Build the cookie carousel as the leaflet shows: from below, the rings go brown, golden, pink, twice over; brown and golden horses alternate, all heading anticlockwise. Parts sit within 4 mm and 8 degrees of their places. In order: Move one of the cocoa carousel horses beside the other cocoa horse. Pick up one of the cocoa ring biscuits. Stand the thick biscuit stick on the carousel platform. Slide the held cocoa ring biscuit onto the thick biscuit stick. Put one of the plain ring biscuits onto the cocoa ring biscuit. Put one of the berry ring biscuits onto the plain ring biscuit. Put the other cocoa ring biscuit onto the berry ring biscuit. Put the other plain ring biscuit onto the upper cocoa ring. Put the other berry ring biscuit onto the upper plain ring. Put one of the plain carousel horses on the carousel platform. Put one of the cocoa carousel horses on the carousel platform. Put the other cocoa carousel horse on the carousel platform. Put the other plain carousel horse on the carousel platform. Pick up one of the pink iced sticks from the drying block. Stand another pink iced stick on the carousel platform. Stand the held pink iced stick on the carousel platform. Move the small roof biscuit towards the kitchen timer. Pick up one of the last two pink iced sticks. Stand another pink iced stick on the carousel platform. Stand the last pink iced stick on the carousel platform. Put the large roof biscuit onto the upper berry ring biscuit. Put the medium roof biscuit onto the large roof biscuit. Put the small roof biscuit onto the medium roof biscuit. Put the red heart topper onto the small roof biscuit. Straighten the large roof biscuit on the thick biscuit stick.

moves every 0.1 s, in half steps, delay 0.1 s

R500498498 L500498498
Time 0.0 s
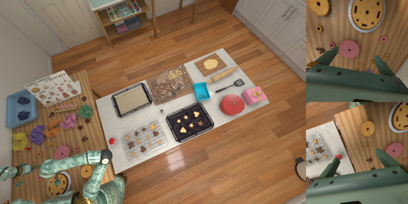C567 R341738229499600500406499465110e406712243 L255756219500600500406501465110e196715179

R500492498 L500492498
R501478496502500500500e506474487 L501478496502500500500e503470490
R503462494e509454477 L503460496e509450481
R503452492e509450477 L503450494e511444481
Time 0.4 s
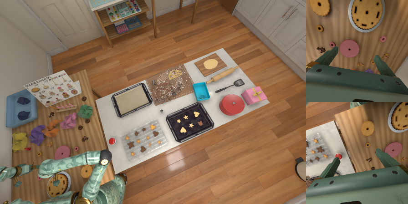C567 R341735229499600501406499465110e407710242 L255752219500600501406501466110e196712177

R503456496e507454481 L501456496e510452483
R500460502e506456483 L498460500e510454485
R500462502e504456484 L500462502e510454487
R500462500e504454482 L500462500e512452487
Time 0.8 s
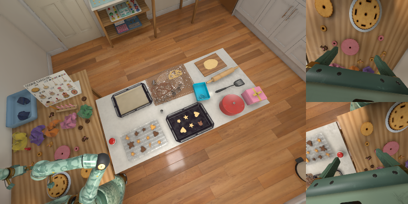C567 R341725229499600501406499466110e408699237 L255742219500600501406501465110e198701174

R500468500e506460485 L500470500e510458489
R498484502498500500500e503474490 L500486502500500500500e505472493
R497498504
L498500502
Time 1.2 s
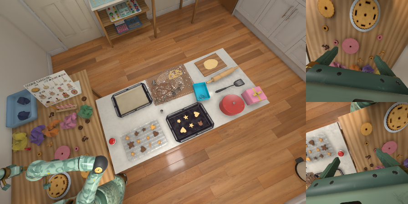C567 R341720229499600500406499465110e409691234 L255738219500600501406501466110e200692171

hold
L500496498500500500500
hold
B499500497
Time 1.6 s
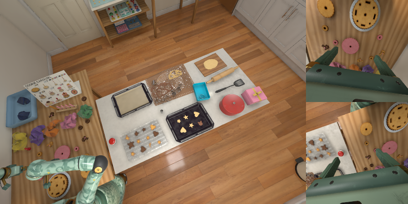C567 R341720229499600500406499465110e409691234 L255738219500600500406501466110e200692171

B497499490
B494498480
B492497470
B490497462
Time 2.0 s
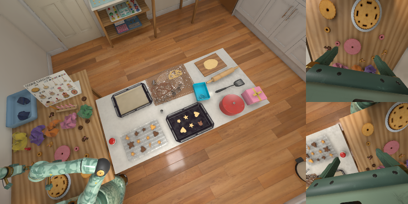C567 R346720227499600500405499470110e413691230 L260738221501600500405501470110e203692174

B487497453
B484496446
B482495439
B481495433
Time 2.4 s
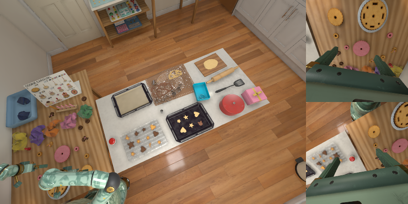C567 R364720217499600500401499484110e430691213 L278738224501600500401501484110e214692186

B480495429
B478494424
B478494422
B477494420
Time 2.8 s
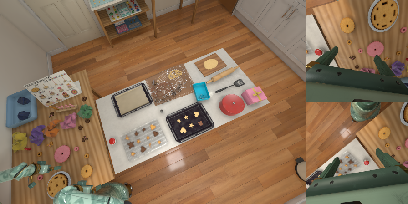C567 R392720196499600500400499510110e455691171 L310738224501600500400501510110e240692204

B477494420
B477494421
B478495422
B479495425
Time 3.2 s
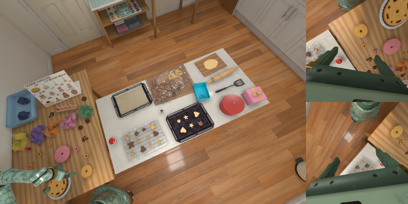C567 R409720172499600500405499530110e465691140 L335738217501600500405501530110e260692212

B480495430
B482495436
B483495441
B485496449
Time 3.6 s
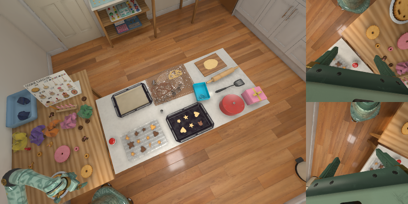C567 R422720144499600500414499551110e469691094 L360738205501600500414500551110e289692217

B488497458
B490497465
B493497475
B496498484
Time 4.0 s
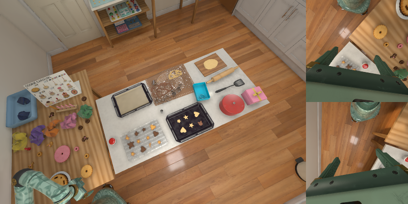C567 R426720129499600501420499560110e467691075 L371738196501600500420500560110e302692216

hold
hold
hold
hold
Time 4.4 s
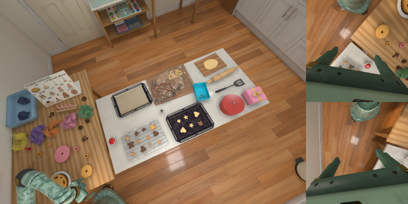C567 R426720128499600500421499561110e467691073 L372738196501600500421501561110e303692216

hold
R503496504497516504460 L500484502494490503460
R507494511493534507460 L503466504485478508460
R512494520490558513460 L509450507472462514460
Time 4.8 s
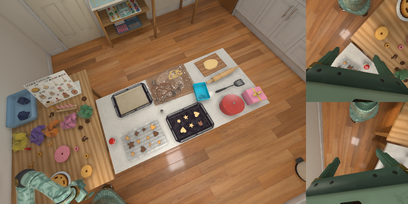C567 R427720129497600499426499568110e467691073 L372735196499600496418501557087e303691216

R516494528487580519500 L513438510459448519488
R522498535489594525500 L519440511449436517500
R521504539492598527470 L523450511444432513500
R522510543498600528500 L528462514441430506500
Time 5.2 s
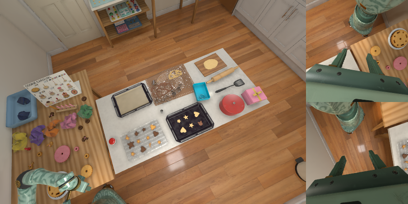C567 R432719137476597499489499599060e470697077 L377722199497590457401502512060e309691216

R522516547505600527500 L532470516442428498500
R524526550508600527500 L534476521441428488500
R526536548515600526500 L535482523442428480500
R528548546519596521500 L535488525447430475500
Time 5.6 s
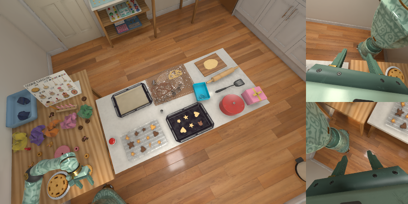C567 R437724146465591522553500585060e473707074 L383716203527567431406502465060e305702220

R527556542520586517500 L533490525453434472500e418574507
R520550529517564510500 L523494521465450475500
R514536518511542506500 L514498516478466481500
R507518507508520503500 L507500507489482489500
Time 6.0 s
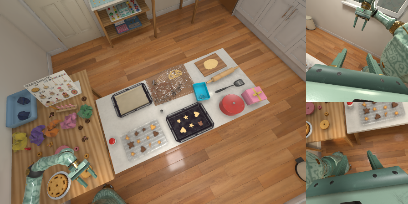C567 R442735154476583550590500543060e474719064 L389715208565538434429500430060e290717222

R500506500
hold
hold
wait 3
L501498496
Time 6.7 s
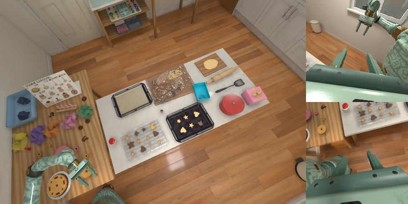C567 R443736155478582553592500538060e474721062 L390715208569534437432500426060e287720222

hold
hold
hold
L498500500
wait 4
B501496502
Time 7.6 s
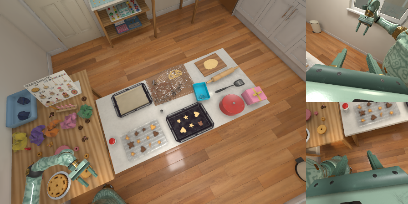C567 R443736155478582553592500538060e474721062 L390715208569534437432500426060e287720222

B503492505
B505489508
B506485510
B507481512
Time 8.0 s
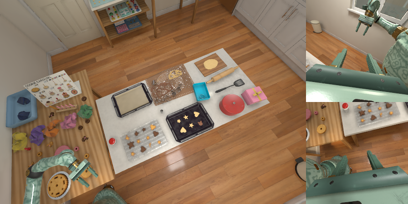C567 R446736156477582553592500540060e479721064 L392715208570534438434500425060e289720219

B509477515
B510473518
B512469520
B514466522
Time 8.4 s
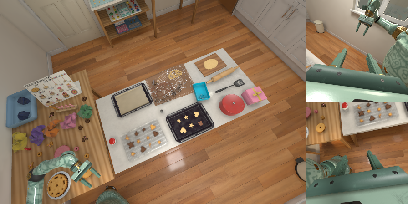C567 R452736158475582552590500544060e488721067 L396715207573534441437500422060e292720215

B515463524
B516460527
B517456529
B519454530
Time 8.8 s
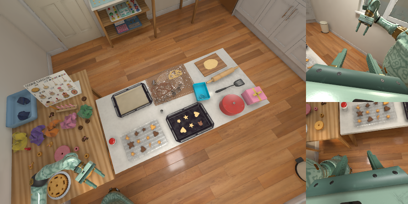C567 R463736162471582550586500550060e506721074 L404715207577534446443500418060e300720207

B520451532
B521448534
B523445537
R502500498 B523444537
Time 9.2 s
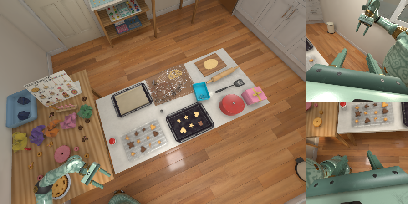C567 R477736169466582547581500559060e529721085 L414715208582534454451500413060e310720198

B524442539
B525440540
B526438541
B527436542
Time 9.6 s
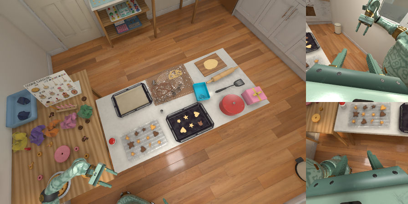C567 R496736180460582542573500569060e561721107 L427715211587534465463500407060e328720186

B528435543
B528434544
B527434544
B528433545
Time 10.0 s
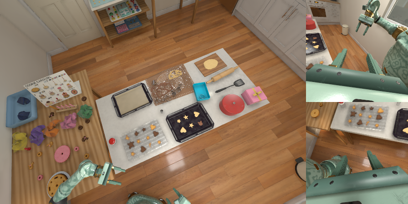C567 R510736192456582537564500577060e581721124 L439715215591534476474500403060e341720179

B528433545
B528433544
B529433544
B528433545
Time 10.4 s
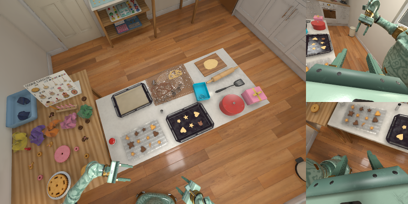C567 R526736208451582530553500585060e605721150 L452715221593534488488500401060e360720172

B528433545
B528435543
B527436542
B526437542
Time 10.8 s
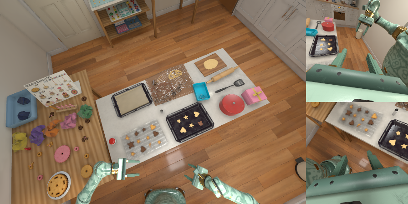C567 R538736226447582524541500591060e624721179 L464715228594534501501500400060e379720168

B526438542
B525439540
B524442538
B523444537
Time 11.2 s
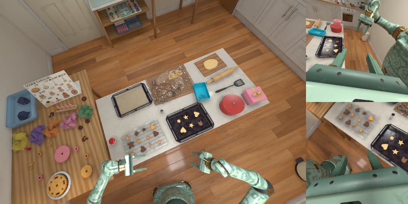C567 R548736244445582517529500596060e639721209 L474715237593534513514500401060e397720166

B522446536
B522448535
B520451532
B519453530
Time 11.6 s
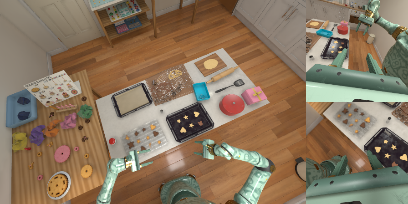C567 R555736262443582510517500599060e651721241 L482715246591534524526500403060e416720167

B517457529
B516460527
B515463524
B513466522
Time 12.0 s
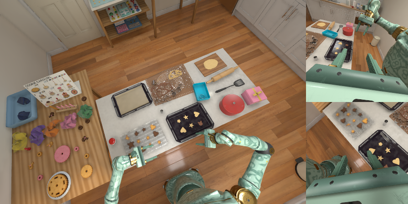C567 R558736274443582505510500600060e655721258 L487715253589534531533500406060e426720168

B512470520
B511474517
B509477515
B507481513
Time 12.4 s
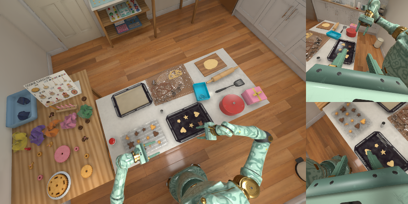C567 R560736284442582502504500600060e658721273 L490715258587534536539500408060e434720170

B506485510
B504489507
B503493504
hold
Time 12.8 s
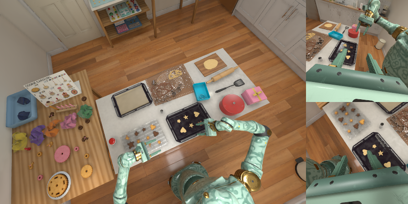C567 R561736289442582500500500600060e659721282 L492715261585534539542500409060e439720171

hold
hold
hold
hold
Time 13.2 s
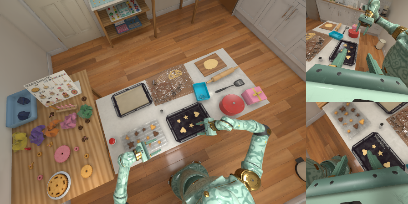C567 R561736290442582500500500600060e659721282 L492715261585534539542500409060e439720171

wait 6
L500498498
hold
hold
hold
B499498501
B497495502
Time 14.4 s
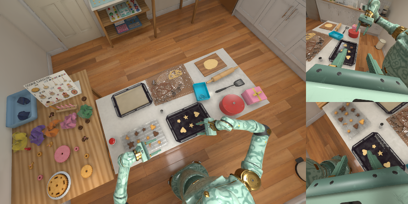C567 R561736290442582500500500600060e659721282 L492715261585534539542500409060e439720171

B496493503
B495492505
B494489506
B492487507
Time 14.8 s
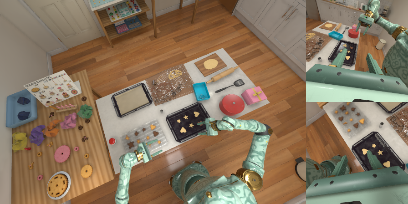C567 R563736289442582499499500600060e661721283 L494715260585534540543500410060e442720170

B491485508
B490482509
B488480510
B487479511
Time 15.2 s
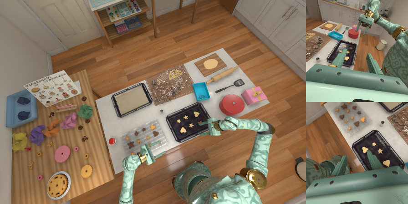C567 R568736289442582498497500600060e665721285 L499715258584534542545500411060e450720167

B486477512
B485474513
B483472514
L502498500 B482470515
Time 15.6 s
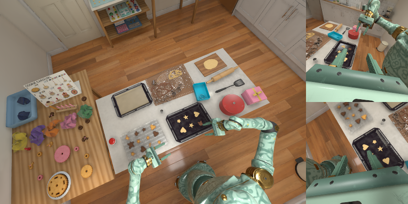C567 R575736288443582496493500600060e673721288 L507715255582534545548500412060e462720162

B482469515
B481467516
B479465518
B478464519
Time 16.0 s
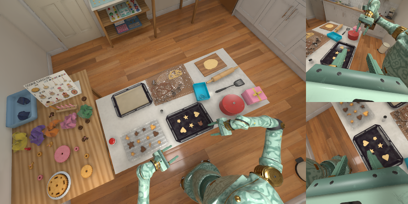C567 R585736288443582493489500599060e683721292 L519715252580534549552500415060e478720156

B478462519
B477460520
B476459521
B475458521
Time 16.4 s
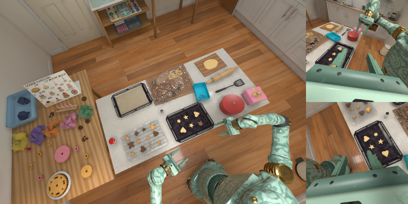C567 R598736288443582489482500598060e697721299 L535715247577534554558500418060e503720149

B474456522
B474455523
B473453524
B473453523
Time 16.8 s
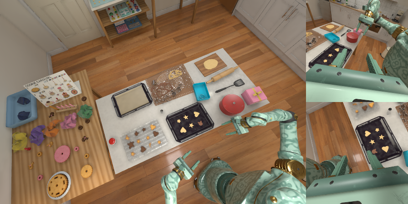C567 R610736289444582486476500597060e707721305 L550715244573534559563500422060e521720144

B472452524
B472451525
B471450526
B471450525
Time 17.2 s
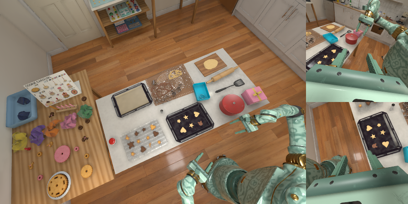C567 R625736291445582482469500595060e720721314 L568715242569534564568500427060e546720140

B471449525
B470448526
B470448527
B470448526
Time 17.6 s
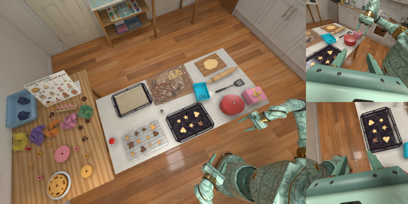C567 R641736294447582478461500592060e734721325 L588715241563534569574500432060e574720138

B469447526
B470448526
B470447527
B469447527
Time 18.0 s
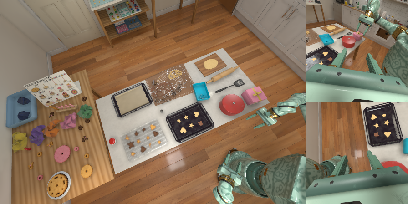C567 R657736299449582474454500589060e747721337 L608715242558534574579500439060e602720138

B469447526
B470448526
B470448527
B471449526
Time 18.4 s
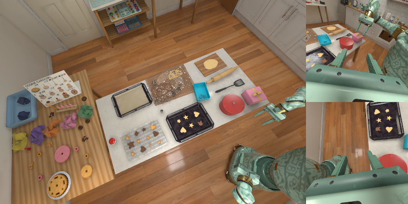C567 R672736305451582469447500585060e759721351 L628715244551534579584500445060e631720140

B471449526
B471450525
B471450524
B471451525
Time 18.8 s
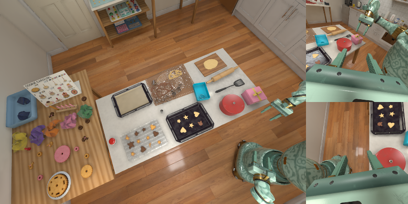C567 R686736312454582466441500580060e769721364 L647715248545534582588500452060e658720144

B472452524
B473453523
B474454523
B475456523
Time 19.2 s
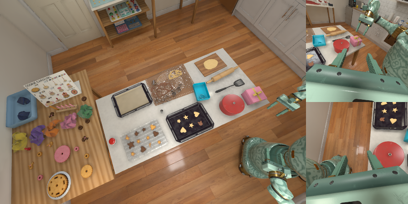C567 R699736320456582462435500576060e778721378 L665715253539534586591500459060e684720150

B475458522
B475458521
B476459520
B478461519
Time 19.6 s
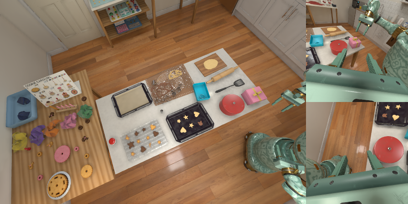C567 R710736327459582460430500571060e785721391 L681715258533534588594500465060e707720157

B478463519
B479465518
B480466517
B482468516
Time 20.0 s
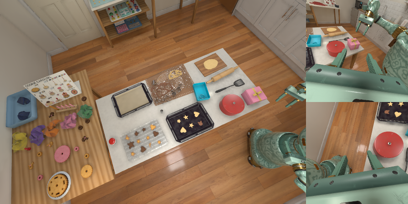C567 R721736335462582457425500567060e792721405 L696715265527534590596500471060e730720167

B482470516
B483472515
B484473513
B486475512
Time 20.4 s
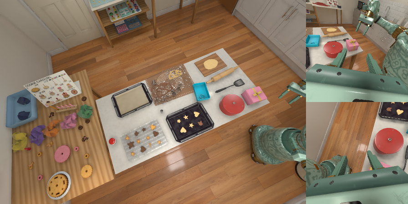C567 R727736341464582455423500563060e794721412 L705715269524534591597500475060e741720171

B487478511
B488480510
B489482510
B490484508
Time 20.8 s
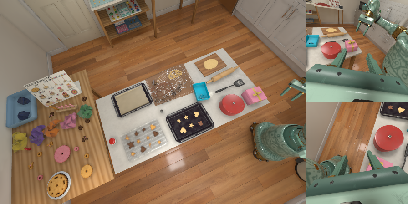C567 R732736346465582454421500561060e797721419 L712715273520534592598500478060e752720177

B492486507
B493488506
B494490505
B496493504
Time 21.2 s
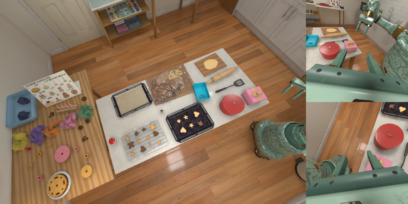C567 R735736349466582453419500559060e798721424 L717715276518534592598500480060e759720181

B497495503
hold
hold
hold
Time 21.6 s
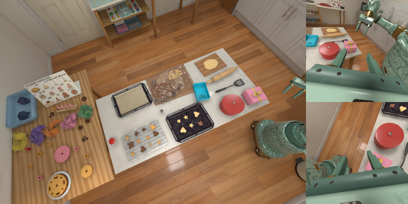C567 R736736350467582453419500558060e799721425 L719715277517534592598500481060e762720182

hold
hold
hold
B500499500
B499497502
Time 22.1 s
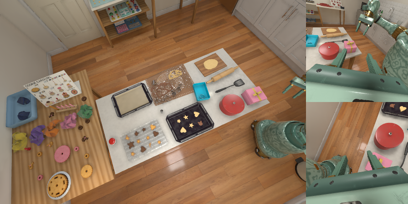C567 R736736350467582453419500558060e799721426 L719715277518534592598500481060e762720182

B497494504
B496490505
B495487507
B494484509
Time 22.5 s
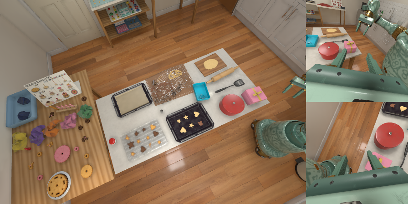C567 R737736351467582453418500557060e799721427 L720715278517534593598500482060e764720184

B493481511
B491477513
B490474515
B489471516
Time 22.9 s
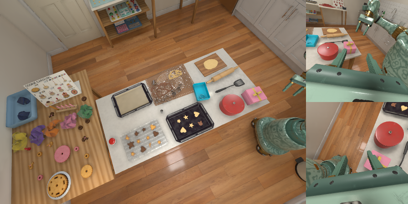C567 R739736355469582452416500555060e798721434 L725715282514534593599500485060e772720189

B488468518
B487466519
B486463521
B485461522
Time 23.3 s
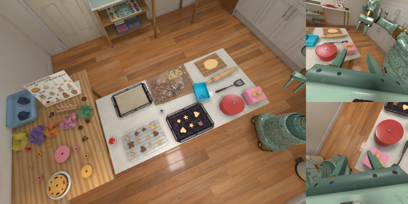C567 R743736364472582450413500549060e797721447 L733715289508534594600500492060e787720201

B484458524
B484455525
B483453526
B482452526
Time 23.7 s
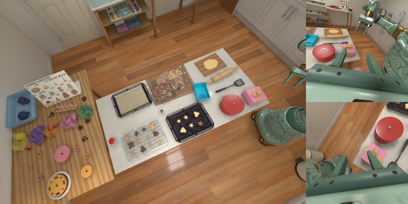C567 R746736372475582448410500544060e795721457 L741715297502534594600500498060e799720211

B482451527
B481449529
B481448530
B481446530
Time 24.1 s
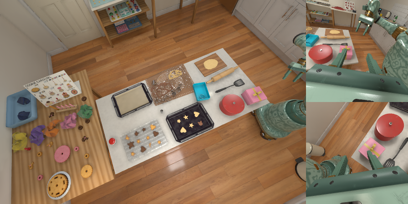C567 R749736385480582446406500535060e789721477 L752715311493534594600500508060e820720232

B480445530
B479444531
B480444531
B480443532
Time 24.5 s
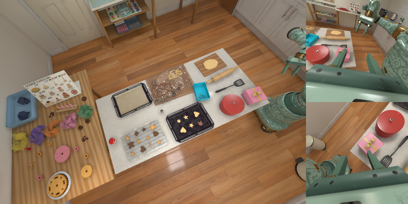C567 R752736397484582445404500527060e785721489 L760715323485534593599500516060e832720248

B479443532
B479443531
B479444531
B479444532
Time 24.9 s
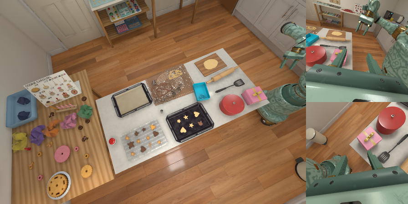C567 R753736411490582443402500518060e777721506 L769715338476534591597500525060e848720270

B480445531
B480445531
B481447529
B481448529
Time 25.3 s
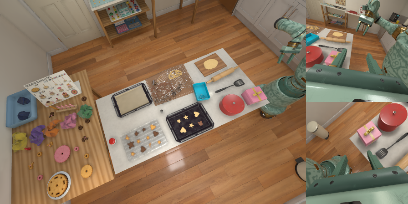C567 R753736425495582443400500508060e768721522 L776715353468534588594500534060e861720294

B482449528
B482451527
B482453526
B483454526
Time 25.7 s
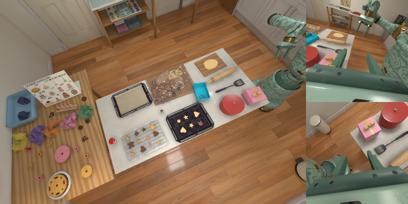C567 R752736438500582442400500500060e758721535 L780715368460534585591500542060e870720316

B484457524
B485459523
B486462522
B487465520
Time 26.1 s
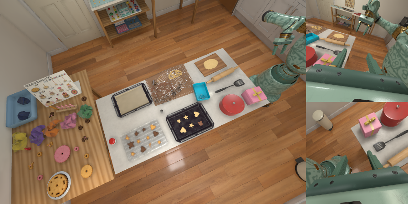C567 R750736448505582443400500492060e749721546 L784715381454534582587500549060e877720336

B488467518
B488469517
B489472515
B491476514
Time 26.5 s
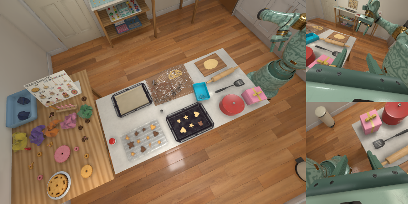C567 R748736456508582443401500486060e742721554 L785715391449534579584500554060e882720352

B492479512
B493482510
B494485508
B496488507
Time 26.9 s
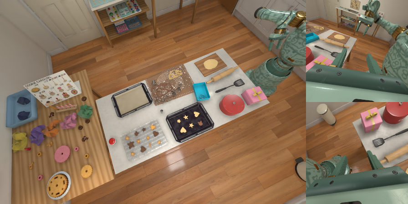C567 R746736462510582443402500482060e736721559 L786715398446534577582500557060e884720363

B497492505
B498496502
B499498501
B499497502
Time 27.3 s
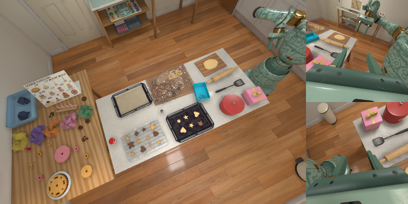C567 R746736463511582443402500481060e734721560 L786715400445534576581500558060e885720366

B498495503
B497492505
B496488507
B494485509
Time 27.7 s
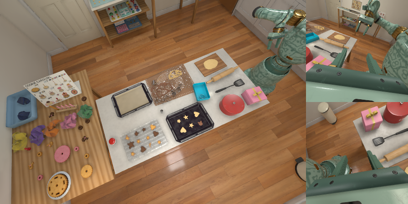C567 R745736464512582444402500480060e732721562 L787715402444534576581500559060e885720370

B493481511
B492478513
B491475515
B489472516
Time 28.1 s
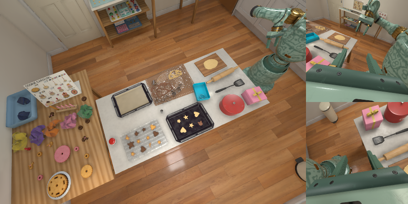C567 R744736468513582444403500477060e728721565 L787715407442534574579500562060e887720377

B488469518
B488466520
B487463521
B486461523
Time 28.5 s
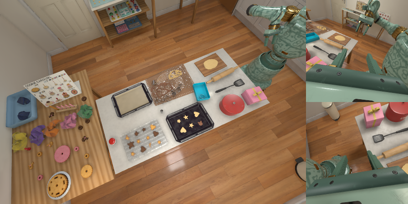C567 R741736475516582445404500472060e720721571 L788715416438534571575500566060e889720391

B485459524
B484456526
B483453527
B483452528
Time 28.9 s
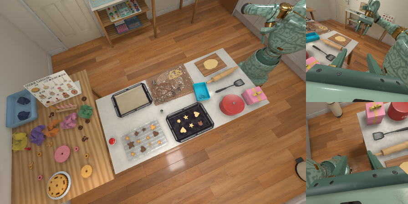C567 R736736485521582446407500464060e705721579 L787715430432534565569500572060e890720417

B482450529
B481448530
B481447531
B481446531
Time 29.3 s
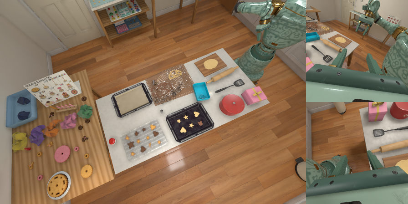C567 R730736493525582448410500457060e694721585 L786715443427534560564500577060e890720435

B481445532
B481444533
B480443533
B480443533
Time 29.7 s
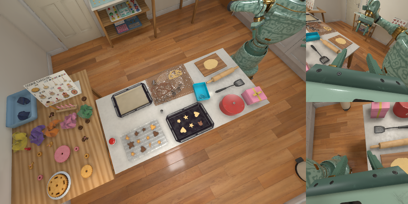C567 R723736504530582451414500448060e678721591 L783715459422534552556500583060e887720461

B480443533
B480443533
B480444533
B480444533
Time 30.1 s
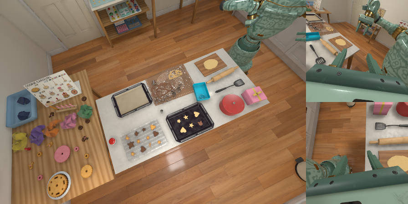C567 R713736514535582454420500440060e660721596 L778715475417534544547500588060e881720488

B480444532
B480445532
B481446531
B482447531
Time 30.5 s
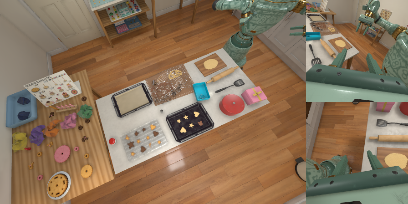C567 R704736522539582458427500432060e643721599 L771715491413534536538500592060e873720513

B482449530
B482451528
B483453528
B484455527
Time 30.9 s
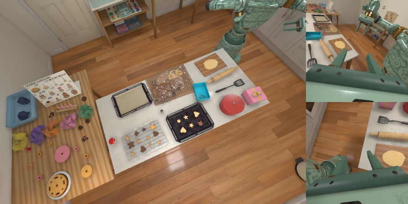C567 R694736529543582462433500426060e626721600 L764715504410534528530500596060e863720536

B485457525
B485459523
B486461523
B487464521
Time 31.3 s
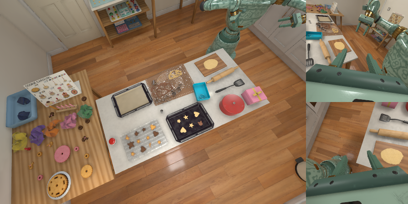C567 R684736535546582465440500420060e609721600 L756715516408534520521500598060e851720558

B488467519
B489470518
B490472516
B491475514
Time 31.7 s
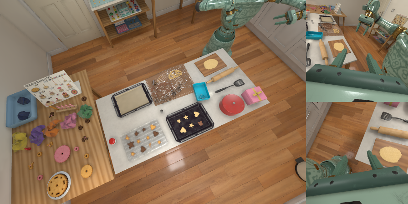C567 R677736539548582468445500417060e599721599 L751715524407534514515500599060e843720571

B492479512
B493482511
B494485509
B496488507
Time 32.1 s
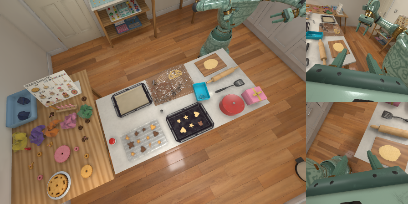C567 R673736540549582470447500415060e594721598 L747715528407534511512500599060e839720577

B497492505
B498496503
hold
hold
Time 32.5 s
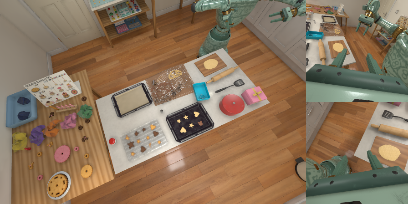C567 R671736541550582471449500414060e591721597 L745715530407534510511500599060e837720580

hold
hold
hold
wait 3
B500498501
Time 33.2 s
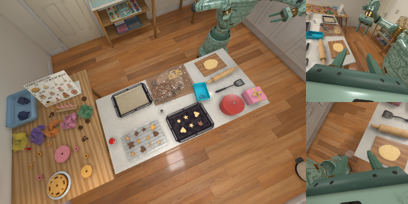C567 R671736541549582471449500414060e591721597 L746715530407534510511500599060e837720580

B501494503
B502488505
B503481508
B505474511
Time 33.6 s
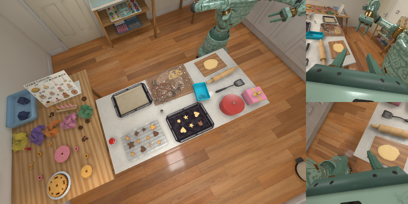C567 R668736540550582471450500413060e587721595 L743715530406534508509500600060e833720581

B506468514
B507462516
B508456519
B509451521
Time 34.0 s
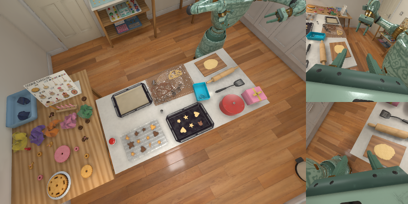C567 R660736535551582473454500411060e578721588 L734715528406534505505500600060e824720583

B509447523
B510441525
B512438526
B513435527
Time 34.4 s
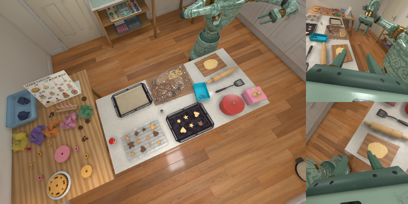C567 R645736527553582477460500408060e560721575 L720715526406534498498500600060e806720587

B513432529
B513431530
B513430530
B513429531
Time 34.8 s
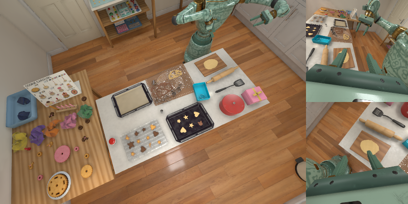C567 R625736514555582482470500405060e534721550 L700715520407534488488500599060e777720589

B513430530
B514430530
B513431529
B513432529
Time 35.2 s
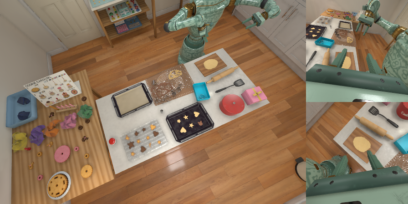C567 R608736499556582488478500402060e514721528 L682715512408534480479500598060e752720589

B512436527
B511439526
B510444525
B510447523
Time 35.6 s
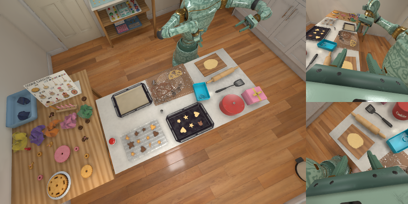C567 R594736486557582492486500401060e499721507 L667715505410534472471500596060e731720587

B509451520
B508457518
B507463516
B505469514
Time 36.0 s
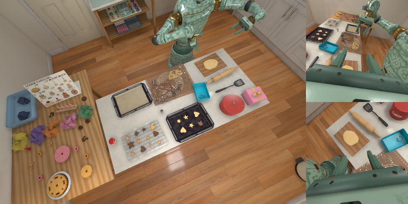C567 R586736477558582495491500400060e491721494 L657715499412534468466500594060e719720585

B504475511
B503481508
B502489504
hold
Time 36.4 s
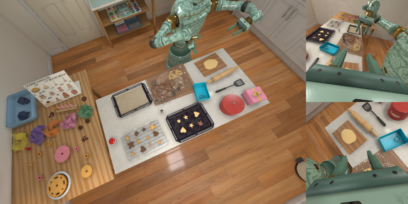C567 R581736471558582497494500400060e485721484 L652715496413534465463500593060e710720583

hold
hold
hold
hold
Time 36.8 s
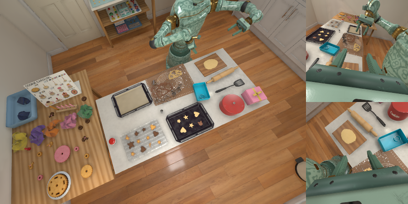C567 R582736471558582497494500400060e484721483 L652715496413534465463500593060e710720583

hold
hold
hold
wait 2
B500499500
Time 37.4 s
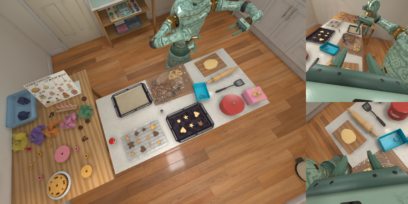C567 R582736471558582497494500400060e484721484 L652715496413534465463500593060e710720583

B501496499
B503492497
B505488496
B506484495
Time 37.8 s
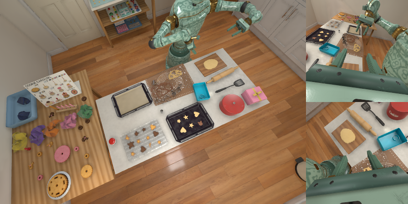C567 R579736469557582496494500400060e483721483 L650715493412534466464500593060e708720581

B507481494
B509477492
B511472491
B512468490
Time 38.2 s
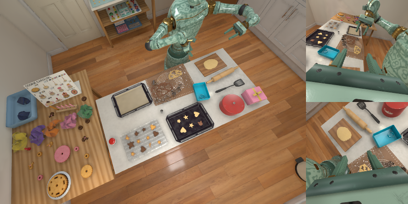C567 R570736462557582495492500400060e474721478 L641715485412534468466500594060e702720571

B513465488
B514462487
B515459487
B516455486
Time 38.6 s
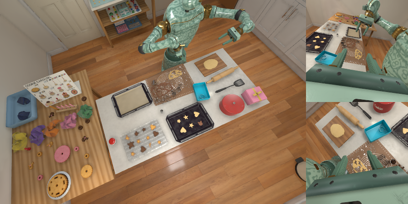C567 R553736450557582493488500401060e459721469 L625715470411534471469500595060e690720555

B518452484
B519450483
B519447482
B520444482
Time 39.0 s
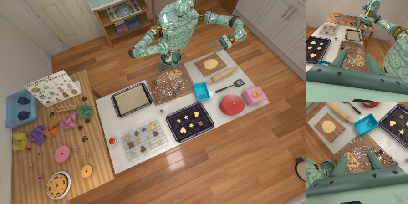C567 R530736434557582490483500401060e438721459 L603715450409534475474500596060e672720533

B521441481
B522440480
B523439480
B523437480
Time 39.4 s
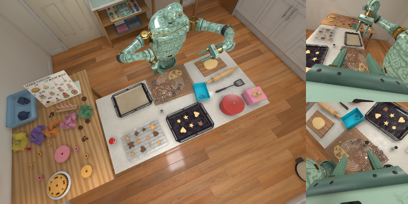C567 R501736417556582487477500403060e411721447 L575715429408534481480500598060e649720508

B523436479
B524433478
B524433478
B524434478
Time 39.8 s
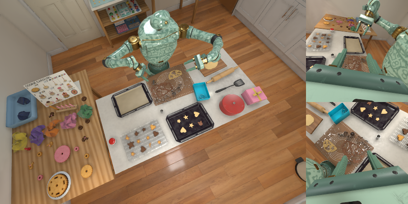C567 R468736400555582484471500404060e381721436 L543715407407534487486500599060e622720482

B524433478
B524432478
B524434479
B525433479
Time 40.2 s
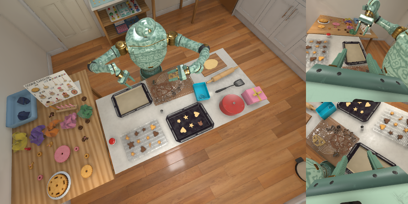C567 R429736383554582479464500407060e340721425 L503715385406534494493500600060e585720450

B524435479
B523435478
B522437479
B523438480
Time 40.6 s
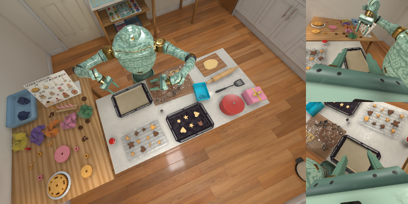C567 R394736371552582476458500409060e308721418 L469715368406534500500500600060e554720428

B522440480
B521442481
B520444482
B520446483
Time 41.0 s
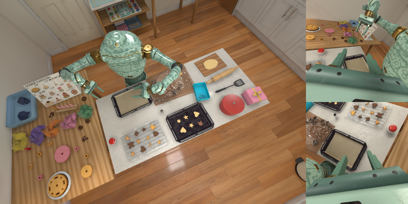C567 R366736363551582473454500411060e286721415 L440715356406534505505500600060e532720413

B519450483
B518452484
B516455485
B515459487
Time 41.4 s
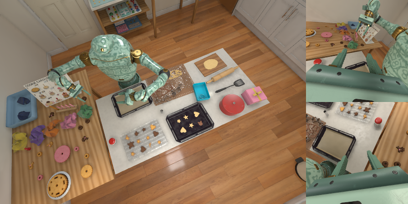C567 R338736356550582471449500414060e260721412 L412715345406534509510500600060e506720398

B514462488
B513465488
B512468489
B510472491
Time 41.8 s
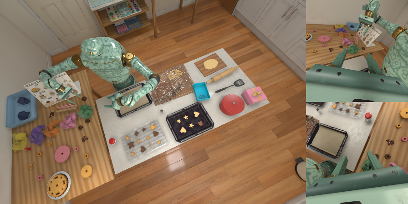C567 R317736352549582469446500416060e241721411 L391715339407534513514500599060e485720387

B509476492
B508481494
B506484495
B504488496
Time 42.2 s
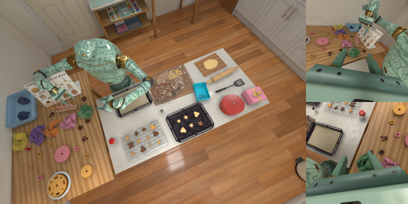C567 R304736350548582468444500417060e228721411 L378715335407534515516500599060e472720381

B503492497
hold
hold
hold
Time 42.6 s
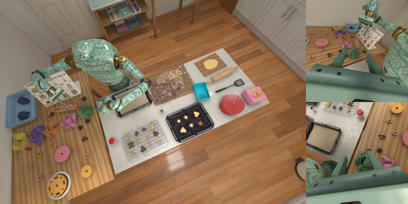C567 R300736350548582468444500417060e224721411 L374715334407534516517500599060e468720379

hold
hold
hold
hold
hold
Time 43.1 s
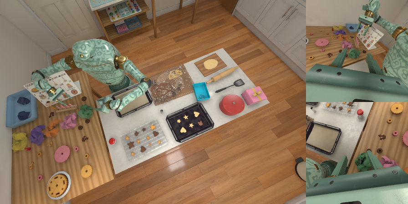C567 R301736350548582468444500417060e224721411 L374715334407534516517500599060e468720379

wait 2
R483494494502502502480
R462486485502506502500
R432480477503512506500
R409478470507516509500
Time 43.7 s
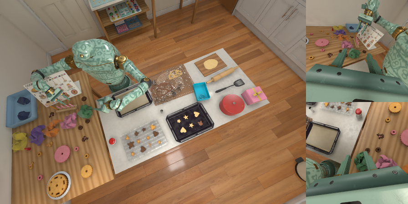C567 R297735348546582467442500419040e224720412 L374715334407534516517500599060e468720379

R391480467509520511500
R379486470511522511500
R374494475510524513500
R373504481512526514500
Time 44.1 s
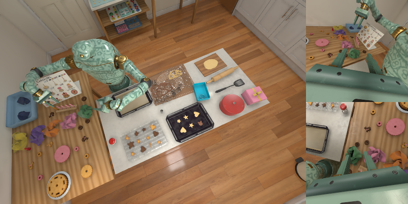C567 R270731341534588467430501429040e222716416 L374715334407534515517500599060e468720379

R375514487514528514500
R376524490514530514500
R378536494515528512500
R381546500517528512500
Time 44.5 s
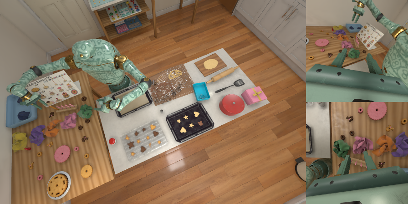C567 R244735338520594471416501445040e221715418 L374715334407534515517500599060e468720379

R384554505517528512500
R392564508515528510500
R401576513515526508500
R409586516515526508500
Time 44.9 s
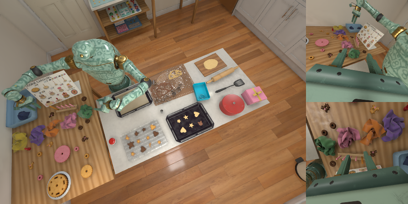C567 R222746339510597479408501461040e221717419 L374715334407534515517500599060e468720379

R421592518515524508500
R431600521513522506500
R443606523511518506500
R452612524511516506500
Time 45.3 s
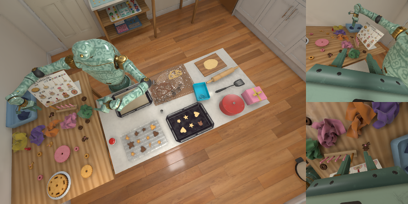C567 R204766342504599489402501478040e221722418 L374715334407534515517500599060e468720379

R462616525510514503500
R473614525508512503500
R480612526506512503500
R487604522504510501500
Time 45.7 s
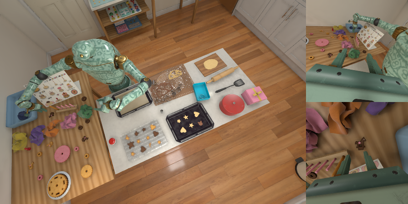C567 R196791347501600497401500489040e222730417 L374715334407534515517500599060e468720379

R492580517504506501500
R496550512
R499524508
hold
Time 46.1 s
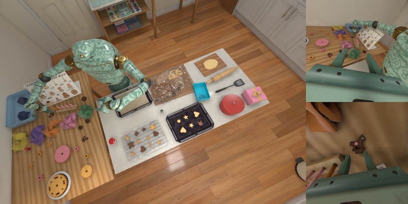C567 R194809351501600500400501494040e223737415 L374715334407534515517500599060e468720379

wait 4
R500498500
hold
R502498498
hold
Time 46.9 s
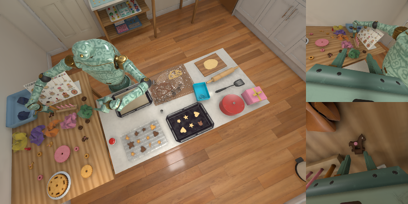C567 R193810351500600500400500494040e223737415 L374715334407534516517500599060e468720379

hold
hold
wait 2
R497510508500508500500
R492522511500514502500
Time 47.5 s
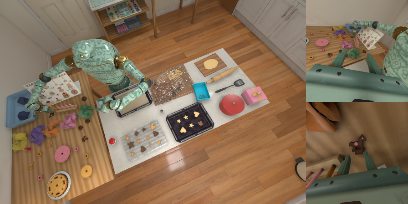C567 R194810351500600500400500495040e223737415 L374715334407534516517500599060e468720379

R492532511500514502500
R495534507500512500495
R497522504
R500510502
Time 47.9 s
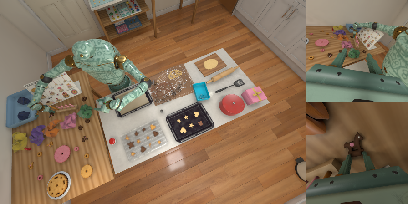C567 R192817353500600500400500505035e224741415 L374715334407534516517500599060e468720379

hold
hold
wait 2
R500502502502500500497
hold
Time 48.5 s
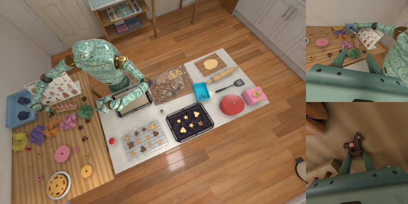C567 R192817353500600500400500505035e224741415 L374715334407534516517500599060e468720379

R500502502500498502497
hold
R498502502500500500497
hold
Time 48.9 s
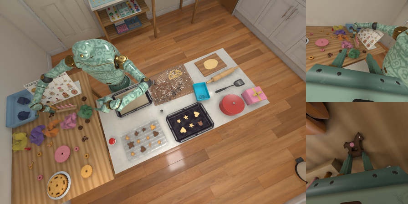C567 R193817353500600500400500504029e224741415 L374715334407534515517500599060e468720379

R498502502502500502497
hold
hold
R498502502500500500500
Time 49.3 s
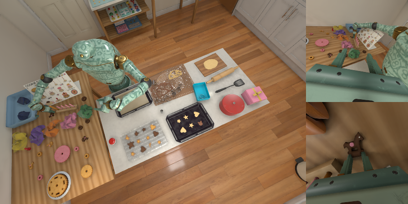C567 R193817353500600500400500505028e224741415 L374715334407534516517500599060e468720379

hold
hold
R498492502
R500478500500504502500
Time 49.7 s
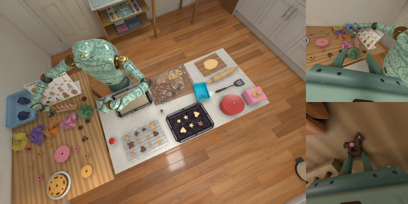C567 R192817353500600500400500505027e224740415 L374715334407534516517500599060e468720379

R509452493500518502500
R522432485500534502500
R538420475500558500500
R553418465500580500500
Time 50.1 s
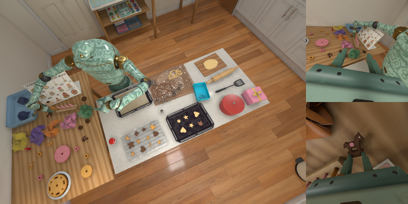C567 R196806351499600500403499524027e222735417 L374715334407534516517500599060e468720379

R564428458500594502500
R569440455500602502500e510480471
R571450455500604500500
R573456453500606500500
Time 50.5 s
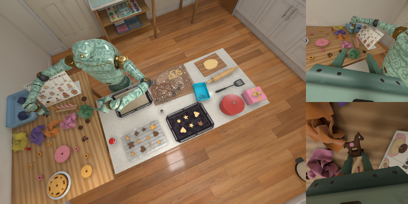C567 R207792343499600500435499576027e223731414 L374715334407534516517500599060e468720379

R573466453500604500500
R571472453498604500500
R571476453498604502500
R571480455500604502500
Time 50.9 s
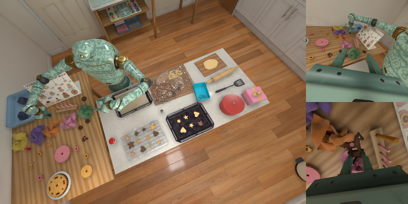C567 R223784332500600500509500600027e228731405 L374715334407534516517500599060e468720379

R571486453500604500500
R571490453498604500500
R566496456498600502500
R560500462498592502500
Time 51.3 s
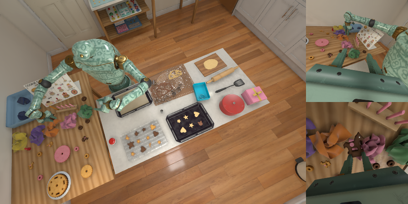C567 R239781322501600500577499564027e236732394 L374715334407534516517500599060e468720379

R544502472498568500500e530500472
R528502484500546500500
R515500492500522500500
R504500499498506500500
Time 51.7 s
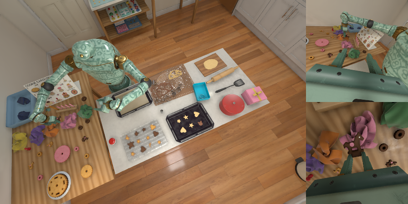C567 R249782315500600501599499513027e243733387 L374715334407534515517500599060e468720379

hold
hold
B500500501
B502505510
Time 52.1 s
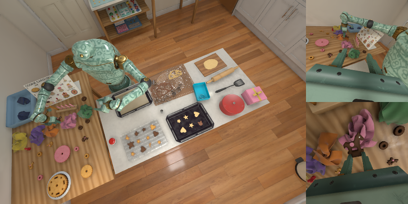C567 R249782315501600500599500513027e243733387 L374715334407534515517500599060e468720379

B505514526
B507523542
B508530554
B509533561
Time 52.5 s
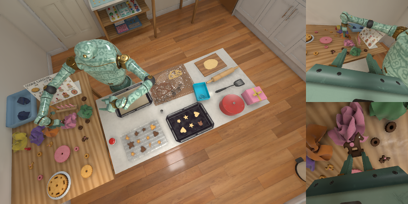C567 R266782305501600500598499520027e254733377 L388715334407534509509500600060e480720385

B510533562
B509530555
B507524544
B505515528
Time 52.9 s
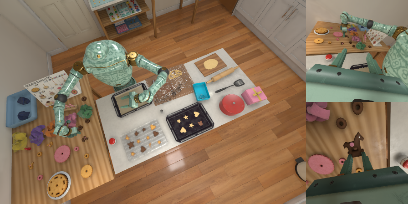C567 R311782287501600500593500537027e286733356 L427715337406534492491500600060e506720404

hold
hold
hold
hold
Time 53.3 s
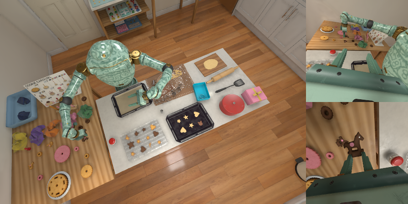C567 R323782284501600500591500542027e295733351 L436715339407534487486500599060e513720410

hold
hold
hold
hold
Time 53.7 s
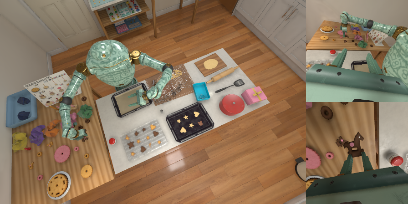C567 R323782284501600500591499542027e295733351 L436715339407534487487500599060e513720410

hold
R502512500
R502528500
R504542501
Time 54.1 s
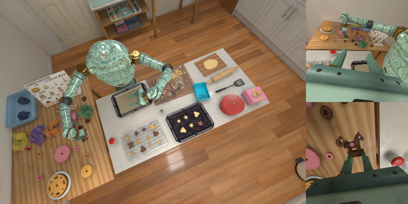C567 R323785284501600500591499542027e296735351 L436715339407534487487500599060e512720410

R508552499
R508560499500498500500
R506562499
R508560499
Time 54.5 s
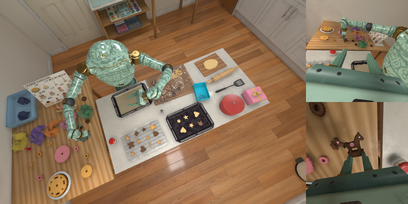C567 R325796283501600500591499542027e298740351 L436715339407534487487500599060e512720410

R508558499
R508560499498498502500
R506556499
R504546501
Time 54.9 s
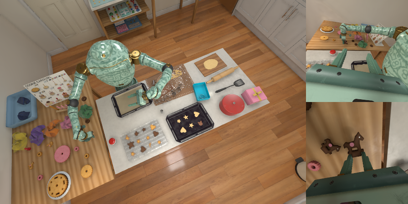C567 R326809283500600500590500543027e302746351 L436715339407534487487500599060e512720410

R502532500500500500500
R502516500
hold
hold
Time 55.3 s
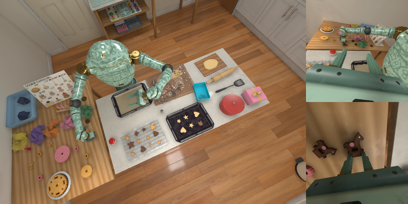C567 R327816283500600500590500543027e305749351 L436715339407534487487500599060e512720410

hold
R500500500
R500504500
R500508500
R500508502
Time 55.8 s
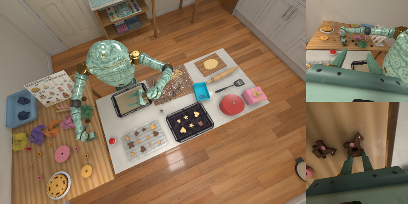C567 R327816283500600500590500543027e306750351 L436715339407534487487500599060e512720410

R500508502
R500510500
R500498500
hold
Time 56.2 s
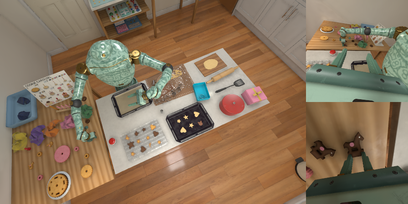C567 R327817283500600500590500543027e307750351 L436715340407534487487500599060e512720410

hold
hold
hold
hold
R500500502500500500516 L496508487501500490496
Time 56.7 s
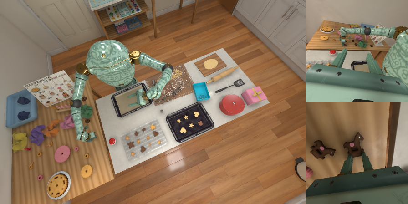C567 R327817283500600500590500543027e306750351 L436715339407534487487500599060e512720410

L492520473503502476500
L488542454505502462500
R500496500 L486566442506502454500
R500482500 L486586442506502454500
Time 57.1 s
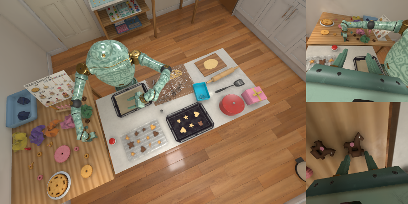C567 R327817283500600500590500543043e306750351 L434722331416553490488500599056e505714399

R500468500 L487600448504502456500
R500466502 L492608457503502462500
R502466502500496500497 L495610461502502468500
R508444501502488500500 L494614467501500474500
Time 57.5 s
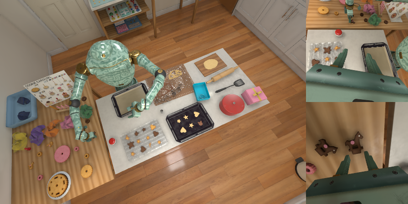C567 R327812283500600500590500543043e304748351 L431741321432573494490500599056e496713391

R516418502504476503497 L495614473501500478500
R526400503506458503500 L498610482500500482500
R538392505507442505497 L498600486500500484500
R552398505509424509500 L497576492499500490500
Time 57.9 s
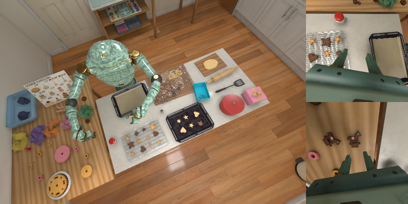C567 R331793283498600502577500564034e304736348 L430768314447584495491500600056e487722383

R560412506509410511497 L501550496499500494500
R564436506508404513500 L500524498
R560460504506408513497 L500506500
R544482502505432509500
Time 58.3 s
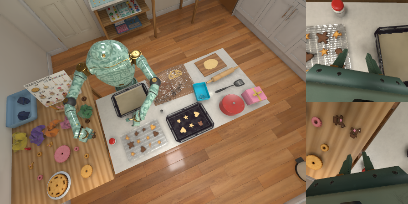C567 R343777284489599502528501596031e312726345 L430778313450587495491500600056e486724382

R528494502501456506500
R512498502499476504500
R504498501
hold
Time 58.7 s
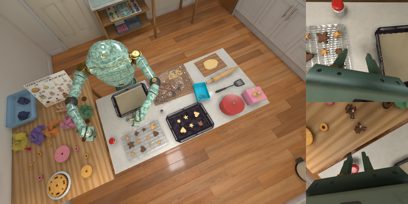C567 R350775284483598499491500600028e317723344 L430778313450587495491500600056e486724382

hold
B500500499
B500498493
B499495483
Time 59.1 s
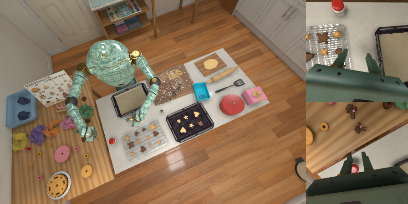C567 R349775284483598498491500600028e317723344 L430778313450587495491500600056e486724382

B497492470
B496489458
B496487448
B495484439
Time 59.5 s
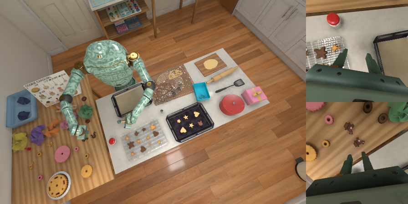C567 R322775290483598501504500600028e298723354 L406778309450587502504500600056e470724370

B494482432
B494481428
B493480424
B493481424
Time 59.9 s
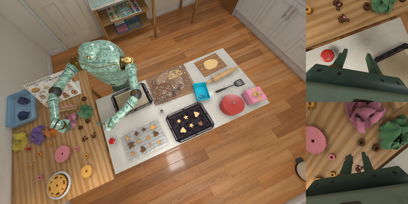C567 R278775307483599504525500597028e268723375 L363778308452587513525500597056e440724354

B493481426
B494482431
B495483437
B496486445
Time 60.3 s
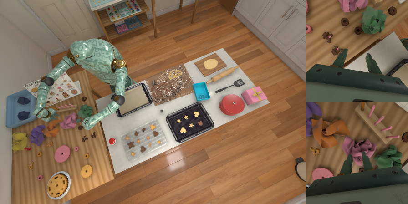C567 R240775333485599508545500589028e245723402 L324778316455587522545500589056e408724345

B496488455
B497491467
B499495481
B500498492
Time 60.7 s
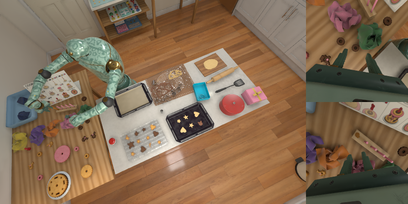C567 R223775349486599509554500584028e235723417 L305778323458587527554500584056e392724343

hold
hold
hold
hold
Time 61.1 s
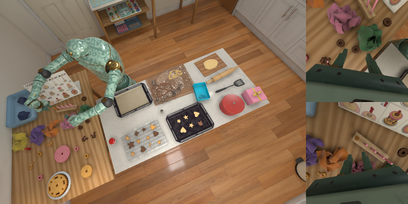C567 R223775349486599509554500584028e235723417 L304778323458587527554500584056e391724343

hold
hold
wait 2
L515492512500514500500
L533488525500532500500
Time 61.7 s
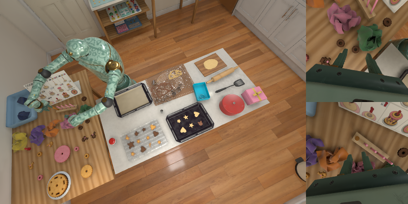C567 R223775349486598509554500584028e235723417 L304778323458587527554500584056e391724343

L553490539500552500500
L566496549502566500500
L559502542502560498500
L542506530502542498500
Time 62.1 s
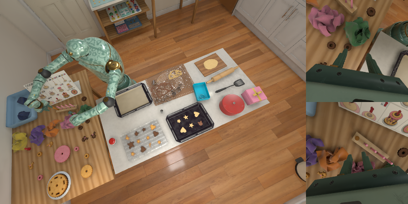C567 R223775349486599509554500584028e235723417 L315776330469587540580501560056e396722342

L522504517500522498500
L509502507
L502500502500502500500
hold
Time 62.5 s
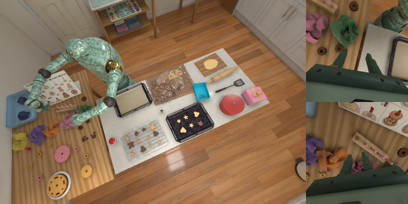C567 R223775349486599509554500584028e235723417 L321778334479587545590500543056e397721342

hold
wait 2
B501499499
B503497499
B507493498
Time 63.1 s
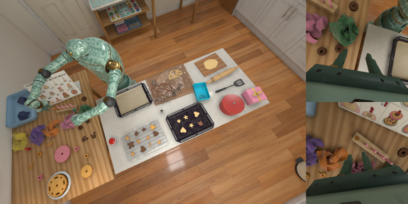C567 R223775349485598509554500584028e235723417 L320778334478587545590500543056e396721342

B511490497
B513488497
B515486497
B516486496
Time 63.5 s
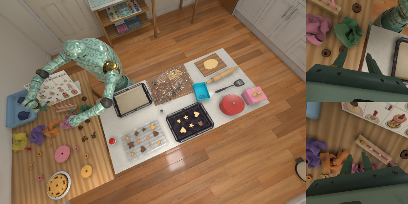C567 R216775348486598509555500584028e229723416 L314778332479587545591500542056e390721340

B516486496
B515486496
B513488497
B510490498
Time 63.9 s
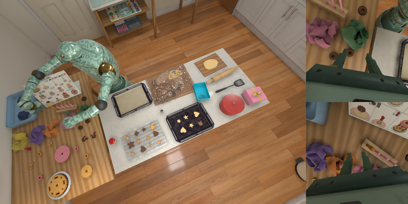C567 R206775346486598510556500583028e220723414 L304778329479587545591500541056e380721336

B506493498
hold
hold
hold
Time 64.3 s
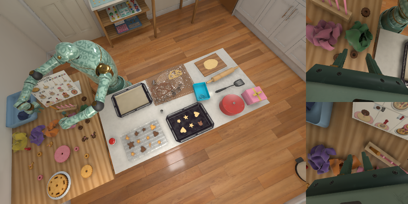C567 R202775346486599510556500583028e215723413 L299778328480587545591500540056e375721334

hold
hold
hold
hold
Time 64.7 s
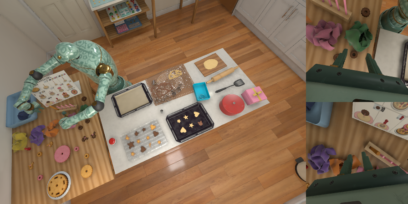C567 R202775346486599510556500583028e215723413 L299778328480587546591500540056e375721334

hold
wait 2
L500510502
L500526502
L500546500
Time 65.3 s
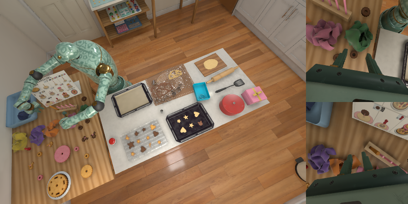C567 R202775346486599510556500583028e216723413 L299780328480587545591500540056e375722334

L502560500
L502572500
L500574502
L500572502
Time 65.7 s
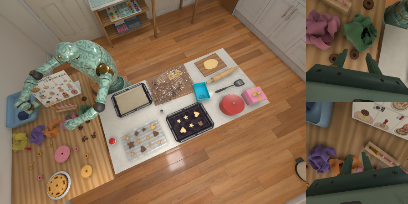C567 R202775346486598510556500583028e216723413 L299794328480587546591500540056e374729335

L500566502
L500550500
L502532500
L502516502
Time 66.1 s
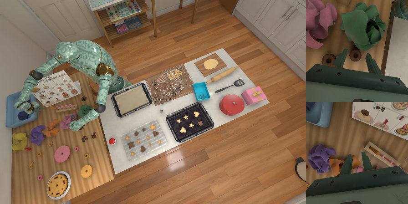C567 R202775346486598510556500583028e215723413 L299807328480587546591500541056e371738336

hold
L500498500
hold
L500500500
L500512500500502500500
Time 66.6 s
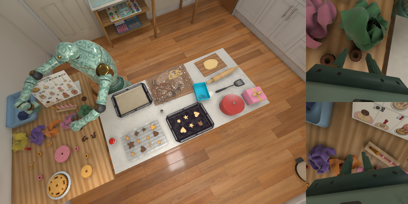C567 R202775346486598510556500583028e216723413 L299808328479587546591500541056e371738336

L500524500
L500534500
L500536500500500500496
L500526502
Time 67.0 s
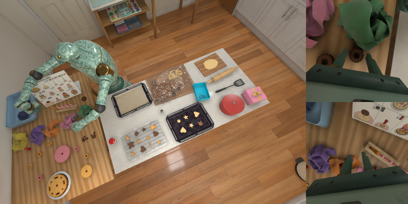C567 R202775346486598510556500583028e216723413 L299814328480586546592500540055e369741337

L502512502
L502504500
hold
hold
hold
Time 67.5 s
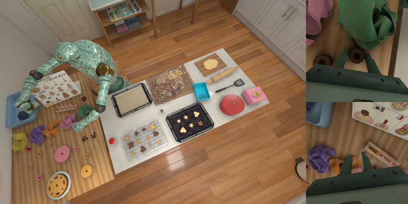C567 R202775346486599510556500583028e216723413 L299816328479586546592501540052e368743338

L502502500499500496487
hold
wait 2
L502502500500500498494
hold
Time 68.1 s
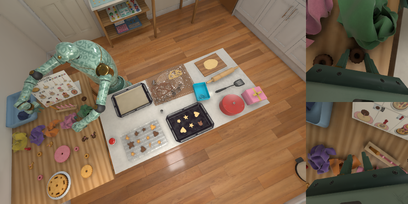C567 R202775346486599510556500583028e216723413 L299816328480587546592500540044e368743338

hold
R515492508505494509500 L502498502
R532488518510486517500 L502490502500498500500
R552488531516478528500 L504480503
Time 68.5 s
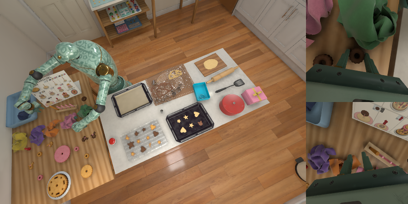C567 R203775346483598511555500584028e215722413 L299816328481587546592499540044e368742338

R565492539519474537500e509460493 L504474503
R558500534516478532500e516460488 L504478503
R539506525513484522500e518472486 L502482502
R518506515e511484491
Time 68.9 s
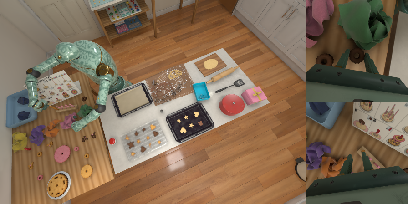C567 R216774354456588517538501592028e217714412 L299811328480587546591499541044e370739337

R507502505504498503500
hold
R500498500500500500500
R497500504
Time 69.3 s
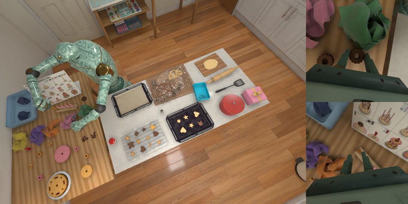C567 R218774355453586518536500593028e218713411 L299811328480587546591499541044e370739336

R491506509
R484512514
R477522521
R475534523
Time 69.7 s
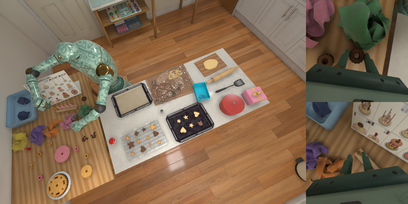C567 R216776356453586518536500593028e216714413 L299811328480587546591499541044e370739336

R484544516
R493550507
R500552502
R502554502
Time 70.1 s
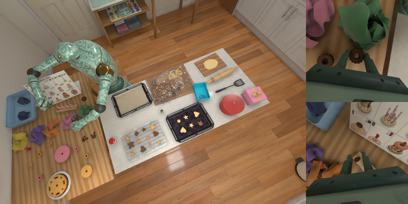C567 R212785359453586518536500593028e213720415 L299811328480587546591499541044e370739336

R502548500498500500500
R500538500498500500493e504514497
R500522502
R502510502
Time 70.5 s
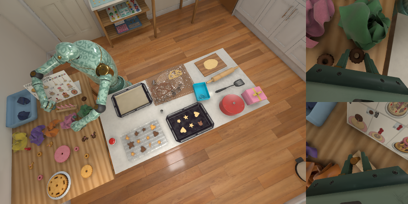C567 R212796359453587518537500593021e214726414 L299811328480587546591499541044e370739337

hold
hold
R500498500500500500488
hold
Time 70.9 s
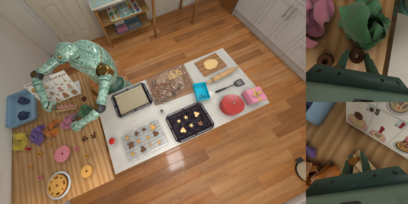C567 R212797359453587518536500593021e214726414 L299811328480587546591499541044e370739337

hold
hold
R502498502500500500496
R502498502500500500504
hold
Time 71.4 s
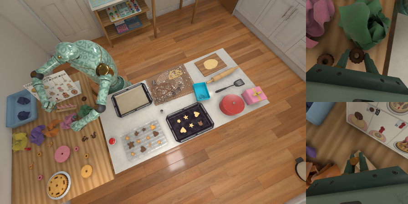C567 R212797359453587518536501593013e214726414 L299811328480587546591499541044e370739337

R500500502
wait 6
R500490502 L507482491495490495500
R500480502 L519464480487476490500
R502468502 L533438464476458483500
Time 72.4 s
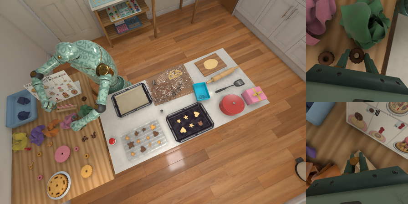C567 R212796359453587518536500593013e214725415 L301807326480590540587498548044e374736336

R502462502 L547418452469440478500
R500464502 L555404447466426481500
R502462502502496500500 L561400450467416488500
R506438503502490500500 L565396454470406500500
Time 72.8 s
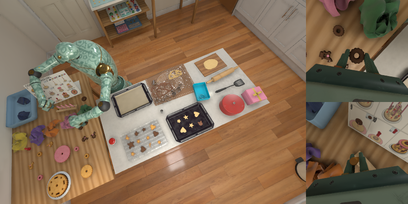C567 R212789360453587518536500593013e214721415 L311790316480597510558503582044e386724335

R507412505500482500500 L568396463474402511500
R513390510500470500500 L566398474483402524500
R517376512502458502500 L561402484489402537500
R524372515502446502500 L553414497498408546500
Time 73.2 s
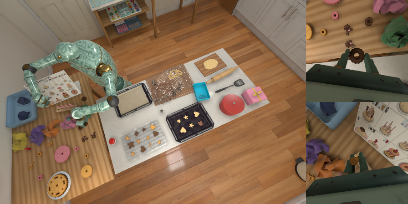C567 R214768361450586509518500598013e212709420 L325768309473593477486520597044e407714340

R532376518502436502500 L546432506504420549500
R538380521502424502500 L531452508507442541500
R545384524500412502500 L519472507506464531500
R553396529498400502500 L507488505504482517500
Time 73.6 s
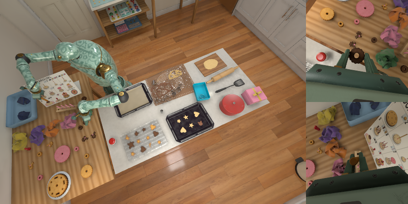C567 R223739366452585478458500591013e208690438 L334754309459582461434502575044e426716350

R558408532497394504500 L502496502
R558432532498396502500
R557454530498402500500
R543472524496424499500
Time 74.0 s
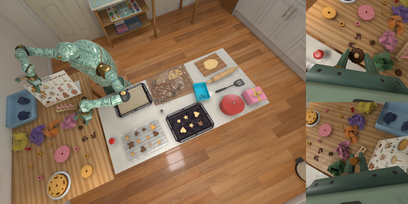C567 R235723373480583448406499535013e201692456 L334754310458582460432500573044e427717350

R530488516496450499500
R517496508498474498500
R506498503500490498500
hold
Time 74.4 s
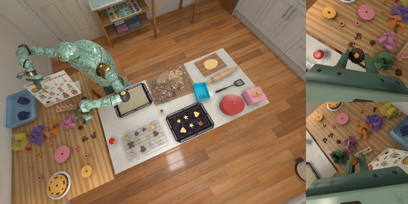C567 R239721375493582443401500512013e199695461 L334754310458582460432500573044e427717350

hold
hold
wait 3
B498501500
B496503500
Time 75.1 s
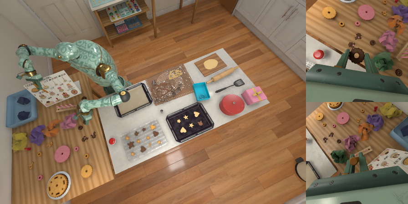C567 R239721375493582443401500512013e199696461 L334754310458582460432500573044e427717350

R502498502 B493504500
B491506500
B489507500
B486508500
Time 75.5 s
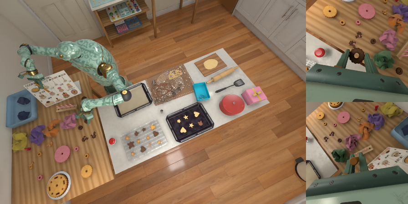C567 R243721377493582443401500512013e203696464 L338754312458582461432500573044e431717353

B484510500
B482511500
B479513500
B477514500
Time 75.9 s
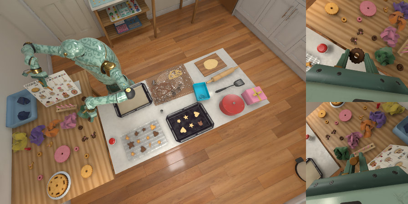C567 R251722382493582443401500512013e211696468 L346754317458582461432500573044e439717358

B476515500
B474516501
B471518500
B469519500
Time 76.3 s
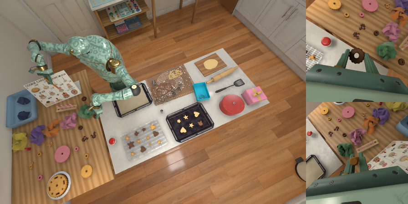C567 R263722389493582443401500512013e223696475 L358754324458582461432500573044e451717365

B467520500
B465522500
B464523501
B462523501
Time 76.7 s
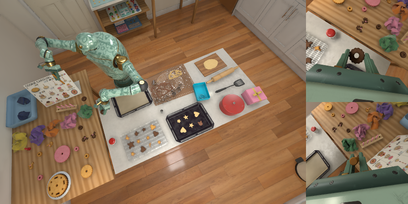C567 R278721399493582443401500512013e238696484 L373754333458582460432500573044e466717374

B460525500
B458526500
B457526500
B455528500
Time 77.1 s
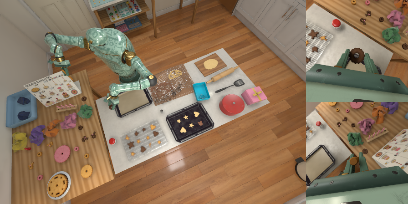C567 R294721408493582443401500512013e251696493 L389754343458582460431500573044e479717382

B454529500
B453529501
B451530501
B450531500
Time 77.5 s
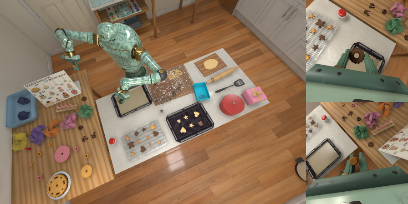C567 R315721421493582443401500511013e272696505 L410754356458582460431500573044e500717395

B449532500
B448532500
B448532500
B446533500
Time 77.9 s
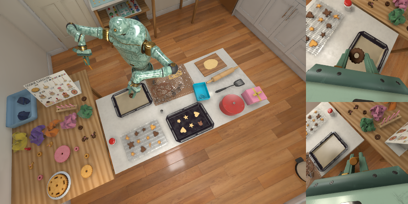C567 R337721435493582443401500511013e294696519 L432754370458582460431500573044e522717409

B445534501
B445534501
B445534500
B444535500
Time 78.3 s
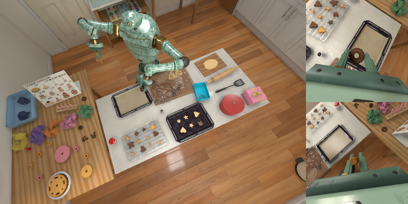C567 R361721449493582443401500511013e318696533 L457754384458582460431500573044e546717424

B443535500
B444535501
B443535501
B443535500
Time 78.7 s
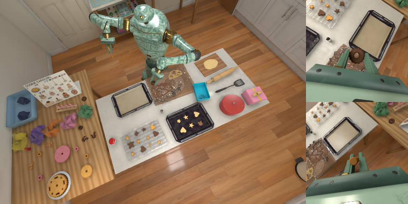C567 R386721465494582443401500511013e343696548 L482754400458582460431500573044e571717439

B444535500
B443535500
B444535500
B444535501
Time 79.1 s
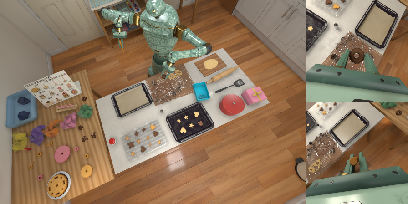C567 R411721480494582443401500511013e368696564 L507754415458582460431500573044e596717455

B444535501
B445534500
B445534500
B446533501
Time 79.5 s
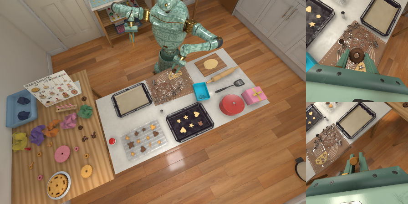C567 R436721495494582443401500511013e392696579 L532754431458582460431500572044e621717470

B447532500
B448532500
B448532500
B450531501
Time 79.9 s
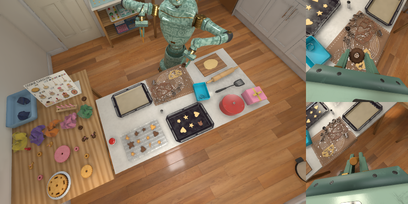C567 R459721510494582443401500511013e416696594 L555754445458582460431500572044e644717485

B451531501
B452530500
B453529500
B454528500
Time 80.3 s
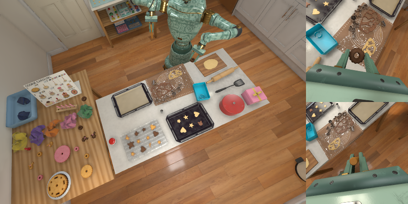C567 R481721523494582443401500511013e437696607 L577754458458582460431500572044e666717498

B456527500
B458526500
B459525500
B461524501
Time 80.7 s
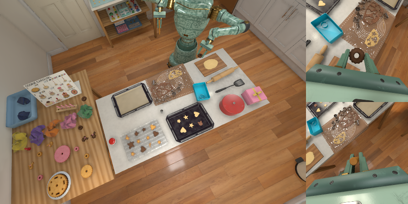C567 R500721535494582443401500511013e457696619 L595754470459582460431500572044e685717511

B463523501
B465522500
B466521500
B468520500
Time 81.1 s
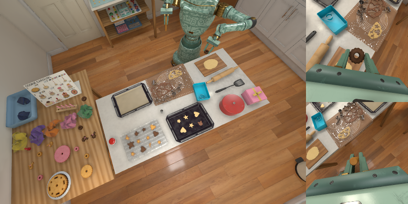C567 R516721545494582443401500511013e473696629 L612754480459582460431500572044e702717521

B470519500
B472517500
B474516500
B477515500
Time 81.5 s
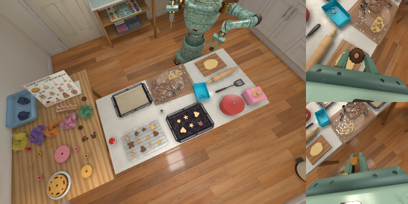C567 R529721553494582443401500511013e486696637 L625754489459582460431500572044e715717529

B479513500
B480512501
B482511501
B485509500
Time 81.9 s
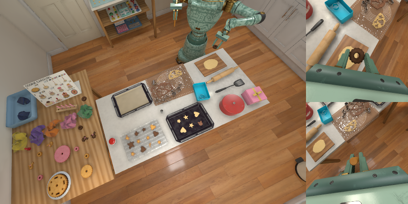C567 R539721559494582443401500510013e498696644 L635754495459582460431500572044e727717537

B488508500
B490506500
B492505500
B494504500
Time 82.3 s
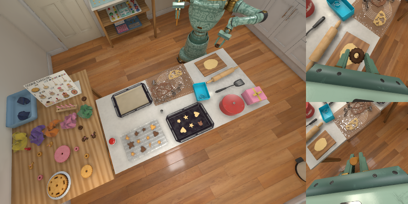C567 R543721562494582443401500510013e502696647 L639754498459582460431500572044e731717539

hold
hold
hold
hold
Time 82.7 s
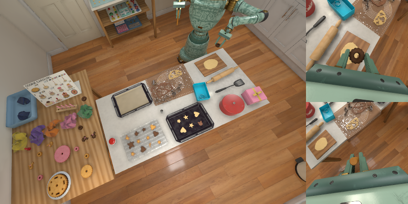C567 R544721562494582443401500510013e503696648 L640754498459582460431500572044e732717540

hold
hold
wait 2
B498503500
B496508499
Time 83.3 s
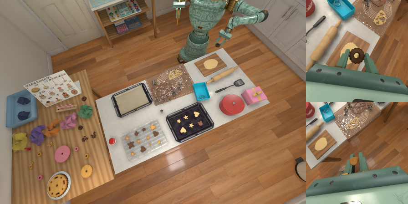C567 R544721562494582443401500510013e503696648 L640754498459582460431500572044e732717540

B494513498
B491519498
B488524497
B485529496
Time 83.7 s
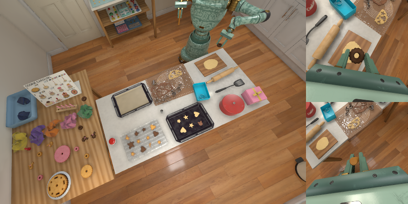C567 R551722563494582443401500511013e512696649 L647754498459582460431500572044e741717539

B483534495
B482538495
B480540495
B478543494
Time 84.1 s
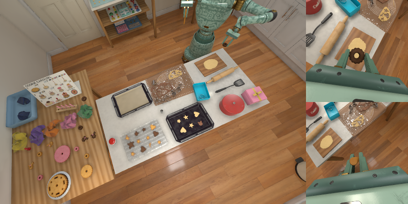C567 R565721564493582443401500512013e525696650 L660754498458582461432500573044e753717538

B477546494
B477548494
B476550494
B476549494
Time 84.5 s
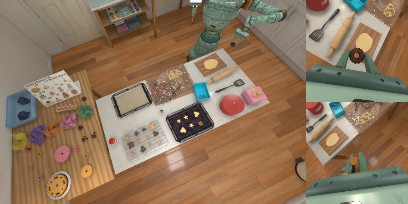C567 R585721566492582443401500514013e547696652 L679754498457582461433500575044e773717536

B476549494
B477547494
B478546494
B479543494
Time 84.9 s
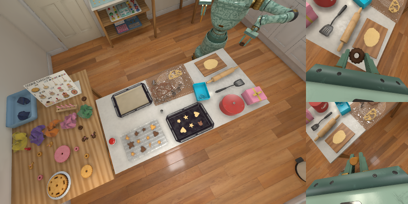C567 R608721567491582444401500516013e571696654 L700754497456582462435500576044e794717534

B480541494
B482537495
B483533496
B486528497
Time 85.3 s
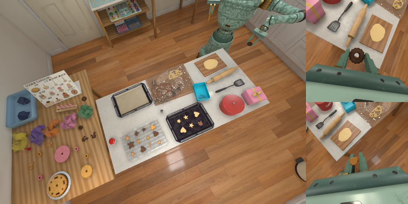C567 R626721567490582444402500518013e591696655 L717754496456582463436500577044e812717531

B489523497
B491519497
B493513498
B496507499
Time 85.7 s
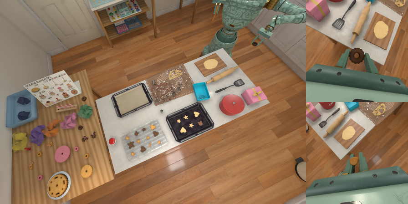C567 R638721567489582444402500519013e604696656 L728754495455582463437500578044e824717530

hold
hold
hold
hold
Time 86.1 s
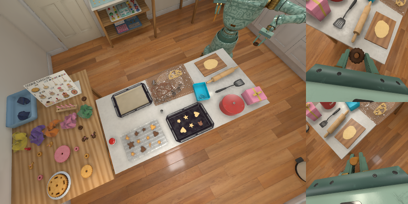C567 R639721567489582444402500519013e605696656 L729754496455582464437500578044e825717529

hold
hold
hold
hold
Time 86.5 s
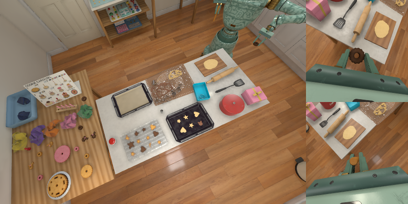C567 R639721567489582444402500519013e605696656 L729754496455582463437500578044e825717529

hold
B500503499
B501508497
B502514495
B503519493
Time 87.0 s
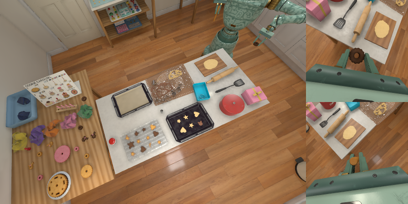C567 R640721567489582444402500519013e606696656 L730754495455582464437500578044e825717528

B505524491
B506530489
B506535486
B507540485
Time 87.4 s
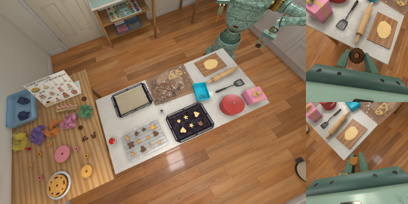C567 R645721563488582444402500522013e615696652 L733754488454582465439500579044e830717519

B508544484
B509549481
B509553480
B510556479
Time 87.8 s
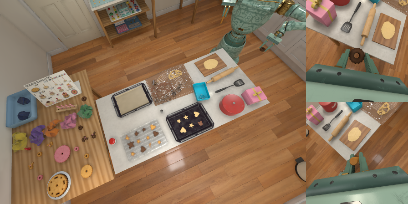C567 R656721555485582445404500527013e630696646 L740754476453582467443500582044e838717502

B511559478
B512563476
B512566475
B513567475
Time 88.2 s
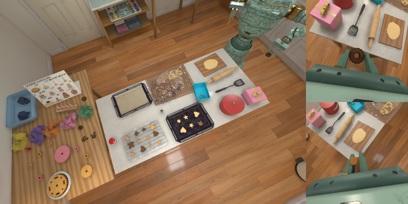C567 R669721544481582446406500533013e649696636 L748754459451582470449500586044e847717478

B513570474
B513572473
B514572473
B514571473
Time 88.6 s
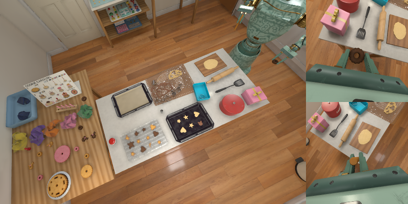C567 R684721529477582448409500541013e672696623 L756754438448582475456500590044e856717449

B514573473
B513572473
B513570473
B513569474
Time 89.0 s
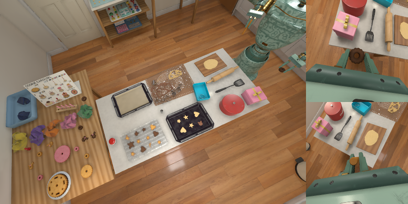C567 R700721510472582450413500549013e699696603 L763754413446582480465500594044e865717412

B513569475
B512566476
B512562477
B511559477
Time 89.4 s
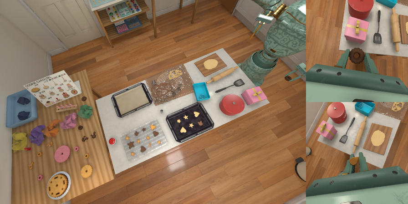C567 R711721495469582452416500555013e713696590 L767754394445582483471500596044e868717390

B510556478
B510554480
B509549482
B508544483
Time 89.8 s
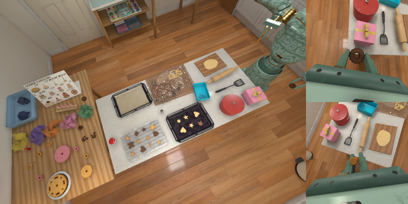C567 R720721481466582454420500560013e728696576 L769754377444582487478500597044e869717365

B507541485
B506535487
B506530489
B504524491
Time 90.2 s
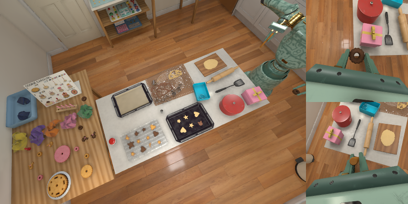C567 R725721470463582456423500564013e738696564 L770754364443582490482500598044e869717348

B503520493
B502514495
B502508497
hold
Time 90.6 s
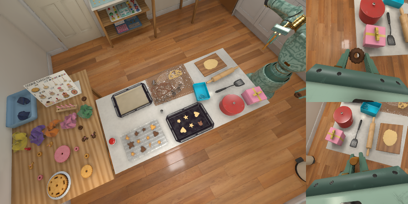C567 R728721464462582457425500566013e743696558 L770754357443582491485500599044e869717338

hold
hold
hold
hold
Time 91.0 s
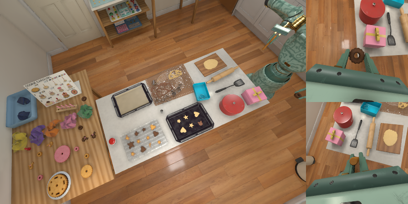C567 R728721465463582457425500566013e743696558 L770754357443582491485500599044e869717338

hold
hold
hold
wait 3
B500501499
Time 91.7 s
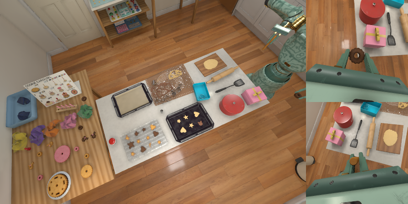C567 R728721465463582457425500566013e743696558 L770754357443582491485500599044e869717338

B500506496
B501512491
B501518487
B501524482
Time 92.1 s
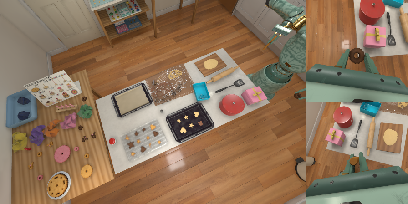C567 R730721463462582458426500567013e747696556 L769754355443582492487500599044e868717334

B502530478
B503536474
B503541470
B503546466
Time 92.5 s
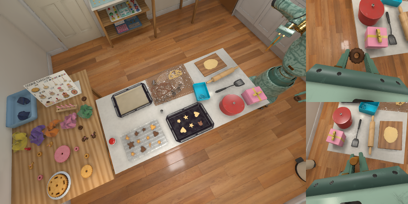C567 R734721460459582461431500572013e756696553 L766754349443582496494500600044e864717324

B503550463
B504553460
B505558457
B505561455
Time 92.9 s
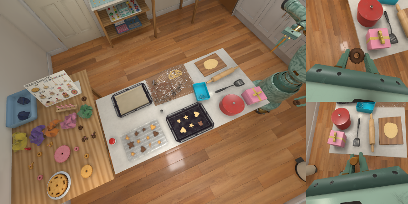C567 R742721455454582466440500580013e773696544 L760754341442582503505500600044e855717305

B505562454
B505563453
B506565452
B506565452
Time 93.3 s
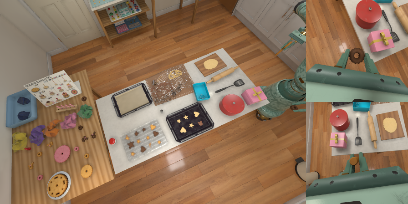C567 R750721445449582473453500588013e798696526 L751754329444582512521500598044e837717276

B505566452
B505565452
B505563453
B505561455
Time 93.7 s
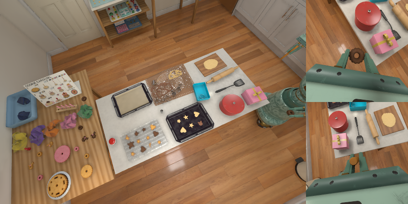C567 R757721434446582481467500594013e816696508 L741754320446582520535500594044e818717255

B505559457
B505556459
B504552461
B503547465
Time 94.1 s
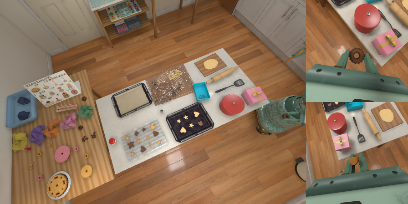C567 R761721426444582487477500597013e827696495 L732754314449582526545500589044e803717243

B503543468
B503538472
B502533476
B501527480
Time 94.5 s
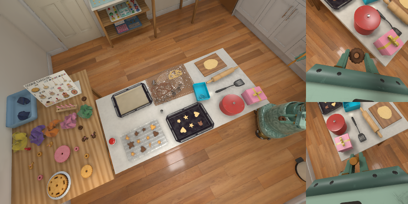C567 R763721419443582493487500599013e836696481 L724754310451582531554500584044e788717232

B501521485
B501515489
B501508494
hold
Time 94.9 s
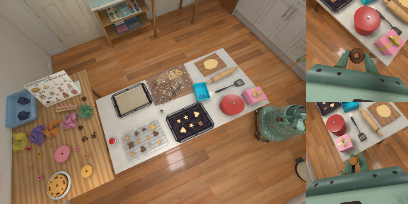C567 R764721415443582495491500600013e840696473 L720754309453582533557500582044e780717227

hold
hold
hold
hold
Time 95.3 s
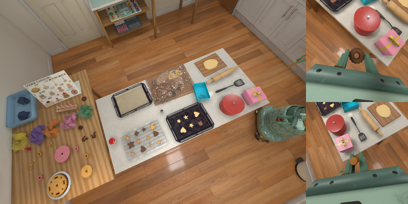C567 R764721415443582495491500600013e840696472 L720754309453582533557500582044e779717227

hold
hold
B500501499
B502505498
B504509496
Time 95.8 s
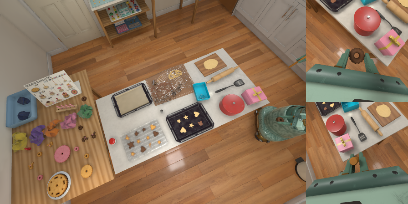C567 R764721415443582495491500600013e840696472 L720754309453582533557500582044e779717226

B506514494
B508519493
B510524491
B512528488
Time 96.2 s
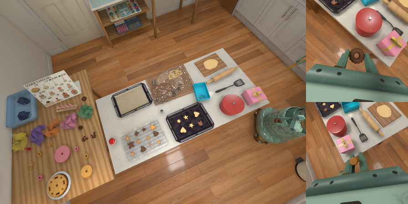C567 R761721411443582496493500600013e838696468 L715754306453582534559500581044e773717223

B515532486
B517537485
B518541484
B519544482
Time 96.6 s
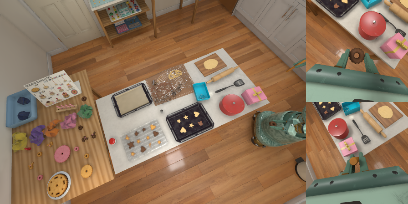C567 R754721404443582498497500600013e834696457 L703754300455582536562500578044e759717215

B521547480
B522550479
B524554478
B525556477
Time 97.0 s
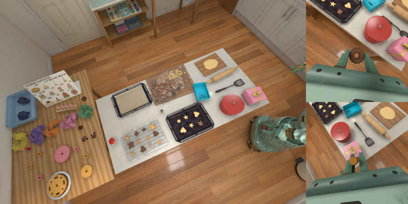C567 R742721391443582502504500600013e825696437 L684754291457582539568500574044e732717202

B526559476
B527560475
B528562474
B528563474
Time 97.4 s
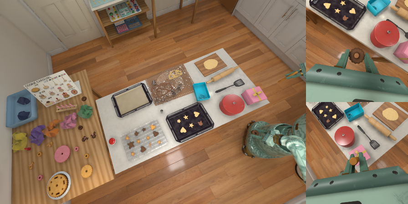C567 R730721380443582506511500599013e817696423 L666754284460582542572500569044e711717193

B528563474
B529564474
B529564474
B529563474
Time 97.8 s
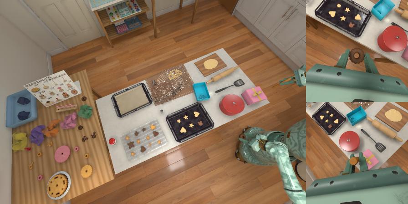C567 R714721368444582511519500598013e805696404 L643754277463582545578500563044e680717183

B528562474
B528562474
B527560475
B526558476
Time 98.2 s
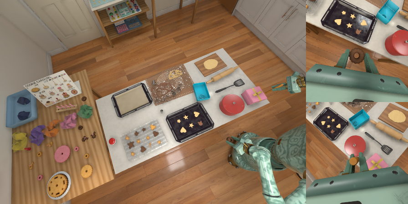C567 R698721357445582515526500596013e791696386 L619754273467582547582500557044e649717176

B525556477
B523553478
B522550480
B521548481
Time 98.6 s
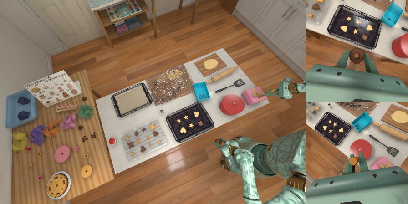C567 R681721348446582519534500594013e774696367 L596754269471582550586500550044e615717170

B520544482
B517539484
B515536485
B514532487
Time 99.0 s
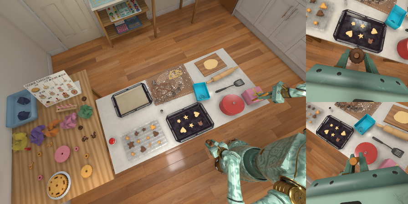C567 R670721342447582522538500592013e764696357 L581754269473582551589500546044e595717168

B512528489
B510523491
B508518492
B506513494
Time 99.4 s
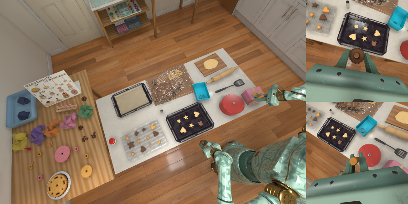C567 R663721339448582524541500591013e757696352 L572754268475582552590500543044e583717168

B504508497
hold
hold
hold
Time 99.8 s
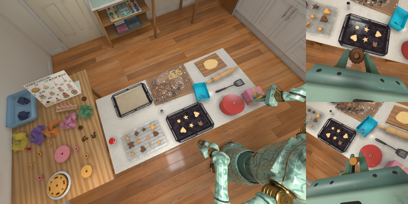C567 R661721339448582524542500591013e756696351 L570754268475582552590500543044e580717168

hold
hold
hold
hold
B500501500
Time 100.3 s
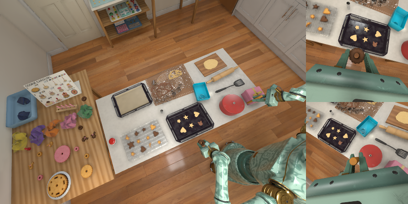C567 R662721339448582524542500591013e756696351 L570754268475582552590500543044e580717168

B501503500
B503507500
B504510499
B505513499
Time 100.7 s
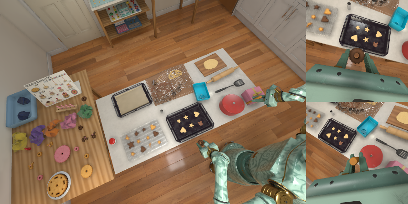C567 R660721338448582524542500591013e754696350 L568754268475582552590500543044e579717167

B506517499
B507521499
B508524499
B510527499
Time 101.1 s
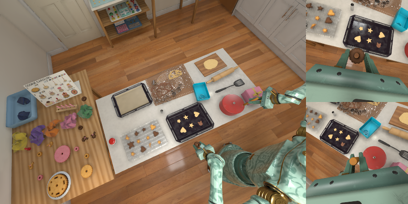C567 R652721334448582524542500591013e748696346 L561754264475582552591500542044e572717164

B511530499
B512534499
B513537499
B514539498
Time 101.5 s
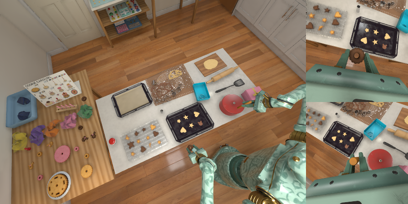C567 R640721328448582524542500591013e735696340 L548754258475582552591500542044e559717159

B515542498
B516546498
B517548498
B519551498
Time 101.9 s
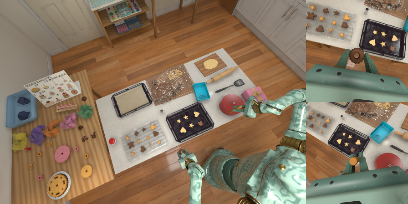C567 R622721320448582524543500590013e719696332 L530754251476582552591500542044e541717151

B519553498
B520555498
B521557498
B521559497
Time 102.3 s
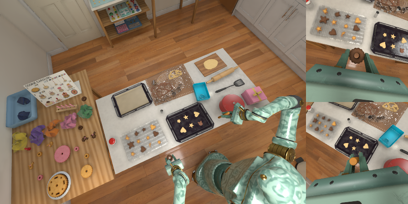C567 R597721308449582525543500590013e691696318 L504754240476582552591500541044e512717139

B522561497
B523564497
B523565497
B524566498
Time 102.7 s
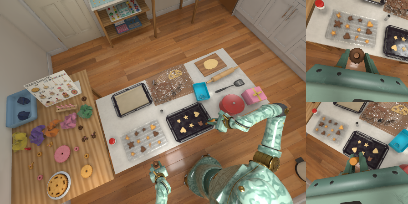C567 R575721298449582525544500590013e672696309 L481754230477582553592500540044e492717131

B524567498
B524568497
B525569497
B526571497
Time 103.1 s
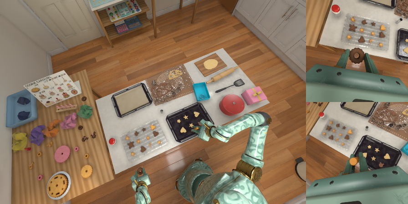C567 R547721286449582526545500589013e645696296 L453754219477582553592500539044e463717119

B525570497
B525571497
B525571497
B526572497
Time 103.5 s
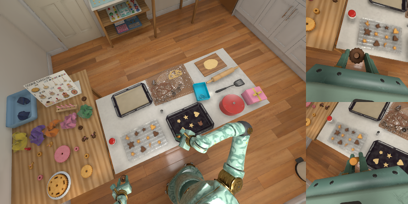C567 R518721273449582526546500589013e616696282 L423754207477582553592500539044e433717107

B526571497
B526571497
B525570497
B525569497
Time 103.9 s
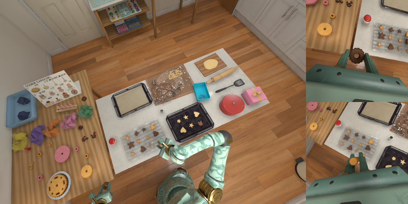C567 R484721259450582527547500588013e579696266 L389754194478582553593500538044e394717093

B525569497
B524568497
B524567497
B524566498
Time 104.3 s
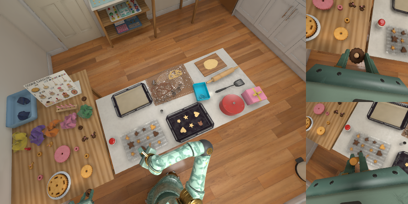C567 R460721249450582527547500588013e558696256 L364754184479582553593500537044e371717085

B523564498
B522563497
B522561497
B521559498
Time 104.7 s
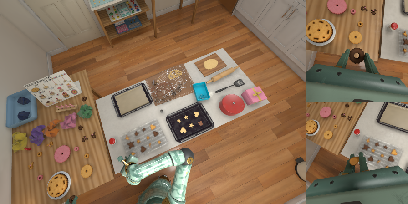C567 R433721238450582527548500588013e531696244 L337754174479582554593500536044e343717074

B520556498
B520555498
B519553498
B518550498
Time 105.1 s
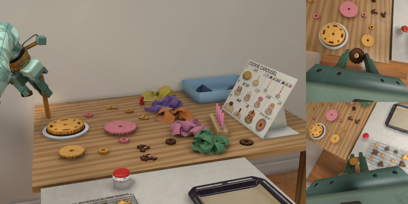C519 R418588524534582546580500441013e410562427 L367620629556582514523500403044e267584636

B517547498
B516544498
B515542498
B514539498
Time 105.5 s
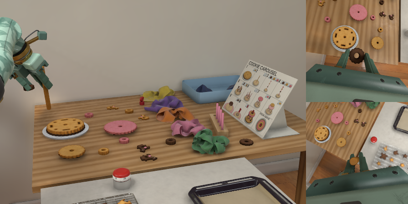C519 R413588545534582546580500440013e405562448 L363621649556582513522500403044e263584658

B513536498
B512533499
B510529499
B509526499
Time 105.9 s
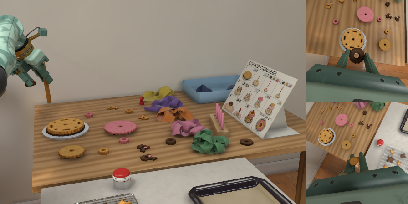C519 R409588560534582545580500440013e400562464 L360621665556582513522500402044e260584675

B508523499
B507520499
B506516499
B505512500
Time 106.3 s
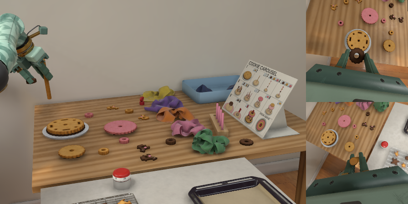C519 R407588570535582545580500439013e398562474 L358621674556582513522500402044e258584685

B503509500
B502506500
hold
hold
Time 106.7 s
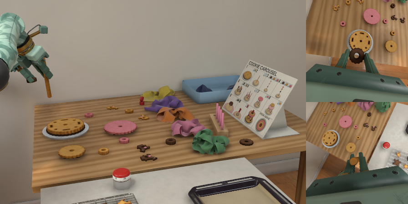C519 R406588573535582545580500439013e397562479 L357621678556582513522500402044e257584690

hold
hold
hold
hold
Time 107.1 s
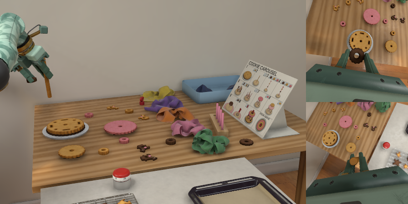C519 R406588573535582545580500439013e397562479 L357621678556582513522500402044e257584690

hold
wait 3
R484500512500486500500 L506488488500504500500
R468500528498470500500 L514476474500508500500
R446508548498448502500 L530466452500512500500
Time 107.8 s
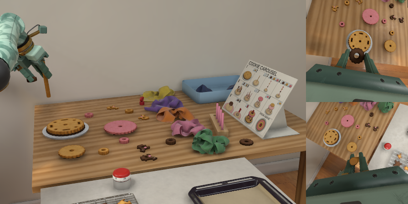C519 R403588576530582548586499448013e397562481 L359618675556582511519500402044e259583690

R426520566498430504500 L542462432500518500500
R416534572498422502500 L552468418500524500500
R414544572496420502500 L556478410498528500500
R416554568496422502500 L556492410498526500500
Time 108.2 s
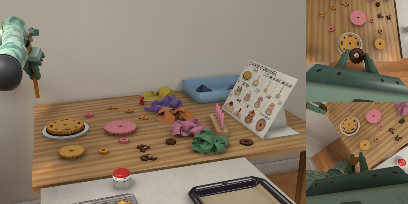C519 R388594589504584554600499494013e401564489 L368612661557582503505501400044e270579690

R420564562498426502500 L550502416500524498500e570488486
R426574556500430502500 L538506434500518498500
R432582552500436500500 L524506456500512498500
R438590546498444500500e508540580 L510506480
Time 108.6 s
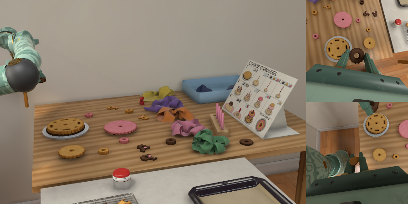C519 R370611604474586544586500551013e407573511 L378613643557582494488500401044e287577687

R446594540498450500500 L502502496498502500500
R456596532500458498500
R466594522500466498500
R478572514500476498500
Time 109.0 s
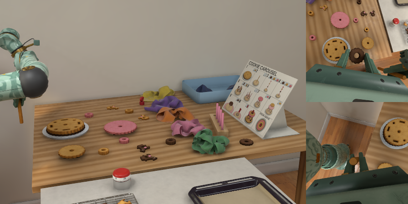C519 R361629611462586534567500574013e407580523 L379613643557582492487499401044e287577687

R486548508500486500500
R492524504500494500500
hold
hold
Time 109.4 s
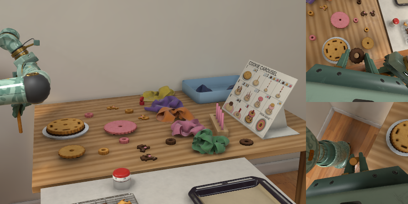C519 R358638613460586530560500580013e407587529 L379613643557582492487499401044e287577687

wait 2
B502501500
B504502500
B506503501
B508503501
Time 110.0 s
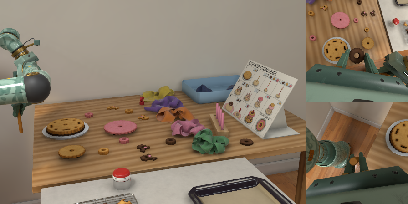C519 R359638614460587530560500580013e408587531 L379613644557582492487499401044e288577688

B509504501
B511505502
B513506502
B515507502
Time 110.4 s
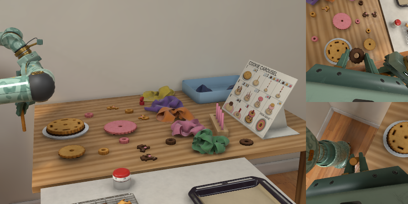C519 R361638618460587530560500580013e410587534 L381613648557582493488500401044e289577691

B517508502
B518508502
B519508502
B520509502
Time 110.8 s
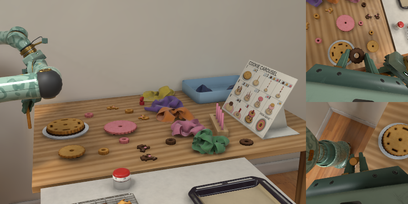C519 R365638625459587529559500581013e414587541 L385613655557582493488499401044e293577698

B521510502
B522510503
B523510503
B523510503
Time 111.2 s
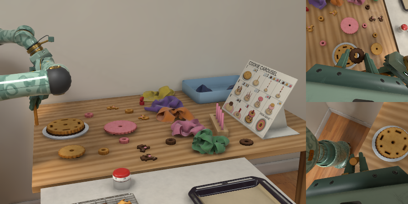C519 R370638634459587529559500581013e420587551 L389613664557582493489499401044e297577706

B523511503
B523511503
B524511503
B524511503
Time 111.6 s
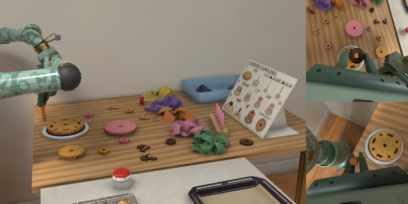C519 R375638644459587529558500582013e425587561 L394613675557582494490499400044e302577716

B523510503
B522510503
B522510502
B521509502
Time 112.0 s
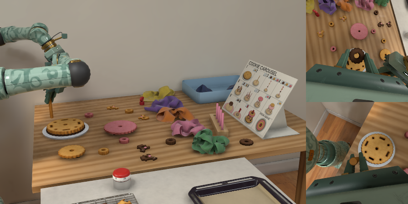C519 R380638655459587528557500582013e431587572 L399613685557582494491499400044e306577726

B520509502
B519509502
B517508502
B516507502
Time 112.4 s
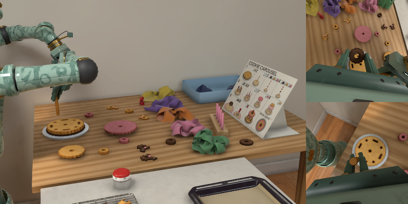C519 R385638663459587528557500582013e437587581 L404613694557582495492499400044e310577734

B515507502
B513506502
B511505502
B509504501
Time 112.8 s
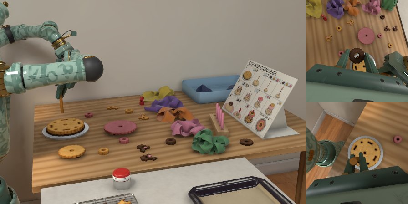C519 R388638670458587528556500583013e440587588 L407613701557582495492499400044e313577740

B507503501
B505502501
B504502500
hold
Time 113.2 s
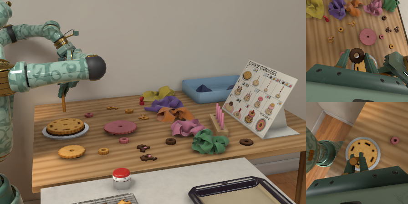C519 R390638673458587528556500583013e442587592 L408613704557582495493499400044e314577743

hold
hold
hold
hold
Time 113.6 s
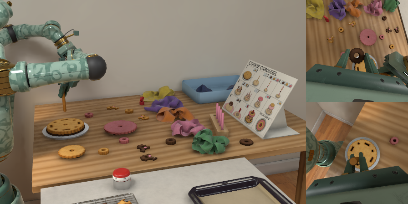C519 R390638674458587528556500583013e442587592 L408613705557582495492499400044e315577744

hold
R502510506
R504522512
R504538512502500502500
R502550510
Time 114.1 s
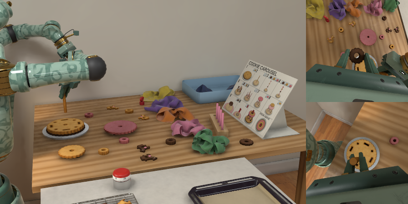C519 R390641675458587528556500583013e442588593 L408613705557582495493500400044e315577744

R500552506
R500548502
R500534498500500500500
R498520498
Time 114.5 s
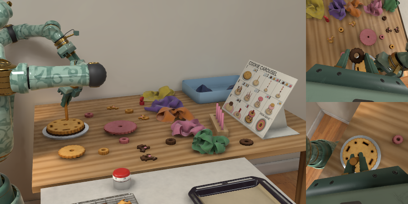C519 R391652677457586528556500583013e442595595 L408613705557582495493499400044e315577744

hold
hold
R500500498
R500500498
hold
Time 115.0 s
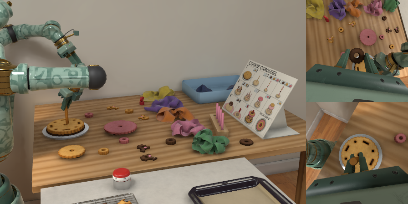C519 R391655677457586528556500583013e441596595 L408613705557582495492499400044e315577744

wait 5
R498498500
hold
R500498500
hold
hold
hold
R496500502
R494500504
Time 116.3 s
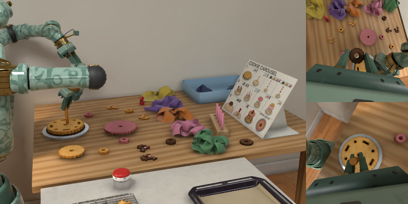C519 R391655677457586528556500583013e441596595 L408613705557582495492499400044e315577744

R492500506
R492500506500498500500
R492498504
R492498504
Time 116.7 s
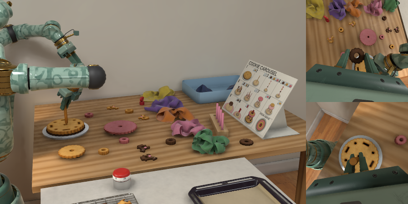C519 R389655678457586528555500584013e441597596 L408613705557582495493499400044e315577744

R492500504
R494500504
R496504502
R498506500
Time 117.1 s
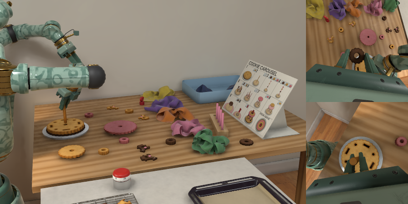C519 R388655679457586528555500583013e440597598 L408613705557582495492499400044e315577744

R498508500
R498508500
R498508500
R500508498
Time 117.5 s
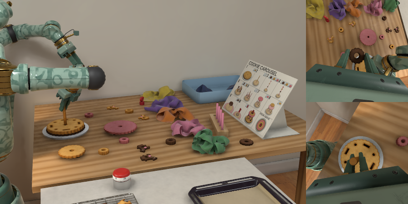C519 R388657679457586528555501584013e440598598 L408613705557582495492499400044e315577744

R500510498
R500510500
R498508500
R498508498
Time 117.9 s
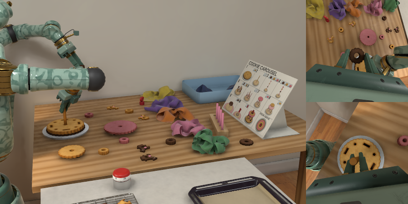C519 R388659679457586528555501584013e440599598 L408613705557582495492499400044e315577744

R500504498
hold
hold
hold
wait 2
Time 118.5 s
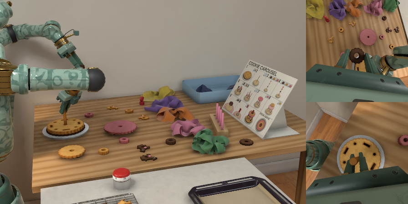C519 R388660679457586528555500583013e440600598 L408613705557582495492499400044e315577744

hold
R498500500500500500523
hold
hold
hold
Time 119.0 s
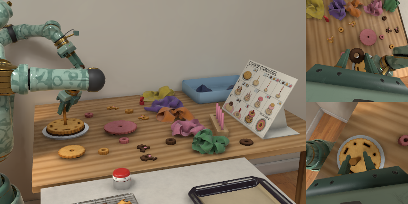C519 R388660679457586528555501583036e440600598 L408613705557582495492499400044e315577744

hold
hold
R500490498
R500474498
R500456500
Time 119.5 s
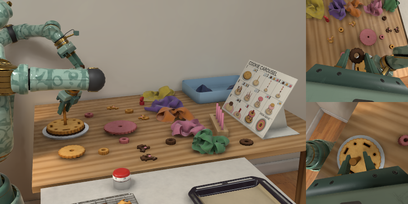C519 R388660679457586528555500583036e440599598 L408613705557582495492499400044e315577744

R500440500
R500430500 L494498494500508500500
R500428500 L488496484500526502500
R502440496 L476500472502550504500
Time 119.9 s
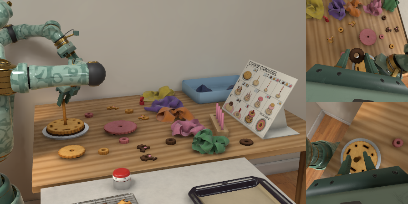C519 R388648679457586528555500583036e441593598 L408613704557582494490499400044e314578744

R508464488500496500500 L460508458502578506500
R522478472500490500520 L448526446502596506500
R540484452500482500500 L444550444502604506500
R556492430500476500500 L446572448502600506500
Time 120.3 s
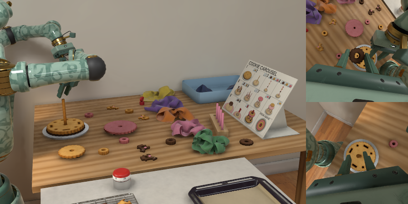C519 R392638675456586526551500586056e443587591 L399617695540585465433501425044e312582745

R568504414500470500500 L450590456504588504500
R574516406498466500500 L460586468504566502500
R576524406498466500500 L474566482502542502500
R574530406498468500500 L488540492500522500500
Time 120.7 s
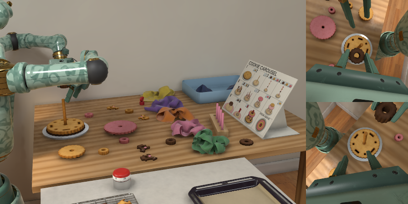C519 R407639657452586516530499595056e445587574 L389635687513586451403500474044e317589744

R574538408498468500500
R574544410498470500500
R570552412498470500500 L498498500
R566560416498470498500e496504466
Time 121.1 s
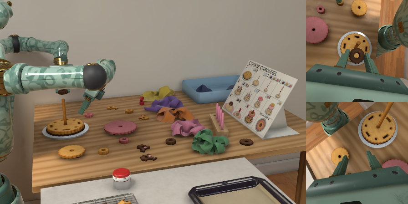C519 R423648637449586505508499600056e445589562 L388639686510586451402500480044e317590744

R564568420498472498500e498508478
R560576428498474498500e498516486
R552582438498478498500e498524494
R540574450500484498500e500524500
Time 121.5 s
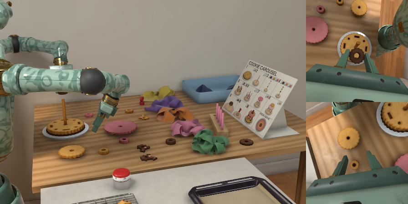C519 R437663621450586494488499599056e445592558 L388639686510586451402500480044e317590744

R524556466500488498500
R514534482
hold
R500502498
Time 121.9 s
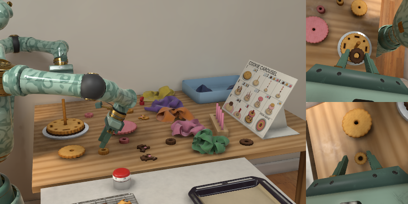C519 R442674615451587491481499598056e445595559 L388639686510586451402500480044e317590744

hold
hold
hold
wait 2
L502500490
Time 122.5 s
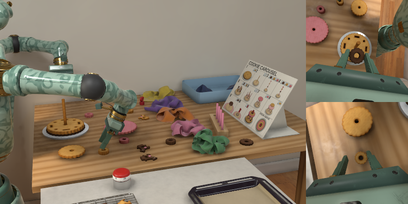C519 R442674615451587491481500598056e445595559 L388639686510586451402500480044e317590744

L504502478502500500500
L506504466
L506506460
L506506464
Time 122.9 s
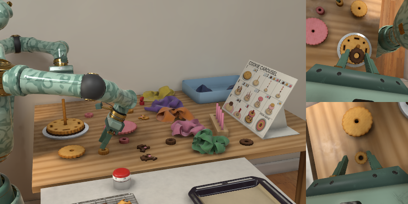C519 R442674615451587491481500598056e445595559 L389639682510587451402500480044e320591743

L506504472500500500500
L502502482
L500502490
hold
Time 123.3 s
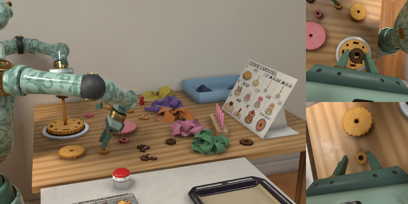C519 R442674615451587491481500598056e445595559 L391640676510587452402500480044e324592742

hold
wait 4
L498500498
L498502498
L498504498
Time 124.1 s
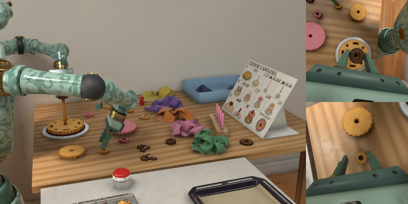C519 R442674615451587491481500598056e445595559 L390641675510587451402500480044e325592742

L500506498
L500508498
L500508500
L498510500e500498500
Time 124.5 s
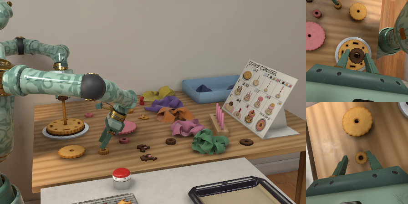C519 R442674615451587491481500598056e445595559 L391643675510587451402500480044e325593742

L498510500
L498508500
L500508500
L500508500
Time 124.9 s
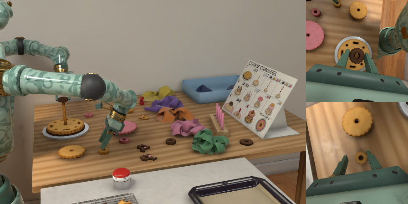C519 R442674615451587491481500598056e445595559 L390645675510587451402500480044e325593742

hold
hold
hold
L498516498
L498534498
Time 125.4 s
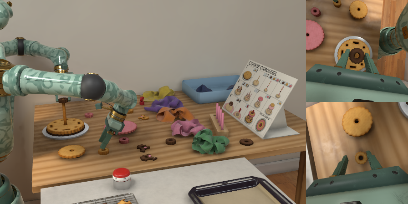C519 R442674615451587491481500598056e445595558 L391646675510587451402500480044e325593742

L498556500498500500500
L498570500
L496578498500500500500
L496576498
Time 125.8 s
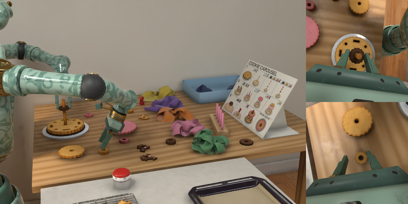C519 R442674615451587491481500598056e445595558 L391657675510586450402500480044e325600741

L498566500
L498554500
L498534500
L498516498
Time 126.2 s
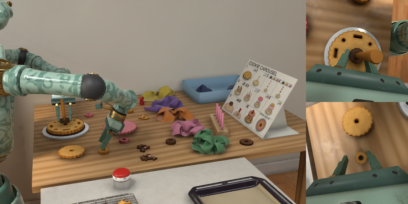C519 R442674615451587491481500598056e445595558 L390672675509586451402499480044e325607739

L498506498
hold
hold
R500508504500498500500 L498500498500500502512
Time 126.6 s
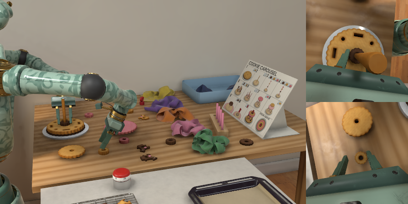C519 R442674615451587491481500598056e445595559 L390674675510587451402500480044e325609739

R500518510
R500526512
R502532510498500500500
R502530504 L500488500
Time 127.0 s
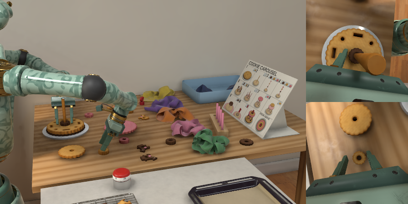C519 R442677617451587490480500598056e445597561 L390674675509587451402499480056e325608739

R500522500500500500496 L500474500
R498510500 L500460500
R498504500 L500452498
L500462498
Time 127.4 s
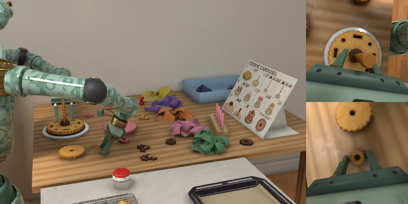C519 R442682617451586490480500598052e445600564 L390669675509587451402499480056e325606740

L500476500
L500484500
L500486500
hold
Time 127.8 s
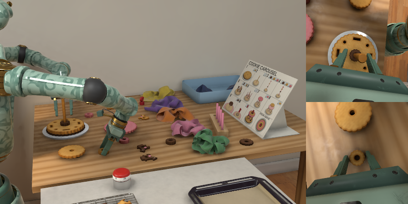C519 R442683617451586490480500598052e445600564 L390663675509587451402499480056e325603741

L500496498
hold
hold
R500502500 L498500500
R500502500502500500487
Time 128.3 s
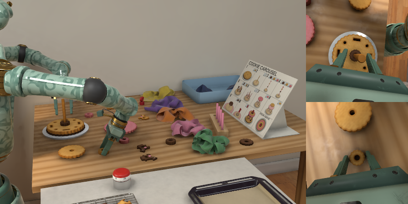C519 R442683617451586490480500598052e445600564 L390662674509587451402499480056e325602741

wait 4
R498502498500500500494
hold
hold
R498492498 L506494516
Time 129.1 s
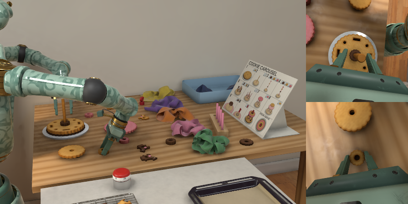C519 R442683618451586491480499598044e445601564 L390662675509587451402499480056e325603741

R498480500498500498500 L514492536
R494456506498502498500 L526490560
R486436514498506500500 L536492584500500498500
R476420526500512500500 L540498598
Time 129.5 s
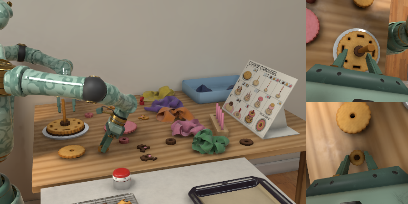C519 R441676618452587491482500598044e445596562 L395661685509587451402499480056e324601741

R466410540500518502500 L542508604
R456410554500522502500 L544518604
R446418562500526500500 L542530600
R440428570500530500500 L538542592
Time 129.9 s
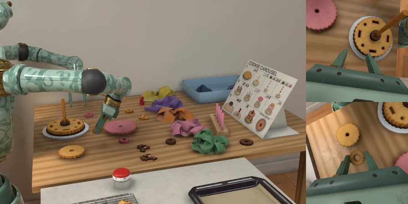C519 R434659626451587496493501600044e445591561 L403662704510586450402500480056e327601740

R436436576500532502500 L532548578
R432444582502532502500e502486536 L522544556
R428452584502534500500 L514534534
R426460586502536500500 L506518514
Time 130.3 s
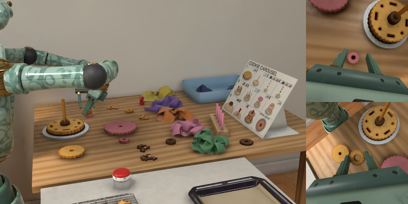C519 R421645643451587507516501599044e445587567 L410672721510586450402500480056e336605735

R426470588502538500500
R428480586502536500500
R434488580502534500500 L500500500
R450496562502528500500
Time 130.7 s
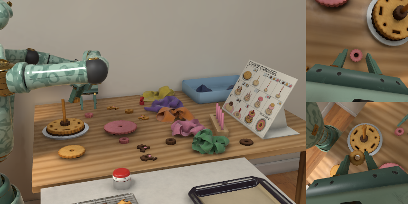C519 R405638661455587520542501591044e445586580 L411674723510586450402500480056e338606733

R466500540502518500500
R482502520502508500500
hold
R500500500
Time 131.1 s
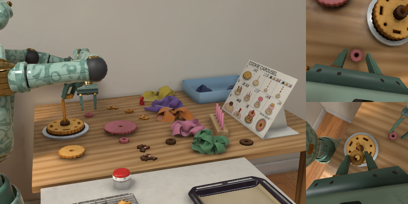C519 R397638671458587526555501584044e444587588 L411674723510586451402500480056e338606733

hold
hold
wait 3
R492500506
R484502514502502500500
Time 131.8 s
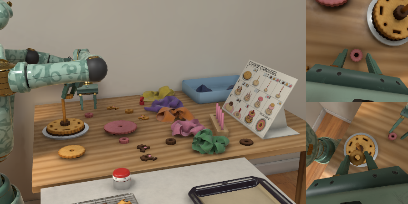C519 R397638671458587527555501584044e444587588 L411674723510586451402500480056e338606733

R476504522
R470504526
R472504524
R478504518
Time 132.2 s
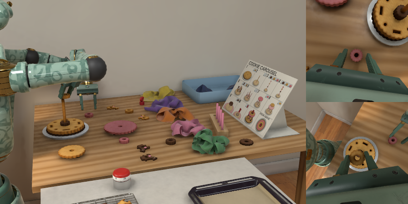C519 R392639676458587527555501583044e442588593 L411674723510586451402500480056e338606733

R486504510502502500500
R494502504
hold
R498498500
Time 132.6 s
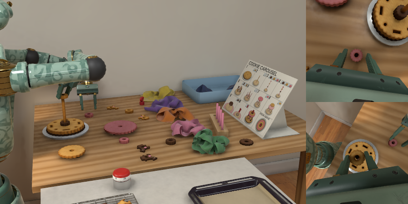C519 R389640678458586528556500583044e441589596 L411674723510586451402500480056e338606733

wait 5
R498500500
R496502500500498498500
R496504498
R498506498
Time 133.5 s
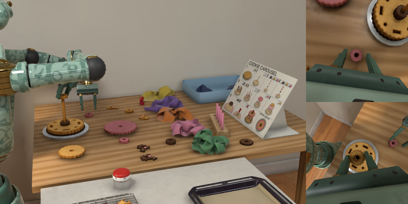C519 R389640678459587528555499583044e441589597 L411674723510586451402500480056e338606733

R500508498
R500510500
R498510500
R498508498
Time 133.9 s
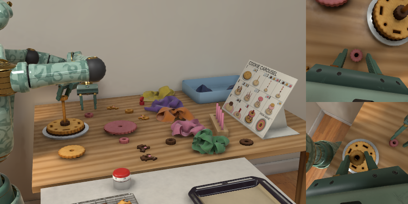C519 R389643678459587528555499583044e441590597 L411674723510586451402500480056e338606733

R500508498
R500508500
R498508500
hold
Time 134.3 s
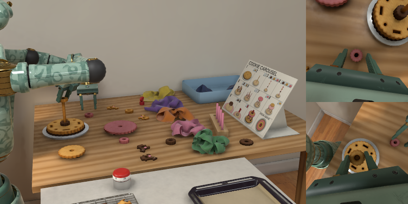C519 R389645678459587528555499583044e441591597 L411674723510586451402500480056e338606733

hold
hold
R500518498498500500500
R500542498
R500566500
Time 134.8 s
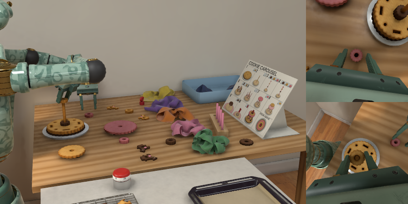C519 R389647678459587527555500583044e441592597 L411674723510586451402500480056e338606733

R500582500
R500584498
R500572498500500500500
R500546500
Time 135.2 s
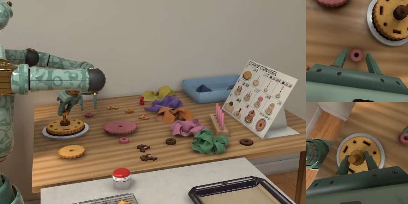C519 R389663678459587527555501583044e440601598 L411674723510586451402500480056e338606733

R498522500
hold
R500500498
hold
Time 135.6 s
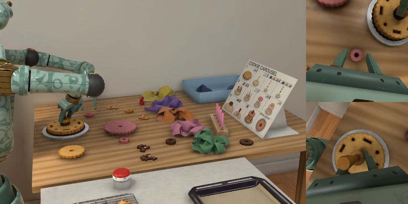C519 R389670679459587527555501583044e439605598 L411674723510586451402500480056e338606733

hold
R498498500500500500512 L498512498
L498526498
R500500500 L498536496
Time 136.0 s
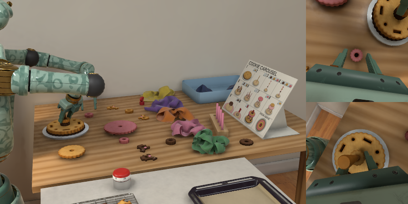C519 R389670679459587527555501583056e439605598 L411676723510586451402500480056e339608733

R500498498 L496538498502502500496
R500486498 L498526498
R500474500e502480502 L500512498
R498460500e504472500
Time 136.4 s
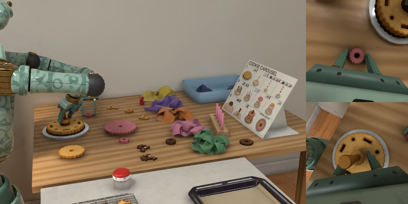C519 R389668679459587527555501583056e439603598 L411683723510587451402500481052e340611731

R498454500e504472498 L498502500
R500464500e504480498
R500476500e502488498
R500484500e502492498
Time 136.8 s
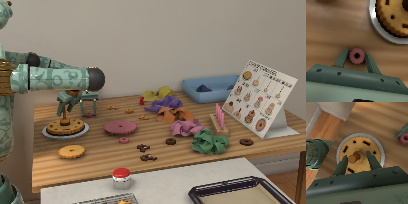C519 R389661678459587527555500583056e440599598 L411683723510587451402500481052e340611731

R500486500e502492500
R498492500e502494500
hold
hold
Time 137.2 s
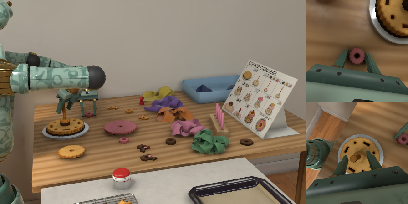C519 R389658679459587527555500583056e440598598 L411683723510587451402500481052e340611731

hold
L498500500500498500500
L498500500500498502487
hold
R500498498
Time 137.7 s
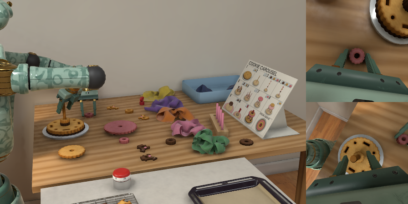C519 R389658679459587527555501583056e440597598 L411683723510587451402500480044e340611731

hold
L500500498500500500494
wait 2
R518498494500508500500 L498490498
R542494488500518500500 L498476496
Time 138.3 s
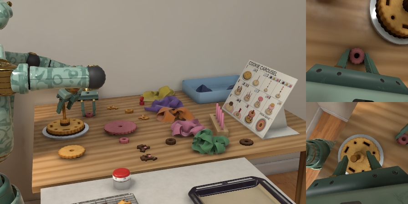C519 R389658678459587527556501583056e440597598 L411683723510587451402500480044e340611731

R574492478502530500500 L498450492500502500500
R600492470502542500500 L494426482498506500500
R616494464500548500500 L488406470498510500500
R622496462500550500500 L482396458498516500500
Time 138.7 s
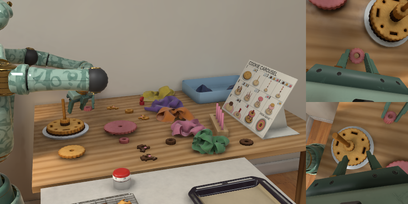C519 R411656672469587539579500562056e445596581 L410667719508587451401500484044e335603736

R624498462500552500500 L474396444498522500500
R628502462500552498500 L468402430498526502500
R626504460500550498500 L464414418498530502500e494446504
R626506460500550500500 L460426410498534502500
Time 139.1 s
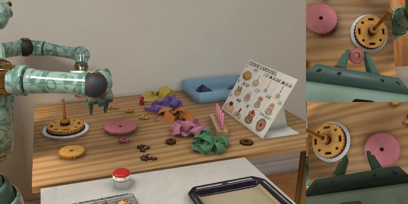C519 R436656665484586548595500532056e445596568 L404649707500587450400500500044e332594738

R626506460500550500500 L458446406500536502500
R628510460498552498500 L458464408498536500500
R628512458498552498500 L468480426498528500500
R628514458500550498500 L478492450498520500500
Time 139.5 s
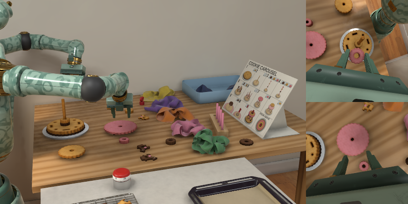C519 R464658656502587550600501494056e445597559 L395639688488587452403500525044e333586738

R626518458500550498500e500502500 L488498474
R626520458500550496500 L494498490500504502500
R624524458500550496500
R622530458500550498500 L500498500
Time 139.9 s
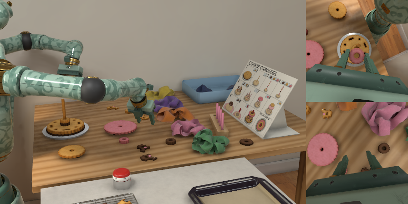C519 R492663646521586546590501457056e444598559 L393638683484587453405500532044e335586737

R616538460498548498500
R604540466498544498500
R574536476500532496500
R548524484500520496500
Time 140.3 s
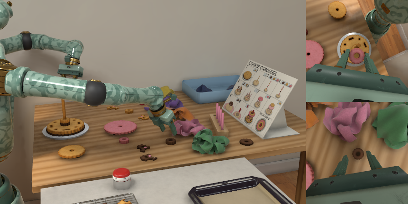C519 R515671637534587536571501430056e444604569 L393638683484587453405499532044e335585737

R524512494500510498500
hold
hold
hold
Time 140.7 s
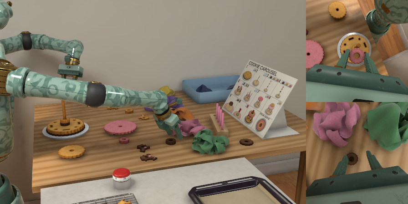C519 R520674636537586534566501425056e444607574 L393638683484587453405500532044e335585737

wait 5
R498498500
hold
hold
L494502488
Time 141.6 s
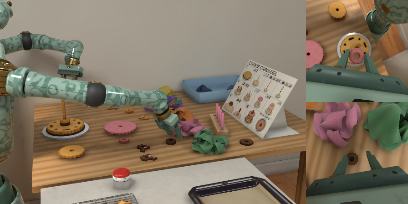C519 R520674636537586534566500425056e444607574 L393638683484587453405499532044e335585737

L490504476
L486506466498500498500
L484508462
L488508472
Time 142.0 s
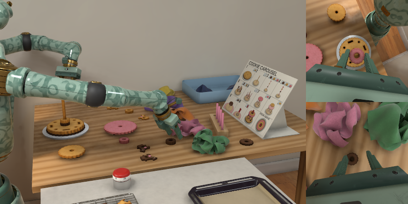C519 R520674636537586534566500425056e444607574 L391639678484586452405500532044e335587737

L494504486
hold
L498500498
hold
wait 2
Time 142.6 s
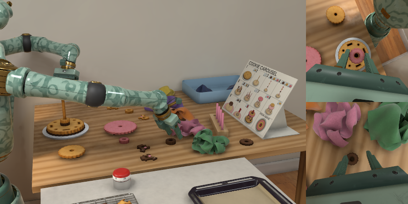C519 R520674636537586534566500425056e444607574 L390641675484586452405500532044e335588737

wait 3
L498500500502500500500
L498502500
L498506498
L498508498
L498510500
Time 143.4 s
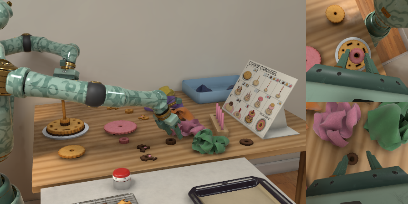C519 R520674636537586534566500425056e444607574 L390641675484587453405500532044e335588737

L498510500
L500508500
L500508500
L498508500
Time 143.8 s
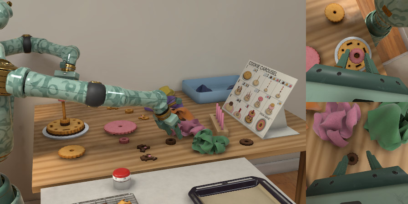C519 R520674636537586534566500425056e444607574 L390644675484587453405500532044e335589737

L498506498
hold
hold
hold
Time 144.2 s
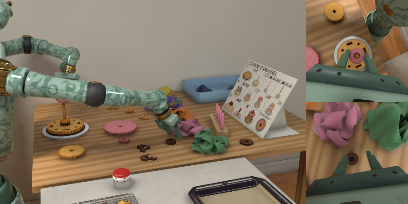C519 R520674636537586534566500425056e444607574 L390645675484587453405500532044e336590737

L500518500
L500538500500502500500
L500560500
L498574500
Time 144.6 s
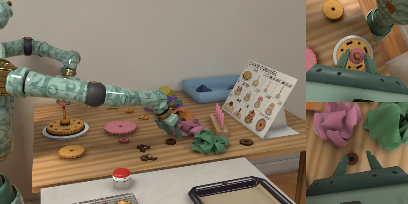C519 R520674636537586534566500425056e444607574 L390653675484587453405500533044e336594736

L498572498
L500560498
L500538498
L500518500
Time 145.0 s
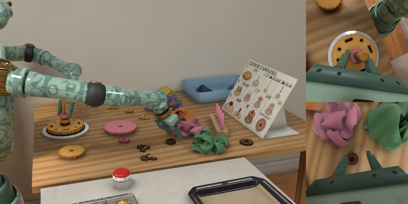C519 R520674636537586534566500425056e444607574 L390666674484586453405500532044e337602735

L500506500
hold
hold
L498500502
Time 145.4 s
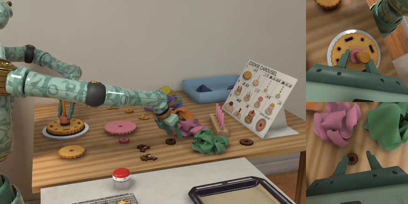C519 R520674636537586534566500425056e444607574 L390667674484587453405500532044e337602735

L498500504
L498500504
hold
hold
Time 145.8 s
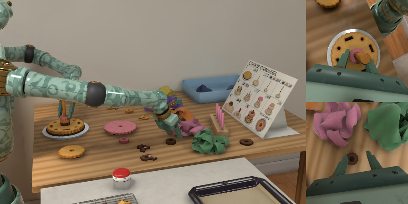C519 R520674636537586534566500425056e444607574 L390667675484587453405500532044e337602735

hold
R492504508 L498500500500500500512
R486512514498502500500
R482522518
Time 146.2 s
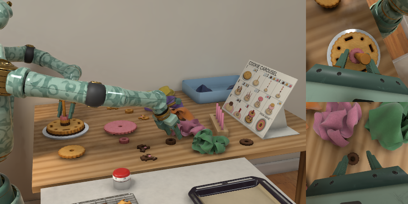C519 R518675638538587533566500425056e444607575 L390667675484587453405500532056e337602735

R482528518 L500496500
R486528512 L500486498
R494524502500500500496 L500472498
R498514498 L498460500
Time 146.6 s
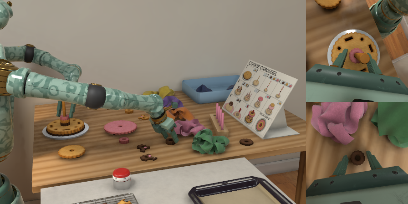C519 R516681640538587532566500425054e443609577 L390665675484587453405500532056e337601735

R500506500 L498454500
L500462498
L500476498
L500484500
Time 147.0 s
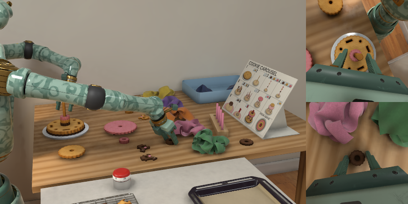C519 R516682640538587533566500425052e442611578 L390657675484587453405500532056e336597736

L498486500
L498490498
hold
hold
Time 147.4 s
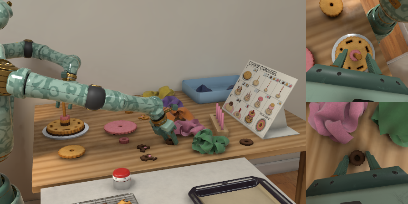C519 R516682640538587533566500425052e442611578 L390655675484587453405500532056e336596736

hold
R498500500
R498502500500498498487
hold
R500502498500500500500 L500500500
hold
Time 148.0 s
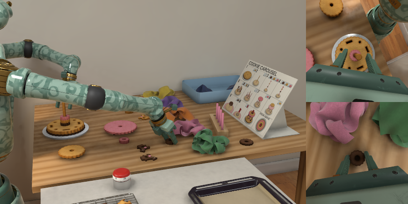C519 R516682640538586533566499425043e442611578 L390655675484587453405500532056e336596736

R500502498500500500494
hold
hold
R500492498 L506496516500488500500
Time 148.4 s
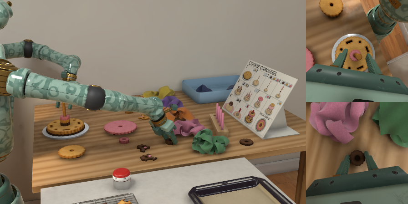C519 R516682640538586534566500425043e442611578 L390655675484587453405500532056e336596736

R496478498 L512494538500476500500
R482454506500494500500 L522492566500458500500
R466434510500484500500 L530494588502442500500
R440426520500472502500 L534498602502434500500
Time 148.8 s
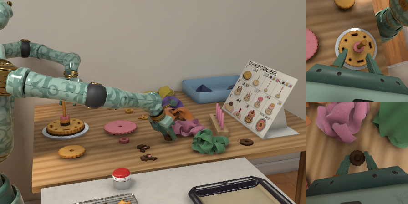C519 R513676641537586534569499427043e444608574 L394654686496587450400500509056e331596739

R418424528500462502500 L538500608500432500500
R402428532498454502500 L538504614500432498500
R390434536500450504500 L538508616502430498500
R384442540500448504500 L538514616502430500500e476504506
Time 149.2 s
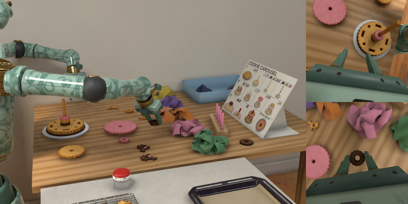C519 R495660647526587543587499450043e445598563 L402654710520587454409499458056e321597743

R382450540500446502500 L538516616502432500500e486504502
R378456538500444502500 L536520618502432498500e494510502
R374460538500444502500e502478506 L534526616502432498500
R374464540500444502500 L534534614502432498500
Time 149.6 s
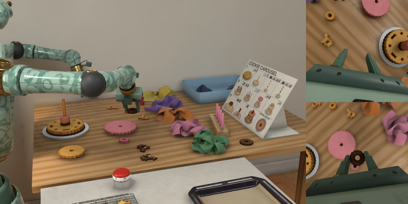C519 R470650656507587549599499488043e445593559 L410658735540587470442499419056e317599744

R374466540500444502500 L534540610504434498500
R372470538500444502500 L528548602504438500500
R372474538500444502500 L524550590502446500500
R372476536500442502500 L518544564502460498500
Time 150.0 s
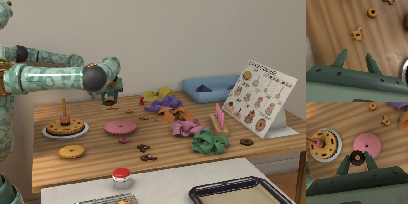C519 R439642665484587547594499534043e446589567 L418669761549587494490498401056e324605740

R374476536500442502500 L512532538504476498500
R372480536500442502500 L506516518504488500500
R374484536500442502500 L502504504502496500500
R374486534500442502500
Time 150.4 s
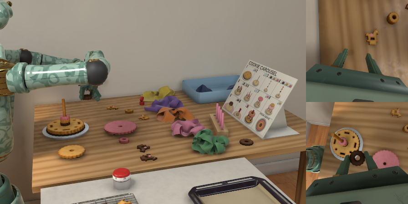C519 R415639672468587537575500566043e445588578 L419674766550587500502499400056e328607738

R374490532500444502500
R380496530502446502500
R392498528502448500500
R418500522500460500500
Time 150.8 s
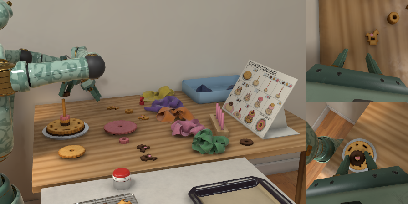C519 R389638679455587521541500591043e440587598 L419674766550587501502500400056e327608739

R446500514500474500500
R474500504500488502500
R492500500
hold
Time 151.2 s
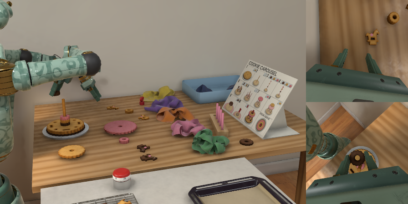C519 R378638682451587512525500597043e435587609 L419674766550587501502500400056e327608739

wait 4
R502500498
hold
hold
R498498498
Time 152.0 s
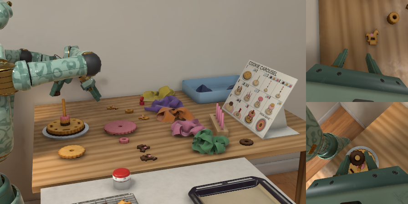C519 R379638682452587512525500597043e435587609 L419674766550587501502500400056e327608739

hold
B500502496
B501507483
B503513466
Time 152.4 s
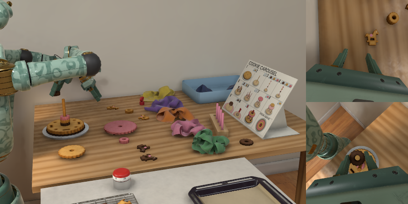C519 R380638681452587514527500596043e435587607 L422674765550587500499500400056e330608739

B504518452
B505522441
B505524437
B505524438
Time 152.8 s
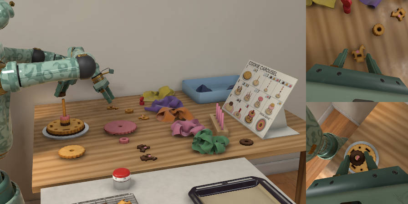C519 R387638678454587520541500591043e432587599 L441674755549587492485500401056e343608742

B504521444
B503517456
B502511472
hold
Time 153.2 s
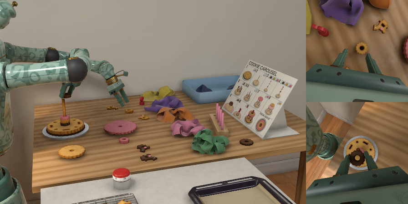C519 R394638674458587527554500584043e426587587 L459674741547587485470500405056e362608744

hold
hold
hold
hold
hold
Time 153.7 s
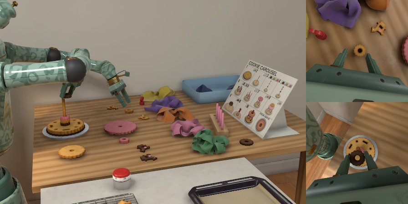C519 R395638674458587527555500584043e425587586 L460674740547587485469500405056e364608744

hold
R492500506
R482504514500502500500
R476506522
R474506524500502500500
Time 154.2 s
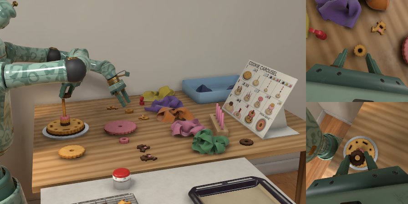C519 R393638675458587527555500583043e424588588 L460674740547587485470500405056e364608744

R482506518
R490504508
R496502502502502500500
hold
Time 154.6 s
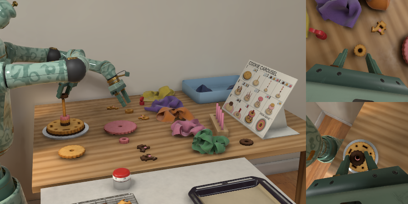C519 R389640679458587528556501583043e423589592 L460674741547587485470500405056e364608744

hold
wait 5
R496500500
R496504500500498498500
R498508498
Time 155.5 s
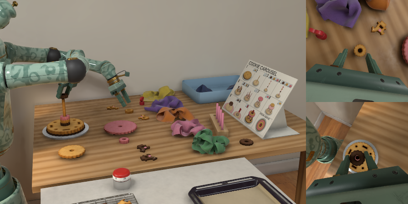C519 R389640679459586529557500582043e424589592 L460674740547587485470500405056e364608744

R500508498
R498508498
R498508500
R498508500
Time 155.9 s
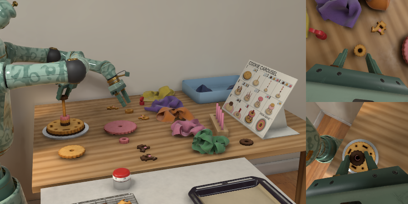C519 R389642679459587528556500583043e424590592 L460674740547587485470500405056e364608744

R500510500
R500510500
R498506500
hold
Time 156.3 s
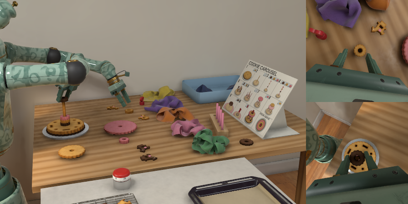C519 R389644679459587528556500583043e423591592 L460674740547587485470500405056e364608744

hold
hold
R500514498
R500532498
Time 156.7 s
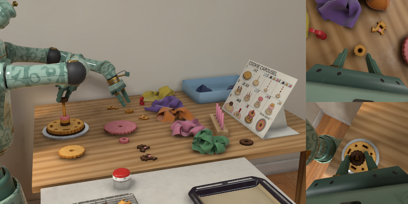C519 R389645679459587528556499583043e423591592 L460674740547587485470500405056e364608744

R500552498
R500564498498500502500
R500560498
R500546498500502500500
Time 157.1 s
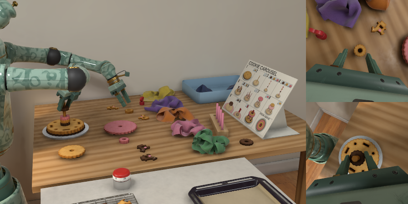C519 R389657679458587527556501583043e423598593 L460674740547587485470500405056e364608744

R500528500
R500514498
hold
R498500500
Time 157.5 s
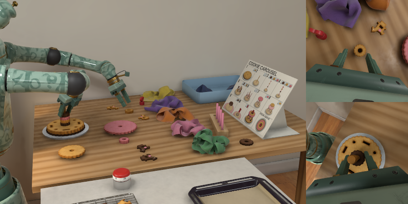C519 R389663679458587528557501582043e422602593 L460674740547587485470500405056e364608744

hold
hold
R500498500500500500512 L506504492500502500500
L512512484
L516522480500504500500
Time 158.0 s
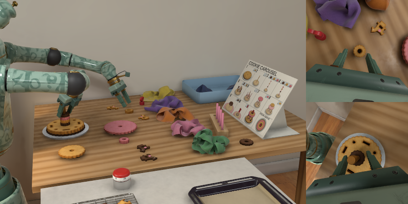C519 R389663679458587528557501582055e422602593 L461675739547587484469500405056e365608743

R498498498 L518530480
R498488498 L512528486
R500474500 L504524494500500498496
R500460500 L500514500
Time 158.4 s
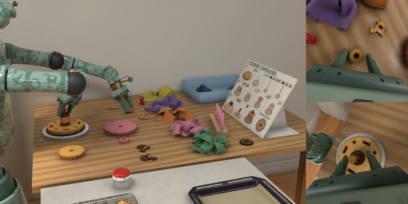C519 R389661679458587528557501582055e423601593 L464681736547587483467500405055e369612737

R500452500 L498506500
R500462500 L498502500
R498478500
R498484500
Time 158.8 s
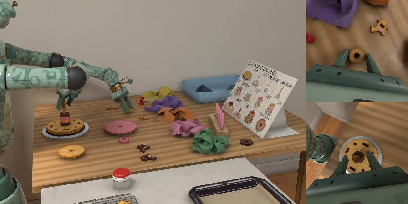C519 R389653679458587528557501582055e423596592 L464683736547586483467500405052e369613736

R500486500
R500490498
R498496498
hold
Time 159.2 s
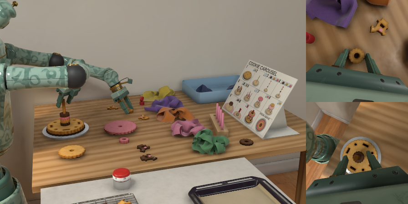C519 R389651679458587528557501582055e423595592 L464683736547586483467500405052e369613736

hold
hold
L500498500
hold
L502498498
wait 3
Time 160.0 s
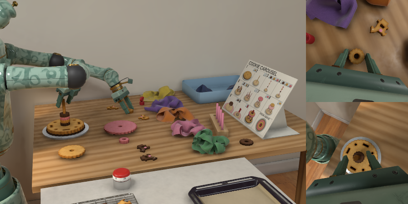C519 R389651679458587528557501582055e423595592 L464683736547586483467500405052e370613736

L498500500502502500500
L498502500502502500487
hold
hold
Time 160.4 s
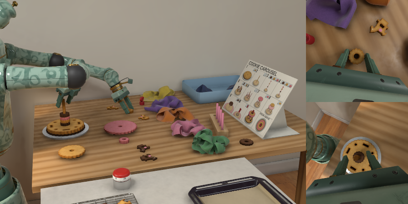C519 R389650679458587528557501582055e423595592 L464683736547586484467501406044e370613735

hold
hold
L498502500500500502494
hold
L498500500502500500500
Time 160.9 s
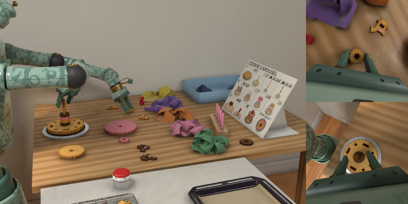C519 R389651679458587528557501582055e423595592 L464683736547587483467500406044e370613735

hold
hold
R516496492500504500500 L498490500
R538494482500508500500 L496476498500502500500
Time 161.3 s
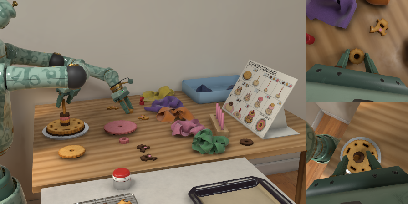C519 R389651678458587528557501582055e424595591 L464683736547587484467500406044e369613736

R566494466500512500500 L490448490498510500500
R590496454500518498500 L478426480498520500500
R604502448500522498500 L460412464500536502500
R612508444500522500500 L442406446498554502500
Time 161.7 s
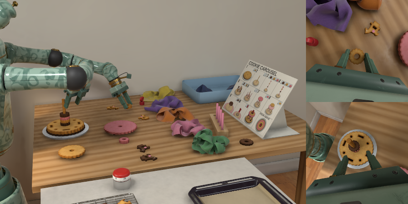C519 R406650671462587533566500575055e426594578 L461671733545587479457501410044e364605744

R612514444500522500500 L428410432498566502500
R612518444500522500500 L418418426498574502500
R610526446500520498500 L408428420498582502500
R610532446500522498500 L402436416496588502500
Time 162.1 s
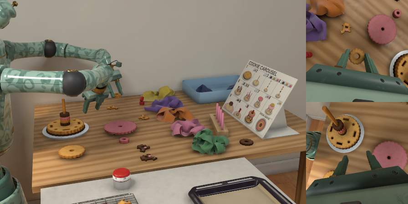C519 R428652660467586538576500565055e426595569 L447654721533587463423501436044e358598751

R606540446498522498500 L398446414498590504500
R604550448498520498500 L394454412498592504500
R594558454500518498500 L392462414498594504500
R580564462500516498500 L390470416498596504500
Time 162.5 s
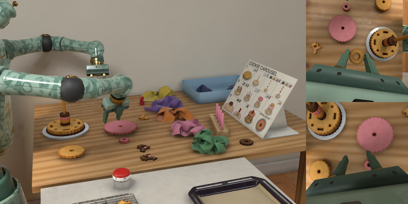C519 R452661648474587543585500552055e426600566 L425642703503587451400501496044e355591753

R556556472500512498500 L394480420498594502500
R534538484500508498500 L404488430498586502500
R516518494 L424494446500566502500
L452496464500544502500
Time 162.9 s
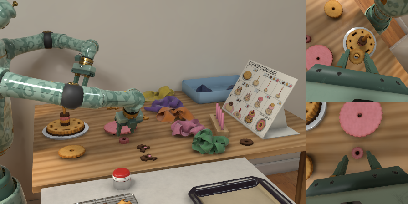C519 R465673641478586545590500544055e425607570 L403638686471587460420501560044e360586750

L474498482498524502500
hold
L498500500500502500500
hold
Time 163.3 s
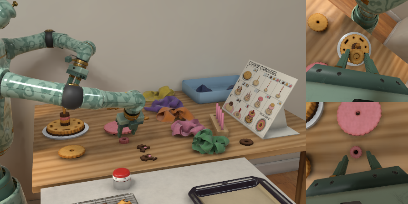C519 R466674641478587545590500544055e424607570 L396638682462587467435500576044e362585747

hold
hold
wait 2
L488500490
L478504480e500500500
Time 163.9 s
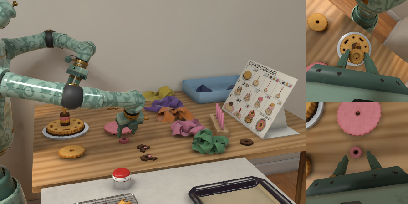C519 R466674641479587545590500544055e424607570 L396638682462587468435500576044e363585747

L470506472e498502502
L468506470
L474506478
L486504488
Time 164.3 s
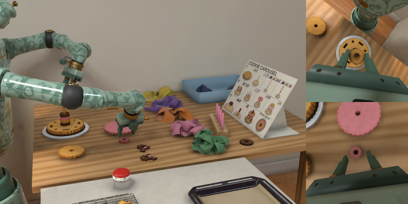C519 R466673641479587545590500544055e425607570 L391640676463587468435500576044e362586747

L494502496
hold
hold
hold
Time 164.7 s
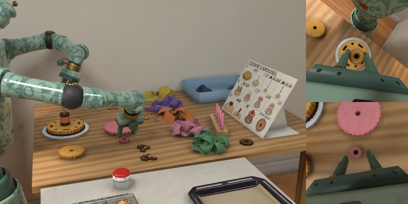C519 R466674641478587545590500544055e424607570 L389640675462587468435500576044e362587747

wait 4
L498500502
L496502502
L496506500498500502500
L498510500
L500510500500500500500
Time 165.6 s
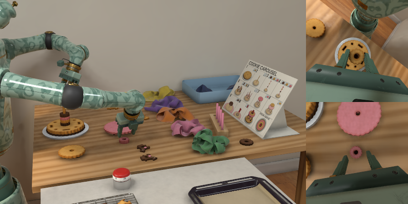C519 R465674641479587545590500544055e424607570 L389642675462586467435500576044e362587748

L498510500
L498508498
L498508500
L500508500
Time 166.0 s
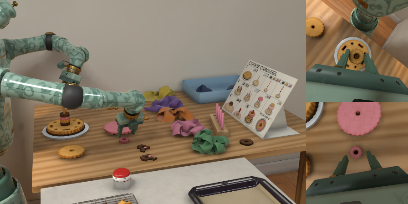C519 R465674641479587545590500544055e425607570 L389644675462586467435500576044e362588748

L500506500
hold
L498500500
hold
hold
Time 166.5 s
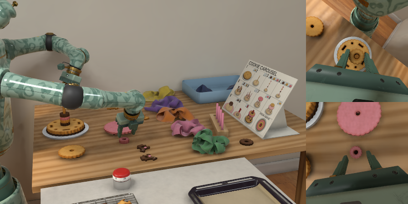C519 R466674641479587545590500544055e425607570 L389645675462586467435500576044e362589748

hold
L500518498
L500540496
L500558496
L500562496502500498500
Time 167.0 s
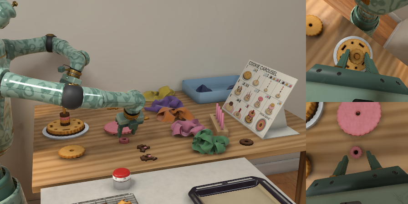C519 R465674641479587545590500544055e424607570 L389649675462586467435500576044e363592747

L500546498
L500522500
L500508500
hold
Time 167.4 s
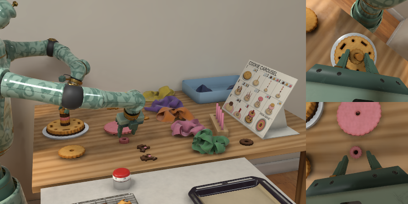C519 R466674641479587545590500544055e425607570 L389659675462587468435500576044e364597746

hold
hold
L496498502
hold
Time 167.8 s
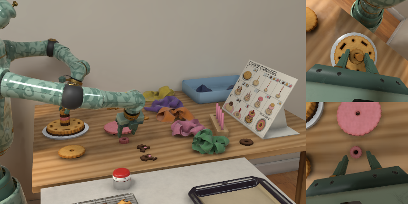C519 R466674641479587545590500544055e424607570 L389660674462587468435500576044e364597746

hold
hold
R494506506 L500500500500500500512
R488514514
R484524518
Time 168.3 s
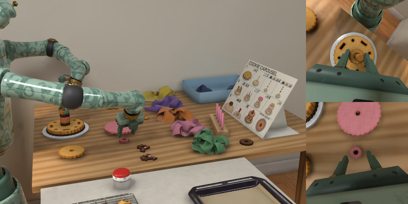C519 R465675642479587545590500544055e424608571 L389660675462587468435500576056e363597746

R484530516500502502500 L498496500
R490530510 L498486500
R496524504500500500496 L498474500
R498514500 L500460500
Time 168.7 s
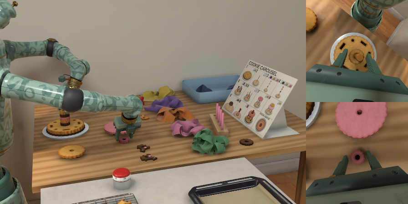C519 R462680645478586545590501543055e424611573 L389658675462587468435500576056e363596747

R498506500 L500452498
L498462498
L498478500
L500484500
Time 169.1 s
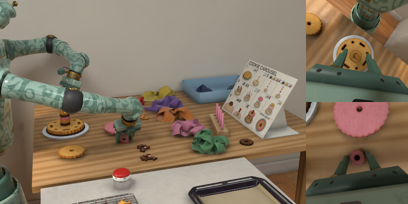C519 R462682645478586545590500543051e423612574 L389650675463587468435500576056e363592747

L500486500
L500490500
hold
hold
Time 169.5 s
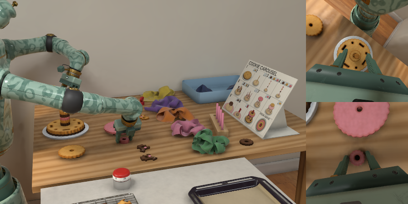C519 R462682645478586545590500543051e423612574 L389647675462587468435500576056e363590747

hold
hold
R500500500500500500487
hold
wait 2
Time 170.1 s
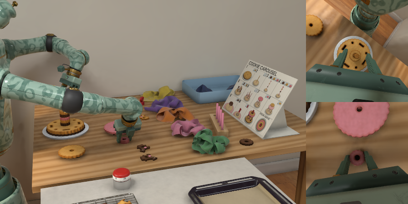C519 R462682645478586545590500543044e423612574 L389647675462587468435500576056e363590747

hold
R500500500498500500494
hold
hold
R498490500 L510494512500492500484
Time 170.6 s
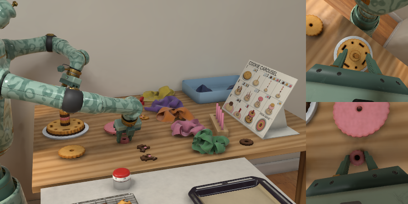C519 R462682645478587544590500543044e423612574 L389647675462587468435500576056e363590747

R496476500502500500500 L526486528502482498500
R490452504502498500500 L544478552506466496500
R480432508500494500500 L558472572508452494500
R464416516500490500500 L566472586510440494500
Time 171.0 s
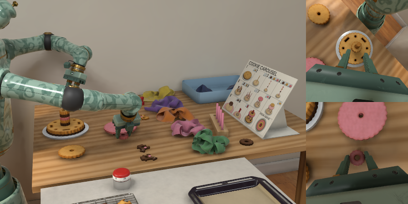C519 R460673646478587545589500545044e425607570 L398643686473589463418499558040e357588752

R446410522500488500500 L570478596514430494500
R430412528500484500500 L572484600516420494500
R420418532500482502500 L570490604518414496500
R412426538500480502500 L566500610520408500500e480490510
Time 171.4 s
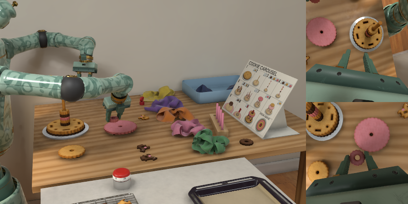C519 R446654652474587542584499554044e426596566 L414639707498593464400499503040e349586756

R404434540502478502500 L560508610520404502500e488490506
R400444542500478502500 L554518606520402504500
R396452544500476502500 L548528604520400508500
R392460546500474502500e500474542 L540542598518400512500
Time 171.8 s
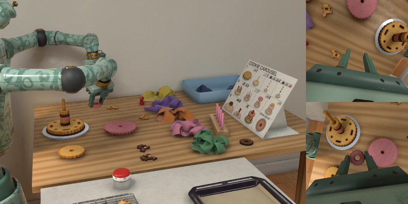C519 R428643660468587538575499566044e426591568 L425642728513597479418498442040e347585757

R392468544500476502500e498478546 L530554590516400516500
R396480542500476502500 L518572578512402516500
R402488540502478502500 L506588564510408516500
R424496532502482500500 L494598544506420514500
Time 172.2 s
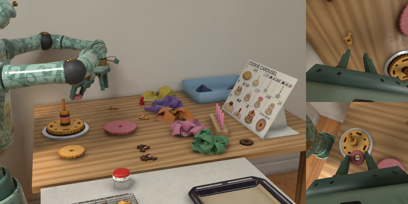C519 R405638669461587531562500579044e426587578 L431656746508600496480498402040e354589754

R450500520500488500500 L488598528504436510500
R476500508 L486578512502456508500
L490552502502474504500
L494524498
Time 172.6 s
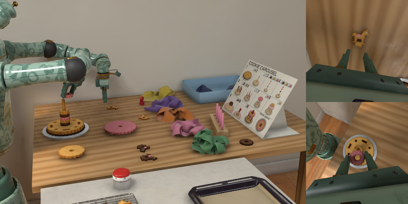C519 R396638673459587528556500583044e425587586 L428675752500600500524500403040e358600750

hold
L498500500500500500500
hold
hold
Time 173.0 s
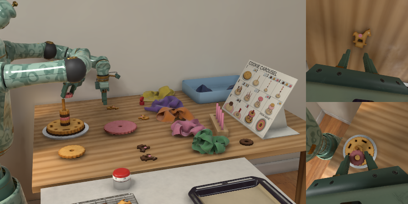C519 R396638673459587528556500583044e425587585 L428676752500600500525500403040e358601750

hold
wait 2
R488502506
R478504514
R470508520
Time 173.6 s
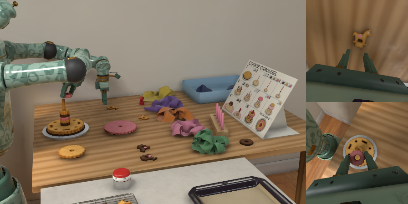C519 R394638675459587528556500583044e425587587 L428676752500600500525500403040e358601750

R466508522
R474506516
R486504508
hold
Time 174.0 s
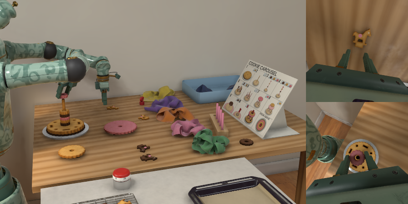C519 R389640678459587528556500583044e424588591 L428676752500600500525500403040e358601750

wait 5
R500500500
R502502498
R502504498
R500506498
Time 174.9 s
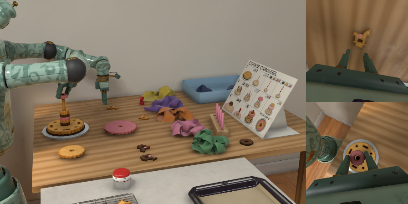C519 R389640678459587528556500583044e424589591 L428676752500600500525500403040e358601750

R500508498
R500508498
R498508500
R498508500
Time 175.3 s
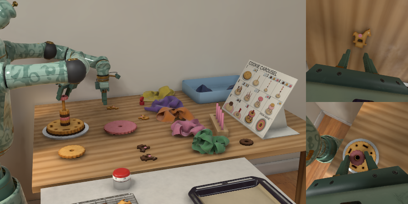C519 R389642678459587528556500583044e424590591 L428676752500600500525500403040e358601750

R498510500
R500510500
R500506500
hold
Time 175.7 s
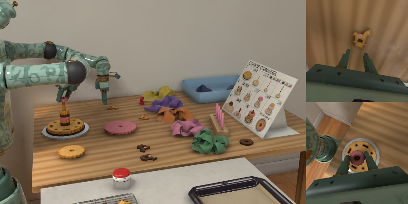C519 R389644678459587528556500583044e424591591 L428676752500600500525500403040e358601750

hold
R498516498
R496532498
R496542498
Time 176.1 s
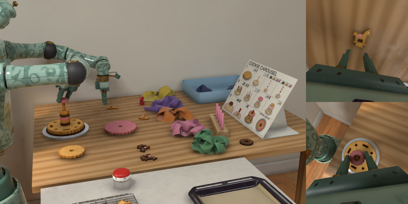C519 R389647678459587528556500583044e424593591 L428676752500600500525500403040e358601750

R498544498
R498532500
R498516500
hold
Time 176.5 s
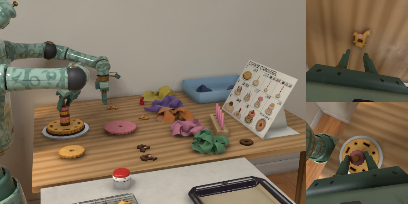C519 R389655678459587528556500583044e423597592 L428676752500600500525500403040e358601750

hold
hold
hold
R502498500
R504498502
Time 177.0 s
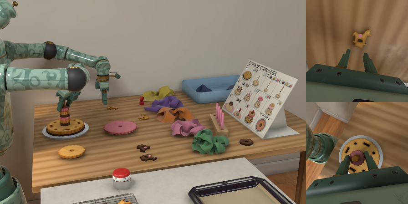C519 R389656678459587528556500583044e423597592 L428676752500600500525500403040e358601750

hold
hold
R498500500
hold
R498500500500500500512 L500500500
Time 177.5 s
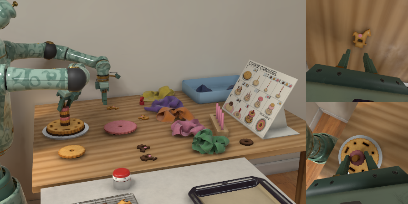C519 R389656679459587528556500583044e423597592 L428676752500600500525500403040e358601750

L506510500500502500500
L512520500500504500500
L514528500500504500500
R500496498 L510532500500504500496
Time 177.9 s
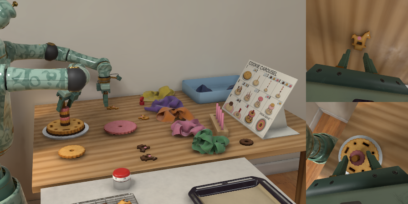C519 R389656679459587528556500583056e423597592 L430679752500600500523500403040e360602748

R500486498 L506524500
R500474500 L502512500
R498460500
R498452500
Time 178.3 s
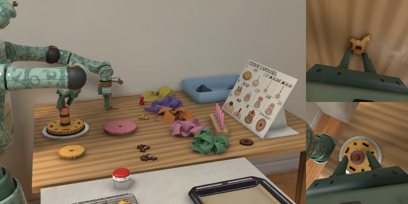C519 R389652679459587528556500583056e423596592 L431684752500600500522500402036e363606745

R500462500
R500478500
R498486498
R498486500
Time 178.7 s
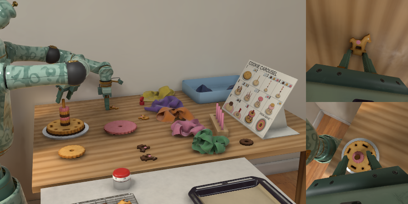C519 R389645679459587528556500583056e424591592 L431684752500600500522500402036e363606745

R500490500
hold
hold
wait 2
L498500500500498500497
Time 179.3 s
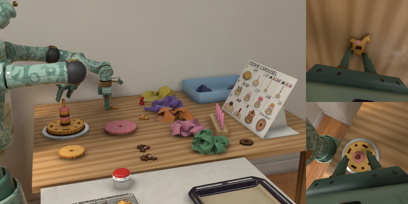C519 R389643679459587528556500583056e424590591 L431684752500600500522500402036e363606745

hold
L500500498500500500497
L500500498
L500500500500500500497
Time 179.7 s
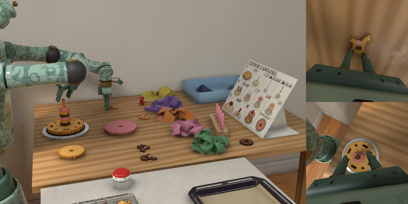C519 R389643679459587528556500583056e424590591 L431684752500600500522500402030e363606745

R498498500
L498500500502500500497
hold
hold
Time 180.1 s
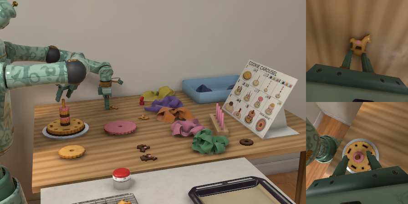C519 R389643679459587528556500583056e424590592 L431684752500600501522501403028e363606745

hold
R508492496500516500512 L500490498
R520484494498536500500 L500476494498502500500
R538476488496564498500 L506456480500510492500
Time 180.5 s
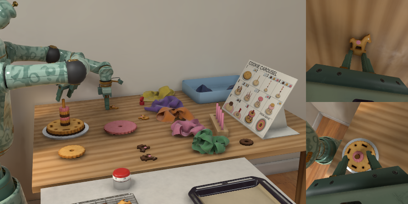C519 R391642678461587531563500578067e424590590 L431683752500600500522500402028e363605745

R552474482492586498500 L512442462502518484500
R560474478492600500500 L520436436502530472500
R566478476492606502500 L528440410500540460500
R568482472492608502500 L534446390496548452500
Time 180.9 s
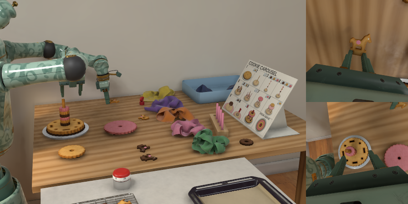C519 R403637674487589544597503522068e426584580 L435671741517599500504500400028e357600751

R566486470492608504500 L538454380492552448500
R566490468494608506500 L538464374486554448500
R568492466496608506500 L536468366482556448500
R566492466496608506500 L532472364476556448500
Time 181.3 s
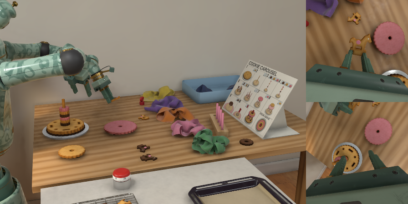C519 R419634667520591536577508436068e425577577 L444660711552582477460499408028e350604754

R564494464496608506500 L530474362470556452500
R560498464498608508500 L528478364464556456500
R558498464502604506500 L526482366462554458500
R554498466502602506500 L522486370460552462500
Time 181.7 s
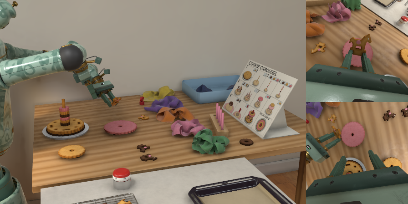C519 R431633660533593516517510402068e424575579 L449656686558557442430498429028e352612751

R552500466504600506500 L518486374456550468500
R552504466504602504500 L516490376452550472500
R552504464506606502500 L514494380452550476500
R548506466506604502500 L510494402458542482500
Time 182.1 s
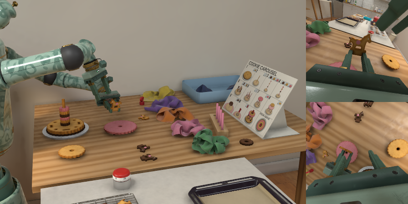C519 R443634653532594493443513419068e424575584 L453653659538521410408499461028e361632733

R544508468506598500500 L506494432470530488500
R534506476506578498500 L502496464484516494500
R522504486504554498500 L498498486494504498500
R510502492502528498500
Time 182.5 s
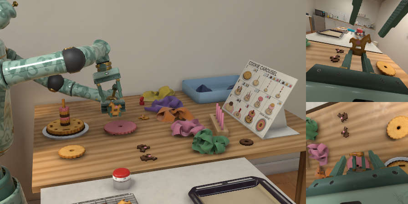C519 R452635646521595479405515472068e424578587 L454652646520501402402500480028e373634711

R504500496500510498500
R500498498
hold
hold
hold
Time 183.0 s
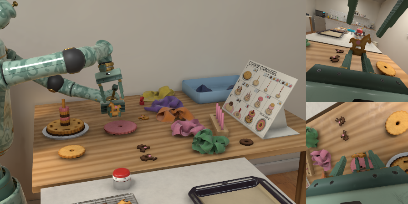C519 R453636646520595478403516480068e424579588 L454653646521501402402500479028e373634711

hold
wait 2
R500508502502500502500
R500518504504500502497
R502530504506500502500
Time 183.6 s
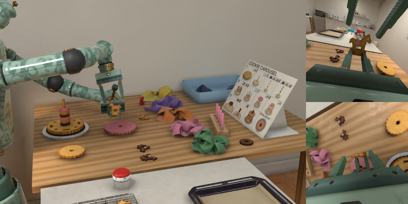C519 R453637646519596478403515480068e424580588 L454653646521501402402500479028e373634711

R504538506
R504538504502500500497
R502534504
R502524500
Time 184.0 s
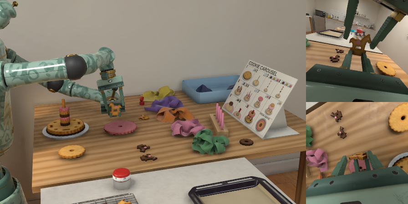C519 R454646647518596481403515480062e424586588 L454653646521501402402500479028e373634711

R502512500
R500504500
hold
R498500500500500500497
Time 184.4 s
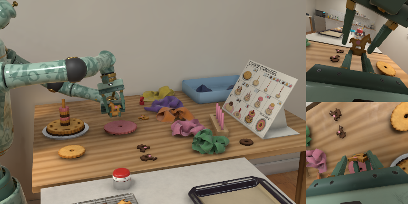C519 R455648647519596481403515480062e424587588 L454653646521501402402500479028e373634711

hold
hold
R498498500500500500497
hold
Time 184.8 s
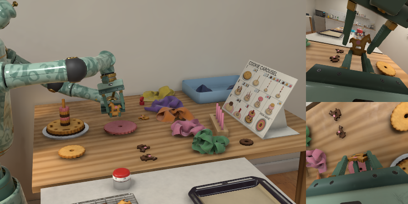C519 R455648647519596481403515480056e424587588 L454653646521501402402500479028e373634711

R498498500500500500497
hold
R500498498500500500497
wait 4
L500500500500502500512
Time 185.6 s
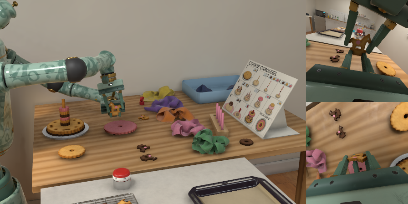C519 R454648647518596481403515480053e424587588 L454653646521501402402500479028e373634711

hold
hold
L498498500
hold
L498498500
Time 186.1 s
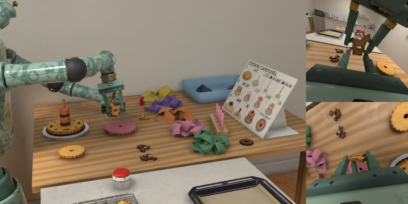C519 R455648647518596481403515481052e424587588 L454653646520501402402500480040e374634711

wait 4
L498500500
hold
hold
hold
R498484502500494500495 L494498518502498500500
R496470502500486500500 L488496540506498500500
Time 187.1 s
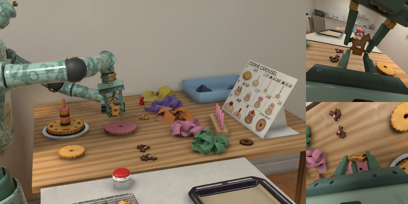C519 R455648647518596481403515480052e424587588 L454653647520501402402500480040e373634711

R492462506500466500500 L480496572522500504500
R488462510500444500500 L474498596544500510500
R484474514500420502500 L466504614566500514500
R478488518500402502500 L462510626584500518500
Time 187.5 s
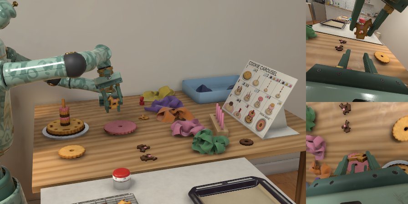C519 R453640649524596488415515450052e425582586 L449653664521525405402500479040e368630726

R474496520500396500500 L462518628590502520500
R474500518502394500500 L464524622586502520500
R472504518502394502500 L472520596568500516500
R470506518500394502500 L482514566546500510500
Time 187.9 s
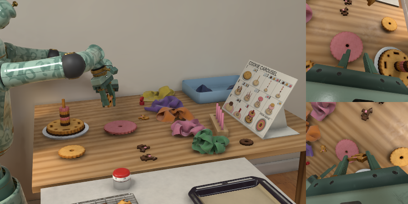C519 R448639653526596509477515404052e426581578 L442657689514578438402500479040e365609742

R470508518500394500500 L490508532524502506500
R468510518502392500500 L496502510
R468510516502392502500
R466512516502394502500
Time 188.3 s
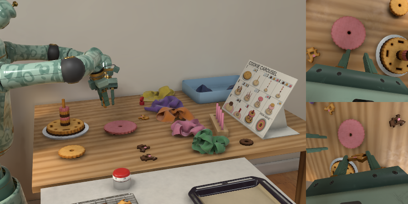C519 R440642658509596526562515423052e426584572 L440659695510586451402500480040e365603744

R466514514502394502500
R466516512502394500500
R466520510502392500500
R468522508500394502500
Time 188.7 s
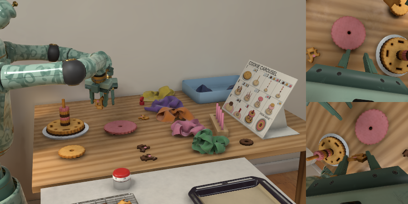C519 R434645661490596527597515482052e426586574 L440659695510586451402500480040e365603744

R468526506500394502500
R468528506502392500500
R470534506502392500500
R474540504500394502500 L498498500
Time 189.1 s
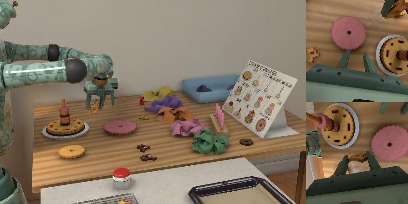C519 R427651662473596512580515558052e425587584 L440659695510586451402500480040e365603744

R476550504500398502500
R478554504500406500500
R484544502500428500500
R490530500500452500500
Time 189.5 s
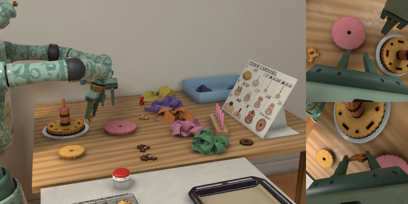C519 R422662663471595490521516596052e421590599 L440659696510586451402500480040e365603744

R496516500500476500500
hold
hold
R498498498502500500500
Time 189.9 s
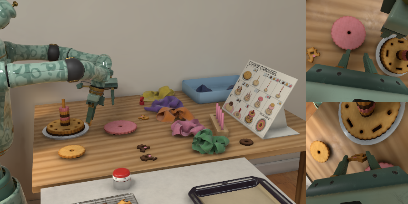C519 R421666663473595486506516599052e419592604 L440659695510586451402500480040e365603744

hold
hold
hold
B500497509
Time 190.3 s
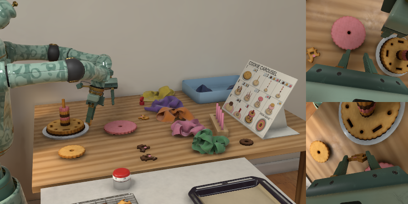C519 R421666663473595487505515599052e420592603 L440659695510586451402500480040e365603744

B499490525
B499484542
R498498498500498498500 B499479555
B499476563
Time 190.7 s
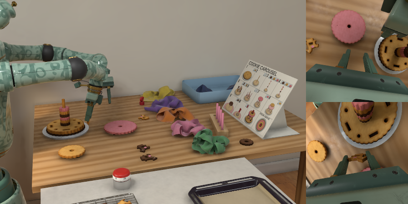C519 R418665669475595484496515599052e421592608 L434659703515586452404500471040e358603744

R500498500500500500500 B499476563
B499477559
B499482549
B499487535
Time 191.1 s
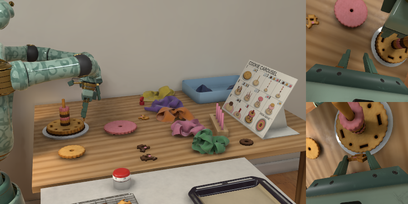C519 R411665679478595480478515596052e425591620 L420659715523586455411500454040e337603742

B499493517
R500500498
hold
hold
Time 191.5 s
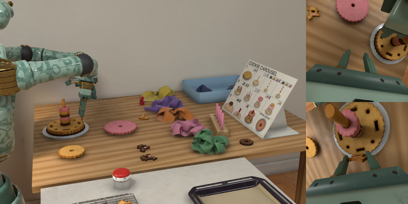C519 R408666681479595479473515595052e426591624 L416659718525586456414500450040e330603740

hold
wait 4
R498500500
R494504500
R490506498
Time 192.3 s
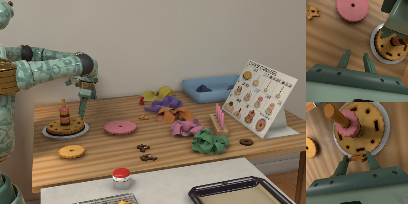C519 R408666681479595479474515595052e425592624 L416659718525586456413500450040e330603740

R490506498
R492506500
R492506500
R492506500
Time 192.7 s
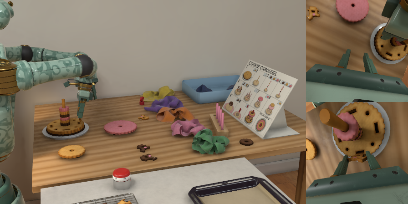C519 R406668681479595479474515595052e425593624 L416659718525586456413500450040e330603740

R492506500
R492506500
R496508500
R498510500
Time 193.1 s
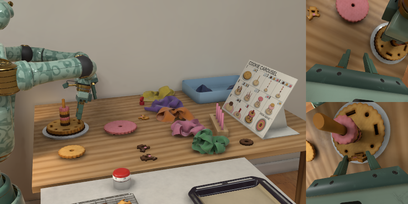C519 R405669681479595479474516595052e425594625 L416659718525586456413500450040e330603740

R500510498
R500510498
R500510500
R498510500
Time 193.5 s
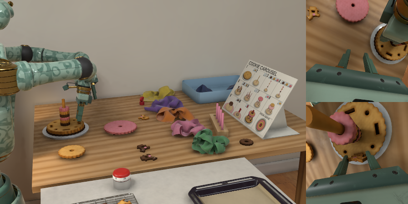C519 R405672681479595479474516595052e424595625 L416659718525586456413500450040e330603740

R498510500
R498508498
R500498500
hold
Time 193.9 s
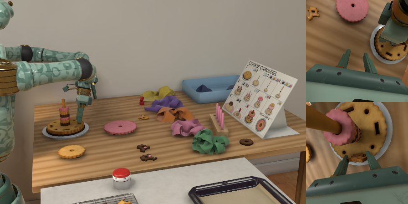C519 R405673681479596479474515595052e424596625 L416659718525586456413500450040e330603740

hold
hold
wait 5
R498500498500500500511
hold
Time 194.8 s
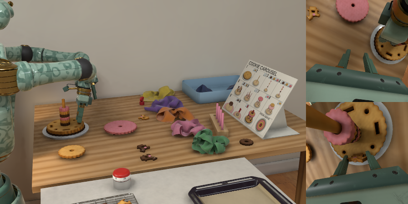C519 R405673682479595479474516595052e424596625 L416659718525586456413500450040e330603740

hold
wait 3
R498490500
R498476504
R498460506
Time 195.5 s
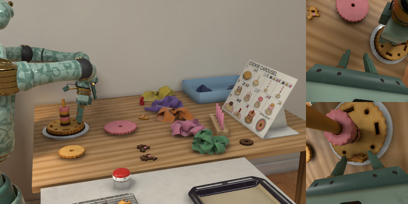C519 R405672681479595479474516595063e424596625 L416659718525586456413500450040e330603740

R496444508
R500446504500504500500
R506464496500510500500
R520478478500526498495
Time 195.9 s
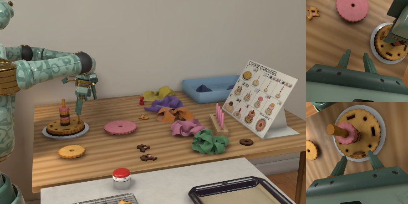C519 R404662683479596479475515595063e424590625 L416659718525586456413500450040e330603740

R540480456502550496500
R558482438504570494495
R570488424504582492500
R576496418502588492495
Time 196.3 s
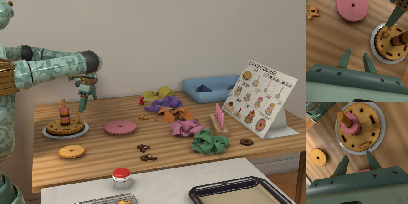C519 R413658675476596488509514599053e435587611 L416659718525586456413500450040e330603740

R578500416500590492500
R580502414498590492495
R580504414496590492500
R580506414496590492497
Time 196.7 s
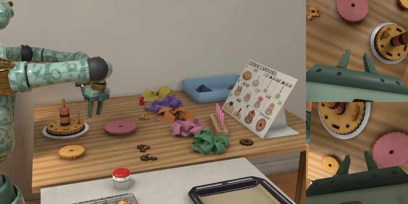C519 R430658656480598505570511571043e445587583 L416659718525586456413500450040e330603740

R582508412494590492500
R580510412492588492500
R580514410490588494500
R580518410490588496500
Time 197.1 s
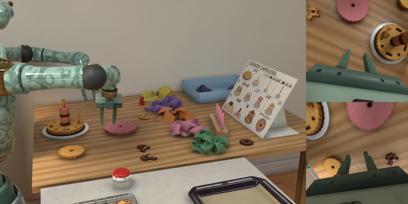C519 R449659637491599511599507510040e445588561 L416659718525586456413500450040e330603740

R582520410490588496500
R580524412490586496500
R576530412490586498500
R572536416490582500500
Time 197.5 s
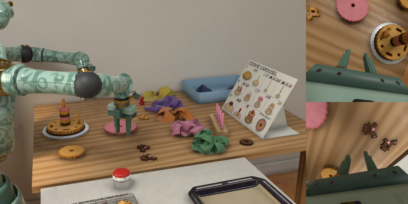C519 R466664617500600507584504446040e443591547 L416659718525586456413500450040e330603740

R568544422492578502500
R554542436494564502500
R536532456494544500500
R520518478496524498500
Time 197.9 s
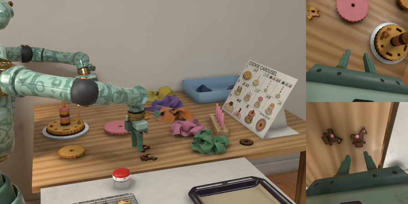C519 R481673600500600502541502409040e441595543 L416659718525586456413500450040e330603740

hold
R500500500
hold
hold
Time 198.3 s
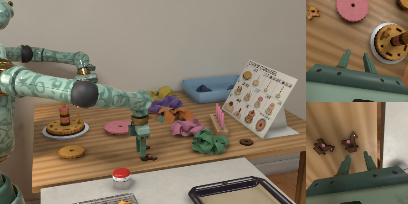C519 R483676598500600500531500405040e441596543 L416659718525586456413500450040e330603740

hold
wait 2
R500510508500502502500
R500522514500504502500
R500530516500504500500
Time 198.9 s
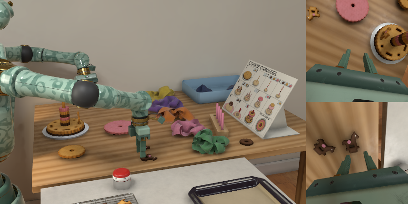C519 R483677599500600500530500405040e441597544 L416659718525586456413500450040e330603740

R498532514500504500495
R498524506
R500512502
hold
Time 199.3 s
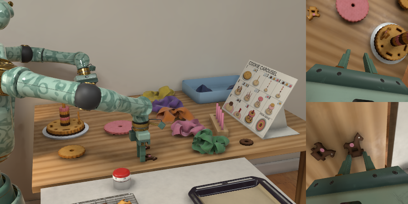C519 R484684601499600500528500404035e442600549 L416659718525586456413500450040e330603740

hold
hold
R498500498500500498500
R498502498500500498497
hold
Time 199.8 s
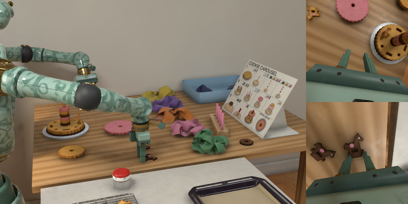C519 R484684601500600500528500404034e442600548 L416659718525586456413500450040e330603740

R500502500500500500497
R500502500500500500497
R500502498
R500502498500500500497
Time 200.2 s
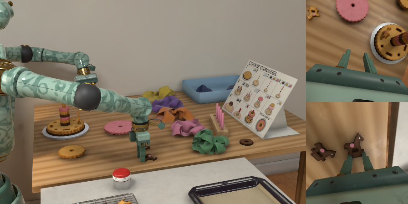C519 R484684601500600501528500404029e442601548 L416659718525586456413500450040e330603740

hold
R500502498498500500497
hold
R498502498500500500500
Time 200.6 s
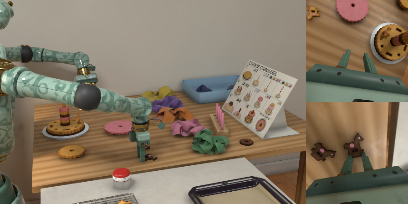C519 R484684601500600500528500404027e442601548 L416659718525586456413500450040e330603740

hold
hold
R498492498e502488502 L502484492502484500528
R496478498498498500500 L504470482502466500500
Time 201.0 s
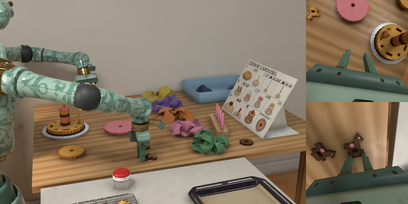C519 R484684601500600501528501404027e442601548 L416659717526587457414500449040e330603740

R492454506502492494500 L506454472504442500500
R486436514504482490500 L508446464508424502500
R474424528510466482500 L508446456508412504500e502478502
R462422542516452472500 L506454456506408504500
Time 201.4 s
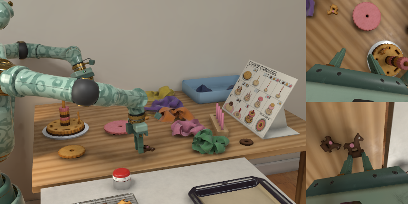C519 R481673603506600503538500408027e441595544 L417649711540589477447502415068e325599742

R448424556524440466500 L504460454506404504500
R436428568534428464500 L502466452506400506500
R426440578542418468500 L500470450504396506500
R420450582550416472500 L498474448502396508500
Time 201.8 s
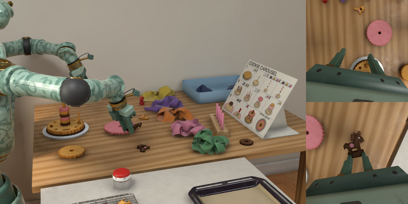C519 R469657616524592531577501437027e436591533 L418641701541591511517505402068e335592739

R414462580554418480500 L496480450502400508500
R412472574554422490500 L494482450500404508500e584460422
R418478566550428496500 L494486452498412508500e570462424
R430484558546436502500 L494490456498422506500e556468430
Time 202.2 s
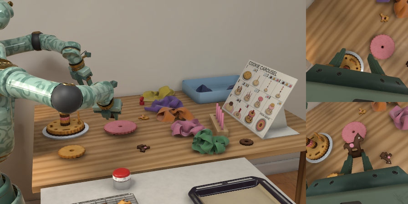C519 R451649633504570571600502493027e431594525 L417636690518592534578507438068e354584724

R436490552542442506500e508554522 L494492458498430506500e544480440
R428494552544438512500e510586538 L494490454496426504500
R416502554548430520500e514602566 L494492446494416504500
R410506558550424530500e518606600 L494496438492406504500e534504440
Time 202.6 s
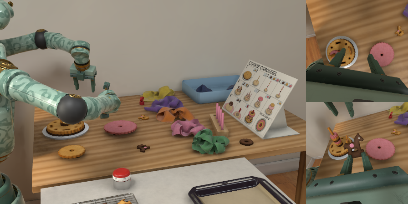C519 R433648646456540581588502547027e434610534 L416635678490594533599511500068e366580707

R412514552546424536500 L496498434492402502500
R422520542538432534500 L496498434492402500500
R444520530526450526500 L496502434492406498500e514530476
R466514516514470516500 L498506442494418498500
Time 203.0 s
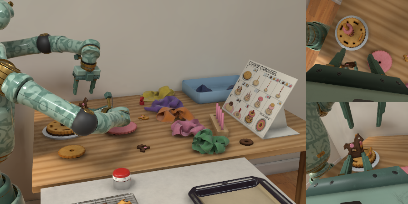C519 R418651655419507558558501582027e436625555 L415634665472595515579514560068e370583699

R484506506504486508500 L500504458496440498500
L500502474496462498500
L500502490498482498500
hold
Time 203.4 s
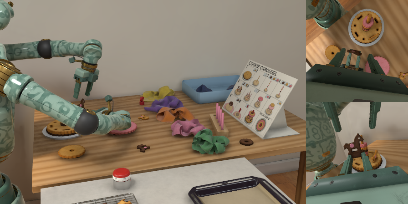C519 R415653656413500550550501587027e436629565 L415635657470595500549516586068e371589697

hold
hold
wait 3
L496504496498500500500
L494512492498500500497
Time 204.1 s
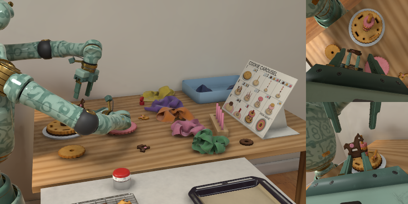C519 R415653656413500550550501587027e436629565 L415636657470595499549516586068e371590697

L494522488498500498500
L492530484498500498500
L494534488498500498500
L494538490498500500497
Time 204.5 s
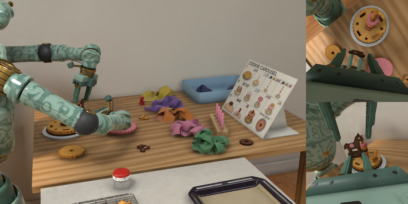C519 R415653656413500550550501587027e436629565 L414642655471596498549517586065e371595698

L496534492
L496526494
L498518496
L498512498
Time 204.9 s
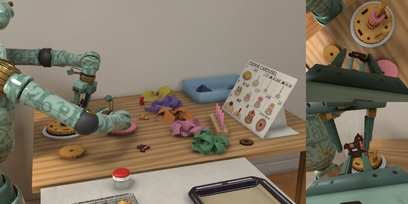C519 R415653656413500550550501587027e436629565 L413648653471596497549517586062e371599697

hold
hold
L498500500500500500497
hold
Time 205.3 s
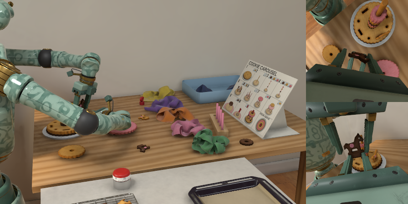C519 R415653656413500550550501587027e436629565 L413649653471596498549517586061e371600697

R500498500502500500500 L498500500500500500497
hold
L498500498500500500497
hold
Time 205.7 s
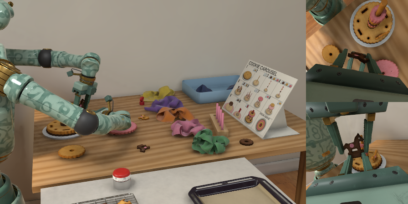C519 R415653656413500550550500587027e436629565 L413649654471596498549516586054e371600697

L498500496498500500497
hold
hold
hold
R498498500500500500500
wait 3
R500500500500500500512
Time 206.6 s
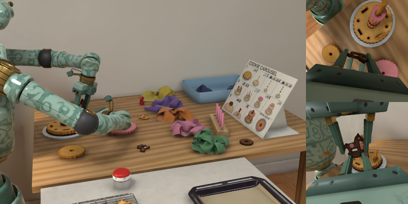C519 R415653656413500549549500587027e436629565 L413649654472596498549516586053e370600697

hold
hold
hold
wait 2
R516496492 L498484502500504502495
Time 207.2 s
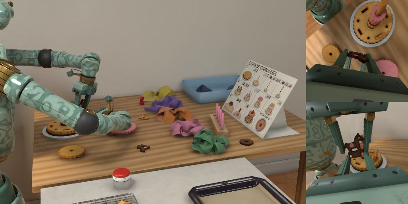C519 R415653656413500549549500587039e436629565 L414649653472596498549516586053e370600697

R534496484500502500500 L502464510500512502500
R540498480 L510448530500534500500
R536498480 L514442550500558500500
R520498488 L514448568500580500505
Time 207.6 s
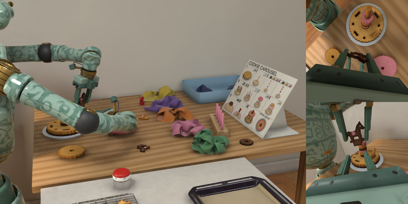C519 R422653652413500550550500587039e436628565 L415641658471596503564517575053e371593697

L510460576502596500500
R498498500 L504474572502604500500
L498482568502608502500
L492490560502606502500
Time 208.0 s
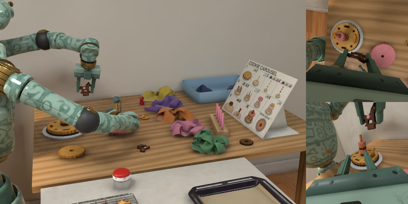C519 R424652652413500550550500587039e437627565 L417634674481596522598516512053e368579702

L488494554500606502500e460484562
L484500550500606500500e450488570
L480506546500604500500e444490570
L476510540500606502500e436498572
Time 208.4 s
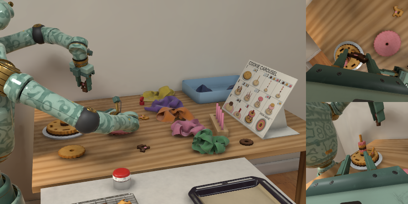C519 R424652652413500550550500587039e437627565 L414633686504595529576516438053e359574715

L472516536498604502500e432514572
L468522532498604500500e422518572
L464528528498606500500
L458536522498606500500
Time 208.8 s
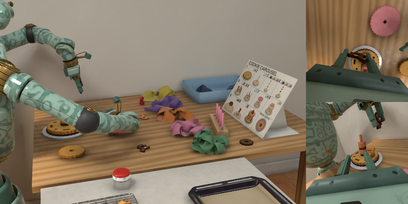C519 R424652652413500550550500587039e437628565 L408637693524595518508516402053e344575731

L452546516498606500500
L446558512498606500500
L438570508498604500500
L434578500498594500500
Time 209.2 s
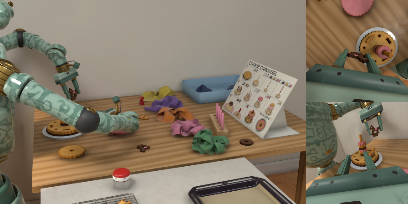C519 R424652652413500550550500587039e437627565 L397649697530595494434516426053e326583742

L436580494498580502500
L452564492500558502500
L468544494500534500500
L484520496500516500500
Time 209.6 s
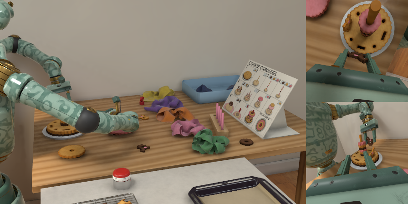C519 R424652652413500550550500587039e437627565 L386664696523595480406516469053e316591746

L494506498
hold
hold
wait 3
L504504494
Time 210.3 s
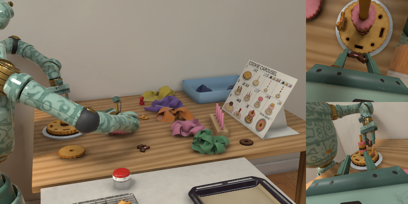C519 R424652652413500550550500587039e437627565 L385666696522595479405516473053e315592746

L510510488502502502500
L510514490
L504514494502500500500
L500508498
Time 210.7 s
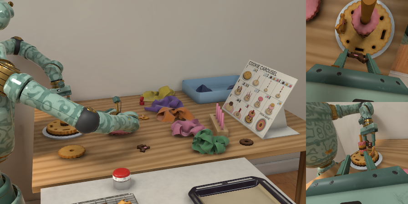C519 R424652652413500550550500587039e437627565 L386669694520596480405515474053e319593745

hold
hold
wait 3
L500500496
L500500494
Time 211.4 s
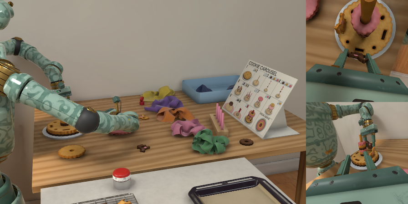C519 R424652652413500550550500587039e437627565 L386669694521596480405515474053e319594745

L500500492
L502500490
L502500490498500500500
L502500490
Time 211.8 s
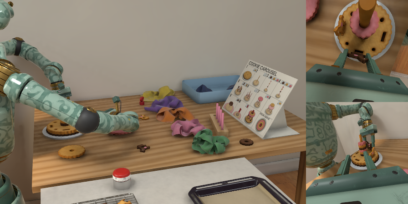C519 R424652652413500550550500587039e437627565 L387670692521596479405515474053e320594744

L500502492
L500506496
L498508498
L498510500
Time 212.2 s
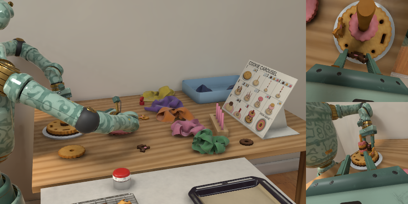C519 R424652652413500550550500587039e437627565 L387671691521596479405515474053e321595744

L498510500
L500498500
hold
hold
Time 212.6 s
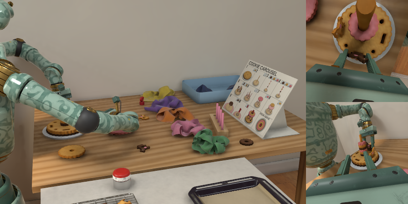C519 R424652652413500550550500587039e437627565 L387671691521596479405515474053e321595744

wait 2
L498500500
hold
L500500498
hold
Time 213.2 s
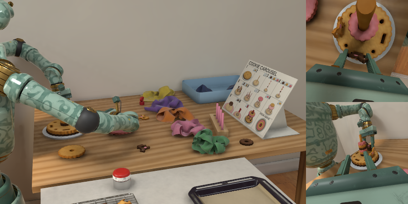C519 R423652652413500550550500587039e437627565 L387671691521596479405515474053e321595744

L500502498
L500502500
L500502502
L498502504
L496502504
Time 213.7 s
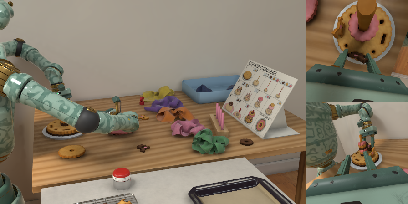C519 R424652651413500550550500587039e437627565 L387671691521596479405515474053e321595744

L496502500
hold
L500500496
hold
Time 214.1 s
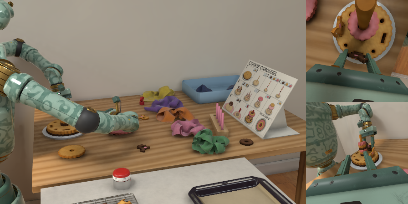C519 R424652652413500550550500587039e437627565 L387671691521596479405515474053e321596744

L500500500
hold
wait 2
L500500500
L500504500
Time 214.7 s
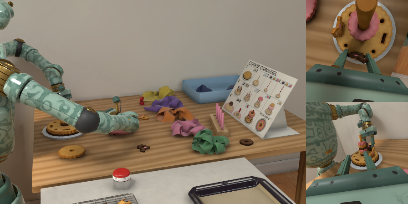C519 R424652652413500550550500587039e437627565 L387672691521596479405515474053e321596744

L500508498
L500508498502500500500
L498508500
L498508500
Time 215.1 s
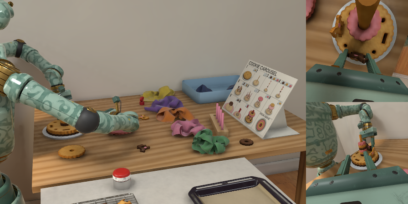C519 R423652652413500550550500587039e437627565 L387673691521596480405515474053e321596744

L500506500
L500498500
hold
hold
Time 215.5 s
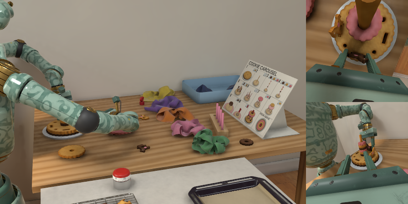C519 R424652651413500550550500587039e437627565 L387674691520596480405515474053e322597744

hold
hold
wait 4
R502498484494500490500 L500500498500498500510
R504498462488500476500
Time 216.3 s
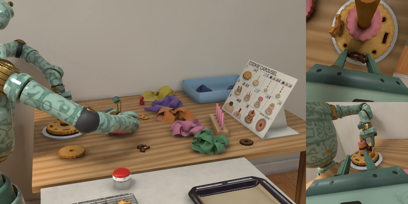C519 R423652651413501550550501587039e437627565 L387674691521596480405515474056e321597744

R510500432478500460500 L496500498500500500500
R514502408470498446500 L496498498
R518508394464498436500 L496486498
R522514388462498434500 L494468498
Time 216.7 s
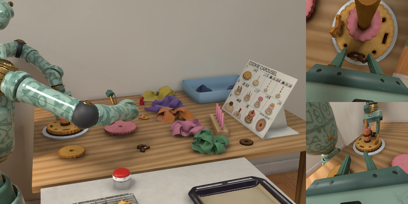C519 R426653632423545544550500587039e438612544 L387672691521596480405515474063e321596744

R524518388464498434500 L492450498
R524520396466498440500 L492444500
R520518420474498454500 L500454502500496502500
R514514446480498468500 L514470506502488502495
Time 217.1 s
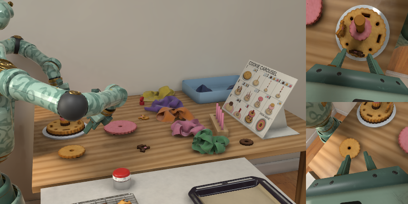C519 R431657613448580531550499587039e434602530 L386663691521596480405515473063e319592745

R508508474490500484500 L540478516504474506500
R502502492496500496500 L566478528506460510495
L588484536508446514500
L598492540510438516495
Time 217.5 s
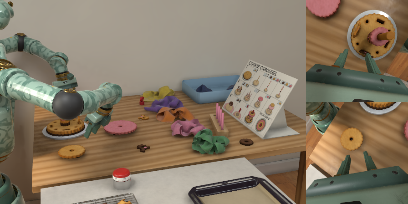C519 R432659607456587525550500587039e432599526 L396658695519597488413511452053e325588743

L604500540508436516500
L602508540506436516495
L596518538504438516500
L588524534504442514500
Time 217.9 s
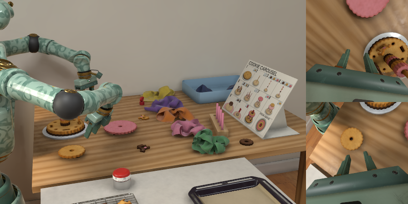C519 R432659607456587525550500587039e432599526 L419659704508600498444503417043e345588732

L564522524502456510500
L542516516502472506500
L520510510502486502500
L506504504502496498497
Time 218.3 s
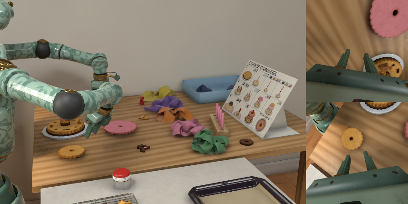C519 R432659607456587525550500587039e432599526 L431663708499600499470499405043e360593717

hold
hold
hold
hold
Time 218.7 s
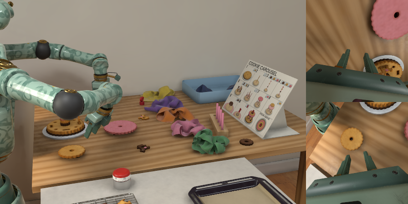C519 R432659607456586525550500587039e432599526 L431664708500600500471500404043e361593716

hold
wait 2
B501501497
B502502488
B504504476
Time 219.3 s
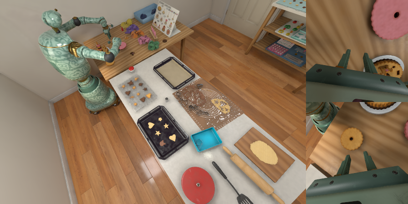C560 R355744549451586511522500597039e378684471 L325749645500600500499500400040e255678632

B507506464
B510508453
B512510443
B513511435
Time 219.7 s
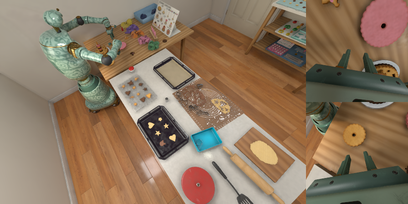C560 R359744539453586517534500594039e371684456 L341749638501600500487500401040e273678634

B514512429
B515513426
B515513424
B515513425
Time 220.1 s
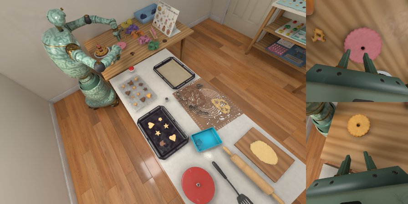C560 R362744523457586526551500586039e360684442 L363749624500600500468500405040e293678634

B515512430
B513511435
B511510442
B510508451
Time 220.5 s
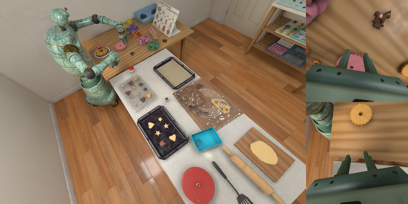C560 R362744505463586534569500573039e342684426 L385749603500600500449500414040e318678628

L498498499500500500500 B508506462
B505504475
B502503488
hold
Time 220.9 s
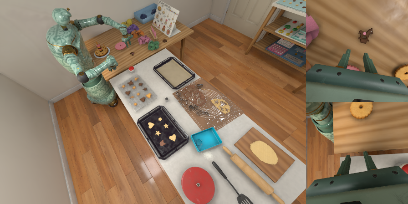C560 R360744495468586539577500564039e331684419 L395749590500600500439500421040e331678622

hold
hold
hold
hold
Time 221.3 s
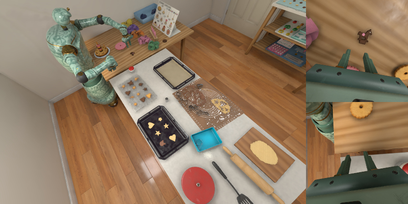C560 R360744495468586539577500563039e330684419 L395749589500600500438500421040e331678622

hold
hold
hold
L499510496
L499524491500502500500
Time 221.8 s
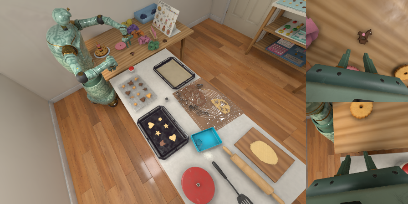C560 R360744495468586539577500564039e330684419 L395749589500600500438500421040e331678622

L498542485
L498556480500504500500
L496562480500504500500
L498556485
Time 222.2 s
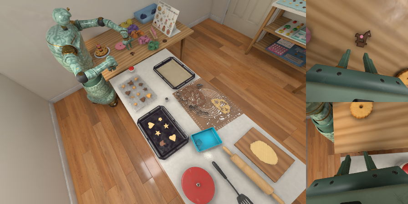C560 R360744495468586539577500564039e330684419 L394759586500600500437500423040e332686617

L499544491
L497532495500502500496
L499518498
L501508498
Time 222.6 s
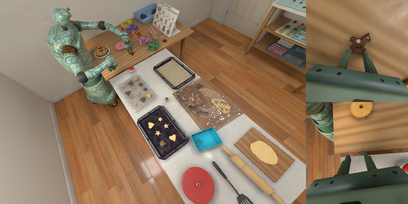C560 R360744495468586539577500564039e330684419 L394768584499600500436500423036e332691613

L500502500
hold
hold
hold
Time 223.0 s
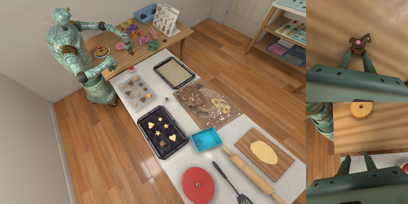C560 R360744495468586539577500564039e330684419 L394769584500600500436500423036e332691613

hold
L500500500
L500502500501500498497
hold
L498500499500500500497
hold
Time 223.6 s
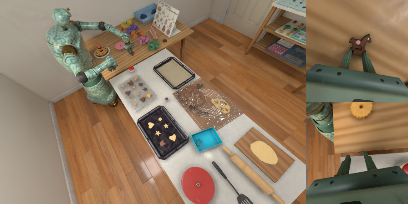C560 R359744495468586539577500564039e330684419 L394769584500600500436500423030e332691613

L499500502500500500497
hold
L499500502500500500497
hold
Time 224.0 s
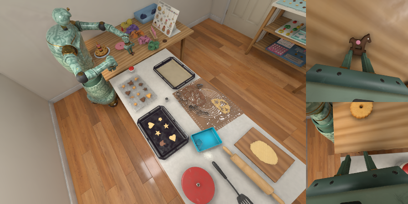C560 R360744495468586539577500564039e330684419 L394769584500600500436500423028e332691613

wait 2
R488484505495506503528 L500490500
R476466509490514505500 L499478498501500498500
R459442519482526511500 L495460488496504493500
R446422525476538516500 L492444477487510488500
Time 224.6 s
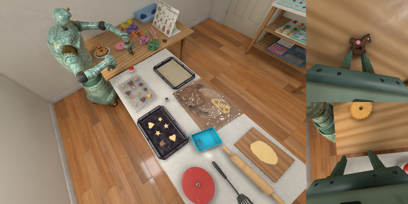C560 R357740496468587537580504559067e330683419 L394767584501600500436500423028e332690614

R443414530467552519500 L486434456474524477500
R448416534458566523500 L477432432462534467500
R457424537451578523500 L467434410447544461500
R469436534448586520500 L458444397437550460500
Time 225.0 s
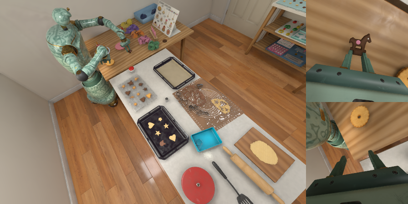C560 R346723502468591528594527521067e333680421 L391754574516597481424500435028e328684630

R477446533447590515500e560476556 L452454391427552465500
R484454533449592509500e557472559 L448460390423552470500
R493462531449594503500 L445466393422552476500
R498468529451596497500 L442472396419552484500
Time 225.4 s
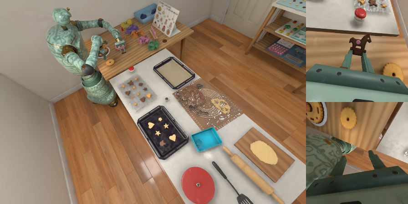C560 R340711509471595512579531447067e346675432 L381743552522568430405498469028e318699641

R502474528456596493500 L443480405421550492500
R504480526458598487500 L447486415425546498500
R509484526462598482500 L459490437441534501500
R513488527465598479500 L471494460460522502500
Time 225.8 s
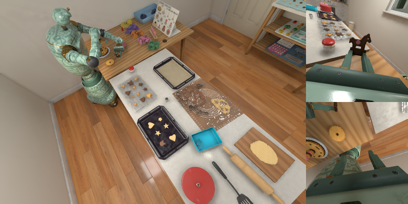C560 R340705516478598497521502402067e355669447 L370738532493518402400498507028e314721627

R517492526470598474500 L483498480480512502500
R520498525473600471500 L496500493494504500500
R524506524476600468500
R530512524480598463500
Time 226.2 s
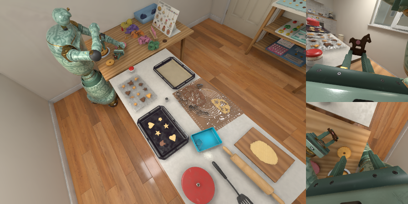C560 R344703521490598486447482417067e360666459 L366737527482500402402500518028e314725618

R540524521486594462500e508494536
R549536517491592462500e505496525
R557552511494582465500e505508518
R563562507497568468500
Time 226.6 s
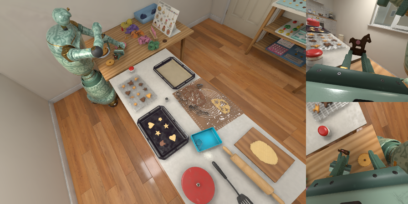C560 R353709526502597476403496476067e362664468 L366738527482500402402500518028e314725617

R551554503499550475500
R535536500501530484500
R517518499500514492500
R504506499
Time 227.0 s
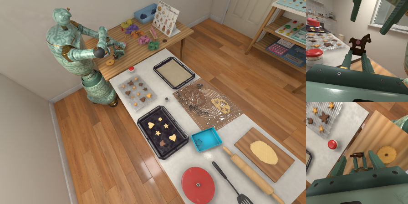C560 R364720527510596472402515516067e363670470 L366738527482500402402500518028e314725617

hold
hold
hold
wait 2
R500508500501502502500
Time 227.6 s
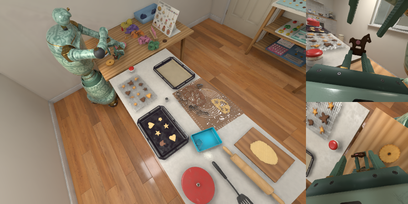C560 R365721527510595472403516518067e363670470 L366738527482500402402500518028e314725617

R502518501503502503497
R506530502
R505538504504500501497
R503540503
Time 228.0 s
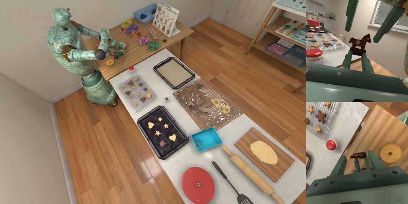C560 R366727527508596474403513519061e363675469 L366738527482500402402500518028e314725617

R504536499
R502524499
R500512500
R500506500
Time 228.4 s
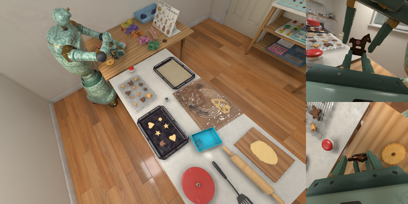C560 R367732527508596474403513519061e363679469 L366738527482500402402500518028e314725617

hold
hold
R498498499500500500497
hold
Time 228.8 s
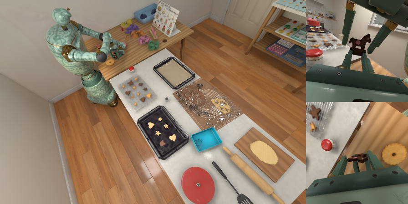C560 R367733527508596474403513519058e363679469 L366738527482500402402500518028e314725617

R498498499500500500497
hold
R500500500500500500497
hold
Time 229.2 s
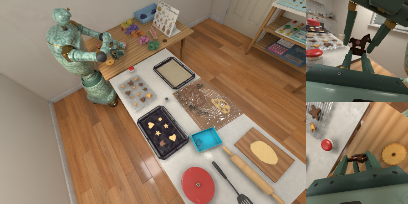C560 R367733527508596474403513519053e363679469 L366738527482500402402500518028e314725617

R500498500500500500497
hold
hold
R498500501
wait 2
L498498499
L498498499500500500512
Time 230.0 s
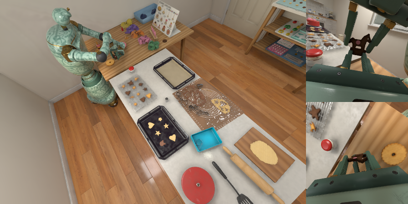C560 R367733527508596474403513519053e363679469 L366738527482500402402500518028e314725617

hold
hold
hold
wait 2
R498482501500496500495 L503500518
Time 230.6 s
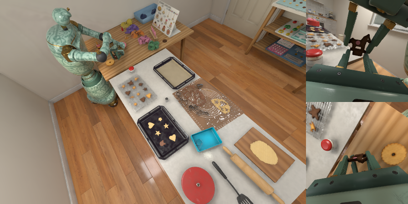C560 R367733527508596474403513519053e363679469 L366738527482500402402500518040e314725618

R494464505500488500500 L506500542504496499500
R485448516500468500500 L511498574513490498500
R474442530500444500500 L516498599521482498500
R462450543500420500500 L519502617532474499500
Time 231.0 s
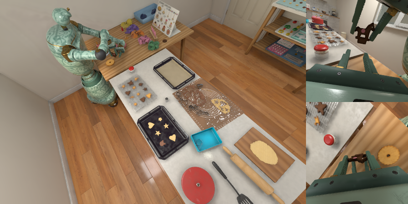C560 R364723531514596478401513494052e364671471 L369738542490509401400499510040e311723631

R453462550498404499500 L518504625542468500500
R449474556500398500500 L518506627547464502500
R446484559500396500500 L516508631549464505500
R444490558502396501500 L516512631548464508500
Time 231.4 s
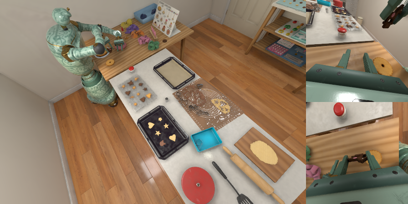C560 R354717541526596490426514434052e364665477 L372739566512538408401499486040e303715649

R443496558501396502500 L516514632545464512500
R442502560502396501500 L515514634543462515500
R439506561502394501500 L515516636545462518500
R438510558502394501500 L511518635544464522500
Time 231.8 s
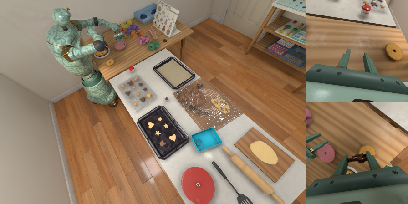C560 R342717554526596512495513401052e364663484 L376742595530568433409499459040e295700663

R436516558503394503500 L509520635542464526500
R434524557503394503500 L508524636541462529500
R435530555501396502500 L507528634539462531500
R435538553501394502500 L503532633536464534500
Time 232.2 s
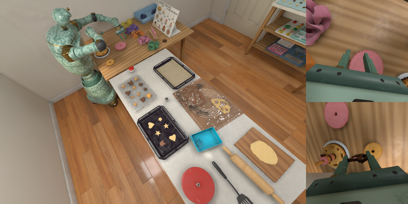C560 R328721567509596527568514428052e364667491 L378747625529589465424499435040e294690668

R435546553503394503500 L502536628533464535500
R435558549503396503500 L501542620529466534500
R438570546501398502500 L499544604525470533500
R445582542501406502500 L499536577520476525500
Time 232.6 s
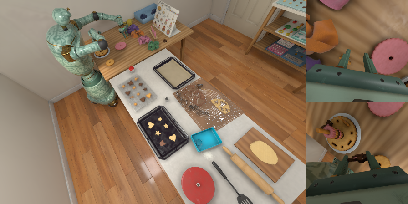C560 R312735579484596523599515509052e361675506 L379757655508600494446499416040e304686661

R454584534501420502500 L500524546514486517500
R466568523501444502500 L498514520508494509500
R481548515502466501500 L499504504
R492524506502484501500 L499500498500500500500
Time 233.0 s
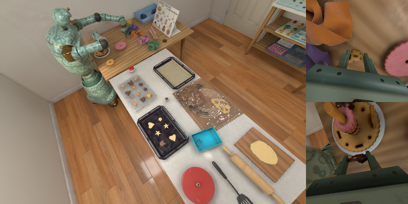C560 R305749585474596514586516549052e358681516 L379761662500600500452500412040e308687657

R498508501
hold
hold
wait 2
L501500498
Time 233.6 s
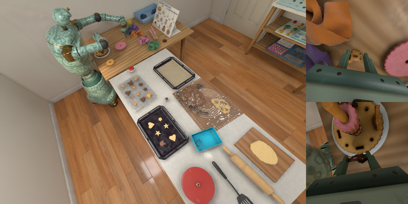C560 R305751585474595514583515553052e357683517 L379761661500600500452500412040e309687657

L502500499
hold
hold
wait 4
R496504507
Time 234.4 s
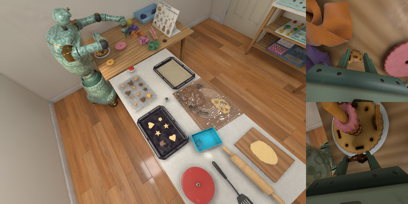C560 R305751585474595514584515553052e357683517 L379761661500600500452500412040e309688657

R493510515
R493514515500498500500
R496514507
R499508502500500500500
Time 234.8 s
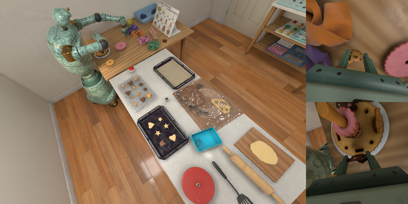C560 R304753588473595514583516553052e355685520 L379761661500600500452500412040e309688657

hold
hold
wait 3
R498500501
R494500505
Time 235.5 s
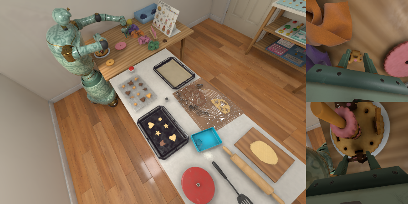C560 R304754588473595514583516553052e355686520 L379761661500600500452500412040e309688657

R494498506498500499500
R494498506
R494500506
R494500506
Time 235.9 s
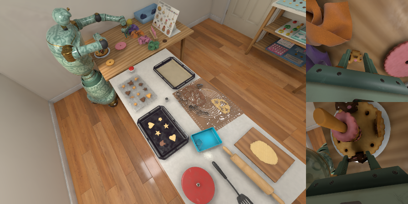C560 R303754590473596513583516553052e354685522 L379761661500600500452500412040e309688657

R496502505
R497506503
R498508501
R500510500
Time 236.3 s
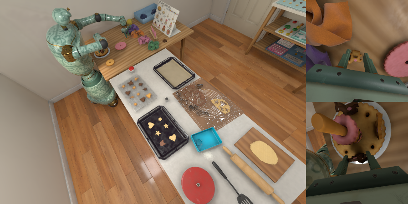C560 R302755591473596513583516553052e353686523 L379761661500600500452500412040e309688657

R500510500
R498510499
R498510499
R499510498
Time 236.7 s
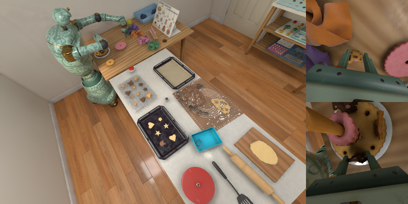C560 R302758591473596513583516553052e353688523 L379761661500600500452500412040e309688657

R499508498
R498500499
R500498500
hold
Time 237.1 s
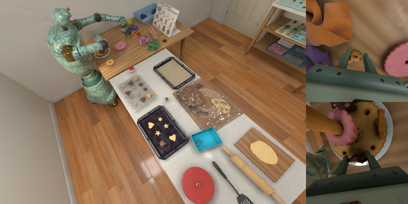C560 R302758591473596513583516553052e353688523 L379761661500600500452500412040e309687657

hold
hold
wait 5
R499500498500500500511 L498510499500500500495
L498524501500502500500
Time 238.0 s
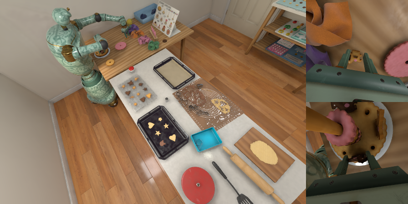C560 R302758591473596513583516553052e353688523 L379761661500600500452500412040e309688657

L499532502
R500496500 L500530500
R501484502 L498522499
R503468503 L498510501
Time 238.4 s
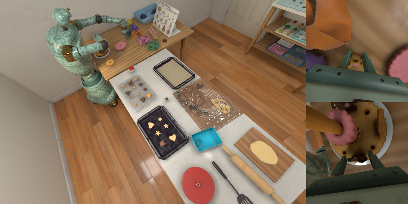C560 R302758591473596513583516553063e353688523 L379768661500600500452500413035e310691655

R505452504
R509444505
R507456504
R502474501
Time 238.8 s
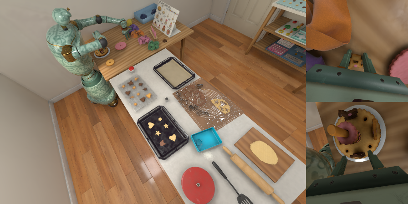C560 R304747592473596513583516553063e354682523 L379769662500600500452500413035e310692655

R500484500
R502488501
R502492501
R500496500
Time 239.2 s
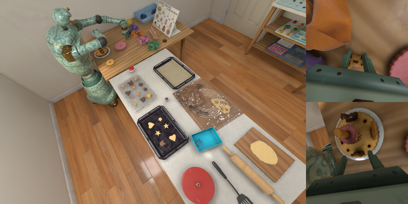C560 R304744592473595513583516553063e354680522 L379769662500600500452500413035e310692655

hold
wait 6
L498500499499502502497
hold
L500500500502500501497
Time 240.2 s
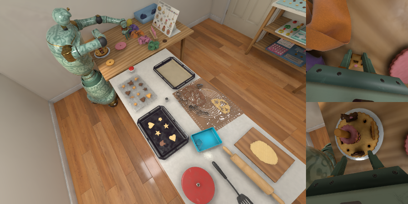C560 R304744592473595513583516553063e354679523 L379769662499600500451499413032e310692654

hold
L500500500500500500497
hold
L498500499500500500497
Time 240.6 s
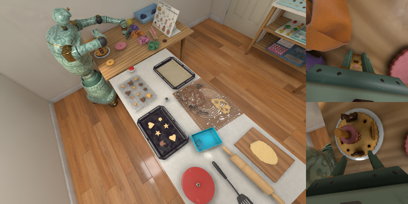C560 R304744592473595513583516553063e354679523 L379769662499600500451500413028e311692654

hold
hold
hold
L499488498
L498476493500498500500
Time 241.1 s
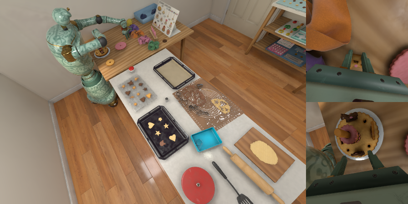C560 R304744592473595513583516553063e354679522 L379769662499600500451500413028e310692654

L489460482501492502500
L476446463504484507500
L461440438507474517500
L451442416509462526500
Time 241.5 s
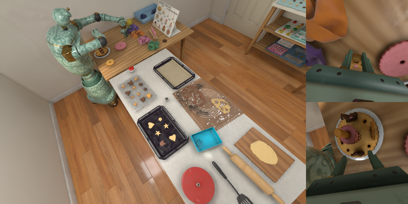C560 R304744592473595513583516553063e354679522 L375760656495600502459500409028e308687658

L450444399509452532500
R501496498500504500505 L452448385505446537500
R512486495500516500500 L459454376501440544500
R528470492500534500500 L469458371498434547500
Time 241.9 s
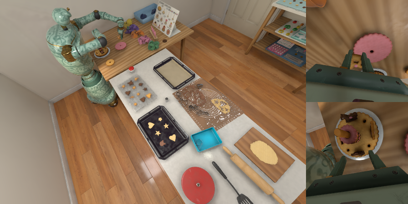C560 R304743592473595513585516551068e354679522 L364749633470596501494499400028e312680655

R553454485501560498500 L480462362491430550500
R575444475501584498500 L490468357483428549500
R589444471500598500500 L503472354475424549500
R596450467500606500500 L516476352469422547500
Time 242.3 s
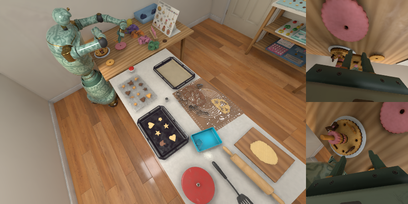C560 R318733587484595525599516503068e359674512 L361741604445578470546498411028e322682642

R601460464498610499500 L531480353459418544500
R602466462498612499500 L547484355451416537500
R602472460499612498500 L566490368446416527500
R603478458499610498500 L584492384444416520500
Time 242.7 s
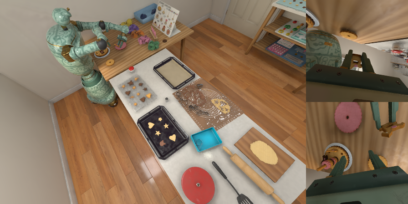C560 R340724579507596529568517429068e363669497 L369737573459544420588498453028e323699634

R603482456499610498500 L600496407445420515500
R600484455499610498500 L604502434451428508500
R600488453499612498500 L586506459464448501500
R598490453498612499500 L560506481477466499500
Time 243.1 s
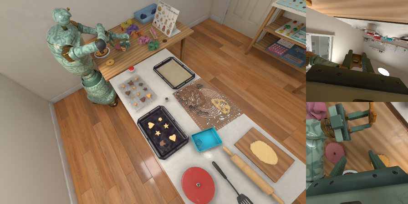C560 R362720570526596514493516402068e364665491 L389737555505508400600500505028e317719625

R596494454498610499500 L531504493488482498500
R591498455497608497500 L511502497496492499500
R585502455497606497500
R577504459498598499500
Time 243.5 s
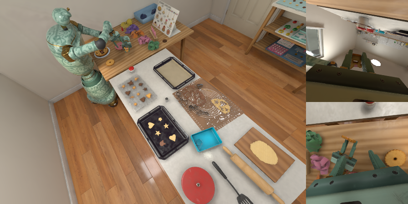C560 R383720559527596490422516439068e363664492 L395737554516500401599500516028e317722619

R557504471498574499500
R535504481499550498500
R515502492499524498500
R503502497
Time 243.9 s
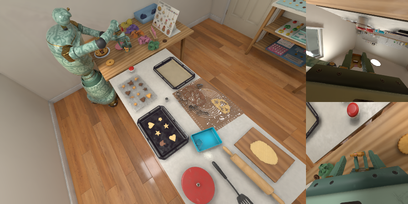C560 R394720554519596478403516484068e363665496 L395737554516500401599500516028e316722619

hold
hold
hold
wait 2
R502506501501500502500
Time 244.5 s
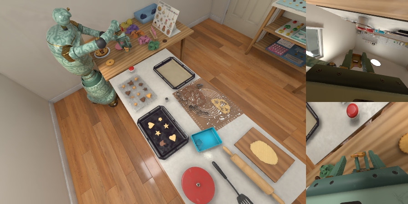C560 R394721554519595477403516484068e363665496 L395738554516500401599500516028e316722619

R503516503503500505497
R503528503505500504500
R505538504505500504497
R504540501
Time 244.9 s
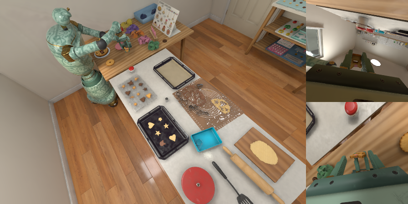C560 R395726554517596480402513484062e363668496 L395738554516500401599500516028e316722619

R503534503
R501522502
R500512500
R500504500
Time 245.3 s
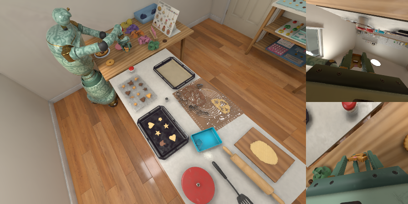C560 R396732555515597480402512485062e364673497 L395738554516500401599500516028e316722619

R500500500501500498497
hold
R498498499500500500497
hold
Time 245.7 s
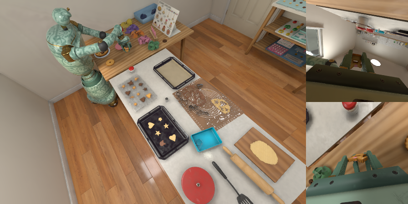C560 R396733555516597480402513485056e364674497 L395738554516500401599500516028e316722619

R498498499500500500497
hold
R500498500500500500497
hold
hold
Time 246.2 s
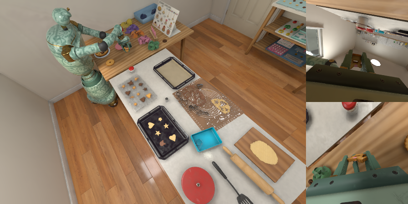C560 R396733555516597480402513484053e363674497 L395738554516500401599500516028e316722619

hold
L498498499500500500512
hold
hold
hold
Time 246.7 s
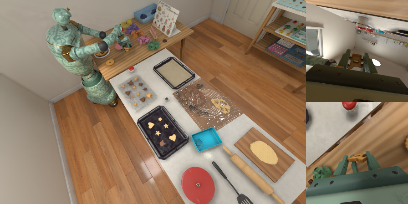C560 R396733555516597480402513484053e363674497 L395737554516500401599500516040e316722619

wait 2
R496482501500496500495 L495500517
R488464505500488500500 L493500537506500500500
R468448515500464500500 L487500557522500503500e482496551
R448444526498440499500 L484500572540500506500
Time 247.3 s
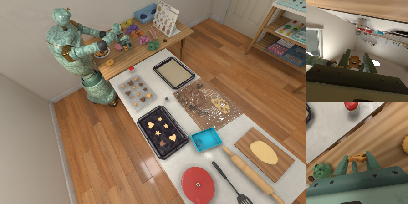C560 R395728556518597481404513477052e364671497 L394738559516504401599500516040e315722622

R428456536499416498500 L482504580562500511500
R413472546499400498500e500484487 L479508583581500515500
R404484548500392500500 L478512585593500516500
R401494549500392500500 L477514589597502517500
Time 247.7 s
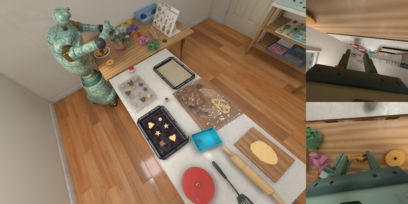C560 R378719564528596496439515422052e363664494 L390739576515553417599500517040e312712640

R404502548502396501500 L478514592597502517500
R409508545502402501500 L479512596597500517500
R431510533502426501500 L479512594595500517500
R454510521502452501500 L480510586587502516500
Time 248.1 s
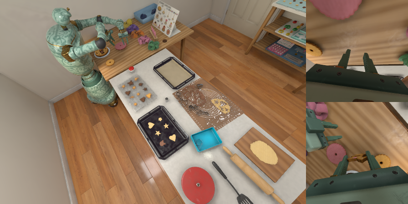C560 R358720574524596517509515402052e363665494 L386743596505596472599500517040e318690646

R476506511502476501500 L484506564567502512500
L490502541546500508500
L494500521524500505500
L498498506
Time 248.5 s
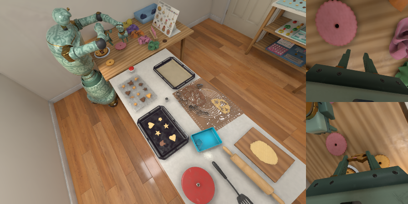C560 R354721576521595521525516404052e363666495 L383745608498599515599500517040e324678639

L500498500502500501500
hold
hold
B493501505
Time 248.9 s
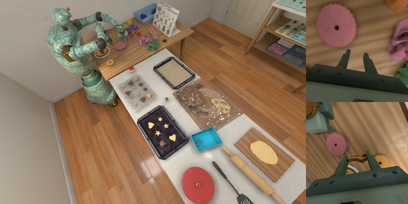C560 R354721576521595521524516404052e363666495 L383745609497599517599500517040e325678638

B481503514
B468505523
L492494500 B457507531
B449508538
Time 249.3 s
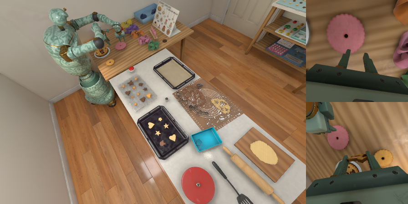C560 R342721581520595522529516406052e357666499 L369745615496599517598500522040e313678640

B443508542
B440509544
B440509544
B442508542
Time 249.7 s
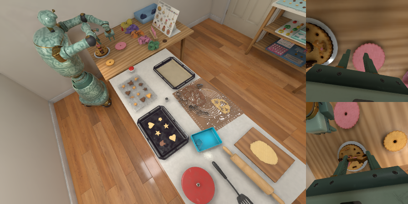C560 R305721590517595525543516411052e330666512 L327745628494599516593500536040e264678645

B450507537
B460507530
B471505521
B483503512
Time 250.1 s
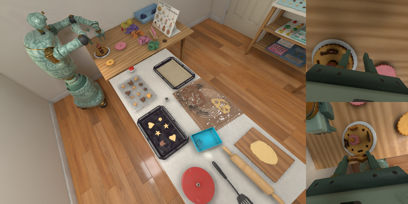C560 R283721593515595526550516415052e317666517 L302745632493599515590500544040e240678645

hold
hold
hold
hold
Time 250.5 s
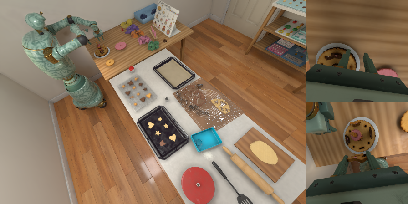C560 R280721594514595526551516416052e313666518 L298745633492599515589500545040e234678644

hold
hold
hold
hold
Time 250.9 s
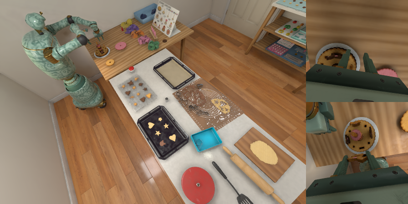C560 R280721593514595527551516416052e313666518 L298745633492599515589500545040e234678644

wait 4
R498498499
hold
hold
R493514502500498500500
R489534503501496498500
R489556503
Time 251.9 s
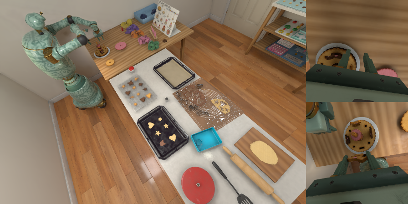C560 R280722594514595527552516416052e313667519 L298745633492599515589500545040e234678644

R491570501
R496578499500498500500
R498580499
R498578499
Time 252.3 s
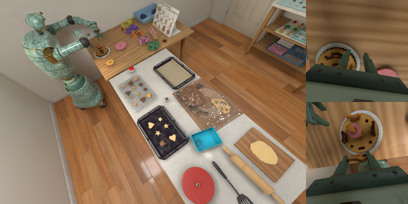C560 R278739594514595527553515417052e312679521 L298745633492599515589500545040e234678644

R499570498
R499552498
R498530499
R498512499
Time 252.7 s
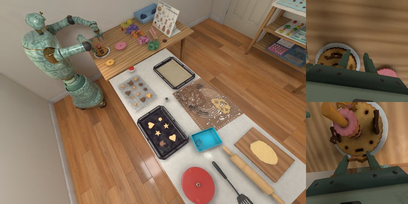C560 R278753594514595527553515417052e311686521 L298745633492599515589500545040e234678644

hold
hold
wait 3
R502500501
R506500502
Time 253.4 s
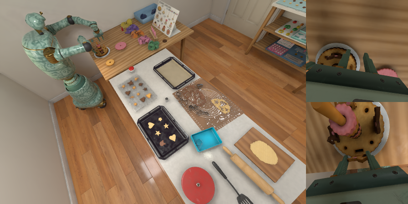C560 R278754594514595527553515417052e311687521 L298745633492599515589500545040e234678644

R507500504502502501500
R507500504
R507502504
R509500505
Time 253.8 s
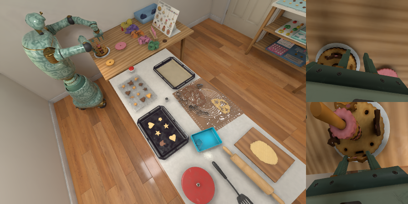C560 R280754595514595527553516416052e311687521 L298745633492599515589500545040e234678644

R505502504
R502506501
R500510500
R500510500
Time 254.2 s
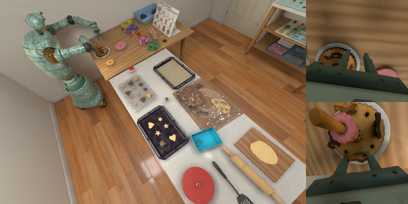C560 R281755596514595527553516416052e311688521 L298745633492599515589500545040e234678644

R498510499
R498510499
R498510499
R498510499
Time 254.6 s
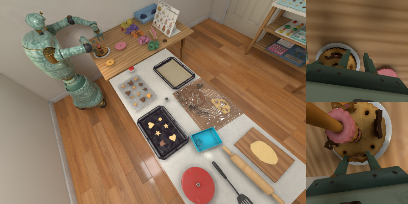C560 R281758596514595527553516416052e311689521 L298745633492599515589500545040e234678644

R499506498
R498498499
hold
hold
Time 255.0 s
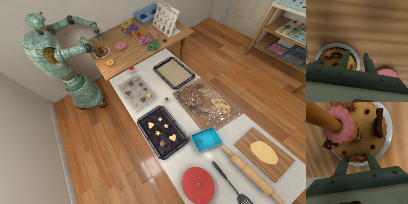C560 R281758596515595527553516416052e311690521 L298745633492599515589500545040e234678644

hold
hold
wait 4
R501500498500500500510
hold
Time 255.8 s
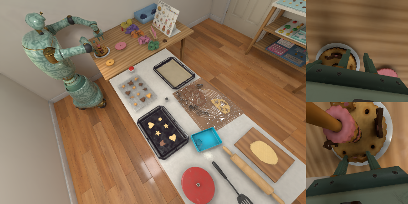C560 R281758596514595527553516416052e311690521 L298745633492599515589500545040e234678644

hold
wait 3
R501492498 L499490498500502500520
R501478496 L495472496502506501500
R502460494 L487446494506514502500
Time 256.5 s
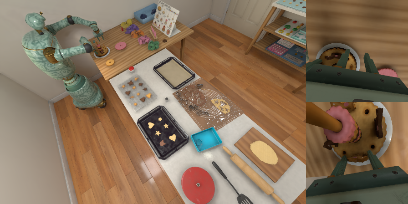C560 R281758596514595527552516416062e311690521 L298744633492599515590500544059e234677644

R504444493 L480420490510526503500
R505442491 L471404485513538504500
R505454491498498499500 L460398479519548506500
R510452486499494498497 L452402473524560505500
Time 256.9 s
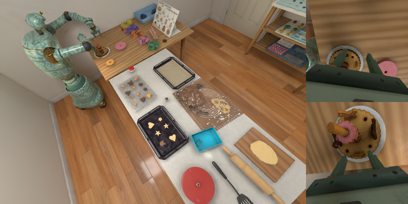C560 R282746594514595527553516417062e313681518 L293726630495597525598499522060e229661646

R517432478502486494500 L445410468529572502500
R526418464502478492500 L442426463530578497500
R533412454501472490500 L441448459530580492500
R542414444502466488500 L450468464525572493500
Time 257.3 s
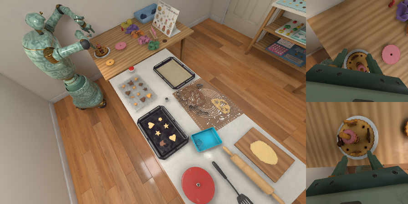C560 R287731588515594530564514424059e317670508 L281708623517588543595498468060e219646649

R547422435504460489500 L465484472518552495500
R551432428506458487500 L480496483509530497500
R556440425509454486500 L492500491
R558450421510452486500 L497500497500502500500
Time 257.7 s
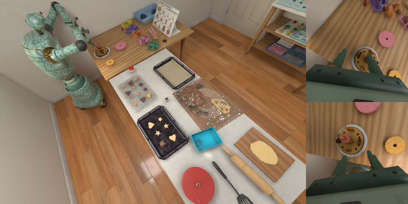C560 R296716576515592537582510443059e320663490 L275706618535582545579500439060e214643650

R559460418512450487500
R559468418514450488500 L500498500
R556480421514452490500
R546490433511458491500
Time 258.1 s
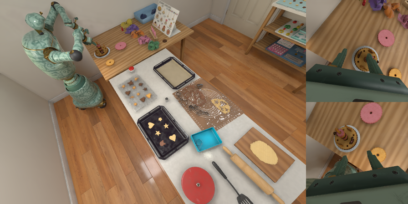C560 R309707558508586550598504478059e316665459 L275706618536582545578500438060e213643650

R532498451508470494500
R519500472505482497500
hold
hold
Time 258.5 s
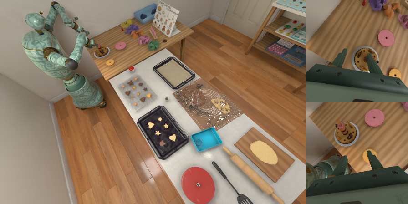C560 R316706547499582557600500502059e309669444 L275705618536582545578500438060e213643650

hold
hold
hold
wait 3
B499498501
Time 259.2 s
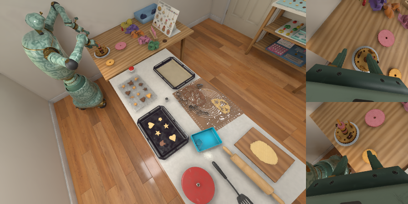C560 R317706547499582557600500502059e309669444 L275705618536582545578500438060e213643650

B499496501
B498494502
B497492503
B496490504
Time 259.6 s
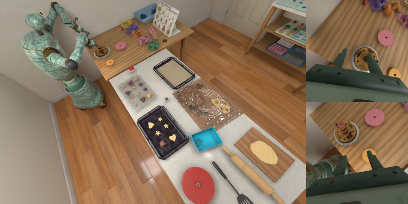C560 R317706545499582557600500503059e310669442 L275706616535582545579500438060e213643649

B496488504
B495486505
R501500498 B494484505
B493482506
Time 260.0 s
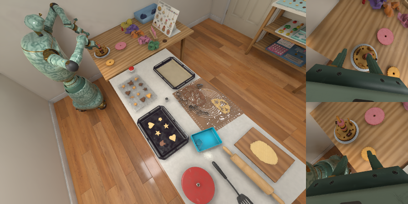C560 R318706541498582557600500504059e312669439 L275706612535582545580500439060e213643644

B493480507
B492478508
B492476508
B491474509
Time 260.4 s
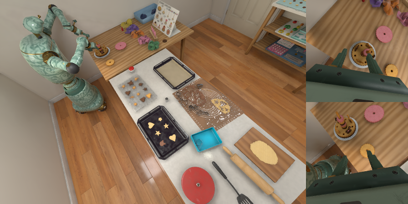C560 R319706535497582557600500506059e315669432 L275706604534582546581500441060e212643635

B490473510
B489471510
B489469510
B489467511
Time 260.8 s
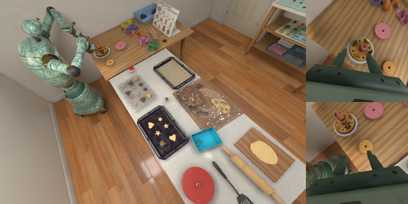C560 R322706524495582557600500510059e322669421 L275705592532582547583500444060e212643620

B488465512
B487464513
B487463513
B486461513
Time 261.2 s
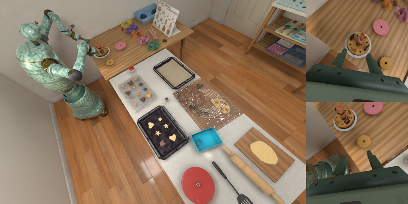C560 R326706513493582556599500514059e330669410 L276705579530582548585500447060e212643605

B486460514
B485458514
B485456515
B484455516
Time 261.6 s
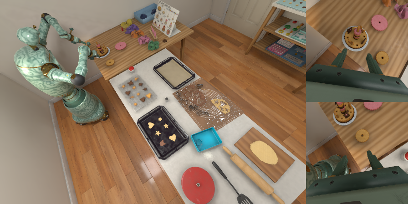C560 R330706502490582556599500517059e336669400 L277706566529582549587500450060e212643591

B484454516
B484454516
B483453516
B483451517
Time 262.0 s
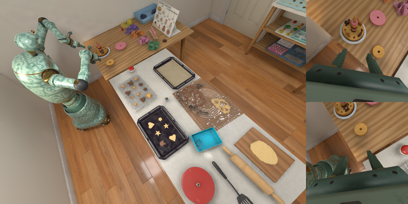C560 R335706488488582556598500522059e347669387 L280706550526582551589500455060e213643572

B483450517
B482449517
B482448518
B482447518
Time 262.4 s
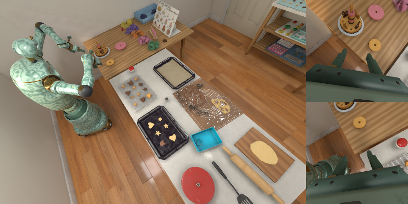C560 R342706473485582555596500527059e359669373 L284706532523582552591500459060e216643550

B481446518
B481447519
B481446519
B481445519
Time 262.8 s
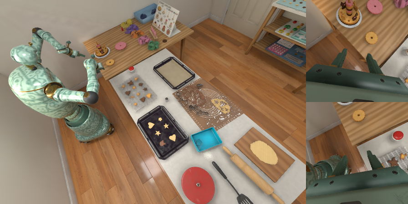C560 R351706455481582554594500533059e376669355 L289705510520582553594500465060e221643522

B481444519
B481445519
B481445519
B481445519
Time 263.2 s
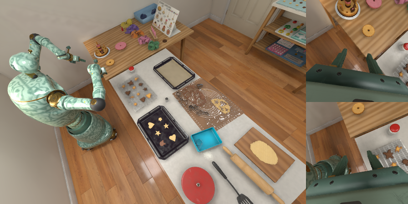C560 R361706440478582553592500539059e391669341 L296705491517582555596500471060e227643499

B481444519
B480444519
B481445519
B481444519
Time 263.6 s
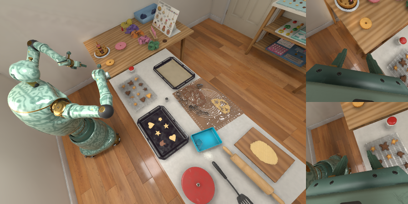C560 R371706425475582551590500544059e408669328 L303705472514582555597500476060e234643476

B481444519
B481446519
B481446519
B481446518
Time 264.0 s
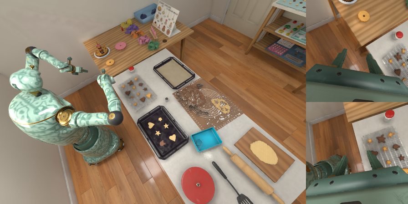C560 R381706412472582550587500549059e420669319 L311705456511582556598500481060e240643459

B481447518
B482447518
B482448518
B482449518
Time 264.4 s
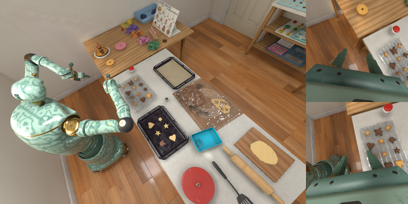C560 R393706399470582548585500553059e437669308 L320705439508582557599500487060e250643438

B482449518
B483451517
B484452516
B484453516
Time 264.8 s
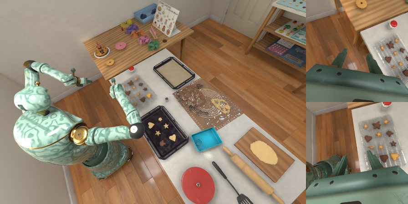C560 R404706387467582547582500558059e453669299 L330705423505582557600500492060e259643418

B484454516
B484455515
B484457515
B485458515
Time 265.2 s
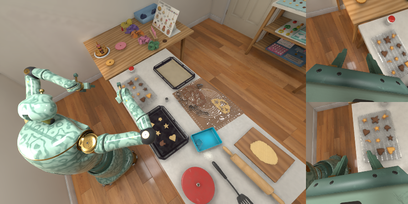C560 R416706376465582545578500562059e472669289 L340705408502582557600500498060e272643397

B486458514
B486460514
B486462513
B487463513
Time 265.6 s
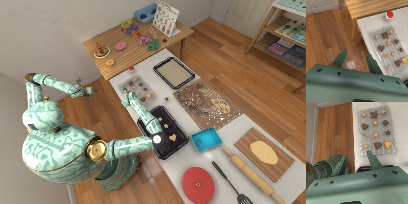C560 R425706369463582543576500565059e483669285 L348706398499582557600500501060e279643386

B488465512
B488467511
B489468511
B489470511
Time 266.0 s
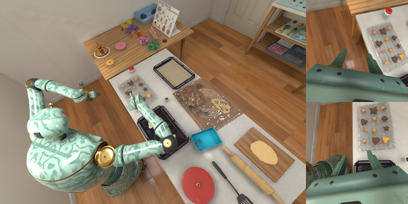C560 R434706362462582542574500568059e495669280 L356706388497582557600500505060e287643373

B490472510
B491474509
B491475508
B492477507
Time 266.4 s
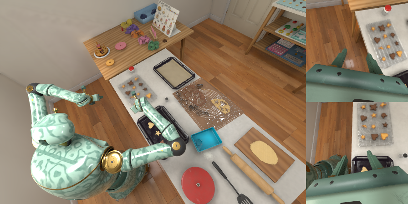C560 R442706356460582541572500570059e505669276 L362706380496582557600500508060e295643363

B493479507
B493481507
B494483506
B494485505
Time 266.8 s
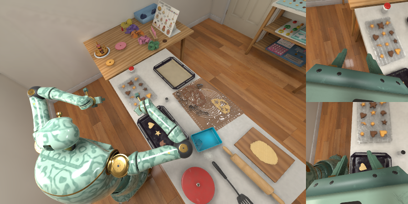C560 R447706353459582540570500571059e513669273 L367706375494582557599500510060e300643356

B495487504
B496489504
B497491504
B498494502
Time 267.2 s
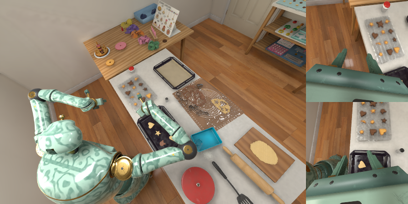C560 R451706350459582540569500572059e518669272 L370705371494582557599500511060e304643351

B498496501
B499497501
hold
hold
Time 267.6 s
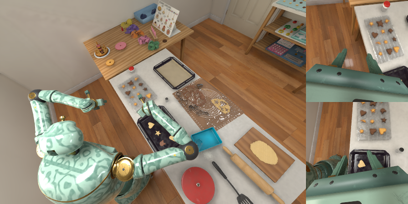C560 R452706349459582539569500573059e519669271 L371705370494582557599500512060e305643350

hold
hold
hold
hold
hold
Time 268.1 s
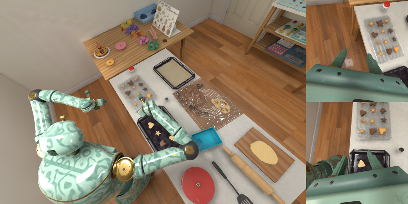C560 R452706350459582539569500573059e519669271 L371706370494582557599500512060e305643350

hold
B499500501
B497499502
B493497503
B490495506
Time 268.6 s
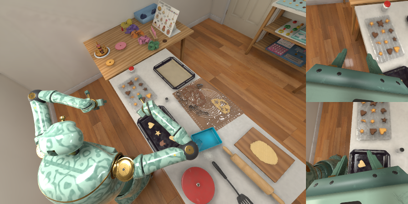C560 R451706349459582539569500573059e519669271 L371706369493582557599500512060e305643349

B486494508
B483492510
B479491512
B476490514
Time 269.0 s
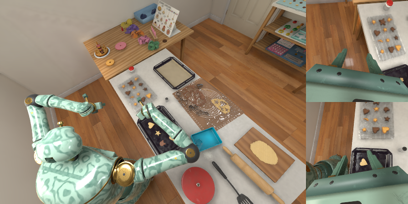C560 R450706343457582538566500575059e520669267 L369706361491582556599500515060e303643337

B473488516
B469486518
B466485519
B463484521
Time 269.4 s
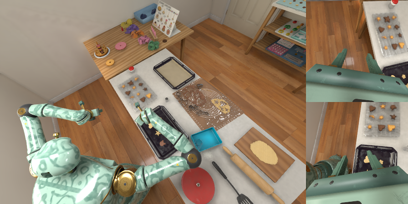C560 R447706334456582536563500578059e521669262 L366706348489582556598500520060e302643324

B460482523
B458481524
B456480526
B452478528
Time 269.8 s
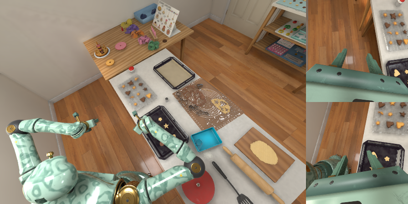C560 R444706317453582532556500583059e524669251 L362706325484582555596500528060e300643294

B450477529
B448476530
B445475531
B444474532
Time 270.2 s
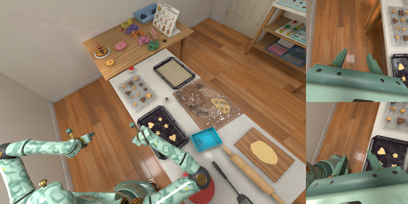C560 R443706301451582528549500587059e527669243 L360706302480582553594500535060e300643270

B443474533
B440472535
B440472535
B439472536
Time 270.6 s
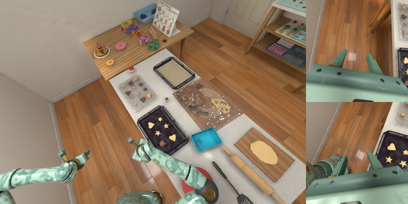C560 R442706280448582523540500592059e532669231 L360706272475582551589500545060e304643235

B438471536
B437470537
B435470538
B436470537
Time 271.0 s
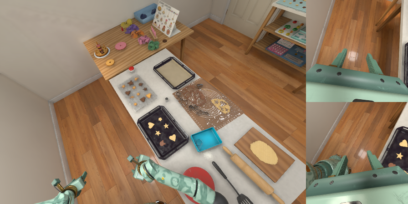C560 R445706254445582516528500596059e541669215 L364705236468582548583500556060e315643188

B436470537
B435470538
B435470537
B436470537
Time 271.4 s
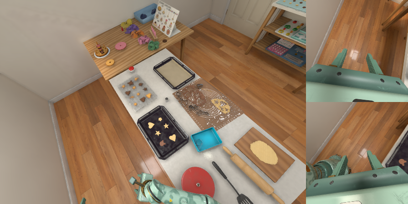C560 R450706231444582510517500599059e550669204 L372705204463582544576500565060e328643150

B436470537
B437471536
B437471536
B439472536
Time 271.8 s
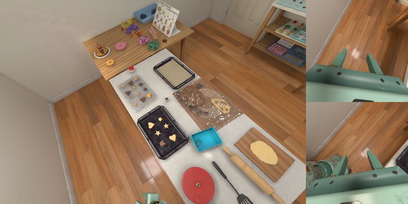C560 R457706212443582504507500600059e558669196 L382706178459582540570500572060e341643124

B441473535
B442473534
B444474533
B445475531
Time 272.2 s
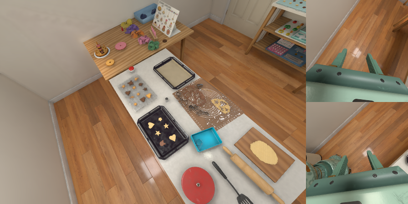C560 R466706193443582498497500600059e568669187 L395706150455582535561500579060e361643092

B447476530
B449477529
B451477529
B455479527
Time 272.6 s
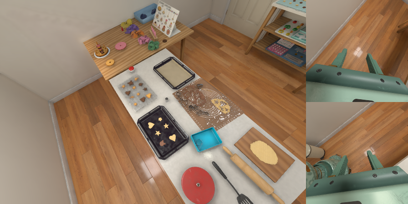C560 R476706176443582493488500599059e578669180 L409706127452582531554500584060e380643066

B457481525
B459482523
B462483521
B465484520
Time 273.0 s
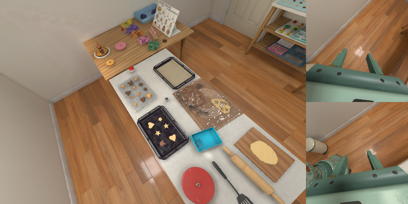C560 R485706164444582489480500598059e586669175 L421705110450582527548500588060e398643046

B468485519
B471487517
B474489515
B478491512
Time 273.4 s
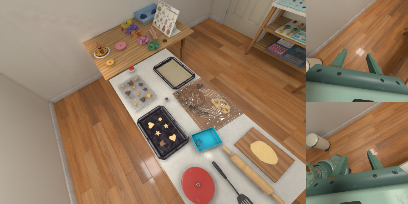C560 R492706155445582486475500597059e593669172 L432705098448582525543500590060e413643032

B482492510
B485493509
B488495507
B492496505
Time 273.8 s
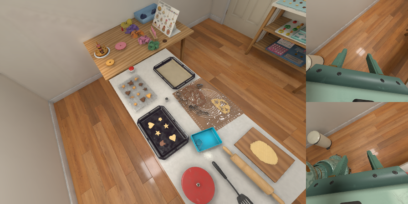C560 R496706150445582484472500596059e598669169 L438705091448582523540500592060e423643023

B495498503
hold
hold
hold
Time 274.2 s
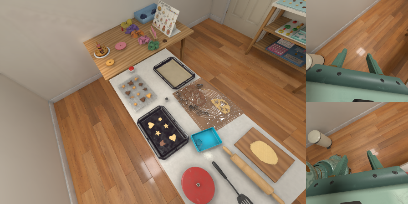C560 R497706149445582484471500596059e598669169 L439705090448582523539500592060e424643022

hold
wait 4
B498499501
B496497503
B494495504
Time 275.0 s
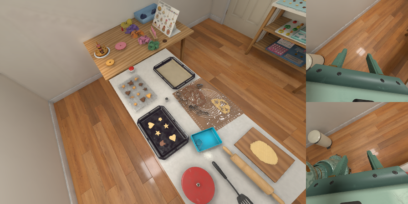C560 R497706149445582484471500596059e598669169 L439706090448582522539500592060e424643022

B492494505
B490493507
B488491508
B486490509
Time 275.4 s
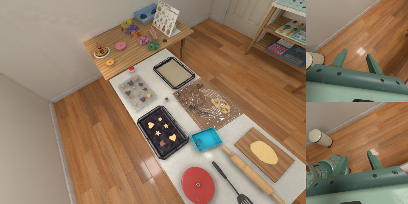C560 R499706148446582483470500595059e600669169 L442706087447582522538500593060e429643019

B484489511
B483487512
B481485513
B479484514
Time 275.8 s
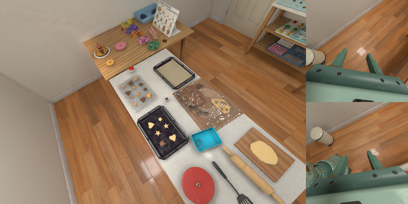C560 R504706145446582481466500594059e604669170 L449706083447582520535500594060e438643015

B477483516
B475482517
B473480518
B472478519
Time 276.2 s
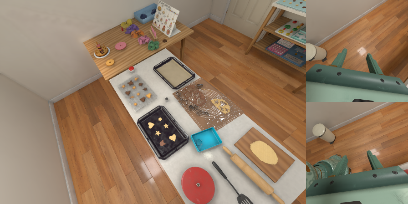C560 R511706141447582479462500593059e610669171 L459706077446582517530500595060e451643008

B470477520
B468476521
B467475522
B466474523
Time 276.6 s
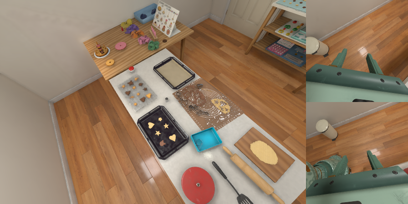C560 R521706137449582475457500590059e618669173 L473706069445582514524500597060e469643000

B464473524
B463472525
B462471526
B460469527
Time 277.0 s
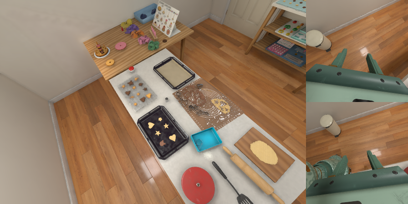C560 R533706133451582472450500587059e627669175 L490705062444582510517500599060e491643000

B459469528
B458468529
B457466529
B457466530
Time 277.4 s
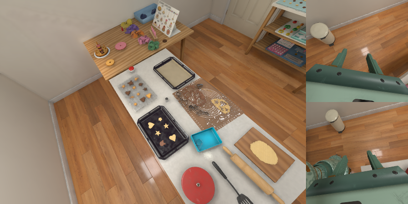C560 R547706128453582468443500582059e637669179 L510706054443582505509500600060e517643000

B455466531
B454465531
B453464532
B453464532
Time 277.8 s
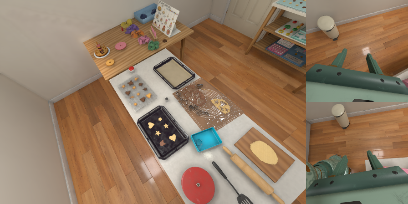C560 R563706125456582463435500576059e648669185 L533706048443582500499500600060e547643000

B453463532
B452463532
B451462533
B451461534
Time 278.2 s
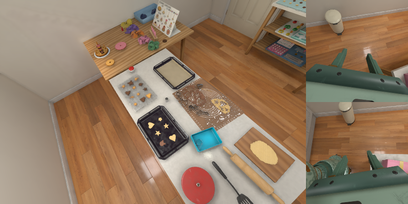C560 R580706124460582459428500570059e659669191 L558706044443582494489500599060e578643000

B451462534
B450462534
B450461534
B450461534
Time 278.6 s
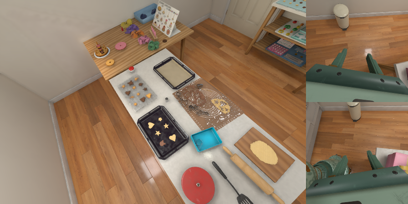C560 R597706124465582455421500562059e669669199 L584706043444582488479500598060e611643000

B450461534
B450461534
B451462534
B451462534
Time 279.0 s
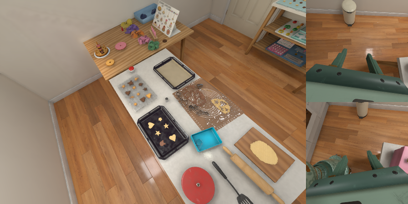C560 R618706127470582451415500552059e681669211 L614705044446582482468500595060e652643000

B450461534
B451462533
B452463533
B452463533
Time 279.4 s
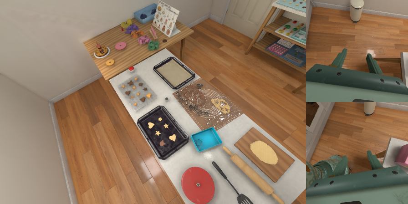C560 R633706131475582449410500544059e687669219 L637705048448582477459500591060e676643000

B453463532
B453464532
B454465531
B454465531
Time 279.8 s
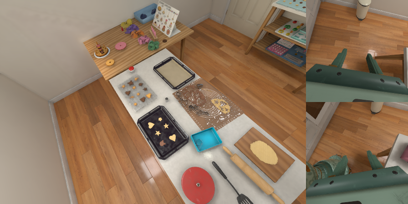C560 R649706136480582447406500535059e694669229 L661705054450582472450500587060e706643001

B456466530
B457466529
B457467529
B459468528
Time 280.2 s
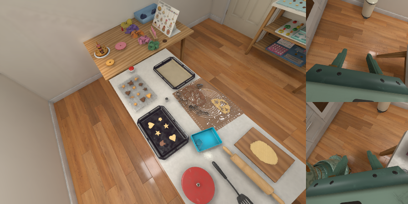C560 R665706144485582445403500525059e701669242 L686706063454582467442500581060e739643017

B460469527
B461471527
B463472526
B464472525
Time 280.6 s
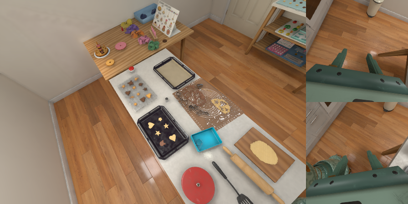C560 R676706150490582444402500518059e705669249 L703705071456582464436500577060e756643027

B465473523
B466475522
B469476521
B470477521
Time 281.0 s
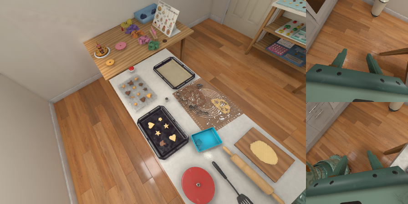C560 R688706158494582443400500510059e708669260 L721705082459582460430500571060e779643044

B471479520
B473480518
B475480517
B476482516
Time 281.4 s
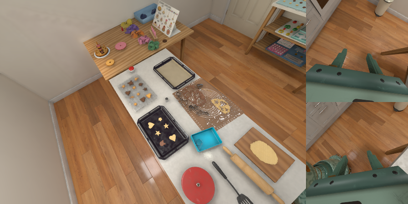C560 R695706163497582443400500505059e710669265 L732705089461582458426500568060e790643052

B478484515
B480485513
B482486512
B484488511
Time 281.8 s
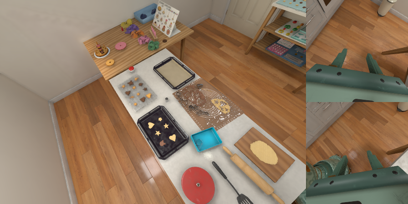C560 R701706168500582443400500500059e711669271 L741705096463582456423500564060e801643062

B485489510
B487491508
B490493507
B492494506
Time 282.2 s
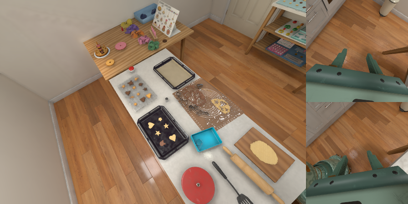C560 R705706172501582443400500497059e712669275 L747705101465582455421500562060e808643068

B493495504
B495496503
hold
hold
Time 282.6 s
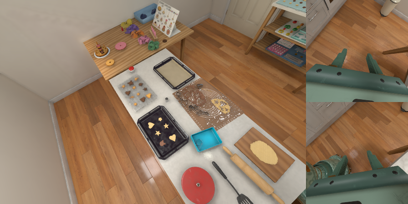C560 R706706174502582443400500496059e712669277 L750705103465582455420500561060e811643072

hold
hold
hold
hold
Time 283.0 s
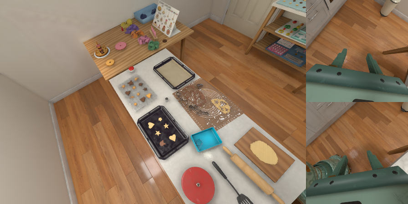C560 R706706174502582443400500496059e712669277 L750705103465582455420500561060e812643072

hold
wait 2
B499499500
B498496502
B496493503
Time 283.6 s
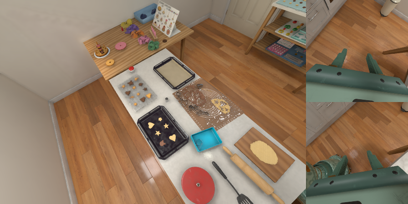C560 R706706174502582443400500496059e712669277 L750706103465582455420500561060e812643072

B494489505
B492484507
B490480508
B488477509
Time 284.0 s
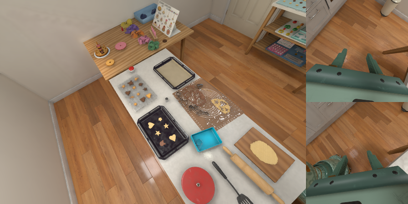C560 R706706177503582443400500494059e710669280 L751706107466582454420500559060e813643077

B486474511
B485470513
B483467514
B481464515
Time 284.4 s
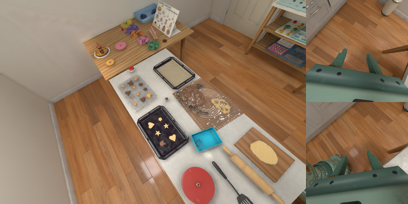C560 R706706187505582443400500490059e705669292 L753706119468582453417500556060e817643093

B480461516
B479458517
B478457518
B477455519
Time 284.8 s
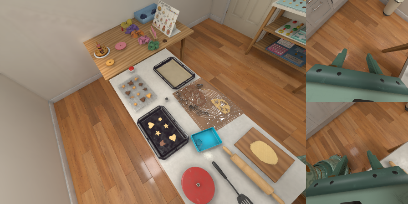C560 R704706200508582444401500485059e698669305 L755705134470582451415500552060e820643112

B477453519
B476452520
B475452520
B475451520
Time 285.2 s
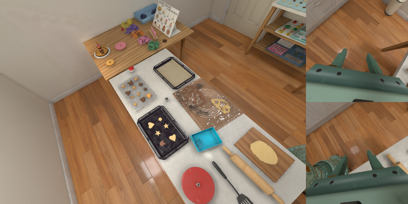C560 R702706215512582444402500479059e690669320 L756706153473582450412500547060e823643135

B475451521
B475450521
B476451520
B476452520
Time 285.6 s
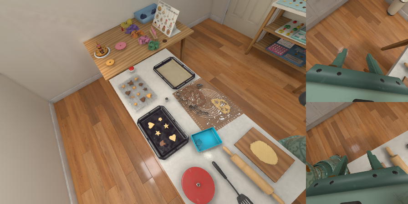C560 R699706229515582445403500474059e682669331 L757705170476582448409500542060e824643153

B476453519
B477455519
B478457518
B479458517
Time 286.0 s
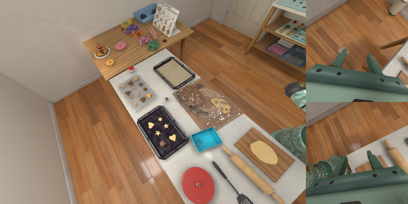C560 R694706246518582446405500468059e669669348 L756705190479582447407500536060e824643180

B480461516
B481463515
B483466514
B484470513
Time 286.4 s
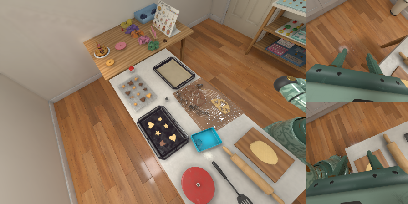C560 R691706257520582447407500464059e663669356 L754705204482582446405500532060e823643194

B486473511
B488476510
B490480508
B492484507
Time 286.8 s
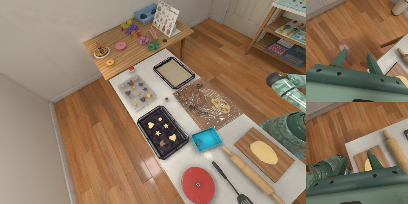C560 R687706265522582447408500460059e656669363 L753705215484582445404500528060e822643207

B494488505
B495492503
hold
hold
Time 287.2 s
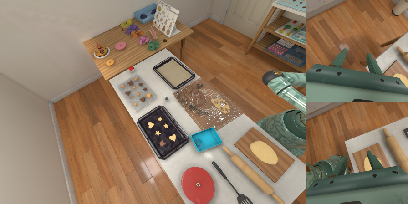C560 R686706269523582448409500459059e653669367 L752705219485582445404500527060e821643213

hold
hold
hold
hold
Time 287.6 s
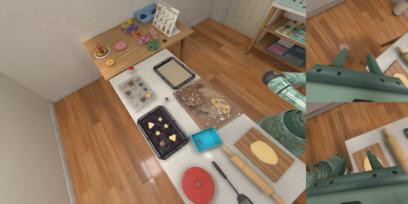C560 R686706269523582448409500459059e653669367 L752706220485582445404500527060e821643214

hold
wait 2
B500499500
B501496498
B503492495
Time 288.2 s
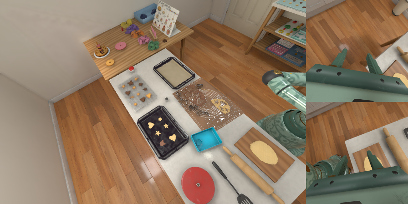C560 R685706269523582448409500459059e652669368 L752706220484582445404500527060e820643214

B505488492
B506485490
B507481487
B508476484
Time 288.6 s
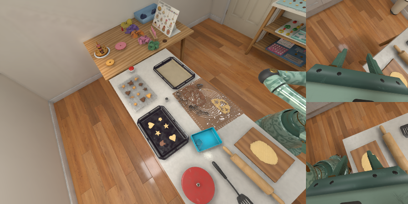C560 R679706273522582447408500461059e648669372 L744706222483582446404500529060e813643214

B510472482
B512468480
B513465477
B514462475
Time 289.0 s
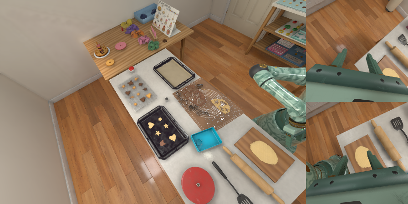C560 R663706283519582446406500466059e638669383 L726706228480582446406500534060e794643217

B515458473
B516454470
B516452468
B518448466
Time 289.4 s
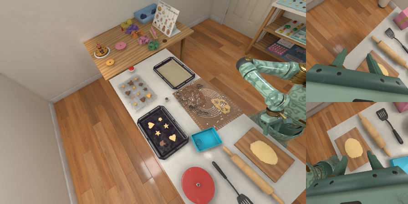C560 R640706299515582445403500474059e623669401 L698706240476582448409500542060e765643223

B519446465
B520443463
B520440462
B521439461
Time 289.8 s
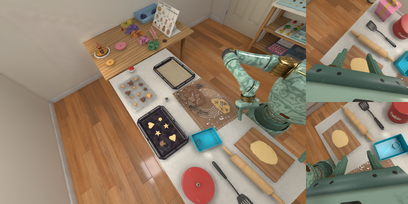C560 R609706327508582444401500486059e603669434 L659706261470582452415500553060e719643238

B522437459
B522434457
B522433456
B523431456
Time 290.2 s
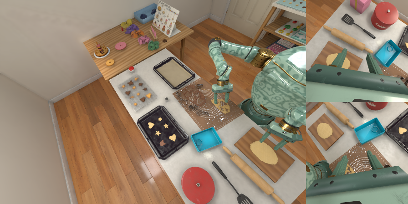C560 R581706360501582443400500499059e588669468 L622706288464582456422500563060e678643258

B524431455
B524430455
B524428454
B524428454
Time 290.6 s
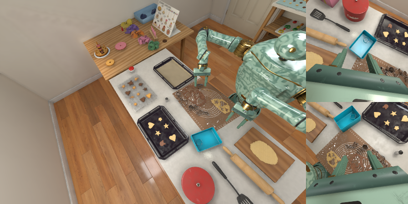C560 R558706394494582443401500511059e579669496 L590706318459582461430500572060e647643278

B524429453
B523430454
B523429454
B524429455
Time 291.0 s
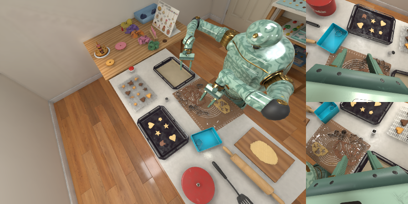C560 R537706437486582445403500525059e572669535 L558706357454582467441500581060e608643310

B524430455
B523432456
B522434457
B522435458
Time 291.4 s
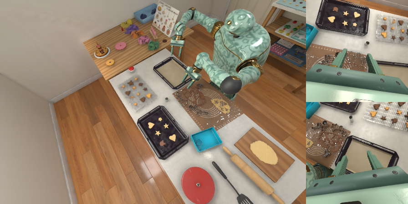C560 R522706483479582447407500538059e570669574 L532706400450582473453500588060e575643346

B522436459
B521438460
B520441461
B520443463
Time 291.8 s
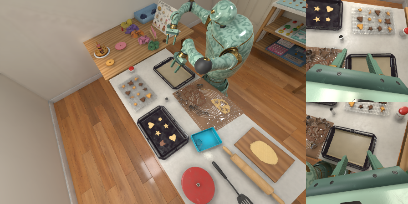C560 R514706525472582450413500549059e573669610 L513706442447582480464500593060e550643383

B519446465
B518448466
B517452469
B516455471
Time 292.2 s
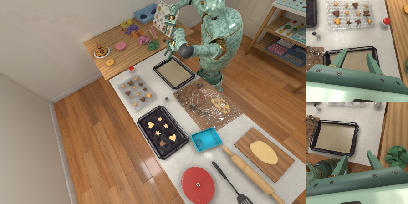C560 R511706566466582454419500559059e581669646 L501706484445582486476500597060e528643425

B515457472
B513461475
B512465477
B511469479
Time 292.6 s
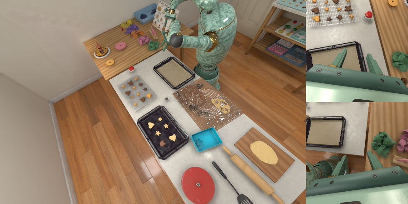C560 R512706591463582457424500565059e587669663 L496706510444582490483500599060e520643445

B510472482
B509476485
B508480487
B506484489
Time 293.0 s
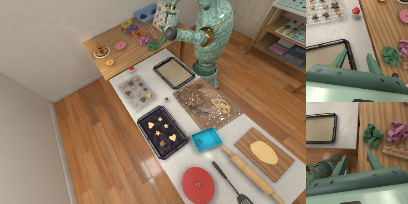C560 R514706611460582459428500569059e593669678 L493706530443582494489500599060e514643464

B504488492
B503492495
hold
hold
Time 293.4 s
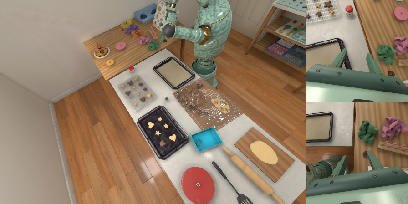C560 R515706619459582460429500571059e595669684 L492705540443582495491500600060e511643473

hold
hold
hold
hold
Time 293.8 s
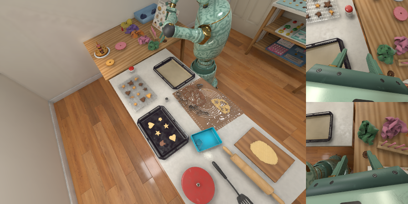C560 R515706619459582460430500571059e595669685 L492705540443582495491500600060e511643473

hold
hold
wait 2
L497498518500516500495
L491496541501534498500
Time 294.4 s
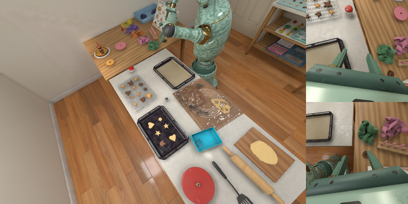C560 R515706619459582460430500571059e595669684 L492705540443582496493500600060e511643473

L485498571499558496500
L480504599499580496500
L477514614499594496500
L478526619499600496500
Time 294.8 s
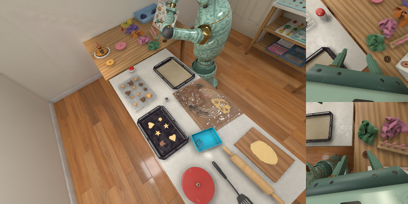C560 R515706619459582460430500571059e595669684 L488707561453584525548501588055e508650475

L480536619501602496495
L484544614501598498500
L485556604501592498495
L488566595501584498500
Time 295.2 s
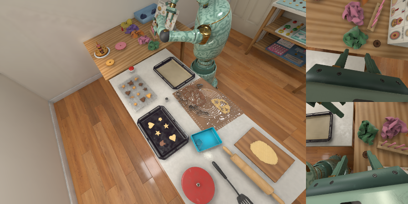C560 R515706619459582460430500571059e595669684 L484715583479586546591500541045e504659483

L490576581500574500495
L493578565500562500500
L495564544500542500495
L499544525500526500500
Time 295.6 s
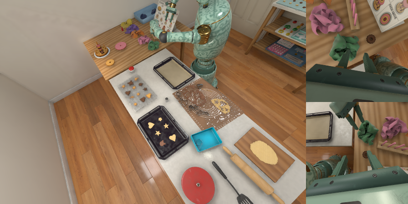C560 R515706619459582460430500571059e595669684 L482731599505587550600499491035e502674501

L501522511501512502495
hold
L500498500500500500495
hold
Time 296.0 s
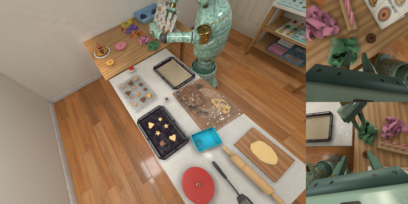C560 R515706619459582460430500571059e595669684 L482735601508587549599500483025e503678507

hold
hold
B502497499
B506493497
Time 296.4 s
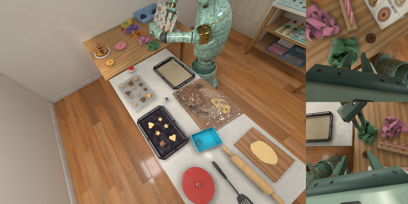C560 R515706619459582460430500571059e595669684 L482735601509587549598500483025e503678507

B511488496
B515484495
B517481494
B519479492
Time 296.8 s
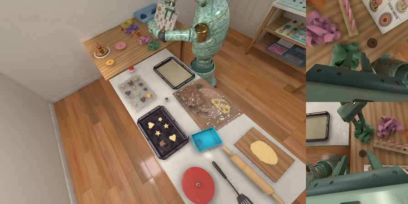C560 R513706628459582461431500572059e594669691 L479735610510587549598500481025e500678514

B519478492
B519478493
B518480493
B515483494
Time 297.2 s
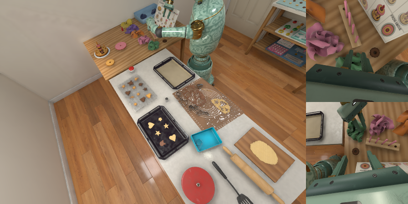C560 R509706643458582462432500574059e592669705 L475735626511587549598500479025e492678531

B511488496
L503498497 B507492497
hold
hold
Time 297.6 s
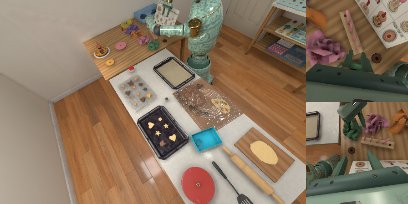C560 R508706648458582462433500574059e591669709 L473735632511587549598500478025e490678536

hold
hold
hold
hold
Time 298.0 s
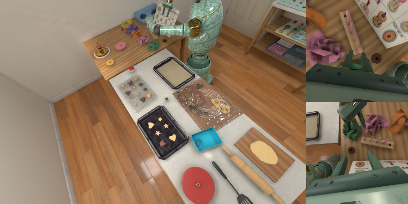C560 R508706648457582462433500574059e591669710 L473735632511587549598500478025e490678537

hold
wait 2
L505502510
L511508520
L516518530
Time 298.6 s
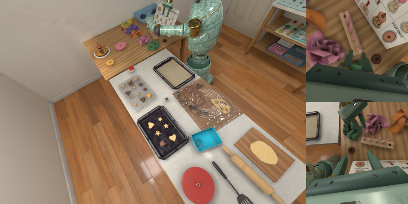C560 R508706648457582462433500574059e591669710 L474736633511587549598500478025e490679538

L519526535
L515534526
L508540515
L503538505
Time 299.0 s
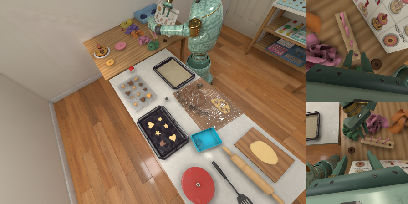C560 R508706648457582462433500574059e591669710 L477743640512587549598499478025e493684545

L500532500499500502493
L502520499
L502508501
L501502498
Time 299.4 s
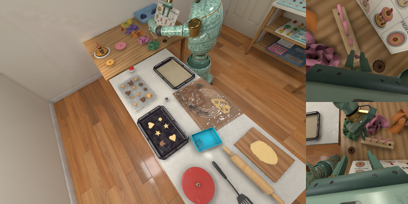C560 R508706648457582462433500574059e591669710 L477748640511587548598500478018e494686546

L501500498
hold
L502498501500500500490
hold
hold
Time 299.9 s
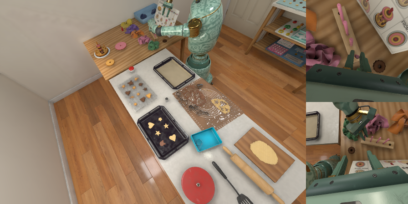C560 R508706648457582462433500574059e591669710 L477749640511587548598500478018e494686546

hold
hold
hold
hold
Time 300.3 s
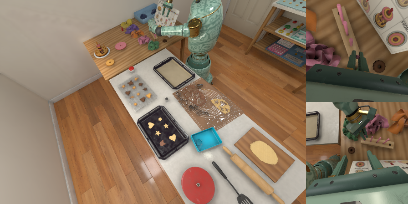C560 R508706648457582462433500574059e591669710 L477748640511587548598500478010e494686546

hold
L501490498502500501497
L501480498502500501505
L499468498
R498498499500502500495 L501464498
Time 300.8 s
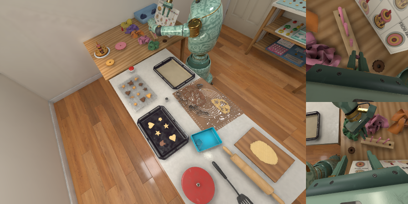C560 R508706648457582462433500574059e591669710 L477746640511587549598501478009e493685545

R484500499504514495500 L501466496
R465502500508532488495 L500470492
R437516500513556477500 L503460476
R419534498516574469495 L505446458501502498500
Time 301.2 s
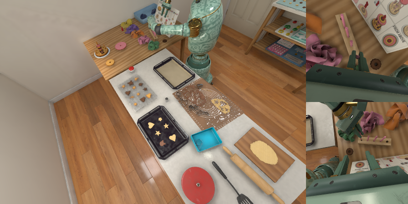C560 R502707648458586472447501585051e585668708 L477739638511587549598501478010e492681543

R413556496514580467500 L507442431
R420576496510576468495 L511444411
R435592495506564473500 L515452398
R452594494504550480495 L516462392499500498500
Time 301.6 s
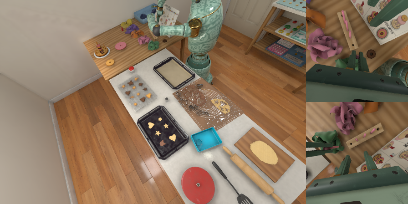C560 R484720647474597499501501600041e558665696 L479726622511586550597501478010e488673527

R472578496502532488500 L516472388
R485552500500518494495 L514478385
R494526500 L517484384
R500506500500502500495 L516488386
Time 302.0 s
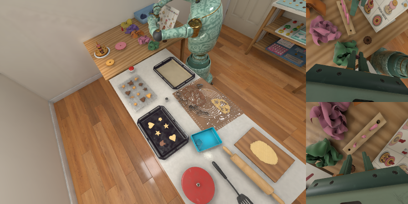C560 R478736647484599504522500598031e546673686 L482720595511586550598501478010e491669496

L515494383
R502498499499500502497 L515498383
L515502390499500498500
R500500500 L514506400
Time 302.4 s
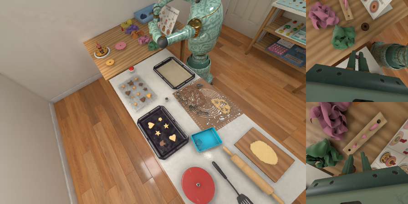C560 R478735647483598504522500598023e546673687 L485719570511586550598501478010e501670474

L511508422
L508506448
L504504474
hold
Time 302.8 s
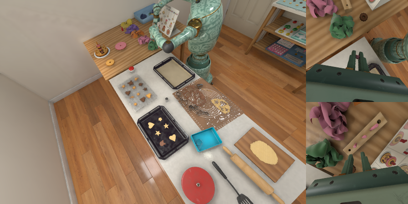C560 R478736647483598504522500597023e546673687 L486721558511586549598500478010e508671464

hold
hold
R502498501
hold
R499498502
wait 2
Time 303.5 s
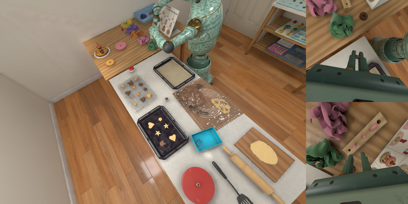C560 R478736647483598504522500597023e546673687 L486721558511587549598500478010e508671464

hold
R493502502
R482510503
R472520502
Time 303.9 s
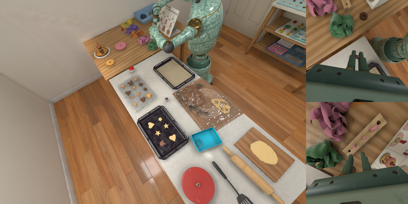C560 R477736647483598504522500597023e546673686 L486721558511587549598500478010e508671464

R468528503
R476536503502500501500
R489540501
R498536499
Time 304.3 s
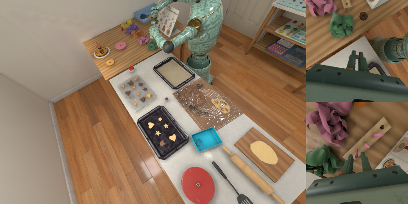C560 R471744648483599504522500597023e542678682 L486721558511587549598500478010e508671464

R502530501500500500494
R500518500
R500508500
hold
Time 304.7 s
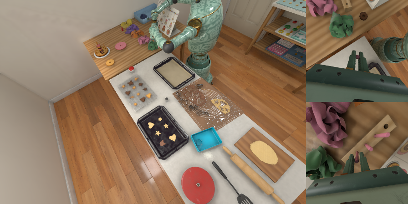C560 R471749648484599504522500597017e542680681 L486721558511587549598500478010e508671464

hold
R502498501500500500490
hold
hold
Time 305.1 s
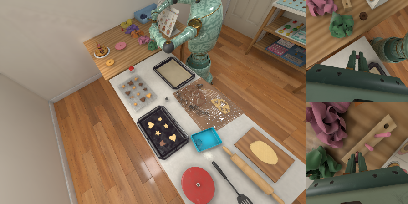C560 R471749648484599504522500597009e542681681 L486721558511586549598500478010e508671464

hold
hold
hold
R502490501 L500478500502498501500
R500480500 L498454501502494501500e506478495
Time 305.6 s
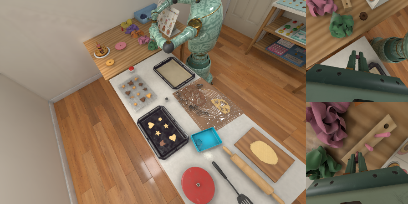C560 R471749648484599504522500597009e542680681 L486721558511586549598500478010e509671464

R501468498 L493420504502486499500
R501464498 L488396507504476499500
R502466501 L481394507506464500500
R504464501499498502500 L476406509508454500500
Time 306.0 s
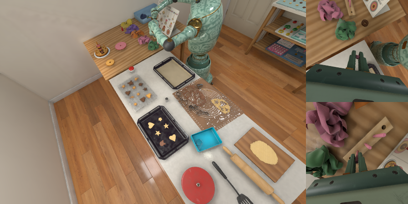C560 R471742648483599504522500597009e542676682 L484702559504585553600500492010e510664464

R508444500501494504500 L479438508508458500500
R515420500500488506500 L486468506508468502500
R525402501500480508500 L491486503506482502500
R537390501500472513500
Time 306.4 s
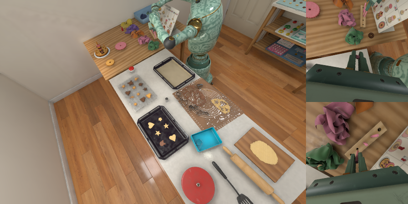C560 R473728648479598503516500599009e547668687 L480691560488582556598500520010e511662463

R550390501499462516500
R560394502499456518500e573454550
R571404501495448522500e588468554
R580414497492440525500
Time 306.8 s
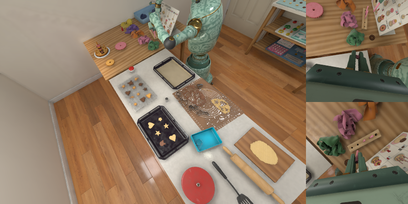C560 R482708648468595497491500600009e558660695 L479690560488581557598500521010e511662463

R589430498488434526500
R591450497486434525500
R572470497488448519500
R551486497490464512500
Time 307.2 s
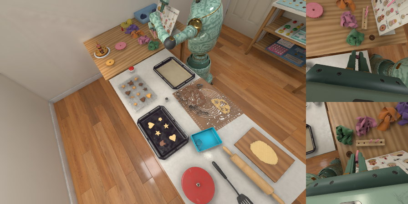C560 R501692648457586473447500585009e581661706 L479690560488582557598500521010e511662463

R526496497494480506500 L501500498
hold
R502500499
R502500499499500498500
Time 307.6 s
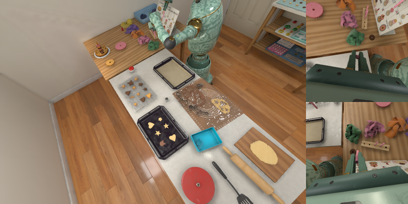C560 R508690648456582462433499574009e589665709 L479691560488582557598500521010e511662463

hold
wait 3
R500500500
hold
hold
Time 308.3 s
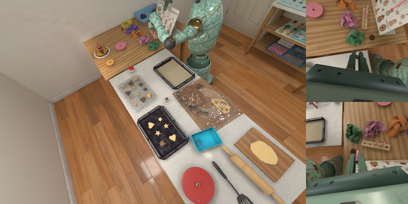C560 R508691648457582461433500574009e589665709 L479691560488582557598500521010e511662463

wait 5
B498501500
B495503500
B492504499
B489506499
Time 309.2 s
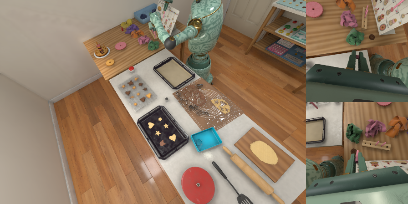C560 R509691647457582461433500574009e590665708 L480691559488582557598500521010e512662462

B486508499
B483509499
B481510499
B479511498
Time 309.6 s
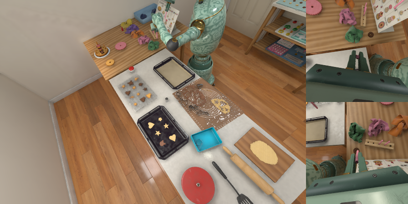C560 R514691642457582462433500575009e595665703 L486691554488582557598500520010e516662458

B476513498
R501500498 B473515498
B470516498
B468517498
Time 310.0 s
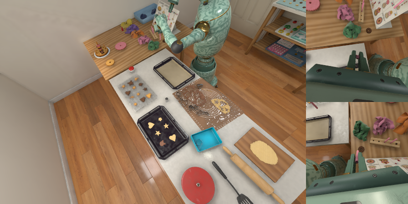C560 R525691632457582462434500575009e607665692 L495691545489582557598500520010e526662447

B466518498
B464519498
B462521497
B459523497
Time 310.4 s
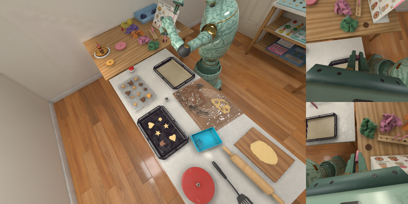C560 R536691621457582462434500575009e616665683 L506691534489582557598500519010e535662438

B457523497
B455524497
B454525497
B452526496
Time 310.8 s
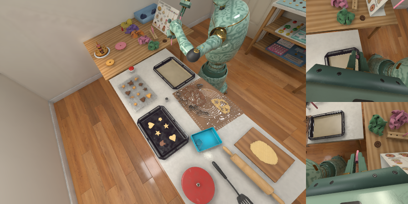C560 R551691606456582462435500576009e632665667 L521691519489582557598500518010e548662423

B450527496
B449528497
B446529496
B445530496
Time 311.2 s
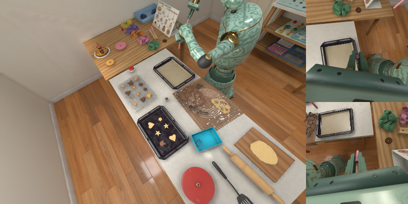C560 R569691589456582463436500577009e650665649 L538691502490582557599500517010e564662406

B444531496
B443531496
B442531496
B442532496
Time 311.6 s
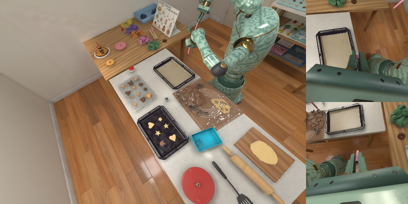C560 R589691568456582464437500578009e671665628 L556691482491582557599500516010e581662386

B441532496
B440532496
B438533496
B439534496
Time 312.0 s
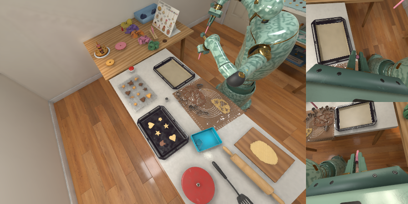C560 R612691544455582464438500578009e697665600 L578691459492582557599500515010e604662360

B439534495
B438534495
B438533496
B438533496
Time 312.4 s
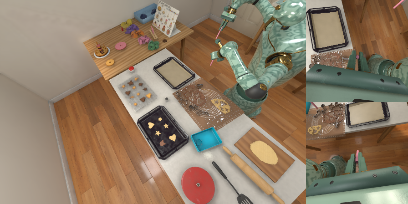C560 R631691525455582465439500579009e714665582 L596691439492582557599500513010e618662343

B439533496
B439533496
B439533496
B440533495
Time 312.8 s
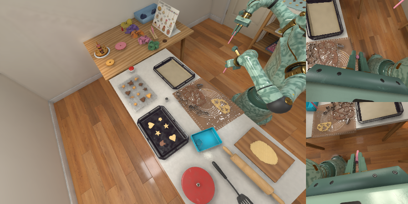C560 R651691502454582465440500580009e735665559 L615691417493582557599500512010e636662321

B441532496
B441532496
B442531496
B443531496
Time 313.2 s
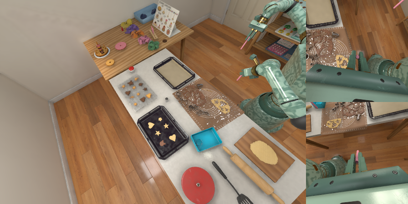C560 R673691477454582466441500581009e760665530 L636691393494582558599500511010e658662293

B445530496
B446529496
B447529496
B449528496
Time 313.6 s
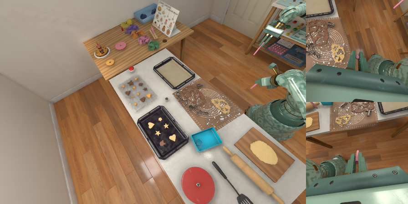C560 R689691460453582466442500581009e774665514 L651691376494582558600500510010e669662278

B451527497
B452526497
B454525497
B456524497
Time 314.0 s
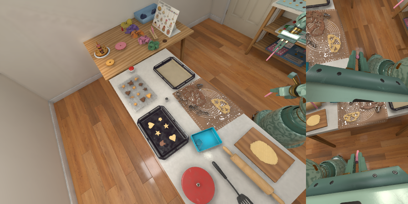C560 R704691441453582467443500582009e791665494 L666691358495582558600500509010e683662259

B457523497
B459522497
B462520497
B464519497
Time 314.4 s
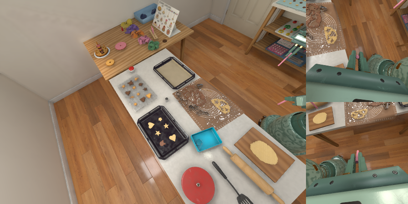C560 R718691425453582467444500583009e805665477 L678690342495582558600500508010e695662243

B467518498
B469517498
B472516498
B474514498
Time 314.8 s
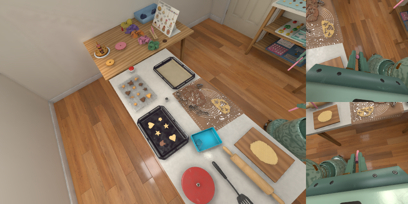C560 R729691411452582468444500583009e818665460 L689690328496582558600500507010e706662228

B476513498
B479511499
B482510499
B485508499
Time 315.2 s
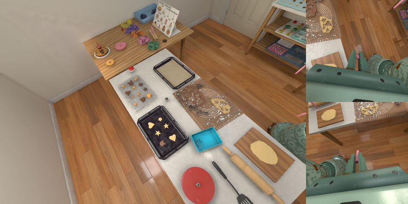C560 R735691404452582468445500583009e824665453 L695690321496582558600500507010e711662221

B487507499
B490506499
B493504499
B495502500
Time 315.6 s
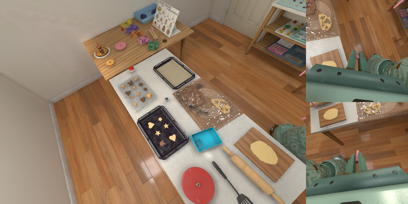C560 R739691399452582468445500583009e828665448 L698690317496582558600500506010e715662216

hold
hold
hold
hold
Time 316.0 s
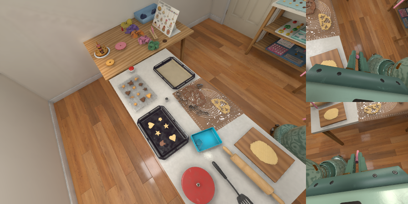C560 R739691398452582468445500583009e829665447 L698691316496582558600500506010e716662215

hold
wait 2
B499502499
B497504497
B496505496
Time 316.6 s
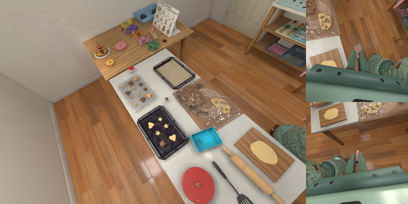C560 R740691398452582468445500584009e829665447 L698691316497582558600500506010e715662215

B495507495
B494509493
B493511491
B491513490
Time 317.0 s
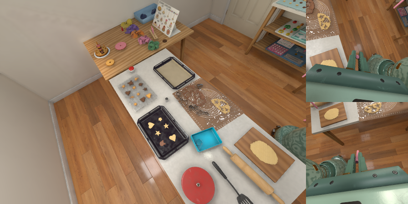C560 R742691396452582469447500585009e832665443 L699691314498582558600500504010e715662213

B490514489
B489516488
B488518486
B486520485
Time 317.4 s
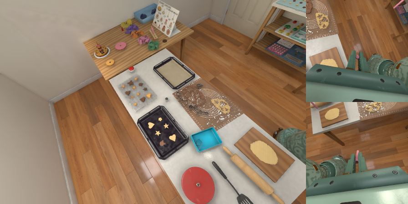C560 R746691391450582471450500586009e837665435 L701691311500582558600500501010e713662210

B485522484
B484523482
B484525481
B483526480
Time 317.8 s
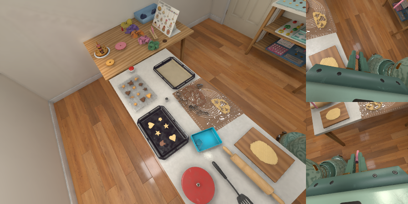C560 R753691383449582473454500589009e846665423 L703691306503582558600500495010e710662204

B481528479
B480530478
B479531476
B478533475
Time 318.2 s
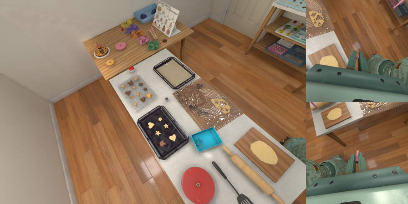C560 R761691371447582477461500592009e857665403 L705691298507582557599500488010e704662196

B478534475
B477535473
B475537472
B474538471
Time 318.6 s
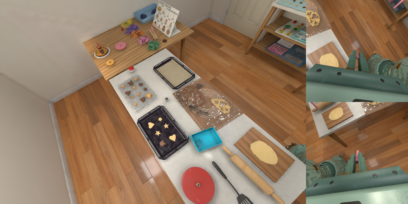C560 R767691360446582481468500595009e865665387 L707691291511582557598500481010e699662190

B474539471
B474541470
B473541469
B472542468
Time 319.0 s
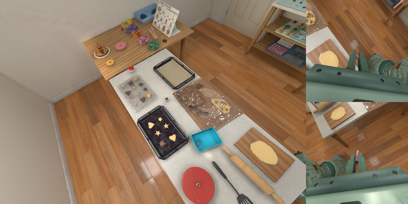C560 R775691344444582486476500597009e874665363 L709691281516582556596500472010e692662181

B471544467
B471545466
B470546465
B469547465
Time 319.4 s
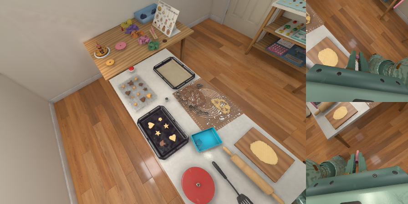C560 R782691327443582492486500599009e883665335 L709691270522582554593500462010e682662173

B469546465
B469548464
B469548464
B468549463
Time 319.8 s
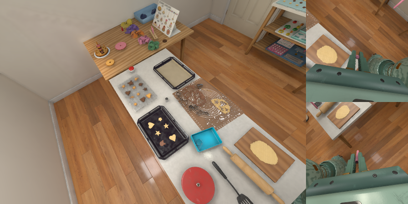C560 R787691307442582498497500600009e888665305 L709690258527582551588500453010e672662165

B468550463
B468550463
B467550462
B467550462
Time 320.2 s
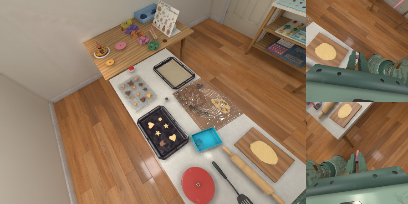C560 R790691283443582505510500599009e890665264 L707691245534582547581500442010e656662156

B467551462
B467551462
B467551462
B467551462
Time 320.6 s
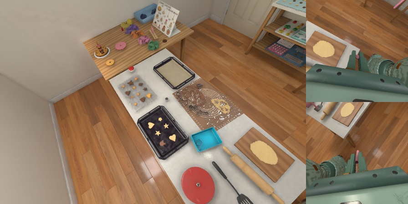C560 R791691263444582511520500598009e889665239 L703691234538582543575500434010e646662152

B467551462
B467550462
B468550462
B468550462
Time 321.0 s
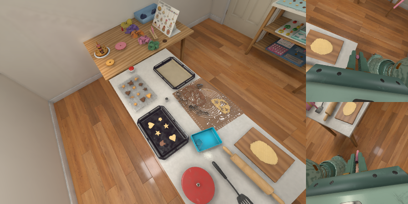C560 R789691242445582518531500595009e883665205 L699691223543582539567500425010e632662147

B468550463
B468549463
B468548464
B468548464
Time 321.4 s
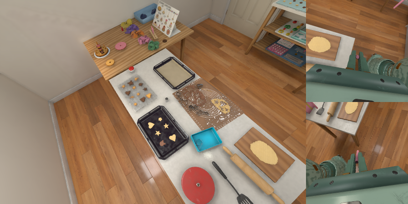C560 R784691218448582525543500590009e871665166 L692691211548582533557500418010e615662145

B469548464
B469547464
B470546465
B471545466
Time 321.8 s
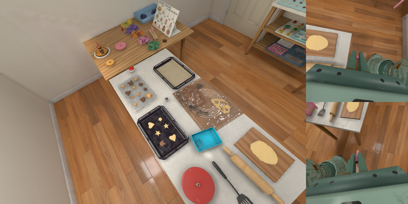C560 R778691201451582530552500586009e862665145 L686691203551582528548500413010e604662144

B471545467
B471544468
B472542468
B473540469
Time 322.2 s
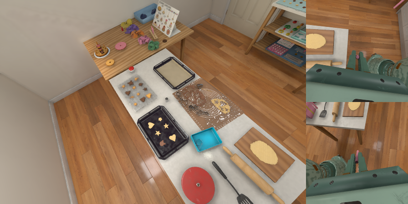C560 R769691182454582535561500579009e844665113 L678690193554581522538500408010e588662145

B474540470
B474539471
B475538472
B476537472
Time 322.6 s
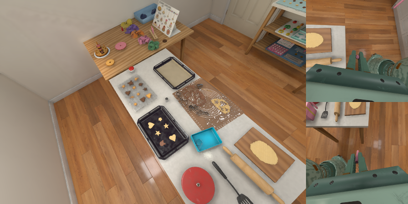C560 R762691169457582538567500574009e833665097 L672691188555582518531500405010e580662146

B477535473
B478533475
B479532476
B479531477
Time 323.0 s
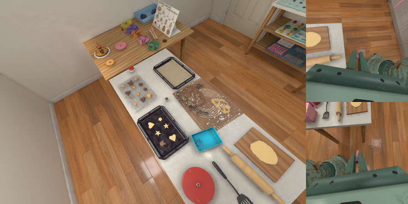C560 R752691155461582542573500568009e815665075 L665691182556582513522500403010e568662149

B480529478
B482527479
B483526480
B483524482
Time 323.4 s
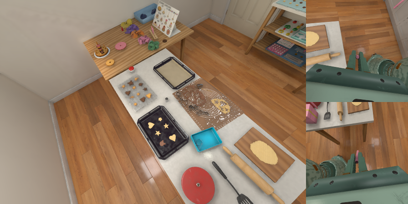C560 R746691147463582544577500564009e805665064 L660690179557582510517500401010e562662151

B485522483
B486521484
B487519485
B488518487
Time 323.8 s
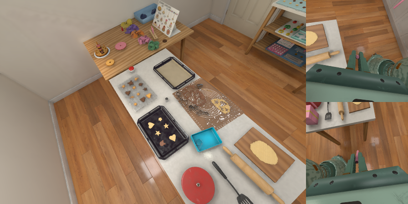C560 R739691140466582546580500560009e794665054 L655691176557582507512500401010e556662153

B489516489
B491514489
B492512490
B493510492
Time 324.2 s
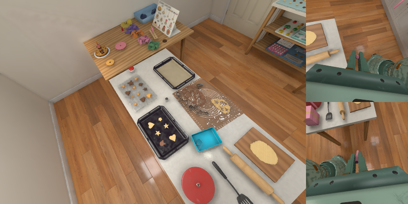C560 R734691135467582547582500557009e785665047 L651690174558582505508500400010e551662155

B494508494
B495506496
B497505497
B498503498
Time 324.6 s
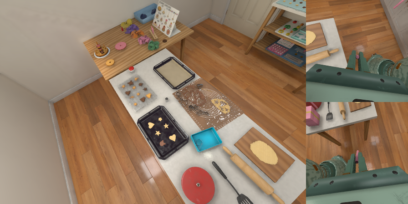C560 R732691132468582548583500555009e780665043 L649690173558582504506500400010e549662156

hold
hold
hold
hold
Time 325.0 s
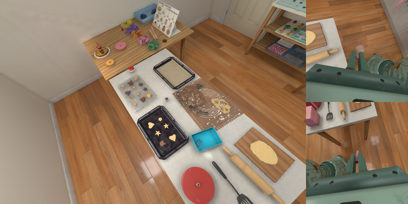C560 R732691132468582548583500555009e780665043 L649691173558582504506500400010e549662156

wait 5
B499501499
B496503494
B491506488
B487510482
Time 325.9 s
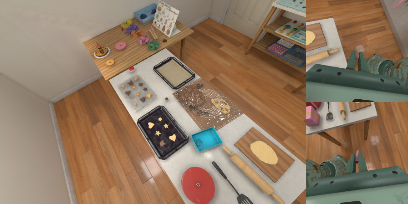C560 R732691131469582548584500554009e778665039 L650691172558582503505500400010e549662157

B483514476
B479517471
B474520465
B470523459
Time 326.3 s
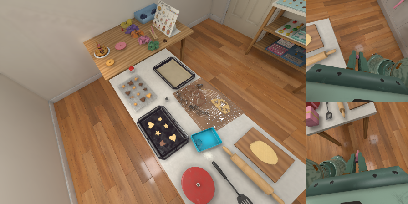C560 R729691119472582550588500547009e766665022 L650691167558582498497500400010e548662159

B468526454
B465529450
B461532446
B459534442
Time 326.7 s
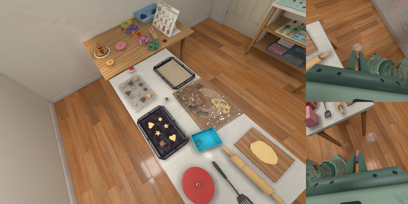C560 R721691097480582554594500534009e743665000 L651691156557582490483500402010e548662163

B457536440
B455537437
B455538435
B453540433
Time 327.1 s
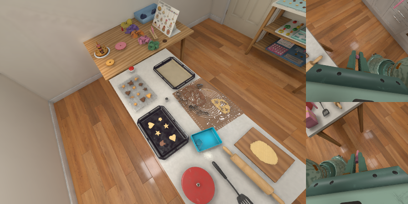C560 R708691074489582557598500519009e718665000 L648691144555582481467500406010e549662167

B453540433
B452540432
B453540432
B454539434
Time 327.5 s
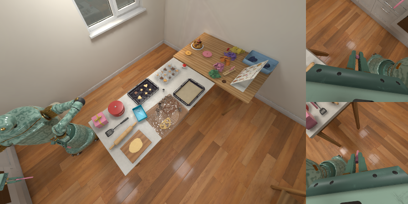C562 R213768221557582509516500401009e109742218 L284767279480582446406500535010e311739378

B454538435
B456537438
B458535440
B459533443
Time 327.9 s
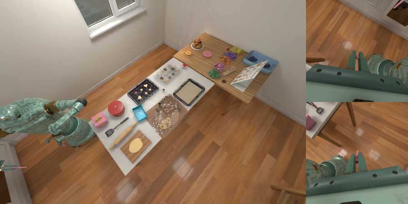C562 R190768241558582498497500400009e087742258 L271767284470582451415500553010e316739376

B462531447
B465529451
B469526456
B472523460
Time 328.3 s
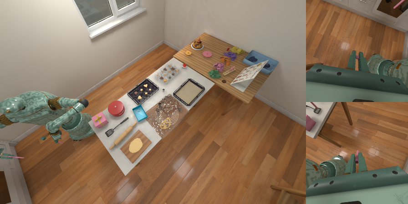C562 R176768258557582490482500402009e078742284 L262767290463582456423500564010e319739374

B475519466
B479516472
B484513478
B488509483
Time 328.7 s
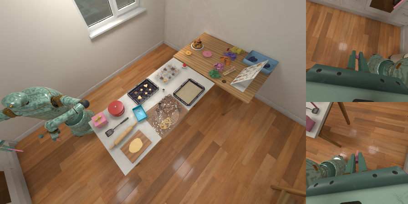C562 R167768272555582484472500404009e072742309 L256767294458582460431500572010e322739372

B493505490
hold
hold
hold
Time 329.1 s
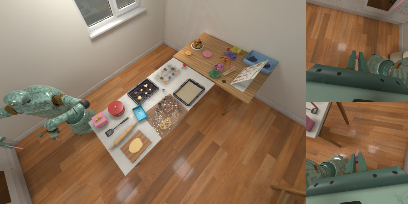C562 R164768277555582482469500405009e071742317 L254767296457582461433500574010e322739371

hold
hold
hold
hold
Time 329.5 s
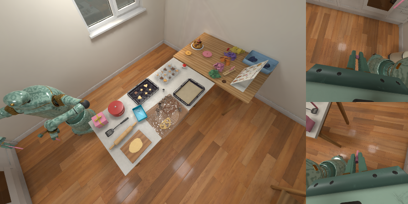C562 R164768276555582482469500405009e071742316 L254767296457582461433500574010e322739372

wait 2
B496502499
B489505498
B482509498
B475513497
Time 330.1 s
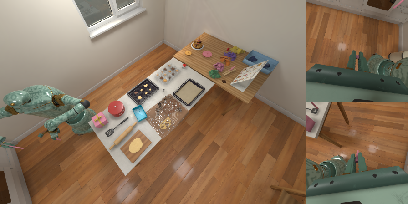C562 R164768278555582482469501405009e071742319 L254768297457582462433500575010e323739373

B469516496
B463519495
B457522494
B452525493
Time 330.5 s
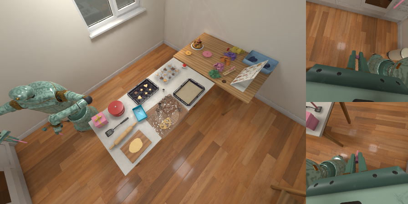C562 R167768293555582482468501405009e074742335 L257768311456582462434500575010e326739386

B449527493
B446528492
B443529492
B442530492
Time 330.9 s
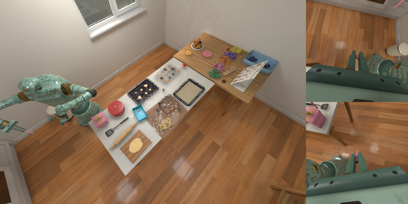C562 R171768318554582480465500406009e079742361 L262768334456582463436500577010e333739407

B442530492
B444529493
B445529493
B448527493
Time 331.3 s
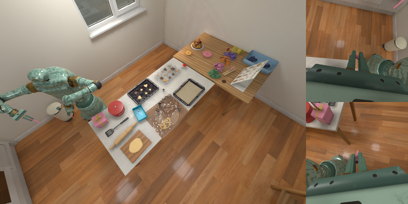C562 R177768349554582479463500407009e087742398 L268767363455582464438500578010e342739437

B451525493
B456523494
B461520495
B467517495
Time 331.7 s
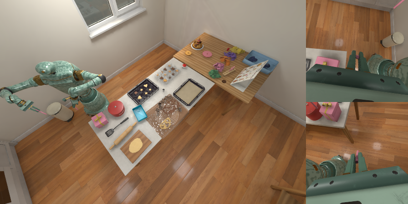C562 R182768369553582478461500408009e092742416 L273767381454581465439500579010e347739451

B474513496
B481509497
B489506499
hold
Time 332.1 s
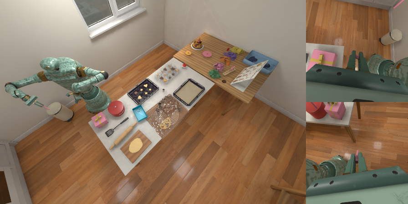C562 R185767382553582477460500408009e095742430 L276767393454581465440500580010e351739462

hold
hold
hold
hold
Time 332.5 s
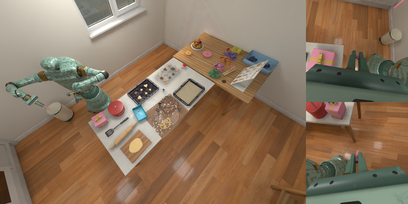C562 R185768383553582477460500408009e096742432 L276767394454582466440500580010e352739463

hold
hold
hold
hold
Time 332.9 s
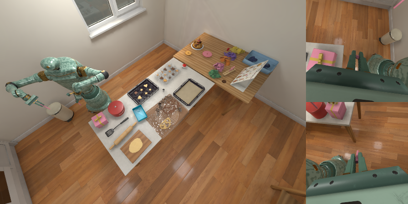C562 R185768383553582477460500408009e096742432 L277767394454582465440500580010e352739463

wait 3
B500501500
B499503501
B497506502
B496509502
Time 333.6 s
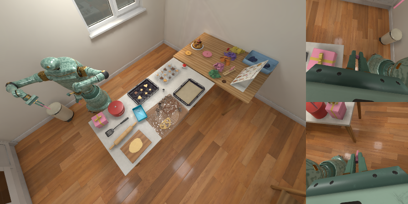C562 R186768383553582478460500408009e097742432 L278767394454582465440500580010e352739463

B495512503
B493515504
B491518505
B490520506
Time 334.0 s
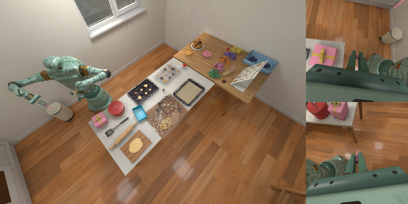C562 R193768386553582478461500408009e102742433 L284768398454582465439500579010e358739468

B489523506
B488527507
B487529508
B486531509
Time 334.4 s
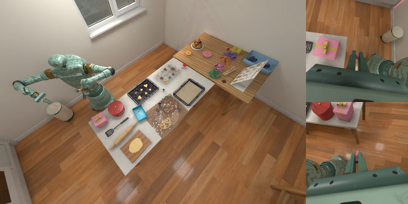C562 R206768392554582479463500407009e113742437 L296767406455582464438500578010e368739476

B485534510
B483537510
B482539510
B481541511
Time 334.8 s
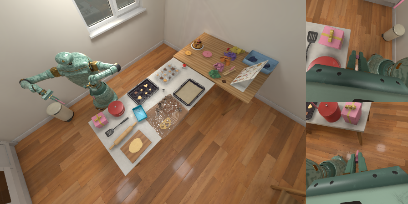C562 R226768402554582481466500406009e133742444 L316767419456582462435500576010e387739493

B480543512
B480544512
B479547513
B478548513
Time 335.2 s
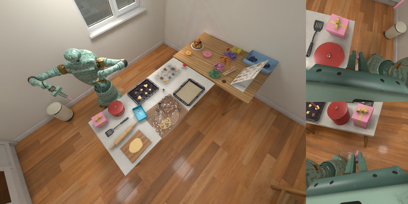C562 R245768412555582483469500405009e149742451 L335767432457582461433500574010e400739506

B477549513
B477550514
B477551514
B476552514
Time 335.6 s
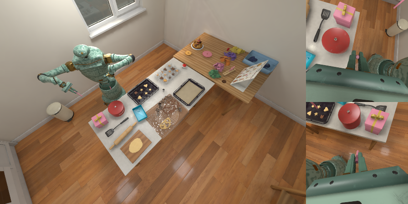C562 R269768426556582485474500404009e171742460 L358767450459582459430500571010e421739526

B475553514
B475553515
B475553515
B475554515
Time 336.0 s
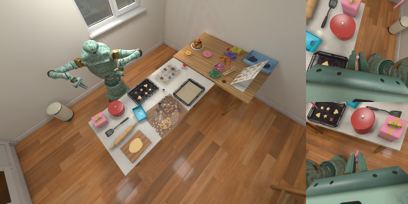C562 R298768444556582488478500402009e201742475 L385767472461582457426500567010e446739555

B475554515
B475554515
B476554514
B476553514
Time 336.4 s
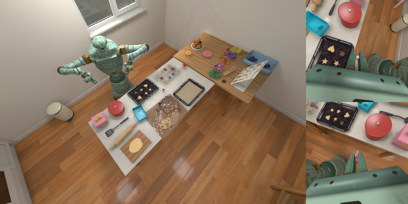C562 R320768460557582490482500402009e219742485 L406767491463582456424500564010e461739573

B476552515
B476551514
B477550513
B478549513
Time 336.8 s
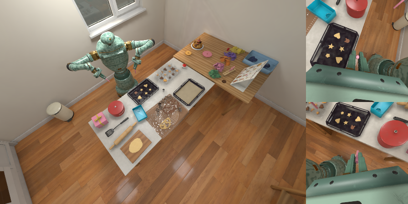C562 R343768478557582492486500401009e241742499 L428767513465582454421500561010e480739597

B478547513
B479546513
B479545512
B480542512
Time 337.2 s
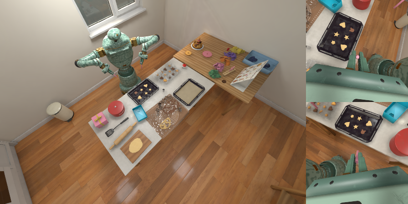C562 R364768495557582495490500400009e261742512 L447767533467582453418500558010e496739620

B482540511
B482539511
B483536510
B485534509
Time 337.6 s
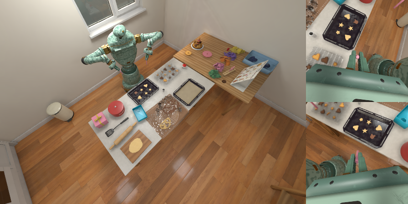C562 R382768512557582497494500400009e281742527 L464767553468582452416500555010e511739644

B486532509
B487529508
B488526507
B489524506
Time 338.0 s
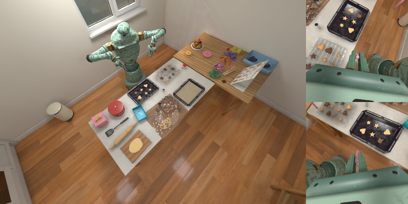C562 R393768522557582498496500400009e291742533 L474767565469582451415500553010e518739655

B490521506
B492517505
B494514504
B495512503
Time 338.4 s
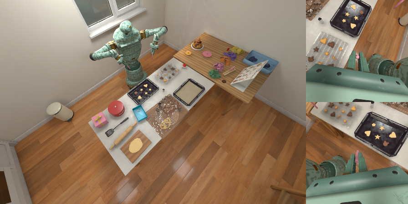C562 R401768531557582499498500400009e300742541 L482767575470582450414500551010e525739668

B496509502
B497506502
hold
hold
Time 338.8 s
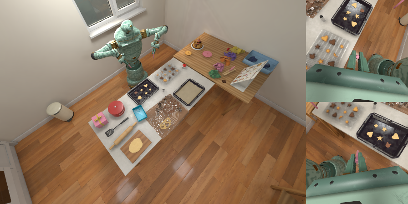C562 R404768533557582499499500400009e303742543 L484767578470582450414500551010e526739671

hold
hold
hold
hold
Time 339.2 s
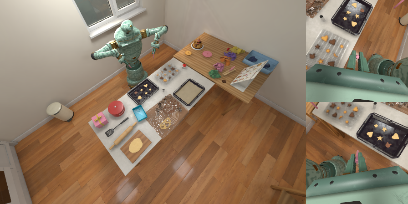C562 R404768533557582500499500400009e303742543 L484767578471582450414500551010e526739671

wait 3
B500501501
B502505505
B505510510
B507515516
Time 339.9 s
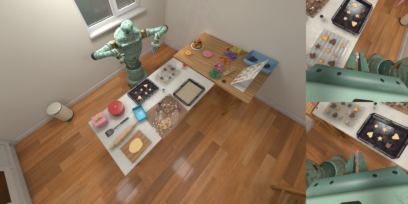C562 R405768533558582500499500400009e304742543 L485767579471582450414500550010e527739672

B509521521
B511526526
B513530532
B515534536
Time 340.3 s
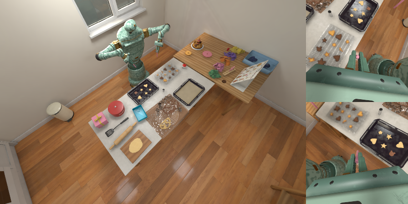C562 R423768536558582503506500400009e321742539 L499767586474582448411500545010e536739682

B517539540
B518543544
B519546547
B521550551
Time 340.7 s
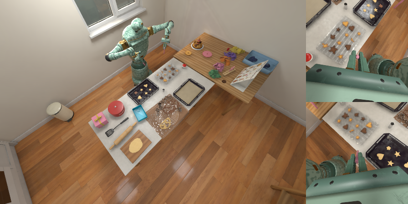C562 R461768545556582511519500402009e365742534 L530767606481582445405500532010e554739709

B522553554
B522555556
B523556557
B523557558
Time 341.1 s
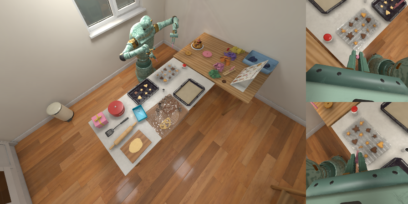C562 R498768561554582519533500406009e400742536 L558768631489582443402500518010e566739733

B523558559
B524559560
B524558559
B523556557
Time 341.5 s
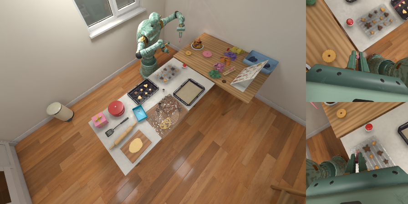C562 R541768588550582529550500413009e449742545 L587767667500582442400500500010e577739769

B522555556
B521553554
B521551552
B520548549
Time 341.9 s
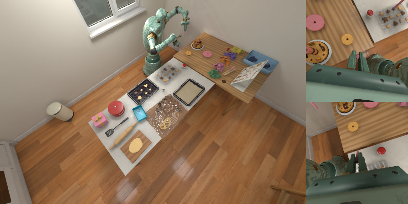C562 R581768624543582538565500424009e503742567 L611767711511582443402500481010e581739813

B518544546
B517540542
B516536538
B514532533
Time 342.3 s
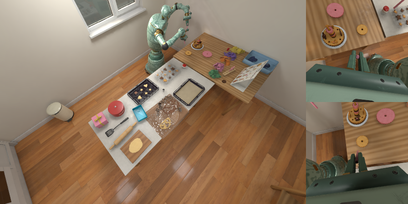C562 R602768651538582543574500433009e527742582 L621767741518581445405500469010e580739834

B512528528
B510523523
B508517518
B505512512
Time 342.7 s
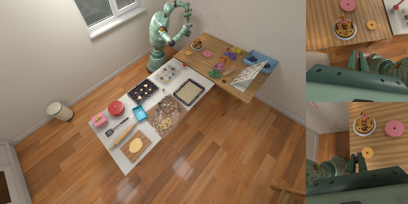C562 R616768672534582546580500440009e547742596 L627768763522581447408500461010e577739852

B503506506
hold
hold
hold
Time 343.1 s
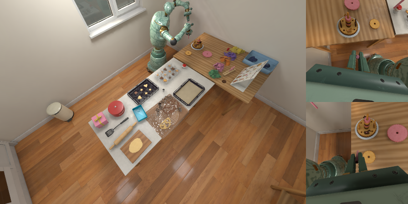C562 R619768678533582547581500441009e552742601 L628767769524581447409500459010e576739857

hold
hold
hold
hold
R512498511496500503500
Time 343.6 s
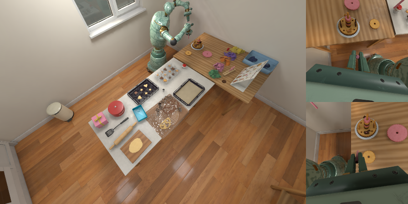C562 R619768677534582547581500441009e552742600 L628767769524582447409500459010e577739857

R529498525493500505500
R551504544486500508500
R567514560483498511500
R576524569482498513500
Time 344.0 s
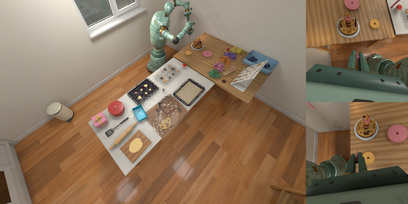C562 R627768684529587541581500442009e568737610 L628767769524582447409500459010e577739857

R579534571480500512500
R579546569480500512500
R575558567481498510500
R569572561484498509500
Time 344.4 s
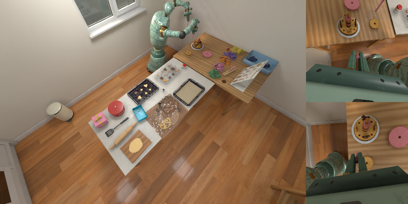C562 R642776698520593529582501443009e584734627 L628767769524582447409500459010e577739857

R563580555484500507500
R553584545485500506500
R541584537488500505500
R528568524494500503500
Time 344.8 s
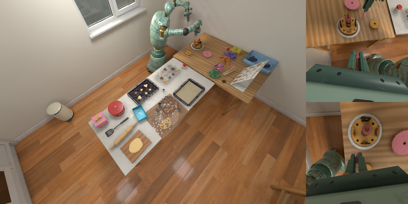C562 R656793710512598518582501443009e597739650 L628767769524582447409500459010e577739857

R517546514496500500500
R508524507498500499500
hold
hold
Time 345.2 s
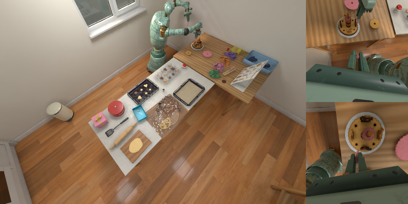C562 R660804714509599514582500443009e599745659 L628767769524582447409500459010e577739857

hold
R498498499
hold
R501504503
R503512511
R501530514
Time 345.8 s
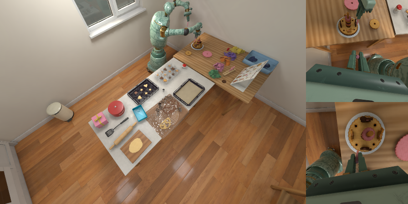C562 R661804714510598515582500443009e600746659 L628767769524582447409500459010e577739857

R501552510498500499500
R500556504
R499542502
R497522501
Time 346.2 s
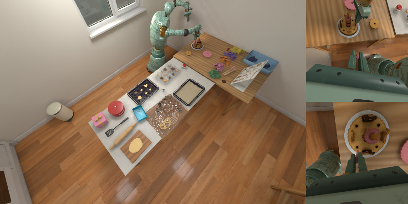C562 R661814716510599514582500443009e600751663 L628767769524582447409500459010e577739857

hold
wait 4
R500498500
hold
R500498500
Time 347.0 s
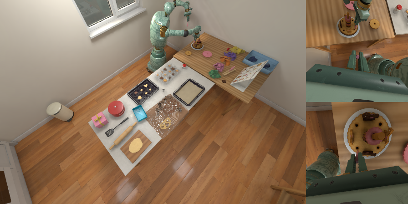C562 R661817716510599514582500443009e600753663 L628767769524582447409500459010e577739857

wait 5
R499498502
R502498505
R503500506502498501500
R504500509
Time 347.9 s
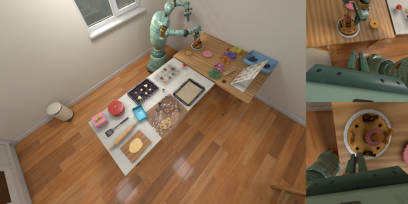C562 R662817717509599514583500444009e600753664 L628767769524582447409500459010e577739857

R504500509
R504500509
hold
R501504503
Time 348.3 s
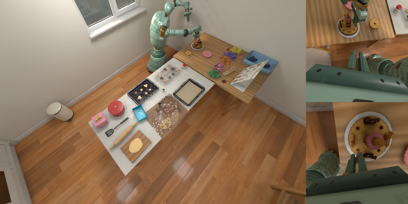C562 R663817719509598515583501444009e601754666 L628767769524582447409500459010e577739857

R500508500
R500510500
R498508499
R497508501
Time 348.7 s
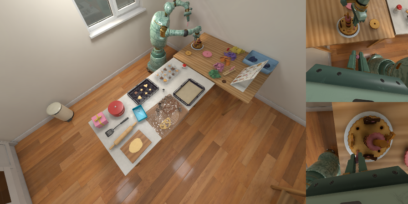C562 R663819719509598515583500444009e601755667 L628767769524582447409500459010e577739857

R498508499
R500508500
R500508500
R497508501
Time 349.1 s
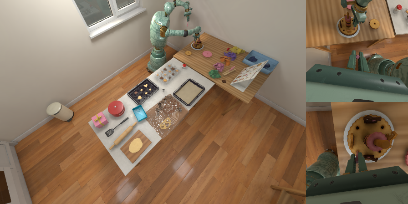C562 R663821719509598515583501444009e601756667 L628767769524582447409500459010e577739857

R498506499
hold
hold
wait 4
R499498502501500498521 L515498490500498500500
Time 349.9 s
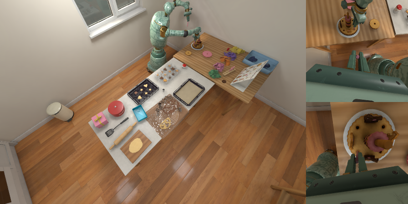C562 R663822719509598515583500444009e601757667 L628767769524582447409500459010e577739857

L533498477502494501500
R498500499500500500500 L559504459504490502500
R498498499 L580510446504486500500
R500486500 L592522437504484500500
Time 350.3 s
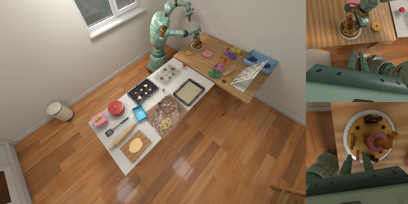C562 R663822719510598515583500444030e601757667 L635768764525583449411499455010e584737851

R500470500 L595534436504484500500
R498454499 L594548438504484500500
R496448498 L589556442504484500500
R492456493 L583568445504484500500
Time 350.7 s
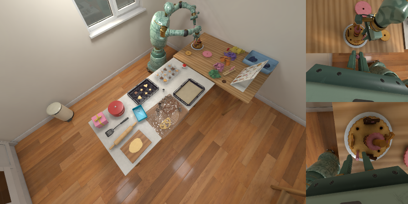C562 R663817719510598515583500444030e601753666 L656775750528585455416499446010e599737834

R484472484 L575580450504486497500e542530420
R461476467 L565588456504488497500e532538429
R438476447 L551586466503490499500e525544438
R419482432 L533570477e514536458
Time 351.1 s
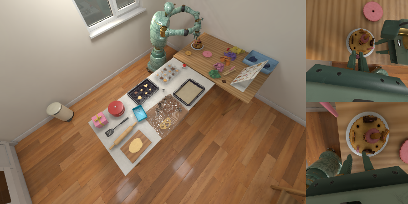C562 R659809715510598515583500444030e599748658 L672792739531587461422500437010e609743816

R408492422 L518546487501496498500e507526474
R405502420 L507522495
R405510420 L503506499
R405516420
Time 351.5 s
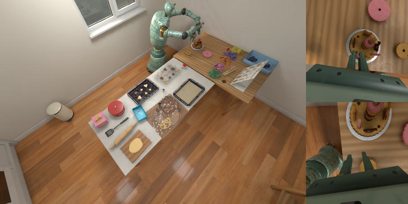C562 R640807699511598515583499444030e590744634 L678803735532587463424500435010e611749809

R406522423
R412532428
R421540436501498503500
R444536453
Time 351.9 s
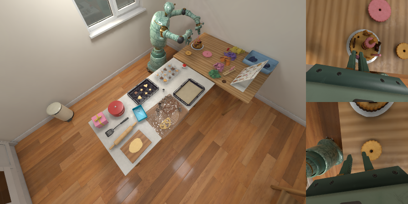C562 R619813681511598515583499444030e572748611 L678803735533587463424500435010e611750809

R462528470
R483514486
R493504496
hold
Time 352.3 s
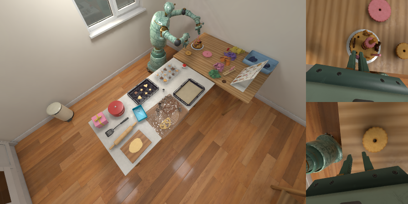C562 R612818675511598515583499445030e567750608 L678803735533587463424500435010e611750809

hold
L495508493498500499500
L493522487
L495544488
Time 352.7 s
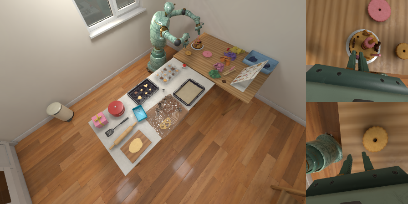C562 R612819675510598515583500445030e567750608 L677805734533587462424500435010e611750809

L497560494
L496550498
L497530501
L497514501
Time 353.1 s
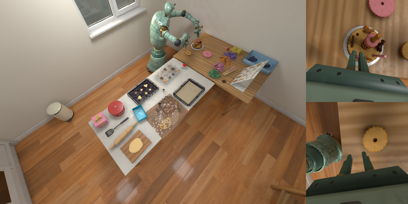C562 R612819675510598515583500445030e567750608 L677815733533586462424500435010e611756807

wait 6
L499498502
hold
L500498500
L500498500
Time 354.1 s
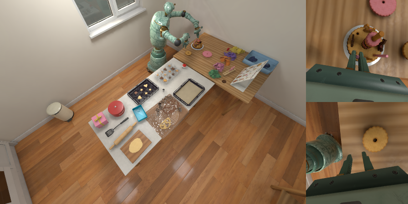C562 R612819675510598515583500445030e567750608 L677817733533586462424500435010e611757807

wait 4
L501498498
L503498495
L504500493
L506500494
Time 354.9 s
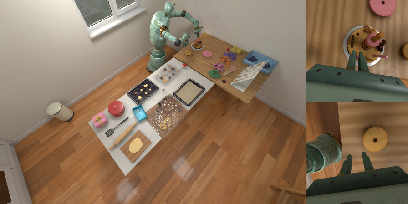C562 R612819675510598515583500445030e567750608 L677817733533586462424500435010e611757807

L506498494
L507498492
L504502493
L501504498
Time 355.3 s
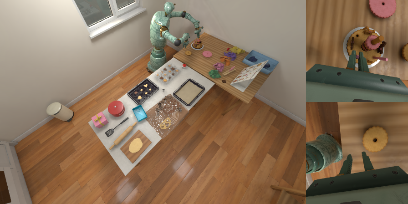C562 R612819675510598515583500445030e567750608 L679817731533586462424500435010e612758804

L499506502
L499508502
L500510500
L498510499
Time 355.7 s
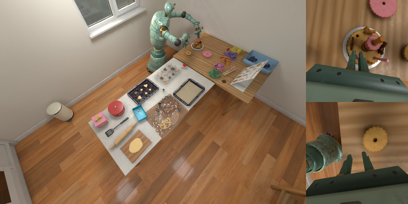C562 R612819675510598515583500445030e567750608 L679818731533586462424500435010e612759803

L498508499
L500506500
L500508500
L498508499
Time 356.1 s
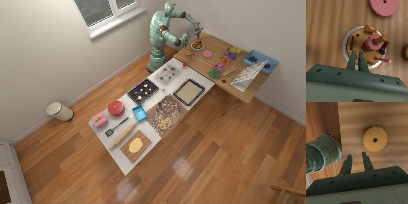C562 R612819675510598515583500445030e567750608 L679821731533586462424500435010e611760803

L497506501
hold
hold
L500500500
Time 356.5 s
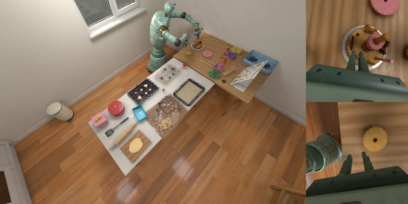C562 R612819675510598515583500445030e567750608 L679822731533586462424500435010e611761803

hold
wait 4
R500484500501500498530 L500500500500500500521
R502464501504500497500
R504438500506502497500
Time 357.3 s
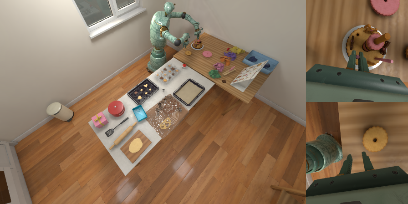C562 R612817675511598515583500445034e567749607 L679822731533586462424500435010e611761803

R508416502510502494500 L498496499
R510402503515502490500 L497484501
R513398505521502487500e464474482 L499470502
R518406505529502481500 L502454501
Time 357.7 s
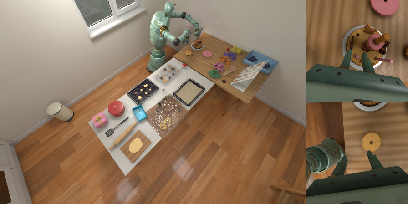C562 R614800675516596522583500444060e562744605 L679821731533586462424500435031e611760803

R522424505533502477500 L500444500
R519450506529504480500 L495448502
R513472505524502486500 L489454508500502500530
R508488502514502492500 L475442520500506500500
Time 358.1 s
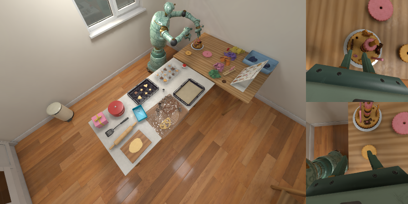C562 R618784676530586542581500442060e552744600 L679810731533586462424500435031e612754805

L457424533498508499500
L435420547497510501500
L420424559497512501500
R499500502 L409436566496514500500
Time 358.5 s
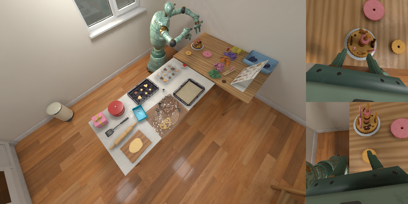C562 R619782677533582546581500441060e550745599 L668794739531586459420500440061e606744823

L405450569496516500500
L400462573496516500500
L398472574496518500500
L399484572496518500500e420502584
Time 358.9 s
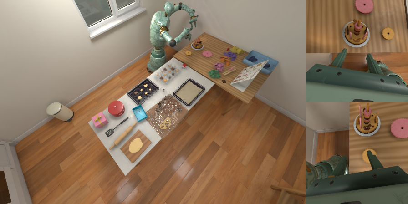C562 R619782677533582547581500441060e550745599 L650784753529584454415500448061e596742840

L406494567497516501500
L427500549497512501500
L452504533499508502500
L475504516
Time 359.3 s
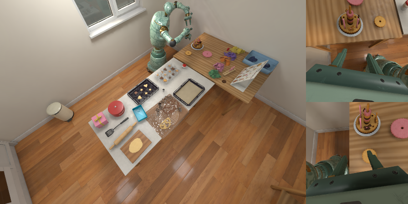C562 R619782677533582546581500441060e550745599 L631782767525582448410501457061e579744856

hold
hold
hold
hold
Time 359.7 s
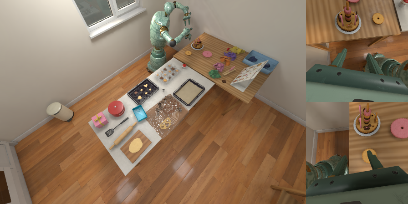C562 R619782677533582546581500441060e550745599 L628783769523582448409500459061e576744858

hold
R499500502 L499500502
hold
hold
R498500499
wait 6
B499499500
B497497500
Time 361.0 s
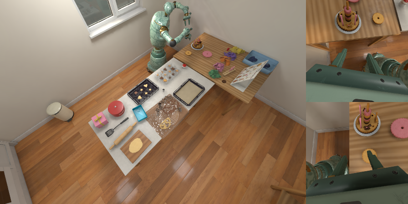C562 R619783677533582546581500441060e550745599 L628783769523582448409500459061e576744858

B496494500
B495492500
B493491500
B491490500
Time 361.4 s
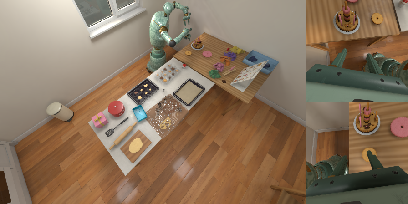C562 R617783675533582546581500441060e548745597 L626783767523582448409500459061e574744856

B490488500
B489485500
L499500497 B488483500
B486482500
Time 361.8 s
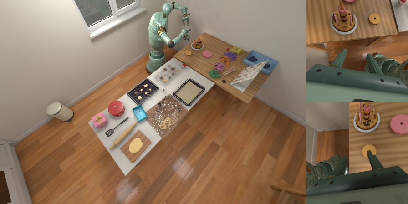C562 R612783670533582546581500441060e544745592 L621783762523582448409500459061e569744851

B485480500
B484479500
B482477500
B481475500
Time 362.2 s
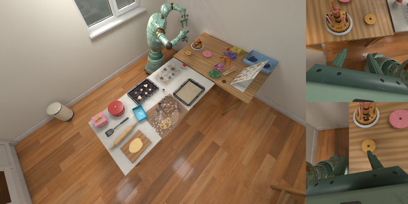C562 R605783662533582546581500441060e536745584 L614783754523582448409500459061e562744843

B480473500
B479472499
B478471500
B477470500
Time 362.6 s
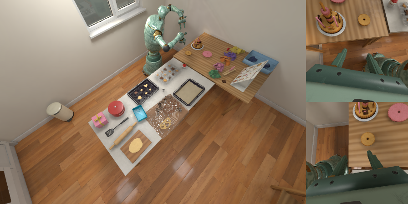C562 R594783650533582546581500441060e524745571 L603783742523582448409500459061e550744830

B475468500
B474467500
B473465500
B473464499
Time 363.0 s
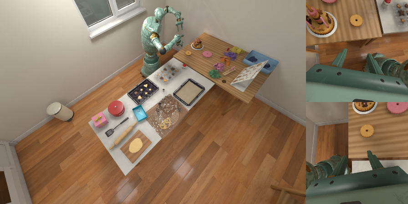C562 R583783638533582546581500441060e514745561 L592783731523582448409500459061e540744820

B471462499
B470461500
B470460500
B469459500
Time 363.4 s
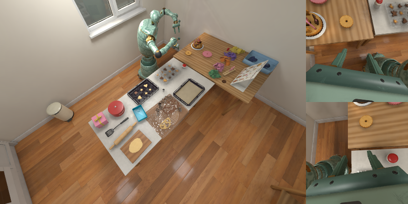C562 R567783621534582546581500441060e496745542 L576783713523582448409500459061e523744801

B468458500
B468458500
B467456500
B466456499
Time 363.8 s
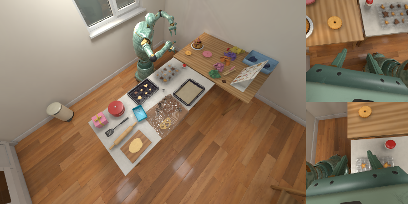C562 R553783606534582546581500441060e484745529 L562783699523582448409500459061e511744788

B465455499
B465454500
B465454500
B464453500
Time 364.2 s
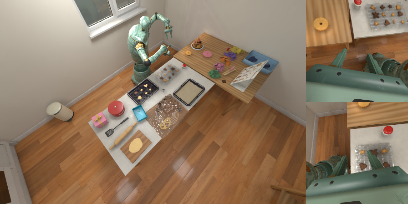C562 R536783588534582546581500441060e467745511 L545783680523582448409500459061e494744770

B464453500
B464453500
B464453500
B464452499
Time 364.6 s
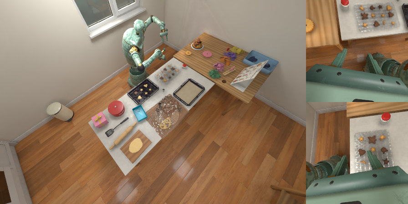C562 R518783569534582546581500441060e449745492 L527783661523582448409500459061e476744750

B463451499
B463452500
B462451500
B463451500
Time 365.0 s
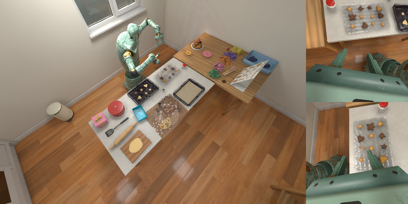C562 R500783549534582546581500441060e431745472 L509783641523582448409500459061e458744731

B463452500
B463452499
B464452499
B464452500
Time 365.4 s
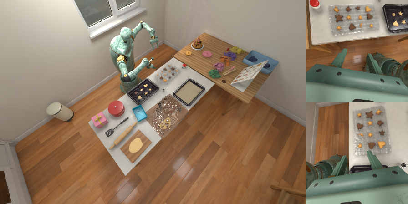C562 R481783530534582546580500441060e412745453 L491783622523582448409500459061e440744711

B464453500
B464453500
B465454500
B465454500
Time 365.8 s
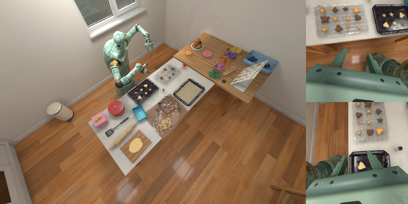C562 R463783511534582546580500441060e394745433 L473783603523582448409500460061e422744692

B465455500
B466456499
B467457499
B468457500
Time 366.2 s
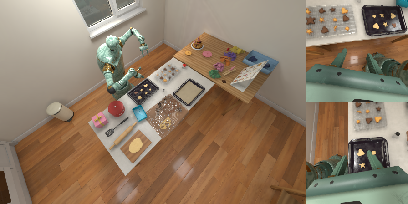C562 R446783492534582546580500440060e377745415 L456783584523582448409500460061e405744674

B468458500
B469460500
B470461500
B471462500
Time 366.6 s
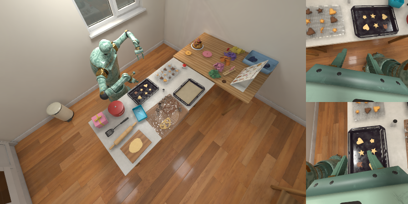C562 R428783474534582546580500440060e357745395 L438783566523582448409500460061e385744653

B471462500
B472463499
B474466499
B474467500
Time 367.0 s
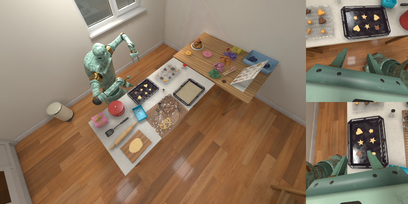C562 R416783460534582546580500440060e346745383 L426783552523582448408500460061e375744642

B476468500
B477469500
B477470500
B479472500
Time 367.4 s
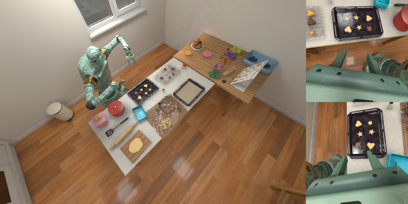C562 R403783447534582546580500440060e334745370 L414783539523582448408500460061e363744629

B480474500
B481476500
B483477500
B484478500
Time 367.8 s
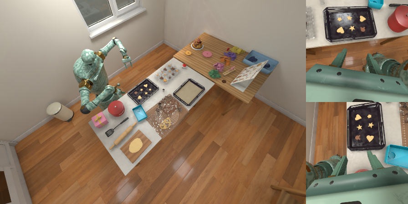C562 R392783436534582546580500440060e322745357 L402783528523582448408500460061e350744616

B485481500
B486483500
B488484500
B489485499
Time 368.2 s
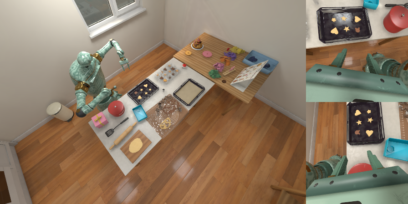C562 R385783428534582546580500440060e315745350 L395783520523582448408500460061e344744609

B490487499
B492489500
B493491500
B495493500
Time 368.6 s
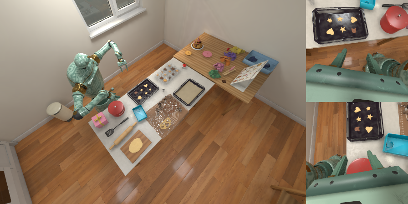C562 R381783423534582546580500440060e311745346 L391783515523582448408500460061e340744605

B496495500
B497497500
hold
hold
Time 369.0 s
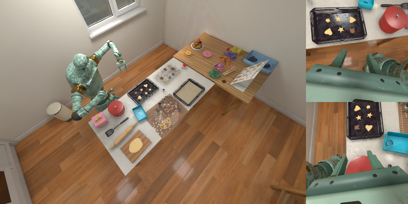C562 R379783421534582546580500440060e309745344 L389783513523582448408500460061e338744603

hold
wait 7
L498498499
hold
hold
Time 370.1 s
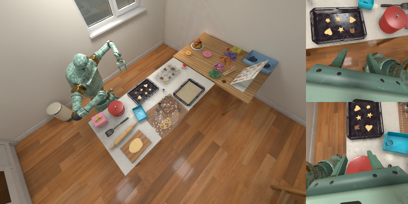C562 R379783421534582546580500440060e309745344 L389783513523582448408500460061e338744603

hold
B499499500
B498498502
B496497504
B494495506
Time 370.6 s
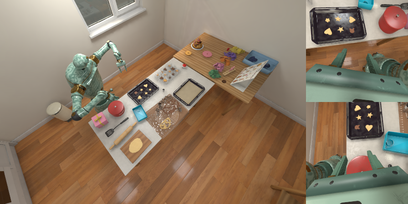C562 R378783421534582546580500441060e309745344 L388783513523582448409500460061e337744603

B491494508
B489492510
B487490513
B485488515
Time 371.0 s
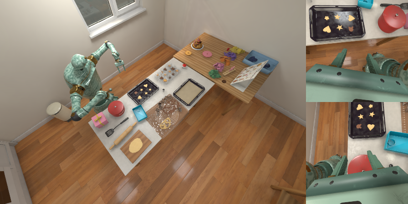C562 R375783422532582547582500443060e308745343 L383783514524582449410500457061e331744602

L498500499 B483486516
B481485518
B479483521
B477481523
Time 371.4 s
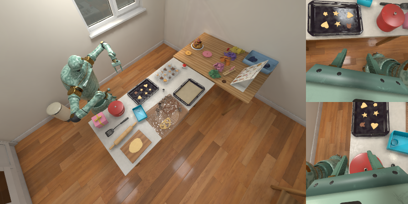C562 R369783422529582549585500448060e307745339 L371783515527582450412500452061e312744600

B475480524
B473479526
B472477528
B470475529
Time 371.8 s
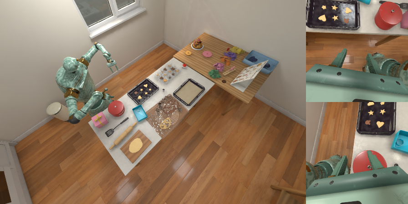C562 R362783423526582551589500454060e306745336 L357783515531582452416500446061e296744596

B468474531
B467473533
B465471535
B463470536
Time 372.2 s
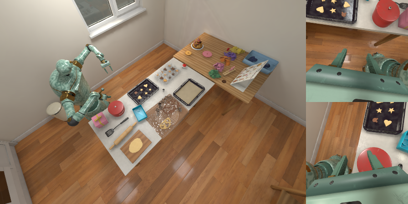C562 R352783422521582553593500463060e305745331 L338783514535582456422500438061e270744589

B461469537
B461468538
B460466540
B458465541
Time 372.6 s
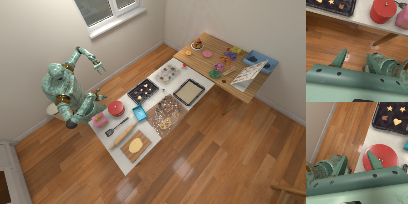C562 R340783421515582555596500474060e304745324 L316783510540582460429500429061e240744577

B456464543
B456464544
B455463544
B455462545
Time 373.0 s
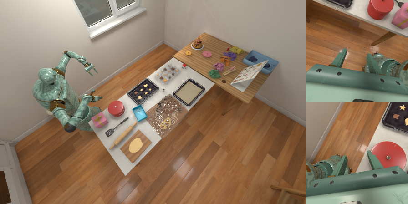C562 R327783417508582557599500487060e303745317 L291783502545582466439500421061e207744559

B453461546
B452460547
B452460547
B451459549
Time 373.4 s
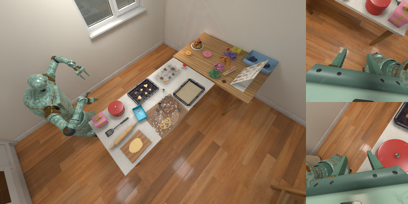C562 R313783411499582557600500501060e304745309 L266783490549582472451500413061e176744535

B452459548
B451458549
B451459549
B450458549
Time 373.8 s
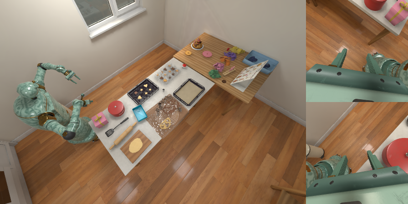C562 R299783402490582556598500517060e307745299 L239783472553582481466500406061e139744497

B449457550
B450458549
B450458549
B451458549
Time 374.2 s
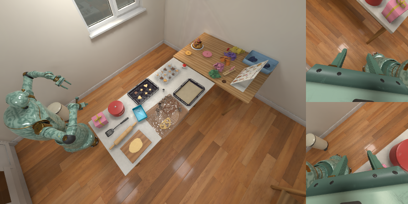C562 R288783392483582554595500530060e310745292 L220783454555582488479500402061e120744470

B451459549
B451459549
B451459549
B451459548
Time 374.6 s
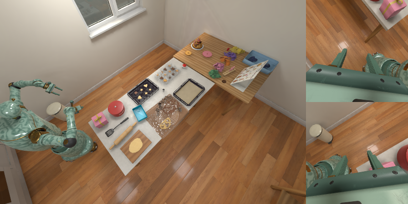C562 R278783381475582551590500544060e314745285 L201783432557582496494500400061e100744433

B452460547
B454461546
B454462545
B455463544
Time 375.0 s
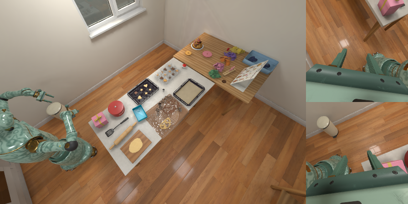C562 R269783367467582546581500558060e321745277 L185783405556582506510500401061e084744384

B456464543
B457464543
B458465542
B459466540
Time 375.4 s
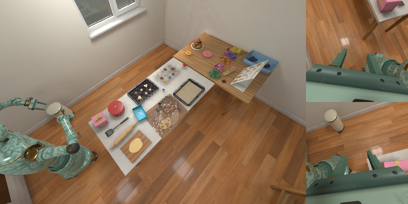C562 R264783354461582542573500568060e327745272 L175783381555582513523500403061e077744347

B461467538
B462468538
B462469537
B464471535
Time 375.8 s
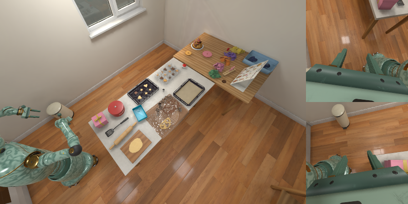C562 R261783344457582537566500575060e331745270 L170783362554582518533500406061e076744322

B466473533
B468474531
B469475530
B471477528
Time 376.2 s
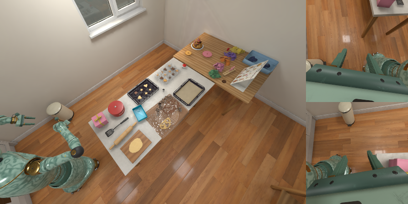C562 R258783333453582532557500582060e337745266 L166783340551582524543500410061e078744287

B473478526
B475480525
B477481523
B479483520
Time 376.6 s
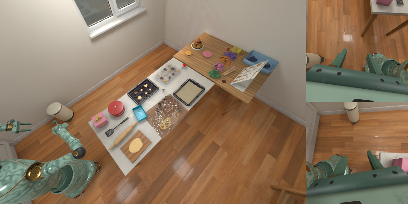C562 R258783326451582529551500586060e340745265 L165783327549582528549500413061e080744270

B480484519
B482486517
B485488515
B487490513
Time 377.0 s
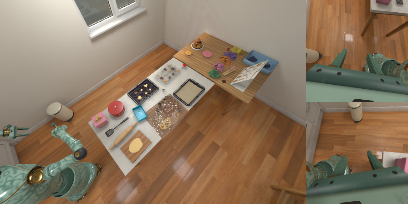C562 R258783320449582526547500588060e344745264 L165783316548582531554500416061e084744253

B489491511
B491493508
B493495507
B495496505
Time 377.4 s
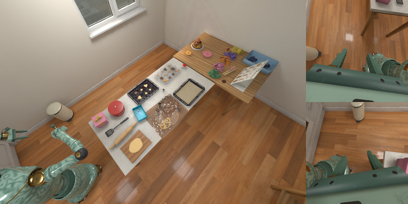C562 R258783317449582525544500590060e346745263 L165783310547582532556500417061e086744244

hold
hold
hold
hold
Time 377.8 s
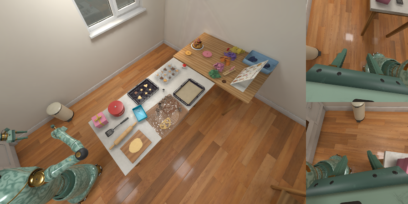C562 R258783316448582524543500590060e346745263 L165783309547582532557500418061e087744242

hold
hold
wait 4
B500499500
B498498500
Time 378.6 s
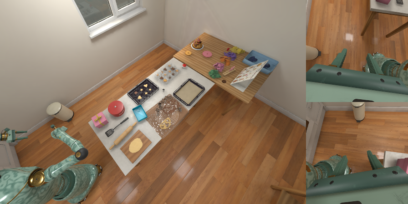C562 R257783316448582525543500590060e346745263 L165783309547582532557500418061e087744242

B497495501
B496492501
B494490501
B492487502
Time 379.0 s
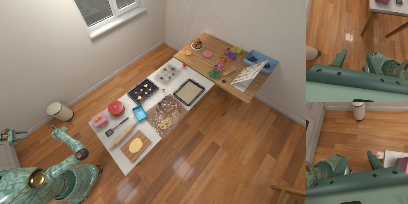C562 R259783315448582524543500590060e348745262 L167783308547582532557500418061e089744241

B491484502
B490482502
B488480503
B486477503
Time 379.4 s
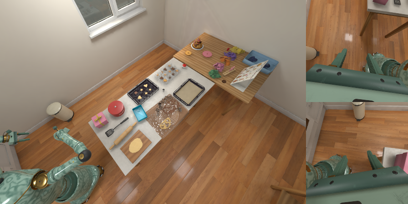C562 R267783312448582524543500591060e357745259 L175783303546582533558500418061e098744235

B485474503
B484472504
B482470504
B481468504
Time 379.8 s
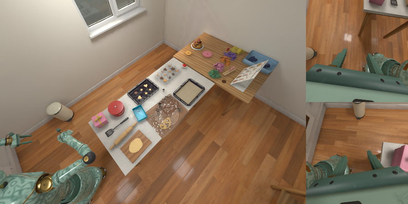C562 R276783307448582524542500591060e366745256 L184783298546582533558500419061e107744230

B480466504
B479464505
B478462505
B477460505
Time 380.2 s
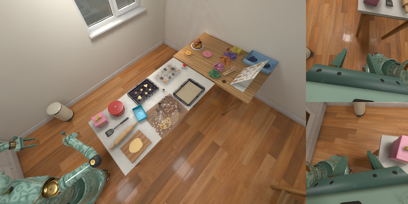C562 R292783300448582523540500592060e385745248 L200783289546582534560500420061e126744218

B476459505
B475457506
B475456506
B474455506
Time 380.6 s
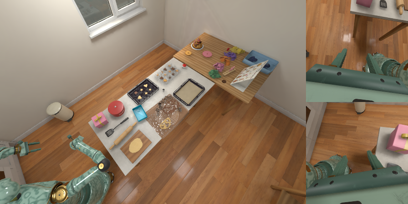C562 R307783293447582522539500592060e398745244 L215783281545582534561500421061e140744210

B472453506
B472452506
B472451506
B471450506
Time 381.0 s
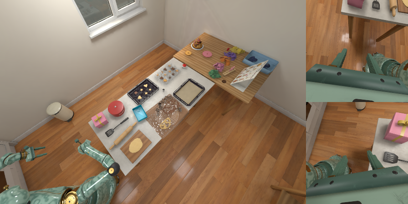C562 R327783284447582521537500593060e419745237 L235783270544582535562500422061e161744199

B471450506
B471450506
B470449507
B470448507
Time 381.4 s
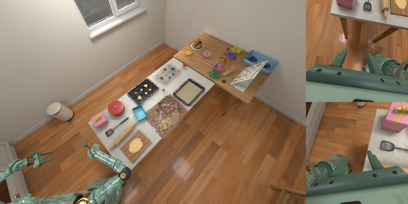C562 R348783275447582520536500593060e441745230 L257783260544582536564500423061e184744187

B470448507
B470448507
B470449506
B471449506
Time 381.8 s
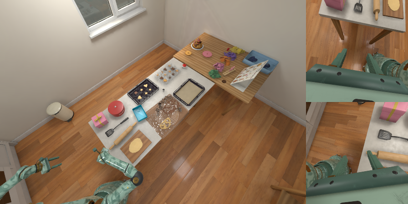C562 R370783267446582519533500594060e464745223 L279783249543582537565500424061e208744175

B471449507
B471450507
B471451506
B472452506
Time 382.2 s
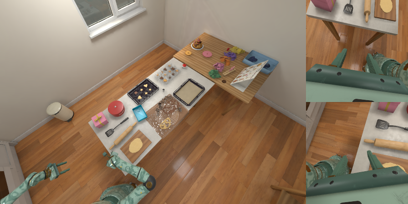C562 R392783259446582518532500595060e487745217 L302783240542582538567500426061e232744164

B472452506
B473454506
B474455506
B475456505
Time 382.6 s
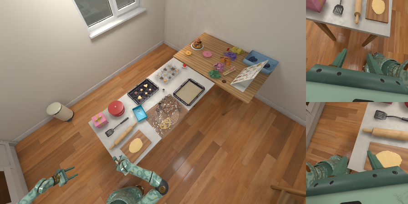C562 R413783252445582517530500595060e508745212 L323783231541582539568500427061e254744153

B475457505
B477460505
B478462505
B478463505
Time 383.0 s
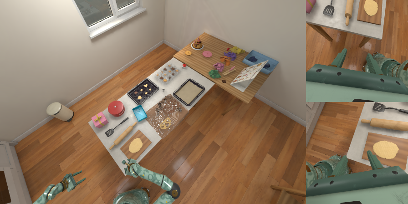C562 R431783246445582516528500596060e527745207 L342783223541582539569500428061e274744145

B479465505
B481467504
B482469504
B483471504
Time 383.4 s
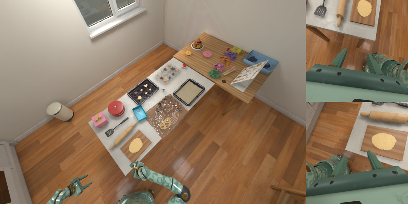C562 R447783241445582515527500596060e543745204 L357783217540582540570500429061e291744138

B484473503
B486475503
B488478503
B489481503
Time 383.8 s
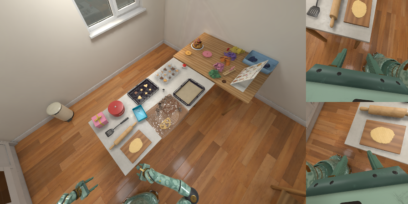C562 R459783237445582515526500597060e556745201 L370783213540582540571500430061e305744133

B490483502
B491486502
B493488501
B495491501
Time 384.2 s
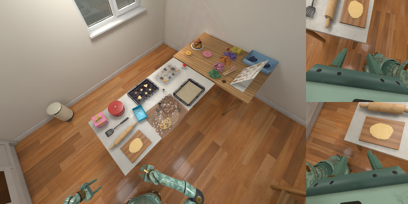C562 R466783235445582514525500597060e563745200 L377783210539582541572500430061e313744130

B496494501
B498496501
hold
hold
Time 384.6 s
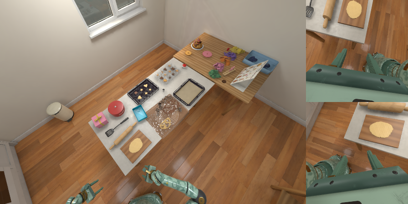C562 R469783234445582514525500597060e566745199 L380783209539582541572500430061e316744128

hold
hold
hold
hold
hold
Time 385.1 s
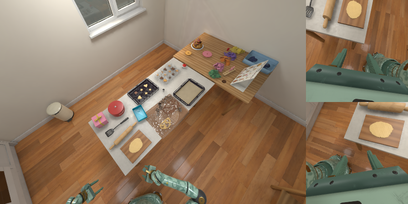C562 R469783235445582514525500597060e566745200 L380783209539582541572500430061e316744128

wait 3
B501499500
hold
B502498499
B503498499
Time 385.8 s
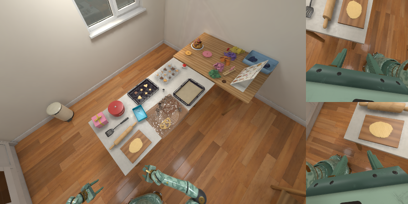C562 R469783235445582514525500597060e567745200 L380783210539582541572500430061e316744129

B503497499
B503496498
B504496498
B506496498
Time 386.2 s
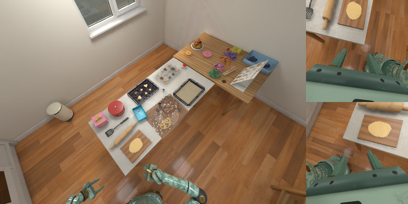C562 R471783237445582514526500597060e568745201 L382783212540582540571500430061e318744132

B506495498
B506494498
B507494497
B508493497
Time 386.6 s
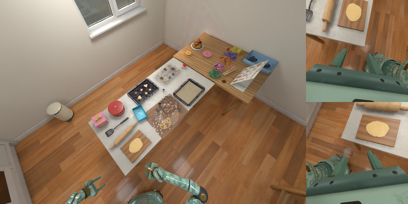C562 R473783240445582515526500597060e570745203 L384783215540582540571500430061e319744135

B509492497
B509492497
B510492496
B510491496
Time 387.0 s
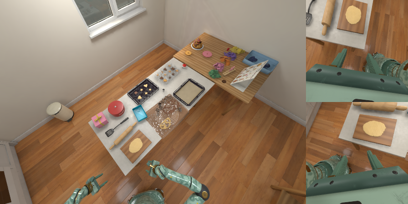C562 R477783244445582515527500596060e573745207 L387783221540582540570500429061e321744141

B511490496
B512490496
B512489496
B513488495
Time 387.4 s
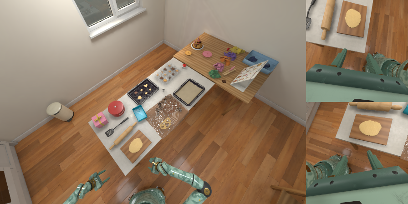C562 R482783251445582516528500596060e578745212 L392783229541582539569500428061e325744150

B513488495
B514488495
B515487494
B515487494
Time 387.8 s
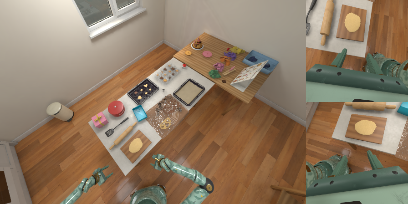C562 R487783257445582517530500595060e582745216 L397783236541582539568500427061e328744157

B515486494
B516486494
B517485494
B517485494
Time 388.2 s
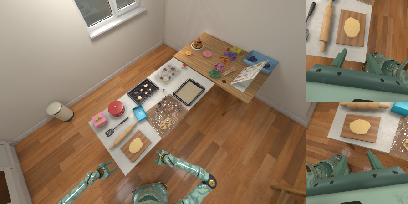C562 R495783266446582518532500595060e590745224 L404783247542582538567500426061e335744171

B518485494
B519484493
B519483493
B519482493
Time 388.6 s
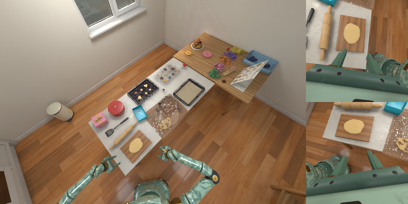C562 R501783274446582519533500594060e595745229 L411783256543582537565500424061e339744180

B519482492
B520482492
B521482492
B521482492
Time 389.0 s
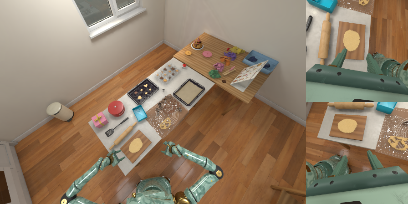C562 R511783283447582520536500593060e603745236 L420783267544582536564500423061e346744193

B521481492
B522480492
B523480492
B523480492
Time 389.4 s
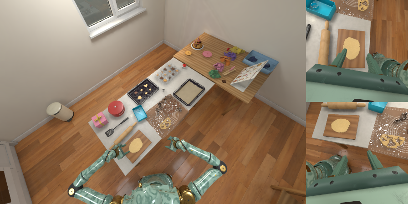C562 R521783293447582521538500593060e611745244 L429783280545582535562500421061e354744207

B523479491
B523479491
B524479491
B525478491
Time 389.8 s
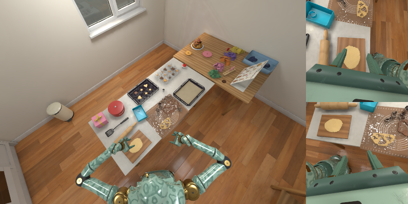C562 R532783304448582523540500592060e621745252 L440783293545582534560500420061e362744222

B525478491
B525478491
B525477491
B526477490
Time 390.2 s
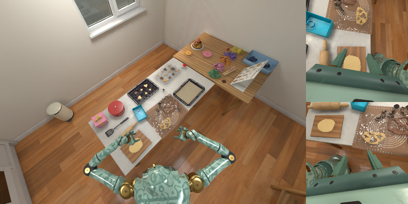C562 R544783315448582524543500590060e631745261 L451783306546582532557500418061e372744237

B526477490
B526477490
B526476490
B526476490
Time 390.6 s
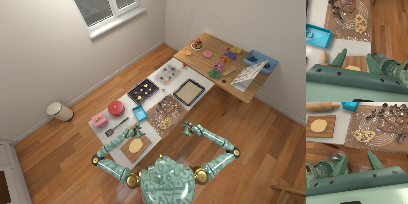C562 R558783327449582526546500589060e645745271 L466783322548582531554500416061e386744258

B527476490
B527476490
B528475490
B528475490
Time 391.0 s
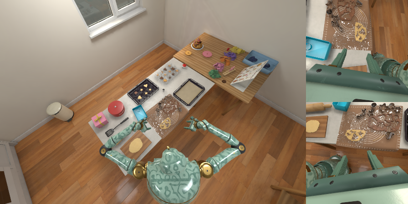C562 R570783337450582527548500588060e655745277 L478783334548582529552500415061e394744270

B528475490
B527476490
B528475489
B528475489
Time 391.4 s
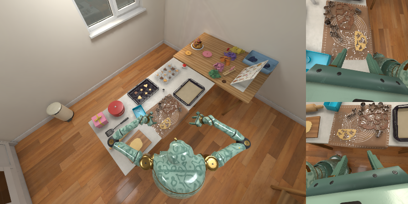C562 R585783348451582529551500586060e667745286 L492783348549582528549500413061e407744287

B528475490
B528475490
B528475489
B529474489
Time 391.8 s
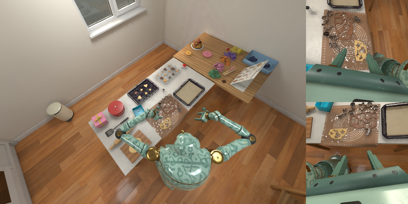C562 R600783359452582531554500584060e680745294 L508783362550582526547500412061e420744303

B529474490
B528475489
B528475489
B528475490
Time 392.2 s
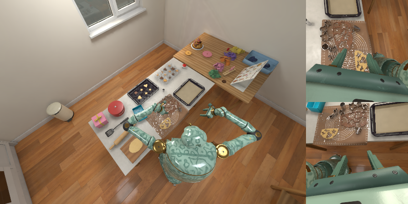C562 R618783370453582532557500582060e697745304 L525783377551582524543500410061e437744323

B529474490
B529474489
B529474489
B529474489
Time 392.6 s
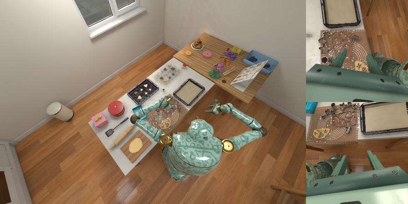C562 R632783379454582534559500581060e707745309 L540783388552582523541500409061e448744335

B528475489
B528475489
B528475490
B528475490
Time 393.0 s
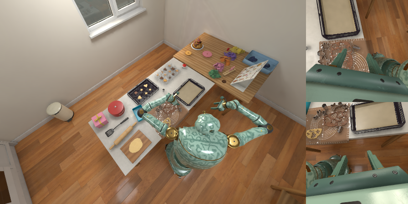C562 R648783388455582535562500579060e721745316 L556783401552582521538500407061e463744351

B528475490
B528475490
B528475489
B527475489
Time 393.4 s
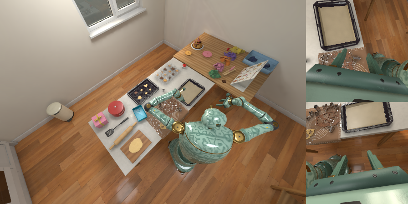C562 R664783397456582536564500577060e735745322 L573783412553582520535500406061e478744365

B527475490
B527476490
B527476490
B527476490
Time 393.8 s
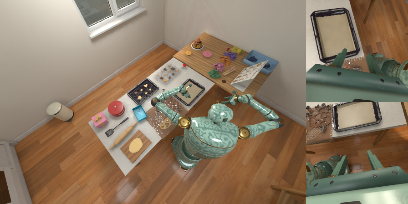C562 R680783404457582538567500575060e749745328 L590783423554582518532500405061e494744379

B527477490
B526477490
B525477491
B526477491
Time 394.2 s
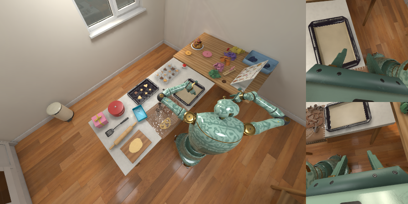C562 R696783412458582539569500572060e762745333 L606783433554582516529500404061e509744392

B526478490
B525478490
B524478491
B524478491
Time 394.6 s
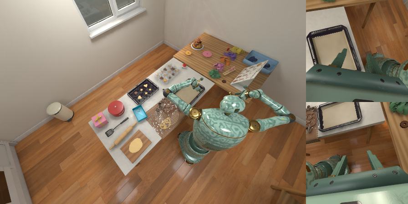C562 R711783418460582540571500570060e776745337 L622783442555582515526500403061e524744404

B524478491
B524479491
B523480492
B522480492
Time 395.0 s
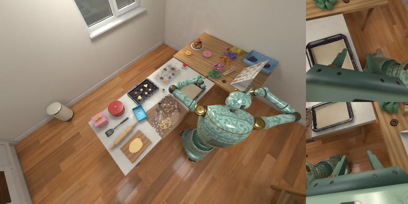C562 R726783424461582541573500568060e788745341 L638783450555582513523500403061e538744414

B522480492
B523480492
B522481492
B521481492
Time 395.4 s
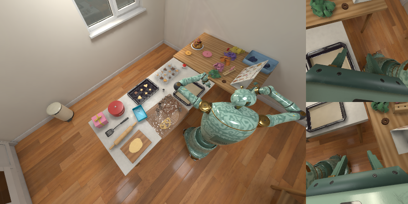C562 R740783429462582542575500567060e800745345 L652783457555582512521500402061e552744424

B520481492
B520482492
B520483492
B520483493
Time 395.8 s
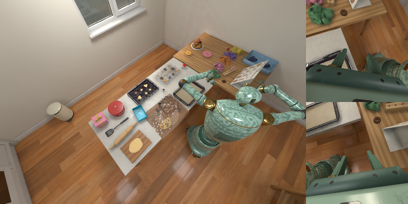C562 R753783432463582543576500565060e811745347 L665783463556582511519500402061e565744433

B519483493
B518483493
B518484494
B518485494
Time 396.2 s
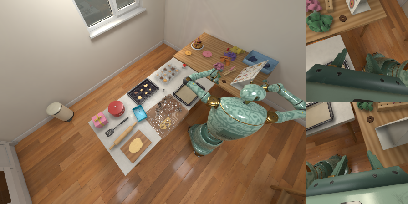C562 R764783436464582544577500563060e821745350 L678783468556582509517500401061e577744440

B517485493
B516486494
B515486494
B515486494
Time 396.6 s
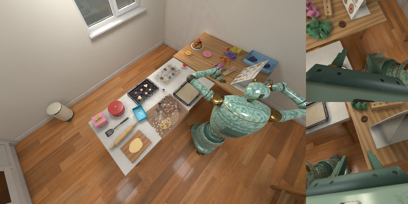C562 R776783439465582545579500562060e832745352 L690783473556582508514500401061e590744448

B515487495
B514488495
B513488495
B513489495
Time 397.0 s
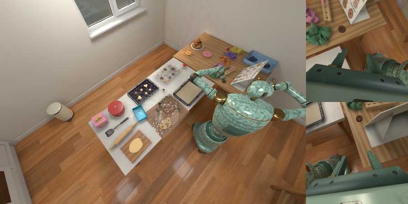C562 R785783442465582545580500560060e839745354 L699783477556582507513500401061e599744454

B512489495
B511490496
B511490496
B511491496
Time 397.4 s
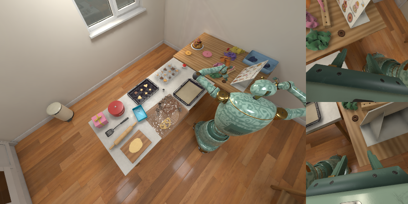C562 R792783443466582546580500559060e844745354 L707783480556582507512500401061e605744457

B510492497
B509492497
B508492497
B508493497
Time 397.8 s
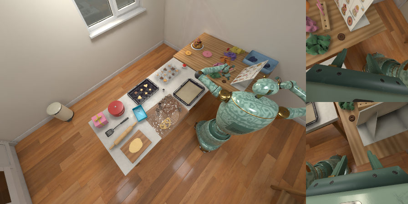C562 R798783445466582546581500558060e849745355 L713783482556582506511500401061e611744460

B508494497
B507494497
B506494498
B505495498
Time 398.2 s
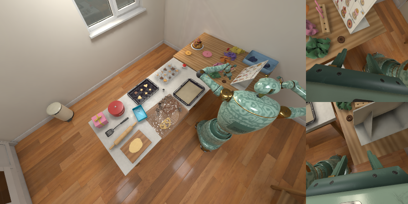C562 R802783446467582546582500558060e853745356 L718783484556582505510500400061e616744463

B504496498
B504497499
B504497499
hold
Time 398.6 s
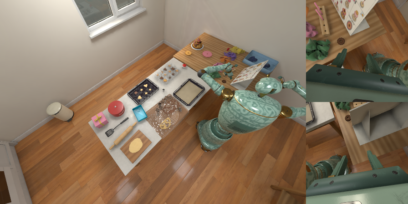C562 R805783446467582547582500557060e856745356 L721783485556582505509500400061e619744465

B502498499
hold
hold
hold
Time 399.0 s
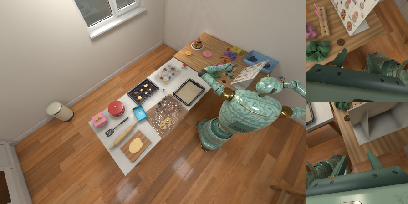C562 R806783447467582547582500557060e857745356 L722783485556582505509500400061e621744465

hold
hold
hold
hold
L508502514501488503508
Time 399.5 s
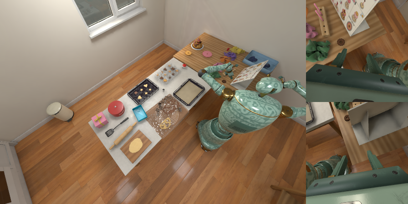C562 R806783446467582547582500557060e857745356 L722783485556582505509500400061e621744465

L519508531499474506500
L534524551496458511500
L543542567496446516500
L545562571496442516500
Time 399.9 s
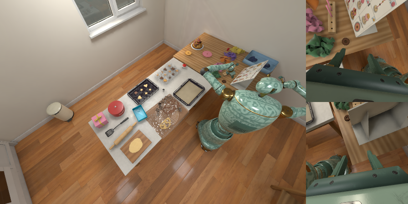C562 R806783446467582547582500557060e857745356 L728787494548586515532499405069e627743470

L543578567495444513500
L538590560496450511500
L531598551494456511500e581528527
L527602542495464509500
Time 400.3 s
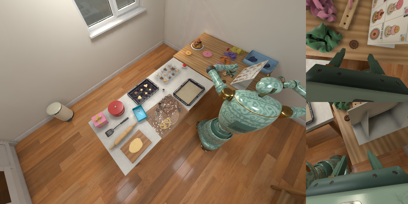C562 R806783447467582547582500557060e857745356 L737805508531591527566499425069e647746479

L522606535497468505500
L518604526498474504500
L513598521498480504500
L508574514499488502500
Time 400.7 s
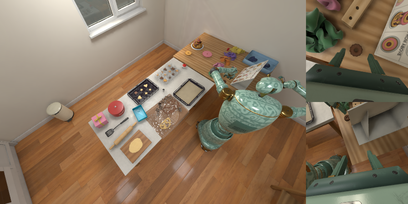C562 R806783447467582547582500557060e857745356 L742827515520594529581500442069e661756482

L503550506500494500500
L501524503500496500500
hold
hold
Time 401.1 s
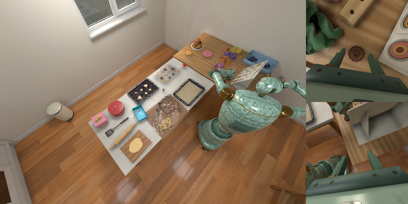C562 R806783446467582547582500557060e857745356 L743837517518594529584500446069e666763482

hold
L500512500
L502524501
L503532499
L503532499501502498497
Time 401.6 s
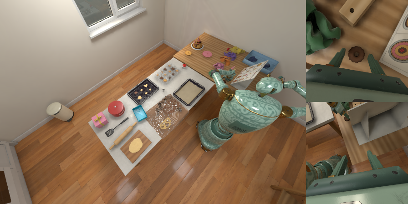C562 R806783446467582547582500557060e857745356 L743840517518594529584500446069e667764482

L501524498
L498510499
L498502499
hold
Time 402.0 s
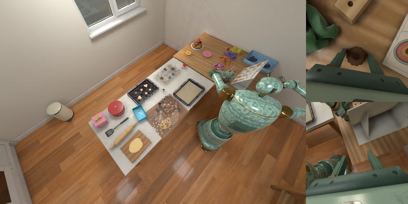C562 R806783446467582547582500557060e857745356 L743845517519594529584500445066e668768481

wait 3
L500500500500498500500
L500502500499498502487
hold
L498500499500500500500
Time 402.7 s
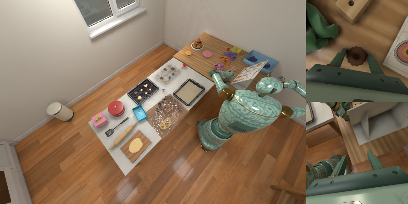C562 R806783446467582547582500557060e857745356 L743845517518594529584500446058e668768481

hold
L498500499500500500495
hold
hold
R502484501498500499463 L498488499
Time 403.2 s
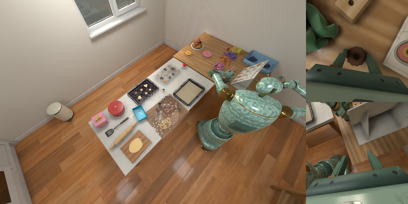C562 R806783446467582547582500557060e857745356 L743845517519594528584500446057e668768481

R505466503496502498500 L497472501
R512444507492504493500 L495444504500496500500
R523426513487508491500 L492418507500492500500
R535420519482510488500 L481394514502482501500
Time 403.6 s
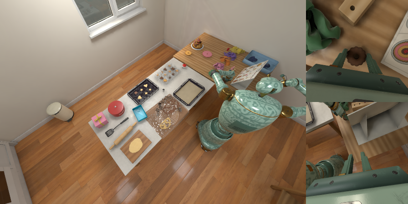C562 R808774448471585544583500556023e856740361 L742837517518594529585500448057e666761482

R544422524475512484500 L468384521500472500500
R553438527469516481500 L453394531500460500500e477434501
R557458529466518479500 L445414538499454502500
R550478525470516484500 L451446535499458502500
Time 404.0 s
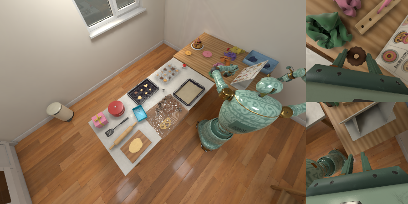C562 R817760452482593531588501548023e852730371 L736816522512594533594500465057e661751482

R534490517479512488500 L463472525500466500500
R518498508490506492500 L480488512502482501500
L494494503502494501500
hold
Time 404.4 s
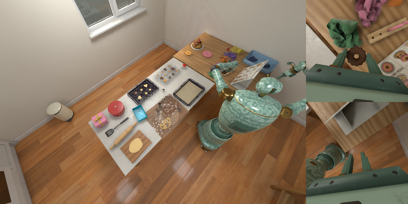C562 R824757456492598516592501540023e847722380 L728808527504594534599500488057e659746482

hold
hold
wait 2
B502501501
B504501503
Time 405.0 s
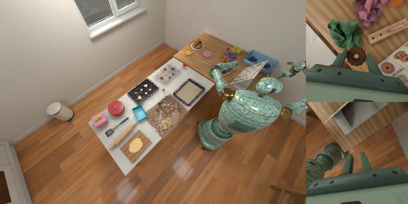C562 R825757456493598516592500540023e847722380 L728808527503594534599500489057e659746482

B506502504
B508503505
B509503506
B510503506
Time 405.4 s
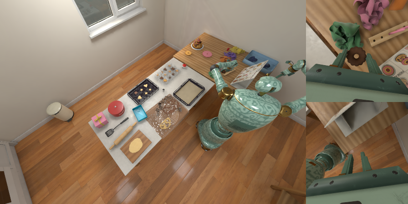C562 R823757461493598516591500542023e847722384 L726808531503594534600500490057e658746484

B511504507
B513505509
B514505510
B515505510
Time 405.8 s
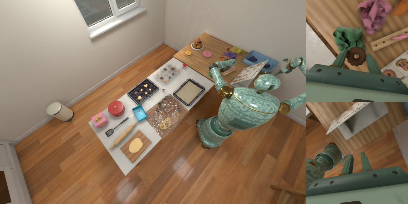C562 R821757469492598516590500544023e847722392 L722808537502594535600500493057e656746488

B516506511
B518506511
B519507512
B520507513
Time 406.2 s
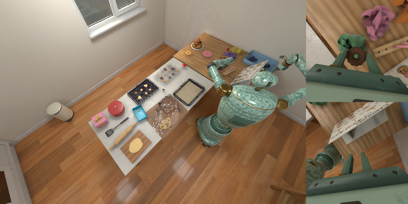C562 R818757482492598516588500547023e846722407 L716808546501594535600500496057e651746495

B520507514
B521507514
B521508514
B521508514
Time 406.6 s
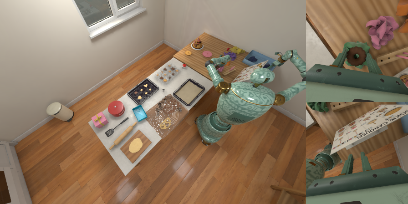C562 R814757494491598515586500550023e845722419 L710808554500594535600500500057e647746500

B522508515
B523508515
B523508515
B522508515
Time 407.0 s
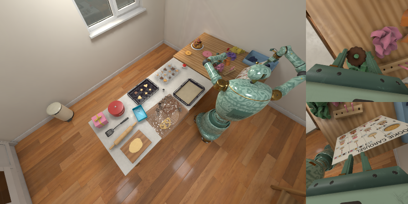C562 R807757511490598515584500555023e842722439 L701808565498594534600500505057e640746509

B522508514
B522508514
B521508514
B521507514
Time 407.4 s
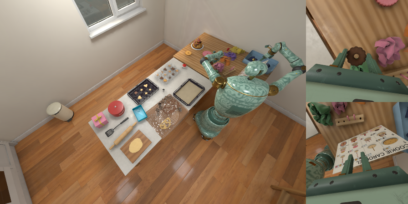C562 R802757523490598515582500558023e840722451 L693808573496594534600500509057e636746514

B521507514
B520507513
B518507512
B517506512
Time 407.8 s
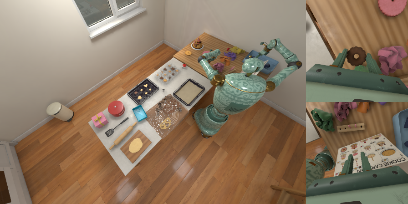C562 R796757536489598514579500561023e836722465 L685809582495594534599500513057e630746520

B517506511
B516506510
B514505510
B513504509
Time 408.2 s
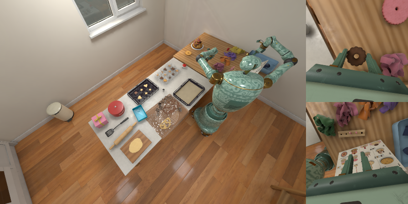C562 R790757546489598514577500564023e833722477 L678809588494594534599500516057e625746525

B512504508
B510504507
B509503505
B507502504
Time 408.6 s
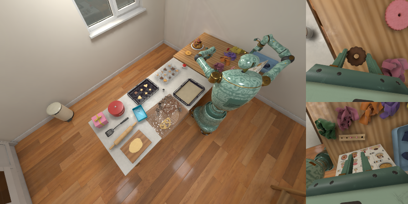C562 R786757553488598513576500566023e831722486 L673809593493594534598500519057e621746528

B506502504
B504502503
hold
hold
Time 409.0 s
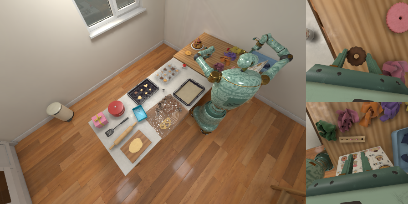C562 R784757556488598513575500566023e829722490 L671809595493594534598500520057e620746530

hold
hold
hold
hold
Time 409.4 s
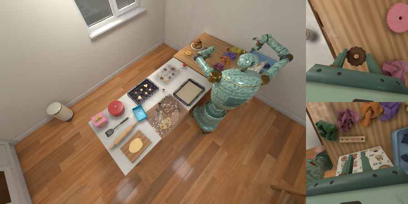C562 R785757556488598513575500566023e829722490 L671808594493594534598500520057e619746530

hold
L498512499
L496528500
L490544501
L489554503500498500500
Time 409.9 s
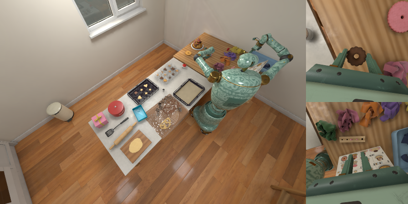C562 R785757556488598513575500566023e829722490 L671812594493594533598501520057e619748530

L490560501
L490562501
L490560501501498498500
L490558501
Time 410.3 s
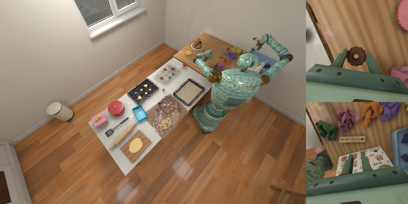C562 R785757556488598513575500566023e829722490 L668825595492594533598501521057e620755531

L488560500
L490558501
L492546502
L495532502502498501500
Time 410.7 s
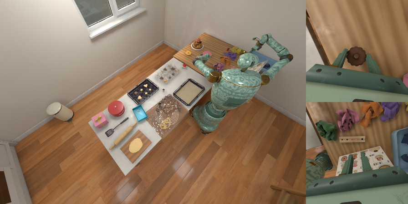C562 R785757556488598513575500566023e829722490 L666839596493594533598500522057e621764530

L496516498
hold
hold
hold
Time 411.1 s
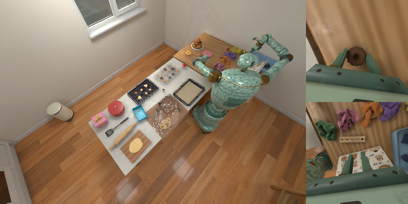C562 R785757556488598513575500566023e829722490 L665843596492594534597500523057e621766530

L500502500
L500506500
L500508500
L500508500
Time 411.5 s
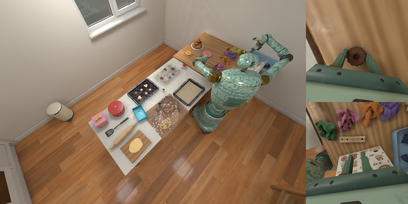C562 R785757556488598513575500566023e829722490 L665844596492594533597500523057e621766530

L501508498
L501510498
L500510500498502499500
L500498500500500500500
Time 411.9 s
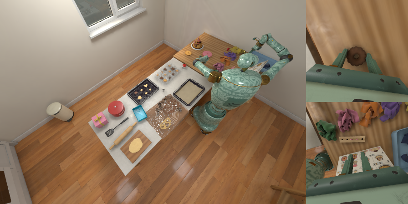C562 R785757556488598514575500566023e829722490 L665845596493594534597500523057e622767530

hold
hold
L499498497
hold
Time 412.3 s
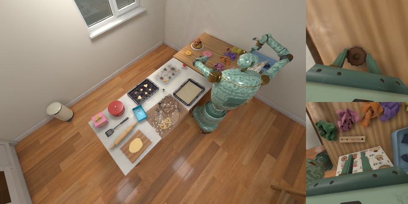C562 R785757556488598513575500566023e829722490 L665845596492594534597500523057e622767530

hold
L500500500498500499500
hold
hold
hold
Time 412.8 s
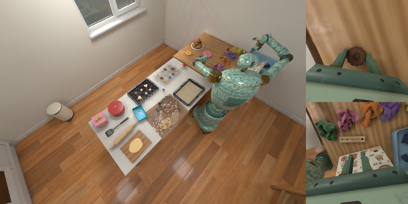C562 R785757556488598513575500566023e829722490 L665845596493594533597500523057e622767530

R497510501 L499498497500500500516
R495526504
R493554505500498500500 L500498500
R492580507 L500496500
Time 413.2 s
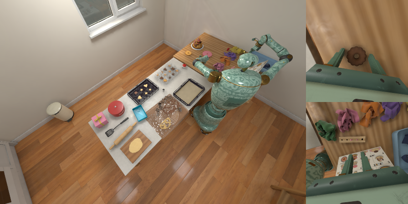C562 R784760557488598513575500566023e829724490 L665845596493594533597500523073e622767530

R492600507500498500500 L502482501
R493610505500498500500 L502468501
R494616503500498500500 L501468498
R497614501 L501476498
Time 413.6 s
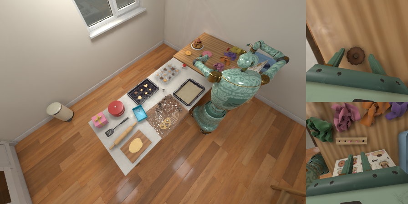C562 R782781559488599513574500568023e831734493 L666842596493594533597500523073e621765530

R497610501 L500478500
R497600501 L501480498
R496576498 L501488498502500501500
R498550499
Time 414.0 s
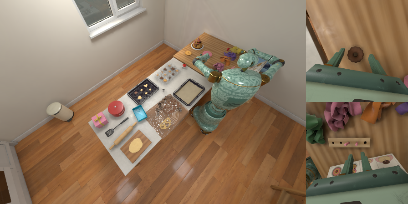C562 R782807559488599512574500568023e832748495 L666837596493594533597500523073e620762530

R501524498
hold
R499498497500498500500
hold
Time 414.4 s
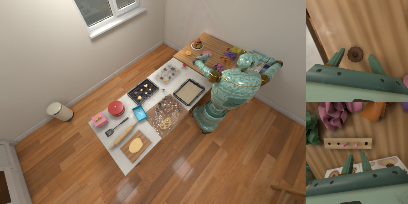C562 R782812559488598513574500568023e832749495 L666836596492594534597500523073e620762530

hold
R492506510
R485514519
R480530523
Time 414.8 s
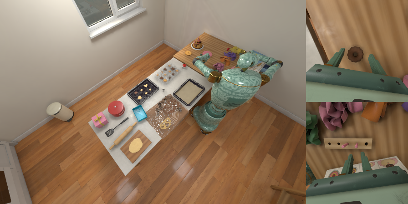C562 R780813561488599512573500568023e831750497 L666836596492594534597500523073e620762530

R480542523
R488546514502502501500
R495542504502502501494
R498530499
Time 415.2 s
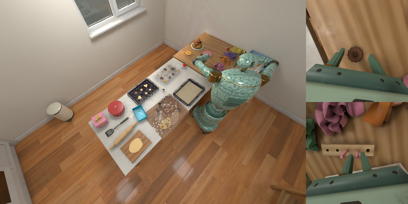C562 R777821565488599512573501568023e827754501 L666836596492594534597500523073e620762530

R499514497
R501504498
hold
hold
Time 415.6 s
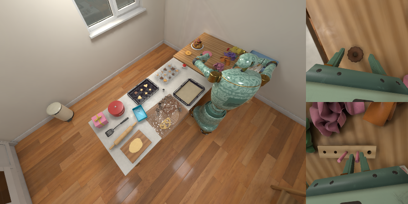C562 R777826565488598513574500568017e827756501 L666836596492594534597500523073e620762530

R498498499500500500490
hold
hold
R501500498
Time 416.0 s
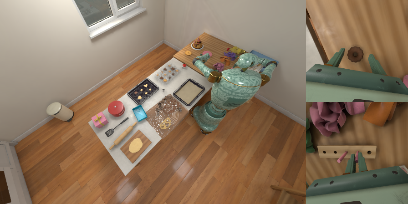C562 R777826565488598513574500568009e827756501 L666836596492594534597500523073e620762530

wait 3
R500490500 L512484495500508500460
R501478498 L531468490500518500460
R501468498 L559450480502532501460
R501464498 L584440471504544500488
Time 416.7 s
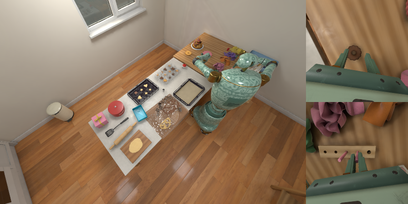C562 R777824565488598513574500568009e827755501 L669833595494594534599500516035e620761530

R501466498 L603438466505554498500
R502468496 L613446462505560498500
R504456489501498498500 L619454458505564498500
R511440476 L624462457504564497500
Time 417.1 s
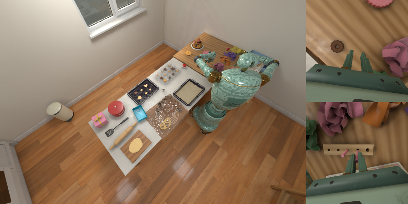C562 R778815564488598513573500568009e829750499 L693819587511592538596500471023e626754533

R522432455 L628468454504564497500
R531434439e542462445 L626474453505566496500e558490516
R539446425 L626478453503566495500
R543460414 L627482451503566495500
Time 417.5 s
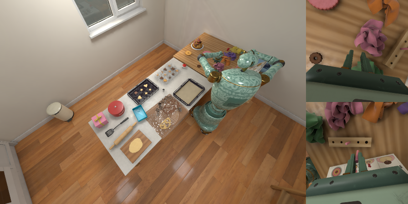C562 R782803556489598514573499568009e835745492 L717814578528591532575501434023e635752536

R545480411497500501500 L627488449504566493500
R541494418 L625494448502566492500
R530504437 L620498452501566494500
R520506459 L611500456501560494500
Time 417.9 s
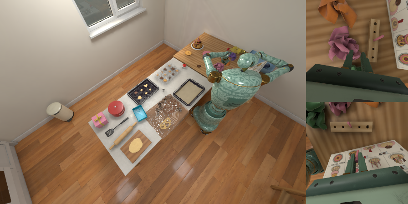C562 R792798536488598514573499568009e846744471 L748811566545589513527500404023e657755538

R510506478 L584504464499546493500
R502502492 L552504476500530496500
L524502490500514496500
L508500498499504497500
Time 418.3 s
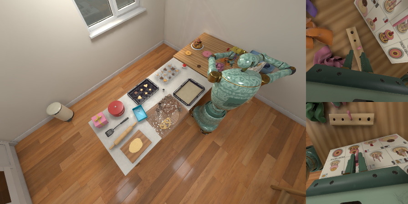C562 R794799532488598513573500568009e847745469 L764811559549587499498500400023e668757536

hold
hold
L508504498
L519510495
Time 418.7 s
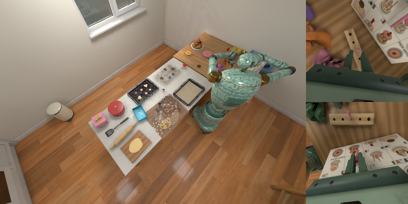C562 R794799532488599513573500568009e847745469 L765812559550587498496500400023e669758536

L528518490502500501500
L531526490
L522536494
L511540497
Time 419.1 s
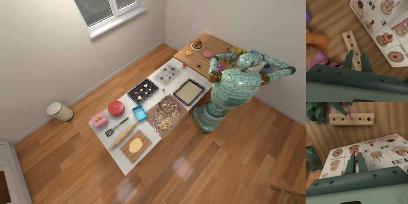C562 R794799532488599513573500568009e847745469 L770816557550587498496500400023e675760534

L501538498
L498530499501498498494
L498518499
L500508500500500500500
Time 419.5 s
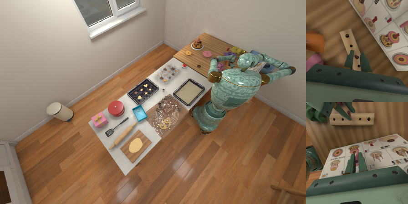C562 R794799532488599513573500568009e847745469 L772824557550587498497500400017e677765533

hold
hold
hold
L498498499500500500491
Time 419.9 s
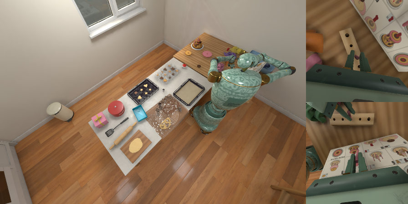C562 R794799532488599513573500568009e847745469 L772825557550587498497500400017e677766533

hold
hold
hold
L501498498500500500497
hold
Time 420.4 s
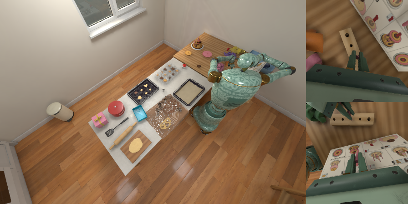C562 R794799532488599513573500568009e847745469 L772825557550587498497500400009e677766533

hold
hold
R497482501502498501500 L500490500
R492462502503498504500 L500480500
R481436505508496507500 L498468499
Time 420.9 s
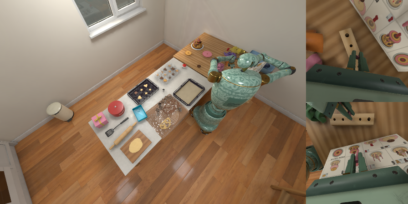C562 R794796532488598513572500569009e847744469 L772824557550587498497500400009e677765533

R471416511512494511500 L498464499
R456406517515492518500 L498466499
R443408521518490521500 L494464499
R431424526524486527500e493486512 L480446498501498498500
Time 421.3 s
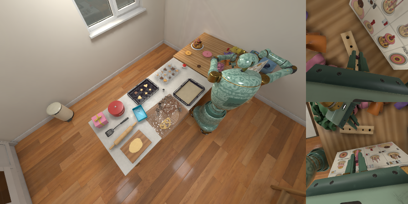C562 R788781534479596520569500572009e846741469 L772818557550587498497500400009e676761534

R425444529525484530500e496496511 L465426497501494498500
R436466522521486528500e497504510 L445410497499492497500
R453486515516492520500 L427406496498490499500
R476496507508496511500 L413410496498488499500
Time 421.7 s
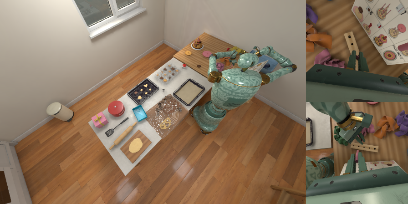C562 R773768540459585532561500579009e845739472 L764803556551586501500501400009e666752536

R493498501 L404418493499488497500
R498500499502500501500 L397428491499486497500
R500500500502500501500 L390434492499486497500
L388442493498486499500
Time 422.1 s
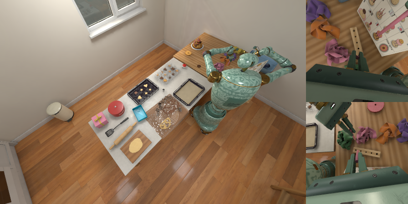C562 R770767541454582535560500580009e845741472 L741783555553585507512501401009e638740535

L383448493498486499500
L381456492499484497500
L377462491499484497500
L374468492499484497500
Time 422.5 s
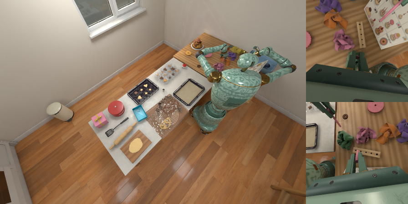C562 R770767541454582535560500580009e845741472 L719773554553584513522501402009e620738529

L377474491499484497500
L379482492498484499500
L388490493498486499500
L414496494498488499500
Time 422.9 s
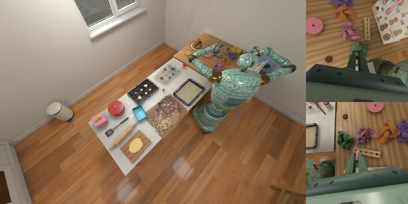C562 R770767541454582535560500580009e845741472 L692768553553582520534501406009e598739514

L443500496500492500500
L471502498
hold
hold
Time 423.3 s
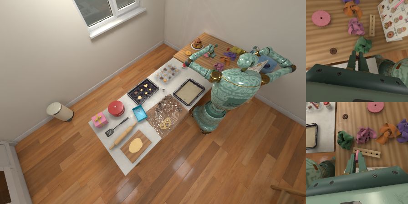C562 R770767541454582535560500580009e845741472 L678767552553582523539501408009e589742504

hold
hold
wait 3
B498501500
B495503500
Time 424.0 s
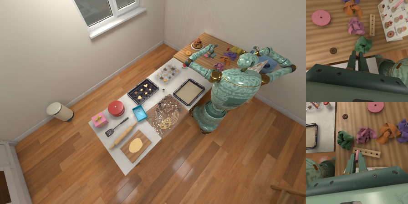C562 R770767541454582535560500580009e845741472 L678768552552582523539500408009e589742504

B492504500
B490505500
B487507499
B485509499
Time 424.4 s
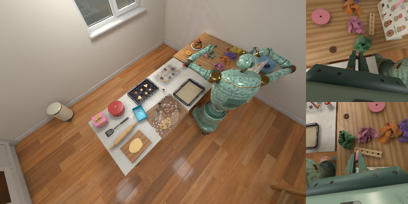C562 R768767538454582535560500580009e843741469 L676768549552582523539500408009e587742501

B482510500
B479511500
B477512499
B475514499
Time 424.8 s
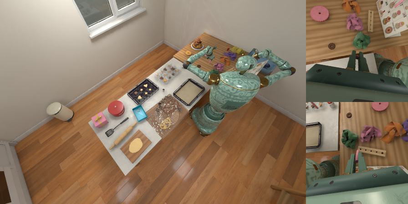C562 R763767531454582535560500580009e838741462 L671768542552582523539500408009e582742494

B472515499
B470516499
B468518499
B466519499
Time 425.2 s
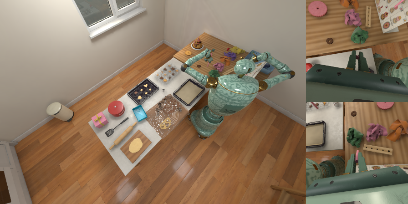C562 R754767518454582535560500580009e828741447 L663768530552582523539501408009e572742481

B463520499
B462521499
B459522498
B457523498
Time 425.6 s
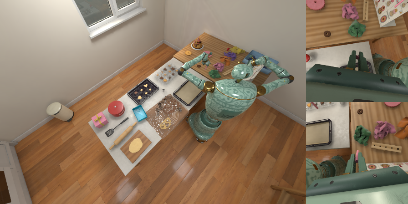C562 R745767505454582535561500580009e820741435 L654768517552582522538500408009e564742470

B456525499
B454526499
B452526498
B450527498
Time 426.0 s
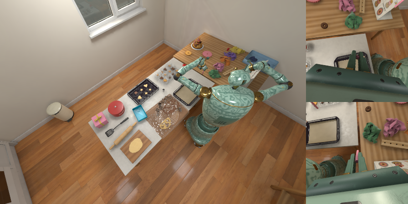C562 R731767484454582535561500579009e803741411 L639768497553582522538500408009e548742448

B449528499
B447529499
B446529498
B445530498
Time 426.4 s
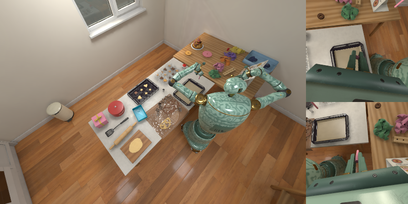C562 R718767466454582535561500579009e792741395 L626768479553582522538500407009e537742432

B444531498
B442531498
B442531498
B441533498
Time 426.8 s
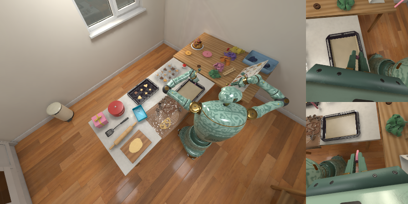C562 R702767443455582536562500579009e775741372 L610768456553582522537500407009e521742410

B441533498
B439533498
B439533498
B439533498
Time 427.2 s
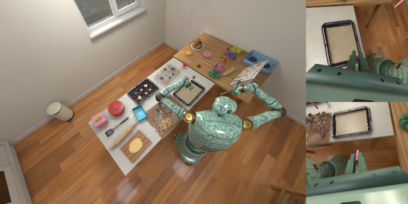C562 R682767415455582536562500578009e753741341 L591768429553582521536500407009e498742381

B439534498
B439534498
B438533498
B438533499
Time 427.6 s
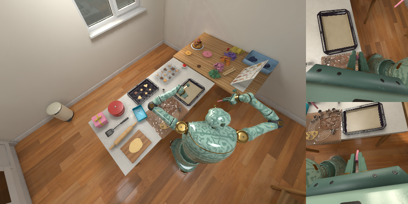C562 R667767394455582536563500578009e739741322 L575768408553582521536500407009e485742364

B438534498
B438534498
B439533498
B440533498
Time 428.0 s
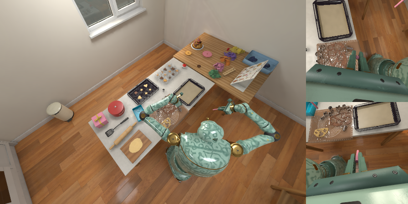C562 R648767369455582537563500577009e721741297 L557768384553582521535500406009e466742339

B440533498
B441533498
B442532498
B443531498
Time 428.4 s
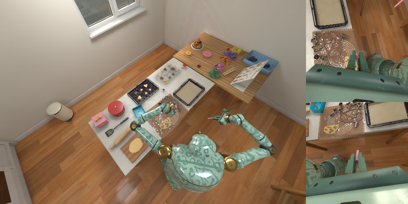C562 R628767342456582537564500577009e698741266 L537767357553582520535501406009e444742311

B444531499
B445530499
B446529498
B447529498
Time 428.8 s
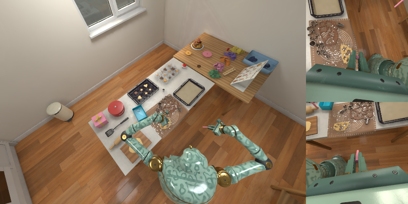C562 R614767322456582537564500577009e685741249 L523768338554582520534500406009e431742295

B449528498
B450527498
B452526499
B453526499
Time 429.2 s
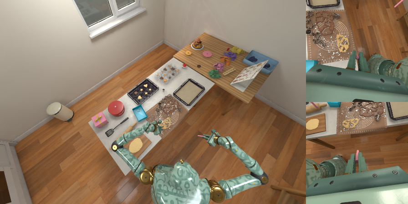C562 R598767302456582537565500576009e669741228 L507768318554582520534500406009e416742276

B455525499
B457523498
B459522498
B461521499
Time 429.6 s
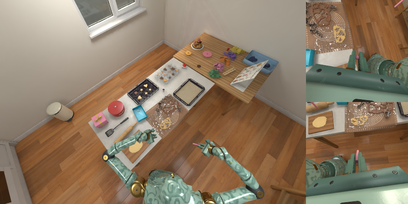C562 R583767282456582538565500576009e652741206 L492768299554582519533500406009e399742255

B463520499
B465519499
B468518499
B470516499
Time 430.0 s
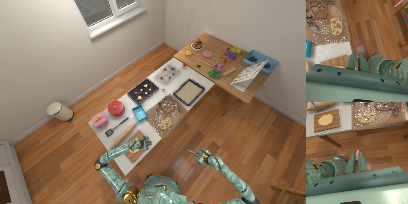C562 R573767269456582538565500576009e643741195 L482768286554582519533501406009e390742244

B472515499
B475514499
B477513499
B479511500
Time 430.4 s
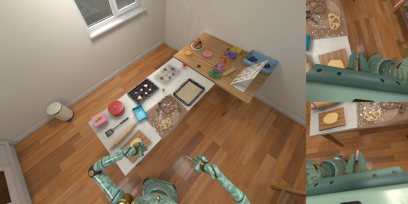C562 R564767257456582538565500576009e633741182 L473768274554582519533501406009e380742232

B482510500
B485509499
B487507499
B489505500
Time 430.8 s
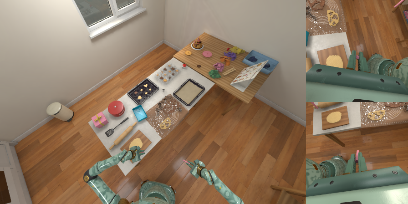C562 R559767251456582538565500576009e629741176 L468768268554582519533501405009e376742227

B492504500
B495503500
B497502500
R500500500
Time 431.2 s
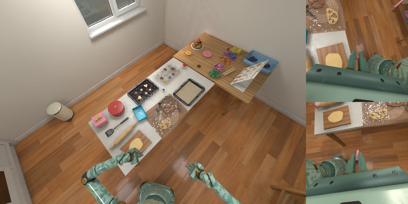C562 R556767247456582538565500576009e626741173 L466767265554582519533501405009e373742224

hold
hold
hold
hold
hold
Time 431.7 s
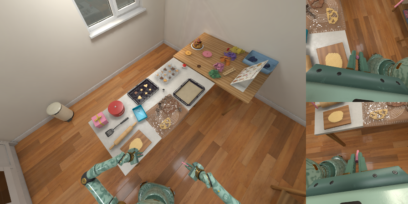C562 R556767247456582538565500576009e626741173 L465768265554582519533501405009e373742223

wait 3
B499502499
B498504498
B497506497
B497508496
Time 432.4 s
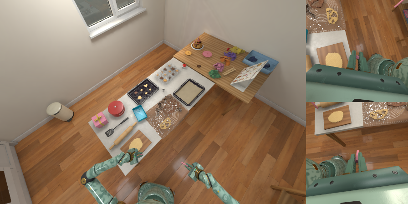C562 R555767247456582538566500575009e625741172 L465768265554582519532500405009e373742223

B496510495
B495512494
B494514493
B493517492
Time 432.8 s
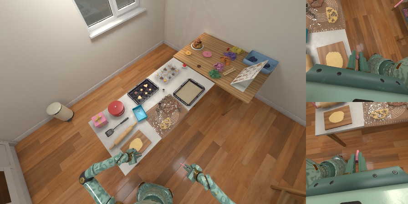C562 R552767244457582539567500574009e620741168 L461768264554582518530501405009e368742225

B493519492
B492520491
B491522489
B490524488
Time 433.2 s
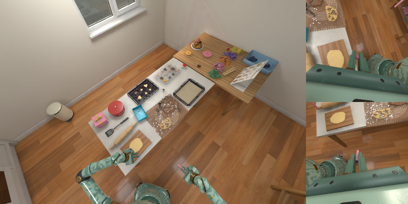C562 R546767241458582540569500572009e613741164 L456768263555582516528500404009e363742226

B490526488
B489528487
B488530486
B487532485
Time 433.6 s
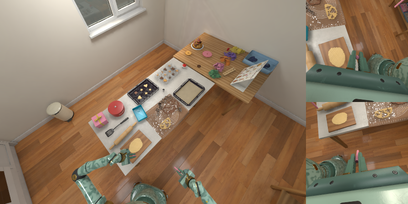C562 R536767236460582542572500569009e599741155 L448768262555582514524500403009e352742229

B487533484
B486535483
B486536483
B485538482
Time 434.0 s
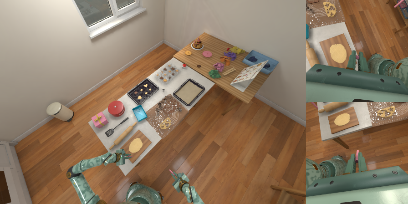C562 R527767231462582543575500566009e588741149 L439768261556582512520500402009e344742232

B484540481
B484541480
B484542479
B483544479
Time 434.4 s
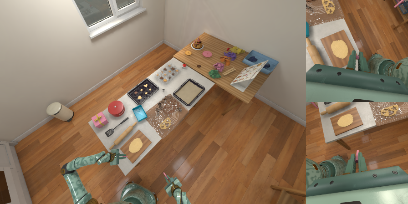C562 R514767225465582546579500561009e570741140 L428768260556582508514501401009e331742237

B482546479
B481547478
B481547477
B481548477
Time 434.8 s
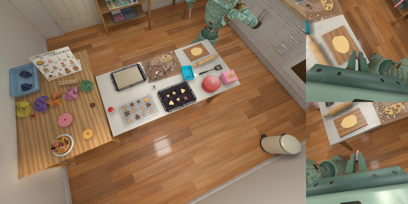C569 R622770662512582444402500479009e607743764 L683770593446582517531500595009e781744573

B481550476
B481551476
B480552476
B480552475
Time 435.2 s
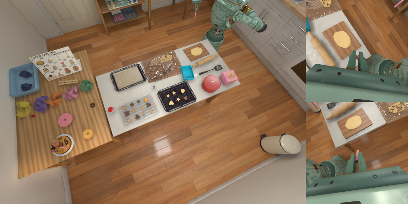C569 R642770660507582443401500487009e639743762 L697770586447582522539500592009e794744556

B479553474
B479554474
B479555474
B479555474
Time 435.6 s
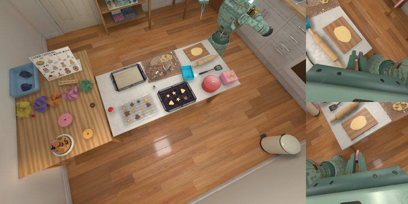C569 R658770657503582442400500494009e659743759 L709770580449582525545501589009e801744544

B478555474
B478557473
B478557473
B478557473
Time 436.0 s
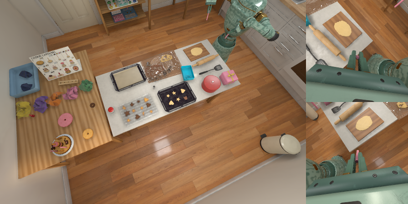C569 R678770652499582442400500502009e687743754 L722770571451582529552501585009e811744528

B478557473
B478556474
B478556473
B479556473
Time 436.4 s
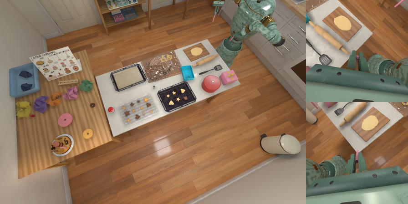C569 R697770645494582443401500510009e714743746 L734770560454582533559501581009e820744510

B479557473
B478556473
B478556473
B478556474
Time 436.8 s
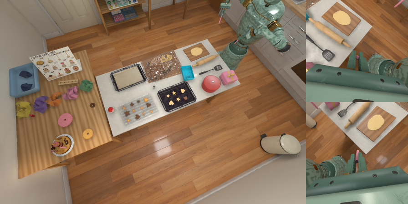C569 R715770636489582443402500519009e741743735 L745770549457582537565500576009e827744492

B479556474
B479555474
B479554474
B479553474
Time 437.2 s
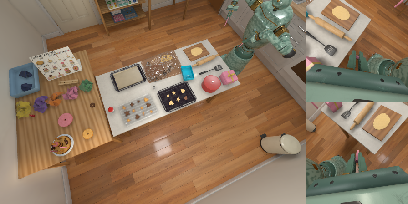C569 R732770626485582444404500526009e766743723 L755770537460582540571500570009e832744474

B480552475
B480552476
B480551476
B481550476
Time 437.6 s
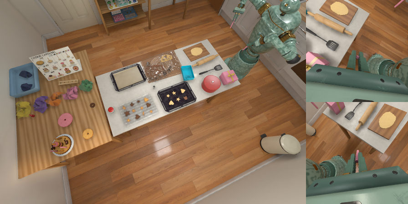C569 R748770616481582446406500534009e789743710 L764770525463582543576500565009e836744456

B481548477
B481548477
B482546478
B482545479
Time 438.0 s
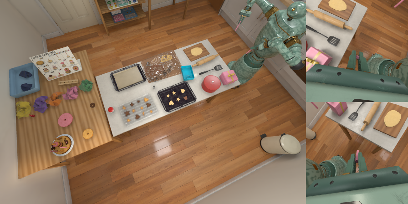C569 R762770605477582447409500540009e810743696 L771770514466582546581501559009e838744440

B483544479
B484542480
B484541481
B484540481
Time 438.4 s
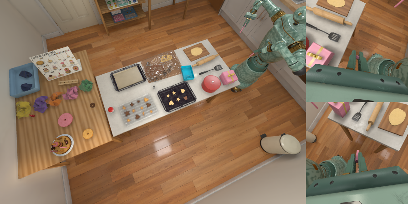C569 R774770594473582449412500547009e831743679 L777770501469582548585500553009e839744421

B485538482
B485537482
B486535483
B487533484
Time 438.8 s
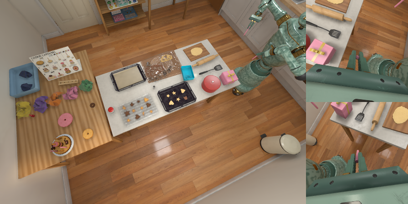C569 R784770584470582450414500551009e845743666 L782770492472582550587501549009e839744408

B488531485
B488530486
B489528487
B490526488
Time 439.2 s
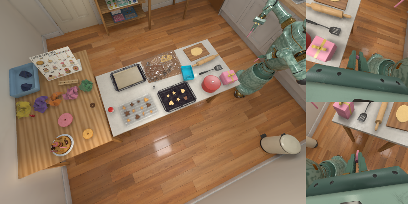C569 R791770576468582452417500555009e855743655 L785770484474582551589501545009e838744398

B490524489
B491522489
B492520490
B493518491
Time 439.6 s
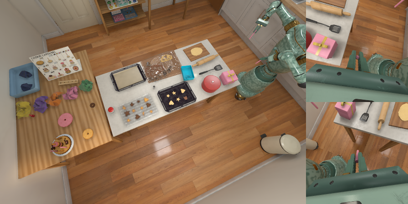C569 R795770571467582453418500558009e861743649 L787770479476582552591501542009e838744392

B493516492
B494514494
B495512495
B496510495
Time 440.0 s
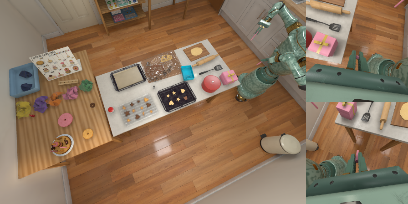C569 R799770566466582454419500559009e867743642 L788770474477582552592501540009e837744386

B497508496
B498506497
B498504498
hold
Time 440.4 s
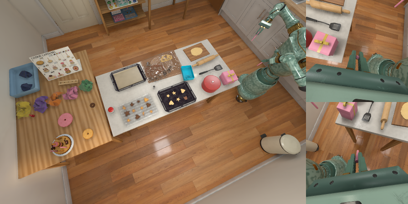C569 R800770564465582454420500560009e870743639 L789770472477582552592500539009e837744383

hold
hold
hold
hold
hold
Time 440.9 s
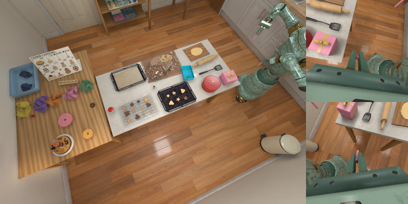C569 R801770564465582454420500560009e870743639 L789770472477582552592500539009e837744383

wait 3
B501503499
B502507498
B503510498
B505513497
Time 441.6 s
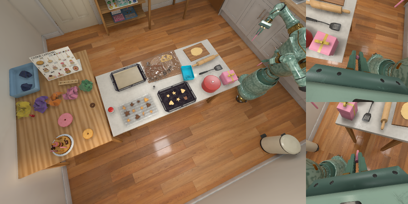C569 R800770563465582454420500560009e870743638 L788770472478582552592501539009e836744382

B506516496
B507519495
B508523495
B509526494
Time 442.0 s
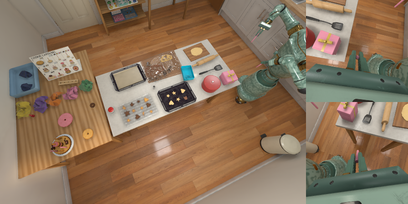C569 R798770558465582454421500561009e868743632 L785770467478582553593501538009e831744377

B510529493
B511532492
B512535492
B514538491
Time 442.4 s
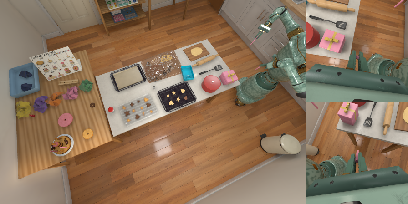C569 R793770549464582455422500563009e865743621 L778770457479582553593501536009e822744366

B515540490
B515543489
B516545489
B517549489
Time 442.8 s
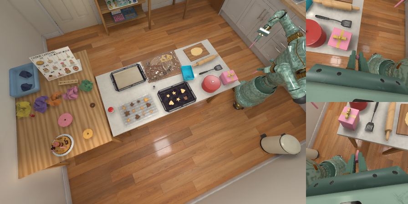C569 R785770534462582456425500566009e858743601 L767770443481582554595501532009e806744349

B518551488
B519553487
B520556487
B521557487
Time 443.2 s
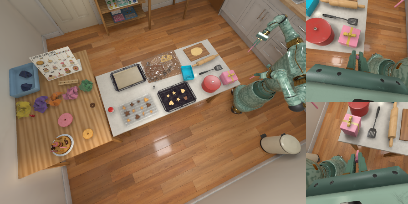C569 R775770517460582458427500568009e851743581 L754770427483582554596501529009e789744331

B521559486
B522561485
B523563484
B524565484
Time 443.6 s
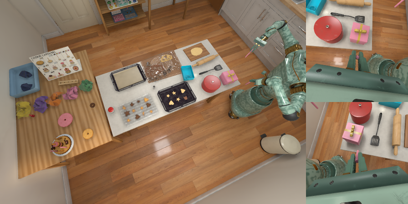C569 R763770499459582460430500572009e841743559 L738770410485582555597501525009e768744312

B524565485
B524567484
B524569483
B525569484
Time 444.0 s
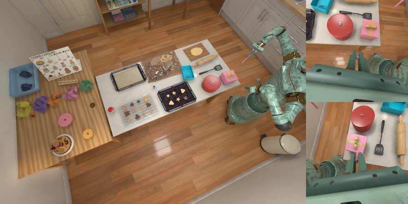C569 R750770481457582461433500574009e833743541 L721770393488582556598501521009e751744297

B525569484
B526570483
B526571482
B526571483
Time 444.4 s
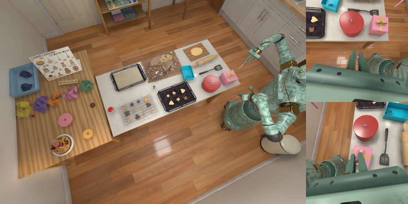C569 R732770458455582464438500578009e816743510 L698770372491582556599501515009e719744272

B526572483
B526572483
B526571483
B526571483
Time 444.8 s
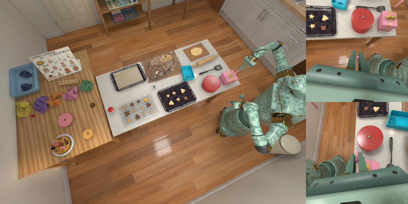C569 R717770441453582466441500581009e805743492 L679770356494582557599501510009e698744257

B526571483
B525571483
B525570483
B525568483
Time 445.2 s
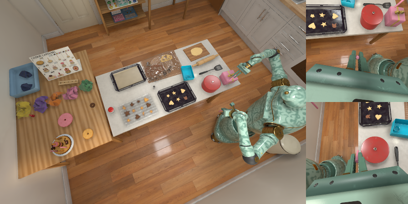C569 R698770422452582469446500584009e789743468 L656770340497582557600500505009e670744239

B525567484
B524566484
B523566484
B523564485
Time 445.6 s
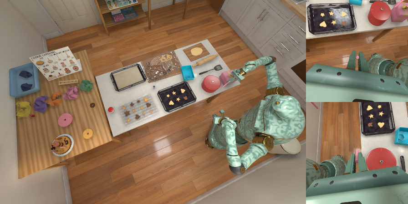C569 R678770403450582471450500587009e769743441 L631770323500582557600500499009e636744221

B523562485
B522560486
B521558486
B520556486
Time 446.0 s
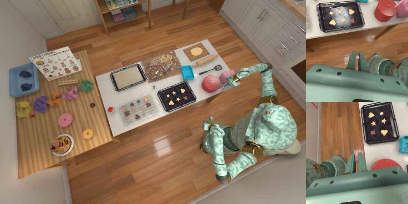C569 R660770388449582474454500589009e753743423 L609770310503582557600500495009e611744208

B519555487
B518552488
B518550488
B517547489
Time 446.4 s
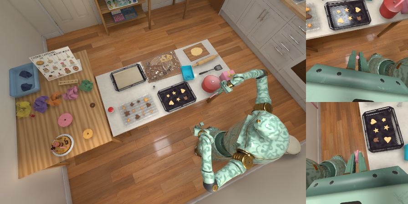C569 R646770377448582476458500591009e742743411 L593770301505582557600500491009e594744200

B516544489
B515542490
B514540491
B513537491
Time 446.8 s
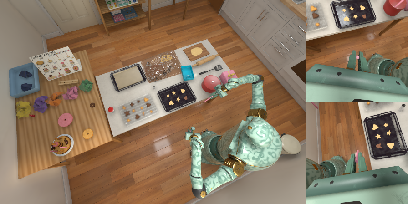C569 R632770368447582477461500592009e730743398 L577770294506582557599500488009e574744193

B512534491
B511530493
B510528494
B509525494
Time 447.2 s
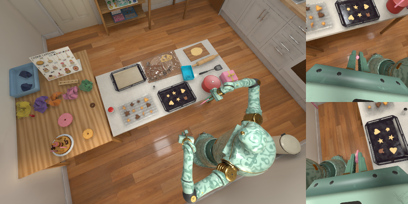C569 R621770360446582479463500593009e718743387 L563770287508582557599500485009e556744186

B507521495
B506518496
B505515496
B504512497
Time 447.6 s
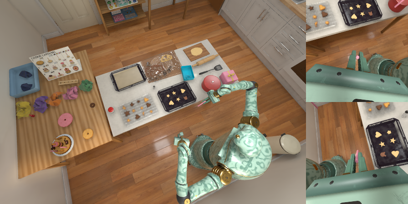C569 R615770356446582479464500593009e714743383 L557770284509582556599500484009e550744184

B503508498
B502505499
hold
hold
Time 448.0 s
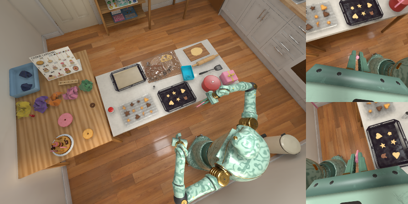C569 R612770354446582480465500594009e711743380 L553770283509582556599500483009e546744182

hold
hold
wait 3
B501501500
B502503500
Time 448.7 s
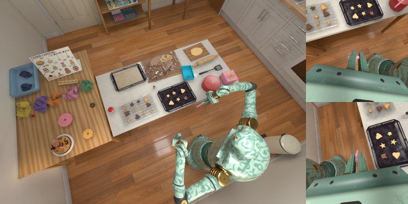C569 R612770354446582480465500594009e711743380 L553770283509582556599501483009e546744182

B503504499
B504505499
B505507500
B506508500
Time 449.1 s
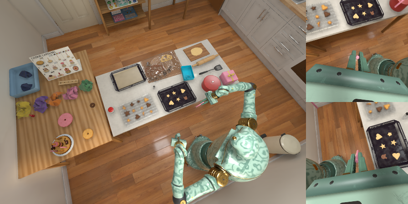C569 R610770354446582480465500594009e708743379 L551770283509582556599501483009e543744182

B507509499
B507511499
B508512499
B510513499
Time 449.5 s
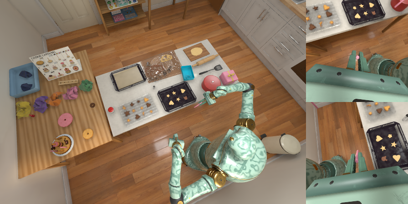C569 R605770352446582480465500594009e703743378 L546770282509582556599501483009e537744180

B511514499
B511515499
B512517498
B513518498
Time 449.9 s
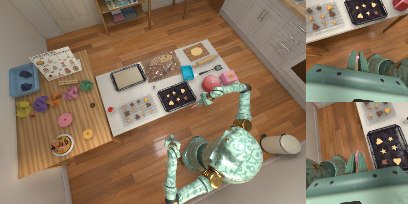C569 R599770351446582480466500594009e697743376 L539770280509582556599500483009e531744179

B514519498
B515521499
B516522499
B517523498
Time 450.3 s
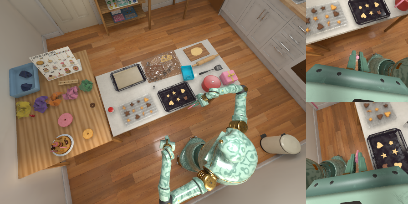C569 R589770349446582480466500594009e688743374 L529770278510582556598501482009e521744178

B518523498
B519525498
B519526498
B519526498
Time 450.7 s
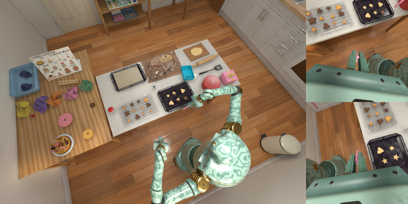C569 R576770346446582481467500594009e673743370 L515770276510582556598501482009e504744175

B520528497
B521529497
B522529498
B523530498
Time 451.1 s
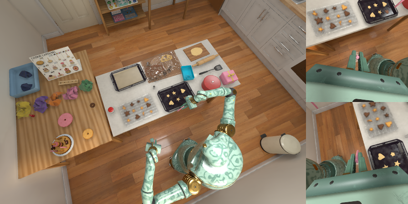C569 R564770343445582481467500595009e663743367 L503770274510582556598501481009e493744173

B523531497
B523532497
B524533497
B525534497
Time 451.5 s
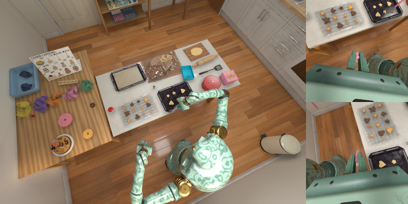C569 R546770340445582482468500595009e643743362 L485770271511582556598501480009e471744170

B525534498
B525535497
B526535497
B526535497
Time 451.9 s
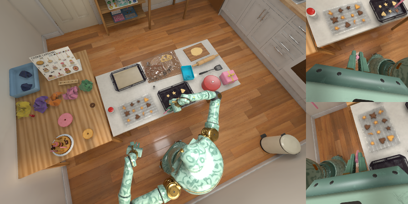C569 R531770337445582482469500595009e630743358 L469770268511582556598500479009e457744168

B526536497
B527537497
B528537497
B528537497
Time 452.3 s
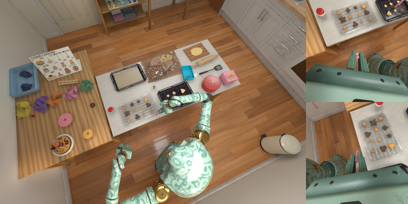C569 R513770333445582483470500595009e612743354 L450770265512582556598501478009e437744165

B528538497
B527538497
B528538497
B528538497
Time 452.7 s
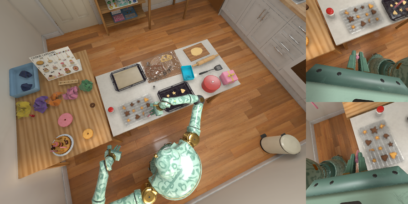C569 R491770329445582483471500596009e589743349 L428770262512582556597500477009e411744161

B528538497
B529539496
B529539497
B528538497
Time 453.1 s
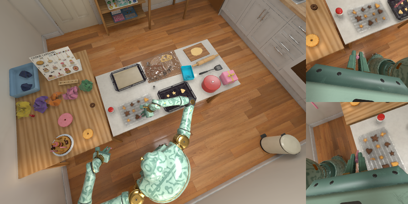C569 R474770326445582484472500596009e574743345 L410770260513582556597501477009e395744160

B528538497
B528538497
B528538497
B528538497
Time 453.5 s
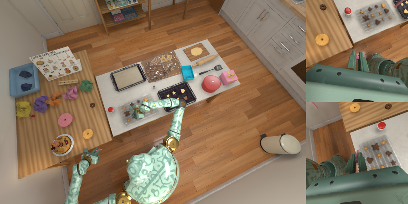C569 R454770323444582484472500596009e555743341 L390770257513582555597501476009e374744157

B528538496
B527537497
B527537497
B527537497
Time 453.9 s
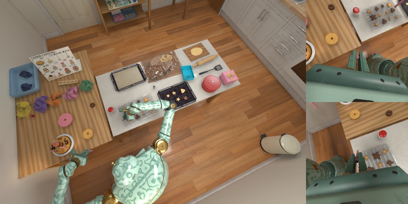C569 R435770321444582485473500596009e536743338 L370770255514582555597500475009e354744155

B527536497
B526535497
B526535497
B525534497
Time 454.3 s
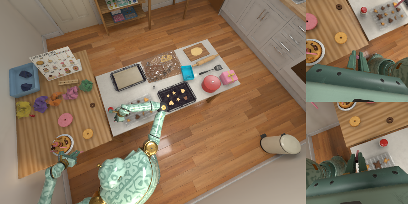C569 R417770318444582485474500597009e517743334 L351770253515582555597500474009e334744153

B524533497
B524533497
B524532498
B524532498
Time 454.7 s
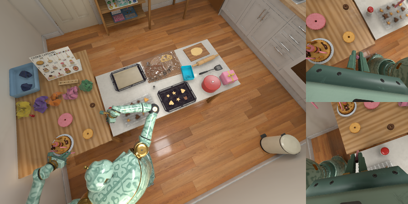C569 R400770316444582486475500597009e501743331 L333770251515582555596501473009e315744152

B523531497
B522531497
B521529498
B521528498
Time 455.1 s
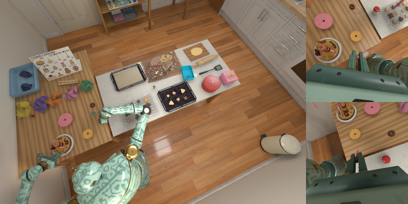C569 R382770314444582486476500597009e481743328 L315770250515582555596500472009e294744150

B520527498
B520527498
B519526498
B518525498
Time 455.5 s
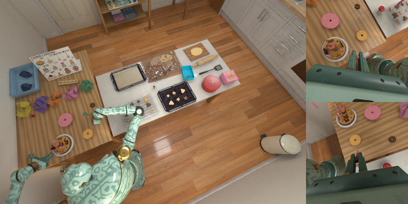C569 R370770312444582486477500597009e471743326 L302770249516582555596501472009e283744149

B517523498
B516522498
B516521498
B515520498
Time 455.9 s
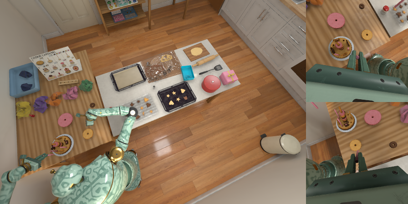C569 R356770311444582487477500597009e456743324 L289770248516582555596501471009e267744149

B514519498
B513517498
B512517499
B511516499
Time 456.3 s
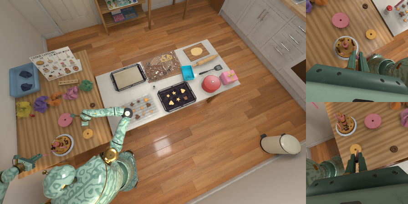C569 R348770310444582487478500597009e449743323 L280770247517582555596500470009e259744148

B510514499
B509512499
B509511499
B508510499
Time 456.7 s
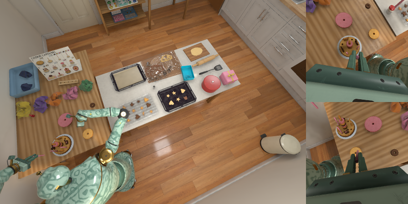C569 R340770309444582487478500598009e442743321 L272770247517582555595500470009e251744148

B506509499
B505508500
B505506500
B504505499
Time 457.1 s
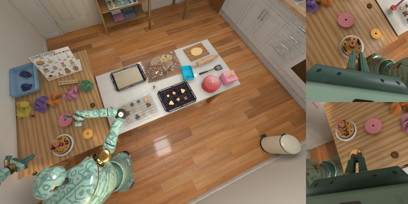C569 R336770309444582487478500598009e437743321 L268770246517582555595500470009e246744147

B503504499
hold
hold
hold
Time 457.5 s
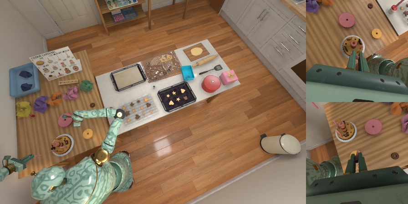C569 R334770309444582488478500598009e435743321 L265770246517582555595500470009e244744148

hold
hold
hold
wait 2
L492502517498494500500
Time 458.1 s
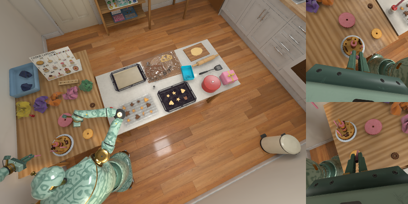C569 R334770309444582488478500598009e435743321 L266770246517582555595501470009e244744148

L483508538496486502500
L474526561496480502500
L464548578494474501500
L462576578494472501500
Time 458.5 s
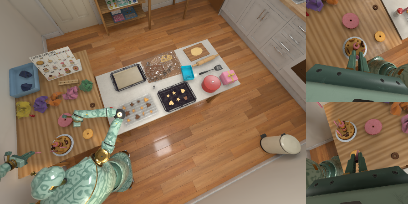C569 R334770309444582488478500598009e435743321 L262773254512583554598500479009e243744155

L467596571494474501500
L475606553496480502500
L481606538498484502500
L489584523500490502500
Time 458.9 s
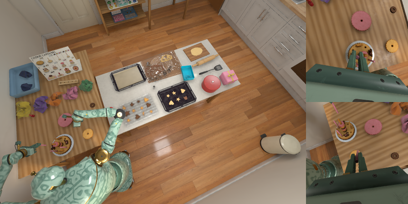C569 R334770309444582488478500598009e435743321 L255792270502586551600499497009e241750171

L494556513500494502500e500518514
L498528504
hold
hold
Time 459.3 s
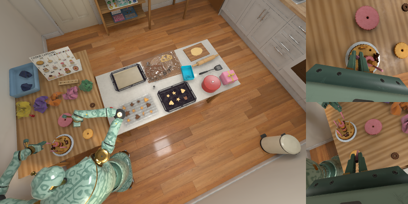C569 R334770309444582488478500598009e435743321 L253806274499587550600500502009e241755175

hold
hold
hold
hold
L502512502
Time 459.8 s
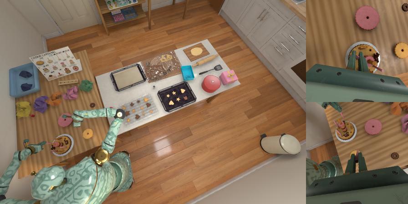C569 R334770309444582488478500598009e435743321 L253806274499587550600500502009e241755175

L503528506
L503548504
L502558502
L500548500
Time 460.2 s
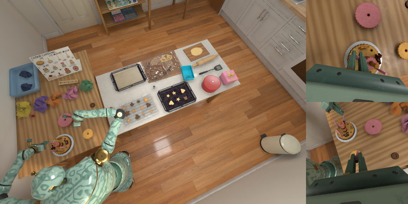C569 R334770309444582488478500598009e435743321 L254814275499587550600500502009e242758176

L500528498
L502514498
hold
hold
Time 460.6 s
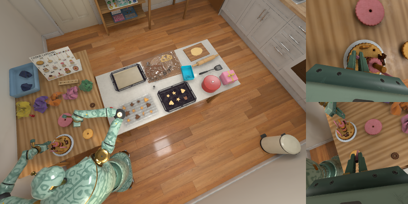C569 R334770309444582488478500598009e435743321 L254820275499587550600500502009e242762176

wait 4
L500498500
L500498504
L501498508
L501498510
L499498510
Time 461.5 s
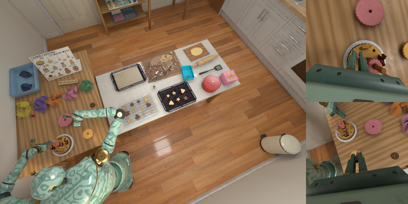C569 R334770309444582488478500598009e435743321 L254819276499587550600500502009e242762177

L499498508
L501500506
L502504502
L500508500
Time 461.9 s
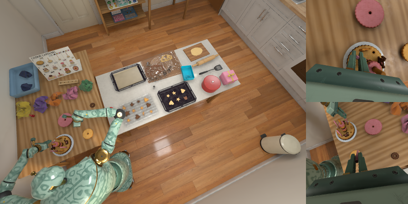C569 R334770309444582488478500598009e435743321 L254820278499587550600500502009e242762179

L500508498
L500508498
L500508498
L500510500
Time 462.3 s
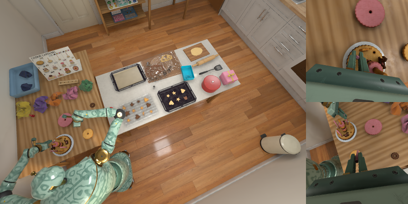C569 R334770309444582488478500598009e435743321 L254822278499587550600500502009e243763179

L502508500
L502508500
L500508500
L500506498
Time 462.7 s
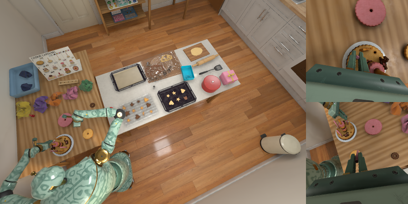C569 R334770309444582488478500598009e435743321 L254824278499587550600500502009e243764180

hold
hold
hold
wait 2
R483498492500498496500 L500502500498500500521
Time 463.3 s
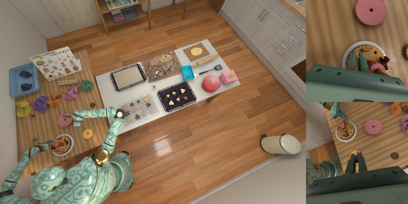C569 R334770309444582488478500598009e435743321 L254824278499586550600500502009e243764180

R462498483503494492500
R433504472506488485500
R412512461506484481500 L500498498
R398522457507484479500 L500486498
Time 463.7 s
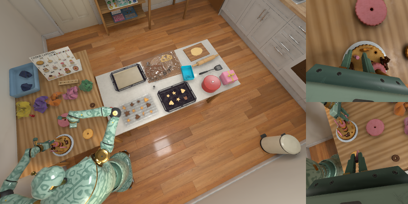C569 R323771304452586486472500596009e416738324 L254824278499587549600500502030e243764180

R394534457509484479500 L500472498
R395546455509484479500e354480474 L500456500
R398558457510484481500 L498448500
R406568462510484483500 L499456492
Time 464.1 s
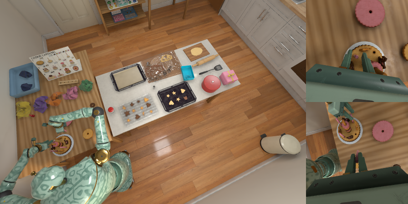C569 R303778296467593486462501592009e391734321 L254819278499587550600500502030e242762180

R414578465510486485500 L502468480502500500500
R425588469510488487500 L503472456504500500500
R441588475507490489500 L502474430506500499500
R460570483505492493500 L503486412508498499500
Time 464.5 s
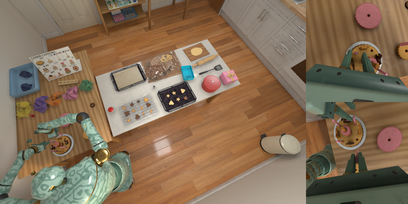C569 R284795288481598489452500588009e365738311 L253811273498586551600500502030e241758174

R477548491504496497500 L505500406508498499500
R490526497 L505508424508498501500
L504510452
L503508476
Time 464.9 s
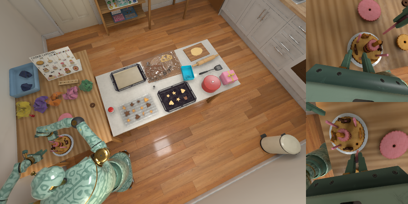C569 R277806286486599491449500586009e356744305 L254811253497582557600501504030e243759150

L501502492500500498500
hold
hold
hold
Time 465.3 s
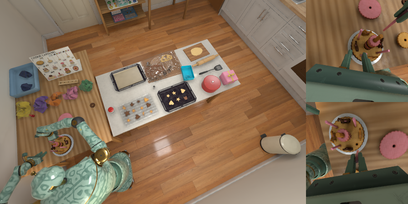C569 R277806286485599491449500586009e356744305 L254811252498582557600500504030e243760149

hold
R502498500
hold
R502498500
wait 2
R495510495
R489524491500498500500
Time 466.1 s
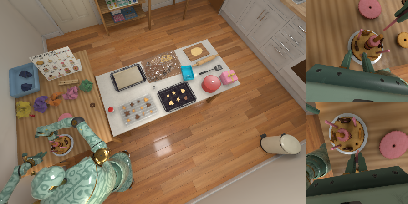C569 R277807286485598491449500586009e356745305 L254811252498582557600500504030e243760149

R491544491
R497560496
R500552498
R500532498
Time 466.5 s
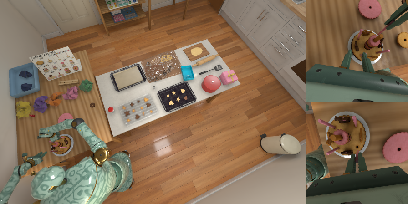C569 R276818285485599491448500585009e354751304 L254811252498582557600500504030e243760149

R500514498
hold
hold
R502498500
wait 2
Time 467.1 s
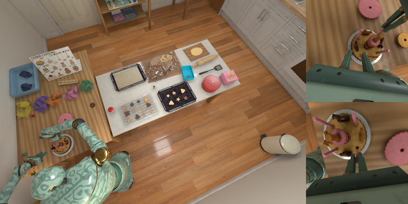C569 R276820284485599491448500585009e354753304 L254811252498582557600500504030e243760149

hold
R496498498
R493498495
R493500495
R493500495
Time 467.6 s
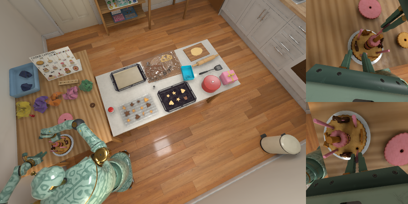C569 R274820284485599491448500585009e353753303 L254811252498582557600500504030e243760149

R493498495
R493500493
R497504496
R500506500
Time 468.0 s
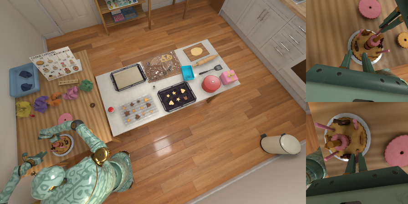C569 R273820283485599491448500585009e351753301 L254811252498582557600500504030e243760149

R500508500
R500508500
R500508498
R502508500
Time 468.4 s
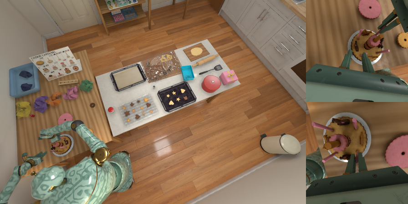C569 R273822283485599491448500585009e351754301 L254811252498582557600500504030e243760149

R502508500
R500508500
R500508498
R502508498
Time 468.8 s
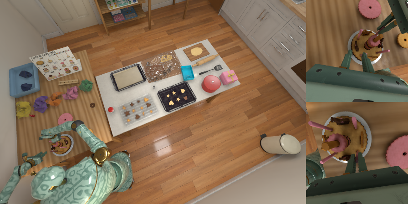C569 R273824283485599491448500586009e351755301 L254811252498582557600500504030e243760149

hold
R500502500
hold
hold
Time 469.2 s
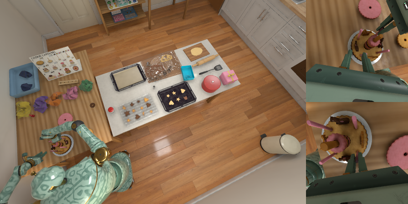C569 R273825283485599491448500586009e351756301 L254811252498582557600500504030e243760149

hold
hold
hold
R500500500
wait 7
R500498500500500500521
hold
hold
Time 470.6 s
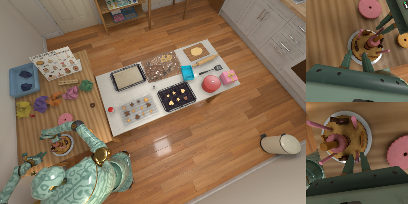C569 R272825283486599491448500585030e351756301 L254811252498582557600500504030e243760149

hold
hold
R502500498
R502496498
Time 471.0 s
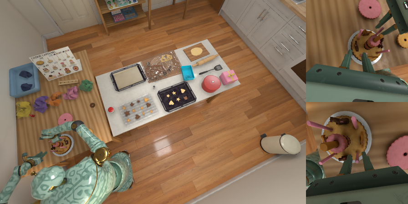C569 R272825283485599491448500585030e351756301 L254811252498582557600500504030e243760149

R502486500
R500472500
R500456500
R502448500498502502500
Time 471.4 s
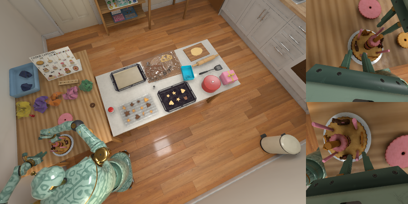C569 R273821283485599491448500585030e351754301 L254811252498582557600500504030e243760149

R503458504496508503500
R503472512493518507532
R503478527484536514500
R507478543473554523500
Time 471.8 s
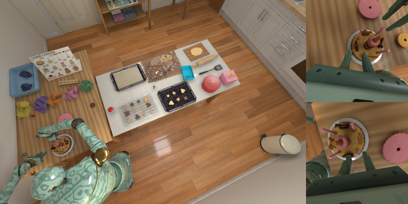C569 R273812285480597488457502590050e354750304 L254811252498582557600500504030e243760149

R509484558462570530500
R510488566456578533500
R510494570450578534500
R509500572445576536500
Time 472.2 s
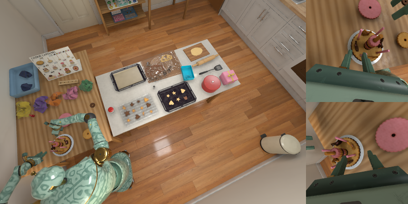C569 R275809298451585480506526596062e371758317 L254811252498582557600500504030e243760149

R511504576441574535500
R513508578437568537500
R513516578433564540500
R513524578432560542500
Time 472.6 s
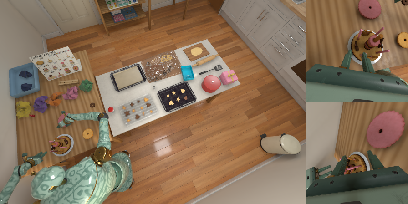C569 R277811317417554483537575554062e396780321 L254811252498582557600500504030e243760149

R513536576434552542500
R512544568441542539500
R510542552456532531500
R506532533473520521500
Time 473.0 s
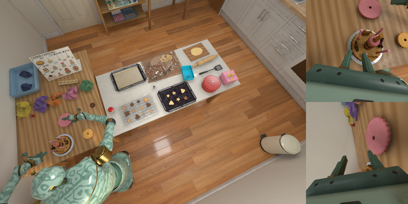C569 R280818331404526494525596509062e403795315 L254811252498582557600500504030e243760149

R502516514489510511500
R500506502
R500500498500500500500
R500500498
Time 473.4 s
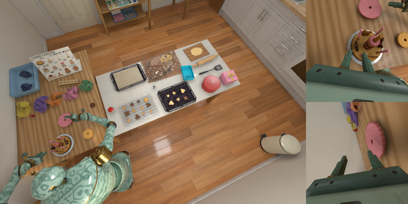C569 R281821334402519499519598500062e403804309 L254811252498582557600500504030e243760149

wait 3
R500498498
R500498496
hold
R500500500
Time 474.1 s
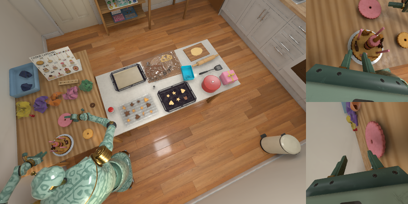C569 R281821334402519498519598500062e403804309 L254811252498582557600500504030e243760149

hold
hold
R500498498
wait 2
R502500500
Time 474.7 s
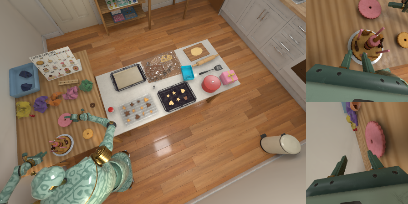C569 R281821334402519498519598500062e403804309 L254811252498582557600500504030e243760149

R504510502
R505524505
R505540505
R503548504
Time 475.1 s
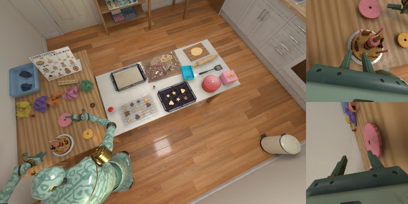C569 R282827335402519498519598500062e402807306 L254811252498582557600500504030e243760149

R502548502
R502540500
R502526498
R500512500
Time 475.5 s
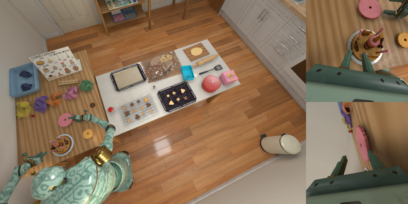C569 R282835335402519498519598500062e399811302 L254811252498582557600500504030e243760149

R500506500
hold
hold
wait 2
R500502500
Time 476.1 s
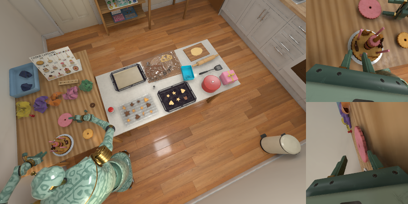C569 R282836335402519499519598500062e398812301 L254811252498582557600500504030e243760149

R500506500502498500500
R500508498
R500506498
R502506500
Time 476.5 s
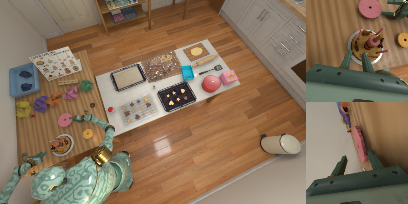C569 R282838335402519498519598501062e397812301 L254811252498582557600500504030e243760149

R502504500
hold
hold
R500504498
R500506498498500500500
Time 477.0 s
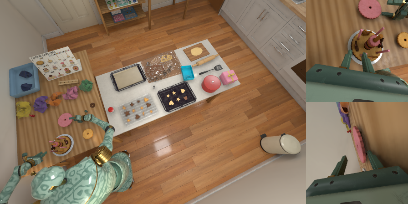C569 R282838335402519498519598501061e397812300 L254811252498582557600500504030e243760149

R500510498
R500498500500500500500
hold
hold
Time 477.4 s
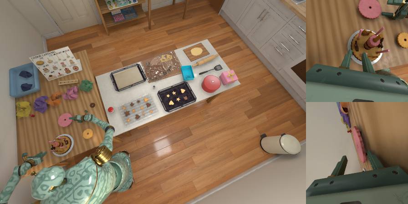C569 R282838335402518498518598500062e397813300 L254811252498582557600500504030e243760149

R500500498
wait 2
R494500497
R488502497500500498500
R482502498
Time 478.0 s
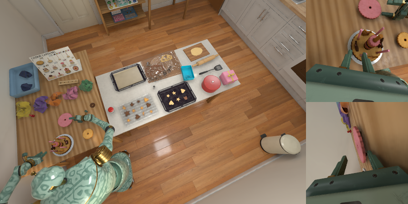C569 R282838335402519498519598500062e397813300 L254811252498582557600500504030e243760149

R476502499
R472502499
R472500497
R476500497
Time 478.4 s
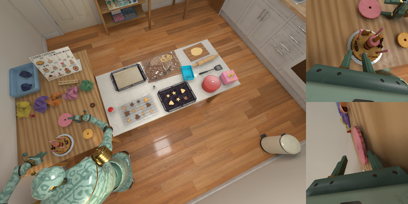C569 R277838335402520498520598500061e392811300 L254811252498582557600500504030e243760149

R480502500
hold
R494500499500502500487
hold
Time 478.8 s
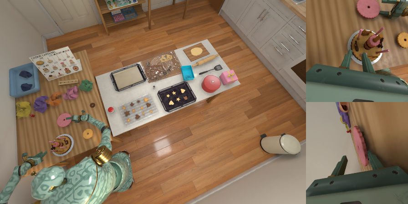C569 R274838335402520498520598500061e388811300 L254811252498582557600500504030e243760149

R496500500500500502500
hold
R502496500
hold
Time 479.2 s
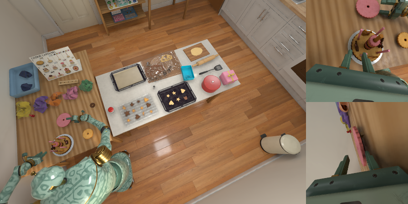C569 R273839335402519498519598500048e387811299 L254811252498582557600500504030e243760149

R502498500500500500486
hold
hold
hold
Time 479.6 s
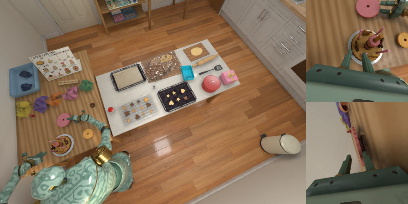C569 R273838335402519498519598500034e388811299 L254811252498582557600500504030e243760149

R500498500500500500485
hold
hold
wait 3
R502500498500500500488
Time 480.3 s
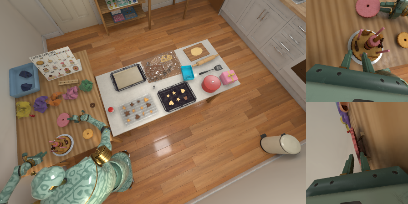C569 R273838335402519498519598500019e388811299 L254811252498582557600500504030e243760149

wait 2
R500498500
R500498500500500500497
R500498500500500500505
hold
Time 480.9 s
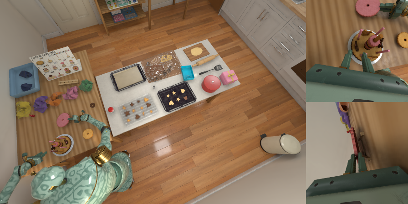C569 R273839335402520498520598500009e388811299 L254811252498582557600500504030e243760149

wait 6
R500492498499500506500 L504482500498502500540
R500482498501500510500 L512464503494504499500
R502470500500502516500 L523442507486510500500
R502458500500502520500 L537428511478518501500
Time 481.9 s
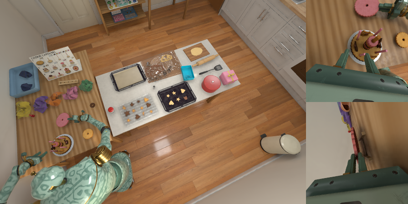C569 R273837335401516498516599500009e388811299 L255808252499583555600500503062e243758150

R502446498500500518500 L552436516469526502500
R505438495500496516500 L560456519463530504500
R514426484501490512500 L552476516467526504500
R524418469499484508500 L539492511477518503500
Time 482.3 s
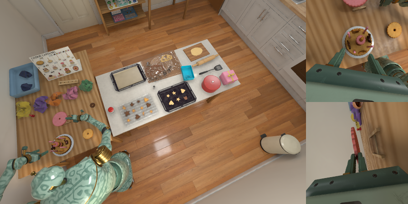C569 R274826334400504498504600500009e390813298 L265795255505593536599500485070e241748166

R537412446499474506500 L520500502490510503500
R547414427500462502500 L506500501
R559430412500454500500
R570446404498450502500 L502498500500500500500
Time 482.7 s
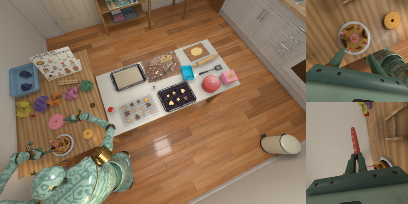C569 R281808324402500479500600500009e401808305 L270795257506596526597500476070e242745174

R575464400498448502500
R570482406500450500500 L500498498
R555494426500460502500
R538500452498472502500
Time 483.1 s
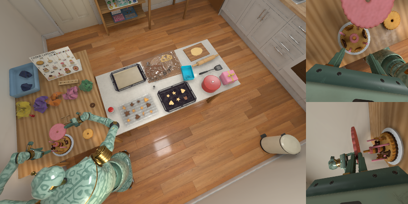C569 R297800301418501443500600501009e411804309 L270794257506597525597500476070e242745174

R519502474498484500500
hold
hold
hold
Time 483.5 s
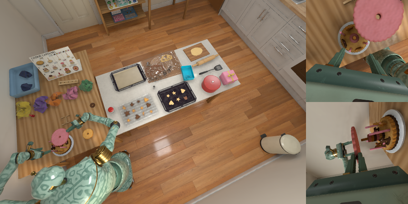C569 R301801297424500435500600500009e411804310 L270794257506597525597500476070e242745174

hold
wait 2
R489498491500500502500
R476498479
R460498467
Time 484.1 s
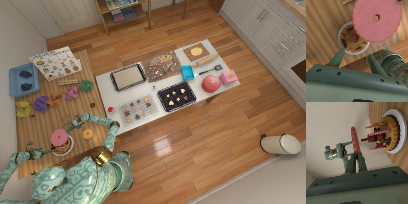C569 R299801295424500435500600500009e410804309 L270794257506597525597500476070e242745174

R451498458
R449498456
R451500458
R458504465
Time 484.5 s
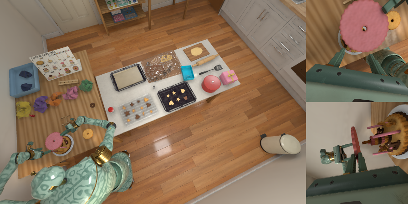C569 R288801287424500435500600500009e402806308 L270794257506597525597500476070e242745174

R471506474
R482508484
R489506491
R497502496
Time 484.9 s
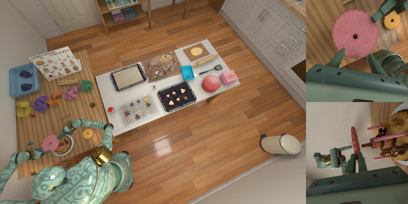C569 R282803282424500435500600500009e395807305 L270794257506597525597500476070e242745174

R500498498500500502500
hold
hold
R500500498
R500502496
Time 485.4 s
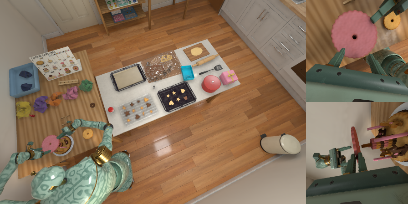C569 R281803282424500435500600500009e395807305 L270794257506596526597500476070e242745174

R500504496
R502506496
R502508498498500500500
R500508500
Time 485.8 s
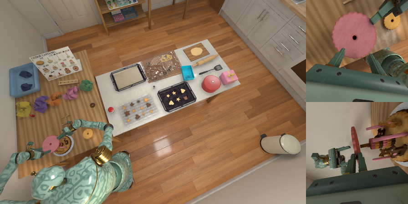C569 R282804281424500435500600500009e395808304 L270794257506596526597500476070e242745174

R500508498
R502508498
R502508500
R500508500
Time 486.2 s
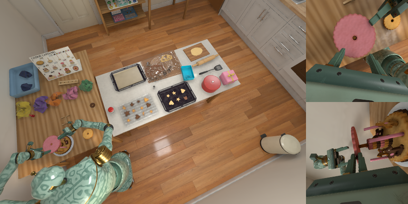C569 R282807281424500435500600499009e395809304 L270794257506596526597500476070e242745174

R500506498
R502504498
hold
hold
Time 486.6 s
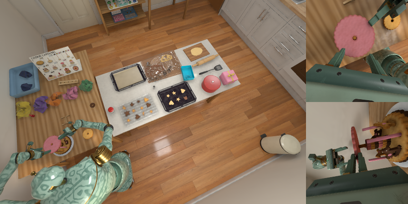C569 R282808281424500435500600499009e395809303 L270794257506596526597500476070e242745174

R500498500
hold
R500506498
R500514500
R500516500
R500514498
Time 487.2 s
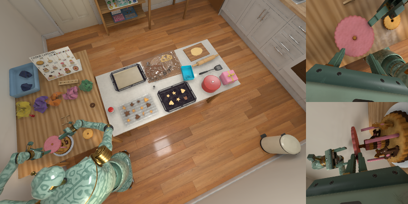C569 R281810281424500435500600499009e394810302 L270794257506597526597500476070e242745174

R500508498
hold
hold
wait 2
R502498500
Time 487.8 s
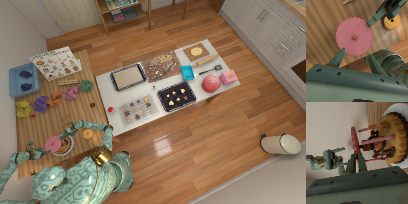C569 R281812281424500435500600500009e394810302 L270794257506596526597500476070e242745174

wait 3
R502500498
R502504498502500502500
R502506500
R500506500500500500500
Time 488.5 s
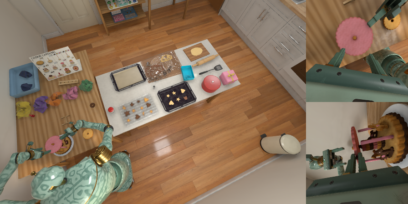C569 R282813281424500435499600500009e394811302 L270794257506596526597500476070e242745174

R500506500
R500506498
R502506498
R502506500
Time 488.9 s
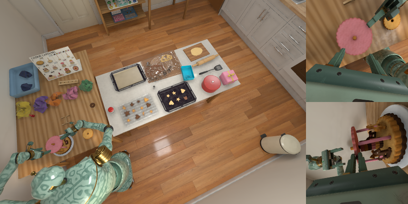C569 R281815281424500435500600500009e394811301 L270794257506597526597500476070e242745174

R500506500
hold
hold
hold
hold
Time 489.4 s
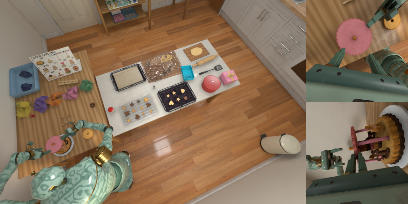C569 R281816281424500435500600500009e394812301 L270794257506596526597500476070e242745174

hold
R502500500
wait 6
R500500500502500500511
hold
hold
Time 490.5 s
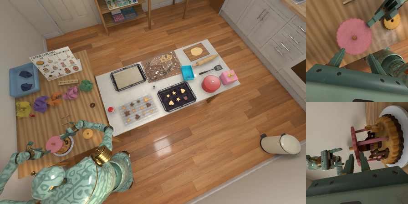C569 R281816282424500435500600501020e394812301 L270794257506596526597500476070e242745174

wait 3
R504498500
R507498505
R513498510
R518498514
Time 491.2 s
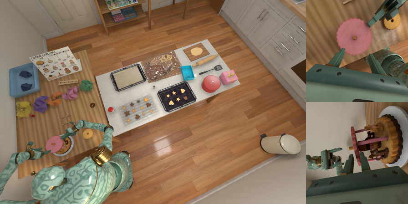C569 R282816282424500435500600501020e395811301 L270794257506596526597500476070e242745174

R522498517502500500500 L509498505498502500540
R524498517504500500500 L525498513
R538496523518498502500 L545500528498506502500
R564492536540496505500 L569506543498510502500
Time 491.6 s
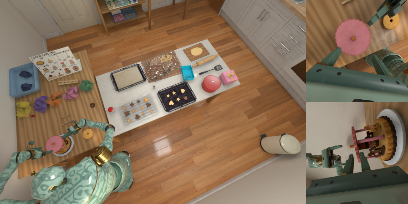C569 R287816286424501435500600502020e399811303 L272794258506597525597500475108e242744177

R591492547564490508500 L588514553496512502500e525492592
R609496551581484512500 L596524558496512502500
R618498555591476511500 L594536558496512502500
R624504557594466509500 L592546555496512502500
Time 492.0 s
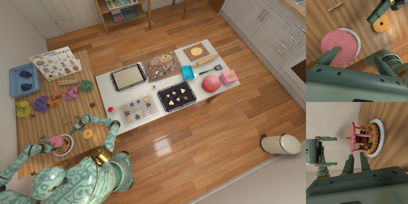C569 R305815295427526437493589545020e415800312 L290797269507598521594500467110e248743196

R626508560590458507500 L588554553498512502500
R628512560588452505500 L585562551498512502500
R626514560583446500500 L579570548498510502500
R620516557575442495500 L571580545498510502500
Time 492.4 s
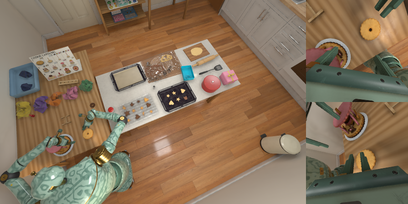C569 R332816308441563450469540586020e435781317 L310809281508598516591500459110e259749216

R601516548561446493500 L562588538498508502500
R570512535541460495500 L550588532500506500500
R542508519525476495500 L538578523500506500500
L525558513
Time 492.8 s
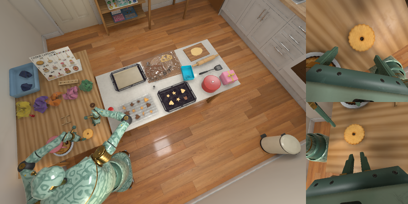C569 R354820318460585467437501578020e446770315 L325830290508599513588499453110e274763230

R504500500 L513534508502502500500
hold
L500502500
hold
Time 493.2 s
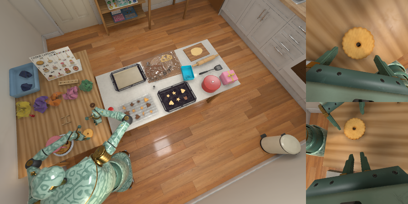C569 R355820319461586468435499576020e446770315 L327836292508599513587500452110e277765231

hold
L500512498
L500526496
L500536496
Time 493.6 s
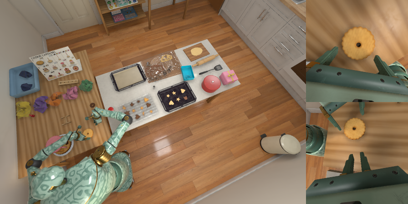C569 R355820319461586468435500576020e446770315 L327838291508599513588500452110e277766231

L500538498
L500528498
L500514500
L500504500
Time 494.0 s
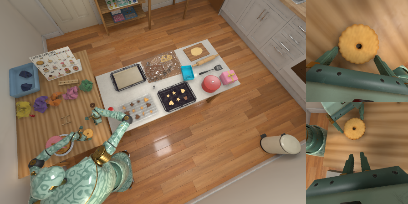C569 R355820319461586468435500576020e446770315 L327845291508599513588500452110e278771231

hold
L500498498500500500495
hold
L500498500500500500495
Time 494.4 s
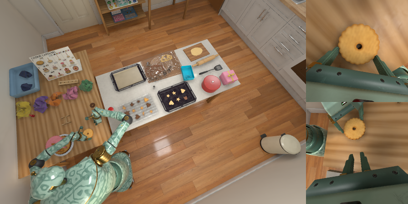C569 R355820319461586468435500576020e446770315 L327846291508599513588500452105e278771231

hold
hold
hold
R492496517502512500540 L500488498502500500495
R479494538502530498540 L500472498502498500500
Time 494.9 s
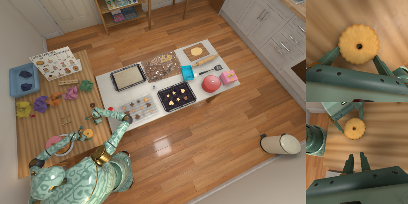C569 R355820319461587468436500577020e446770315 L327845291508599513588500452104e277771231

R466494566503552494540 L493446493500490500500
R456496593505572493516 L486422486500480500500
R449500609505582493500 L471404474500464500500
R448506613503588492500 L458396461500446500500
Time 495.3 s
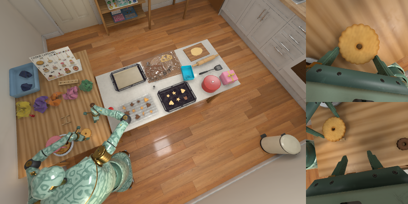C569 R349820333456588485467500595061e441772317 L326835290506599515591500459104e274764230

R450514613503588490500 L444400449498430500500
R450522615501588490500 L431408437498416500500
R452530611501586492500 L420422428498406500500
R457540604501582492500 L415438421498400502500
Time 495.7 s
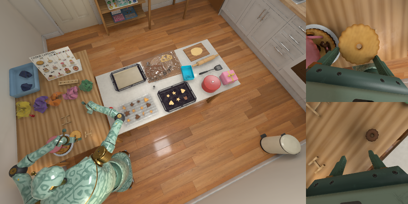C569 R336824361463592514539501592068e419777322 L312811277497599516599500517104e259749216

R462550594501576494500 L415456419498398502500
R468556581500566496500 L421472424498402500500
R477548556500548496500 L441488440498424500500
R488534533500530496500e440498493 L461498459498448502500
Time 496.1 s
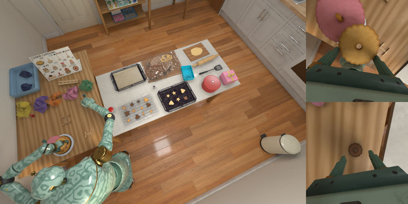C569 R328835380479594527580501560068e397781321 L294803261488599510562499578104e250746202

R496516516502514498500e474494497 L482500480498474502500
hold
hold
hold
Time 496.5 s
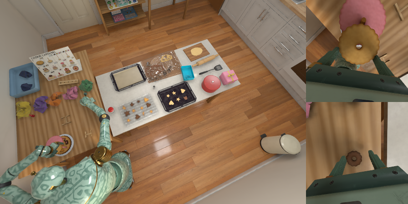C569 R327838383483594529585500552068e393780321 L290803258486599507549501587104e249747200

hold
hold
hold
L490500503
L477502509
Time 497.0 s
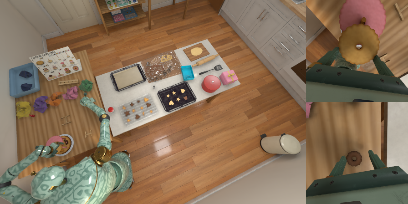C569 R327838383483594529585500552068e393780321 L290803258486599507549501587104e249747200

L466506516502498500500
L457506521
L453506523
L457506521
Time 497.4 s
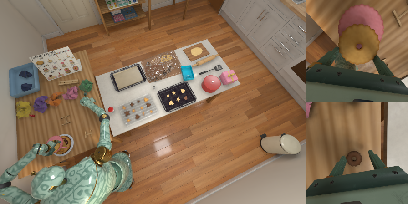C569 R327839383483594529585500552068e393780321 L282805262486599507548500588104e248747199

L468506516
L476504511
L485502506
L492500503
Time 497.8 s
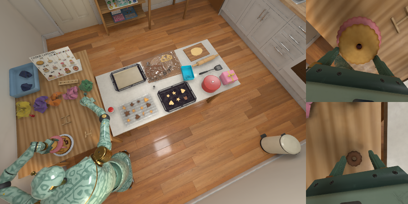C569 R327839383483594529585500552068e393780321 L275806266486599507548500588104e248748198

hold
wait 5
L500500500
L500500502
L500504502
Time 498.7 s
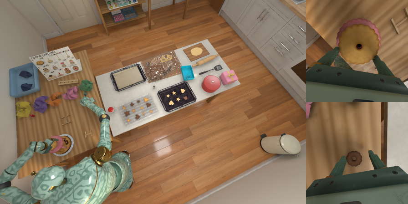C569 R327839383483594529585500552068e393780321 L274806266486599508548500588104e248748198

L502506500
L502508500
L502508498
L500508498
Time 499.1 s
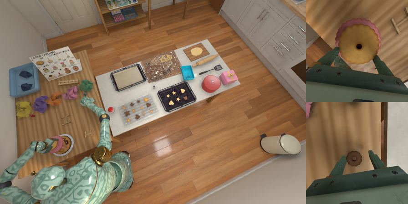C569 R327839383483594529585500552068e393780321 L274808266486599508548500588104e248749198

L500508498
L500510500
L502510500
L502508500
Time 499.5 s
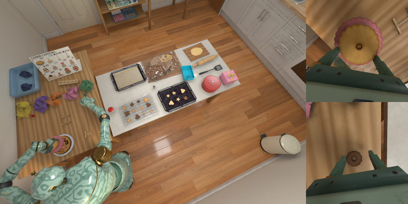C569 R327839383483594529585500552068e393780321 L274810266486599507548500588104e248751198

L502508498
L502508498
L502508500
L502508500
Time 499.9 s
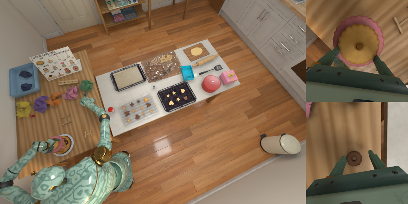C569 R327839383483594529585500552068e393780321 L275812266486599508548500588104e248752199

L500508500
L500508500
L502510500
hold
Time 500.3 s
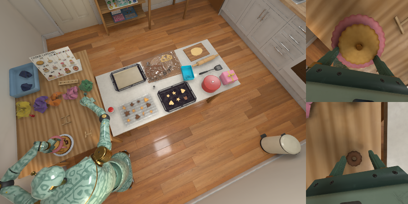C569 R327839383483594529585500552068e393780321 L275814267486599507548500588104e248753199

L500498498
hold
hold
hold
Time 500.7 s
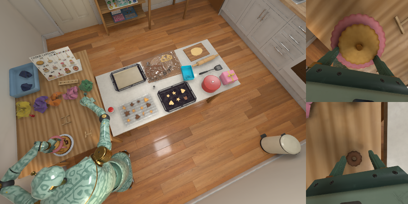C569 R327839383483594529585500552068e393780321 L275815267486599508548500588104e248754199

hold
hold
L500500498500502500500
hold
L502500498500500500500
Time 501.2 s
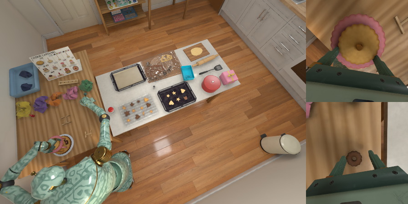C569 R327839383483594529585500552068e393780321 L275815267486599508549500587104e248754199

hold
hold
hold
R497504494 L500498498500500500510
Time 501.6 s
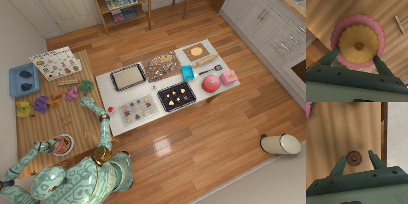C569 R327839383483594529585500552068e393780321 L275815267487599508548500587104e248754199

R492514487
R490524483 L500500500
R490530483500502500500 L500498500
R495526489 L500488500
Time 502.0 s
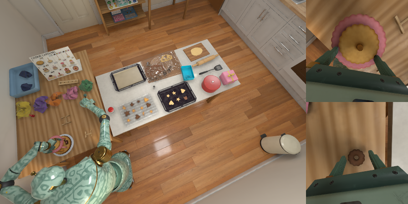C569 R325844380483594529586499552068e392782320 L275815267487599508548499587110e248754199

R498518496500500502497 L500474500
R500512498 L500460500
R500506498 L500456498
L498466498
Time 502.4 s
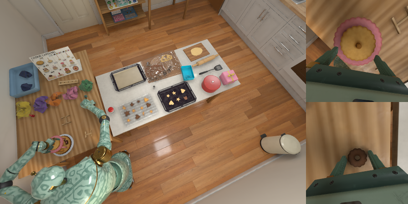C569 R325847379482594529586500552065e392784319 L275809267486599508549499587110e248751198

L500478500
L500482500
L500486498
L500490498
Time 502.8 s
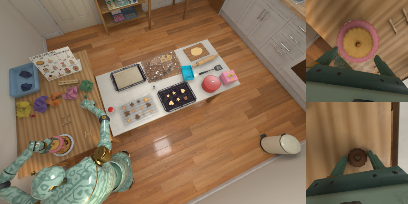C569 R325847379482594529586500552065e392784319 L274804267486599508549500587110e248747198

hold
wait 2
R500500500
R500502500500500498488
hold
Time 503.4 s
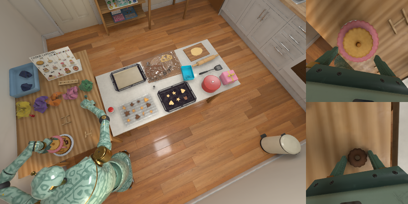C569 R325847379482594529586500552065e392784319 L274803267487599508549500587110e248747198

hold
hold
hold
R502498498500500500494
hold
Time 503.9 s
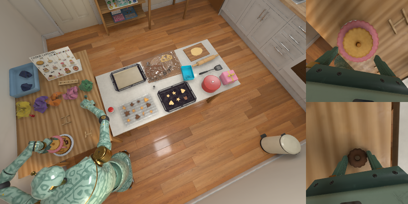C569 R325847379483594529586499552057e391784319 L274803267487599508549500587110e248747198

hold
R500498500
hold
L498498498
R500488500 L489494489500498500500
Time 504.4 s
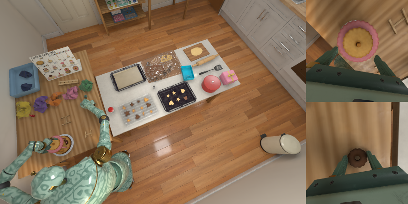C569 R325847379483594529586499552057e391784319 L274803267487599508549500587110e248747198

R498476496502498502500 L477490477
R496456483500494502500 L459492459
R494440467500488502500 L448498449
R489428444500478500500 L455504454
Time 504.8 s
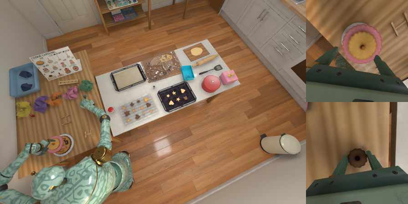C569 R324840377481594529584500554057e396781321 L267802260486599508548499588110e245746188

R484426419498468500500 L470508468498498502500
R480432401498462500500 L484506484
R477438392498458500500
R477446386496456500500 L500500498500500500500
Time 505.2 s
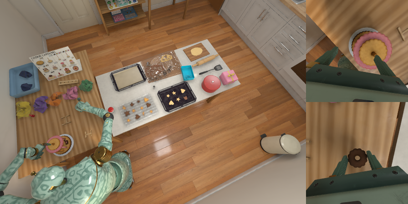C569 R321826362475593526571500570057e403777323 L262803255486599507547500588110e243747183

R476450382496454500500
R476456378498454500500
R476462378498454500500
R477466376498454498500
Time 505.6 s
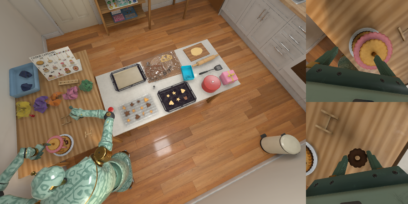C569 R316816337468593516544500590057e405773324 L261803255486599507547500588110e243747183

R475468376498452498500
R475470374498452500500
R477472372498452500500
R477476372498452500500
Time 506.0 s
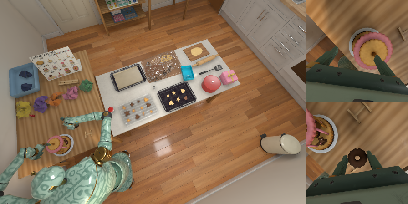C569 R310809311466594504511500599057e399770324 L261803255486599507547500588110e243747183

R477478374498452500500
R477480372498452500500e430500481
R477482370498452500500
R477484372500452502500
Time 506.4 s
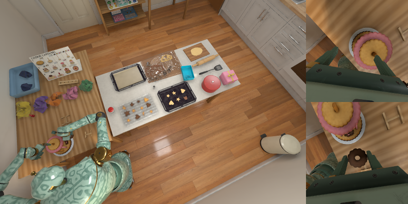C569 R305804283467594491475500597057e386769322 L261803255486599507547500588110e243747183

R479488375500452502500
R481490375498452500500
R479492377498452500500
R480496379498452500500
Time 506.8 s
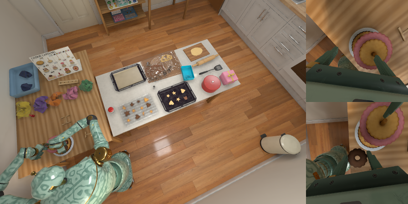C569 R300802256472594480442500582057e368767314 L261803255486599507547500588110e243747183

R483500389500456502500
R486500418500468502500e449504452
R490500446498480500500
R497500473498490500500 L502498500
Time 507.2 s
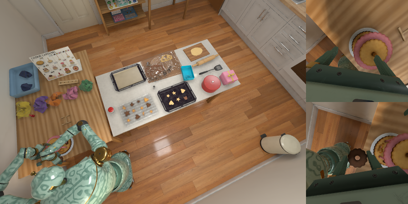C569 R296802232480594473420500560057e353766302 L261803255486599507547500588110e243747183

hold
hold
hold
hold
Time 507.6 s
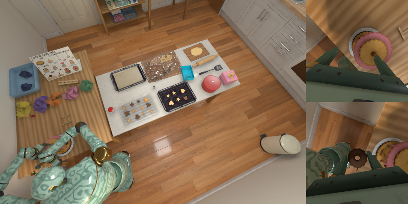C569 R296802229481594471417501556057e351767300 L262803255486599507547500588110e243747183

B502504494
B504511482
B507519470
R498500498 B510527459
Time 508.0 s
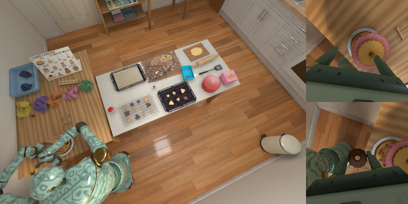C569 R294802231480594472419500559057e352767300 L261803258486599508550500586110e241747186

B513533449
B516538439
B518543432
B520546427
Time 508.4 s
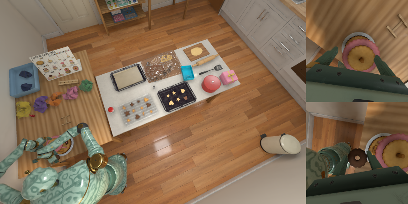C569 R287802239475594476430500572057e355767298 L259803272488599510564500577110e228747202

B521547425
B520548425
B520547425
B519544430
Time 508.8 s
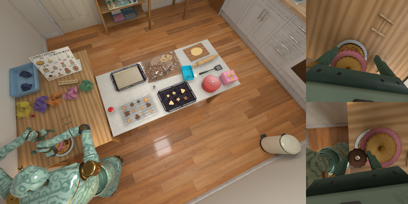C569 R279802255470594482451501587057e360767294 L259803293491599513581500558110e211747237

B517541436
B515536443
B512530453
B509524463
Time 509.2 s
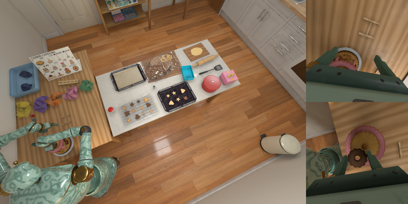C569 R276802266468594487465501594057e362767292 L263803306493599514590500544110e207747256

B506516475
B503508488
hold
hold
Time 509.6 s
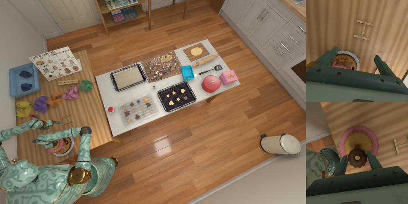C569 R275802270467594489471501596057e363767290 L265803312494599514592500539110e206747267

hold
hold
hold
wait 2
R509498505500502500500
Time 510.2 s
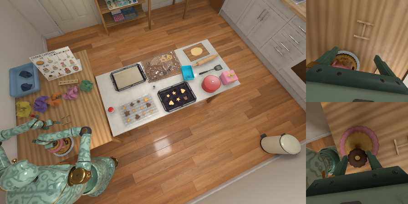C569 R275802270467594489471501596057e363767290 L265803311494599515592500539110e205747267

R519500512502504500500
R521500513502504500500
R515500510500504498500
R508500503
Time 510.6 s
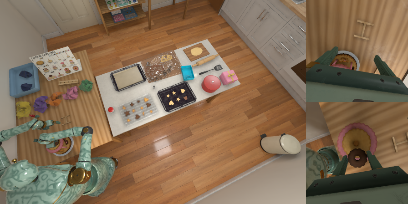C569 R278802272467594491473500596057e366767291 L265803311494599515592500539110e205747267

hold
hold
hold
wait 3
R490500497
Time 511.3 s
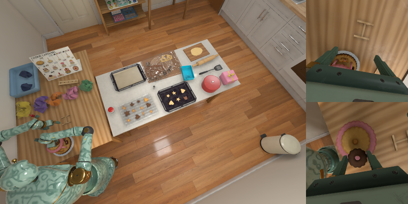C569 R279802272467594491474500597057e367766291 L265803311494599515592500539110e205747267

R476504495
R463506491
R455508489502502502500
R459508489
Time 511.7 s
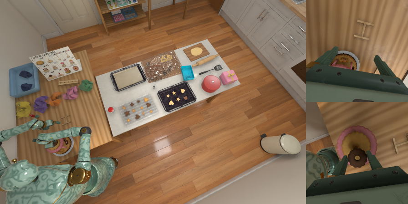C569 R272804271467594491475500597057e360767290 L265803311494599515592500539110e205747267

R469506490500500502500
R481502494
R490502497
hold
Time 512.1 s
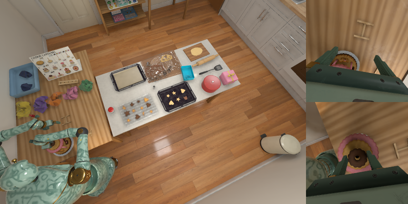C569 R267805270467594491475500597057e356767289 L265803311494599515592500539110e205747267

R498500498
hold
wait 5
R500500498
R500504498
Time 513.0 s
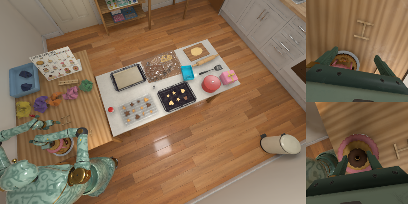C569 R267805269466594491475500597057e355767288 L265803311494599515592500539110e205747267

R500508498
R500508498500500498500
R500508498
R500508498
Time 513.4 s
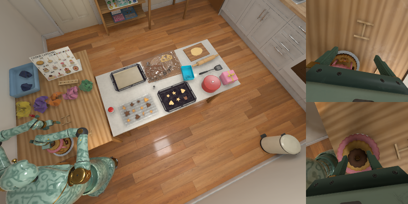C569 R267807269467594491475500597057e355768288 L265803311494599515592500539110e205747267

R500510500
R502510500
R502508498
R500508498
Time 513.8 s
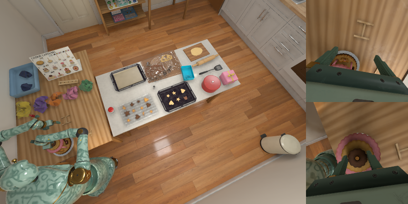C569 R267809269467594491475500597057e355769288 L265803311494599515592500539110e205747267

R500508498
R500510498
R502510498
R500506498
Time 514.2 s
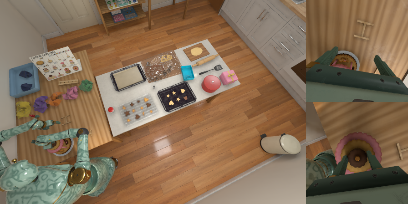C569 R267811269467594491475500597057e355771288 L265803311494599515592500539110e205747267

R500498498
R500498500
hold
hold
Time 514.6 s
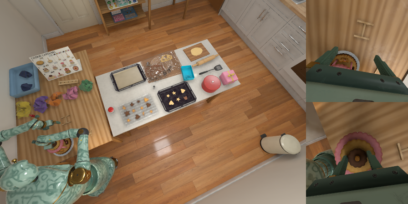C569 R267811269467594491475500597057e355771288 L265803311494599515592500539110e205747267

hold
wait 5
R500500498500500500511 L487492508502500500495
L469486520
L443478537504500502495
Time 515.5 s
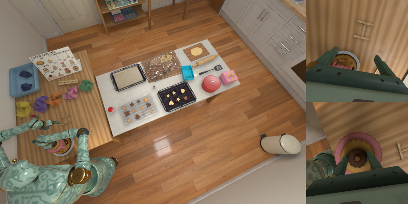C569 R267811269467594491475500597061e355771288 L264803312493599515592500539106e205746267

R500498500 L423472551506500503500
R500490500 L409470555508502503495
R500482500 L399474554508502503500
R500472498 L395480552509500505495
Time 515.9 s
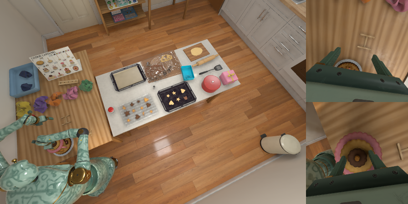C569 R267811269467594491475500597068e355770288 L248797322492598519592500538096e200744262

R502468498 L393486550509500505500
R502472500 L390492547511502505495
R500480500 L390498545511502505500
R498484500 L388506541511500505495
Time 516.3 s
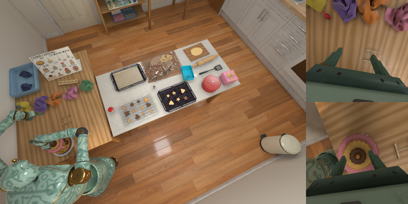C569 R267804269467594491475500597068e355766289 L222794335489596526593500537086e194745256

R500486500 L387512537511500505500
L387522533513502506495
R500496498 L390532527513502506500
L395544522513502506495
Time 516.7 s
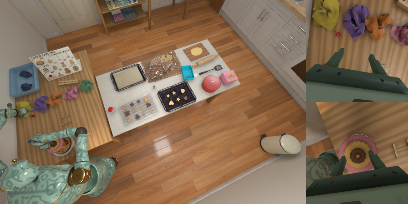C569 R267802269467594491475500597068e355764289 L197798343487593534593500537076e191750253

L402556514513500506500
L413572504513500506495
L426584495511502505500
L443590487510502503495
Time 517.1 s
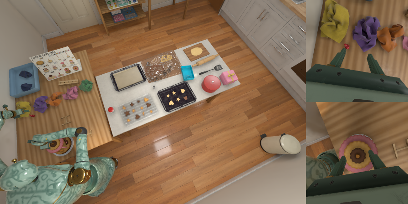C569 R267802269467594491475500597068e354764289 L177812346484589542593500536066e189758250

L462590483510502503500
L480570483506500503495
L490546487504500500500
L497524492502500500495
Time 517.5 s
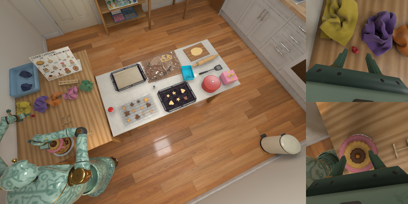C569 R267802269467594491475500597068e355764289 L169828343482587546594500535056e188765247

hold
L502500498500500500495
hold
L502498500500498500495
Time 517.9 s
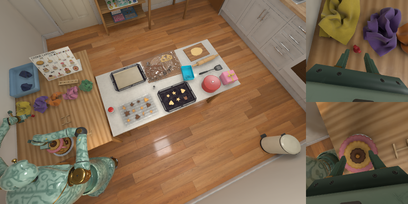C569 R267802269467594491475500597068e354764289 L168831342482587546594500535046e188766247

L502498502502484500500
L499498506502466500500
L499498510500442500500e525492541
L499498512500420502500
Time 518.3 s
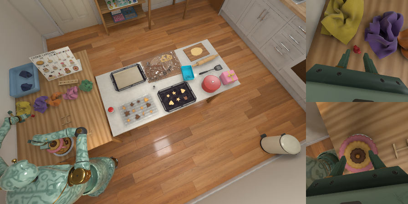C569 R267802269467594491475500597068e354764289 L168831343477587544588499547041e189766248

L500494514502410502500
L503494512502414502500
L503496506500434502500
L503496504500458502500
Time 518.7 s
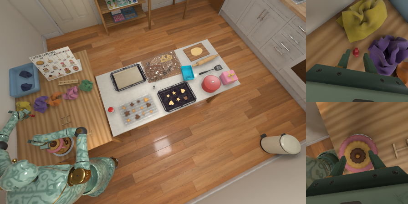C569 R267802269467594491475500597068e354764289 L168831346456587523545499589041e201766263

L500496500500480502500
L500498498
hold
L500498500500500500500
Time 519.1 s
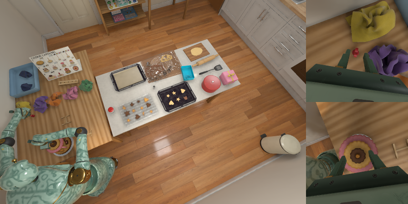C569 R267802269467594491475500597068e354764289 L169831346452586514526500596041e209767269

hold
hold
L506494481
L513490457500498500500
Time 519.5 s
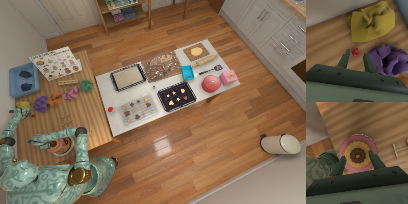C569 R267802269467594491475500597068e355765289 L169831346452586513527500596041e206766268

L519492430
L525500410
L522506420498498498500
L515510443
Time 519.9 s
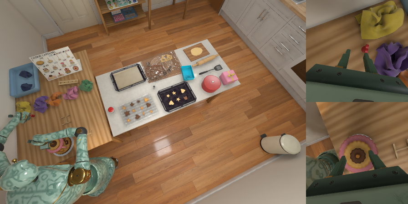C569 R267802269467594491475500597068e355765289 L173830331451586514526499597041e191762253

L507506473
L503502490
hold
hold
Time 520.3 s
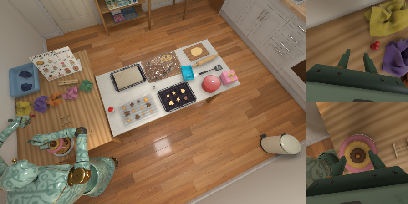C569 R267802269467594491475500597068e355765289 L174831326452587513525500597041e190762250

hold
B502501500
B506502500
B511503499
B515504499
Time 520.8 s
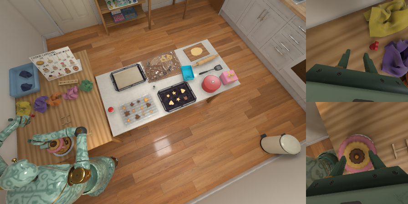C569 R266802271467594491475500597068e354764290 L174831327452587512525500597041e189762251

B517506499
B519506499
B520506499
B520506499
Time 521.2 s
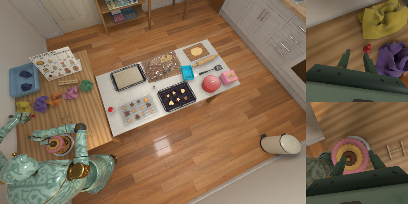C569 R263802279467594491475500597068e352765297 L171831335452587513525500597041e187762259

B519506498
B516506499
B513505499
B509503499
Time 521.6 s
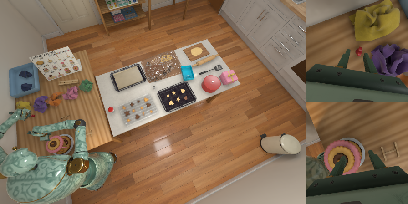C569 R260802287467594491475500597068e349765306 L168831344452587513526500597041e183762269

B505501500
hold
hold
hold
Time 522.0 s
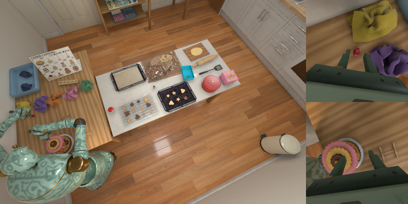C569 R260802288467594491475500597068e348764307 L168831345452587513526500597041e183762270

hold
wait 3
L494508503
L485520506
L483538506
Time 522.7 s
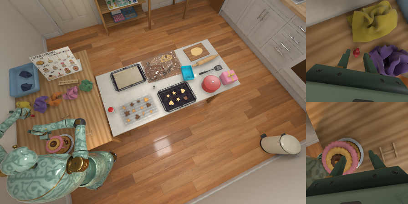C569 R260802288467594491475500597068e348764307 L168832346452587513526500597041e183762270

L487548507
L494550503
L498544500502500500495
L500528498
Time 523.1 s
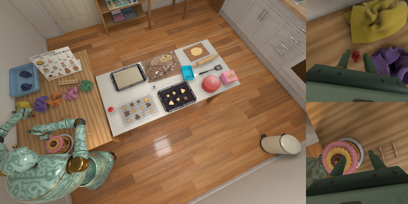C569 R260802288467594491475500597068e348764307 L165842347452587512525500597041e186767273

L500512498
L502504500
hold
hold
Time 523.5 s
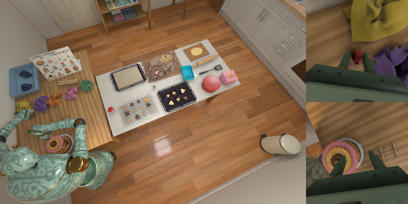C569 R260802288467594491475500597068e348764307 L165846347452587513525500597036e187770273

L500498498500500500494
hold
hold
L500498500500500500494
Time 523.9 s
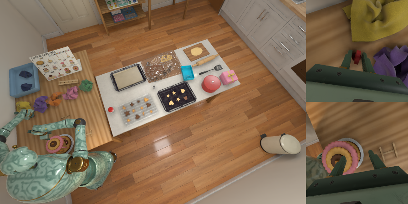C569 R260802288467594491475500597068e348765307 L165846347452587513525500597030e187770273

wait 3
L500500498500500500494
hold
hold
R512486499 L502488498
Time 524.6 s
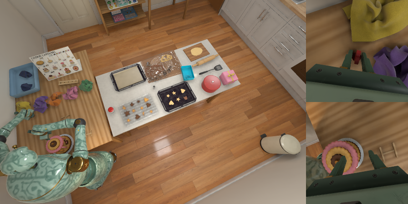C569 R260802288467594491475500597068e348764307 L165846347452587513525500597027e187770273

R528470501 L506478499
R554452506 L525464495498496498500
R575442509 L546454489499492494500
R592440509 L577452483497488488500
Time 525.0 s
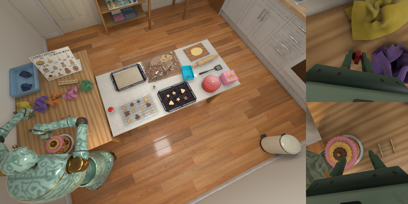C569 R269794289467594492475500597068e354761309 L168840346453587512524500597027e186767273

R602446508 L602456476496484483500
R609456511e601484498 L613460467496482483500
R615464512e606492491 L617464462494480483500
R615470512 L616466458492480485500
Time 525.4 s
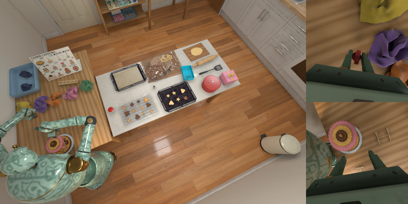C569 R291784292466594492475499597068e374756310 L190831340462592505512499599027e185762272

R617474512498500498500 L616466454492480485500
R617480512 L615468447490480487500
R620484510 L614466441489480489500
R620490510 L610466437489480491500e519486522
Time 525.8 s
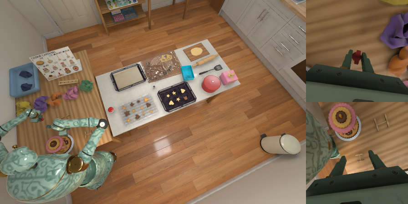C569 R317779295466594492476500597068e399754303 L215824330471596495498505600027e187759275

R617494512 L607466434489478493500
R613498512 L603466430487478492500
R605502511 L602468424487480494500
R580504506 L598466419486480496500
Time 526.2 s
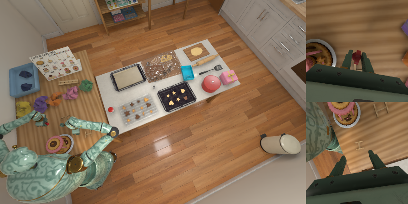C569 R342777298466594492476499597068e423754288 L237817315478596483483513598027e191757280

R552504502 L595466417486478498500
R526502503 L589466412486478500500
L583466409486478500500
R500500500 L580464405489480505500
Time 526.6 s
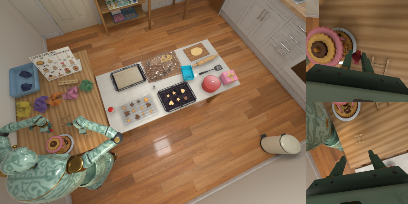C569 R351778298467594492475500597068e432754277 L259809294482594470466523591027e200760288

L572466404493482511500
L559472412503492525500
L543478427514502536500
L527482447518510536500
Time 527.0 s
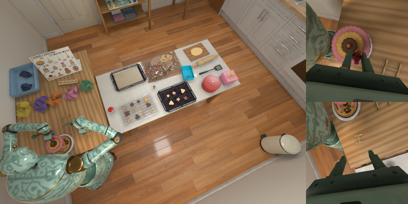C569 R351778298467594492475500597068e432754277 L271803278471591470458516589027e212763295

L512490469515510530500
L504496486510506517500
hold
L500498498
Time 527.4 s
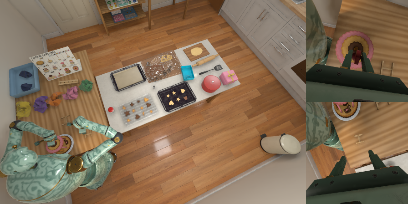C569 R351778298467594492475500597068e431754277 L273801272453586481461500592027e229757301

hold
hold
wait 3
L510500501498498502500
L520500502
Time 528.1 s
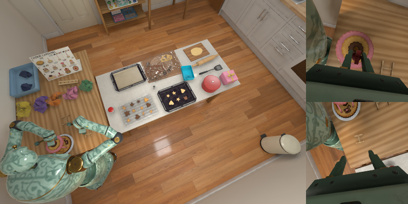C569 R351778298467594492475500597068e432754277 L273801272454587481461500592027e229757301

L520500502498498504500
L514498502
L508498501500498500500
hold
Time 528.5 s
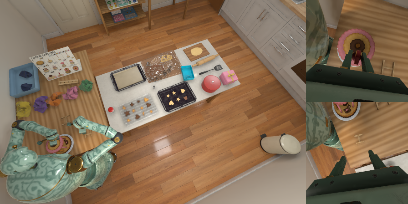C569 R351778298467594492475500597068e432754277 L277801272452585478460501592027e233757302

hold
hold
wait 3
L491502495
L481504490
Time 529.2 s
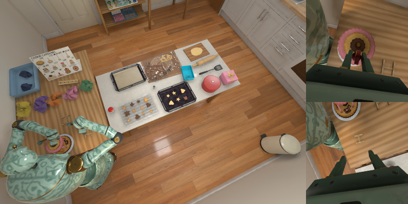C569 R351778298467594492475500597068e432754277 L277801272453585478459501591027e233757302

L469506486500498502500
L462506483
L465506486
L475506489
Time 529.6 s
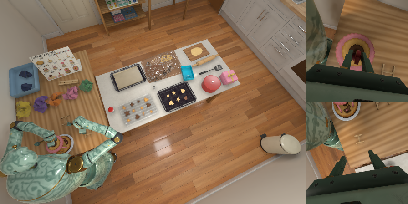C569 R351778298467594492475500597068e432754277 L270803270452585478459500591027e228759301

L485504492
L493502495
hold
hold
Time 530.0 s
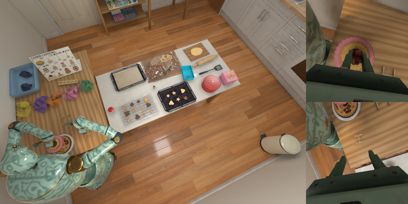C569 R351778298467594492475500597068e432754277 L267804268452585478458500591027e224760300

hold
L500500500
hold
L500502500502500498500
L502506498502502498500
L500510498
L500510498
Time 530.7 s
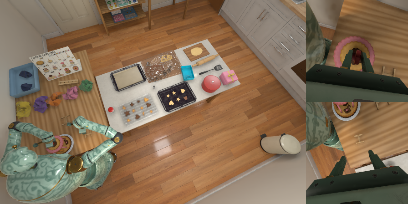C569 R351778298467594492475500597068e432754277 L268805268452585479459500591027e224761300

L500510500
L500508500
L500508500
L500510498
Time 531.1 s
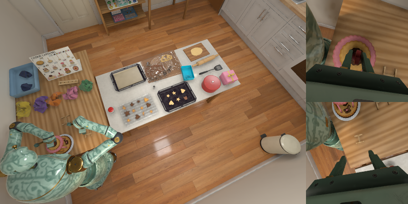C569 R351778298467594492475500597068e432754277 L267807268452585479459500591027e224762300

hold
L500500500
hold
hold
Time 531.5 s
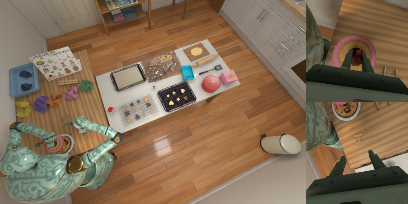C569 R351778298467594492475500597068e432754277 L268808269452585479459500591027e224763300

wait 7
L498500498500500500513
hold
hold
hold
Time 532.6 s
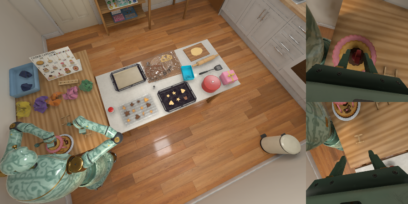C569 R351778298467594492475500597068e432754277 L267808268452585479459500591040e224763300

hold
hold
L500490500
L500476500
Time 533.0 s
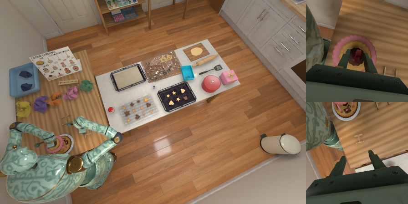C569 R351778298467594492475500597068e432754277 L267808268452585479459500591040e224763300

L500458500
L500442498
L504444500
L511460505
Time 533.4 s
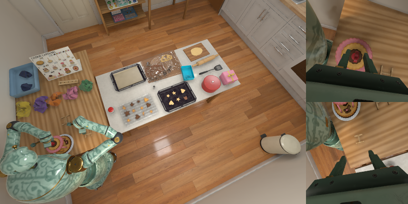C569 R351778298467594492475500597068e432754277 L268797269453586479459500591040e224755300

L531468514500500500530
L559468525
L584476536500500498500
L598492542502500496500
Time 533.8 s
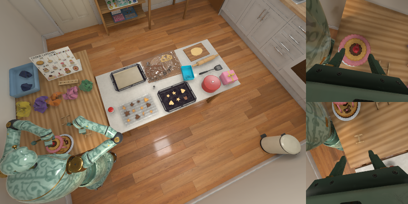C569 R351778298467594492475500597068e432754277 L277791273453586479460500591070e231750302

L586506537
L561510526
L535510514
L513506506
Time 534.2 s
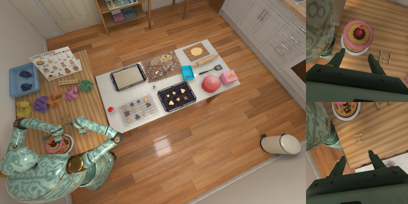C569 R351778298467594492475500597068e431754277 L293791279453586479459500591070e247746303

hold
hold
hold
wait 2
L491494507503510490530
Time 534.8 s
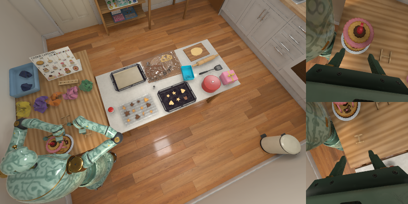C569 R351778298467594492475500597068e432754277 L294792280454586480460500591070e248746303

L482488518504524480500
L468484530506544466500
L457484539508560455500
L451486542502570448500
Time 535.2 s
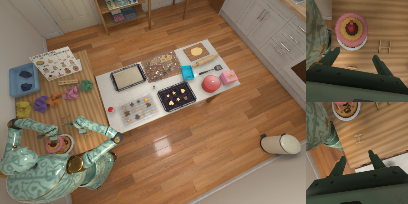C569 R351778298467594492475500597068e432754277 L289790285468595493483502599100e239744302

L449488542497574445500
L447492540489574444500e356556438
L445494536480572447500
L444498531474572450500
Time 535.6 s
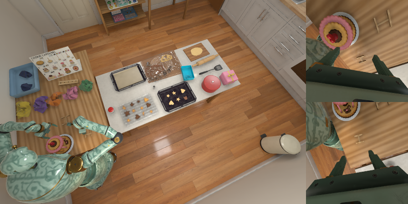C569 R351778298467594492476500597068e432754277 L278787294508600494539502592100e208751293

L442500529467574454500
L442502527462570461500
L445504524462566467500
L458504515471550476500
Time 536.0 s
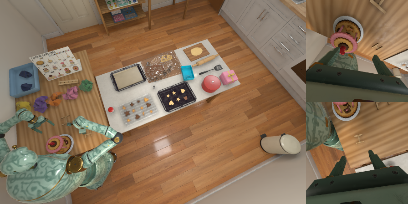C569 R351778298467594492476500597068e432754277 L265788301527587459581502558100e193757282

L473502509482532486500
L486500502491516495500
hold
L500500498500502502500
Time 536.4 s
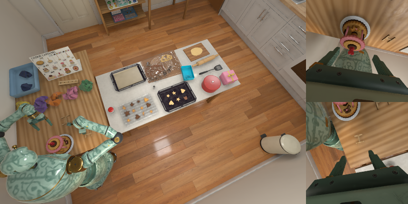C569 R351778298467594492475500597068e432754277 L260788303525578443592499540100e195755284

hold
hold
hold
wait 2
R479498493491510509494
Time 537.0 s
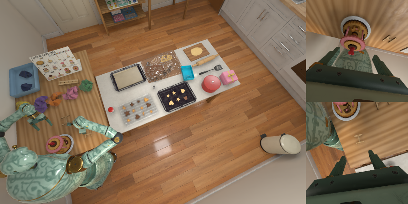C569 R351778298467594492475500597068e432754277 L260788303524578443592500539100e195754284

R451498488478520519500
R416504482458532531494 L500500500
R386512476439542541500
R374524473423544539494
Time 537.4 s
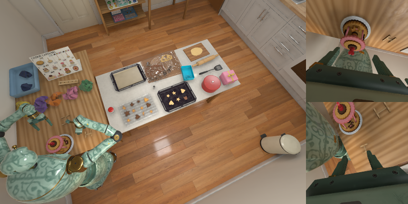C569 R334779295445580476495526596058e426764283 L260788303524578443592500539100e195754284

R373536470413538536500
R381548471410530527494
R390558473411520519500
R398572474414510514494
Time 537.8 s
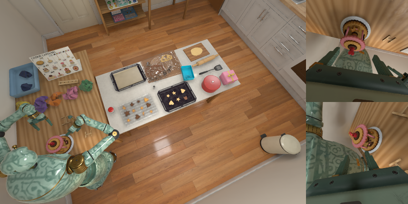C569 R308790290424540449503580560046e413789286 L260788303524578443592500539100e195754284

R412584477419504506500
R428592481429500502494
R443592485443496501500
R461574489462496501495
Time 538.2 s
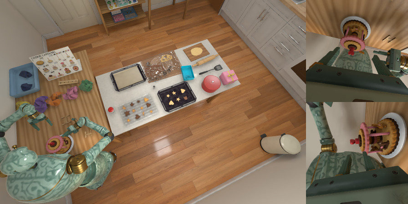C569 R294806287423510437500599515034e400804284 L260788303524578443592500539100e195754284

R477548493478498499500
R491524495
hold
R500502500500500498500
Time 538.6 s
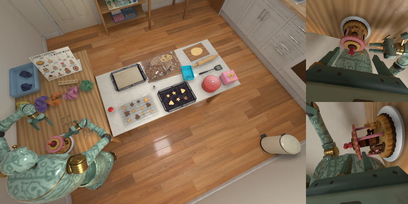C569 R289815286424500435500600500029e391811281 L260788303524578443592500539100e195754284

hold
R500498500500500500500
hold
hold
R500500498
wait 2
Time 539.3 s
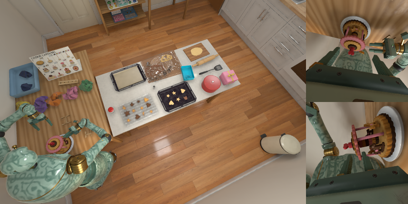C569 R289816286424500435500600500029e391811281 L260788303524578443592500539100e195754284

hold
R494500499
R486502496
R479502493
R475502491
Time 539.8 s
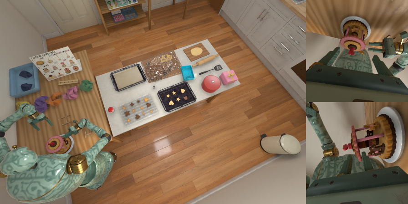C569 R287816285424500435500600500029e389812281 L260788303524578443592500539100e195754284

R477502489
R483500488
R487500490
R491500493
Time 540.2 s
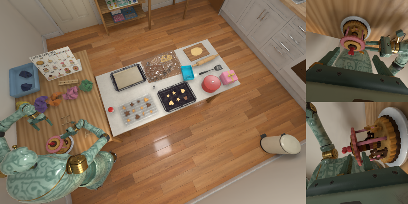C569 R282816283424500435500600500029e386813281 L260788303524578443592500539100e195754284

R497500496
hold
hold
R500498498500500500490
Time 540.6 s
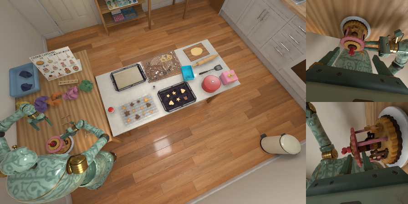C569 R282817283424500435500600500029e386813281 L260788303524578443592500539100e195754284

hold
hold
R500500500
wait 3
R500498498502500500488
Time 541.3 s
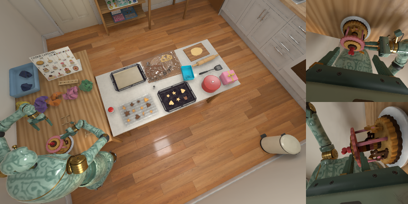C569 R282817283424500435500600500019e386813281 L260788303524578443592500539100e195754284

hold
R500500500500500500500
hold
hold
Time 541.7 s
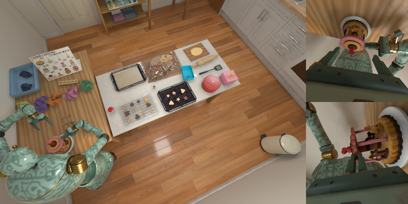C569 R282816283424500435500600500009e386813281 L260788303524578443592500539100e195754284

R500500498500500500497
R500500498500500500505
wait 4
R500498500
R500496498
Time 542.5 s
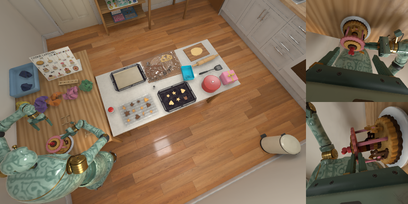C569 R282816282424500435500600500009e386813281 L260788303524578443592500539100e195754284

R500494496
R498494496
hold
R498496496
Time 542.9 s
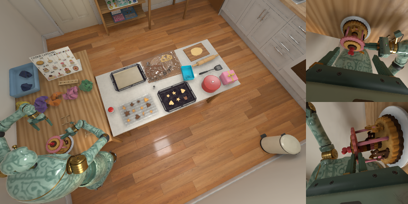C569 R282816282424501435500600500009e386813281 L260788303524578443592500539100e195754284

hold
hold
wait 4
R500500498
R500502498
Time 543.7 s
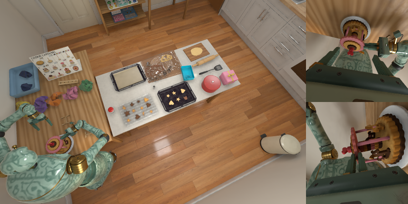C569 R281816282424500435500600500009e386813281 L260788303524578443592500539100e195754284

hold
R500502500
hold
hold
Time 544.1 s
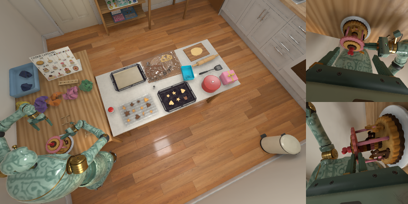C569 R281816282424500435500600500009e386813281 L260788303524578443592500539100e195754284

hold
R500500498502500500515
hold
hold
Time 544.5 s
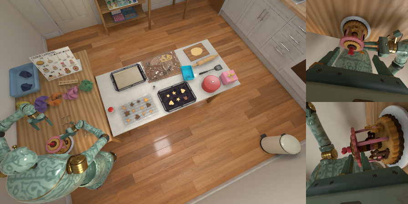C569 R281816282424500435500600501024e386813281 L260788303524578443592500539100e195754284

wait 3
R502498502
R507498507
R515500512
R520500517
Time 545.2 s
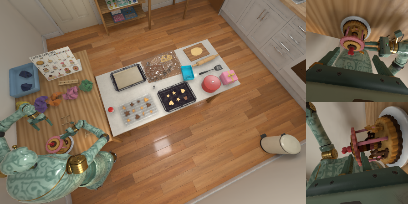C569 R283816283424500435500600501024e386813281 L260788303524578443592500539100e195754284

R524498519
R522498517
R526500521
R533500528
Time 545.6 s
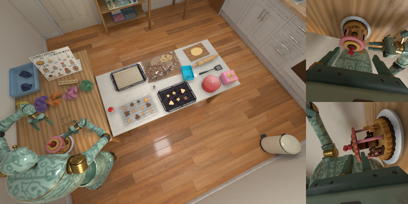C569 R288816288424500435500600501024e390811282 L260788303524578443592500539100e195754284

R535498530
R527498523
R518500514
hold
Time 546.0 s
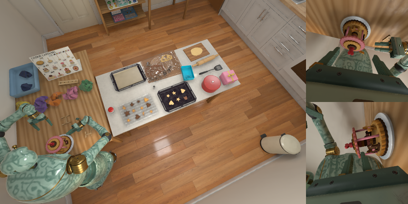C569 R294816293424500435500600501024e392809283 L260788303524578443592500539100e195754284

hold
hold
hold
R500498498
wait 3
R502480500498500500516
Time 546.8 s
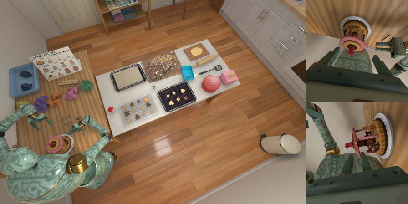C569 R295816293424500435500600501024e393808283 L260788303524578443592500539100e195754284

R503456504
R511426509
R518404516
R527404523
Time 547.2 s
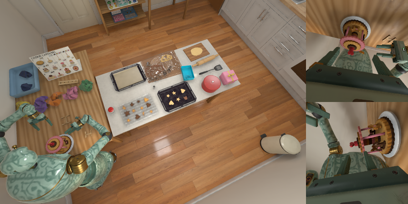C569 R296804295424500435500600500040e396804286 L260788303524578443592500539100e195754284

R535418530500500500500
R533446528
R524472519
R511490509
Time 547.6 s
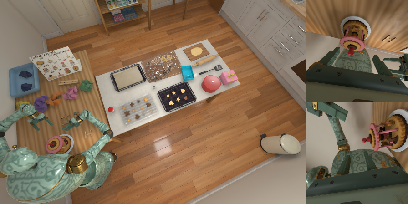C569 R303790300424500435500600500040e399798289 L260788303524578443592500539100e195754284

R504498502
hold
hold
hold
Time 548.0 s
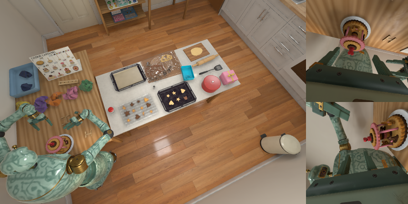C569 R304789301424500435500600500040e400797289 L260788303524578443592500539100e195754284

hold
hold
hold
hold
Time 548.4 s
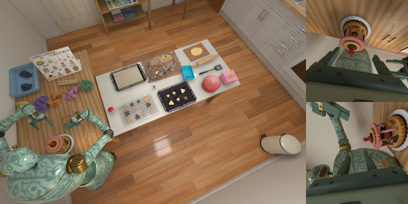C569 R304789301424500435500600500040e400797289 L260788303524578443592500539100e195754284

hold
hold
hold
hold
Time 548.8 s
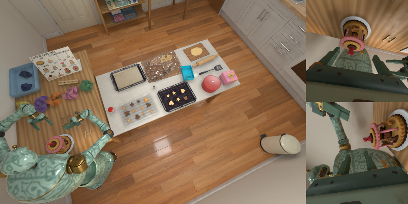C569 R304789301424500435500600500040e400797289 L260788303524578443592500539100e195754284

done
